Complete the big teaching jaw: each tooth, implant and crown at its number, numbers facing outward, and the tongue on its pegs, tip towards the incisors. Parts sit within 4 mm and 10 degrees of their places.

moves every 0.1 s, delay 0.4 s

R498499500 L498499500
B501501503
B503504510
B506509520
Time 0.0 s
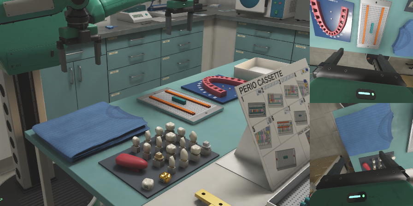C524 R448584507499600501576500565110e360539477 L531574604499600499424499435110e503538691

B509514530
B512519540
B514523549
B516526557
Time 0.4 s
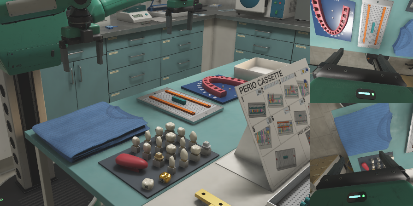C524 R451584509500600501575500566110e362539477 L532574607500600499425499434110e503538693

B517529564
L498498501 B519532570
B521535576
B522537581
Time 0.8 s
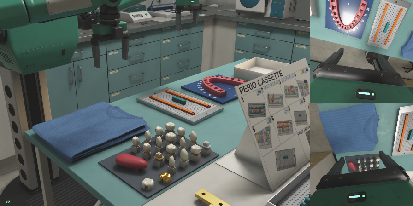C524 R474584523499600501566500575110e387539480 L543574631499600499434499425110e503538710

B522538583
B522539584
B522539584
B522538583
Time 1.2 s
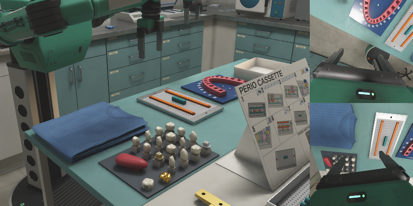C524 R507584552499600500549500587110e429539492 L552574672500600499451499413110e497538740

B521537579
B521535575
B519532570
B518529564
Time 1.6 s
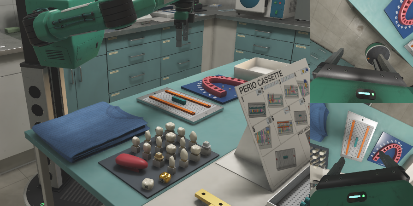C524 R537584595499600500526500596110e476539517 L552574723500600499474499403110e482538774

B516526557
B514522549
B511518540
B508514530
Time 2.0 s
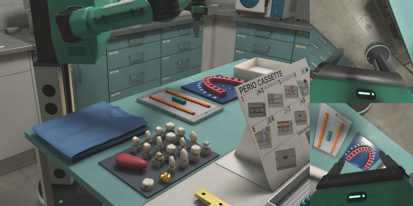C524 R555584638499600500505500600110e513539549 L542574765500600499495499400110e462538802

B505509520
B503504510
hold
hold
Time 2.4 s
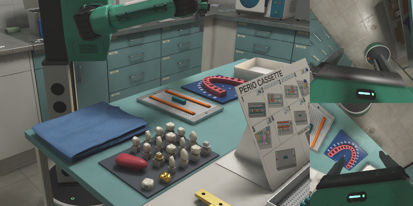C524 R561584666499600500492500600110e532539574 L531574790500600499508499400110e445538817

hold
hold
hold
hold
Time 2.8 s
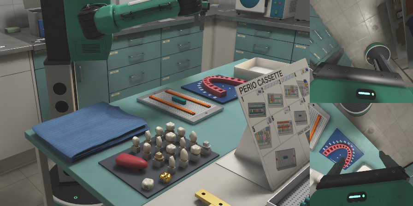C524 R561584671499600500489500599110e537539581 L528574795500600499511499401110e441538820

hold
R496501488500502500500
R492503477500505500460
R487506461500508500460
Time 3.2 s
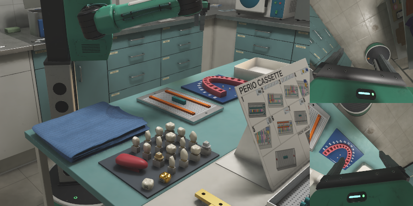C524 R561584671499600500489500599110e537539582 L528574795500600499511499401110e441538820

R483508449500511500460
R480509440500516500460
R479510437501519500472e475507442
R479510437501521500500e470507442
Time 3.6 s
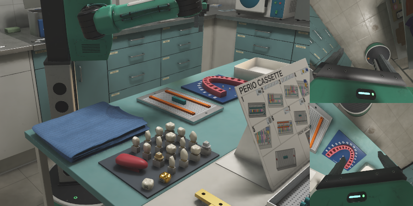C524 R560585665499600500494500600092e536540577 L528574795500600499511499401110e441538820

R478510436500521501500e465509442
R478511437500521501500e462512446
R478511437500522500500e457513448
R476511437500522500500e452514450
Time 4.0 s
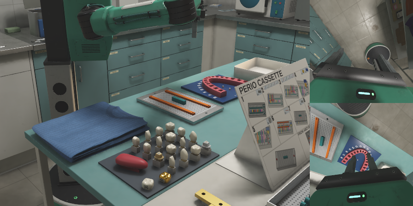C524 R552589641500600501517499599035e528543554 L528574795500600499511499401110e441538820

R475512438500521501500e448516453
R474512438500521501500e444516458
R473513439500522500500
R473512440500522499500
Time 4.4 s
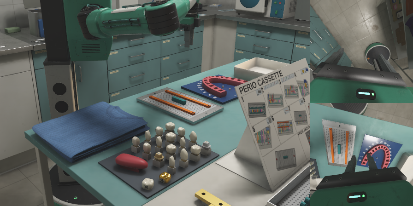C524 R543594615500600501547499588035e512547530 L528574795500600499511499401110e441538820

R472512441500521500500
R471512442500521500500
R470513442499521499500
R468514442499521499500
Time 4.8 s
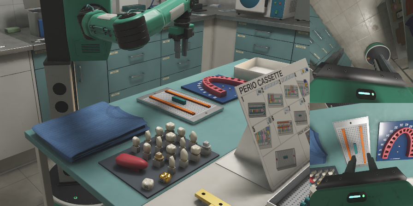C524 R532599589500600502572499570035e487554511 L528574795500600499511499401110e441538820

R468514443499521499500e426518496
R467514444500522499500e428520503
R466513445500521499500e429519508
R465514445499521499500e432515513
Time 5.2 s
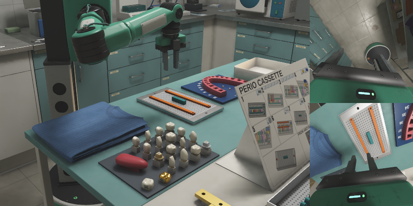C524 R520604565502600501589498545035e456563501 L528574794500600499511499401110e441538820

R464515445498521499500e436513517
R464514447498522498500e442511521
R463515447498522498500e446509523
R463514449498519498500e453507524
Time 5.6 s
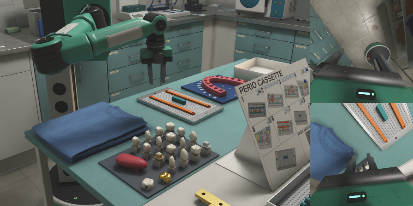C524 R506611541504600500599496515035e425571502 L528574794500600499511499401110e441538820

R464514452499517499500e459508523
R469512460499513499500e468507520
R474510467498510499500e477505516
R481507477498506499500
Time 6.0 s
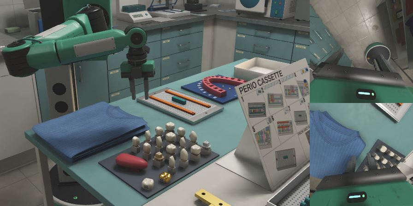C524 R491617518506600496599494484035e399576510 L528574794500600499511499401110e441538820

R486504484499504500500
R491502490500503500500
R495501494
R497501497499501500500
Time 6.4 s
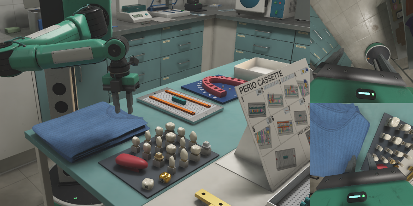C524 R479622503507600494594492467035e385579519 L528574794500600499511499401110e441537820

R497501498
R498500499
R498499499
hold
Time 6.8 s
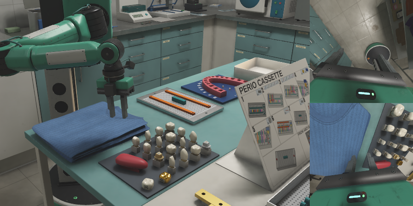C524 R476623499507600493593491464035e382579521 L528574794500600499511499401110e441537820

hold
hold
hold
hold
hold
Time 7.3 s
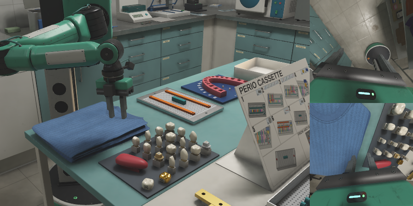C524 R475623498506600492593491464035e381579521 L528574794500600499511499401110e441537820

hold
R505500492501502500497
R514502484501503500500e517501488
R525505473501506501500e529500480
R533506464502510501500e540497475
R539507457502513502500e547494473
R542507454502515502500e553494474
R543507454502515502500e555492477
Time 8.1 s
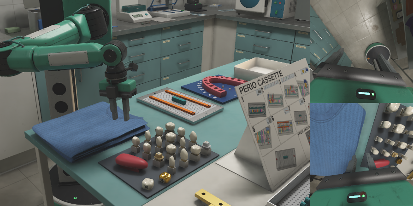C524 R479624494506600493592492461032e385579519 L528574795500600499511499401110e441537820

R542507455503514501500e557489480
R539506458502513501500e554490485
R534505463501512501500
R527503471501509500500
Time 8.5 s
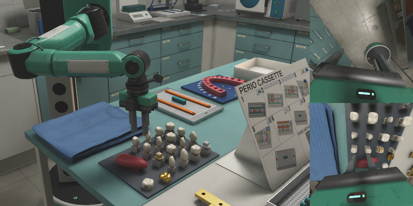C524 R496627476502600496583496444032e404577508 L528574794500600499511499401110e441537820

R519502479500506500500
R512501486
R506500492500501500500
R503500496
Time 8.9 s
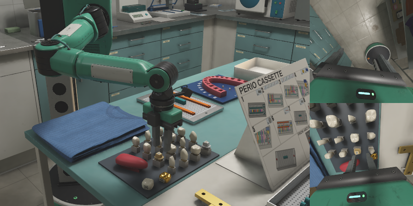C524 R512630459499600500571501430032e427573501 L528574794500600499511499401110e441538820

hold
hold
hold
hold
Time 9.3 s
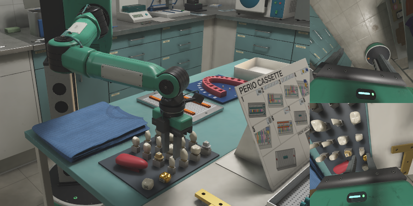C524 R517631454499600501568501427032e437570500 L528574794500600499511499401110e441538820

hold
R499498501
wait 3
R499501501
R500504502499500499500
R500509502
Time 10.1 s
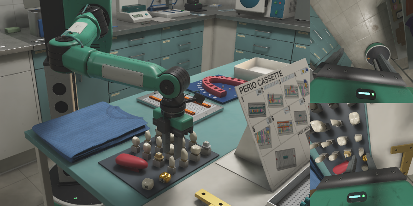C524 R517631454499600501568501427032e437570500 L528574794500600499511499401110e441538820

R499513502499501499500
R499513501
R499511501
R499508501
R499505501
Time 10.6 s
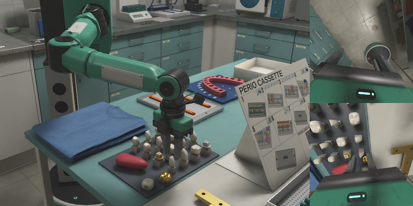C524 R518633454500600500568500427032e437570500 L528574794500600499511499401110e441538820

hold
hold
R499499500500500500469
hold
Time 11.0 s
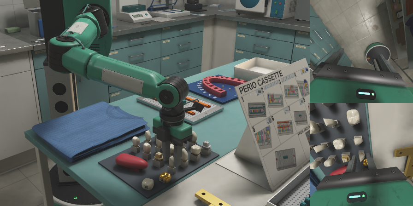C524 R518639454500600499568499426032e437569500 L528574794500600499511499401110e441538820

hold
hold
hold
hold
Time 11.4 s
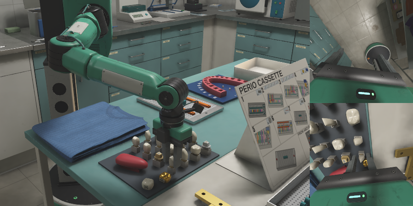C524 R518639454500600499568499426022e437569500 L528574794500600499511499401110e441538820

R499487501
R499475501e498503500
R499466501e498503500
R499463501e500502500
R500466503
R501473507
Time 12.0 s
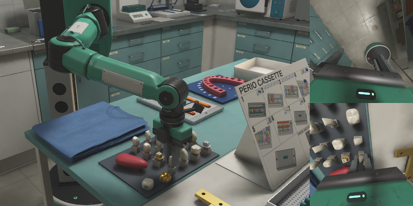C524 R518638454500600499568499426017e437569500 L528574794500600499511499401110e441538820

R503483515500499501500
R505490524
R509495538500499500500
R513497551e494504501
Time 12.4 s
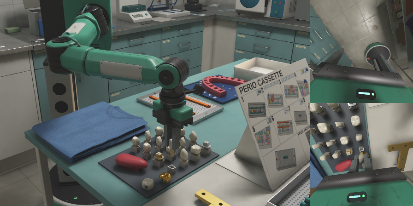C524 R518624455501600500568499426017e436570500 L528573794500600499511499401110e441537820

R516498561500499500500e500502500
R517498565501498500500e503501500
R518499567e510497499
R518499566501498500500e514496499
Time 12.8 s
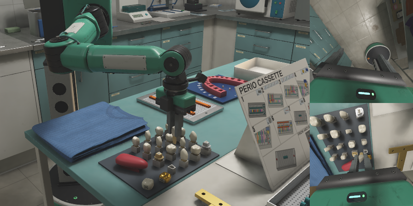C524 R521619464500600499568499427017e434570500 L528574794500600499511499401110e441537820

R517500566501498500500e518495499
R518498567e523493499
R518499567501498500500
R518498566
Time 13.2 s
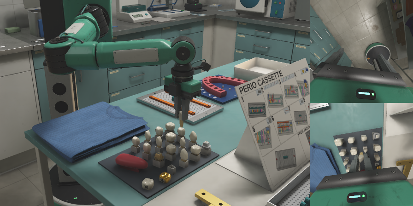C524 R528619490500600499570499428017e435570500 L528574794500600499511499401110e441538820

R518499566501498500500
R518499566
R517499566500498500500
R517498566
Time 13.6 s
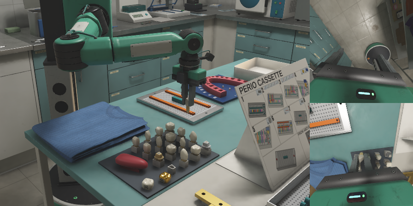C524 R535619518500600499572499430017e444568500 L528574794500600499511499401110e441538820

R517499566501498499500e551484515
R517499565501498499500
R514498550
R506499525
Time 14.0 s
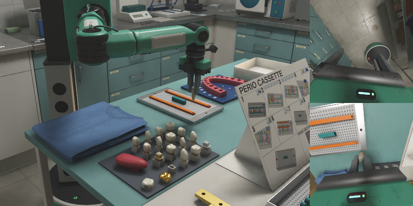C524 R543619545500600499573500432017e461563502 L528574794500600499511499401110e441538820

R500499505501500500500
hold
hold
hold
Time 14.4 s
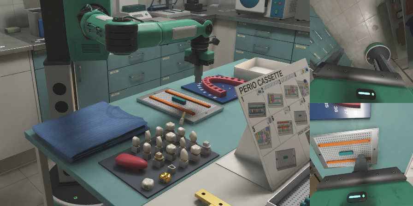C524 R550619571500600499575499434000e481557508 L528574795500600499511499401110e441538820

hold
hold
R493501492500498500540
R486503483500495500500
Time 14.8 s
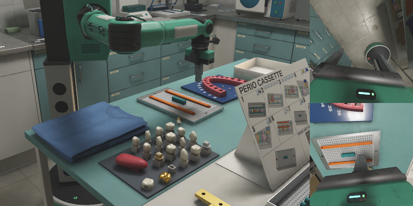C524 R550619572500600500575500434000e482557509 L528574794500600499511499401110e441538820

R477506471500490500500
R470508461500485500500
R465511454500480500500
R463511451500478500500
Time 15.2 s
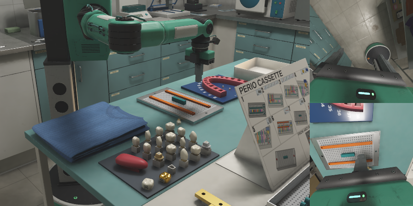C524 R550619572500600500576500435006e481558508 L528574795500600499511499401110e441538820

R462511451500478500500
R463511452500478500500
R466511456499480500500e448514500
R471509462499483500500
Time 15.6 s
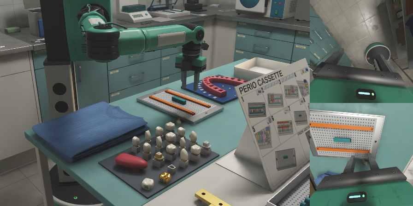C524 R539622557500600500587500451040e463563502 L528574794500600499511499401110e441538820

R477506471500487500500
R483504478500492500500
R489503486499496500500
R493502492499498500500
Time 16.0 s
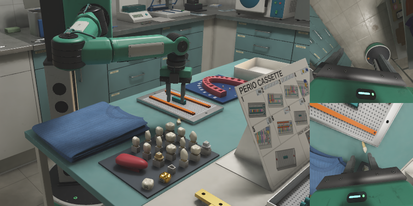C524 R524627537500600500598500480040e438568500 L528574794500600499511499401110e441538820

R496500497
R498499498
hold
hold
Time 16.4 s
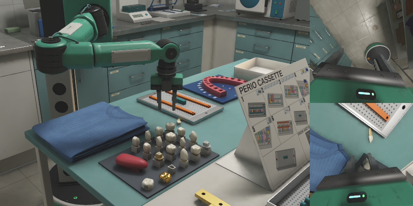C524 R516629527500600500600500494040e426571501 L528574794500600499511499401110e441538820

hold
hold
hold
R499500500
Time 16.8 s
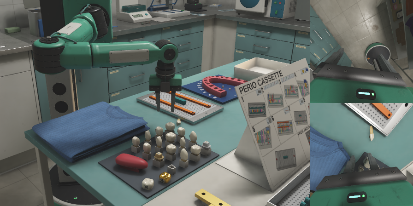C524 R515630526500600500600500494040e425571502 L528574794500600499511499401110e441538820

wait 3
R504502504505501500489
R510505509512502499500
R517507515519503498500e511504499
R520508518524504498500
R520508518525504497500
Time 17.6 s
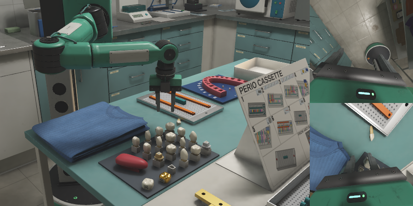C524 R515630526500600500600500494040e425571502 L528574794500600499511499401110e441538820

R517508516523504497500
R512507512518503497500
R507507507513503498500
R502508504509502498500
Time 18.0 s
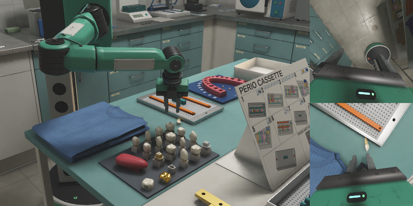C524 R523633532503596529599500489029e429572501 L528574794500600499511499401110e441537820

R500507502506501499500
R499506501
R500504501
R499503500
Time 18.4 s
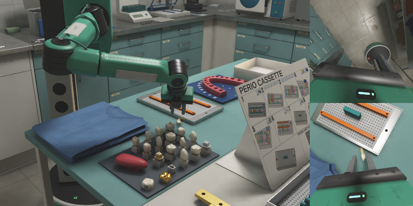C524 R528637536508586550599500485029e432572501 L528574794500600499511499401110e441537820

R499502500
R499501500
hold
R499500500
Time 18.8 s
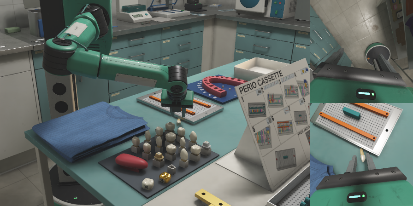C524 R528640537508584553599500484029e433571501 L528574794500600499511499401110e441537820

hold
hold
hold
R499500500
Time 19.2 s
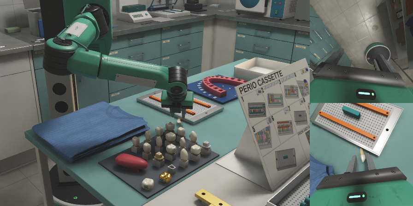C524 R528640537508584553599500484029e433571501 L528574794500600499511499401110e441537820

R499502500500499499500
R500504500499498499500
R500504501e505503500
R500504501
R500504500
R499505500
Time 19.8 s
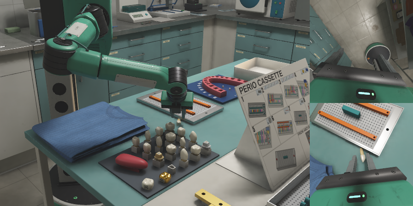C524 R528641537508584553599500485029e433571501 L528574794500600499511499401110e441537820

R499505500
R499504500
R499504500
R499504500
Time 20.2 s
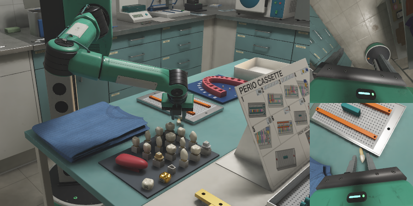C524 R528643537508585553599499486029e434572501 L528574794500600499511499401110e441538820

R499503500
R499502500
R499502501
R499502501
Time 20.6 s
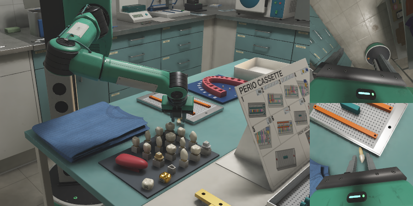C524 R528645537508585553599499486029e435572500 L528574794500600499511499401110e441538820

R499502500
R499502500
R499499500
hold
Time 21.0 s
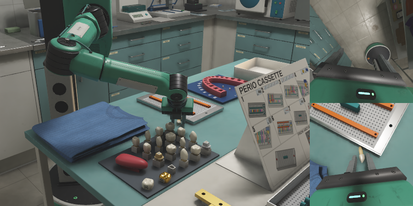C524 R528647537508585553599499486029e435571500 L528574794500600499511499401110e441538820

hold
hold
hold
hold
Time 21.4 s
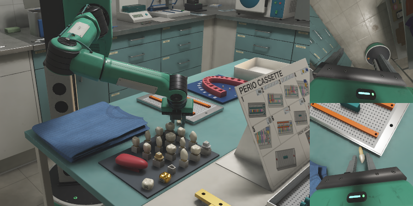C524 R528647537508585553599499486029e436571500 L528574795500600499511499401110e441538820

hold
hold
R500498500500500500471
hold
R499499500
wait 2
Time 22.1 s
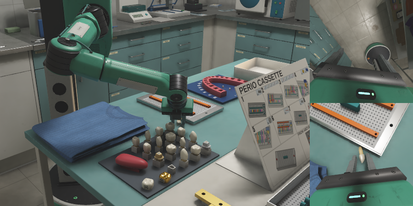C524 R528647537508585553599499486029e435571500 L528574794500600499511499401110e441538820

hold
R499488500
R499476500
R499467500
R498462500
R499460500e496505501
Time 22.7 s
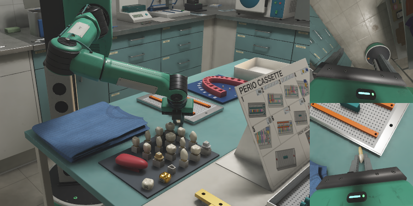C524 R528647537508585553599499486017e436571500 L528574794500600499511499401110e441538820

R499461501
R501467503499500500500
R502476507497501501500
R505485515495502501500
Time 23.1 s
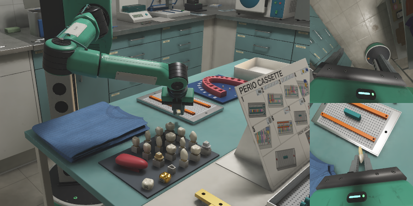C524 R528635537508585552599499486017e432572501 L528574794500600499511499401110e441538820

R509492523493503501500
R514497535488505502500
R519500545483506504500
R522500553479508505500
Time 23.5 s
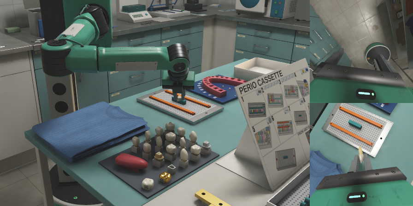C524 R529622538508586551599499485017e432572501 L528574794500600499511499401110e441538820

R523500555478509505500
R523500556477509505500e588474519
R523499556477509506500
R523498556477510507500
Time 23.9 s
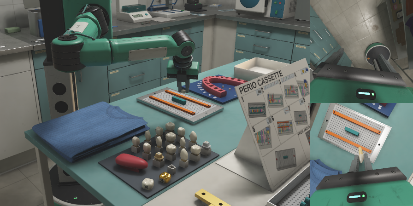C524 R535620551507593535598500479017e443568500 L528574794500600499511499401110e441537820

R521499557477510508500
R521500557478509509500e591477572
R521500557478509510500e582481582
R521502557478509510500
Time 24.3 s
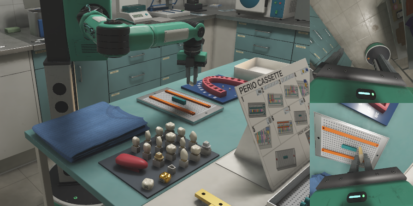C524 R545620574502600502595499467017e479557507 L528574794500600499511499401110e441538820

R520504557479509510500
R519506557480509511500e548503597
R519507555481508512500e537502603
R518507551483507510500e524501599
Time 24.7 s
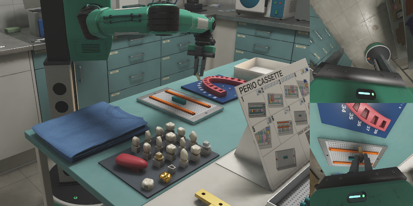C524 R554621598486594470589499455017e516548536 L528574795500600499511499401110e441538820

R515507544487505508500e514511584
R511505533492503505500e507516561
R508505523495502503500e503516544
R505503513498501502500e501510529
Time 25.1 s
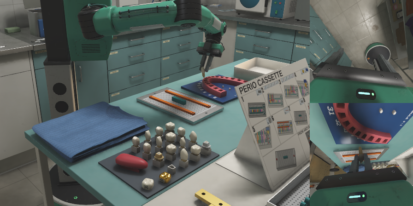C524 R563623622466578447583498444017e537548576 L528574795500600499511499401110e441538820

R502502506499501501500e500506517
R501500502
R500500501
hold
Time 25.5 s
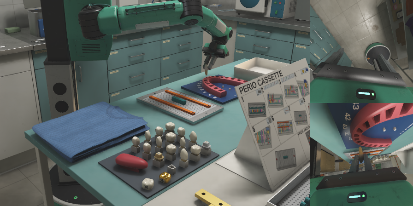C524 R569626638456566439580497440017e541552603 L528574795500600499511499401110e441538820

hold
hold
hold
hold
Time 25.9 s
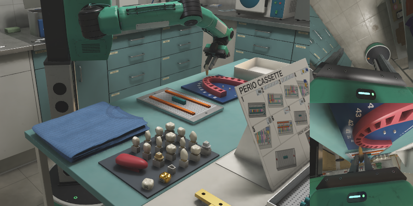C524 R570627640455564438579497439017e541553607 L528574795500600499511499401110e441538820

R499499497
hold
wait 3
R499500501500500501500
R500502502
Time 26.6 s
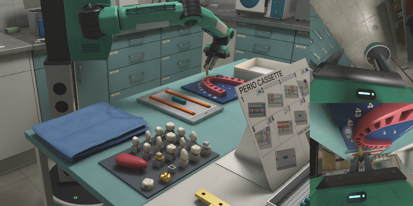C524 R570627640455564438579497439017e541553606 L528574795500600499511499401110e441538820

R500503502501501502500e500506509
R500504500501501502500e500505509
R499504499
R499504499
R499504499
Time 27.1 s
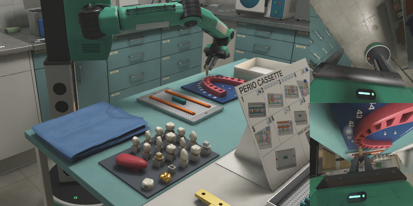C524 R570628641454564438579498439017e541554607 L528574795500600499511499401110e441538820

R499505499
R499505499
R499505499
R499505499
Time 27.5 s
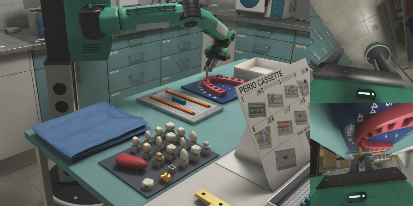C524 R570630641452564439579500438017e541555609 L528574795500600499511499401110e441538820

R498505499
R498505498
R499505498
R499505498
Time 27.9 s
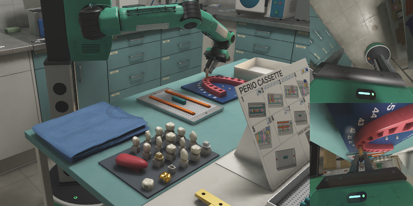C524 R570632641452564439579500438017e541556609 L528574795500600499511499401110e441538820

R499505498
R499506498
R499507498
R499508498
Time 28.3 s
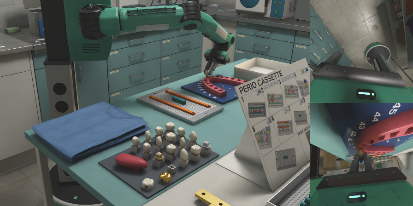C524 R570634641452564439579500438016e541558610 L528574795500600499511499401110e441538820

R499499498500500500500
hold
hold
hold
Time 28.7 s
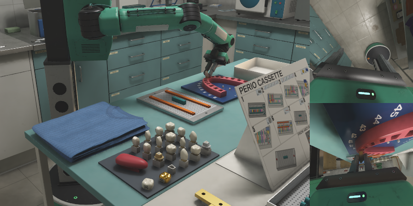C524 R570635642452563439579500438016e541559611 L528574795500600499511499401110e441538820

R499497498500500499500
hold
R499498497
R499499497
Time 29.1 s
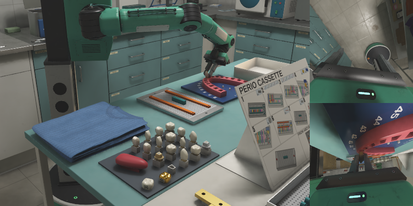C524 R570636642452563439579500439016e541559610 L528574795500600499511499401110e441538820

R499500497
R499502497
R499503497
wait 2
R499502498
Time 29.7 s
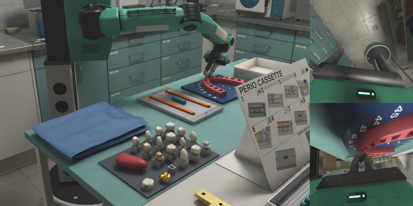C524 R570635642453564439579500439016e541559610 L528574795500600499511499401110e441538820

R499502498501501499500
hold
hold
R498502499500501500500
R499501499
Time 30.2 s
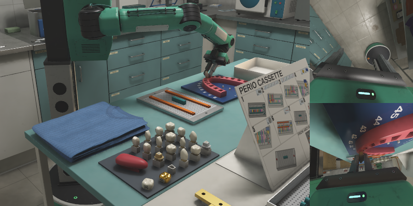C524 R570636642452563439579500439016e541560611 L528574795500600499511499401110e441538820

R499501498
R498502497
R498501499
R498502500
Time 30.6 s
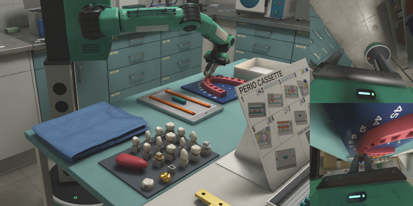C524 R570636642452563439578500438016e541560611 L528574795500600499511499401110e441538820

hold
hold
R498502499
hold
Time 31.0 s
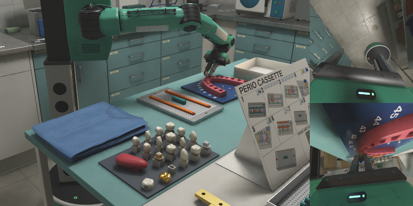C524 R570636642452563439578500438016e541560611 L528574795500600499511499401110e441538820

R497502500
hold
hold
R498501500
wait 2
R499502499
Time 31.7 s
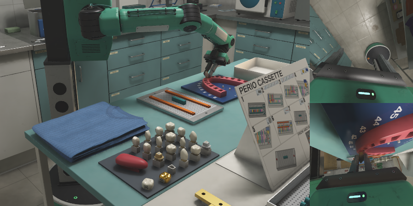C524 R570636642452563439578499438016e541560611 L528574795500600499511499401110e441538820

R498502498
R498502497
R498501497
R497501497
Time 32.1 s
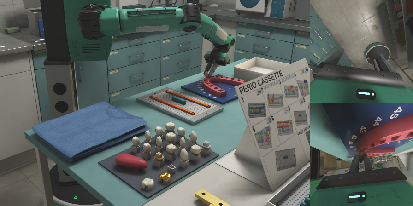C524 R570636642452563439578499438016e541560611 L528574795500600499511499401110e441538820

R496502496
hold
R495502496
hold
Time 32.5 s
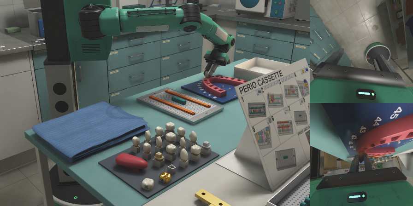C524 R570636642452563440578500438016e541560611 L528574795500600499511499401110e441538820

R496501497
R498501498500500501500
R499502499500499500500
R500502499500499500500
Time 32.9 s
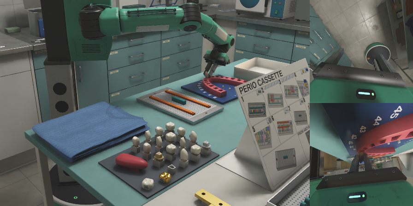C524 R570636642453564440578499438016e541559610 L528574795500600499511499401110e441538820

R501502499
hold
R499502499
hold
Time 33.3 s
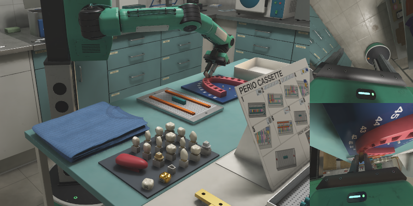C524 R570636642453563439579499439016e541560610 L528574795500600499511499401110e441538820

R498501499501501499500
hold
hold
R499502499500501500500
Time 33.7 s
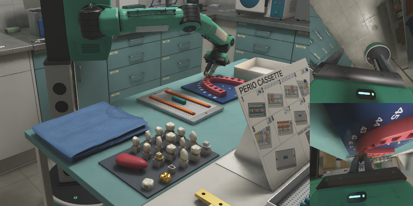C524 R570636642452563439579500439016e541560611 L528574795500600499511499401110e441538820

R498502499499501501500
hold
hold
R499502499
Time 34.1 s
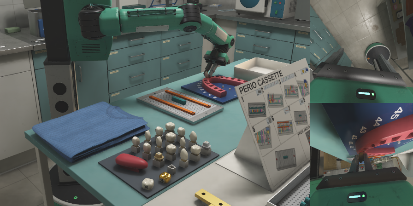C524 R570636642452563439578500438016e541560611 L528574795500600499511499401110e441538820

hold
hold
hold
R498501499
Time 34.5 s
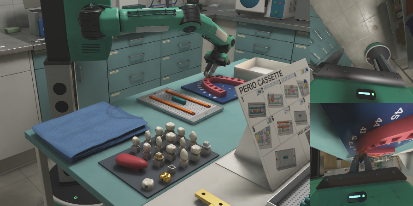C524 R570636642451562439578500438016e541561612 L528574795500600499511499401110e441538820

R498501499500500500500
R498501499499500501500
hold
R497501500
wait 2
R498502499
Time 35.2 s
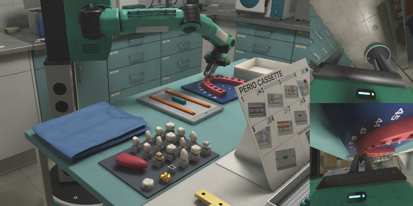C524 R570636642451561438578500438016e541561612 L528574795500600499511499401110e441538820

hold
hold
R499502499
hold
hold
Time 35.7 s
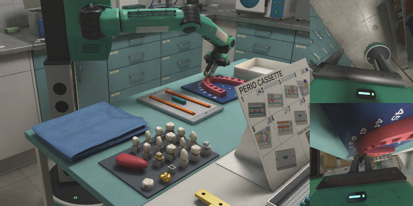C524 R570636642451561438578500438016e541562613 L528574795500600499511499401110e441538820

hold
R498501500
hold
R498502501
R498501501501500500500
R499501502
hold
R500501501
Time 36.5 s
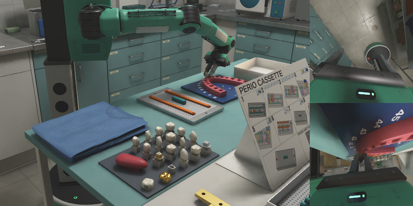C524 R570636642450560438578500438016e541562613 L528574795500600499511499401110e441538820

R500501502
R501501501
R502501501
R502501500501500499500
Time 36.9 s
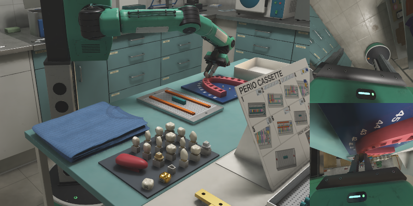C524 R570637642450560437578500438016e541562613 L528574795500600499511499401110e441538820

hold
R501501499
R500501498501501499500
R499501498
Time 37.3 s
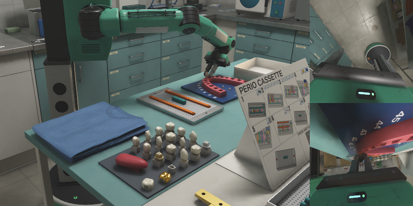C524 R570637642450560437578500438016e541563614 L528574795500600499511499401110e441538820

R498501498500502499500
R497501498500502499500
R496501498
R496501499500501499500
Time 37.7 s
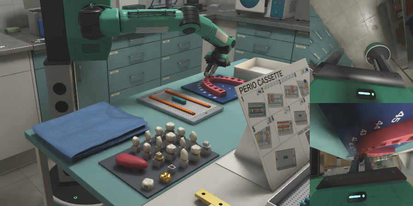C524 R570637642450560438578501437016e541563613 L528574795500600499511499401110e441538820

R497501499500501500500
R497501498
R497501497
R496501497
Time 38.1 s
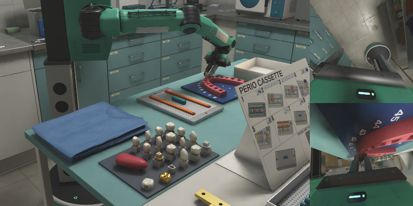C524 R570637642449561439577500436016e541562612 L528574795500600499511499401110e441538820

R496501496
R496501495
R499499499500500500500
hold
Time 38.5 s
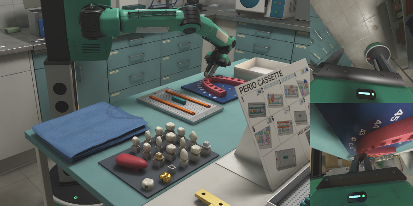C524 R570637642449561439577500436016e541562612 L528574795500600499511499401110e441538820

hold
R498499498
hold
R498499498500500500510
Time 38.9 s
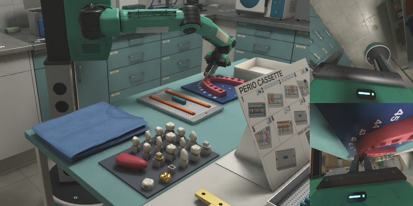C524 R570637642449561439577500436016e541562612 L528574795500600499511499401110e441538820

hold
hold
hold
R499495500
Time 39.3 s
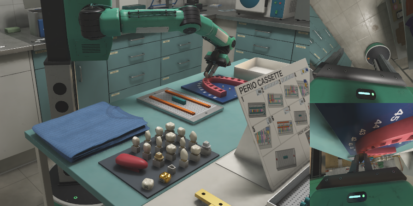C524 R570637642449561439577500436016e541562612 L528574795500600499511499401110e441538820

R499486499e498485506
R499476498e498477505
R498470498500500499500e498476501
R497473494501501499506e498478494
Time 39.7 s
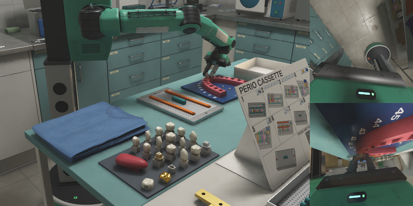C524 R570637642449561439577500436026e541562612 L528574795500600499511499401110e441538820

R496480488502501499500
R493488479502501499500
R490494467503500498500
R487499455504500496500
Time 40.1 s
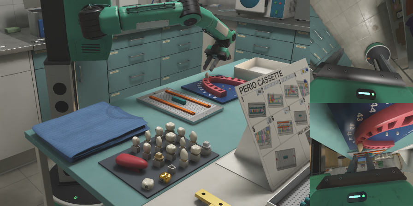C524 R570627641450561439577500436028e540554612 L528574795500600499511499401110e441538820

R484501444506501494500
R483501438508502493500e486479433
R482501437509502493500e480481431
R482501438509502493500e475486432
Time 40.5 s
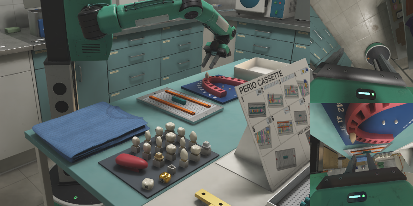C524 R567623631451565442576500435032e540545601 L528574795500600499511499401110e441538820

R482501437508502493500e470499427
R482501437508501493500e464508425
R482501437508501493500e457517424
R483501437508501493500e451520429
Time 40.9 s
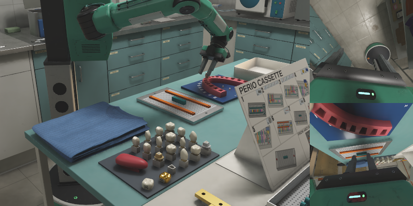C524 R560624606457576451575499434032e534536573 L528574795500600499511499401110e441538820

R483501437508502493500e446521436
R483501438508502493500e442524443
R483501438507502493500e438526449
R482501437507501493500
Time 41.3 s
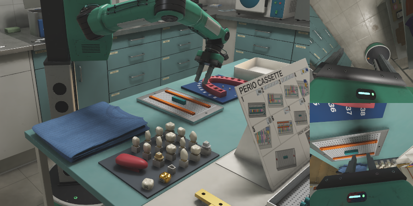C524 R553624580464585461574500432032e518537541 L528574795500600499511499401110e441538820

R482501438507501492500
R483500438507501492500
R483500438507502492500
R483500438507502493500
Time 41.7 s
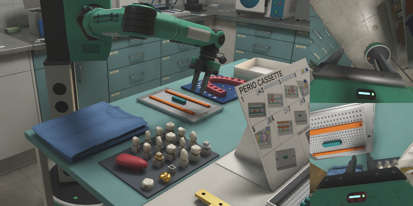C524 R546625554473592472572500430032e493547516 L528574795500600499511499401110e441538820

R483501438507501493500
R483502438507501492500
R484504439507501492500
R484506442506501493500
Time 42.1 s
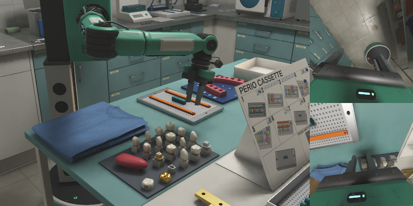C524 R539625528484597484570500429032e465560503 L528574794500600499511499401110e441538820

R486507447504501495500
R488507457503501496500e487508501
R491506468502501497500e492507501
R494504479501500498500e495505501
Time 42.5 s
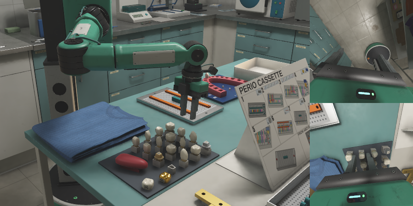C524 R533627501494600495569500428032e444572500 L528574794500600499511499401110e441538820

R496502487500500499500
R497501493
hold
R499499499
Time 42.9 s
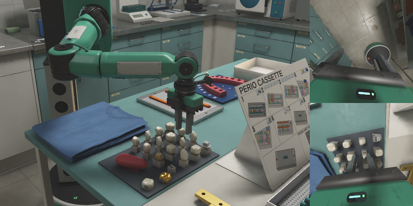C524 R528630485499600500568500427032e437576501 L528574794500600499511499401110e441538820

hold
hold
hold
hold
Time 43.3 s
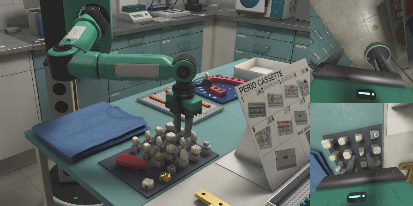C524 R527631482500600500568500427032e436576501 L528574794500600499511499401110e441538820

hold
R499499502
R500499503
hold
R499498501
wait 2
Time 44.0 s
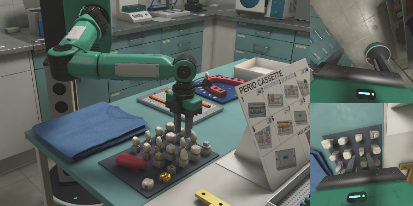C524 R527630482500600499568500427032e436576501 L528574794500600499511499401110e441538820

R500502500
R501505501
R501509501501500499500
R500513501
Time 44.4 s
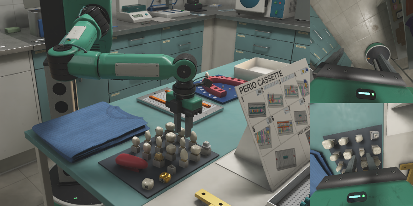C524 R527630482500600499568500427032e436576501 L528574794500600499511499401110e441538820

R499515500
R499513500
R499510500
R499507501
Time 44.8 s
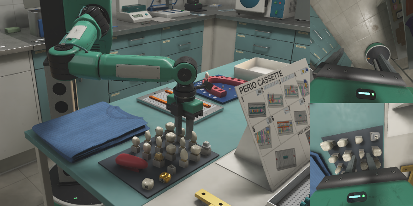C524 R528633482500600500568500427032e437576501 L528574794500600499511499401110e441538820

hold
hold
R499499500500500500468
R499499500
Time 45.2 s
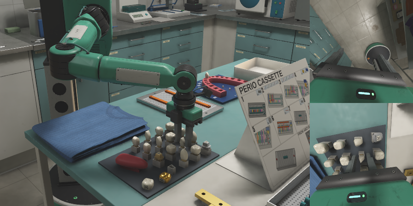C524 R528639482500600500568500427032e437575501 L528574794500600499511499401110e441538820

hold
hold
hold
hold
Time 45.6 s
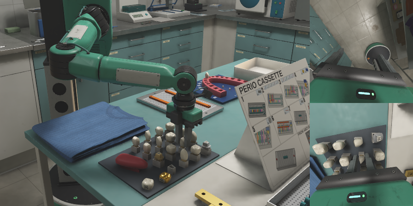C524 R528640482500600500568500427017e437575501 L528574794500600499511499401110e441538820

R499488501
R499476500e500502500
R499466500e501503500
R498463501e502501500
R499466503e503499500
R501473506e503498500
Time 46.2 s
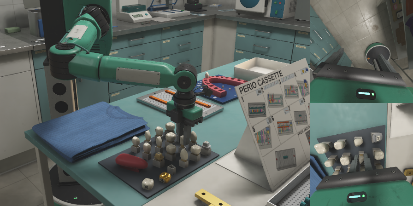C524 R528637482500600500568500427016e437575501 L528574794500600499511499401110e441538820

R503482514e504499500
R505489523500501500500
R509495536
R513498549500502500500
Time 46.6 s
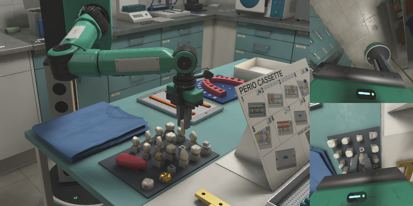C524 R528623483501600500568500427016e437576501 L528574794500600499511499401110e441538820

R516498558500502500500
R517498563500503500500e522489499
R517499565501503500500
R517499566501503500500
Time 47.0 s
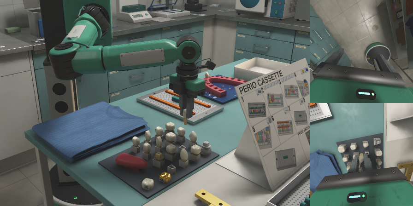C524 R532619495500600500567500426016e438575501 L528574794500600499511499401110e441537820

R517498566501503500500
R517498566501504500500
R518499565501504499500
R518499565501503499500e548472513
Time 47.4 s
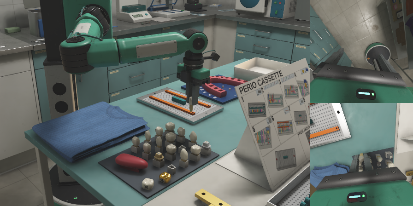C524 R539619521500600500564500423016e446570500 L528574794500600499511499401110e441538820

R518499565500503500500e553471517
R518497565500503500500e554473521
R518499566501503500500e555477526
R518499565501503499500e554478530
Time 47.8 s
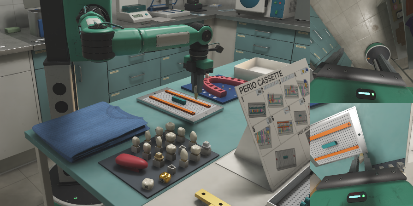C524 R547619548500600500560500420016e462562502 L528574794500600499511499401110e441538820

R518499564501503499500e554481535
R518498564501503499500e552482539
R518498564501504499500e551485544
R518498565500504500500e550488549
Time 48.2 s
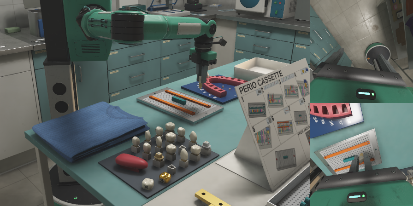C524 R554619575500600499556500417016e484551511 L528574795500600499511499401110e441538820

R518499565500503500500e546492550
R518499564501503499500e541493552
R517499561501503499500e536495552
R516498557e531496551
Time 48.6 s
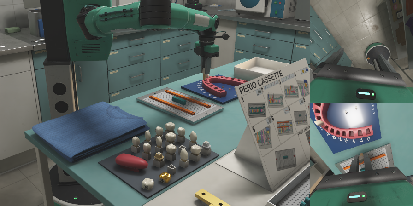C524 R562619602500600500552500414016e506543526 L528574795500600499511499401110e441538820

R513499547500502499500
R510500536
R507506524
R504511514501500500500
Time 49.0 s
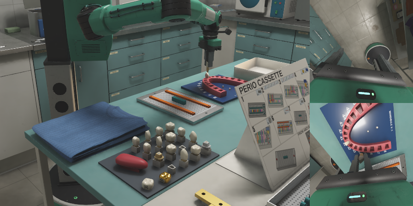C524 R569619629500600499548500412016e523539548 L528574795500600499511499401110e441538820

R502518506
R501522502
R499519500
R499511499
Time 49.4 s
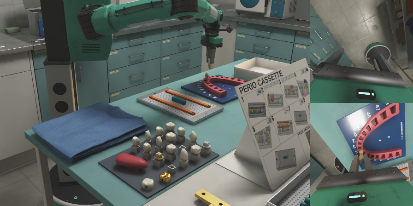C524 R573621643500600499547499412016e531540563 L528574795500600499511499401110e441538820

R499505499
R499502499
hold
hold
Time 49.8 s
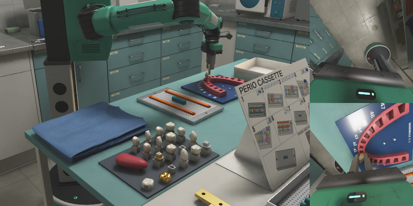C524 R574629645500600500547500412016e533544565 L528574795500600499511499401110e441538820

hold
hold
R499499498
R499499497
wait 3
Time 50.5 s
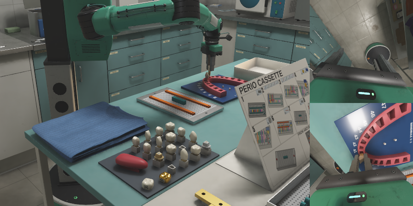C524 R574630645500600500547500412016e534545565 L528574795500600499511499401110e441538820

R499500499
R499502499501501500500
R500504499502501500500
R500504499502500500500
R499504499
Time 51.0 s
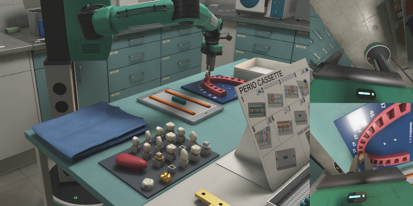C524 R574630644500600500547500412016e533545565 L528574795500600499511499401110e441538820

R499505499
R499505499
R499505499
R499505499
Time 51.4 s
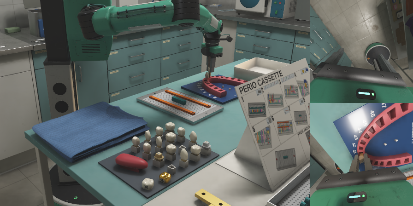C524 R574632644500600502546502411016e533546564 L528574795500600499511499401110e441538820

R498505499
R498504498
R498505498
R498505498
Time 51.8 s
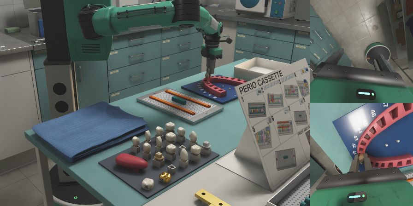C524 R574634645500600502546502411016e534547564 L528574795500600499511499401110e441538820

R498506498
R498505498
R498505498
R498504498
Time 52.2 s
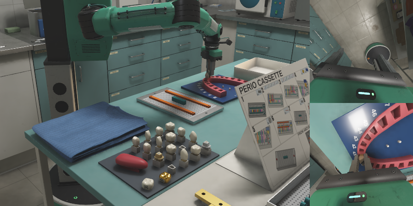C524 R574636645501600502546502411016e534548565 L528574795500600499511499401110e441538820

hold
hold
R499499499500500500500
hold
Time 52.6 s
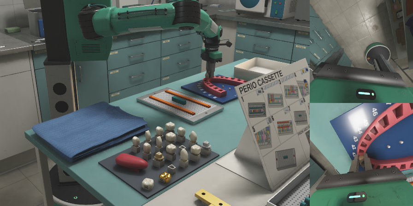C524 R574638645500600502546502411016e534550565 L528574795500600499511499401110e441538820

hold
hold
R499499499500500500510
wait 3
R499496499
R499487498
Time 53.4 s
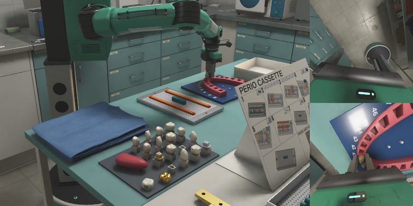C524 R574638645500600502546502411027e534550565 L528574795500600499511499401110e441538820

R498479497
R497474496
R496475494500500500508
R494481488500499500500
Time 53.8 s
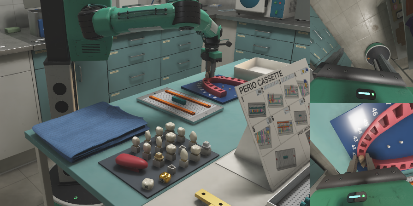C524 R574637645500600502546502411026e534550565 L528574795500600499511499401110e441538820

R489489479
R483494467500499500500
R478498457500498500500
R474499447500497500500e472499455
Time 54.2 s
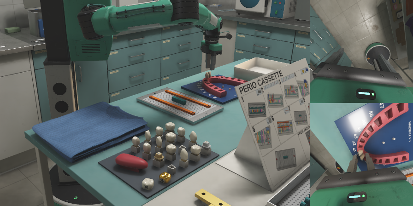C524 R573627643501600502547502412034e532545562 L528574795500600499511499401110e441538820

R471500442499497501500e466500451
R470500440499497501500e461503451
R470500440499497501500e456509450
R470500440500497500500e451511452
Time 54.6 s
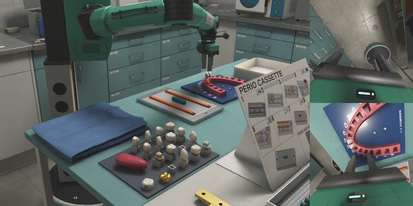C524 R566625629501600502549501413034e526544550 L528574795500600499511499401110e441538820

R470500440500497500500e447512455
R470500441499497500500
R470500441499497501500
R471500441499497501500
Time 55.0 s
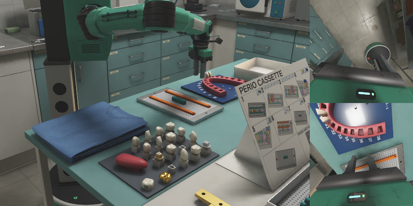C524 R554625604500600502553501415034e509545529 L528574795500600499511499401110e441538820

R470500440499497501500
R470500440499497500500
R470500439499497500500
R471500440499496500500e436534492
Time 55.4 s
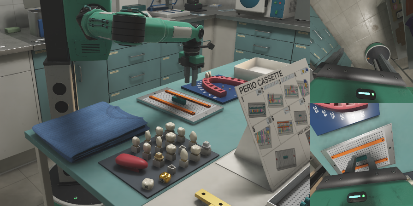C524 R542625579500600502556501417034e485552511 L528574795500600499511499401110e441538820

R470500440499496500500
R470500440499497500500
R470500439499497501500
R471500440499497501500e454523508
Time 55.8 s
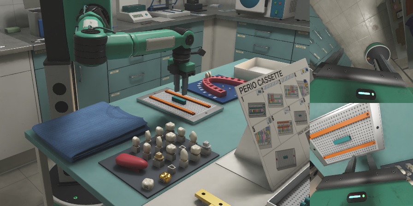C524 R530625554500600501560501420034e456565501 L528574794500600499511499401110e441538820

R471502440499497500500e458520510
R471504440499497500500e464517511
R472506443499497501500e470512510
R476507449e477507508
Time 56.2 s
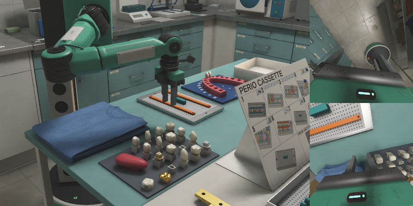C524 R518626530500600501564501423034e431578501 L528574794500600499511499401110e441538820

R480507458499499500500e483504506
R485506469499499500500e488502504
R489504479e494500502
R493502487e497500501
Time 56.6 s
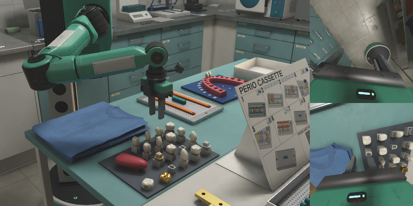C524 R506628506500600501567501426034e415586506 L528574794500600499511499401110e441538820

R496501493
R498500497
hold
hold
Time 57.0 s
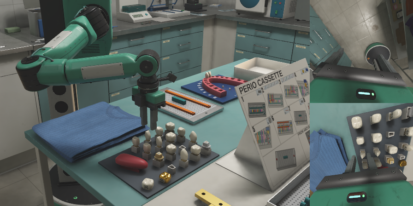C524 R500630494500600500568500427034e409587508 L528574794500600499511499401110e441538820

R499499500
hold
hold
R499499501
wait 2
R499503500
R500506500
R500511500
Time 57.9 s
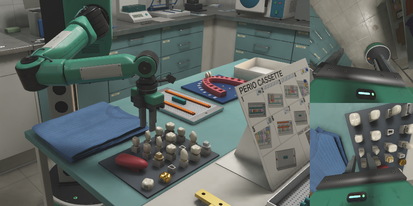C524 R500630493500600500568500427034e409587508 L528574794500600499511499401110e441538820

R500514500
R499515500e499503501
R499513500e500503501
R499509501e500502501
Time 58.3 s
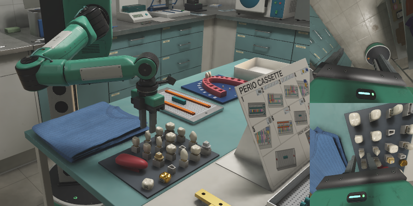C524 R500632493500600500568500427034e409587508 L528574794500600499511499401110e441538820

R499505501e500500500
Re500501500
hold
R500499500499499500466
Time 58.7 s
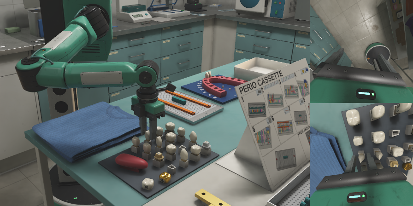C524 R500639493500600500568500427034e408588509 L528574794500600499511499401110e441538820

hold
R499499500500500500500
hold
hold
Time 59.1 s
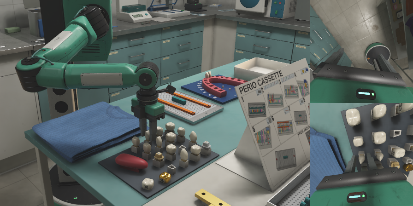C524 R500640493500600500568500427034e408588509 L528574794500600499511499401110e441538820

hold
R499489500
R499478500
R499468501e501499499
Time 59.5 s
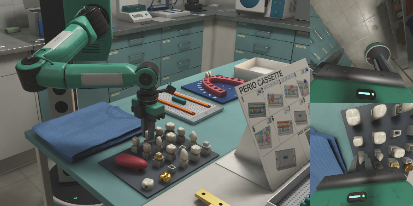C524 R500640493500600500568500427018e408588509 L528574794500600499511499401110e441538820

R499465501e503492497
R499467502e503482495
R501473505500501500500e502479495
R504481511e505481495
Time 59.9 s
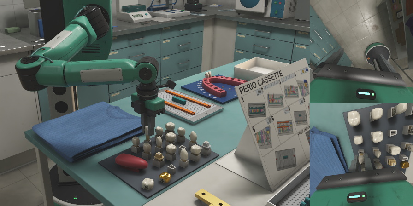C524 R500634493500600500568500427018e408587508 L528574794500600499511499401110e441538820

R508488517500502500500
R514494529500503500500
R520497540500503500500
R525499550501505500500e528495492
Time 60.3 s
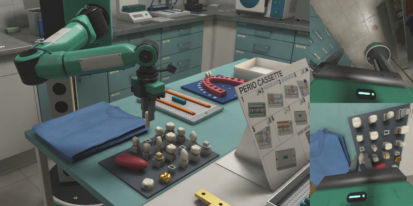C524 R501621495500600499568499426018e409582507 L528574794500600499511499401110e441538820

R528499555501506500500e535495491
R529499557500507499500
R528499558500507500500
R528498558501507500500
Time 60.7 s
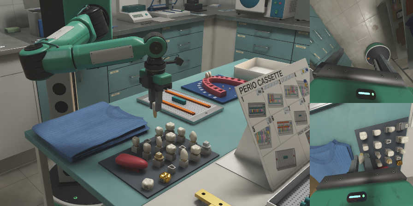C524 R508619508500600499565500424018e414577505 L528574794500600499511499401110e441538820

R529499558501507499500
R528499557501507499500
R528499558501507500500
R529499557501507500500
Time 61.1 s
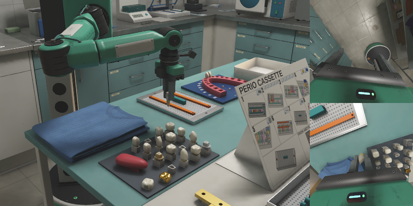C524 R520619532499600499556500417018e430573501 L528574794500600499511499401110e441538820

R529499557500507499500e565480515
R529498558500507499500e565478519
R529497557501507499500e564479525
R529498557501508500500e563485529
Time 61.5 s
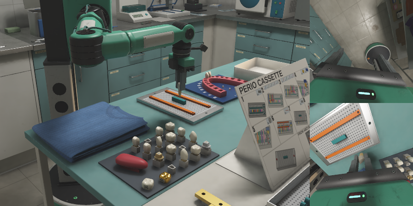C524 R532619556499600500548500412018e454565501 L528574794500600499511499401110e441538820

R529499557501508500500e562487535
R529500558500507499500e560488540
R529499557500507499500e555490543
R529498557501507499500e551491546
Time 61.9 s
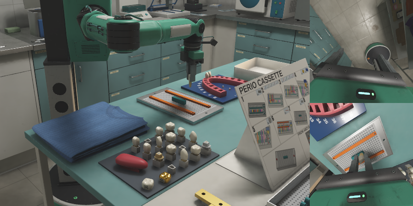C524 R545619580500600500538500408018e481557508 L528574795500600499511499401110e441538820

R528498556501507499500
R528498556501507499500
R529499556501507499500
R527499552500506499500
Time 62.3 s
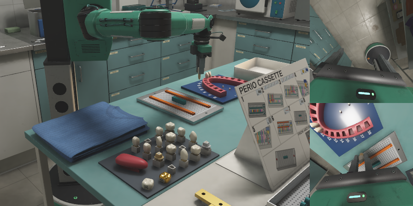C524 R557619605500600499528499404018e506551524 L528574795500600499511499401110e441538820

R524499546500505499500
R519499537e520499539
R514501527501502500500e514500530
R510506517501502500500
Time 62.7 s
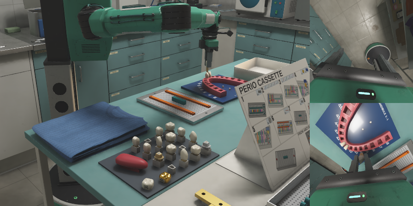C524 R569619629500600500518500402018e524549545 L528574795500600499511499401110e441538820

R506514510
R503519504500501499500
R501521500
R499517499
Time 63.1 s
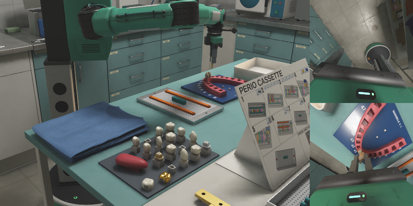C524 R577620644500600500513500401018e533549561 L528574795500600499511499401110e441538820

R499510499
R499505499
hold
hold
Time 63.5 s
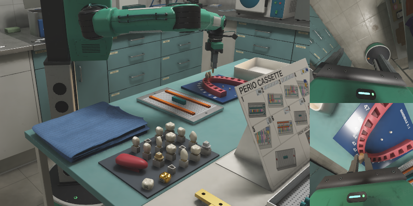C524 R578628646500600500512500401018e535553565 L528574795500600499511499401110e441538820

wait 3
R499499498
hold
R499499498
hold
hold
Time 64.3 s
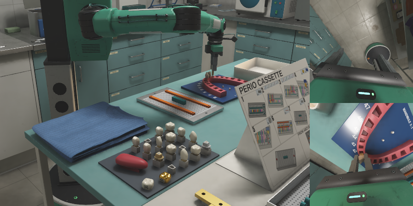C524 R578630646500600500512500401018e535554565 L528574795500600499511499401110e441538820

R500500499
R500502500501500500500
R500504500
R500505499501500501500
R500505499
R499505499
R499505499
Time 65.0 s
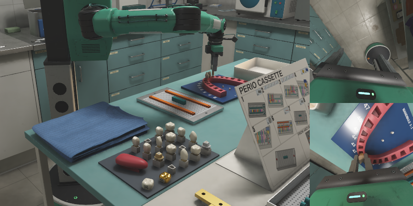C524 R579631646500600500512500401018e535555565 L528574795500600499511499401110e441538820

R499505499
R499504499
R499504499
R499505499
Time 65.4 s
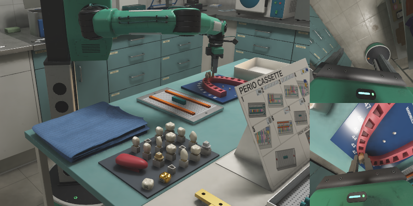C524 R579633646499600501512501401018e535556565 L528574795500600499511499401110e441538820

R499505499
R499505499
R500505499
R499505499
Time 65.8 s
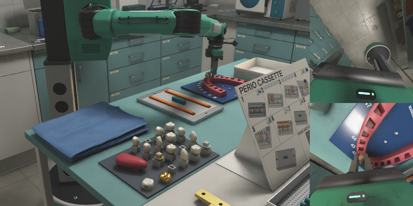C524 R579635646499600501512501401018e535558565 L528574795500600499511499401110e441538820

R499505499
hold
R499503499
hold
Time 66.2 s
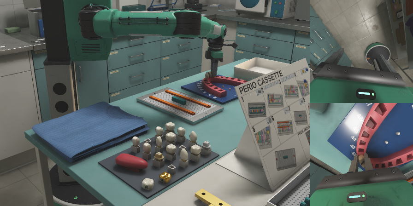C524 R579638646499600501512501401018e535559566 L528574795500600499511499401110e441538820

hold
R500500499
hold
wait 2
R499499499
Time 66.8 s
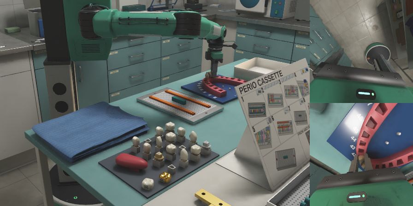C524 R579638646499600501512501401018e536559566 L528574795500600499511499401110e441538820

hold
hold
hold
R499499499500500500510
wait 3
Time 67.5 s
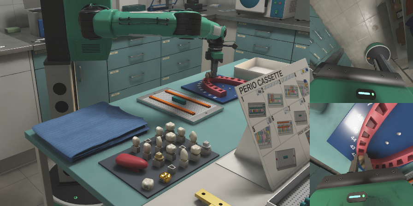C524 R579638646499600501512501401018e536559566 L528574795500600499511499401110e441538820

R499497499
R499490499
R499482498
R498476497
R497474495501499499506
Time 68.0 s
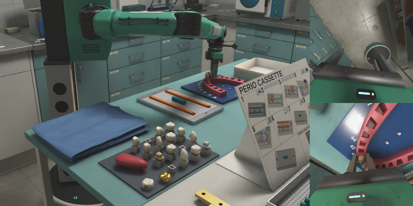C524 R579638646499600501512501401028e536559566 L528574795500600499511499401110e441538820

R495479490
R492486482500498500500
R487493472
R482498461500497500500
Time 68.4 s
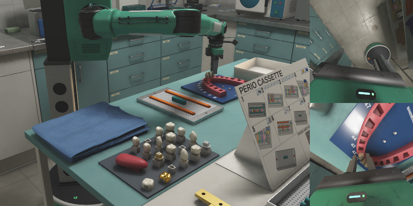C524 R579632646499600501512501401028e535556565 L528574795500600499511499401110e441538820

R478500450500495500500
R475499443500494500500e470500453
R474499440499493501500e465499452
R473500439499493501500e461501453
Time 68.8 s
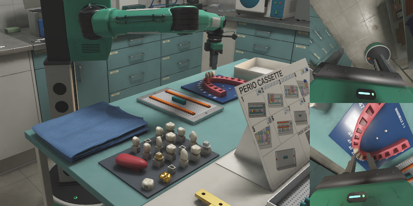C524 R576626639500600501514501401034e531553557 L528574795500600499511499401110e441538820

R473500440500493501500
R473500440500493500500
R474500440500493500500
R474500440499493500500
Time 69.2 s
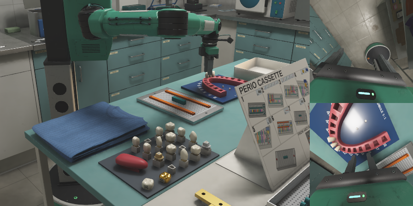C524 R566626616500600501523501403034e519553537 L528574795500600499511499401110e441538820

R474500441499493500500
R473500441499493500500
R473499441500493501500
R473500441500493501500
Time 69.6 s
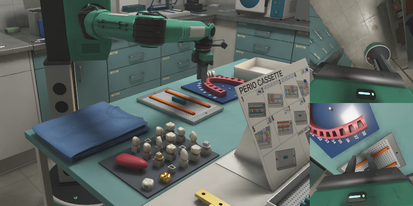C524 R555626591500600501533501405034e498556518 L528574795500600499511499401110e441538820

R474500441499493500500
R474500440499493500500
R474499441499494500500e448512494
R474500441499494500500e451514497
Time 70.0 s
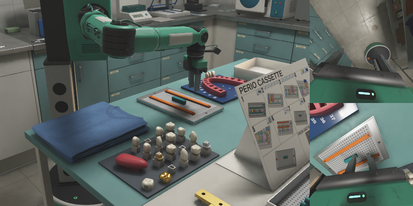C524 R544626567500600501542501409034e474561505 L528574794500600499511499401110e441538820

R474500442499493500500e453515499
R474500441500493500500e459514502
R474500441500493500500
R474501441499493500500
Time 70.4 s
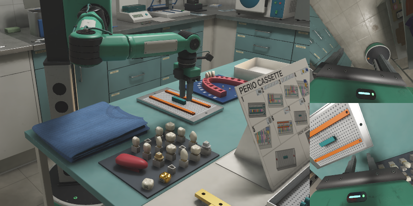C524 R534626541500600500551501414034e450566500 L528574794500600499511499401110e441538820

R474503442499493500500
R475505445499494500500e475507505
R478506451499495500500
R482506459499497500500
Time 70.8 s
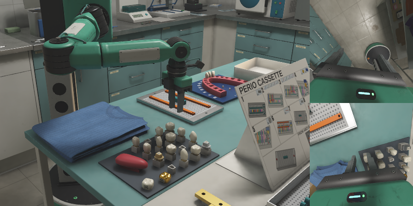C524 R523626517500600501559501419034e431572501 L528574794500600499511499401110e441538820

R486505469499498500500
R490504478499498500500
R494502487
R496501493
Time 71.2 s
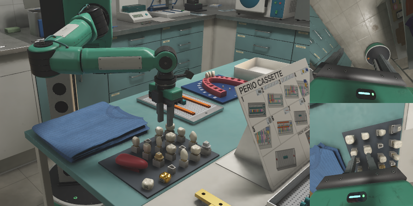C524 R513628494500600500566500425034e420574503 L528574794500600499511499401110e441537820

R498500498500500500500
R498500499e501504500
R499499500
hold
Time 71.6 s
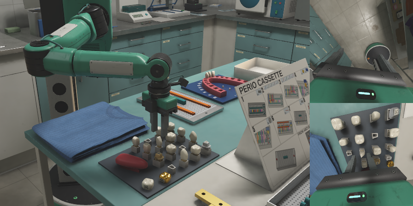C524 R509630483500600500568500427034e418574503 L528574794500600499511499401110e441537820

hold
hold
hold
hold
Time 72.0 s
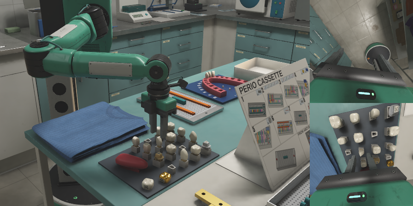C524 R508631483500600500568500427034e418575503 L528574794500600499511499401110e441538820

R499499501
R499499502
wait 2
R499500500
R499503500
R500506501
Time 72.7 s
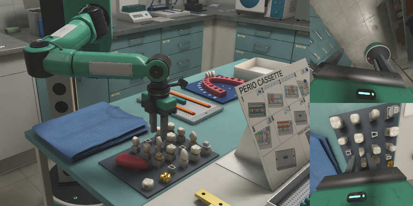C524 R509630483500600500568500427034e418575503 L528574794500600499511499401110e441538820

R500510501
R500514500
R499515500
R499513500
R499509500
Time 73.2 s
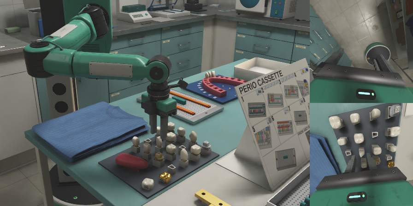C524 R509632483500600500568500427034e418574503 L528574794500600499511499401110e441538820

R499505501
hold
R500500500
R500499500500500499466
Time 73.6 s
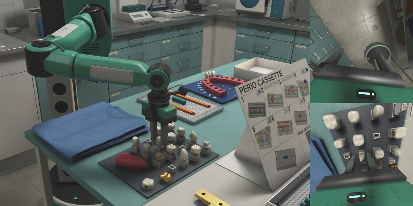C524 R509638483499600500568500427034e418574503 L528574794500600499511499401110e441538820

hold
hold
hold
hold
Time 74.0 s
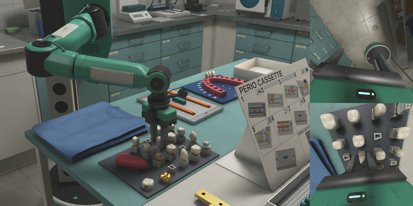C524 R509640483500600500568500427034e418574503 L528574794500600499511499401110e441538820

hold
R498489500e501502500
R498477500e498504501
R498467500e500501500
R499463501e500499500
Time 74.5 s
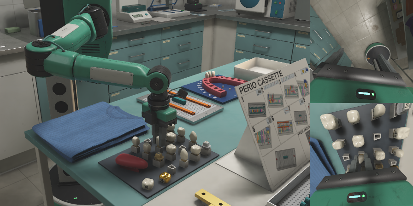C524 R509640483500600500568500427018e418574503 L528574794500600499511499401110e441538820

R500466503e503498499
R501473506e504499499
R503483513500499501500
R508489522500498500500
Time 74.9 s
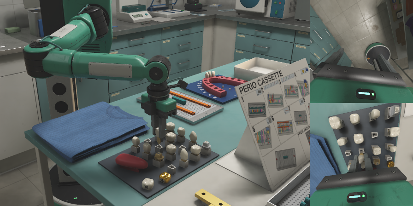C524 R509630483501600500568499427018e417575503 L528574794500600499511499401110e441538820

R512495535500497500500
R517497547500496500500e513499497
R520499556500495500500e521499496
R523499560501494500500
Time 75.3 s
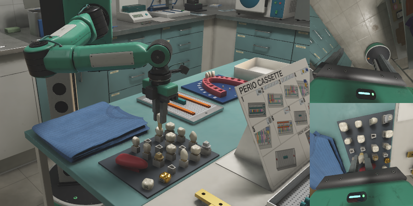C524 R510620487500600499569500427018e418574503 L528574794500600499511499401110e441537820

R523499562501494500500
R523498563501494500500
R522499563500494500500
R523499563500493499500
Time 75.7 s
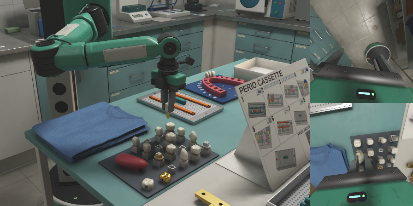C524 R518620507500600499573499432018e424573502 L528574794500600499511499401110e441537820

R523499563501493499500
R523498562501494500500
R523499562501494500500
R523499562501494500500
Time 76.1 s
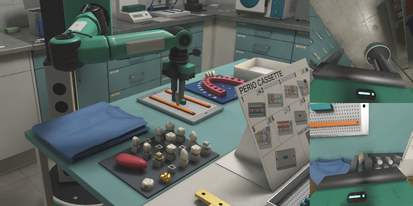C524 R528619533500600499579500439018e439568500 L528574794500600499511499401110e441537820

R523499563500494500500e562484518
R523498562500493499500
R523497561500493499500
R522499562501494500500
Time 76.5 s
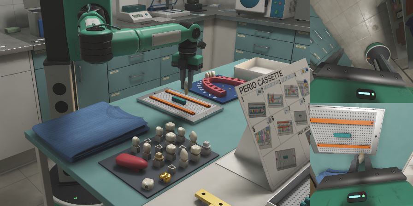C524 R538619559500600500584500446018e461563502 L528574794500600499511499401110e441537820

R523499562501494500500
R524499562501494499500
R523499562500494499500e553491546
R523499562500494499500e549491549
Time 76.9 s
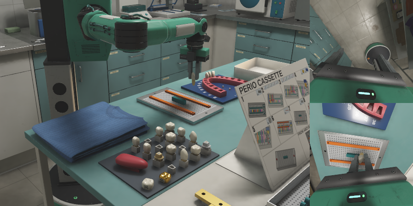C524 R548619585500600499589500455018e487557511 L528574795500600499511499401110e441538820

R521499558501494499500e542495548
R519499553501495500500e536497547
R516499542500496500500e527501538
R512501532500497499500e520502531
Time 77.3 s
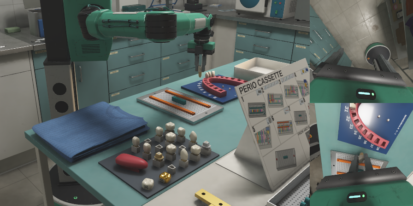C524 R558619612500600499593500462018e510553528 L528574795500600499511499401110e441538820

R508507521e513504521
R505513513501499500500
R502520505501499500500
R501522501
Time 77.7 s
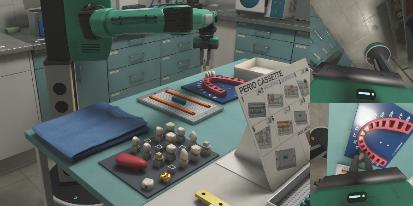C524 R566620633500600499595500469018e526551547 L528574795500600499511499401110e441538820

R500518499
R499512499
R499505499
R499502499
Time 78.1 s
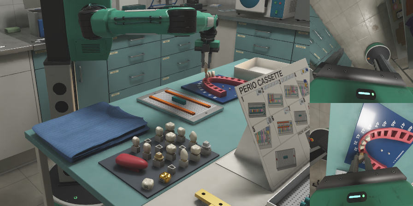C524 R568626638500600500596500470018e530554554 L528574795500600499511499401110e441538820

R499500499
hold
hold
hold
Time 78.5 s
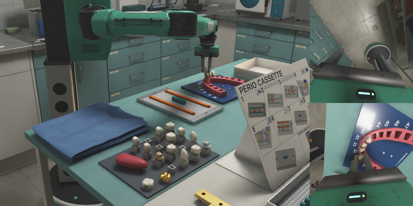C524 R568631638500600500596500470018e530557554 L528574795500600499511499401110e441538820

hold
R499499498
R499499497
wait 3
R500500499
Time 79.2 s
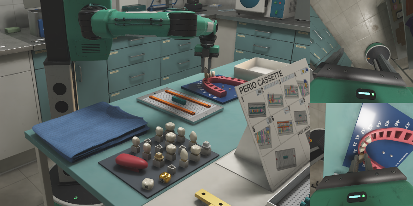C524 R568631638500600500596500470018e530557554 L528574795500600499511499401110e441538820

R500502499501500502500
R500504499501500503500
R500505499501500502500
R499505499
R499504499
R499504499
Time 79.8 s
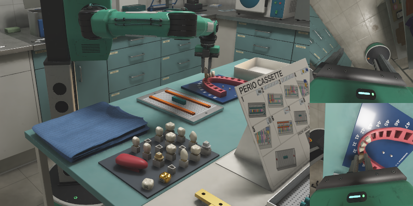C524 R568631637499600500596501470018e530557554 L528574795500600499511499401110e441538820

R499505499
R499505499
R499505499
R499505499
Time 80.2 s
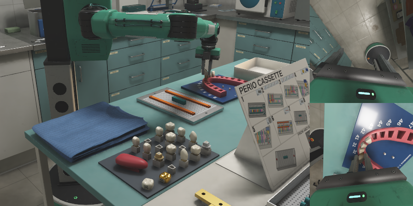C524 R568634637497600501595503470018e530559554 L528574795500600499511499401110e441538820

R499505499
R499504499
R499504499
R499504499
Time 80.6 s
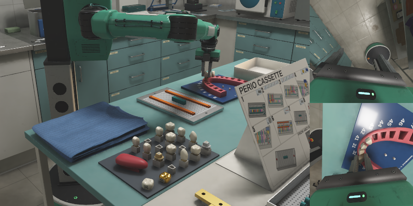C524 R568636638497600501596503471018e530560554 L528574795500600499511499401110e441538820

hold
hold
R499499499
hold
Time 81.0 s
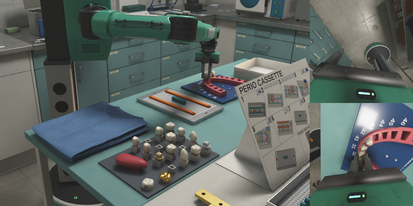C524 R568638638497600501596503470018e531561554 L528574795500600499511499401110e441538820

hold
hold
R499499499500500500510
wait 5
R499496499
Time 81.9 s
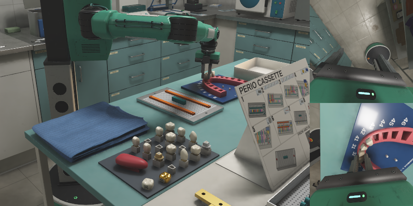C524 R568638638497600501595503470018e531561554 L528574795500600499511499401110e441538820

R499488499
R499479498
R499474497
R498475493500501500509
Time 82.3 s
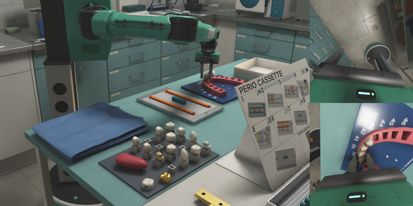C524 R568638638497600501595503470028e531561554 L528574795500600499511499401110e441538820

R496481487
R494488479501502500500
R492495467500503500500
R490498455500504500500
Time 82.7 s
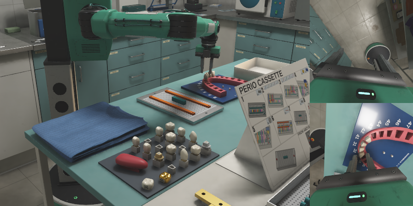C524 R568630637497600501595503470028e530558553 L528574795500600499511499401110e441538820

R488500444500505500500e469499459
R486500438500506500500
R485499437500507500500
R485499437499507500500
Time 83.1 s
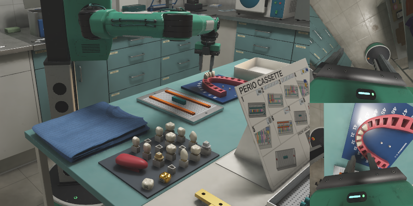C524 R566626627498600501594503467037e525556546 L528574795500600499511499401110e441538820

R486499436499507500500
R486500437500507500500e455502468
R486500436500507500500
R486500437499507500500
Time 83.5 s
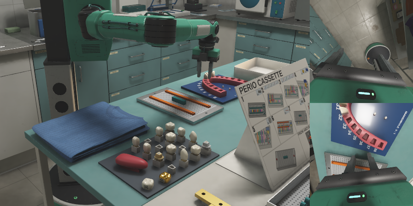C524 R560626601498600502591503459037e510557527 L528574795500600499511499401110e441538820

R485500437499507500500
R486499438499506500500
R486499437499506500500
R486500437499507500500
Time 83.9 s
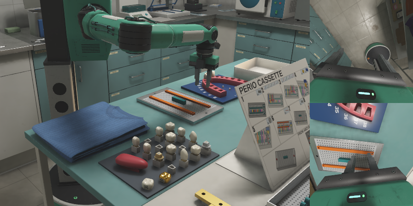C524 R555626575498600502586502450037e490558512 L528574795500600499511499401110e441538820

R486500438499507499500
R485500437499507499500
R485500437500507500500
R486501438500507500500
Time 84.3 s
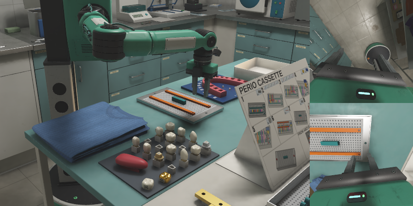C524 R549626549499600501581502442037e470562504 L528574794500600499511499401110e441538820

R487504439499507500500
R487506442499506500500e483504500
R488506450499504500500e488504500
R490506460499503500500e492504501
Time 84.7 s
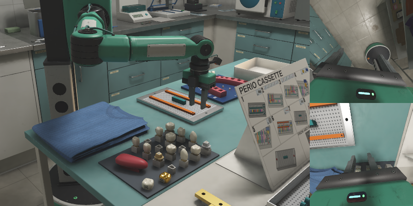C524 R543626522499600501575501434037e454565501 L528574794500600499511499401110e441538820

R493505470499502500500
R495504480499502499500
R497502489
R498500494
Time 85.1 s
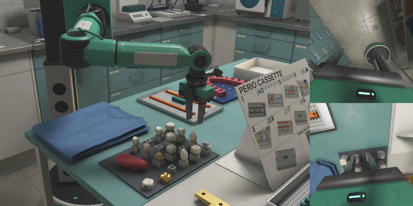C524 R538629499499600501570501428037e446566500 L528574794500600499511499401110e441538820

R499499497
hold
hold
hold
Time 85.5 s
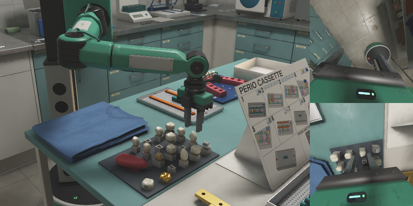C524 R537630491500600500568500427037e444567500 L528574794500600499511499401110e441538820

hold
R499499501
R499499502
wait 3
R500502500
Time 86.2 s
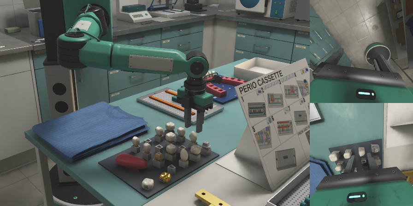C524 R537631491500600500568500427037e444567500 L528574794500600499511499401110e441538820

R500506500
R500511500
R500514500500499500500
R500514500
R499513500
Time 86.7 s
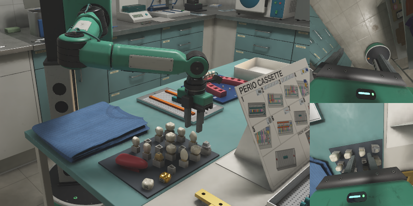C524 R537631491500600500568500427037e444567500 L528574794500600499511499401110e441538820

R499509500
R499505500
hold
R499500501
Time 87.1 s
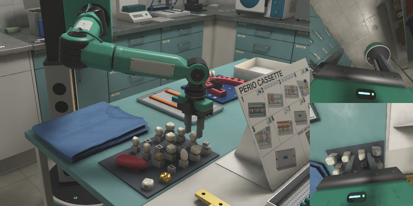C524 R537637491500600500569500427037e446566500 L528574794500600499511499401110e441538820

R499499501500500500463
hold
hold
R499499500
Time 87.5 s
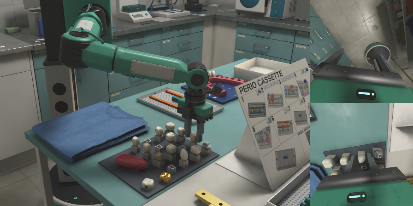C524 R537640491500600500569500427037e446566500 L528574794500600499511499401110e441538820

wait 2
R499489500
R498477500
R498467501
R498464501
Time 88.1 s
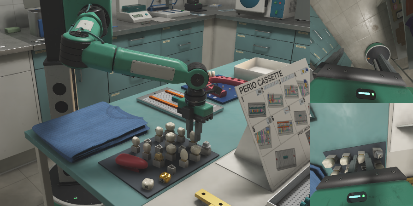C524 R537640491500600500569500427022e446566500 L528574794500600499511499401110e441538820

R500466503
R501472505500499500500
R502481512500498500500
R503488520500497500500
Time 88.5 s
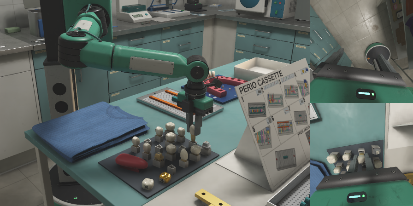C524 R537632491500600500569500427022e445566500 L528574794500600499511499401110e441538820

R505494533500496500500
R508498544500494500500
R511499555500492500500
R512499561501490500500
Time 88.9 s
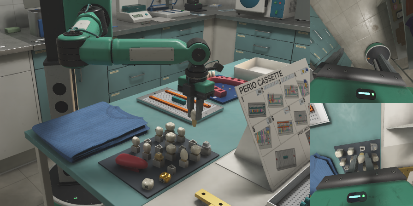C524 R538621493500600500570500428022e445566500 L528574794500600499511499401110e441538820

R512499564501489500500
R512499563500490500500
R512498564500490500500
R512499564500489500500e539492508 Le501500500
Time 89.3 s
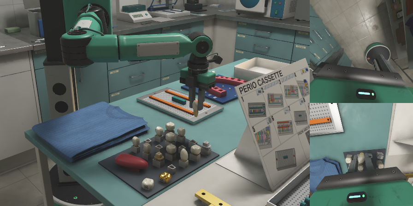C524 R541619511500600499575500434022e449565500 L528574794500600499511499401110e441538820

R513499564501489500500e542490511
R513498563501489500500e545489514
R512499564501489500500
R512499563500490499500
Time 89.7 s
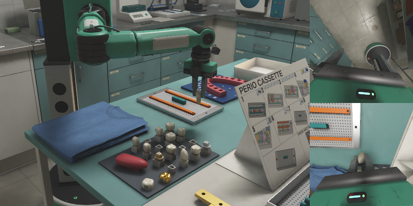C524 R547619537500600499584500446022e461563502 L528574794500600499511499401110e441538820

R512499563500490499500
R512499563500490500500e550492528
R513499563501489500500e551490534
R513499563501489500500
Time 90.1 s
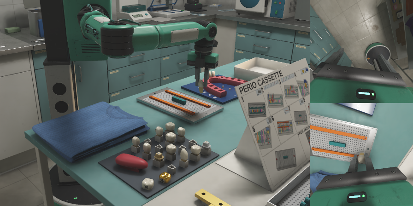C524 R553619564500600500592500461022e479559507 L528574794500600499511499401110e441538820

R513498563500489499500
R512499563500490499500
R511499558501491500500
R509499551501492500500e533495541
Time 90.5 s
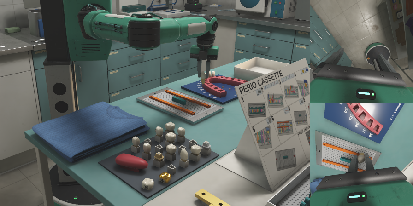C524 R558619591500600499597500475022e499556519 L528574795500600499511499401110e441538820

R508500541501494499500e525496534
R506501531500496499500
R503508520
R502513512500498500500
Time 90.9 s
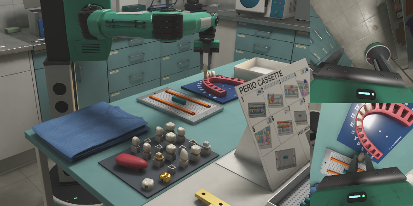C524 R564619617500600499599500489022e518554536 L528574795500600499511499401110e441538820

R501519505
R500521501
R499517499
R499510499
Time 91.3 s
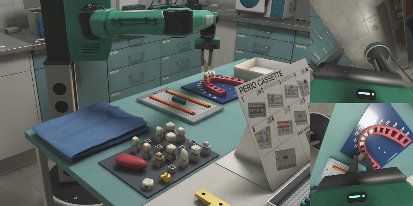C524 R566621631500600499600500496022e526554548 L528574795500600499511499401110e441538820

R499505499
R499502499
hold
hold
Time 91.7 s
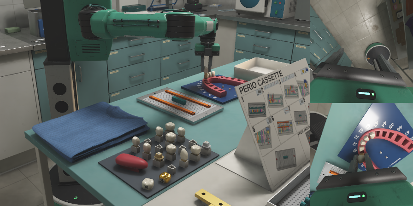C524 R567629633500600499600500497022e528558550 L528574795500600499511499401110e441538820

hold
hold
hold
R499499497
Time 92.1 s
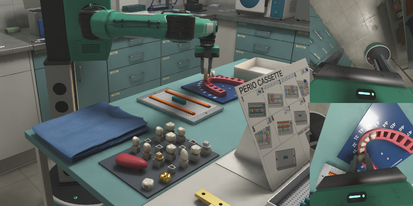C524 R567631633500600499600500497022e528558550 L528574795500600499511499401110e441538820

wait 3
R500500499
R500501499501500501500
R500503499501500503500
R500504499
R500505500500499502500
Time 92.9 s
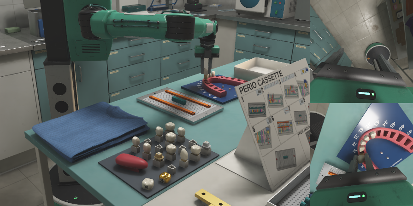C524 R567630632500600499600500497022e528558549 L528574795500600499511499401110e441538820

R499506499
R499506499
R499505499
R499505499
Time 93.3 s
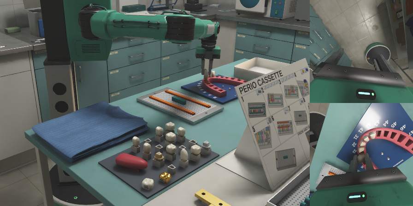C524 R567632632497600500600503497022e528559550 L528574795500600499511499401110e441538820

R499505499
R499505499
R500505499
R500505499
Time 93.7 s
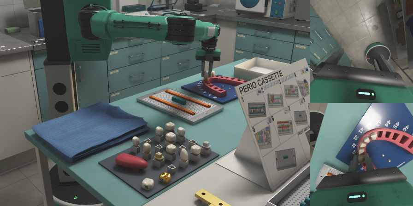C524 R567634633496600500600504498022e528561550 L528574795500600499511499401110e441538820

R499505499
R499505499
hold
R499502499
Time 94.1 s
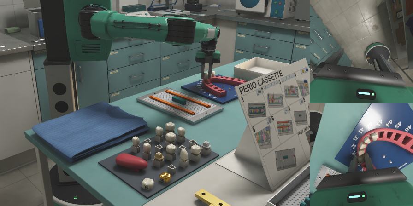C524 R567637633496600500600504498022e529562550 L528574795500600499511499401110e441538820

hold
hold
R499499499
hold
hold
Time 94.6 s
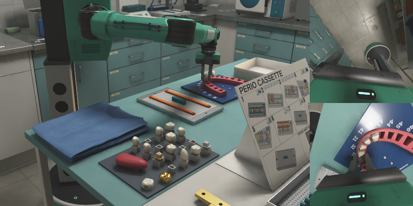C524 R567638633496600500600504498022e529563551 L528574795500600499511499401110e441538820

hold
R499500499500500500510
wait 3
R499495499
R499487499
R499478498
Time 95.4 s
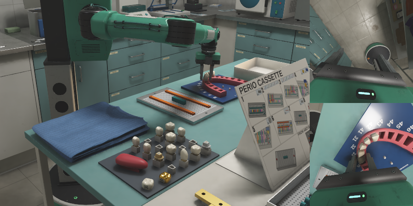C524 R567638633496600500600504498032e529563551 L528574795500600499511499401110e441538820

R498474496501501500500
R497475492501502500505
R496483485500502500500
R493490475500503500500
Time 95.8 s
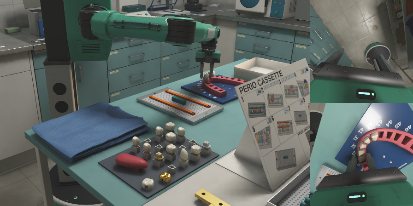C524 R567635633496600500600504498032e529562550 L528574795500600499511499401110e441538820

R490495461500504500500
R487498449500505500500
R485500441500507499500e463499457
R484500436500509499500
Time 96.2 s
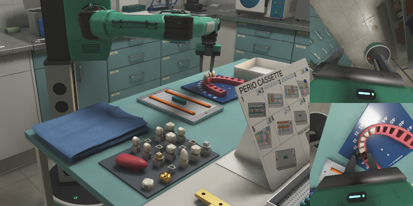C524 R566627628496600500600504495037e526558547 L528574795500600499511499401110e441538820

R484499434500509500500
R484499434500509500500
R484500434499510500500
R483500435499510500500
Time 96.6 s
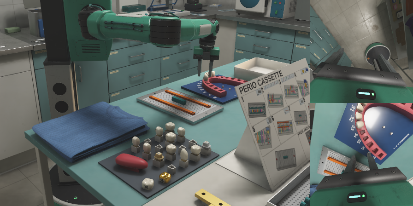C524 R561626607498600501599503486037e514558531 L528574795500600499511499401110e441538820

R483500435500509500500
R484500434500509500500
R484500434499509500500
R484499435499509500500
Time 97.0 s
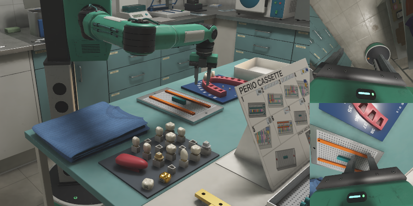C524 R555626579498600501596502473037e493560514 L528574795500600499511499401110e441538820

R484499435499510500500
R483500435499510500500
R484500436499509499500
R484499436500509499500
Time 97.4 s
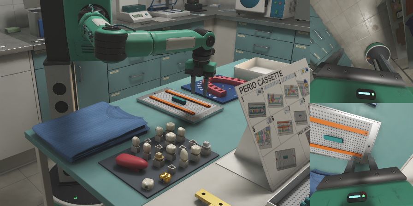C524 R548626552498600501592502461037e471563504 L528574794500600499511499401110e441538820

R484499435500509500500e472506498 Le502500500
R484500435499509500500
R485500436499510499500
R483502435499510500500
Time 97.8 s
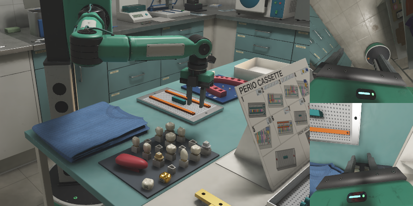C524 R542626525499600501586501448037e454565501 L528574794500600499511499401110e441538820

R483503436499509500500
R485504438499508500500
R487506445499506499500
R489506455499505499500e504501500
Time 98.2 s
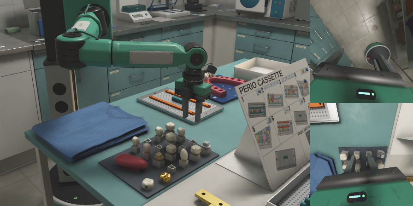C524 R535626497500600501577501437037e443567500 L528574794500600499511499401110e441538820

R491506466e505503500
R494504477499502500500
R497502487
R498500494
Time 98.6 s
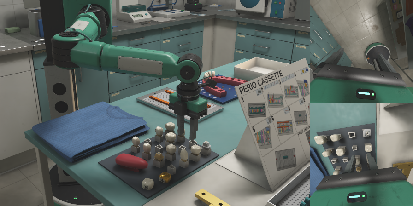C524 R529629473500600501571501429037e440566500 L528574794500600499511499401110e441538820

R499500497
hold
hold
hold
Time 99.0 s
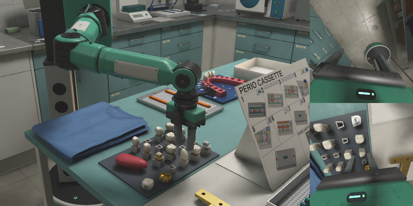C524 R527631464500600500568500427037e442567500 L528574794500600499511499401110e441538820

R499498501
hold
R499498502
R499498503
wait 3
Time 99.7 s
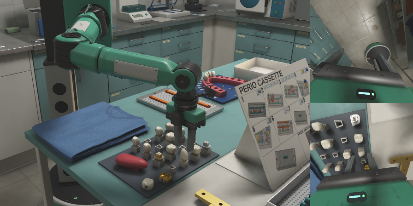C524 R527631463500600500569500427037e442567500 L528574794500600499511499401110e441538820

R499502500
R499505500
R500510501500501500500
R500513501
R499514501
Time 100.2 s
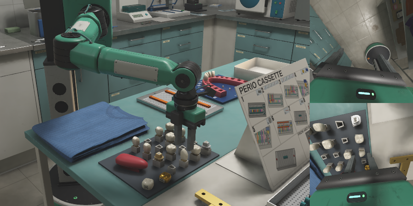C524 R527631464500600500569500427037e442567500 L528574794500600499511499401110e441538820

R498512500
R499508500
R499504500
R499501501
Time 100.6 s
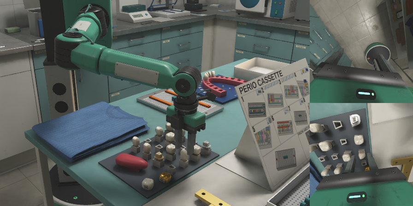C524 R527635464500600500568500427037e442567500 L528574794500600499511499401110e441538820

R499500501
hold
R499499500500500500463
hold
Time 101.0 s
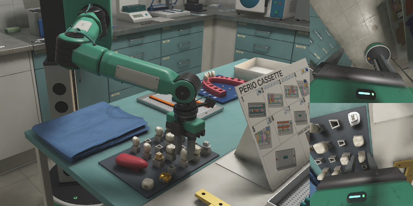C524 R527639464500600500568500427037e443567500 L528574794500600499511499401110e441538820

hold
hold
hold
hold
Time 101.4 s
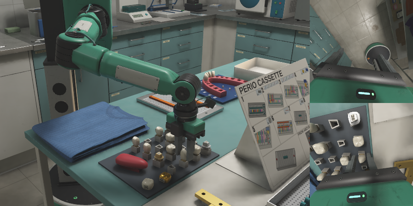C524 R527639464500600500568500427024e443567500 L528574794500600499511499401110e441538820

R499488501
R499476501
R498466501
R499463501
R500466503
R501472506500501500500
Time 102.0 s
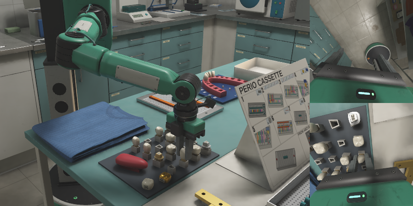C524 R527638464500600500568500427022e443566500 L528574794500600499511499401110e441538820

R502481512500502500500e500504501
R505488521500503500500
R510494535500503500500
R513497547500505500500
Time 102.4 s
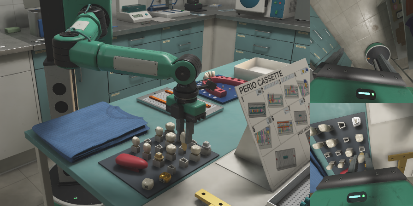C524 R527624464500600500568500427022e441566500 L528574794500600499511499401110e441538820

R516498556500507500500
R518499561501508500500
R519499565501509500500
R519499565501509500500
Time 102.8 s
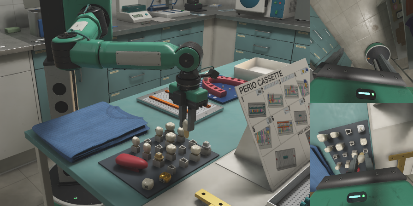C524 R530619473500600500565500424022e441567500 L528574794500600499511499401110e441538820

R518498564501510500500
R519499564501510500500
R519499563500509500500
R519499564500509499500
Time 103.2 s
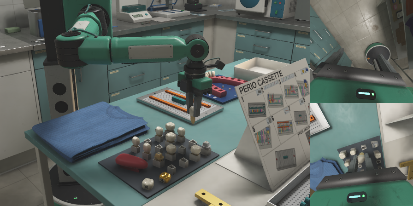C524 R538619497500600499556500417022e444566500 L528574794500600499511499401110e441538820

R519499564501509499500e539494509
R518498564501510500500e543491510 Le501497499
R518498564501510500500
R519498563500509500500
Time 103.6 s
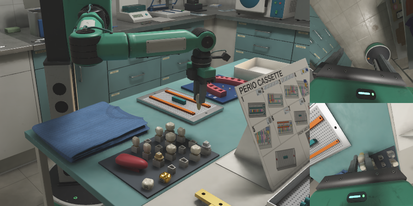C524 R546619524500600499544500410022e456564501 L528574794500600499511499401110e441538820

R519499564500509500500
R519499564500509499500
R518499563501510499500e551491529
R518499562501510500500e550491532
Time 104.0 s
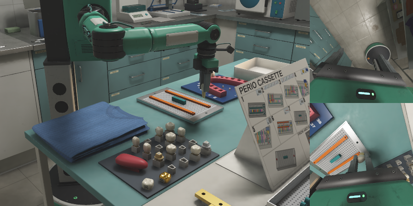C524 R554618551500600500531500405022e473561505 L528574794500600499511499401110e441538820

R519498563501510500500e550491537
R519499563500509500500
R519498563500509499500
R518498564501509499500
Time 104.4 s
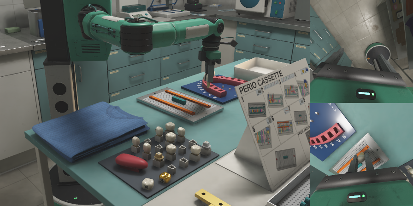C524 R562619577500600499518499402022e493558515 L528574794500600499511499401110e441538820

R518499562501509499500
R518499562500509499500
R517499558500508499500
R516499552501506500500e527498549
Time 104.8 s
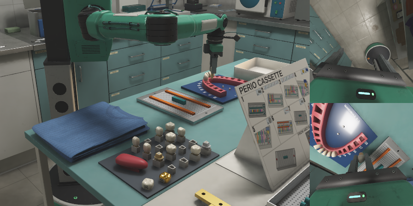C524 R571618604500600499504499400022e514555531 L528574795500600499511499401110e441538820

R513500541501505500500
R509502531
R505508519500502499500
R503513511500502499500
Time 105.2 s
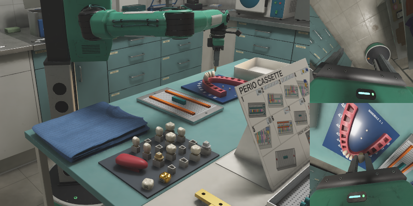C524 R578618630500600499491499400022e529555552 L528574795500600499511499401110e441539820

R501520504
R500523500
R500519499
R499511499
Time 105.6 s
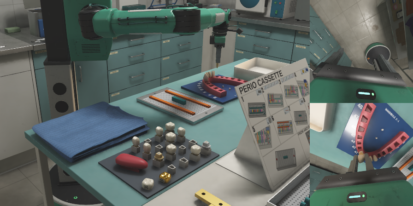C524 R583620645500600499486499401022e535555565 L528574795500600499511499401110e441538820

R499505499
R499502499
hold
hold
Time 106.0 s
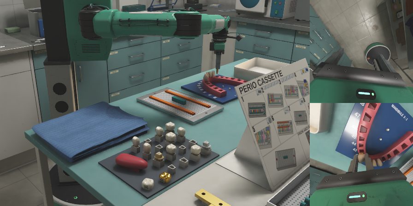C524 R584629646500600499485499401022e536559567 L528574795500600499511499401110e441538820

hold
hold
hold
R499499497
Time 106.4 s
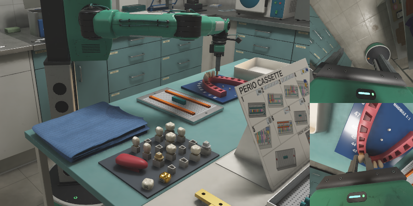C524 R584631646500600499485500401022e536560567 L528574795500600499511499401110e441538820

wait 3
R499500499
R500502498
R501504498
R500504498
R499504499
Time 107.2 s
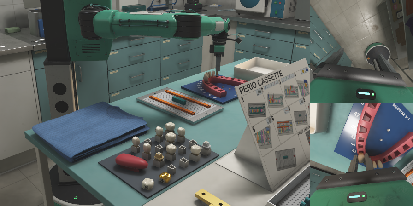C524 R583631646500600500485500401022e536560566 L528574795500600499511499401110e441538820

R499504499
R499505499
R499505499
R499505499
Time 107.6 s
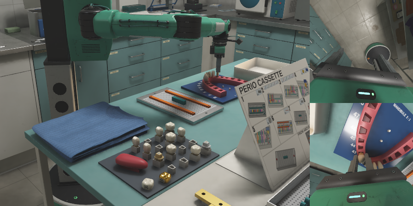C524 R584632645500600499485500401022e536561566 L528574795500600499511499401110e441538820

R499504499
R499504499
R499505499
R499505499
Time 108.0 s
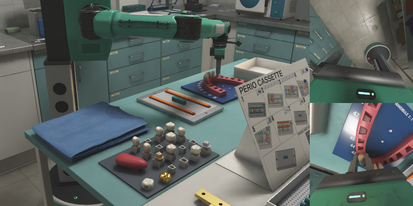C524 R584634645500600499485500401022e536562567 L528574795500600499511499401110e441538820

R499505499
R499503499
R499502499
hold
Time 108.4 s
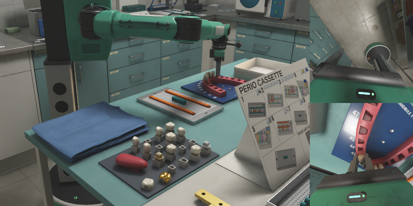C524 R584637646500600499485500401022e536563567 L528574795500600499511499401110e441538820

hold
R499500499500500500510
hold
hold
hold
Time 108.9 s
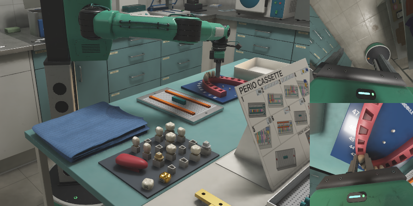C524 R584638646501600499485500401022e536564567 L528574795500600499511499401110e441538820

R499495499
R499485499
R499476498
R498472496
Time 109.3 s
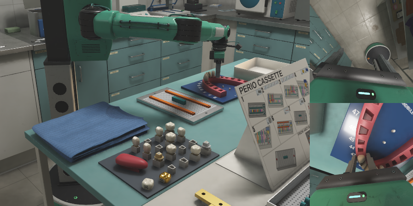C524 R584638646500600499485499401032e536564567 L528574795500600499511499401110e441538820

R495475492500499500506
R492483486500498500500
R487490476500497500500
R481496463500496501500e484495466
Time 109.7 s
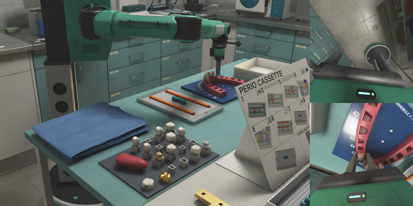C524 R584633645501600499485499401032e536562566 L528574795500600499511499401110e441538820

R476499451500494500500
R472500443500492500500
R469500439500491501500
R469500439500491501500
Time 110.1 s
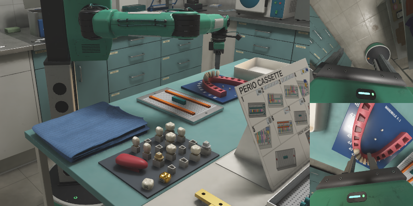C524 R581626640501600499488499401038e533558560 L528574795500600499511499401110e441538820

R469500439500490501500
R469500439500490500500e452501454
R469499438500490500500
R469499439500490501500
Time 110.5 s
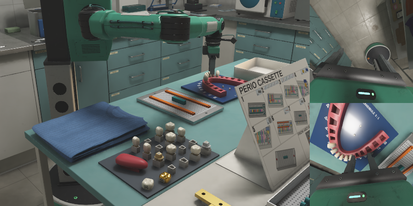C524 R570626618501600500498500400038e521558539 L528574795500600499511499401110e441538820

R469500439499491501500
R469500440499491500500
R469500440500490500500
R469500439500490501500
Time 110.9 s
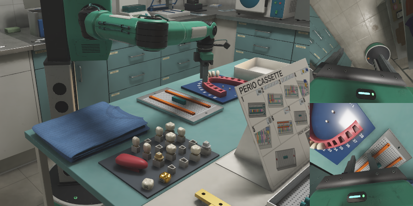C524 R558625592501600500513500401038e500559519 L528574795500600499511499401110e441538820

R469500439500490501500
R469500439499490500500
R469500439499490500500e442509494
R469500440499491500500e446512498
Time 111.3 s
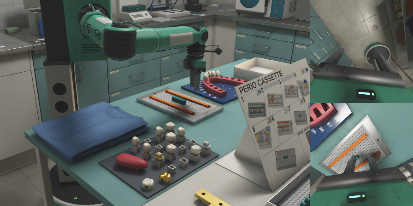C524 R545626567501600500527500404038e474562505 L528574795500600499511499401110e441538820

R470500440500491500500
R470499440500490500500
R469500440499490501500
R469500440499490501500e463507506
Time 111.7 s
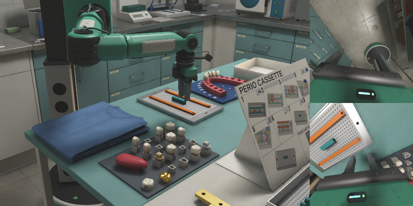C524 R532626541500600500540500408038e448565500 L528574794500600499511499401110e441538820

R469501439499490500500
R470503440500491500500
R470506442499492500500
R474507449499493500500e485503504
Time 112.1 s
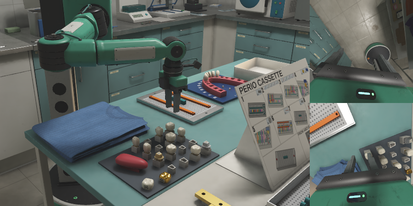C524 R520626516500600500552500415038e428569501 L528574794500600499511499401110e441538820

R478506457499495500500e490505503
R483505468500496500500
R488504478
R493503487499499500500
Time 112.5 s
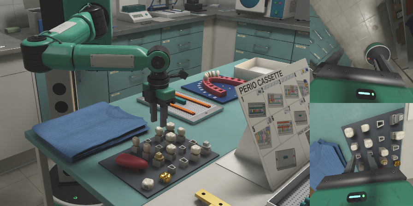C524 R507627491500600500563500423038e415570504 L528574794500600499511499401110e441537820

R496501493499499500500
hold
hold
R499499500
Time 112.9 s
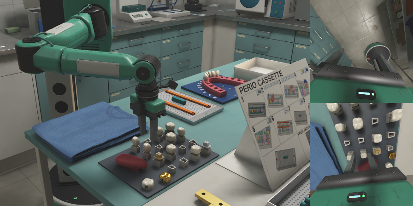C524 R500630476500600500568500426038e411571505 L528574794500600499511499401110e441538820

hold
hold
hold
hold
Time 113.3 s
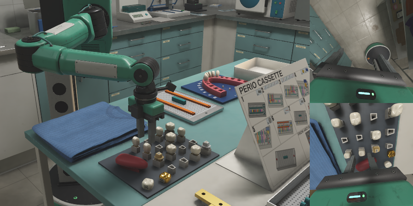C524 R499630474500600500568500427038e411571505 L528574794500600499511499401110e441538820

hold
R499499502
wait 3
R500503500
R501506500
R501511500
R500514501
R499515501e501504500
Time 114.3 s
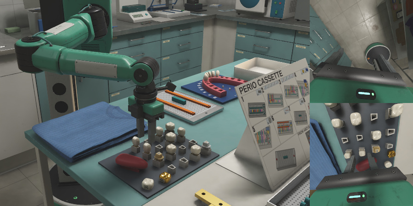C524 R499630475500600500568500427038e411571505 L528574794500600499511499401110e441538820

R499513500
R499509500
R499505500
hold
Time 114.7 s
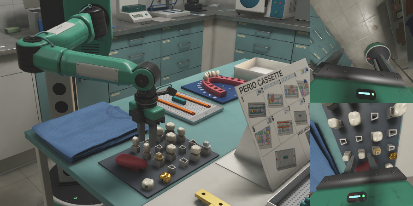C524 R499635475500600500568500427038e412571505 L528574794500600499511499401110e441538820

R499500501
R499499501500500500462
R499499500
hold
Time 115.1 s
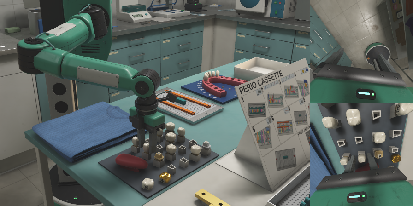C524 R499639474500600500568500427038e412572505 L528574794500600499511499401110e441538820

hold
hold
hold
R499488501
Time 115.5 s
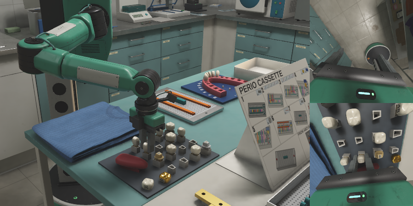C524 R500640475500600500568500427022e412572505 L528574794500600499511499401110e441538820

R499477501
R498467500e497500501
R499463501e500500500
R500466503500501500500e500500500
R502473506500502500500
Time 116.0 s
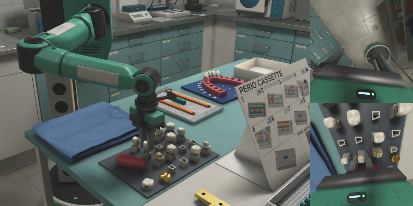C524 R500637475500600500568500427022e412571505 L528574794500600499511499401110e441538820

R505481512500503500500
R510488520500503500500
R516494532500504500500
R522498544501506500500e514501496
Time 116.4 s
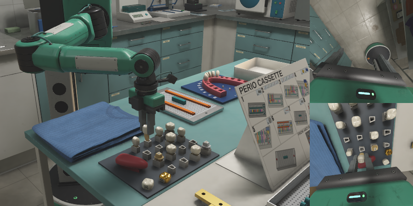C524 R500623475500600499568500426022e411571505 L528574794500600499511499401110e441538820

R527499553501508500500e519501495
R530498557500510500500e526497493
R530498559500511500500e530493493
R529500559501511500500e535497494
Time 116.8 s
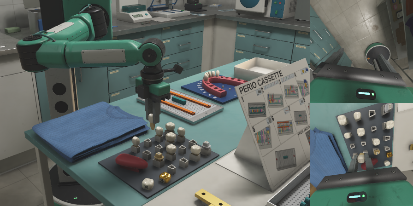C524 R505619486500600499563499423022e413570504 L528574794500600499511499401110e441538820

R530498559501511499500e541494495
R530499559501512499500e545493496
R530499559501512500500
R531498559501511500500
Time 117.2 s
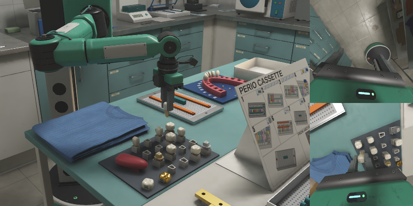C524 R518619509499600499552499414022e423569502 L528574794500600499511499401110e441539820

R531499559500511500500
R530499559500511499500
R530499559500512499500
R530498559501512499500e560490517
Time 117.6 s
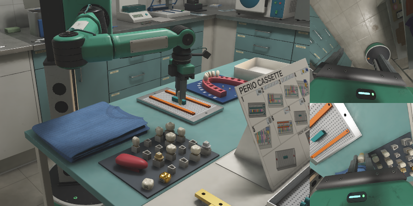C524 R531619534500600500536500407022e441566500 L528574794500600499511499401110e441538820

R530498559501511500500
R530498558500511500500
R530499558500511499500
R530499558501511499500e557494534
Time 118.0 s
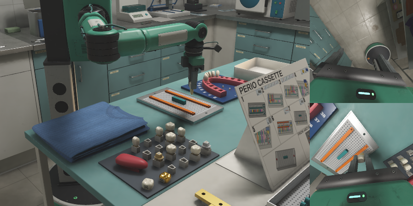C524 R544619559500600499520499402022e466563503 L528574794500600499511499401110e441538820

R530499558501511499500e555491539
R530498559500512499500e554493544
R530498559500512499500e549497545
R530498558501511500500e546497549
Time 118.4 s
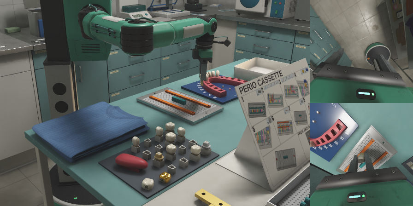C524 R557619584500600499505499400022e491560513 L528574795500600499511499401110e441538820

R530499558501511500500
R530499557500511499500
R528499553500509499500
R525499548500507499500
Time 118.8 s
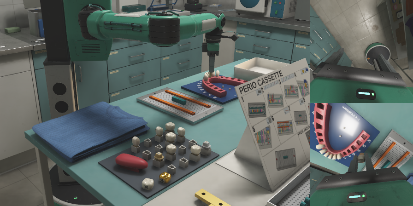C524 R570619609500600500487500401022e513557530 L528574795500600499511499401110e441538820

R520500539501506499500
R515501528501504499500
R510507517500503499500
R506513510500502499500
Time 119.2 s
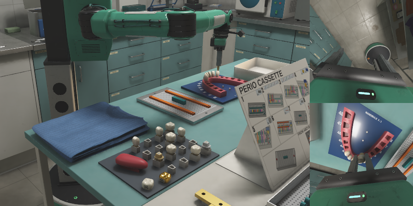C524 R583619632499600499473499404022e529556552 L528574795500600499511499401110e441538820

R503520504
R501522500
R499518498
R499511498
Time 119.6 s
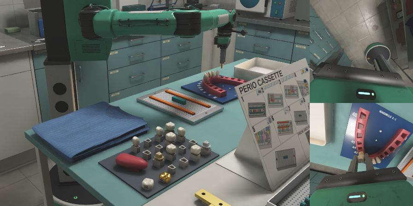C524 R589621644500600499468499405022e535557566 L528574795500600499511499401110e441538820

R499506499
hold
R499500499
hold
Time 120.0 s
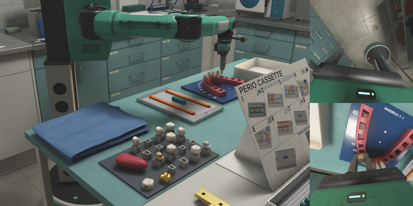C524 R589629645500600500467500406022e536562568 L528574795500600499511499401110e441538820

hold
hold
hold
R499499497
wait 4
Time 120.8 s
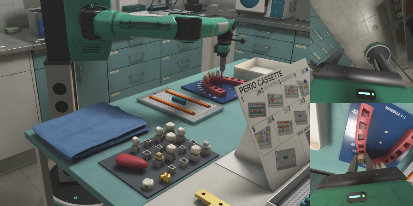C524 R589630645501600500467500406022e536563568 L528574795500600499511499401110e441538820

R499501499501500500500
R500503499502501500500
R500504499503501499500
R500504499
R499505499
R499505500
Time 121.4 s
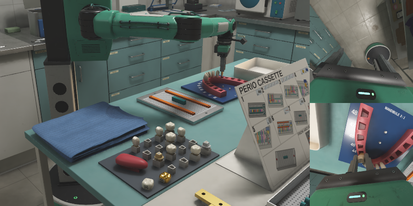C524 R589631644501600500467500406022e536563567 L528574795500600499511499401110e441538820

R499505500
R499505499
R499505498
R499504499
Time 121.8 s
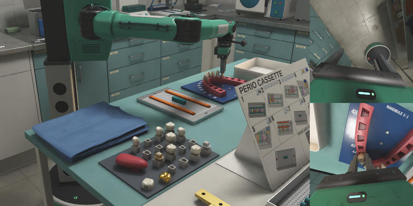C524 R590633644501600503466503406022e536564566 L528574795500600499511499401110e441538820

R499504499
R499505499
R499505499
R499504499
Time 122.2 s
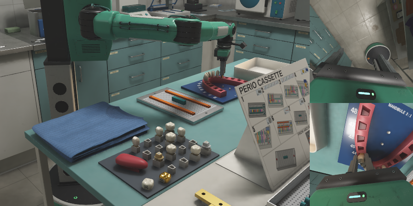C524 R590635644501600503466503406022e536566566 L528574795500600499511499401110e441538820

R499502499
hold
hold
R499499499501500500510
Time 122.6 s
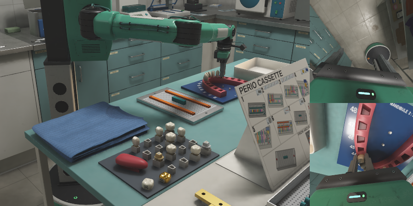C524 R590638644501600503466503406022e536567567 L528574795500600499511499401110e441538820

hold
hold
hold
R499497499
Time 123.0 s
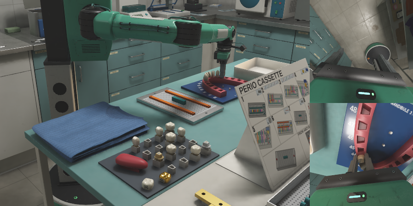C524 R590638644501600503466503406022e536567567 L528574795500600499511499401110e441538820

R499489499
R499479498e501488501
R497473497500499500500
R496473494500498500506
R492480489500498500500
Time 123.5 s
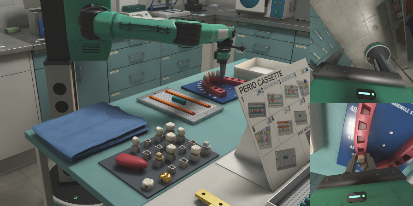C524 R590638644501600503466504406032e536567566 L528574795500600499511499401110e441538820

R488487481500497500500
R480495469500496500500
R474498458500494500500
R468499448499492500500
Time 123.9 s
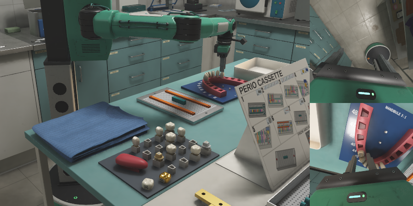C524 R589629643501600503468504405038e535562565 L528574795500600499511499401110e441538820

R465499444499489501500
R464500443500488501500
R463500442500488501500e457499450
R463500442499488500500e456499456
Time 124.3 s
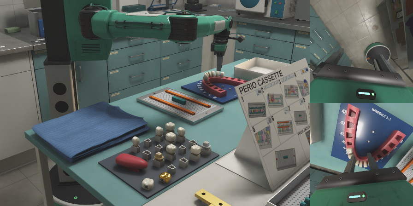C524 R582626632501600503473503404038e529560552 L528574795500600499511499401110e441538820

R463500442499488500500e452502458
R463500442499488501500e448504460
R463500442499488501500e445503464
R464500443499488501500
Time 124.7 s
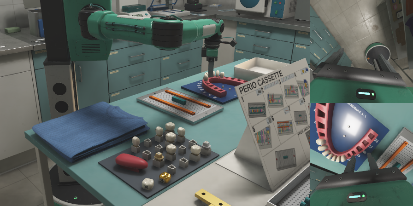C524 R567625609501600503489503401038e513560530 L528574795500600499511499401110e441538820

R464500443500488500500
R464500443500488500500
R463500442499488501500
R464500443499488501500
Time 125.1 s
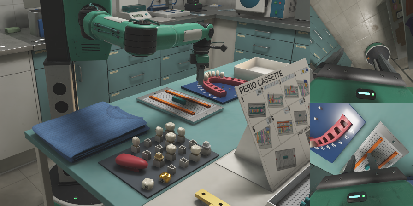C524 R552625584500600502507502400038e491561513 L528574794500600499511499401110e441538820

R464500444499488500500
R464500444499489500500e439507497
R464500443499489500500e440509500
R464500443499488500500
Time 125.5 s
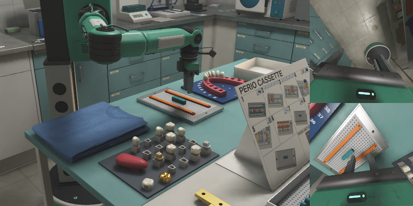C524 R537626560500600502524502403038e464564502 L528574794500600499511499401110e441538820

R464500443499488500500
R463500443499488500500
R464501443499488500500e456504510
R464504444499488500500e463504511
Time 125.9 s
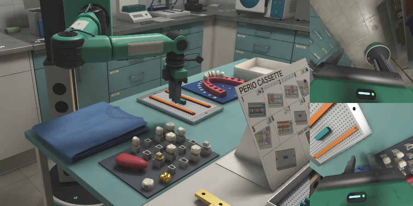C524 R522626537500600501540501408038e436567500 L528574794500600499511499401110e441538820

R466505446499489500500e468505511
R468506450500491500500e473501510
R472509458500493500500e480502508
R479508468499496500500
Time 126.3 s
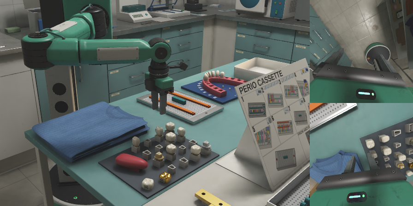C524 R507626513500600500555500417038e415568504 L528574794500600499511499401110e441538820

R485505477499497500500
R491502485
R494501492
R497500496
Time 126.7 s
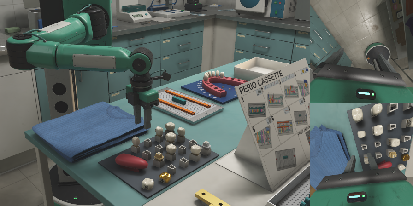C524 R494629492500600501566501425038e403570508 L528574794500600499511499401110e441538820

R498500499
hold
hold
hold
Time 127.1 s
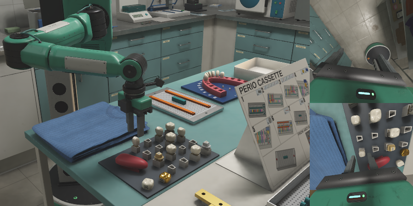C524 R490631484500600500568500427038e400569509 L528574794500600499511499401110e441538820

hold
R499499502
hold
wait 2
R500502500
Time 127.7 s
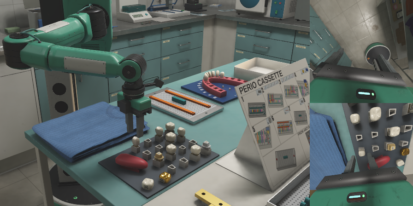C524 R490631484500600500568500427038e400569509 L528574794500600499511499401110e441538820

R501506500
R501510500
R500513500e503503499
R499514500e500503500
R499513500e500503500
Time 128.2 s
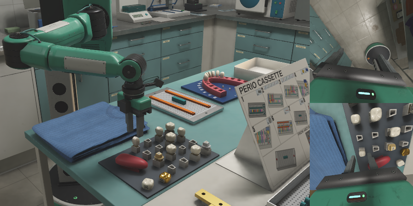C524 R490631485500600500568500427038e400569509 L528574794500600499511499401110e441538820

R499509500
R499505500
hold
hold
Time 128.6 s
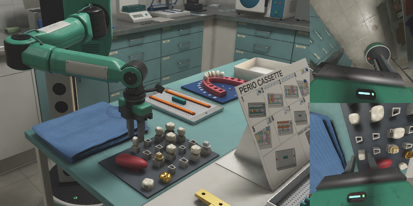C524 R490636485500600500568500427038e401570509 L528574794500600499511499401110e441538820

R499499500500499500462
hold
hold
hold
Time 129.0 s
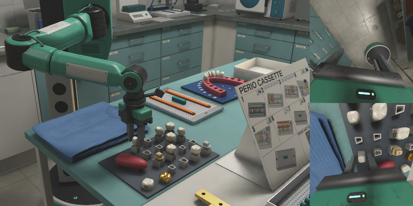C524 R490639484500600500568500427038e401570508 L528574794500600499511499401110e441538820

hold
hold
R499489501
R499477501
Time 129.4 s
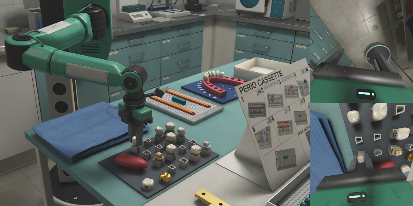C524 R490639484500600500569500427022e402570508 L528574794500600499511499401110e441538820

R498467500e498500501
R499464501
R500466503
R501473506500499500500
R505481511500498500500
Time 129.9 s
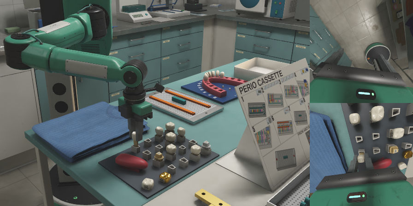C524 R490633484500600500569500427022e401569509 L528574794500600499511499401110e441538820

R510488519500497500500e507502497
R516494531500495500500e513503495
R522497542500493500500e518501493
R527499551500490500500e522498491
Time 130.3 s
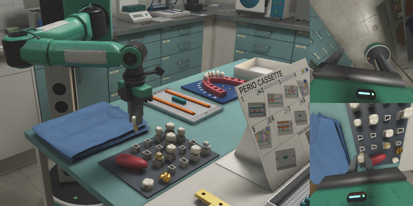C524 R491621486500600500569500428022e400568509 L528574794500600499511499401110e441538820

R529499556500489500500e530496489
R530499558500488500500e537497489
R530499559501488500500e542498489
R531498558501488499500e546494490
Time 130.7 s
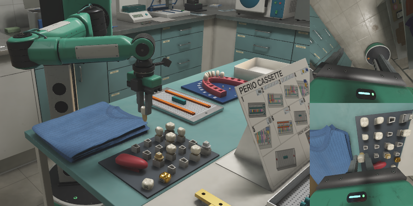C524 R499618500500600499575500434022e405569507 L528574794500600499511499401110e441538820

R530501557500488500500e550496491
R531499558500488499500
R531498558500488500500
R530499559501488500500
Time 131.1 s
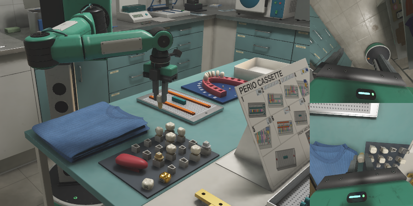C524 R512618525500600499585500448022e419567502 L528574794500600499511499401110e441538820

R530499558501488500500
R530499558501488499500
R531498558500488499500
R531498558500488499500e569494523
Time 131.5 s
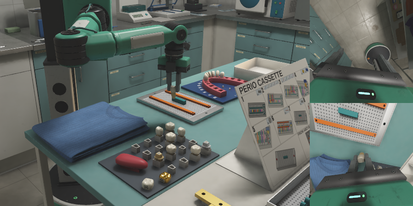C524 R525619549500600499593500464022e443565500 L528574794500600499511499401110e441538820

R531499558500488500500e568494528
R530499558501489500500e563494531
R530499558501488499500e560496536
R530498557500488499500e557497540
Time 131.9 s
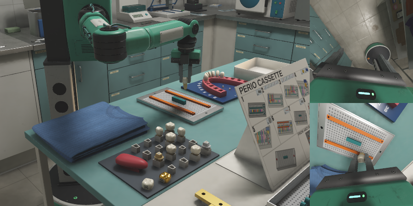C524 R538618573500600499598500480022e471563504 L528574794500600499511499401110e441538820

R530499557500488499500e553498543
R528499553500490500500e547499544
R525499547500492499500e539497542
R520499537501494499500
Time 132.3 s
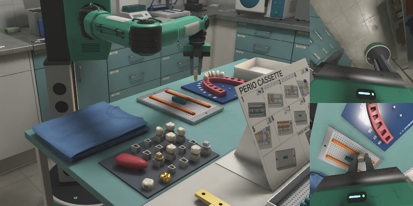C524 R552619598500600500600500498022e498561517 L528574795500600499511499401110e441537820

R515501528501495499500
R509507517
R506514510500498500500
R503520504
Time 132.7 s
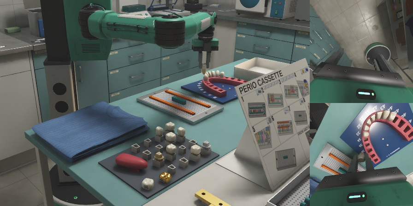C524 R563619620500600499599500511022e518560535 L528574795500600499511499401110e441538820

R501522500
R499518499
R499511498
R499505499
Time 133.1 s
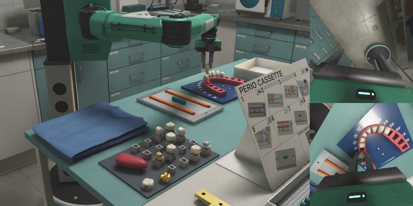C524 R567623627500600500599500515022e524561544 L528574795500600499511499401110e441538820

R499502499
hold
hold
hold
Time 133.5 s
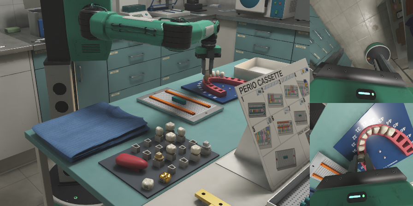C524 R567630627500600500599500516022e525565544 L528574795500600499511499401110e441538820

hold
hold
R498499498
hold
R499499498
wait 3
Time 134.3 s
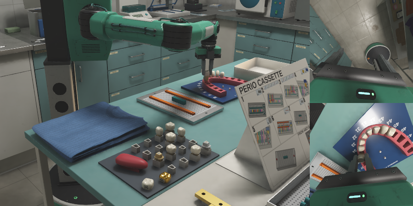C524 R567630627500600500599500516022e525565544 L528574795500600499511499401110e441538820

R500501499500500501500
R500503500501500502500
R500505500501500503500
R500505499
R499505499
R498505499
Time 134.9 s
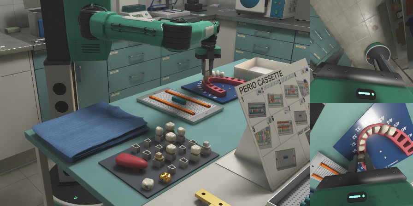C524 R567630627500600500599500516022e525565544 L528574795500600499511499401110e441538820

R499505499
R499505499
R499505499
R499505499
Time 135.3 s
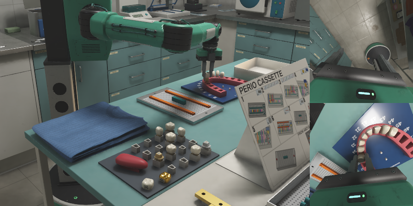C524 R568633627497600500599503515022e525566545 L528574795500600499511499401110e441538820

R499505499
R499505499
R499505499
R500505499
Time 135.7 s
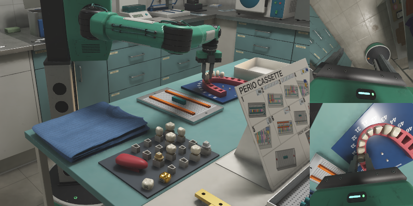C524 R567635627497600500599503516022e525567545 L528574795500600499511499401110e441538820

hold
hold
R499500499
hold
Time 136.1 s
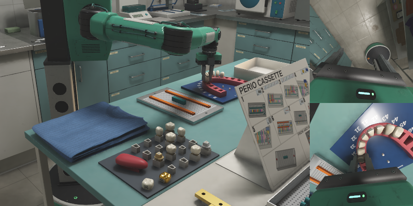C524 R567637627497600500599503516022e525569545 L528574795500600499511499401110e441538820

R499500499500500500510
hold
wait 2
R499494499
R499484499
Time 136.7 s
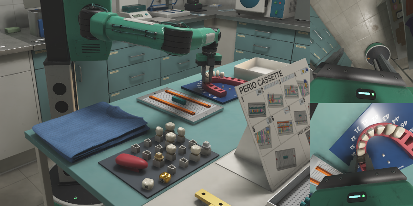C524 R567638627497600500599503516022e525569545 L528574795500600499511499401110e441538820

R499476498
R498473497500501500500
R495476493500502500508
R493483487500503500500
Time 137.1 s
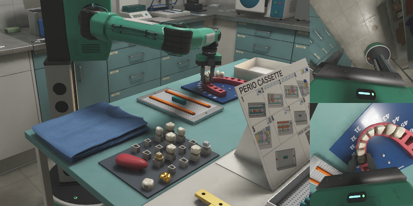C524 R567638627497600500599503516032e525569545 L528574795500600499511499401110e441538820

R489491477500504500500e486493481 Le502498499
R483496466500506500500
R478499455500509500500
R474499446500512499500
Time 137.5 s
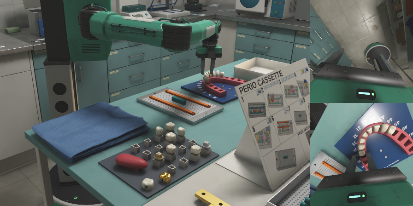C524 R567628626497600500599503514040e524565543 L528574795500600499511499401110e441538820

R472500442500513499500
R472500441500514500500
R472500442500514500500
R472500441500514500500
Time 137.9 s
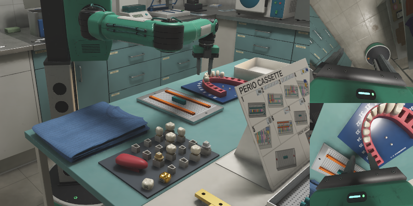C524 R561626613497600500600503505040e515563532 L528574795500600499511499401110e441538820

R471500441500514500500
R471500441499514500500
R472500442499514500500
R472499442499514500500
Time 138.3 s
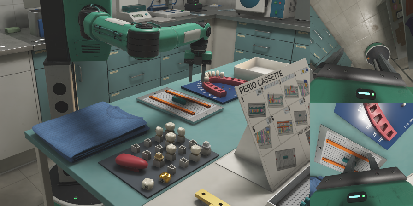C524 R549626588499600501599502486040e493564514 L528574795500600499511499401110e441538820

R472499442500514500500
R471500442500514500500
R471501442499514500500e445503497 Le502500500
R472501441499514500500
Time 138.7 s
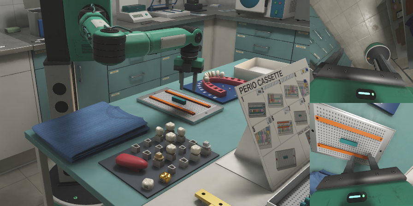C524 R538626564499600501594501466040e467565503 L528574794500600499511499401110e441538820

R473502443500513500500
R472505443499514500500
R474506447499512500500
R477507454499509500500e472503506
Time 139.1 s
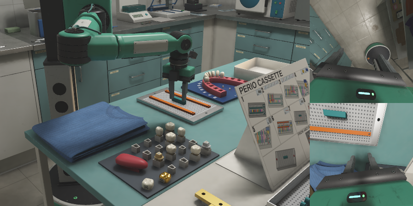C524 R526626539500600500585500447040e442564500 L528574794500600499511499401110e441538820

R483506464499506500500
R487506473500504500500
R491504482500503500500
R494502490
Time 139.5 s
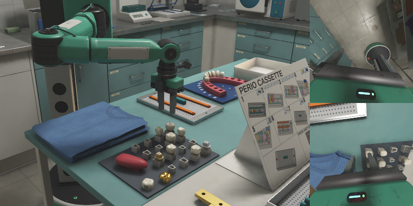C524 R515628516500600500573500432040e423565502 L528574794500600499511499401110e441538820

R497500495
hold
hold
R499499500
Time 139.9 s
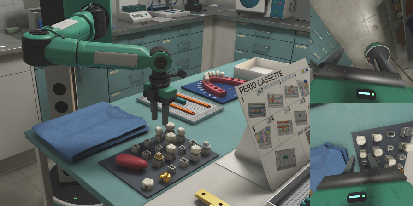C524 R509630503500600500569500427040e417565503 L528574794500600499511499401110e441538820

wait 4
R499500501
R499500502
hold
hold
hold
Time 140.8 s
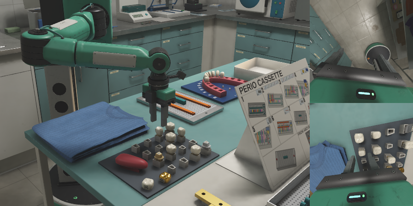C524 R509631502500600500568500427040e416565503 L528574794500600499511499401110e441538820

R500502500
R501505499
R501510499
R500514500
R499515500
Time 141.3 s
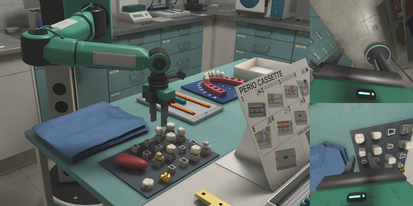C524 R509631502500600500568500427040e416565503 L528574794500600499511499401110e441538820

R499513500
R499509500
R499505500
hold
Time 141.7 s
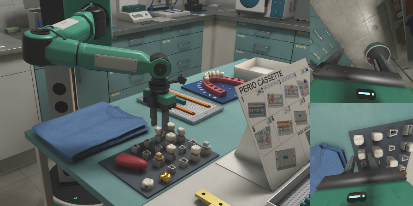C524 R509636502500600500568500427040e417565503 L528574794500600499511499401110e441538820

hold
R499499501500500500460
hold
hold
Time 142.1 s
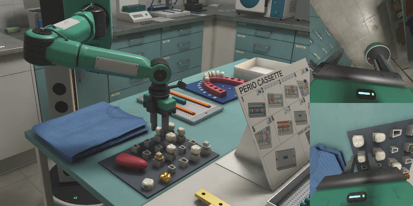C524 R509639502500600500568500427040e418564503 L528574794500600499511499401110e441538820

R499500500
Re500504500
hold
hold
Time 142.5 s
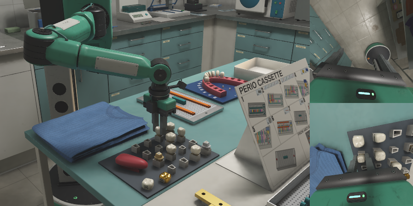C524 R509639502500600500568500427024e418564503 L528574794500600499511499401110e441538820

hold
hold
R499489500
R499478500
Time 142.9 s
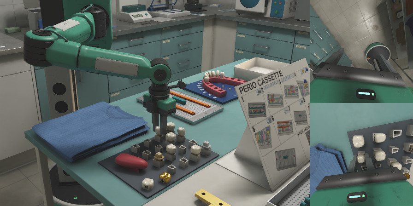C524 R509639502500600500568500427024e418565503 L528574794500600499511499401110e441538820

R498468500
R498464501e497502501
R500465503500499500500e499503500
R502471505500498500500
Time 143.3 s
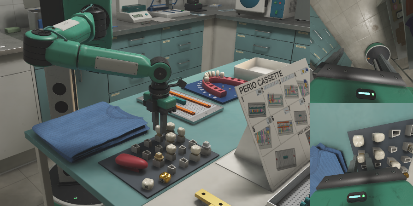C524 R510637502500600500568500427024e418565503 L528574794500600499511499401110e441538820

R505481511500497500500
R509488519500496500500
R515494531500493500500
R520497542500490500500
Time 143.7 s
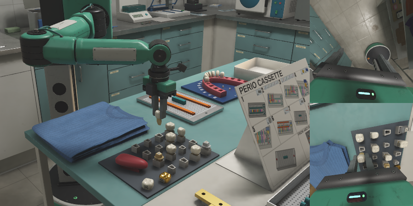C524 R510623503500600500569500428024e416566503 L528574794500600499511499401110e441538820

R525499552500487500500e536502495
R527499557500485500500
R528499559500483500500
R528499559500483500500
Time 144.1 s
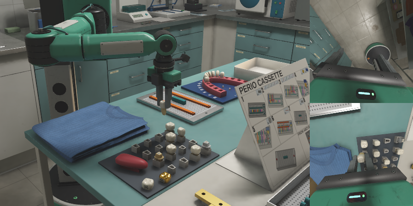C524 R515619513500600500575500433024e421565502 L528574794500600499511499401110e441538820

R528499559500484499500
R528499559501484499500
R528498559501483500500
R528498559500483500500
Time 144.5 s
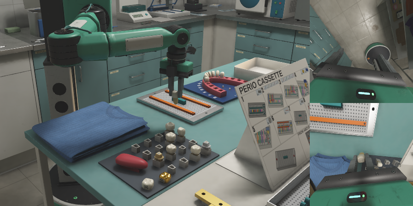C524 R526619536500600499588500452024e438565500 L528574794500600499511499401110e441538820

R528499559500484500500e564496519 Le501500500
R528499559500484499500
R529498559501484499500
R528499558501484500500
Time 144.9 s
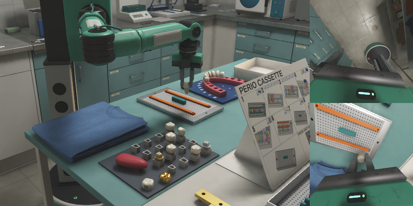C524 R539619561500600499597500474024e463564502 L528574794500600499511499401110e441538820

R529499558500483500500
R528499558500483499500e554498541
R526499554500486499500e547496541
R523498547500488499500
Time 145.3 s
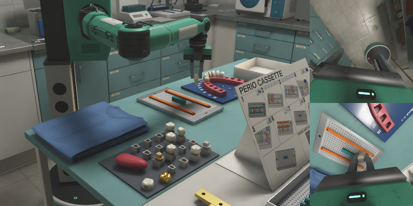C524 R551619586500600500600500497024e489563512 L528574795500600499511499401110e441538820

R518499537501491499500
R513502528501494499500
R508508518500496500500
R505513510500497500500
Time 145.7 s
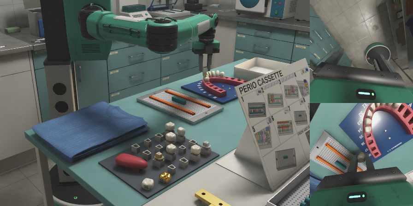C524 R563619610500600499598500519024e511562528 L528574795500600499511499401110e441538820

R502519504
R500522500
R499518499
R499511499
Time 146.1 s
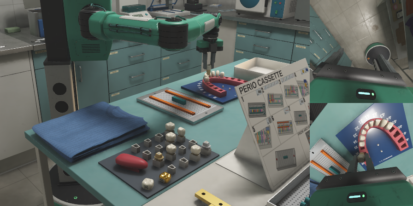C524 R568621621500600499596500528024e521563539 L528574795500600499511499401110e441538820

R499506499
hold
R499500499
hold
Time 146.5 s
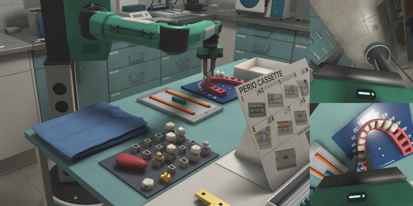C524 R568629622500600500596500528024e522566541 L528574795500600499511499401110e441538820

hold
hold
hold
R499499498
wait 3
R500500499500500501500
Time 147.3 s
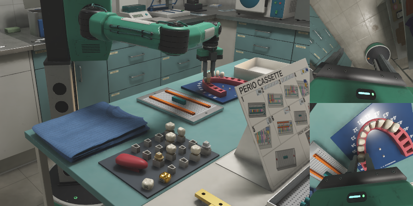C524 R568630621500600500596500528024e522567541 L528574795500600499511499401110e441538820

R501501499500500502500
R500503499500500503500
R500505499
R499505499500500501500
R499505499
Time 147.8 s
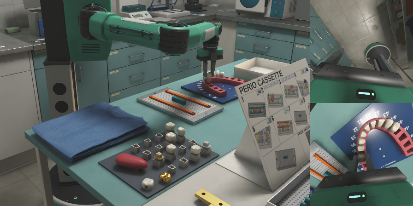C524 R569630621499600500596501528024e522567540 L528574795500600499511499401110e441538820

R499505499
R499505499
R499505500
R499505500
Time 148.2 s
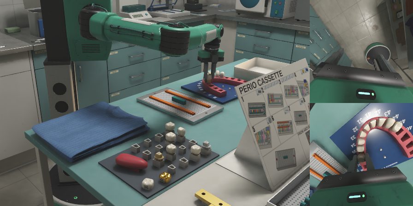C524 R569633621497600500596503528024e523568541 L528574795500600499511499401110e441538820

R499505499
R500505499
R500505499
R500505499
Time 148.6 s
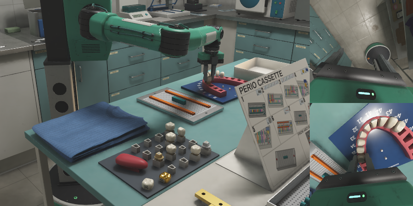C524 R569635621496600499596504529024e523569542 L528574795500600499511499401110e441538820

R500503499
hold
hold
R500500499500500500510
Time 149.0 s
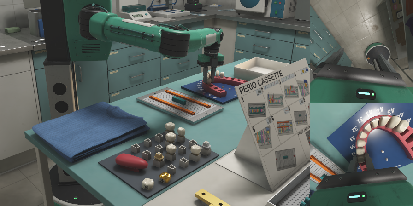C524 R569637621496600500596504528024e523570542 L528574795500600499511499401110e441538820

hold
hold
hold
R498498499
R498489499
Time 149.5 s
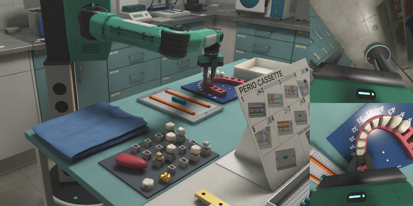C524 R569638621496600500596504528030e523571542 L528574795500600499511499401110e441538820

R498479499e501487500
R498473498e500487499
R497474495500502500506e499489498
R495480489500503500500
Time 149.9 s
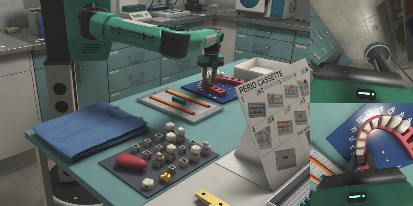C524 R569638621496600499596504529034e523571542 L528574795500600499511499401110e441538820

R493488481500504500500
R489493468500507500500
R485498456500510500500
R481500446500514499500
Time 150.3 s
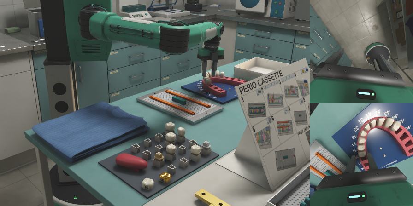C524 R568629620496600499596504528040e522566541 L528574795500600499511499401110e441539820

R479500440500516499500
R478500438500517500500e452498462
R478500438500518500500
R477500438500518500500
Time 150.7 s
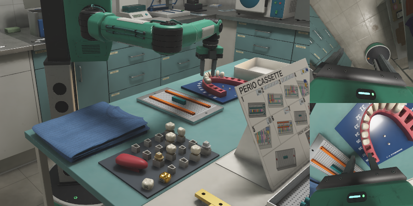C524 R564625608496600500598504518040e514565531 L528574795500600499511499401110e441539820

R477500438500517499500
R478499438500517499500
R478499438499518500500
R478499439499518500500
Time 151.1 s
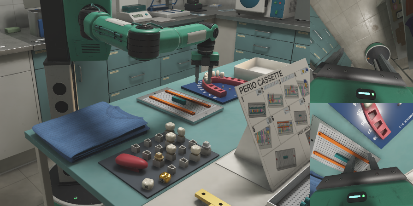C524 R556625583498600501600502494040e493564514 L528573795500600499511499401110e441538820

R479500439499517500500
R478501439500517500500
R478502438500517500500
R478504439499517499500e461500496
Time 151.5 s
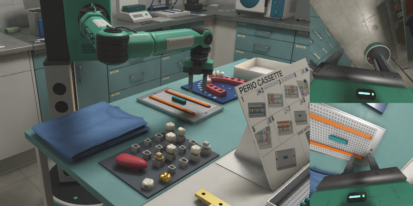C524 R547626557499600501595502468040e470565504 L528574794500600499511499401110e441538820

R479505441499516499500e467502499 Le502501500
R481507447499514500500e473502500
R484507455499511500500
R488507467499507500500
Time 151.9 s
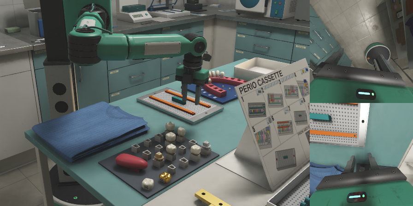C524 R538626531499600501584501446040e450564500 L528574794500600499511499401110e441538820

R491504476500504500500
R494503485500502500500
R496501492
R498500497
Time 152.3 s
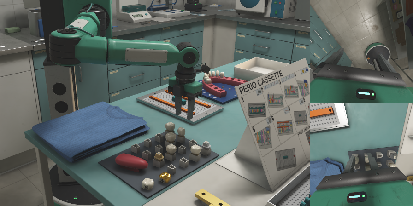C524 R530629509500600500571500430040e438564500 L528574794500600499511499401110e441539820

hold
hold
hold
hold
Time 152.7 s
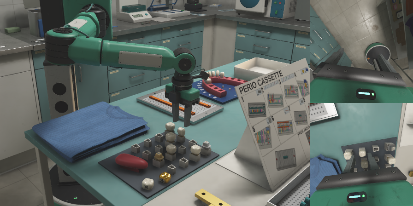C524 R528631501500600500568500427040e435564500 L528574794500600499511499401110e441539820

hold
R499499501
hold
R499499501
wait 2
R500502500
R501505499
R501510499500501500500
R500514500
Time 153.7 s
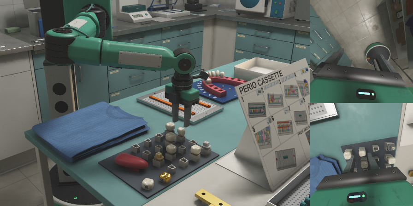C524 R528631501500600500569500427040e435564500 L528574794500600499511499401110e441539820

R499515500
R499513500499500499500
R499508500
R499505501
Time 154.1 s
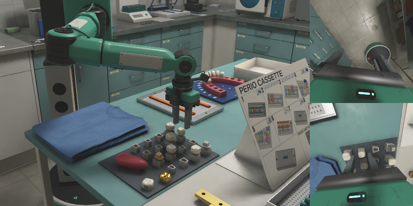C524 R528633501500600500568500427040e436564500 L528574794500600499511499401110e441539820

hold
hold
R499499500500500500460
hold
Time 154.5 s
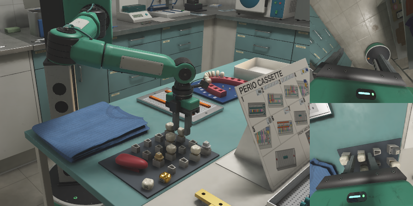C524 R528639501500600499568499427040e437563500 L528574794500600499511499401110e441539820

hold
hold
hold
hold
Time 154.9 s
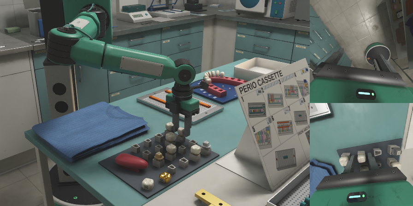C524 R528640501500600499568499427035e437563500 L528574794500600499511499401110e441539820

R499489500
R499478500
R498467500e495502499
R498464501e496504500
R500466503500501500500
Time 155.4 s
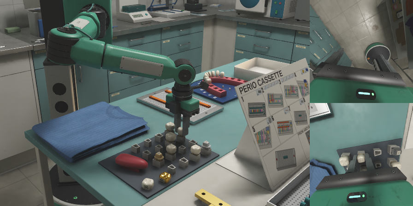C524 R528639501500600499568499427024e437563500 L528574794500600499511499401110e441539820

R502471505500502500500
R504479511500503500500
R507486518500504500500
R513493530500506500500
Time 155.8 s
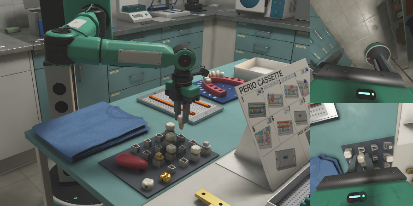C524 R528626501501600499568499427024e435564500 L528574794500600499511499401110e441539820

R518497540501508500500
R523499550501510500500
R525499556500513500500
R527499559500515500500
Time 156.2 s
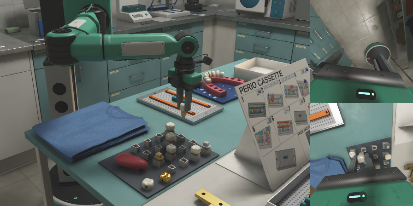C524 R531619507501600499564499423024e436564500 L528574794500600499511499401110e441539820

R526499559501515500500
R526499559501515500500
R526498559501515500500e552499513 Le501500500
R527498558500516499500e553498516
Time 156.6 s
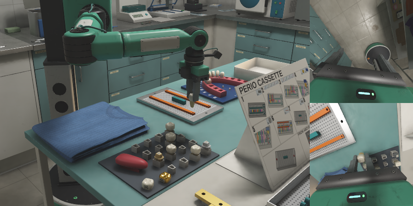C524 R541619528500600499550499414024e449564500 L528574794500600499511499401110e441539820

R527498558500516499500e553498520
R526500559501515500500e554500524
R526499558501515500500e553499528
R526499558500515499500e552499531 Le500496499
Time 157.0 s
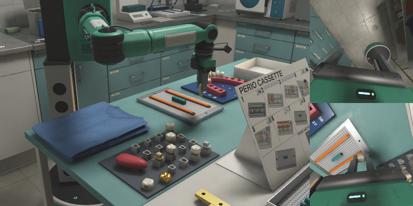C524 R552619553500600500530500405024e470564504 L528574794500600499511499401110e441539820

R527498558500515499500e551499535
R527498558500515499500e549500538
R527499558501515500500e547499543
R526499559501515500500
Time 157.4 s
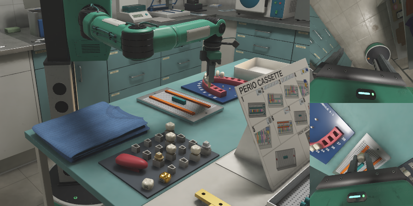C524 R564619577500600500508500400024e492564513 L528574795500600499511499401110e441539820

R526499558500515499500
R526498558500515499500
R526499556501515499500
R524499552501513499500
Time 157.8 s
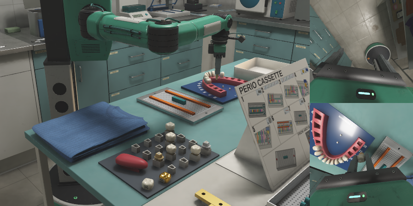C524 R576619602499600500486500401024e512563529 L528574795500600499511499401110e441538820

R521499545500510499500
R516499535500507499500
R512502526500504499500
R508508516501503499500
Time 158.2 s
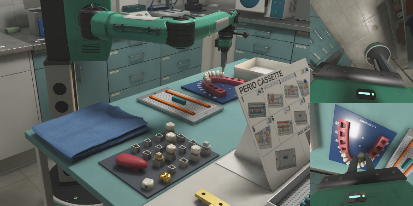C524 R587619626500600500465500406024e528563550 L528574795500600499511499401110e441538820

R504515508501503500500
R501520502
R500522500
R500517499
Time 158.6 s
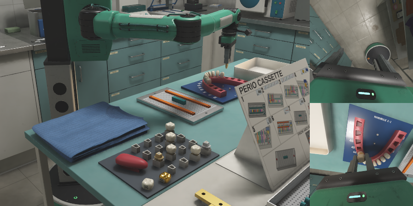C524 R594619641500600499456500410024e536563566 L528574795500600499511499401110e441538820

R499511499
R499504499
R499502499
hold
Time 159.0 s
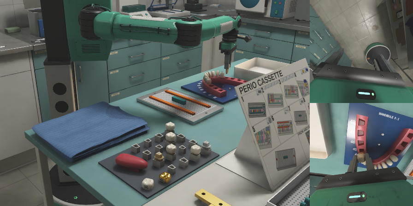C524 R594628642500600500454500411024e537567569 L528574795500600499511499401110e441538820

hold
hold
hold
hold
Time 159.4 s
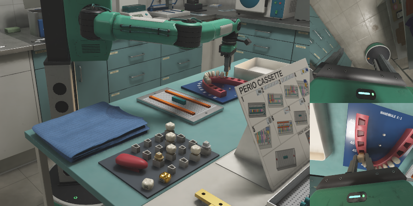C524 R595630642500600500454500411024e537569569 L528574795500600499511499401110e441538820

R498499498
R498499497
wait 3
R500500499
R501502499
R501504498500500499500
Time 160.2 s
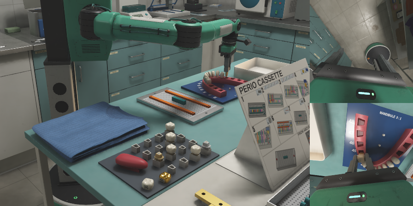C524 R594630642500600500454500411024e536569568 L528574795500600499511499401110e441538820

R500505498
R499505499
R499505499
R499505499
R499505499
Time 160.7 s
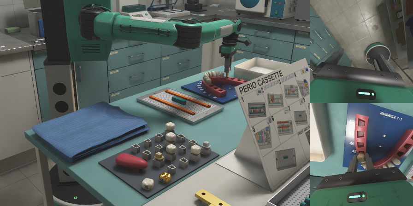C524 R595631642500600500454500411024e536569569 L528574795500600499511499401110e441538820

R499505499
R499505499
R499505499
R499505499
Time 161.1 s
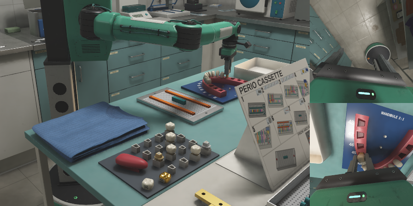C524 R595634642501600500454500411024e536571568 L528574795500600499511499401110e441538820

R499505499
R499505499
R499503499
R499501499
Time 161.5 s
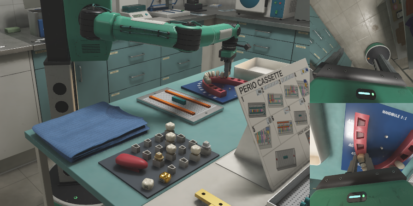C524 R595636642501600500454500411024e536572569 L528574795500600499511499401110e441538820

hold
hold
R499501499501500500510
hold
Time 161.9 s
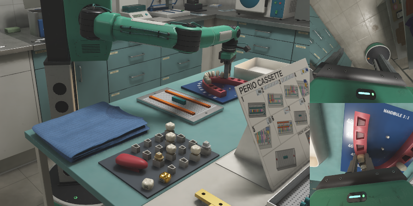C524 R595638642501600500454500411024e536573569 L528574795500600499511499401110e441538820

R499501499500500500500
hold
R499493499
R499483499
R499475498
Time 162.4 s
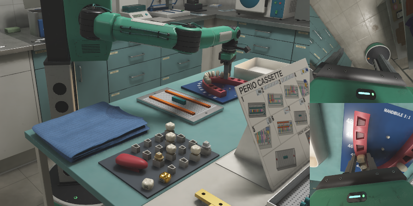C524 R595639642501600501454501411034e536573568 L528574795500600499511499401110e441538820

R497472497500499500500
R495476493500498500510e499487495
R492483487500497500500e496488488
R487490478500495500500e492494479
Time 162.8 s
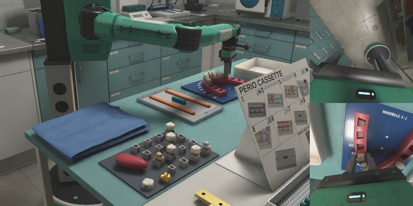C524 R595635642501600500454501411034e536572568 L528574795500600499511499401110e441538820

R481496468500493500500
R475498457500491500500
R469500448500487501500
R467500444500485501500
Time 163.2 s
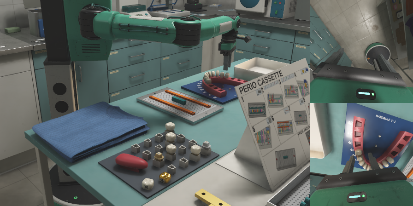C524 R593626638501600500458501409044e535566565 L528574795500600499511499401110e441538820

R466500443500484501500
R466500443500484501500
R466500443500484501500
R466500443500484500500
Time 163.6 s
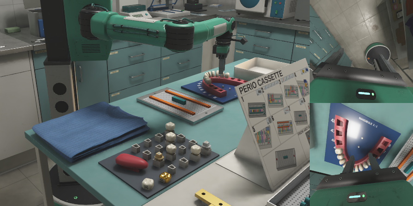C524 R582626620501600500472501404044e527566548 L528574795500600499511499401110e441538820

R466500443499484500500
R467500444499484500500e451495465
R467500444500484501500
R467499444500484501500
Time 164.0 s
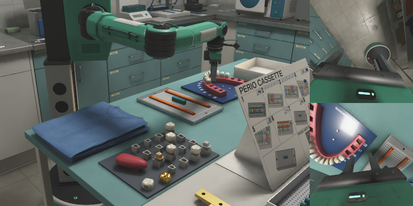C524 R568626596501600501495501400044e510566527 L528574795500600499511499401110e441538820

R466500444499484501500
R466500443499484500500
R466500444500484500500
R467500444500484500500
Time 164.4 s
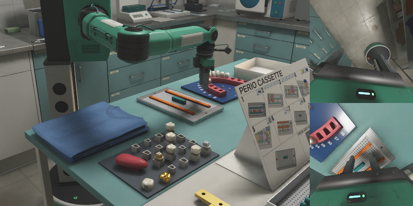C524 R555626573501600501518501402044e488565511 L528574795500600499511499401110e441539820

R467501445499484500500
R467503445499484500500
R467505445500485501500
R470506449500487501500
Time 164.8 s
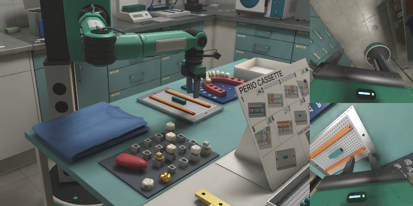C524 R541626549501600501541500409044e463565502 L528574794500600499511499401110e441538820

R473507456499490500500e466499501
R478507465499492500500e473501502
R485505475500495500500
R490504483500497500500
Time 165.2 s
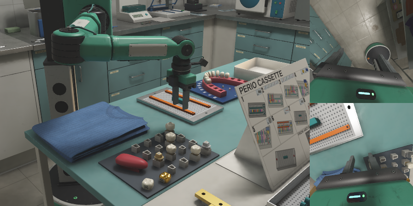C524 R528627526500600501560501420044e440563500 L528574794500600499511499401110e441538820

R494502490
R496501495
R497500498
hold
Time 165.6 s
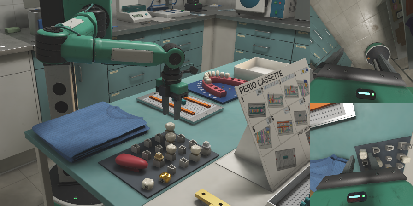C524 R520630513500600501568500426044e428563501 L528574794500600499511499401110e441538820

hold
hold
hold
hold
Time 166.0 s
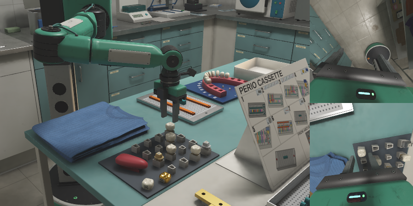C524 R518631510500600500568500427044e426563501 L528574794500600499511499401110e441538820

R500499502
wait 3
R500502500
R500506500
R501510500
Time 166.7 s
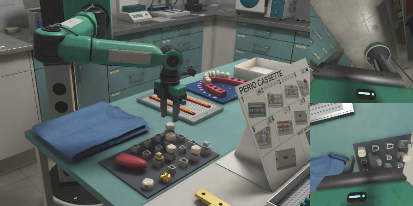C524 R519631511500600500568500427044e427563501 L528574794500600499511499401110e441538820

R500513501
R500514501
R499513500
R499509500
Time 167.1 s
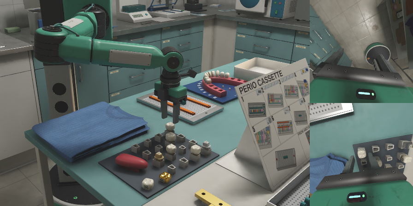C524 R519633511500600500568500427044e427563501 L528574794500600499511499401110e441538820

R499505500
hold
hold
R499499500499500500460
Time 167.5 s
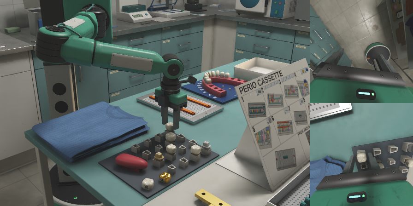C524 R519639511500600500568500427044e429562501 L528574794500600499511499401110e441538820

R499499500499500500460
R499499500500500500468
hold
hold
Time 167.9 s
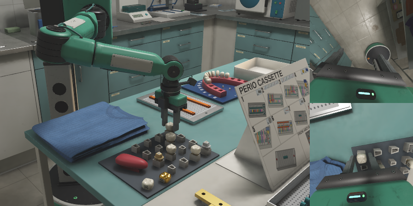C524 R519640511500600500568500427042e429562501 L528574794500600499511499401110e441538820

hold
R499489501
R499477501
R499467500e495505500
R499463500
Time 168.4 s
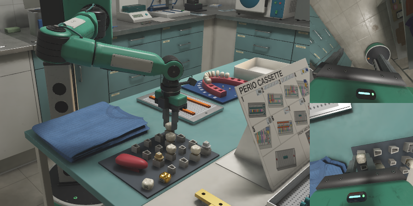C524 R519640511500600500568500427029e429562501 L528574794500600499511499401110e441538820

R500465502500501500500
R502472505500502500500
R507481511500504500500
R512489519500505500500
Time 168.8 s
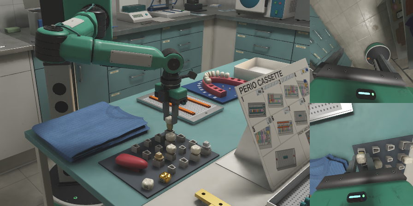C524 R519632511500600500568500427029e427563501 L528574794500600499511499401110e441538820

R521495530500508500500
R528498540500511500500
R534499548500515500500
R537498553501518500500
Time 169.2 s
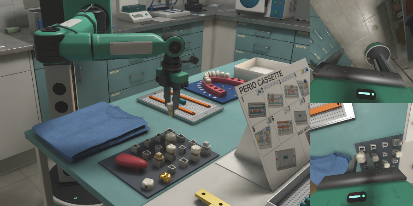C524 R521620513500600500566500425029e428563501 L528574794500600499511499401110e441538820

R538498554501519500500
R538499555500519500500
R538499554500519499500
R539499554500520499500e562500518 Le501500500
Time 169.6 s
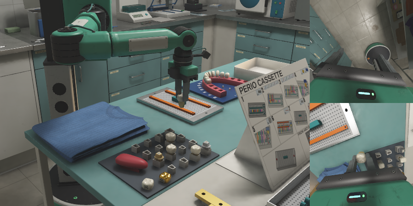C524 R532619529500600499553499415029e443563500 L528574794500600499511499401110e441538820

R539498554501520499500e561498522
R539498555501520499500e561498527
R538499554500519499500
R538498554500519499500
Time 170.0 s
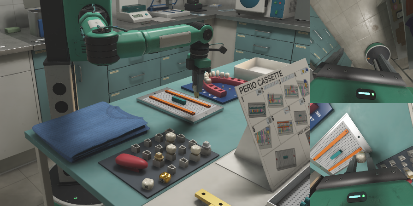C524 R548619551500600500528500404029e468565504 L528574794500600499511499401110e441538820

R538498554500520500500
R538498553501520500500
R538499553500519499500
R538499553500519499500
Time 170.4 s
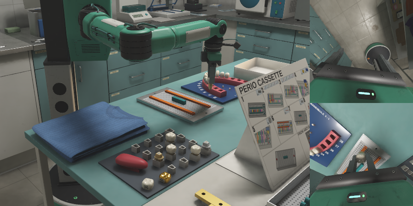C524 R565619574500600500500500400029e493564514 L528574795500600499511499401110e441538820

R539498554500519499500e542498553
R538498553500519499500e538497556
R536498549500517499500
R532499544500515499500
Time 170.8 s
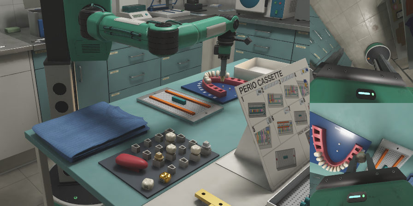C524 R582619597499600500472500404029e515565532 L528574795500600499511499401110e441538820

R526500535501511499500
R520501526501507499500
R513507515500505499500
R508513509500504499500
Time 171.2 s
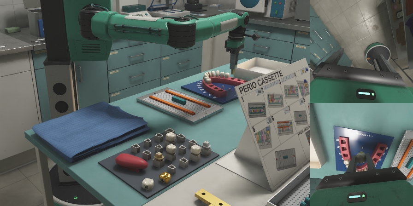C524 R598619620499600500447499415029e531564554 L528574795500600499511499401110e441538820

R503520503
R500522500
R499519498
R500511498
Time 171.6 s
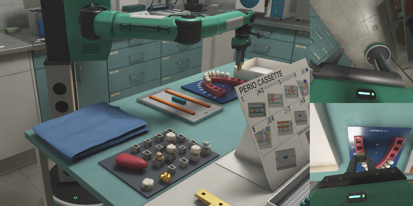C524 R607620632500600500437500422029e537565569 L528574795500600499511499401110e441539820

R499505499
R499502499
hold
hold
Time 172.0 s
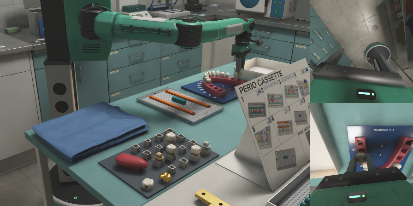C524 R608629633500600500436500424029e537569571 L528574795500600499511499401110e441539820

hold
hold
hold
R498499498
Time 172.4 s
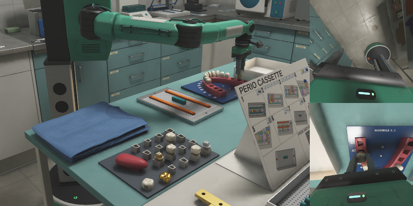C524 R608630633500600500436500424029e537570571 L528574795500600499511499401110e441539820

R498499497
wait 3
R500500499
R501502499502500499500
R501504499
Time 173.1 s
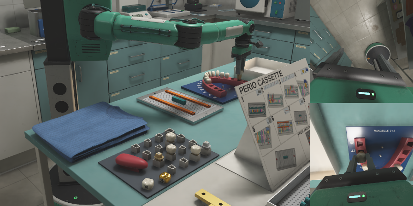C524 R608630633500600500436500424029e537570571 L528574795500600499511499401110e441539820

R500505499502500499500
R499504499
R499504499
R499505500
R499505500
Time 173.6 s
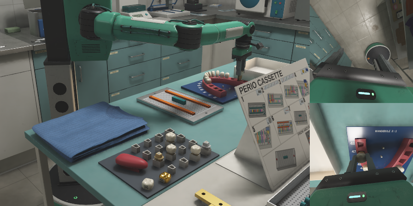C524 R608632633501600502436502424029e537571570 L528574795500600499511499401110e441539820

R499505499
R499505498
R499505498
R499506499
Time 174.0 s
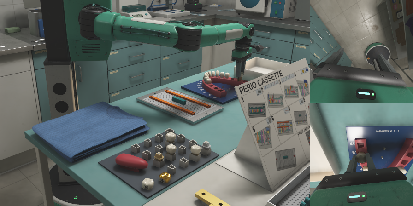C524 R608634633501600502436503423029e537572570 L528574795500600499511499401110e441539820

R500505499
R500505499
R500503499
hold
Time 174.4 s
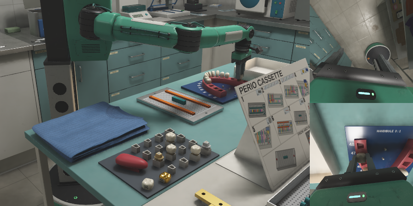C524 R608636633501600503436503423029e537573570 L528574795500600499511499401110e441539820

hold
R499499499
hold
hold
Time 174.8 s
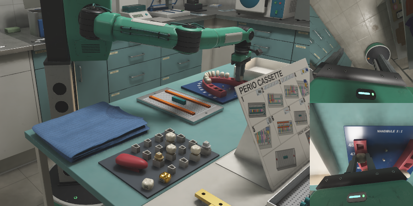C524 R608638633501600502436503423029e537574571 L528574795500600499511499401110e441539820

hold
R499500499500500500510
hold
R499499499
R499491499
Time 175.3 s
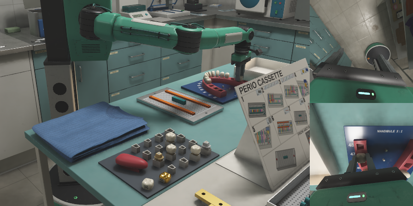C524 R608638633501600502436503423029e537574570 L528574795500600499511499401110e441538820

R499481499
R498474498
R497473496500499500506
R494478491500497500500
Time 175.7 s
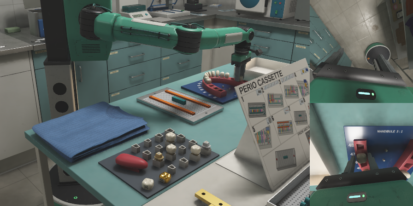C524 R608638633501600502436502423039e537574570 L528574795500600499511499401110e441539820

R490484486500496500500
R484492475500495500500
R478497465500493500500
R471499454500489501500
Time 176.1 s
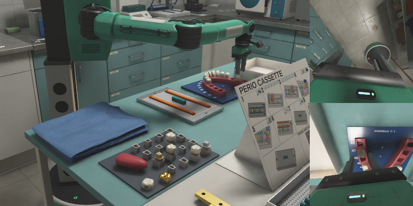C524 R608628632501600502437503423045e537570569 L528574795500600499511499401110e441539820

R466500448500485501500
R464500444500483500500
R463500444500482500500
R463500444499482501500
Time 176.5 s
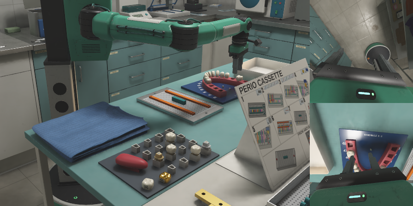C524 R601626621501600502444503417045e532568558 L528574795500600499511499401110e441539820

R464500444499482501500
R464500444499483501500
R464500444500483501500
R464500445500483500500e453496467
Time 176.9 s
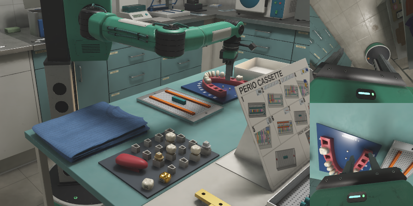C524 R586625598501600502466503406045e518568536 L528574795500600499511499401110e441539820

R464500445500482500500e450494469
R464500445499483500500
R464500445499483501500
R464500445499483501500
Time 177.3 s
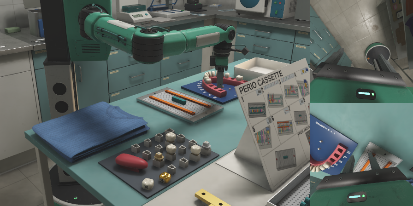C524 R571625575500600502490502400045e500568519 L528574795500600499511499401110e441539820

R464500445499482500500
R464499444500482500500
R464499445500483500500
R464500445499483500500
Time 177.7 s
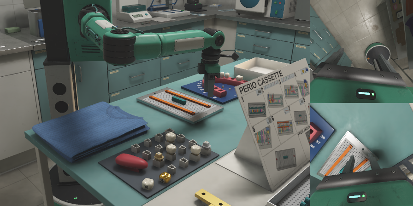C524 R556626552500600501515501401045e478566507 L528574794500600499511499401110e441539820

R464501445499483500500
R465503446499483500500
R465506447500484500500e461497500
R468507453500486500500e467500501
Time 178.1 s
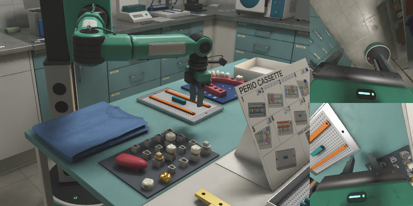C524 R542626529500600501540501408045e455564501 L528574794500600499511499401110e441539820

R473507459500490500500
R480506468499493500500
R484505477499495500500
R490503486
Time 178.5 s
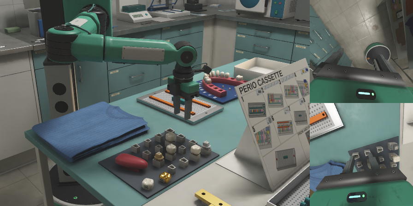C524 R527628506500600501560501420045e437562500 L528574794500600499511499401110e441538820

R494502492
R497500496
hold
R499499500
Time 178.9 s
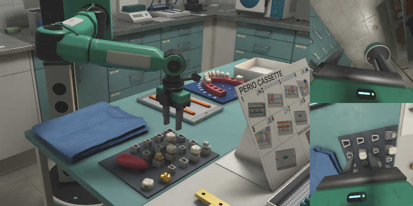C524 R519630494500600500568500427045e428562501 L528574794500600499511499401110e441538820

R499499500500499500500
hold
hold
hold
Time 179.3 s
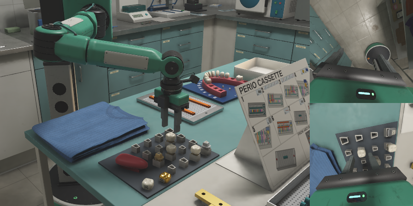C524 R519631492500600500568500427045e427561501 L528574794500600499511499401110e441538820

hold
R499499501
R499499502
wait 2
R499503500
R499506500
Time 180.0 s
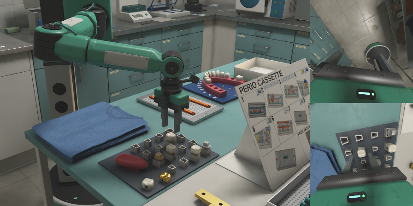C524 R519631492500600500569500427045e427561501 L528574794500600499511499401110e441538820

R499511500500501499500
R499514500
R499515500
R499513501
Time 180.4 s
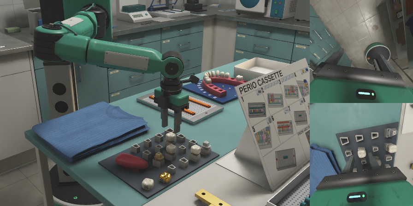C524 R519632492500600500569500427045e427561501 L528574794500600499511499401110e441538820

R499508500
R499505500
hold
hold
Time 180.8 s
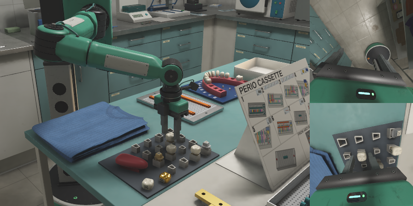C524 R519638492500600500568500427045e428561501 L528574794500600499511499401110e441538820

R499499500500500500460
R499499500500500500460
R500499501500500500460
R499499501500500500490
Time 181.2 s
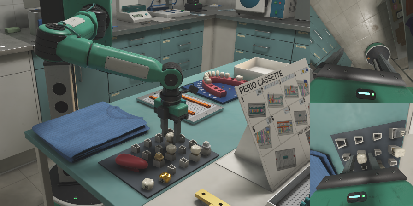C524 R518640492500600500568500427045e428561501 L528574794500600499511499401110e441538820

R499499500500500500490
R499499500500500500490
hold
hold
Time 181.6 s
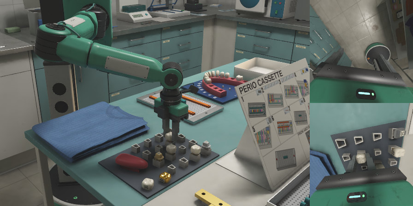C524 R519640492500600500568500427029e428561501 L528574794500600499511499401110e441538820

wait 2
R499489501
R499478501e495504500
R498468500
R499464500
R500467502500499500500
R502471506500497500500
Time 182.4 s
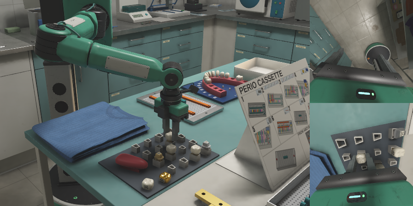C524 R519638492500600500568500427029e428561501 L528574794500600499511499401110e441538820

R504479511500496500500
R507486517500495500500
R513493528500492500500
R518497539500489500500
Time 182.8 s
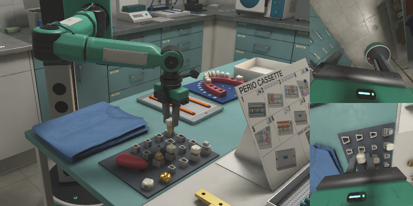C524 R519625492501600500568500427029e426561501 L528574794500600499511499401110e441538820

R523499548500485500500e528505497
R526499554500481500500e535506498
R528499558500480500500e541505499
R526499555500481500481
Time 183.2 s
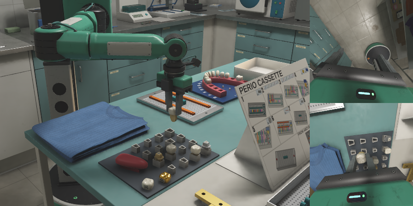C524 R522619500501600500574500433029e429561501 L528574794500600499511499401110e441538820

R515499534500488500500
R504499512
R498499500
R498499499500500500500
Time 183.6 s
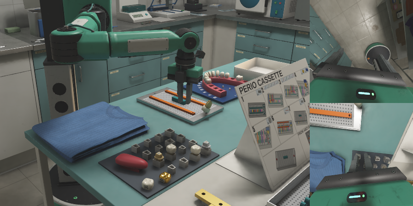C524 R533619521500600500588500453019e442563500 L528574794500600499511499401110e441538820

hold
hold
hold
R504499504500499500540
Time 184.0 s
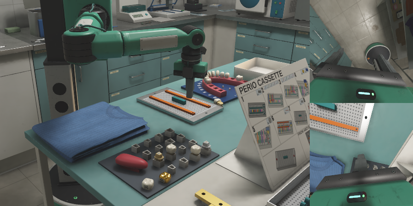C524 R537619530500600500593500463000e449563500 L528574794500600499511499401110e441538820

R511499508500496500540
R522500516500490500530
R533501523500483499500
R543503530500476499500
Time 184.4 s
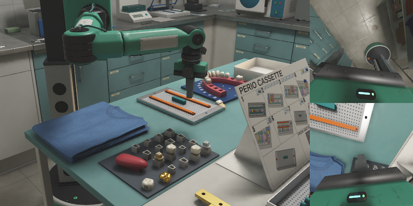C524 R537619530500600499593500463000e449563500 L528574794500600499511499401110e441538820

R548504534500471500500
R550506536500469500500
R550508535500469499500e558504523
R549511534500469499500
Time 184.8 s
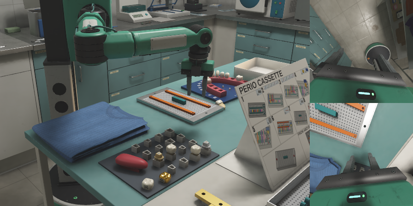C524 R546619536500600499597500476042e460564502 L528574794500600499511499401110e441538820

R548512533500470499500
R542513530500473499500
R536512526500477499500
R528510520500484499500
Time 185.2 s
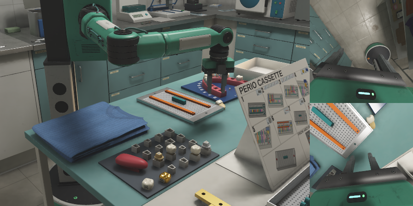C524 R567623551499600500598501519042e483566509 L528574794500600499511499401110e441538820

R520508514499490499500
R512505508499495499500
R506502504500497499500
R503500502
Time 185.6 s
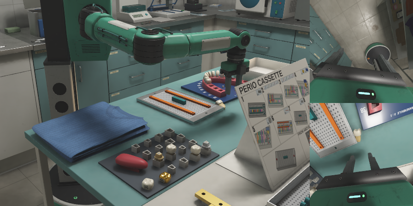C524 R585628564500600500583500556042e502569521 L528574795500600499511499401110e441538820

R501500501
hold
hold
hold
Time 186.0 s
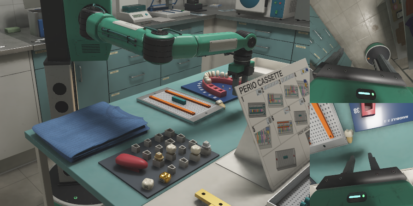C524 R592631568500600500577500564042e508570526 L528574795500600499511499401110e441539820

hold
R499499499
R499499498
hold
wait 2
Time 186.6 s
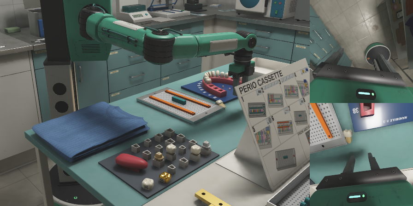C524 R592631568501600500576500564042e509571526 L528574795500600499511499401110e441539820

R493500502496502497497
R487501505492504494500
R481502507486505489500
R477503508481507486500
R474502509478508484500
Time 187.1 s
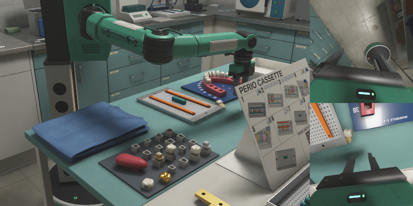C524 R592631568501600500577500564042e509571526 L528574795500600499511499401110e441539820

R475501510478508485500
R478502508480507488500e510500508
R481503507483506490500e512501510
R486504504487505492500
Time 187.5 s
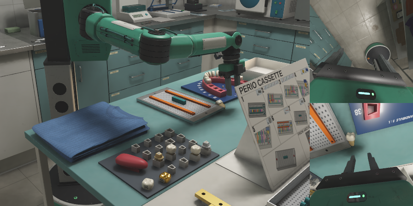C524 R586632570514597481581500559039e505570523 L528574794500600499511499401110e441539820

R491506502491504495500
R495508499494502497500
R498507499496501498500
R499506499
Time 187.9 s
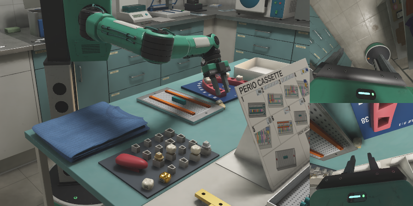C524 R577633574528583452586500550039e508570525 L528574795500600499511499401110e441539820

R499504500
R499503500
R499502499
hold
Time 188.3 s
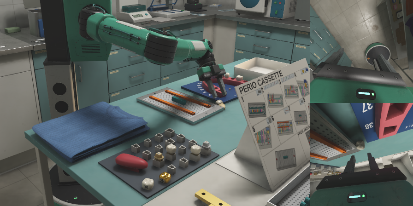C524 R574636575531576443588499547039e511572528 L528574795500600499511499401110e441539820

R499500499
hold
hold
R499501500499500500500
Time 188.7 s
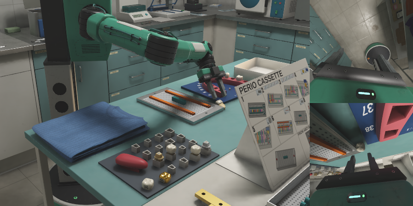C524 R574638575531576443588500547039e511573528 L528574795500600499511499401110e441539820

R499503500498500499500
R500504500497500499500
R500504500497500498500
R500503500497500498500
R500504500497501499500
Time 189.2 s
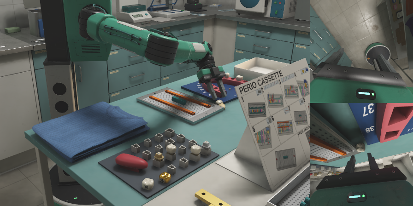C524 R574638575531575442588500547039e511573529 L528574795500600499511499401110e441539820

R500504499498501499500
R499505499
R499504499
R499505500
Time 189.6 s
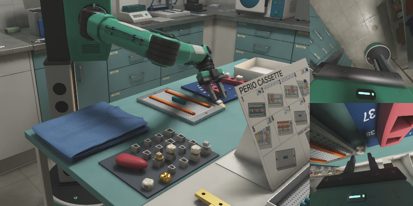C524 R575640575532572439588500547039e512574530 L528574795500600499511499401110e441539820

R499504500
R499503500
R499502499
R499502499
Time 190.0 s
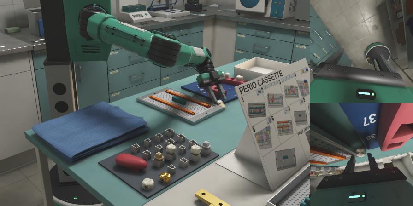C524 R575642575532571437589500546039e513575531 L528574795500600499511499401110e441539820

R499499499
hold
hold
hold
hold
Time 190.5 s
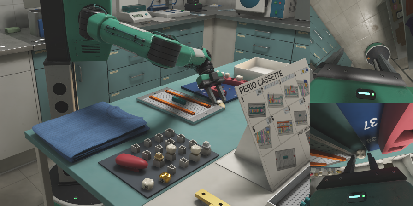C524 R575644575532571437589500546039e514576531 L528574795500600499511499401110e441539820

hold
hold
R499499500500500500461
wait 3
R499499499
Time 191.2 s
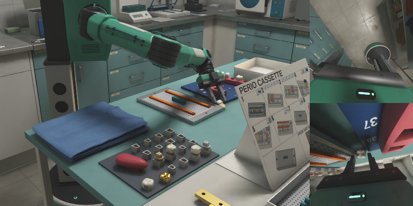C524 R575644575532571438589500546039e513576531 L528574795500600499511499401110e441539820

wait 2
R499488499
R499477499
R499467499
R499463499
R499462500
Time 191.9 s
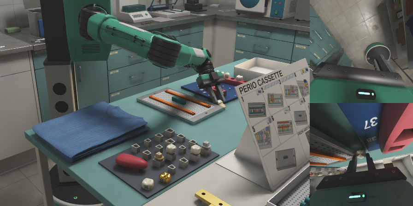C524 R575643575532571438589500546029e513576531 L528574795500600499511499401110e441539820

R498465500501503500500
R496474502505512502500e507482506
R495483504509520504500e511478511 Le502498499
R495490508512527504500e513475514 Le503498499
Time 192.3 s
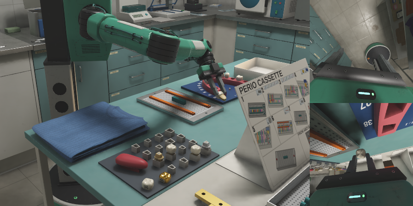C524 R575632575532571438589500546029e512571529 L528574795500600499511499401110e441539820

R494494510514530503500e512475515
R494495513515531501500e509474513
R494497514515532499500e505483508
R495499515515532498500e503495504
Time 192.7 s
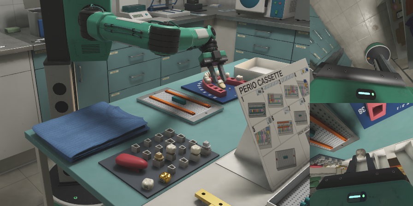C524 R574620576521576439595500532029e514564531 L528574795500600499511499401110e441539820

R496501515515531496500
R498501515514531494500
R498501515513532493500
R499501516513532492500
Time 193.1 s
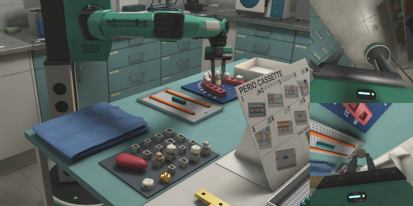C524 R572619581494588452599500488029e517554535 L528574795500600499511499401110e441539820

R500500516512531490500
R500500515510531489500
R501499514509532488500
R502499514508532487500e490502490
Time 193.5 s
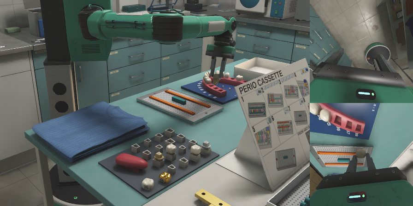C524 R571619588484596476583500445029e516556533 L528574795500600499511499401110e441539820

R502499513506531487500e492498493
R502499512504532486500
R502499511502532485500
R503498511501532485500
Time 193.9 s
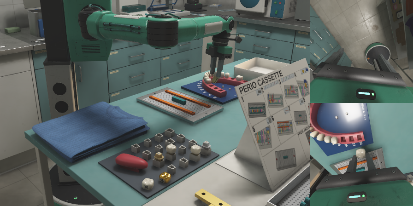C524 R571619595493600496550500413029e511559528 L528574795500600499511499401110e441539820

R502499510499531486500
R502499509497531486500
R502498508496532486500
R501498508494532486500
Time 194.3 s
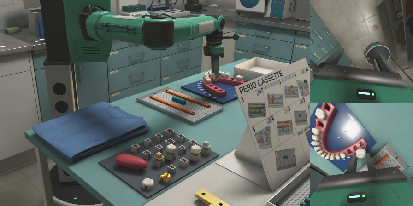C524 R573619600513599500506500400029e508558526 L528574795500600499511499401110e441539820

R500499507493532487500
R499501507492531489500e528496534
R499503506491529490500e528498537
R499505503491524492500
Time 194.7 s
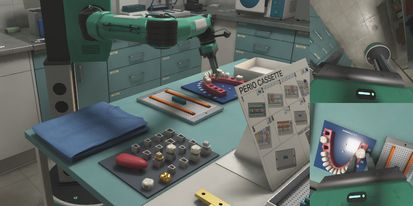C524 R574619604531594487461500408029e512558529 L528574795500600499511499401110e441539820

R498510501493519495500
R498516499496511497500
R498522499
R499518498
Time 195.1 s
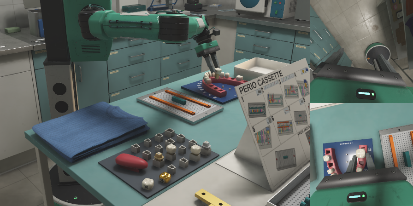C524 R574620607535585461425500434029e523557542 L528574795500600499511499401110e441539820

R499511499501500500500
R499505500
R499503500
hold
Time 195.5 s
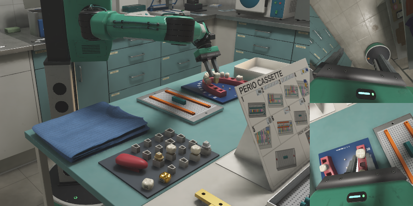C524 R574626608531580449415500448029e527561549 L528574795500600499511499401110e441539820

hold
hold
R499500499
R500502500
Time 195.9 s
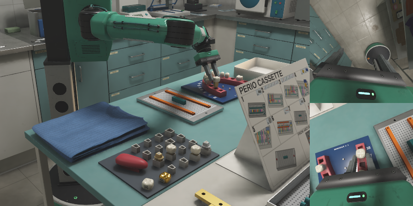C524 R574630608531581450415500448029e528563549 L528574795500600499511499401110e441539820

R501504500500500501500
R500504500
R499505499
R499505499
R500505499
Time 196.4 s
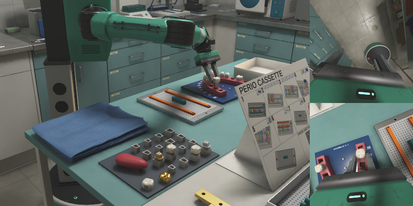C524 R574631608531581450415500448029e528564549 L528574795500600499511499401110e441539820

R500505498
R500506498
R500506498
R499506498
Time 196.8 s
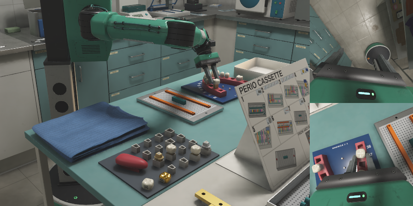C524 R574633608530581450415499448029e528565550 L528574795500600499511499401110e441539820

R499506498
R499507498
R499506498
R499505498
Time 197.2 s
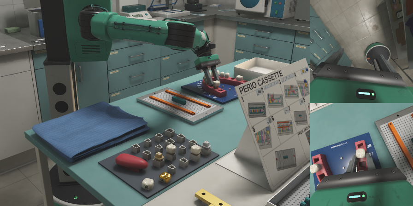C524 R574635608530581450415500448029e528566550 L528574795500600499511499401110e441539820

hold
hold
hold
R499499499500500500500
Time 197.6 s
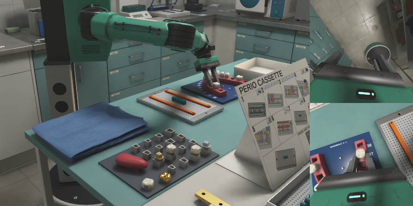C524 R574637608531581450415500447029e528567550 L528574795500600499511499401110e441539820

hold
hold
hold
R499499499500500500510
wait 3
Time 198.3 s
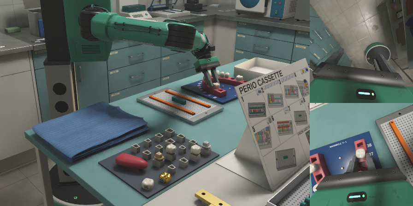C524 R574638608531581450415500447029e528567550 L528574795500600499511499401110e441539820

R499496499500501500500
R499488498
R499480498500501500500
R498475497
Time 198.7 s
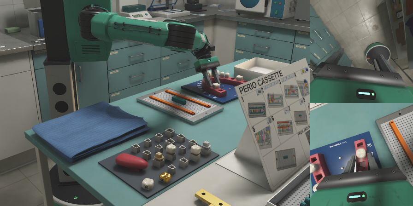C524 R574638608531581450415500447039e528567550 L528574795500600499511499401110e441539820

R496475494501502501504
R494480489502504501500
R491489481502505501500
R487495469502506501500
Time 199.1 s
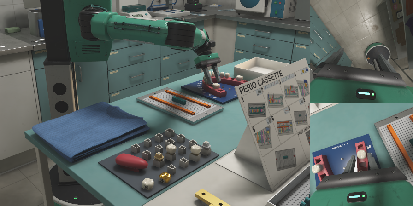C524 R574632608530581450414500448039e528565550 L528574795500600499511499401110e441539820

R482498458504509502500
R477500449506514503500e468499461
R474501443507517503500
R473501441508518502500
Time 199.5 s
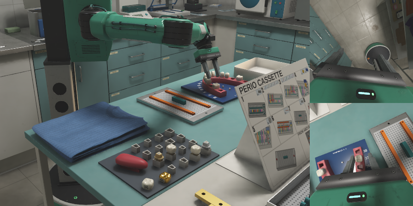C524 R572625602526582450412500453043e525562545 L528574795500600499511499401110e441539820

R473501441508518502500
R474501441508518502500
R474501442508518501500
R474501442508518500500
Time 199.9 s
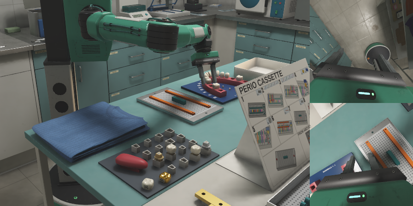C524 R562625581513587453404500472043e512562529 L528574795500600499511499401110e441539820

R474500443508518500500
R475500442508518500500
R475500442508518499500
R475500442508518498500
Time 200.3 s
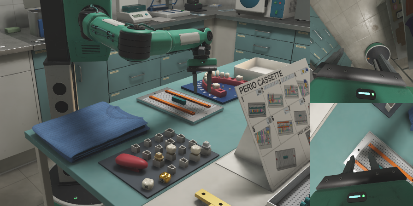C524 R552626556501593462400500498043e489564512 L528574795500600499511499401110e441539820

R476500443508518497500
R476500443508518497500
R476500443507518497500e458504497 Le502499499
R476500443507518496500e462505499
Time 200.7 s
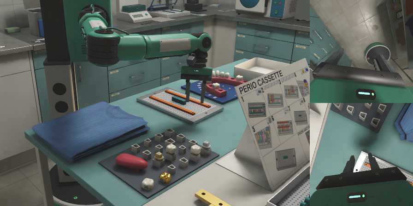C524 R541626532493596474403499524043e466565503 L528574794500600499511499401110e441539820

R477502444507517495500e467504500
R477504444506517495500e473502501
R479506447505515496500e477504502
R482506454504512497500
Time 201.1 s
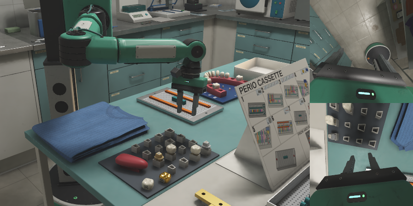C524 R532626508493599487412500548043e446566500 L528574794500600499511499401110e441539820

R485506462503509497500
R488506472501506498500
R491504481500504499500
R495501489500502499500
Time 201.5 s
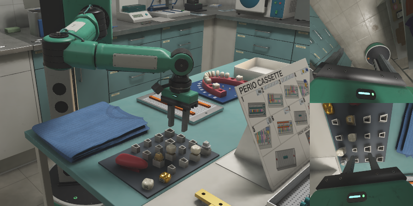C524 R523628485497600498426499567043e433567500 L528574794500600499511499401110e441539820

R497500495
R498500498
hold
hold
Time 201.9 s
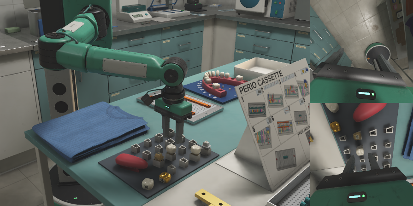C524 R519631474499600500432499573043e430567501 L528574794500600499511499401110e441538820

hold
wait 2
R500498502
hold
hold
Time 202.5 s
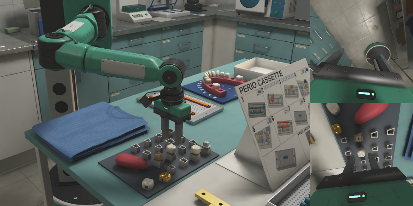C524 R518631473500600500432500573043e429567501 L528574794500600499511499401110e441538820

hold
R499502500
R499506500
R499510500
R499513500
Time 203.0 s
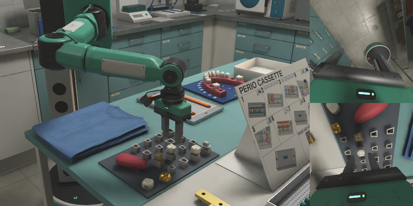C524 R519631474500600500432500573043e430567501 L528574794500600499511499401110e441538820

R499513500
R499512501
R499508501e502503500
R499504500
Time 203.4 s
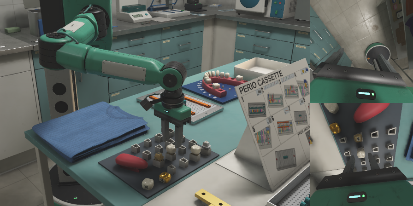C524 R519634473500600500432500573043e430567501 L528574794500600499511499401110e441538820

R499501500
hold
hold
R499499501499500500460
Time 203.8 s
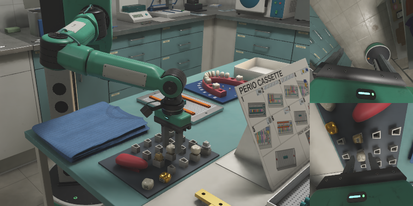C524 R519639473500600500432500573043e431567501 L528574794500600499511499401110e441539820

R499499501499500500460
R499499500500500500460
R499499500500500500490
R499499500500500500490
R499499501500500500490
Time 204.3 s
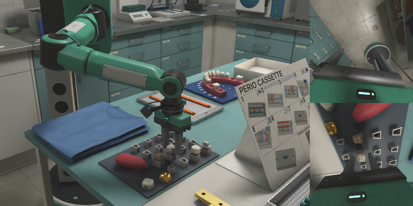C524 R519639474500600500432500573033e431568501 L528574794500600499511499401110e441539820

hold
hold
R499499500
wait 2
R499488500
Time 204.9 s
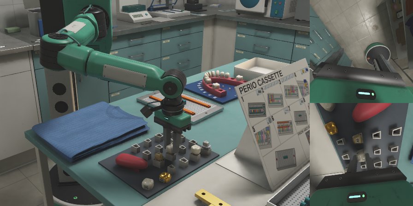C524 R518639473500600500432500573026e431568501 L528574794500600499511499401110e441539820

R499476500
R498466501
R499463501
R500466503500499500500e501502500
R502473507500497500500e501503500
R506482514500496500500e503503500
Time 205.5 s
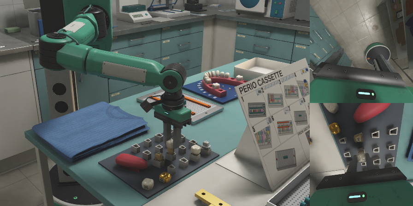C524 R519633473500600500432500573026e430567501 L528574794500600499511499401110e441539820

R510490522500494500500
R516495535500490500500
R522498548500486500500
R526499556500483500500
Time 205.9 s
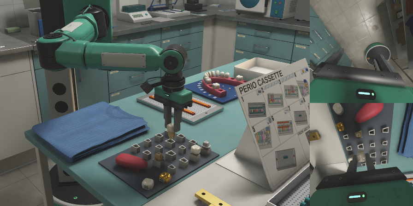C524 R519621475500600500430500571026e429568501 L528574794500600499511499401110e441539820

R528498560501481500500
R528498561501480500500
R528498562500479500500
R528499561500479500500
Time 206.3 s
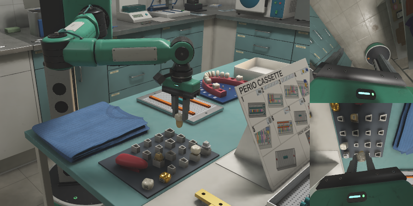C524 R527619491500600499419500559026e433567500 L528574794500600499511499401110e441539820

R528499562500479500500
R528499562501479499500
R528498561501480499500
R528498561500480500500e551494513 Le501500500
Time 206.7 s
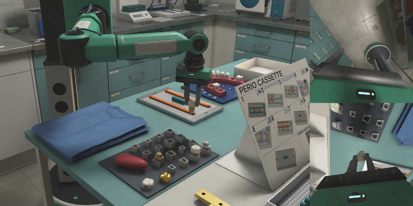C524 R539619517500600499406500533026e446565500 L528574794500600499511499401110e441539820

R529499561500479500500e554491517
R529498561500479499500
R528499560500480500500
R528498561500479499500
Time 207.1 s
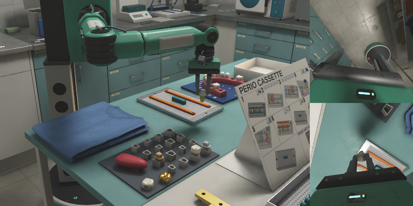C524 R552619543500600500400500504026e464565503 L528574794500600499511499401110e441539820

R528499561501479499500
R526499557501481500500
R524498552500484500500
R520499543500488499500e535495531
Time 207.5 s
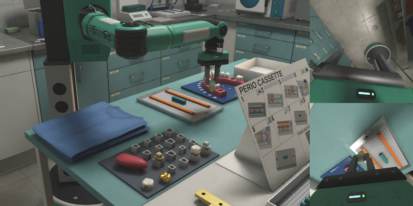C524 R564619568500600499404499474026e487562511 L528574794500600499511499401110e441539820

R515501533500492499500e526496525
R510506521500495499500
R505512513501496500500
R502521505501497500500
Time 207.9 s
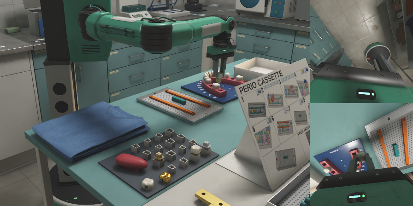C524 R575619592499600500414499449026e507561524 L528574795500600499511499401110e441539820

R501523501
R499519499
R499512499
R499506499
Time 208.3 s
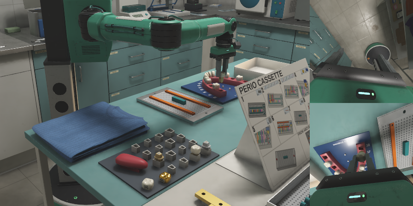C524 R579623600500600500418500443026e515561532 L528574795500600499511499401110e441539820

hold
R499500500
hold
hold
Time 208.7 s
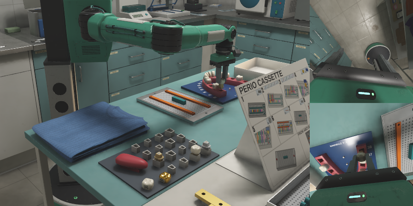C524 R579630600500600500418500442026e515564532 L528574795500600499511499401110e441539820

hold
hold
R499499499
R499499498
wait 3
R499500499499501500500
R499502497
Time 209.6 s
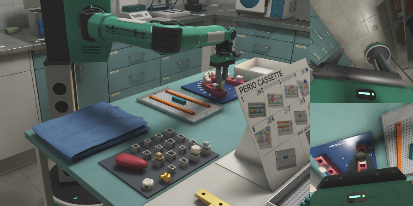C524 R579631600500600500418500442026e515565532 L528574795500600499511499401110e441539820

R499504497
R499505498499500500500
R499505499
R499504500
R499504499
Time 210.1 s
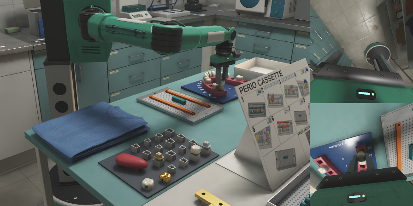C524 R579631600500600499418500443026e515565532 L528574795500600499511499401110e441539820

R499505499
R499505499
R500505499500501500500
R500505499
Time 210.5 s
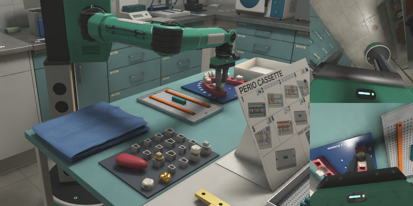C524 R579634600500600499418499443026e516566533 L528574795500600499511499401110e441539820

R500505499
R500505499
R500505499
R500504499
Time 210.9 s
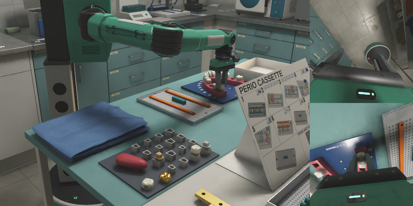C524 R579636600499600499418499443026e516566533 L528574795500600499511499401110e441539820

hold
hold
R500500499
hold
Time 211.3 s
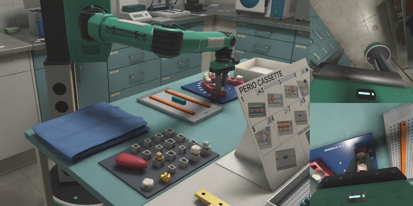C524 R579638600499600499418499443026e516567533 L528574795500600499511499401110e441539820

hold
hold
R499499499500500500500
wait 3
R499499499500500500510
hold
hold
R499494500500500499500
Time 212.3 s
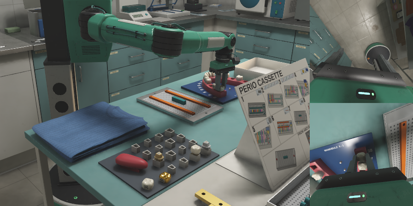C524 R579638600499600499418498443026e516568533 L528574795500600499511499401110e441539820

R499484500
R499476498500499499500
R498474495500497500506
R496478490500495500500
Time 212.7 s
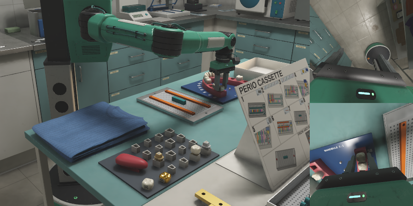C524 R579638599499600499418498443036e516567533 L528574795500600499511499401110e441539820

R494485483500494500500
R489492471500491500500
R485497457500486500500
R481499446500481500500
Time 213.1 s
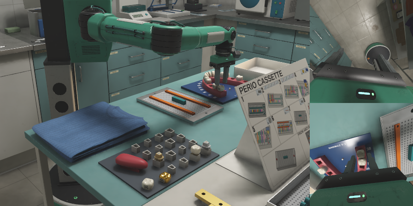C524 R579630599500600499419499442042e515565532 L528574795500600499511499401110e441540820

R479500439500477500500
R478500437500474500500e456500471
R478500436500473500500e457499475
R478499436500473500500
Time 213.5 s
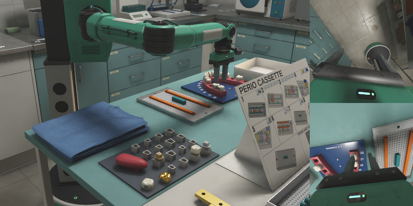C524 R575626587500600499427499431042e507564524 L528574795500600499511499401110e441540820

R478499436500474500500
R478500436500474501500
R478500436500473501500
R478500436500473500500
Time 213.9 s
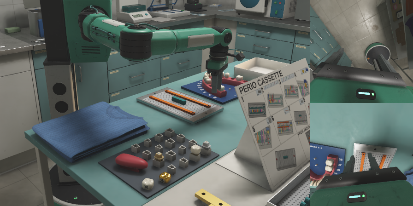C524 R567626561501600499456499410042e488564511 L528574794500600499511499401110e441539820

R478499436499473499500
R478499436499473500500
R478500436499473500500
R478502436500473500500
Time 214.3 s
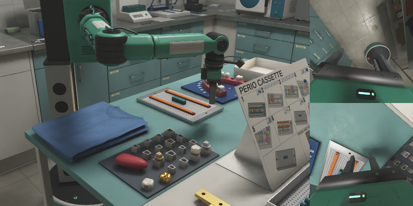C524 R558626534500600500493500400042e470565504 L528574794500600499511499401110e441540820

R478503437500474500500
R480505442499477500500
R482507447499481500500
R485507458499486500500
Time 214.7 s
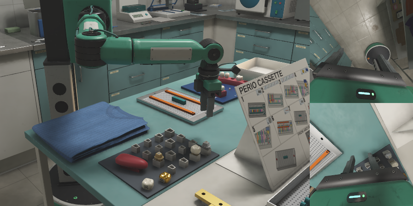C524 R549626508500600500531500405042e456566501 L528574794500600499511499401110e441539820

R488506469499490500500
R492503480499494500500
R495501489500497500500
R498500495
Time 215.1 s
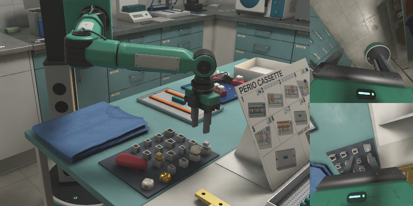C524 R541628483500600500561500420042e449566500 L528574794500600499511499401110e441539820

R499500498
hold
hold
hold
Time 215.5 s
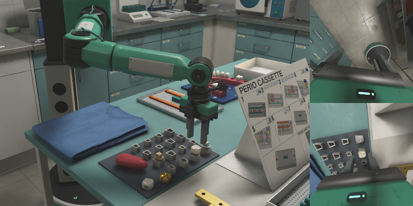C524 R537630473500600500568500427042e449566500 L528574794500600499511499401110e441539820

hold
hold
R499498502
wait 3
R498502500
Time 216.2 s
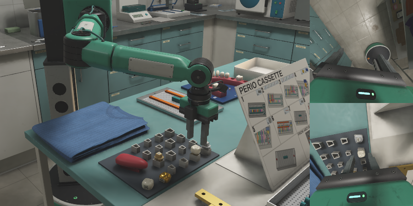C524 R537631472500600500568500427042e449566500 L528574794500600499511499401110e441539820

R497506500
R498510500
R499513500
R499514500499500500500
R499512500
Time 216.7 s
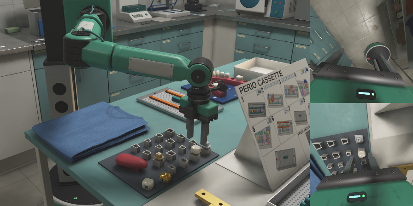C524 R537631473500600500568500427042e449566500 L528574794500600499511499401110e441539820

R499509501
R499505501
hold
hold
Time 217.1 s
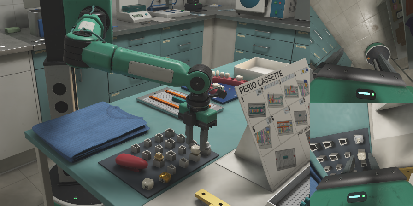C524 R537636472500600500568500427042e449566500 L528574794500600499511499401110e441539820

R499499500500500499460
R499499500500500499460
R499499500500500500468
hold
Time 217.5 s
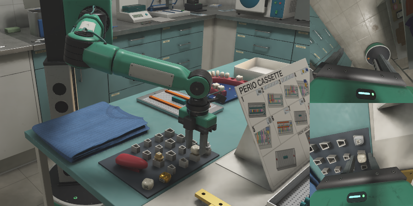C524 R537639472499600499568500427042e450566500 L528574794500600499511499401110e441539820

hold
hold
R499488501
R499477501
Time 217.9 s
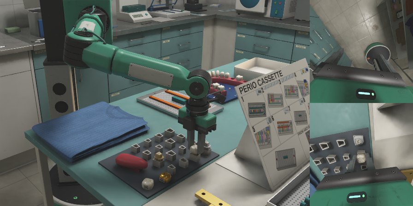C524 R537639472500600499568500427027e449566500 L528574794500600499511499401110e441539820

R498467500
R499463501
R500466503500501500500
R501472506500503500500
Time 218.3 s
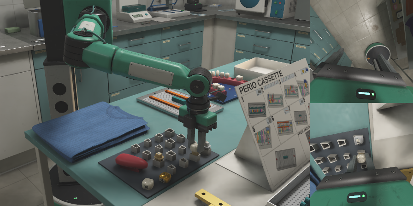C524 R537637472500600500568500427027e449566500 L528574794500600499511499401110e441539820

R504481511500504500500
R509488519500504500500
R515494531500506500500
R520497543500509500500
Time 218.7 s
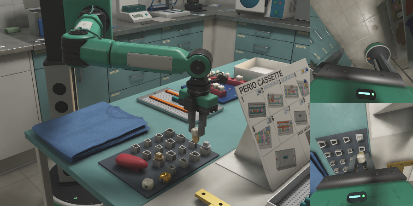C524 R537623473500600499568500426027e448565500 L528574794500600499511499401110e441539820

R524499552500513500500
R527499558501516500500
R528498559501517500500
R528499559501517500500
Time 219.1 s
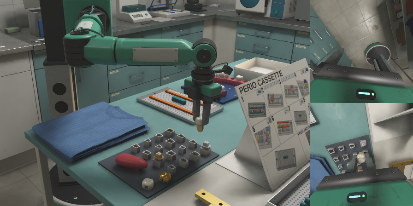C524 R542619483500600499561499421027e449565500 L528574794500600499511499401110e441539820

R528499559500518500500
R528498559500518500500e538500509
R528498559501518500500e540498512 Le501497499
R528498559501517499500
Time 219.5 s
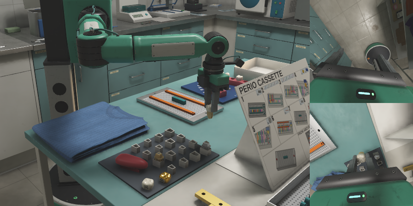C524 R554619507500600500542500409027e459566501 L528574794500600499511499401110e441539820

R528499559500517499500
R528499559500518500500
R528499559501518500500
R528498558501518500500
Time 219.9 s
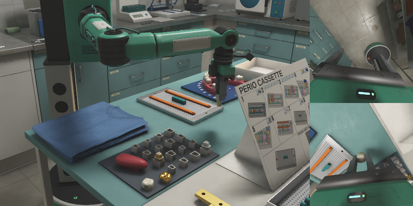C524 R566619531499600500517500401027e474566505 L528574794500600499511499401110e441539820

R528498559500518499500e545499530
R528499559500517499500e545497534
R528499559500517500500
R528498558500518500500
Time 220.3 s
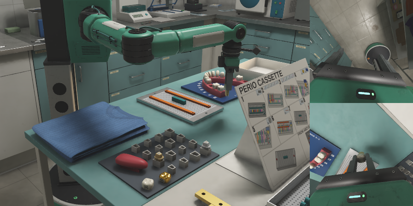C524 R578619556499600500492500400027e492567513 L528574794500600499511499401110e441539820

R528498558500518499500
R528498558500517499500
R528499558501517499500
R528499558501517499500
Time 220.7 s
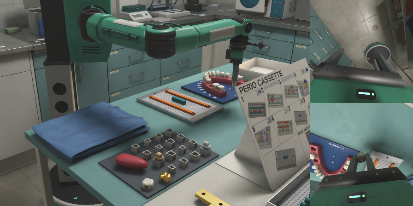C524 R590619581499600500467500406027e510566527 L528574795500600499511499401110e441539820

R525499553500515499500
R522498547500511499500
R517499536500508499500
R513502527500506500500
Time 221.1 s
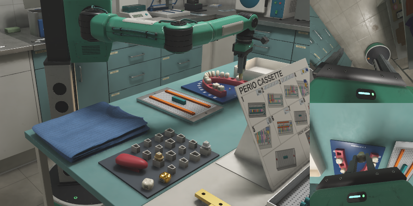C524 R603619605500600500444500417027e526567546 L528574795500600499511499401110e441539820

R508508516500504500500
R505514509501503499500
R502520503
R500523500
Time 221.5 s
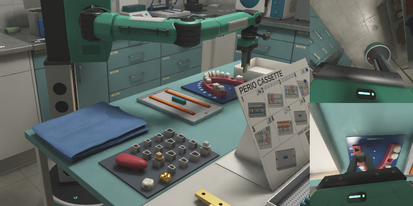C524 R611619624500600500432500427027e536566566 L528574795500600499511499401110e441539820

R499518499500500500500
R498510499
R498505500
hold
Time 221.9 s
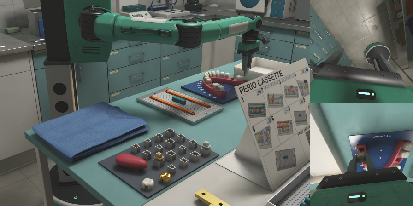C524 R614626628500600500429500429027e538569572 L528574795500600499511499401110e441539820

R499500499
hold
hold
hold
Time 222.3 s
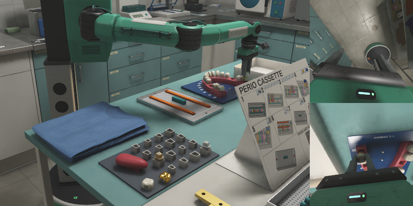C524 R613631628500600500429500430027e538572572 L528574795500600499511499401110e441539820

hold
R499499497
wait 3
R499500499
R500502499
R500504498501500499500
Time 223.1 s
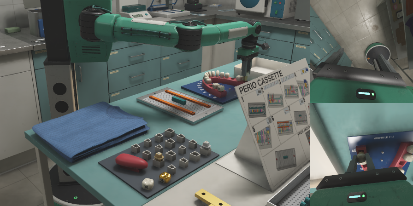C524 R614631627500600500429500429027e538572572 L528574795500600499511499401110e441539820

R499505499
R499504499501500499500
R499504499501500500500
R499505498
R499505499
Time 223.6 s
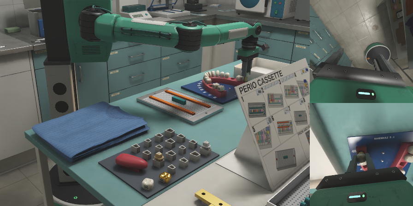C524 R614632627500600501429501429027e537572572 L528574795500600499511499401110e441539820

R499505499
R499505499
R499505499
R499504499
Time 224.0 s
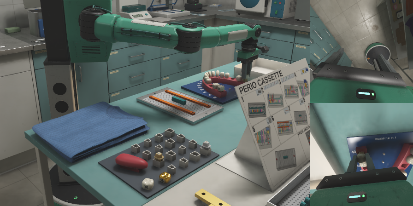C524 R614634627501600502429502429027e537574572 L528574795500600499511499401110e441539820

R499504499
R499505499
R499504499
hold
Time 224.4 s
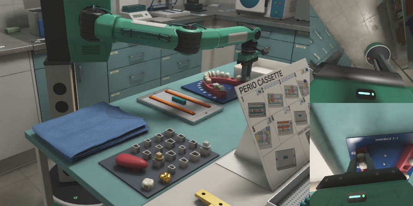C524 R614637627501600502429502430027e537575572 L528574795500600499511499401110e441539820

hold
R499501499500500500510
hold
hold
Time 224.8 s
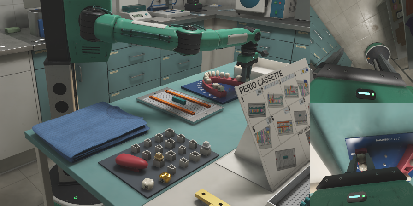C524 R614638627501600502429502429027e537576572 L528574795500600499511499401110e441539820

hold
R498497499
R498489499
R499479499
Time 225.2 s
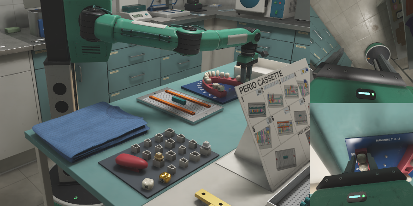C524 R614639627501600502429502429037e537576572 L528574795500600499511499401110e441539820

R498473497500499500500
R496473495500498500495
R493480490500497500500
R489487483500497500500
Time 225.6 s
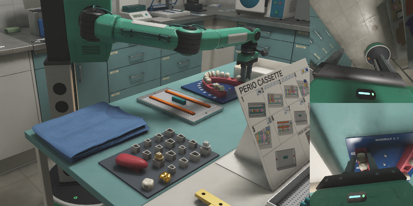C524 R614636627501600502429502429037e537575572 L528574795500600499511499401110e441539820

R482494473500495500500
R475497462500493500500e484496460
R469499452500489500500
R466499447500486501500
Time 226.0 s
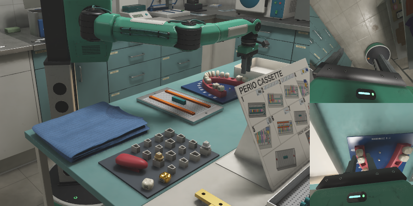C524 R612627625501600501431502427032e537571569 L528574795500600499511499401110e441539820

R464500445500485501500
R463501445500485501500
R463500444500484501500
R464499444500484500500
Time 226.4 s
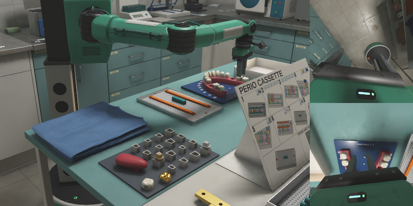C524 R602626608501600501441502419032e529569552 L528574795500600499511499401110e441540820

R464500444500484500500
R464500445500484501500
R463500445500484501500e454496468
R464500445499484500500e454495472
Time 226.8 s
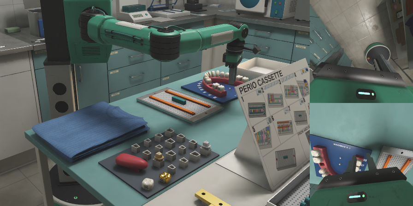C524 R587626586500600501461501408032e514569531 L528574795500600499511499401110e441540820

R464500445499484500500
R463500445500484501500
R464500445500485501500
R464500446499485500500
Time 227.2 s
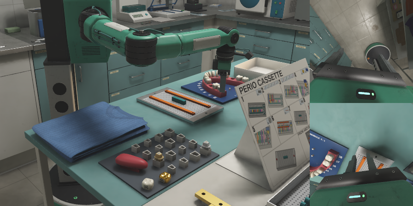C524 R572626562500600502483502401032e494569515 L528574794500600499511499401110e441539820

R464499446499484500500
R464499446500484500500
R464499445500484500500
R464500445500484500500
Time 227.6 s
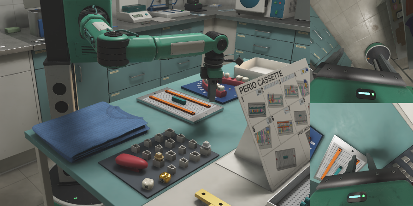C524 R557626539500600501506501400032e473567505 L528574794500600499511499401110e441539820

R464500445499484500500e460497496
R464500446499484500500e464499499
R464500447499484500500e467500500
R464500446500484500500
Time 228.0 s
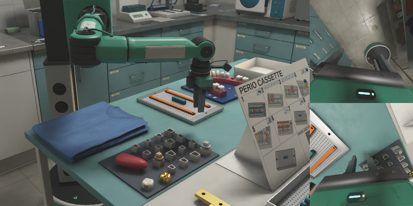C524 R543626516500600501529501404032e453565501 L528574794500600499511499401110e441539820

R464503446500485500500
R465505448499487500500
R469506453499489500500
R475506461499492500500
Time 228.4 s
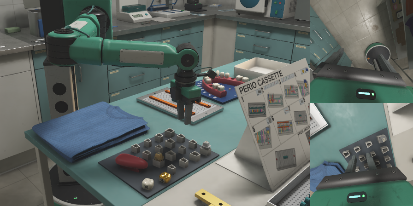C524 R528626494500600500550500413032e437564500 L528574794500600499511499401110e441539820

R480506471499494500500e492503501
R486505480500496500500
R491502488
R494501493499499500500
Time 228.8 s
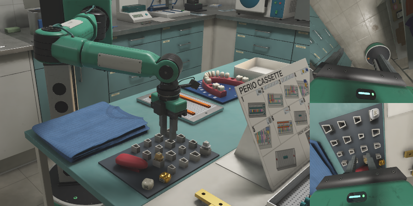C524 R514628473500600500565501424032e427563501 L528574794500600499511499401110e441539820

R497500497
R498499499
hold
hold
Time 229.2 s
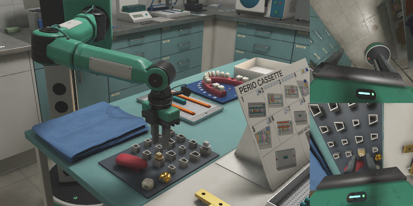C524 R509631465500600500568501427032e425564501 L528574794500600499511499401110e441539820

hold
hold
R499499502
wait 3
R499502501
R498505501
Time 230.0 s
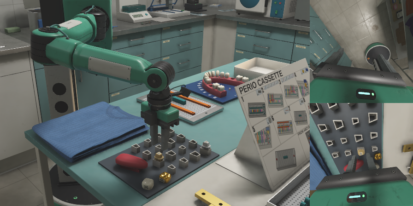C524 R509631464500600500569500427032e424563501 L528574794500600499511499401110e441539820

R498510501
R499512500501501499500
R499513500
R499511500
R499508501
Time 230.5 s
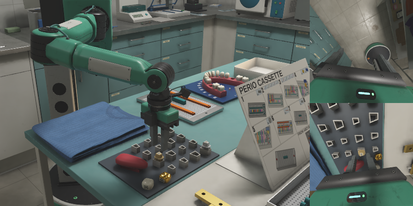C524 R509632465500600500569500427032e424563501 L528574794500600499511499401110e441539820

R499505501
hold
hold
R499499500500500500469
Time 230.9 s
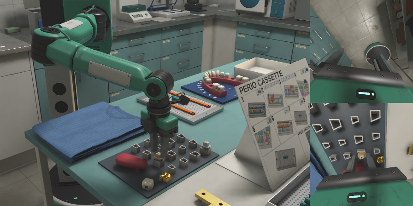C524 R509637465500600501568500427032e425563501 L528574794500600499511499401110e441539820

hold
hold
hold
hold
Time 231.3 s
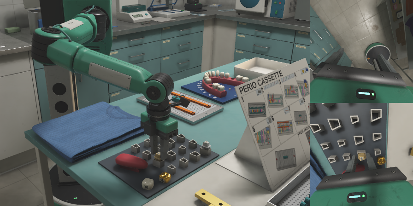C524 R509639465500600500568500427032e425563501 L528574794500600499511499401110e441539820

hold
R499488501
R499476501
R499466500e495501501
R499463501e496501501
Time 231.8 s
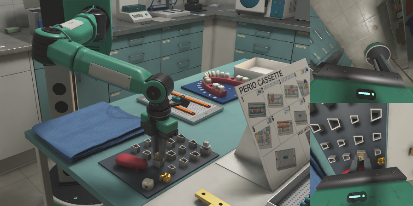C524 R509639465500600501568500427015e425563501 L528574794500600499511499401110e441539820

R500466503500501500500e499501500
R502473507500502500500
R506482514500503500500
R511490522500504500500
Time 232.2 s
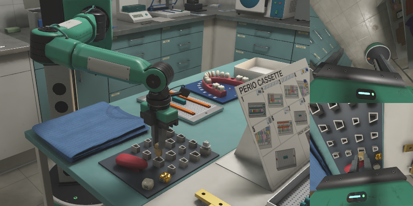C524 R509629464500600500568500427015e424563502 L528574794500600499511499401110e441539820

R518495535500505500500
R524497547500507500500
R528498555500510500500e518503497
R530499559500513500500e522504497
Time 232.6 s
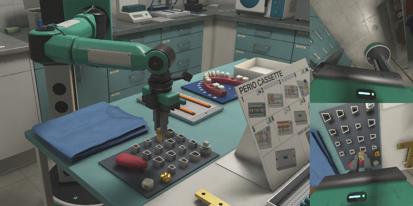C524 R511619469500600500565500424015e423563502 L528574794500600499511499401110e441539820

R531499560501514500500e528503497
R530499560501514500500e532503497
R531498560501514500500
R531498560500514500500
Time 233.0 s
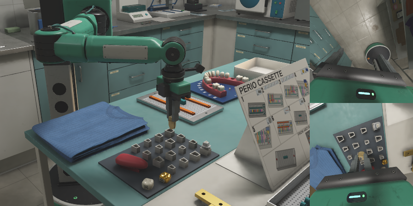C524 R521619488500600500556499417015e427563501 L528574794500600499511499401110e441539820

R531499560500514500500
R531499560500514500500
R530499559501514500500
R530498560501514499500
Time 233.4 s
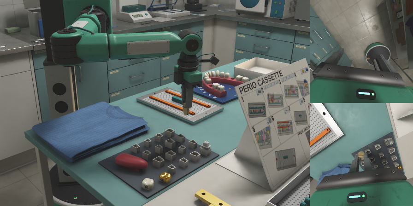C524 R535619513500600500538500407015e440564500 L528574794500600499511499401110e441539820

R531499560500514499500
R531499560500514500500
R531499560501514500500e556502521
R531498560501514499500e556500526
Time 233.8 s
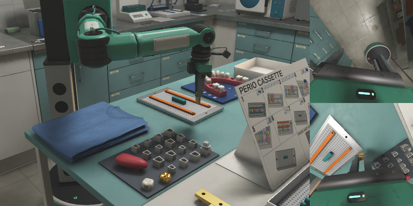C524 R548619538500600500518500402015e459566502 L528574794500600499511499401110e441539820

R531498559500514499500e554501529
R530499559500514500500e553503533
R530499559500514500500e552503538
R531499560500514500500e550501542 Le503501500
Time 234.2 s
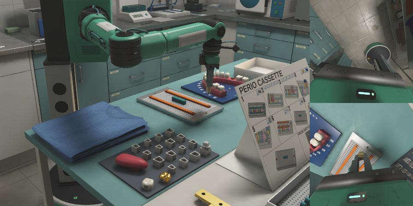C524 R561619564500600500498500400015e482568509 L528574794500600499511499401110e441539820

R531499559500514499500
R531498559500513499500
R531497559501513499500
R530499558501513499500
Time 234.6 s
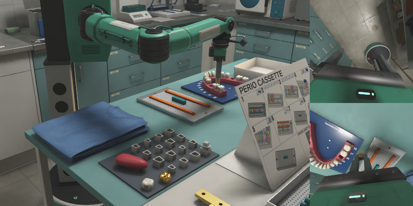C524 R575618589499600500477500403015e505568522 L528573795500600499511499401110e441539820

R528499555500512499500
R526499550500510499500
R521499540500507499500
R516501530501505499500
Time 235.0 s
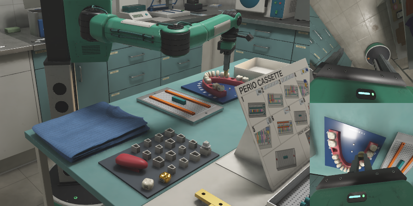C524 R588619614499600500459500409015e523569542 L528574795500600499511499401110e441540820

R511506519501504499500
R506512511
R503519504500501500500
R501523500
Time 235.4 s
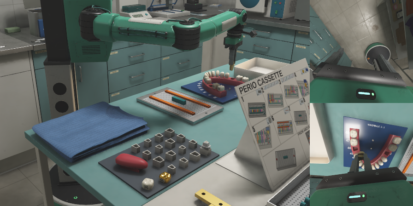C524 R598619634499600499447499415015e535569563 L528574795500600499511499401110e441540820

R499520499
R499512499
R499505499
R499502499
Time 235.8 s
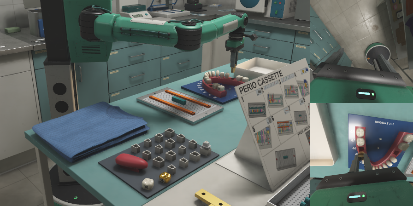C524 R601625639500600500444500417015e537571570 L528574795500600499511499401110e441540820

hold
R499500498
hold
hold
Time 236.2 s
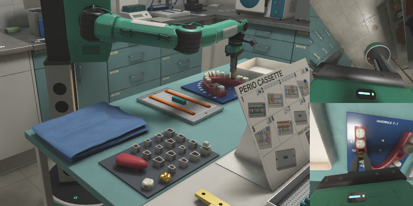C524 R601630639500600500444500417015e537574570 L528574795500600499511499401110e441540820

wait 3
R498499498
hold
R499499498
hold
hold
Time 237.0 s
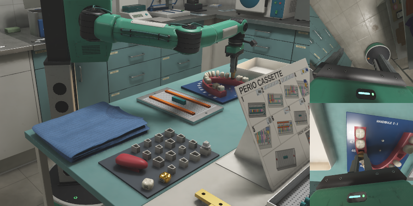C524 R601630638500600500444500417015e537574570 L528574795500600499511499401110e441540820

R499500499
R500502499501500499500
R500504499502501499500
R500504499
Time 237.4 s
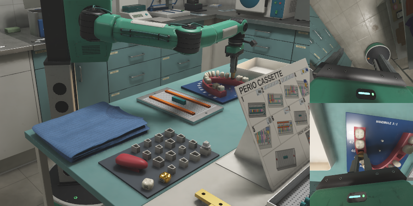C524 R601630638500600500444500417015e537574570 L528574795500600499511499401110e441540820

R500504499501500499500
R499504499
R499505499
R499505499
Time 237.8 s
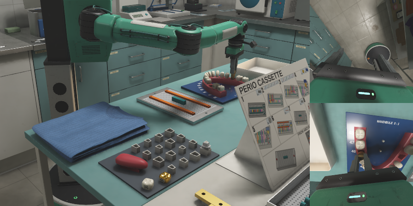C524 R601632638500600501444501417015e536575569 L528574795500600499511499401110e441540820

R499505499
R499504499
R499504499
R499505499
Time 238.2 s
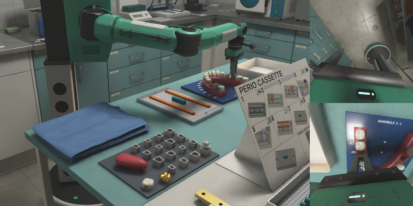C524 R601634638501600502444502417015e536576569 L528574795500600499511499401110e441540820

R499505499
R499504499
R499503499
hold
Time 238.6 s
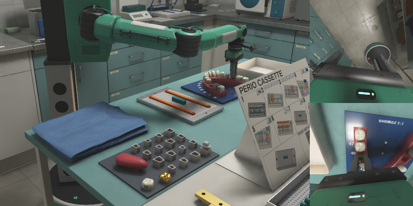C524 R601636638501600502444502417015e536577569 L528574795500600499511499401110e441540820

hold
hold
hold
R499500499500500500510
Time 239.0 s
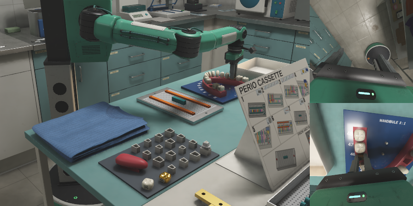C524 R601638638501600502444502417015e536578569 L528574795500600499511499401110e441540820

hold
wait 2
R499493499
R499483499
R499476498
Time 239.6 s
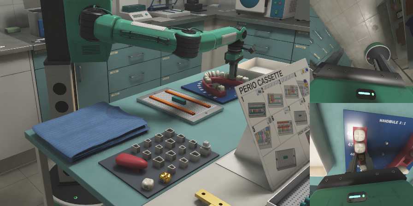C524 R601638638501600502444502417025e536578569 L528574795500600499511499401110e441540820

R497474496500499500500
R496478491500497500506
R494484484500496500500
R490491474500495501500
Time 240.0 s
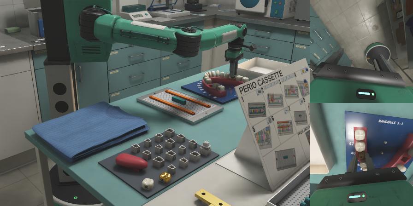C524 R601634638501600502444502417025e536577569 L528574795500600499511499401110e441540820

R486496463500494500500
R483499452500491500500
R480500443500487500500e476498455
R478499439500484501500e471497453
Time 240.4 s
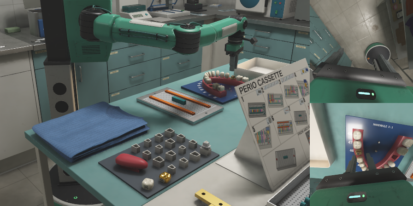C524 R600626634501600502448502415031e535573565 L528574795500600499511499401110e441540820

R477499438500484501500e469497455
R477500438500484501500
R478500439500484500500
R478500438499484500500
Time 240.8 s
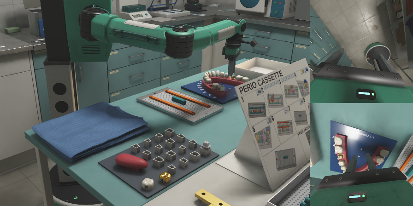C524 R593626613501600502461502408031e527572549 L528574795500600499511499401110e441539820

R477500438499484500500
R477499438499484501500
R478499439500484501500
R478499439500484500500
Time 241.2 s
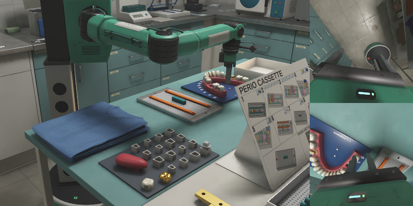C524 R584626588500600502484502401031e512571530 L528574795500600499511499401110e441540820

R478500439500484500500
R478500439499484500500
R478500439499484500500
R478499439499484500500
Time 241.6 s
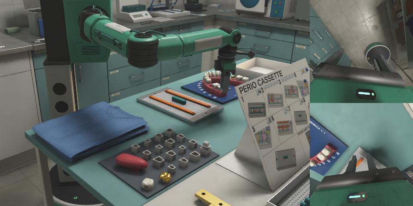C524 R575626562499600502508502400031e496571516 L528574795500600499511499401110e441540820

R478499439499484500500
R478500440499484500500
R478501440500484500500
R478502440500485500500
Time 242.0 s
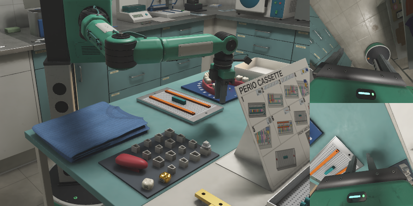C524 R566626536499600501530501405031e479569507 L528574794500600499511499401110e441540820

R478505441499485500500
R480506445499487500500
R482507452499490500500
R486506463500493500500
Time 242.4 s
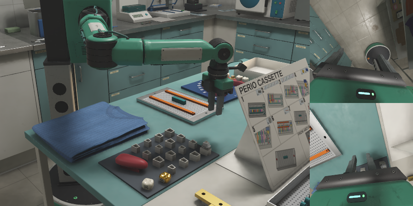C524 R557626510499600501551501414031e465568503 L528574794500600499511499401110e441540820

R489505472500495500500
R493503482499497499500
R496501490
R497500495
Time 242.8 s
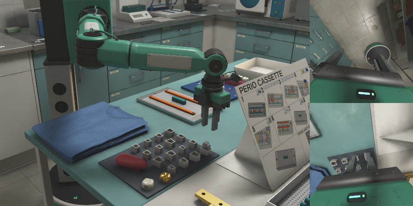C524 R549629489499600500565501424031e458567501 L528574794500600499511499401110e441540820

R498500498500500500500
hold
hold
hold
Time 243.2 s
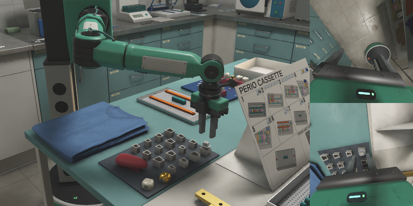C524 R547631481500600500568500427031e456566501 L528574794500600499511499401110e441540820

hold
hold
R499498502
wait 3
R499503500
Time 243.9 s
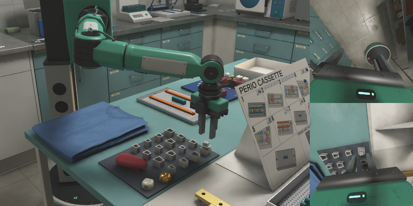C524 R546631481500600500568500427031e456566501 L528574794500600499511499401110e441540820

R499509500500499500500
R499514500
R500516500
R499514500
R499508500
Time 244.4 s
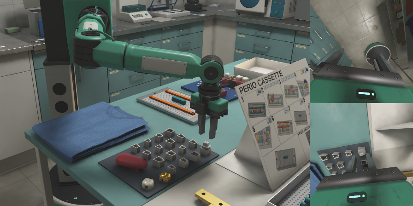C524 R546632481500600500568500427031e456566501 L528574794500600499511499401110e441540820

R499503500
hold
hold
R499499501500500500469
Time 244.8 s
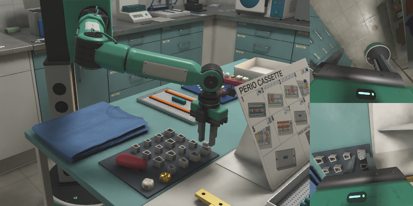C524 R546638481499600500569500427031e457567501 L528574794500600499511499401110e441540820

hold
hold
hold
hold
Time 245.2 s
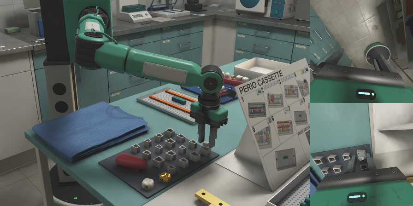C524 R547639481499600500569500427031e457567501 L528574794500600499511499401110e441540820

hold
R499488500
R499476500
R498466501
R498463501
R499466503500499500500
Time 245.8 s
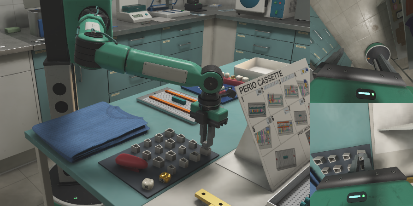C524 R547639481499600500569500427015e457567501 L528574794500600499511499401110e441540820

R500472506500498500500
R501481514500496500500
R503488522500495500500
R506494536500492500500
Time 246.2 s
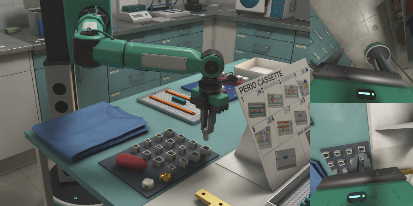C524 R546625481500600500569500427015e455566501 L528574794500600499511499401110e441540820

R508497549500489500500
R510499559500486500500
R511499564500483500500
R511499565500482500500e520502504
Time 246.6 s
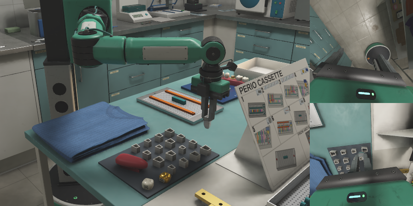C524 R548618488500600500573500432015e455565501 L528574794500600499511499401110e441540820

R511499565501482500500e524500505 Le501497499
R511499565501482500500
R512498567501482500500
R511499567500482500500
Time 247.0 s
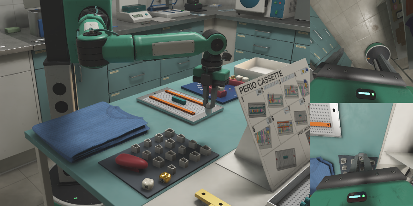C524 R552618513500600499586500449015e459566501 L528574794500600499511499401110e441540820

R511499565500482500500
R511499564500482500500
R511499564501482500500e543501519
R511498565501482500500
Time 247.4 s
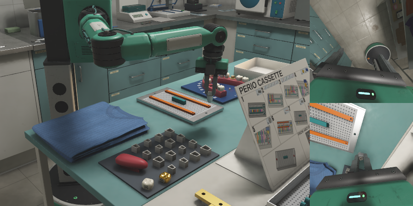C524 R558618540500600500596500473015e470567504 L528574794500600499511499401110e441539820

R511498565500482499500
R511499566500482500500
R511500565500482500500
R511499560501484500500
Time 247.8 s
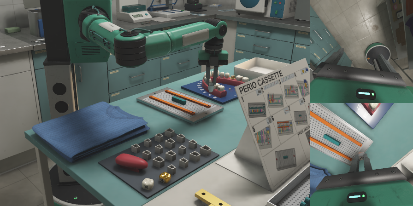C524 R563619568500600500600500499015e486568510 L528574794500600499511499401110e441539820

R509499554501486499500
R507499543500490499500e528498528
R505501532500493500500
R503507521501496500500
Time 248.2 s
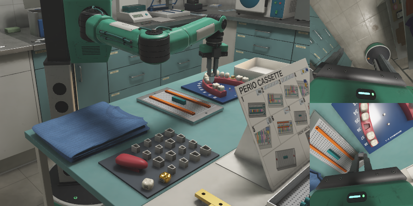C524 R568618595500600499597501525015e505569523 L528574795500600499511499401110e441540820

R501514512501497500500
R500520504
R500522501
R500518499
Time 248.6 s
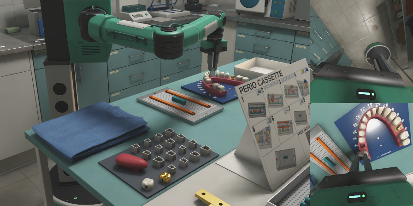C524 R571619612500600500592501538015e517569535 L528574795500600499511499401110e441540820

R499511499
R499505499
R499502499
hold
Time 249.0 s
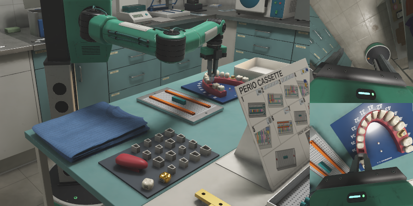C524 R571627614500600500592500540015e519573537 L528574795500600499511499401110e441540820

hold
hold
hold
hold
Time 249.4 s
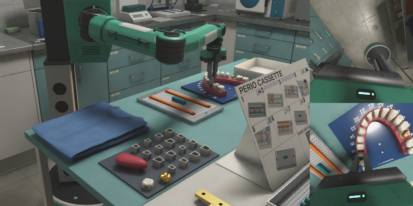C524 R571630614500600500592500540015e519574537 L528574795500600499511499401110e441540820

R499500499
R499500498
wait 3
R499500500
R499502500499499500500
R499504500498499500500
R499505500
R499505499
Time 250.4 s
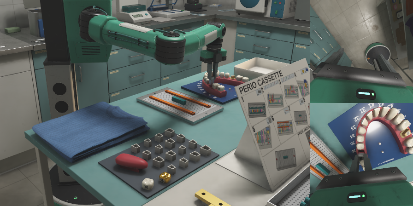C524 R571630614500600500592500540015e519574537 L528574795500600499511499401110e441540820

R499504499
R499504499
R499504499
R499505499
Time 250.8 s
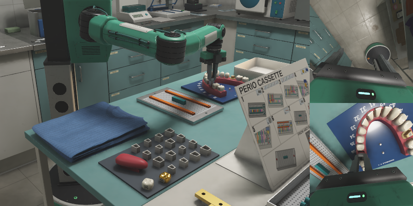C524 R571632614500600498591501541015e519575537 L528574795500600499511499401110e441540820

R499505499
R499505499500500501500
R499504500
R499505500
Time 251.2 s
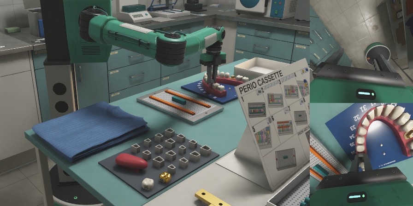C524 R571634614500600498591501541015e519576537 L528574795500600499511499401110e441540820

R499505500
R499504499
hold
hold
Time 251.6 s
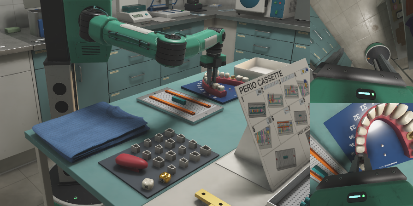C524 R571636614499600498591502541015e519577538 L528574795500600499511499401110e441540820

hold
R500500499
hold
hold
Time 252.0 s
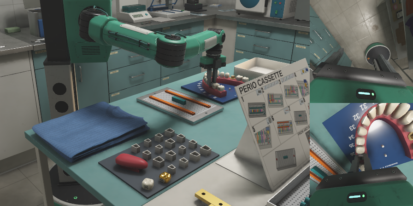C524 R571637614499600498591502541015e519577538 L528574795500600499511499401110e441540820

hold
R499499499
hold
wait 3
R499499499500500500510
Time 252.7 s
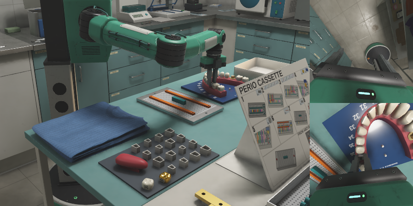C524 R571637614499600498591502541015e519577538 L528574795500600499511499401110e441540820

hold
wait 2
R499495500
R499486500
R498479499500501499500
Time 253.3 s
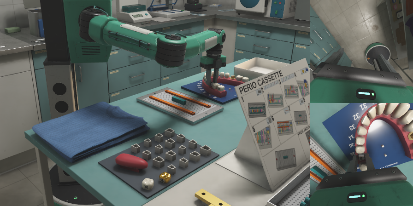C524 R571637614499600498591502541025e519577538 L528574795500600499511499401110e441540820

R497476496500503499500
R494479490500505500513
R491485483500507500500
R487492473500510500500
R482496461501514500500
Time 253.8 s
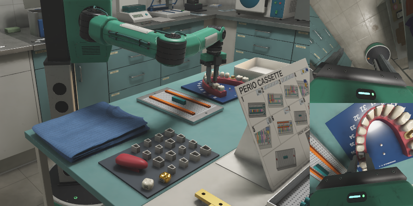C524 R571633614499600498592502540025e519575538 L528574795500600499511499401110e441540820

R477499450501520500500
R473500443500526500500
R471500440500529500500
R471500439500530500500
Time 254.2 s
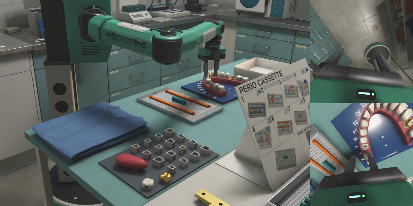C524 R568626607499600498595501531038e515573532 L528574795500600499511499401110e441540820

R472500440500530500500
R472500440500530501500
R472500441501530500500
R472500440500530500500
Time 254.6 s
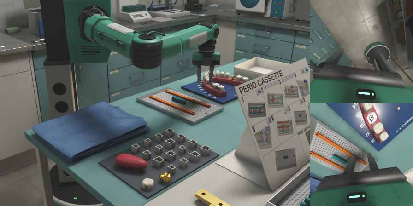C524 R558626585499600499600501496038e496572516 L528574795500600499511499401110e441540820

R471500440500529500500
R471499440500530500500
R471499440500530500500
R472499441500530500500e455493497
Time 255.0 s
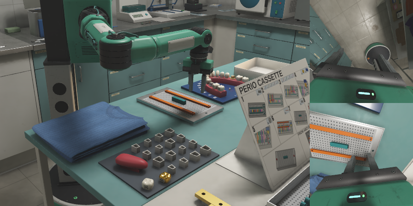C524 R546626560499600500589501454038e471569505 L528574795500600499511499401110e441539820

R472500441500530500500e456496499
R473500441500529500500
R472500440500530500500
R472500440499530500500
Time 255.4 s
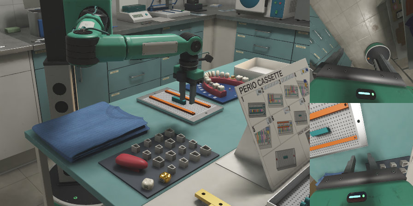C524 R535626535499600500561501421038e448564500 L528574794500600499511499401110e441539820

R471499440499530500500e473497504
R471499440500529500500e477498504
R472501440500529500500e484500503
R473504441499529500500
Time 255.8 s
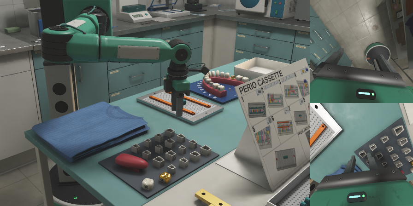C524 R523626510500600501522501402038e431562501 L528574794500600499511499401110e441539820

R474506446499525500500
R477506453499519500500
R481506462499513500500
R486506472499509500500e502504499
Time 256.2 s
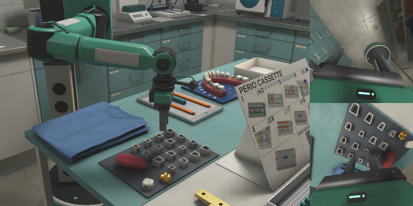C524 R512626484500600501478501402038e421561502 L528574794500600499511499401110e441539820

R491504481500506500500
R495502489500503500500
R497500495
R498499498
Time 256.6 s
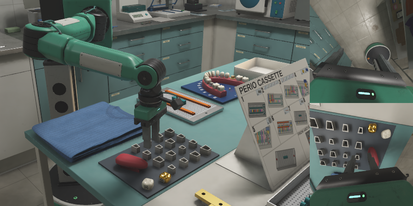C524 R502629464500600500451500413038e419560503 L528574794500600499511499401110e441539820

hold
hold
hold
hold
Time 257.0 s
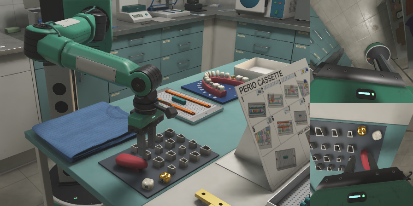C524 R500631458500600501446500416038e419561503 L528574794500600499511499401110e441539820

hold
R499499502
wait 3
R505501495500501500500
R512504489500502500500
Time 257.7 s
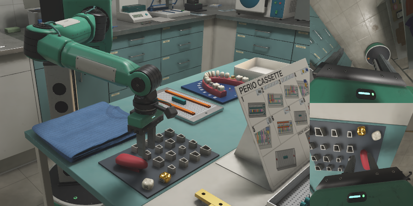C524 R500631458500600500446500416038e419561503 L528574794500600499511499401110e441539820

R520508483500503500500
R523510480499504500500
R522510480499504500500
R517510483499503500500
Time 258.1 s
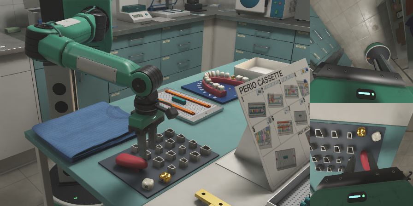C524 R501631456500600500445500416038e420561502 L528574794500600499511499401110e441539820

R512513488500503500500
R507516493
R503517497499501499500
R500516499
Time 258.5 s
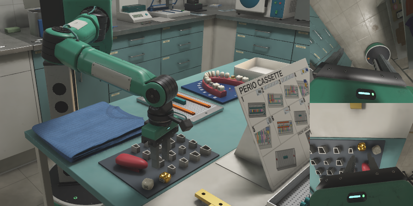C524 R510636448499600500441500419038e433563500 L528574794500600499511499401110e441539820

R499512500
R500507501
hold
hold
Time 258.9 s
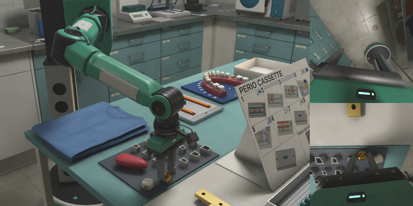C524 R513643445500600500439500421038e441564500 L528574794500600499511499401110e441539820

hold
R499499500500500500462
hold
R499499501
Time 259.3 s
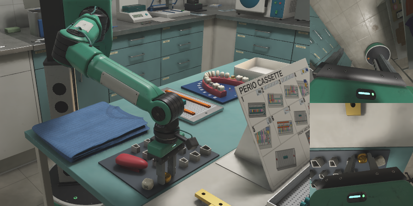C524 R513646446500600500439500421038e442565500 L528574794500600499511499401110e441539820

hold
hold
hold
R499488500
R499477500
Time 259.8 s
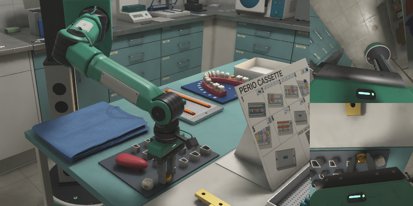C524 R513646446500600500439500421030e442565500 L528574794500600499511499401110e441539820

R498467501
R498463502
R499466503500498500500e494502499
R502473506500496500500
R505481512500494500500
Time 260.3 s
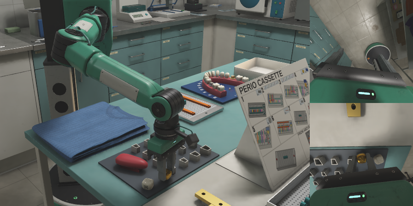C524 R513642445500600500439500421030e441564500 L528574794500600499511499401110e441539820

R508488520500492500500
R513494533500489500500
R519497545500485500500
R523499554500479500500
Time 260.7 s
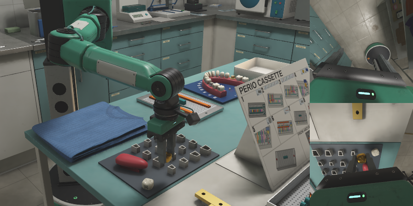C524 R514629447500600500441500419030e438564500 L528574794500600499511499401110e441539820

R525499559500474500500
R527499561501471500500e510504499
R527498561501470500500
R527498561501469500500
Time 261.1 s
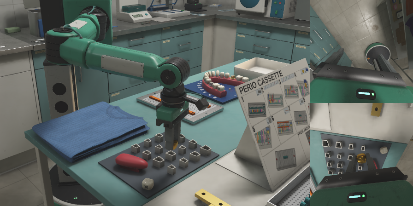C524 R519626459500600499455499411030e436563500 L528574794500600499511499401110e441539820

R526499560500470500500
R525499560500470500500
R525499561500470500500
R526498560501470500500
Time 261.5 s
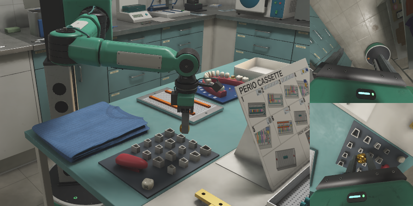C524 R531626484500600499493499400030e439564500 L528574794500600499511499401110e441539820

R527499561501470500500
R527499560500470500500
R526499560500470499500
R525499560500470499500e545504511
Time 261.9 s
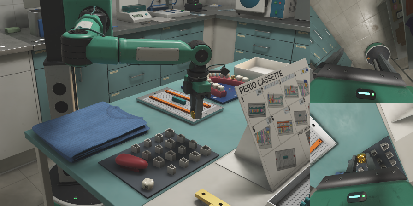C524 R542626509500600499536499407030e449565500 L528574794500600499511499401110e441539820

R526498560500470500500e548504515
R526498560500470500500e551503519
R526499560500470500500
R526498560500470500500
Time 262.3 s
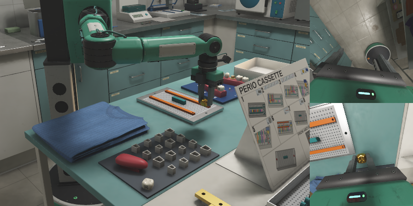C524 R553626535500600500573500432030e466568503 L528574794500600499511499401110e441539820

R526499559500470500500
R526499559500470499500
R526499560500470499500e547502536
R526498561500470500500e546501540
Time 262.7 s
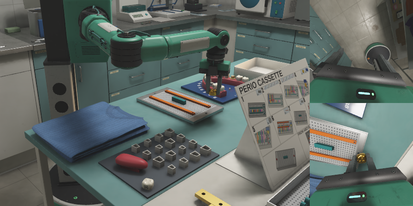C524 R565626560500600500595500469030e486569510 L528574794500600499511499401110e441539820

R526498560500470500500e546500545
R526499560500470499500e542502547
R526499559501470499500e538499548
R526499559501471500500e535499551
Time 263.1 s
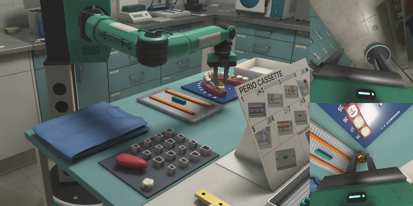C524 R576626585500600499599500513030e506571523 L528574794500600499511499401110e441539820

R525499556500474500500
R522498551500480499500
R518499542500485499500
R514501530500489499500
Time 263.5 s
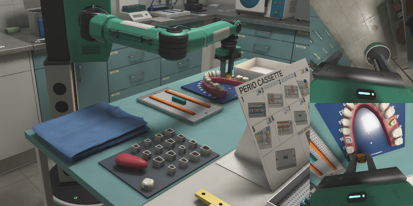C524 R587626611500600500584500554030e523571542 L528574795500600499511499401110e441539820

R510504521500492499500
R505509512500495499500
R502512506501496500500
R500511502501498500500
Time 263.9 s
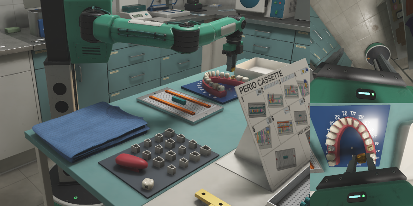C524 R597626632499600500564501577030e534571563 L528574795500600499511499401110e441540820

R500508499
R499505499
R499503499
R499502499
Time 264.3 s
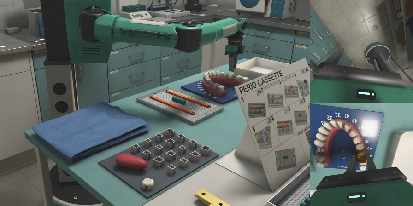C524 R600629639500600500556500583030e537572570 L528574795500600499511499401110e441540820

hold
R499501499
hold
hold
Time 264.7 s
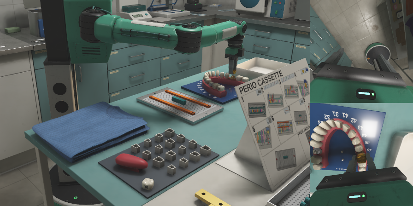C524 R600632639500600500556500583030e537574570 L528574795500600499511499401110e441540820

hold
hold
R499499498
R499499497
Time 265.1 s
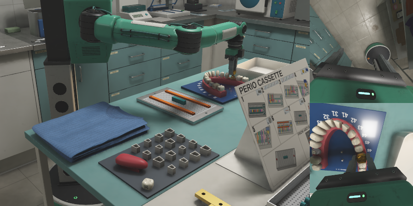C524 R600633639500600500556500583030e537574570 L528574795500600499511499401110e441540820

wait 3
R499500498
R500502497
R500503497
R499504498
R499504499
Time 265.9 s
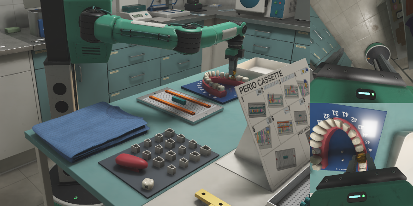C524 R600633639500600500556500583030e537574570 L528574795500600499511499401110e441540820

R499505499
R499505499
R499505499
R499503499
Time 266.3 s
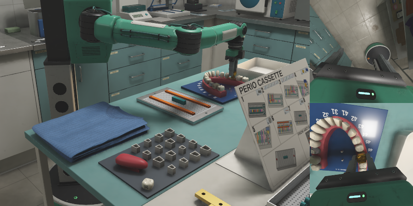C524 R600634638500600500556500583030e537575569 L528574795500600499511499401110e441540820

hold
hold
hold
R499499499500500500510
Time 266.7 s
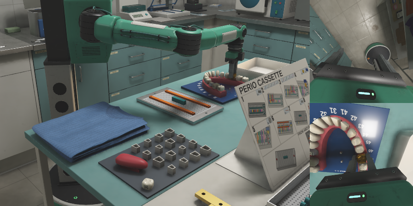C524 R600637638500600500556500583030e537576570 L528574795500600499511499401110e441540820

hold
hold
hold
R499493499
R499484499
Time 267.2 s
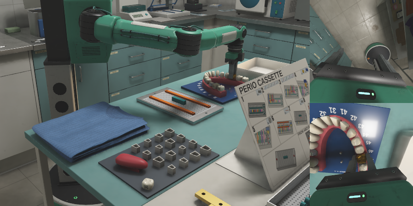C524 R600637638500600500556500583036e537576570 L528574795500600499511499401110e441540820

R498476498500501500500
R496475496500503500500
R494479491500504500506
R490486484500505500500
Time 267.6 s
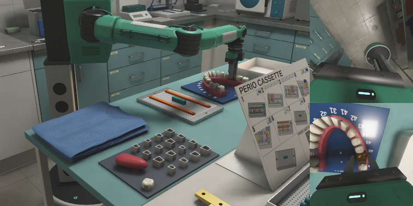C524 R601636638500600500556500583040e537576570 L528574795500600499511499401110e441540820

R484493474500508500500
R477497463500511500500
R472499453500516500500
R468500447500520500500
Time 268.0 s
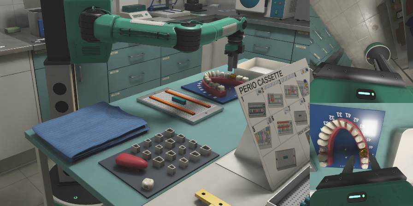C524 R599627636500600500559500581046e536571568 L528574795500600499511499401110e441540820

R465500444501524501500
R465500443501525501500
R465500443500526501500
R465500444500526501500
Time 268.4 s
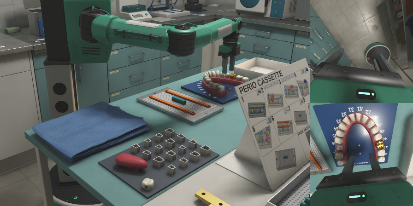C524 R590626620501600500574500568046e529571552 L528574795500600499511499401110e441540820

R465500444500526500500e455496460
R465500443500527500500e451496462
R466500444500526501500e449495465
R466500444500526501500
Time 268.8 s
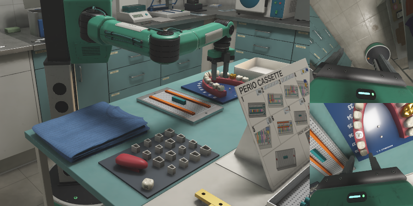C524 R575626597500600500593500537046e514572531 L528574795500600499511499401110e441540820

R466500445500526500500
R465500444500526500500
R465500444500526501500
R466499445500525501500
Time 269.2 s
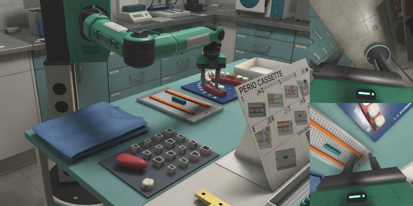C524 R561626573500600500600500500046e493570514 L528574794500600499511499401110e441539820

R466499445500526500500
R465500444500526500500
R465500444500526500500e450495494
R466499445500526500500e453497498
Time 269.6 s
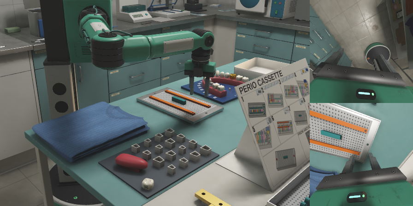C524 R547626550500600500593500463046e469568504 L528574794500600499511499401110e441539820

R466499445500526500500
R466500445500526500500
R465500444500526501500
R466499444500526501500
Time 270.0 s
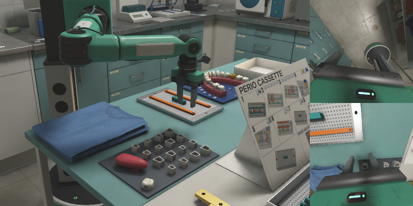C524 R533626526500600500572500431046e446565500 L528574794500600499511499401110e441539820

R466499445500525500500e471499505
R466500445499525500500
R465500445499526500500
R465501445500526500500
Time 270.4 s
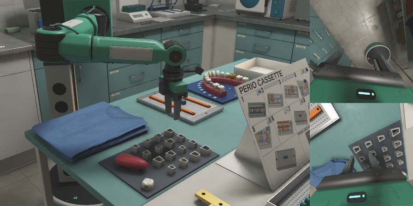C524 R519626503500600500541500409046e428562501 L528574794500600499511499401110e441539820

R466503446500524500500e487499504
R467505446499522500500e493501502
R469506450499519500500e496502501
R472507456499515500500e499501500
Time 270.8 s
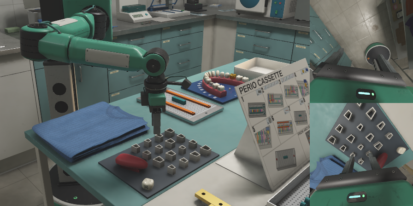C524 R505626480500600500505500400046e416561503 L528574794500600499511499401110e441539820

R478507466500511500500e502503499
R484505475500508500500
R490503484499505500500
R494502491
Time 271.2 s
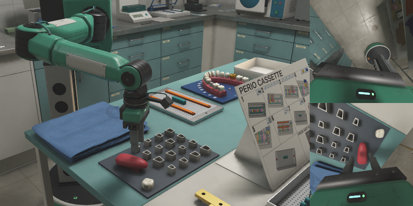C524 R491628458500600500475500403046e412561505 L528573794500600499511499401110e442539820

R496500496
R497500498
hold
hold
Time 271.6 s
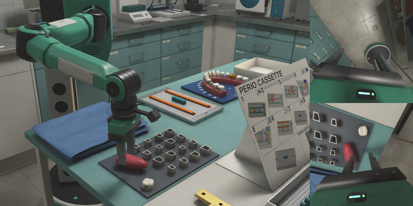C524 R486631448500600500465500406046e413562504 L528574794500600499511499401110e441539820

hold
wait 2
R499498502
hold
hold
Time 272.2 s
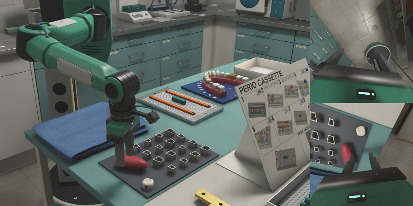C524 R485631447500600500465500406046e413562504 L528574794500600499511499401110e441539820

R499499501
hold
R500500500
R506502496
R514504492
R522507488
R526509486
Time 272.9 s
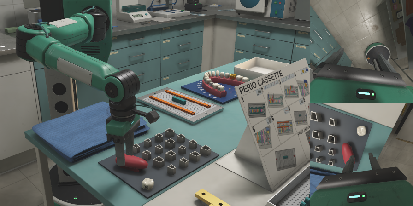C524 R485631447500600500465500406046e413562504 L528574794500600499511499401110e441539820

R525510486
R521510488500499500500
R514513491
R509515495
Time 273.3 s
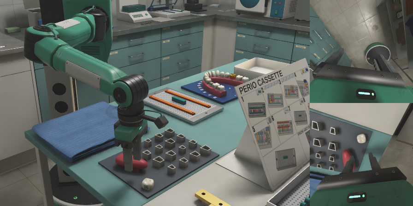C524 R492634444500600500465500406046e419562502 L528574794500600499511499401110e441539820

R503516498
R500516500
R499512500e502505499
R500507501
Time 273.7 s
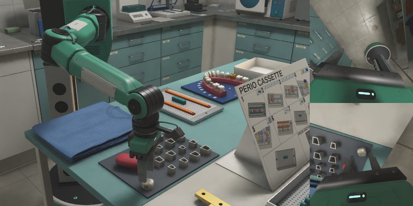C524 R500639439499600501466500406046e432564500 L528574794500600499511499401110e441539820

R500502501
hold
hold
R499499500500500500460
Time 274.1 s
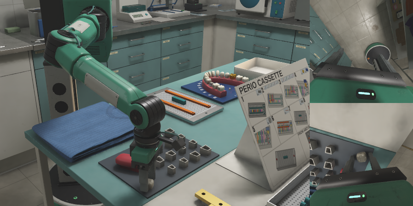C524 R501646438499600500466500406046e436565500 L528574794500600499511499401110e441539820

R499499500500500500460
R499499501500500500460
R499498501500500499490
R499498501500500499490
R499498501500500500490
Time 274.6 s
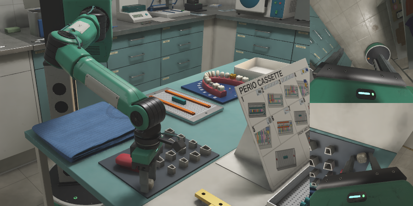C524 R501646438499600500466500406043e436566500 L528574794500600499511499401110e441539820

R499499501
hold
hold
hold
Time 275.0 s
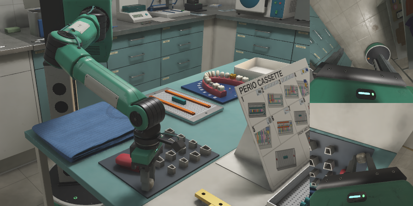C524 R501646438500600500466500406030e435566500 L528574794500600499511499401110e441539820

hold
R499488500
R499476500
R499466501
R499463502
R499466503500501500500
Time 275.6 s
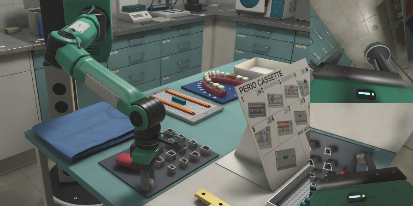C524 R501646438499600500466500406030e436566500 L528574794500600499511499401110e441539820

R501473506
R504481514500502500500
R508488522500503500500e491502501
R513494535500503500500
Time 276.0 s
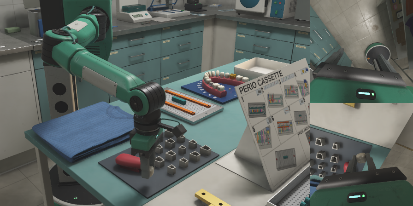C524 R501634439500600500466500406030e433564500 L528574794500600499511499401110e441539820

R518497547500504500500
R521499556501506500500
R523498561501508500500e498500500
R524499563501509500500e500503500
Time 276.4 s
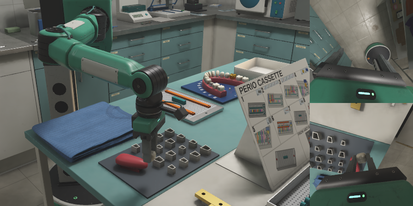C524 R503626444500600500463500407030e429564501 L528574794500600499511499401110e441539820

R524499563501509500500
R525499564501509500500
R525499564501508500500
R525499563501508500500
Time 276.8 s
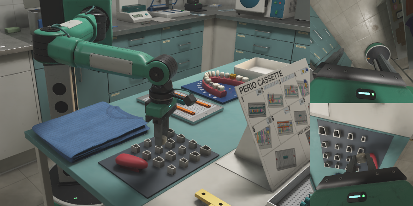C524 R512625466499600500455500411030e426563501 L528574794500600499511499401110e441539820

R524499562501509500500
R524499562500509500500
R524499563500509499500
R524499563500508500500
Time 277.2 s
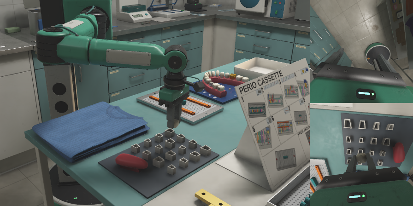C524 R522625492500600500444500417030e430563501 L528574794500600499511499401110e441539820

R524499563501508500500
R524499562501509500500
R524499562501509500500
R524499562500508500500e553506511 Le501500500
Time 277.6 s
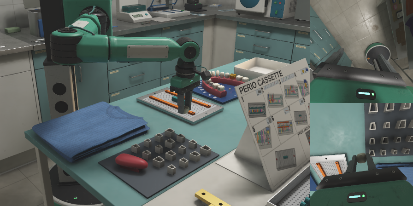C524 R533625518500600499434500425030e441564500 L528574794500600499511499401110e441539820

R524499562500508500500e555504514
R525498562500509499500e556503518
R524499561500509499500
R524499561501508500500
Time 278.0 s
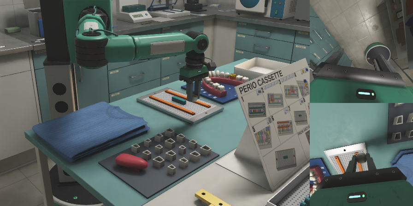C524 R543625544500600500425500434030e460567502 L528574794500600499511499401110e441539820

R524499562501508500500
R523499562500509500500
R523498560500508499500e551503538
R521499554500506499500e544499537
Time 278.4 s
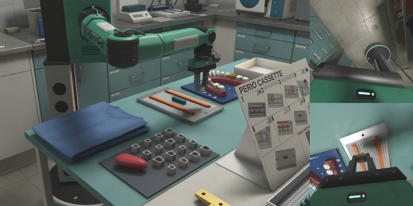C524 R554625570500600499418500443030e483569509 L528574795500600499511499401110e441540820

R518499546501505499500
R513500535
R509503525500502500500
R506508514500502500500
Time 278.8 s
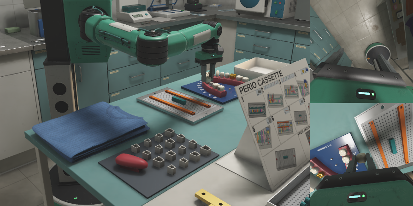C524 R564625596499600500411499454030e506570523 L528574795500600499511499401110e441540820

R503511508
R500511502
R499509500
R499506499
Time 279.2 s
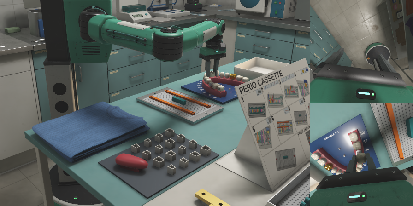C524 R570626612500600500409500458030e517571535 L528574795500600499511499401110e441540820

R499504499
R499502500
R499501499
R499500499
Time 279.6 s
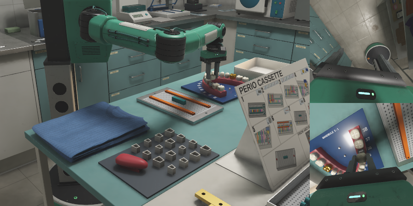C524 R571631614500600500409500459030e519573537 L528574795500600499511499401110e441540820

R499500499
hold
hold
hold
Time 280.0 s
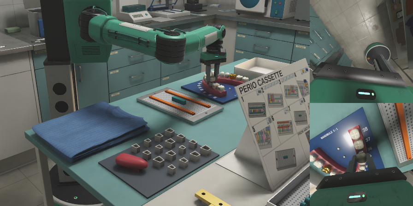C524 R571632614500600500409500459030e519573537 L528574795500600499511499401110e441540820

hold
R499500499
R499500498
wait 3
R499500499
R499502499501501499500
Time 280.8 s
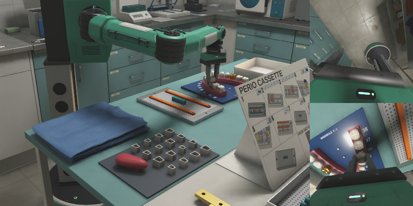C524 R571633614500600500409500459030e519574537 L528574795500600499511499401110e441540820

R500503500
R499504500
R499504499
R499504499
R499504499
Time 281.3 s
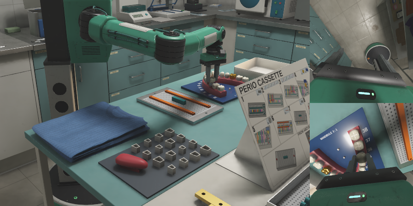C524 R571633614501600501408501460030e518574536 L528574795500600499511499401110e441540820

R499505500
R499505500
R499504499
R499502499
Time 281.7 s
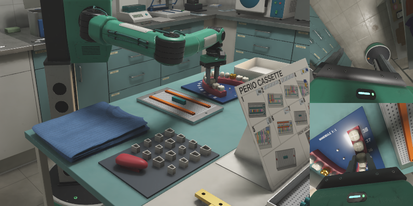C524 R571635614501600501408501460030e518575536 L528574795500600499511499401110e441540820

hold
hold
R499500499500500500510
hold
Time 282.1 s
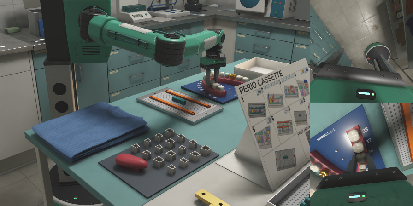C524 R571637614501600501408501460030e518576536 L528574795500600499511499401110e441540820

hold
hold
R499493500
R499483500
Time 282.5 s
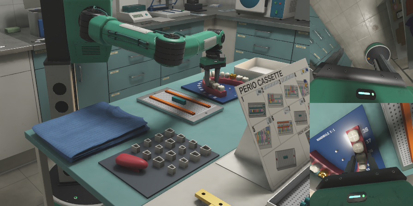C524 R571638614501600501408501460040e518576536 L528574795500600499511499401110e441540820

R499476498
R497474495500499500500
R493479490500499500521
R489486483500498500500
R483494472500497501500
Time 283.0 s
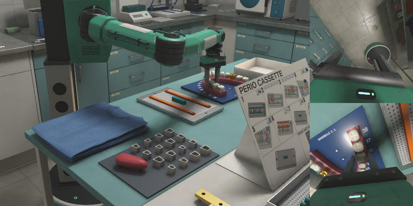C524 R571635614501600501408501460040e518575536 L528574795500600499511499401110e441540820

R476497460500496501500
R470499450500494500500
R467500444500492500500e450493460
R465501442500492500500
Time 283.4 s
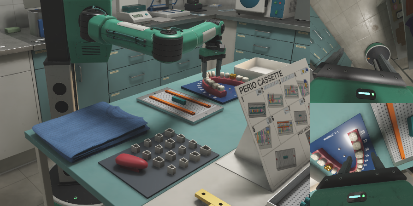C524 R569626610501600500409501459061e515572533 L528574795500600499511499401110e441540820

R465500442500492500500
R465500442500491501500
R465499442500491501500
R465500441499491501500
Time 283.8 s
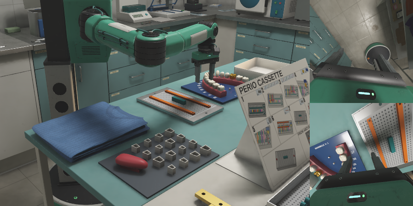C524 R558626591500600501413501451061e498570518 L528574795500600499511499401110e441540820

R465500442499492500500
R465500442500492500500
R465499442500492500500
R465499442499491500500
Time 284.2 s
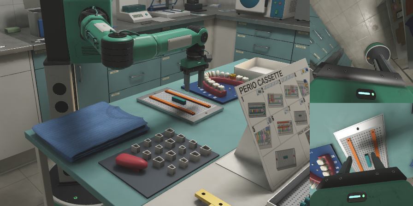C524 R544626566500600501420501440061e472568505 L528574795500600499511499401110e441540820

R465500443499491500500
R465500443500492501500e450496504
R465500442500492501500e453499506
R466499442499491500500
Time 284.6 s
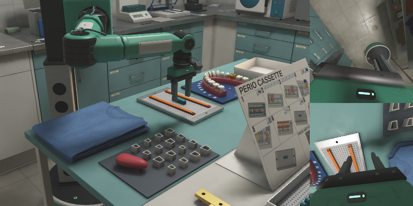C524 R529626542500600501427501431061e445565500 L528574794500600499511499401110e441540820

R466500442499491500500
R465500442499491500500
R465499442499492500500e472498509
R465499443499492500500e477502508
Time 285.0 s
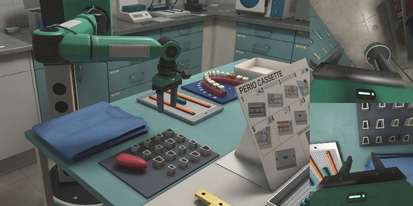C524 R515626517499600501437500423061e423563502 L528574794500600499511499401110e441539820

R466500443500492500500
R469500448500493500500
R473500456499494500500
R479501466499496500500e495502502
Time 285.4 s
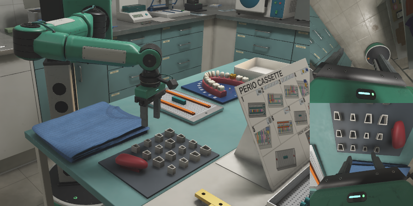C524 R501626493499600500447500415061e409561505 L528574794500600499511499401110e441539820

R485504475499498500500
R490510484499498500500
R494516492
R497517497
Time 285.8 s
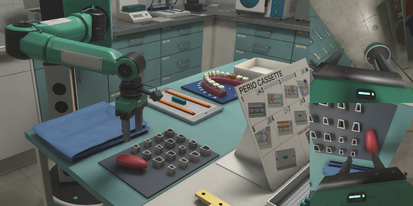C524 R488626471500600500456500410061e403561508 L528574794500600499511499401110e442539820

R499513500
R499508501
R499504501
hold
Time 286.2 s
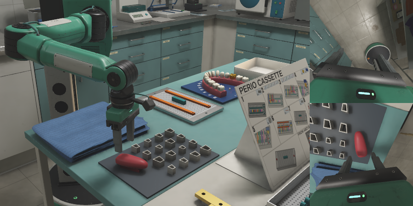C524 R483630463499600500459500409061e403562508 L528574794500600499511499401110e442539820

hold
hold
hold
hold
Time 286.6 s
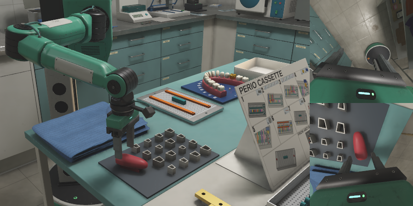C524 R483635463499600499459499409061e403562508 L528574794500600499511499401110e442539820

R500499501
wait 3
R499501501
R499503501501500499500
R499509501e502504499
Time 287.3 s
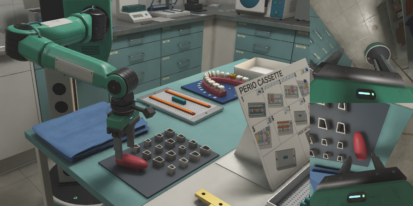C524 R483635463499600499459499409061e403562508 L528574794500600499511499401110e442539820

R500514500e502506499
R500516500e502506499
R499514500
R499510500
R499506501
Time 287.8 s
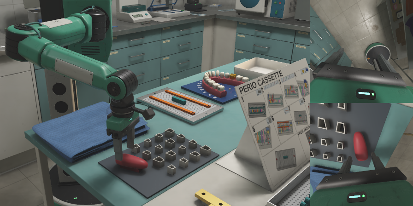C524 R483637464500600500459500409061e403563508 L528574794500600499511499401110e442540820

hold
hold
hold
R499499500500500500460
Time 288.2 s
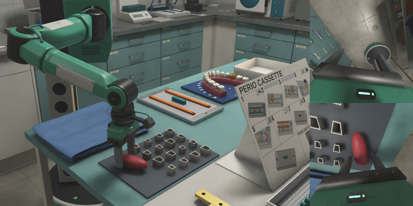C524 R483643463500600500459500409061e404564507 L528574794500600499511499401110e442539820

R499499500500500500460
R499499500500500500460
R499499500500500500490
R499499500500500500490
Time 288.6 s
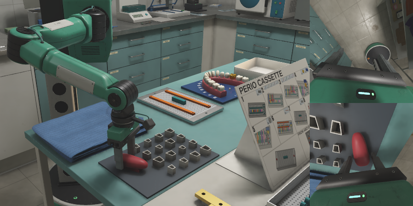C524 R483644464500600500459500409061e405564507 L528574794500600499511499401110e442539820

R500499500500500500490
hold
hold
R499499501
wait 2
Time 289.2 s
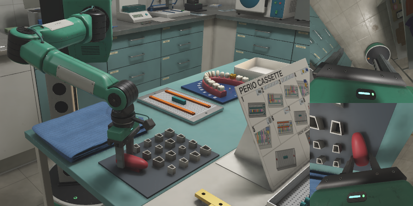C524 R483644463500600500459500409045e405564507 L528574794500600499511499401110e442539820

hold
R499489500
R499477500
R498467501e493497503
R498464501
R500466502500498500500
R503472505500496500500
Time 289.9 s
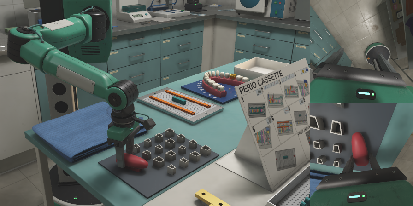C524 R484642464500600500459500409045e405564507 L528574794500600499511499401110e442539820

R507481511500494500500
R512489518500493500500
R520494529500490500500e507503497
R527497539500486500500
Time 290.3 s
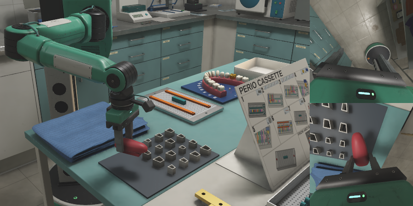C524 R483629464500600500460500409045e402562508 L528574794500600499511499401110e442539820

R533498547500479500500
R535499552500474500500
R537499554500472499500e526505491
R537499554500472499500e530506491
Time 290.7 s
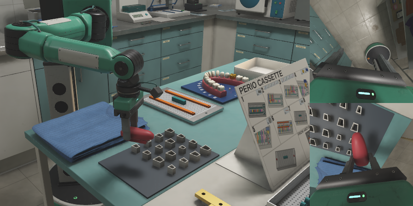C524 R489623471500600500470500405045e404561508 L528574794500600499511499401110e442539820

R537498553500472499500e534503491
R537499553500472500500e541504491
R538498554501472500500e546504492
R538499553500472500500e549506493
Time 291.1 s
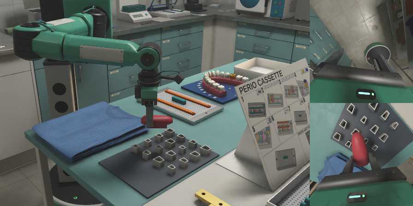C524 R504623492500600500504500400045e412562505 L528574794500600499511499401110e442539820

R537499554500472500500
R537498553500472499500
R537499554500471500500
R537498553500472500500
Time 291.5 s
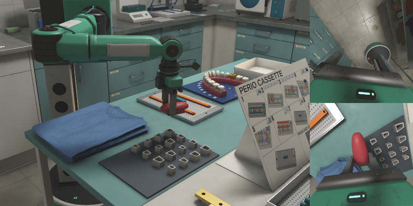C524 R520623514500600500543500410045e428563501 L528574794500600499511499401110e442539820

R538498553500472500500
R537498553501472499500
R537498554501472499500
R537499553500472499500
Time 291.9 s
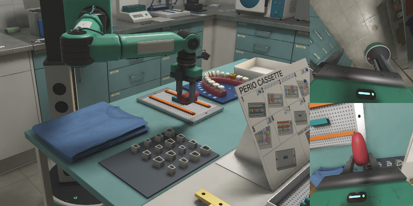C524 R536623537500600499576500435045e450565500 L528574794500600499511499401110e441539820

R538499553500471499500e560503527
R538498553500472500500
R537497553500472500500
R537499554500472499500
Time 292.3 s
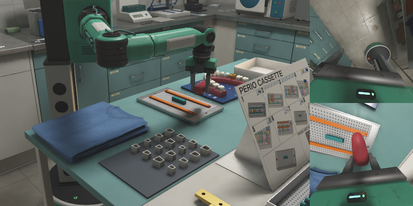C524 R552623559500600500596500471045e475568506 L528574794500600499511499401110e441540820

R537499553500472499500
R536498552500473499500
R534498549500477499500
R531498544500481499500
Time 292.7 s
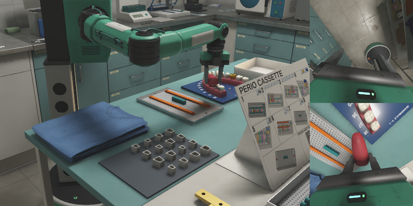C524 R568623582499600500599501512045e500569519 L528574795500600499511499401110e441540820

R525499534500486499500e526496535
R519501526501490499500e518498527
R513506516501493499500
R507512510500495500500
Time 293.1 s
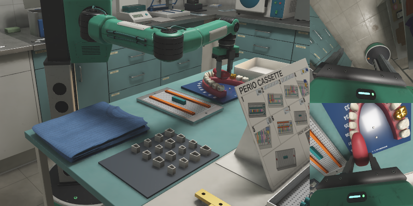C524 R584623604499600500588501548045e519571537 L528574795500600499511499401110e441540820

R503520503500497500500
R501523501
R499521499
R499516499
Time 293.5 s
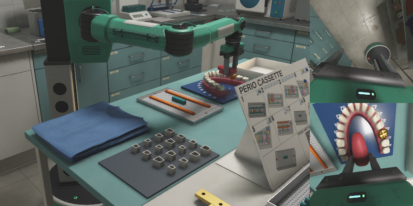C524 R593624616500600500578500562045e527570549 L528574795500600499511499401110e441540820

R499511499
R499508499
R499505499
R499504499
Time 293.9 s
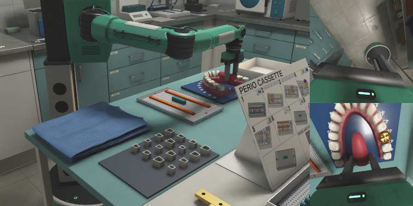C524 R594633617500600500576500565045e528574550 L528574795500600499511499401110e441540820

R499502499
R499501499
R499500499
R499500499
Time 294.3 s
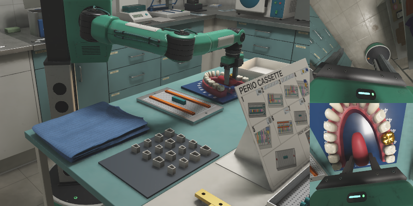C524 R594637617500600500576500564045e528576551 L528574795500600499511499401110e441540820

hold
hold
hold
hold
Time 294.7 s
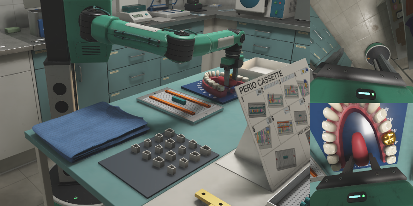C524 R594638617500600500576500564045e528576551 L528574795500600499511499401110e441540820

hold
R499499498
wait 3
R499500499
R500502498
R500503498499500501500
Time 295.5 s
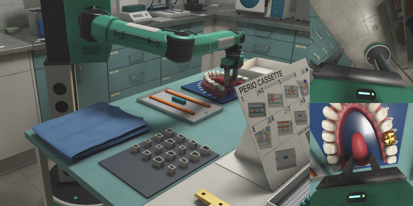C524 R594639617500600500576500564045e528577550 L528574795500600499511499401110e441540820

R500504498
R500504499
R499504499
R499504499
R499505499
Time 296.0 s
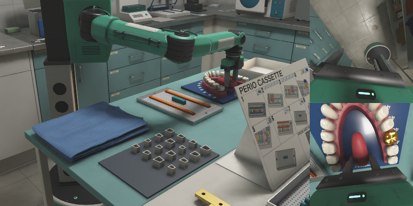C524 R594640616499600499576501564045e528577551 L528574795500600499511499401110e441540820

hold
R499501500
hold
hold
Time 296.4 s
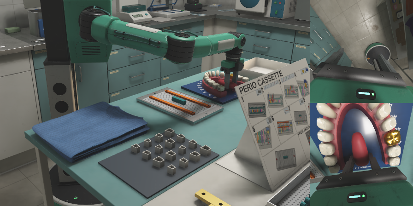C524 R594642616499600499576501564045e528578551 L528574795500600499511499401110e441540820

hold
R499500499500500499510
hold
R499500499
R499499499500500500500
R499494499
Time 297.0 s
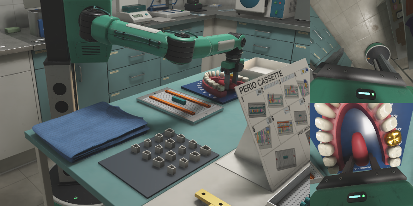C524 R594643616499600499576502564045e528578551 L528574795500600499511499401110e441540820

R499484499
R499473499
R499466499
R499463499
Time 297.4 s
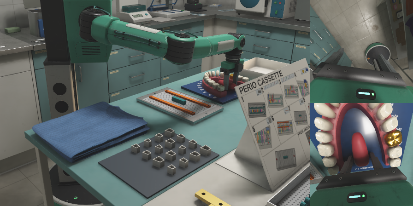C524 R594643616499600499576501565055e528578551 L528574795500600499511499401110e441540820

R499462499
R498465500
R498470501
R498479501
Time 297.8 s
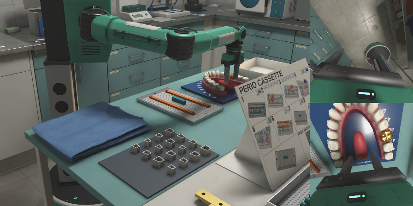C524 R594632616499600499576501565055e528574550 L528574795500600499511499401110e441540820

R498487500
R498494500
R499496499
hold
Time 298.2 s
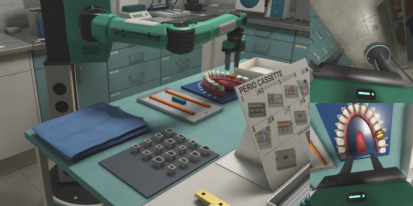C524 R594618617499600499576501565055e528568550 L528574795500600499511499401110e441540820

hold
hold
hold
hold
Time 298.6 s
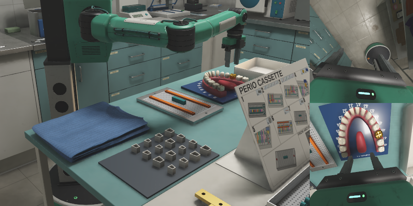C524 R594616617499600499576501564055e529567551 L528574795500600499511499401110e441540820

hold
hold
hold
hold
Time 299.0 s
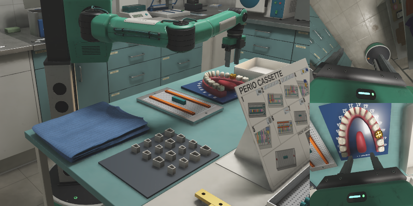C524 R594616617499600499576501565055e529567551 L528574795500600499511499401110e441540820

hold
hold
hold
hold
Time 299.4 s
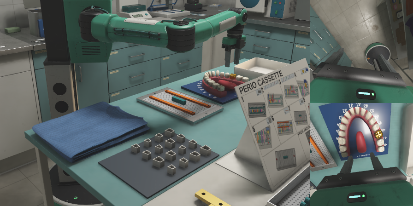C524 R594616617499600499576501565055e529567551 L528574795500600499511499401110e441540820

done
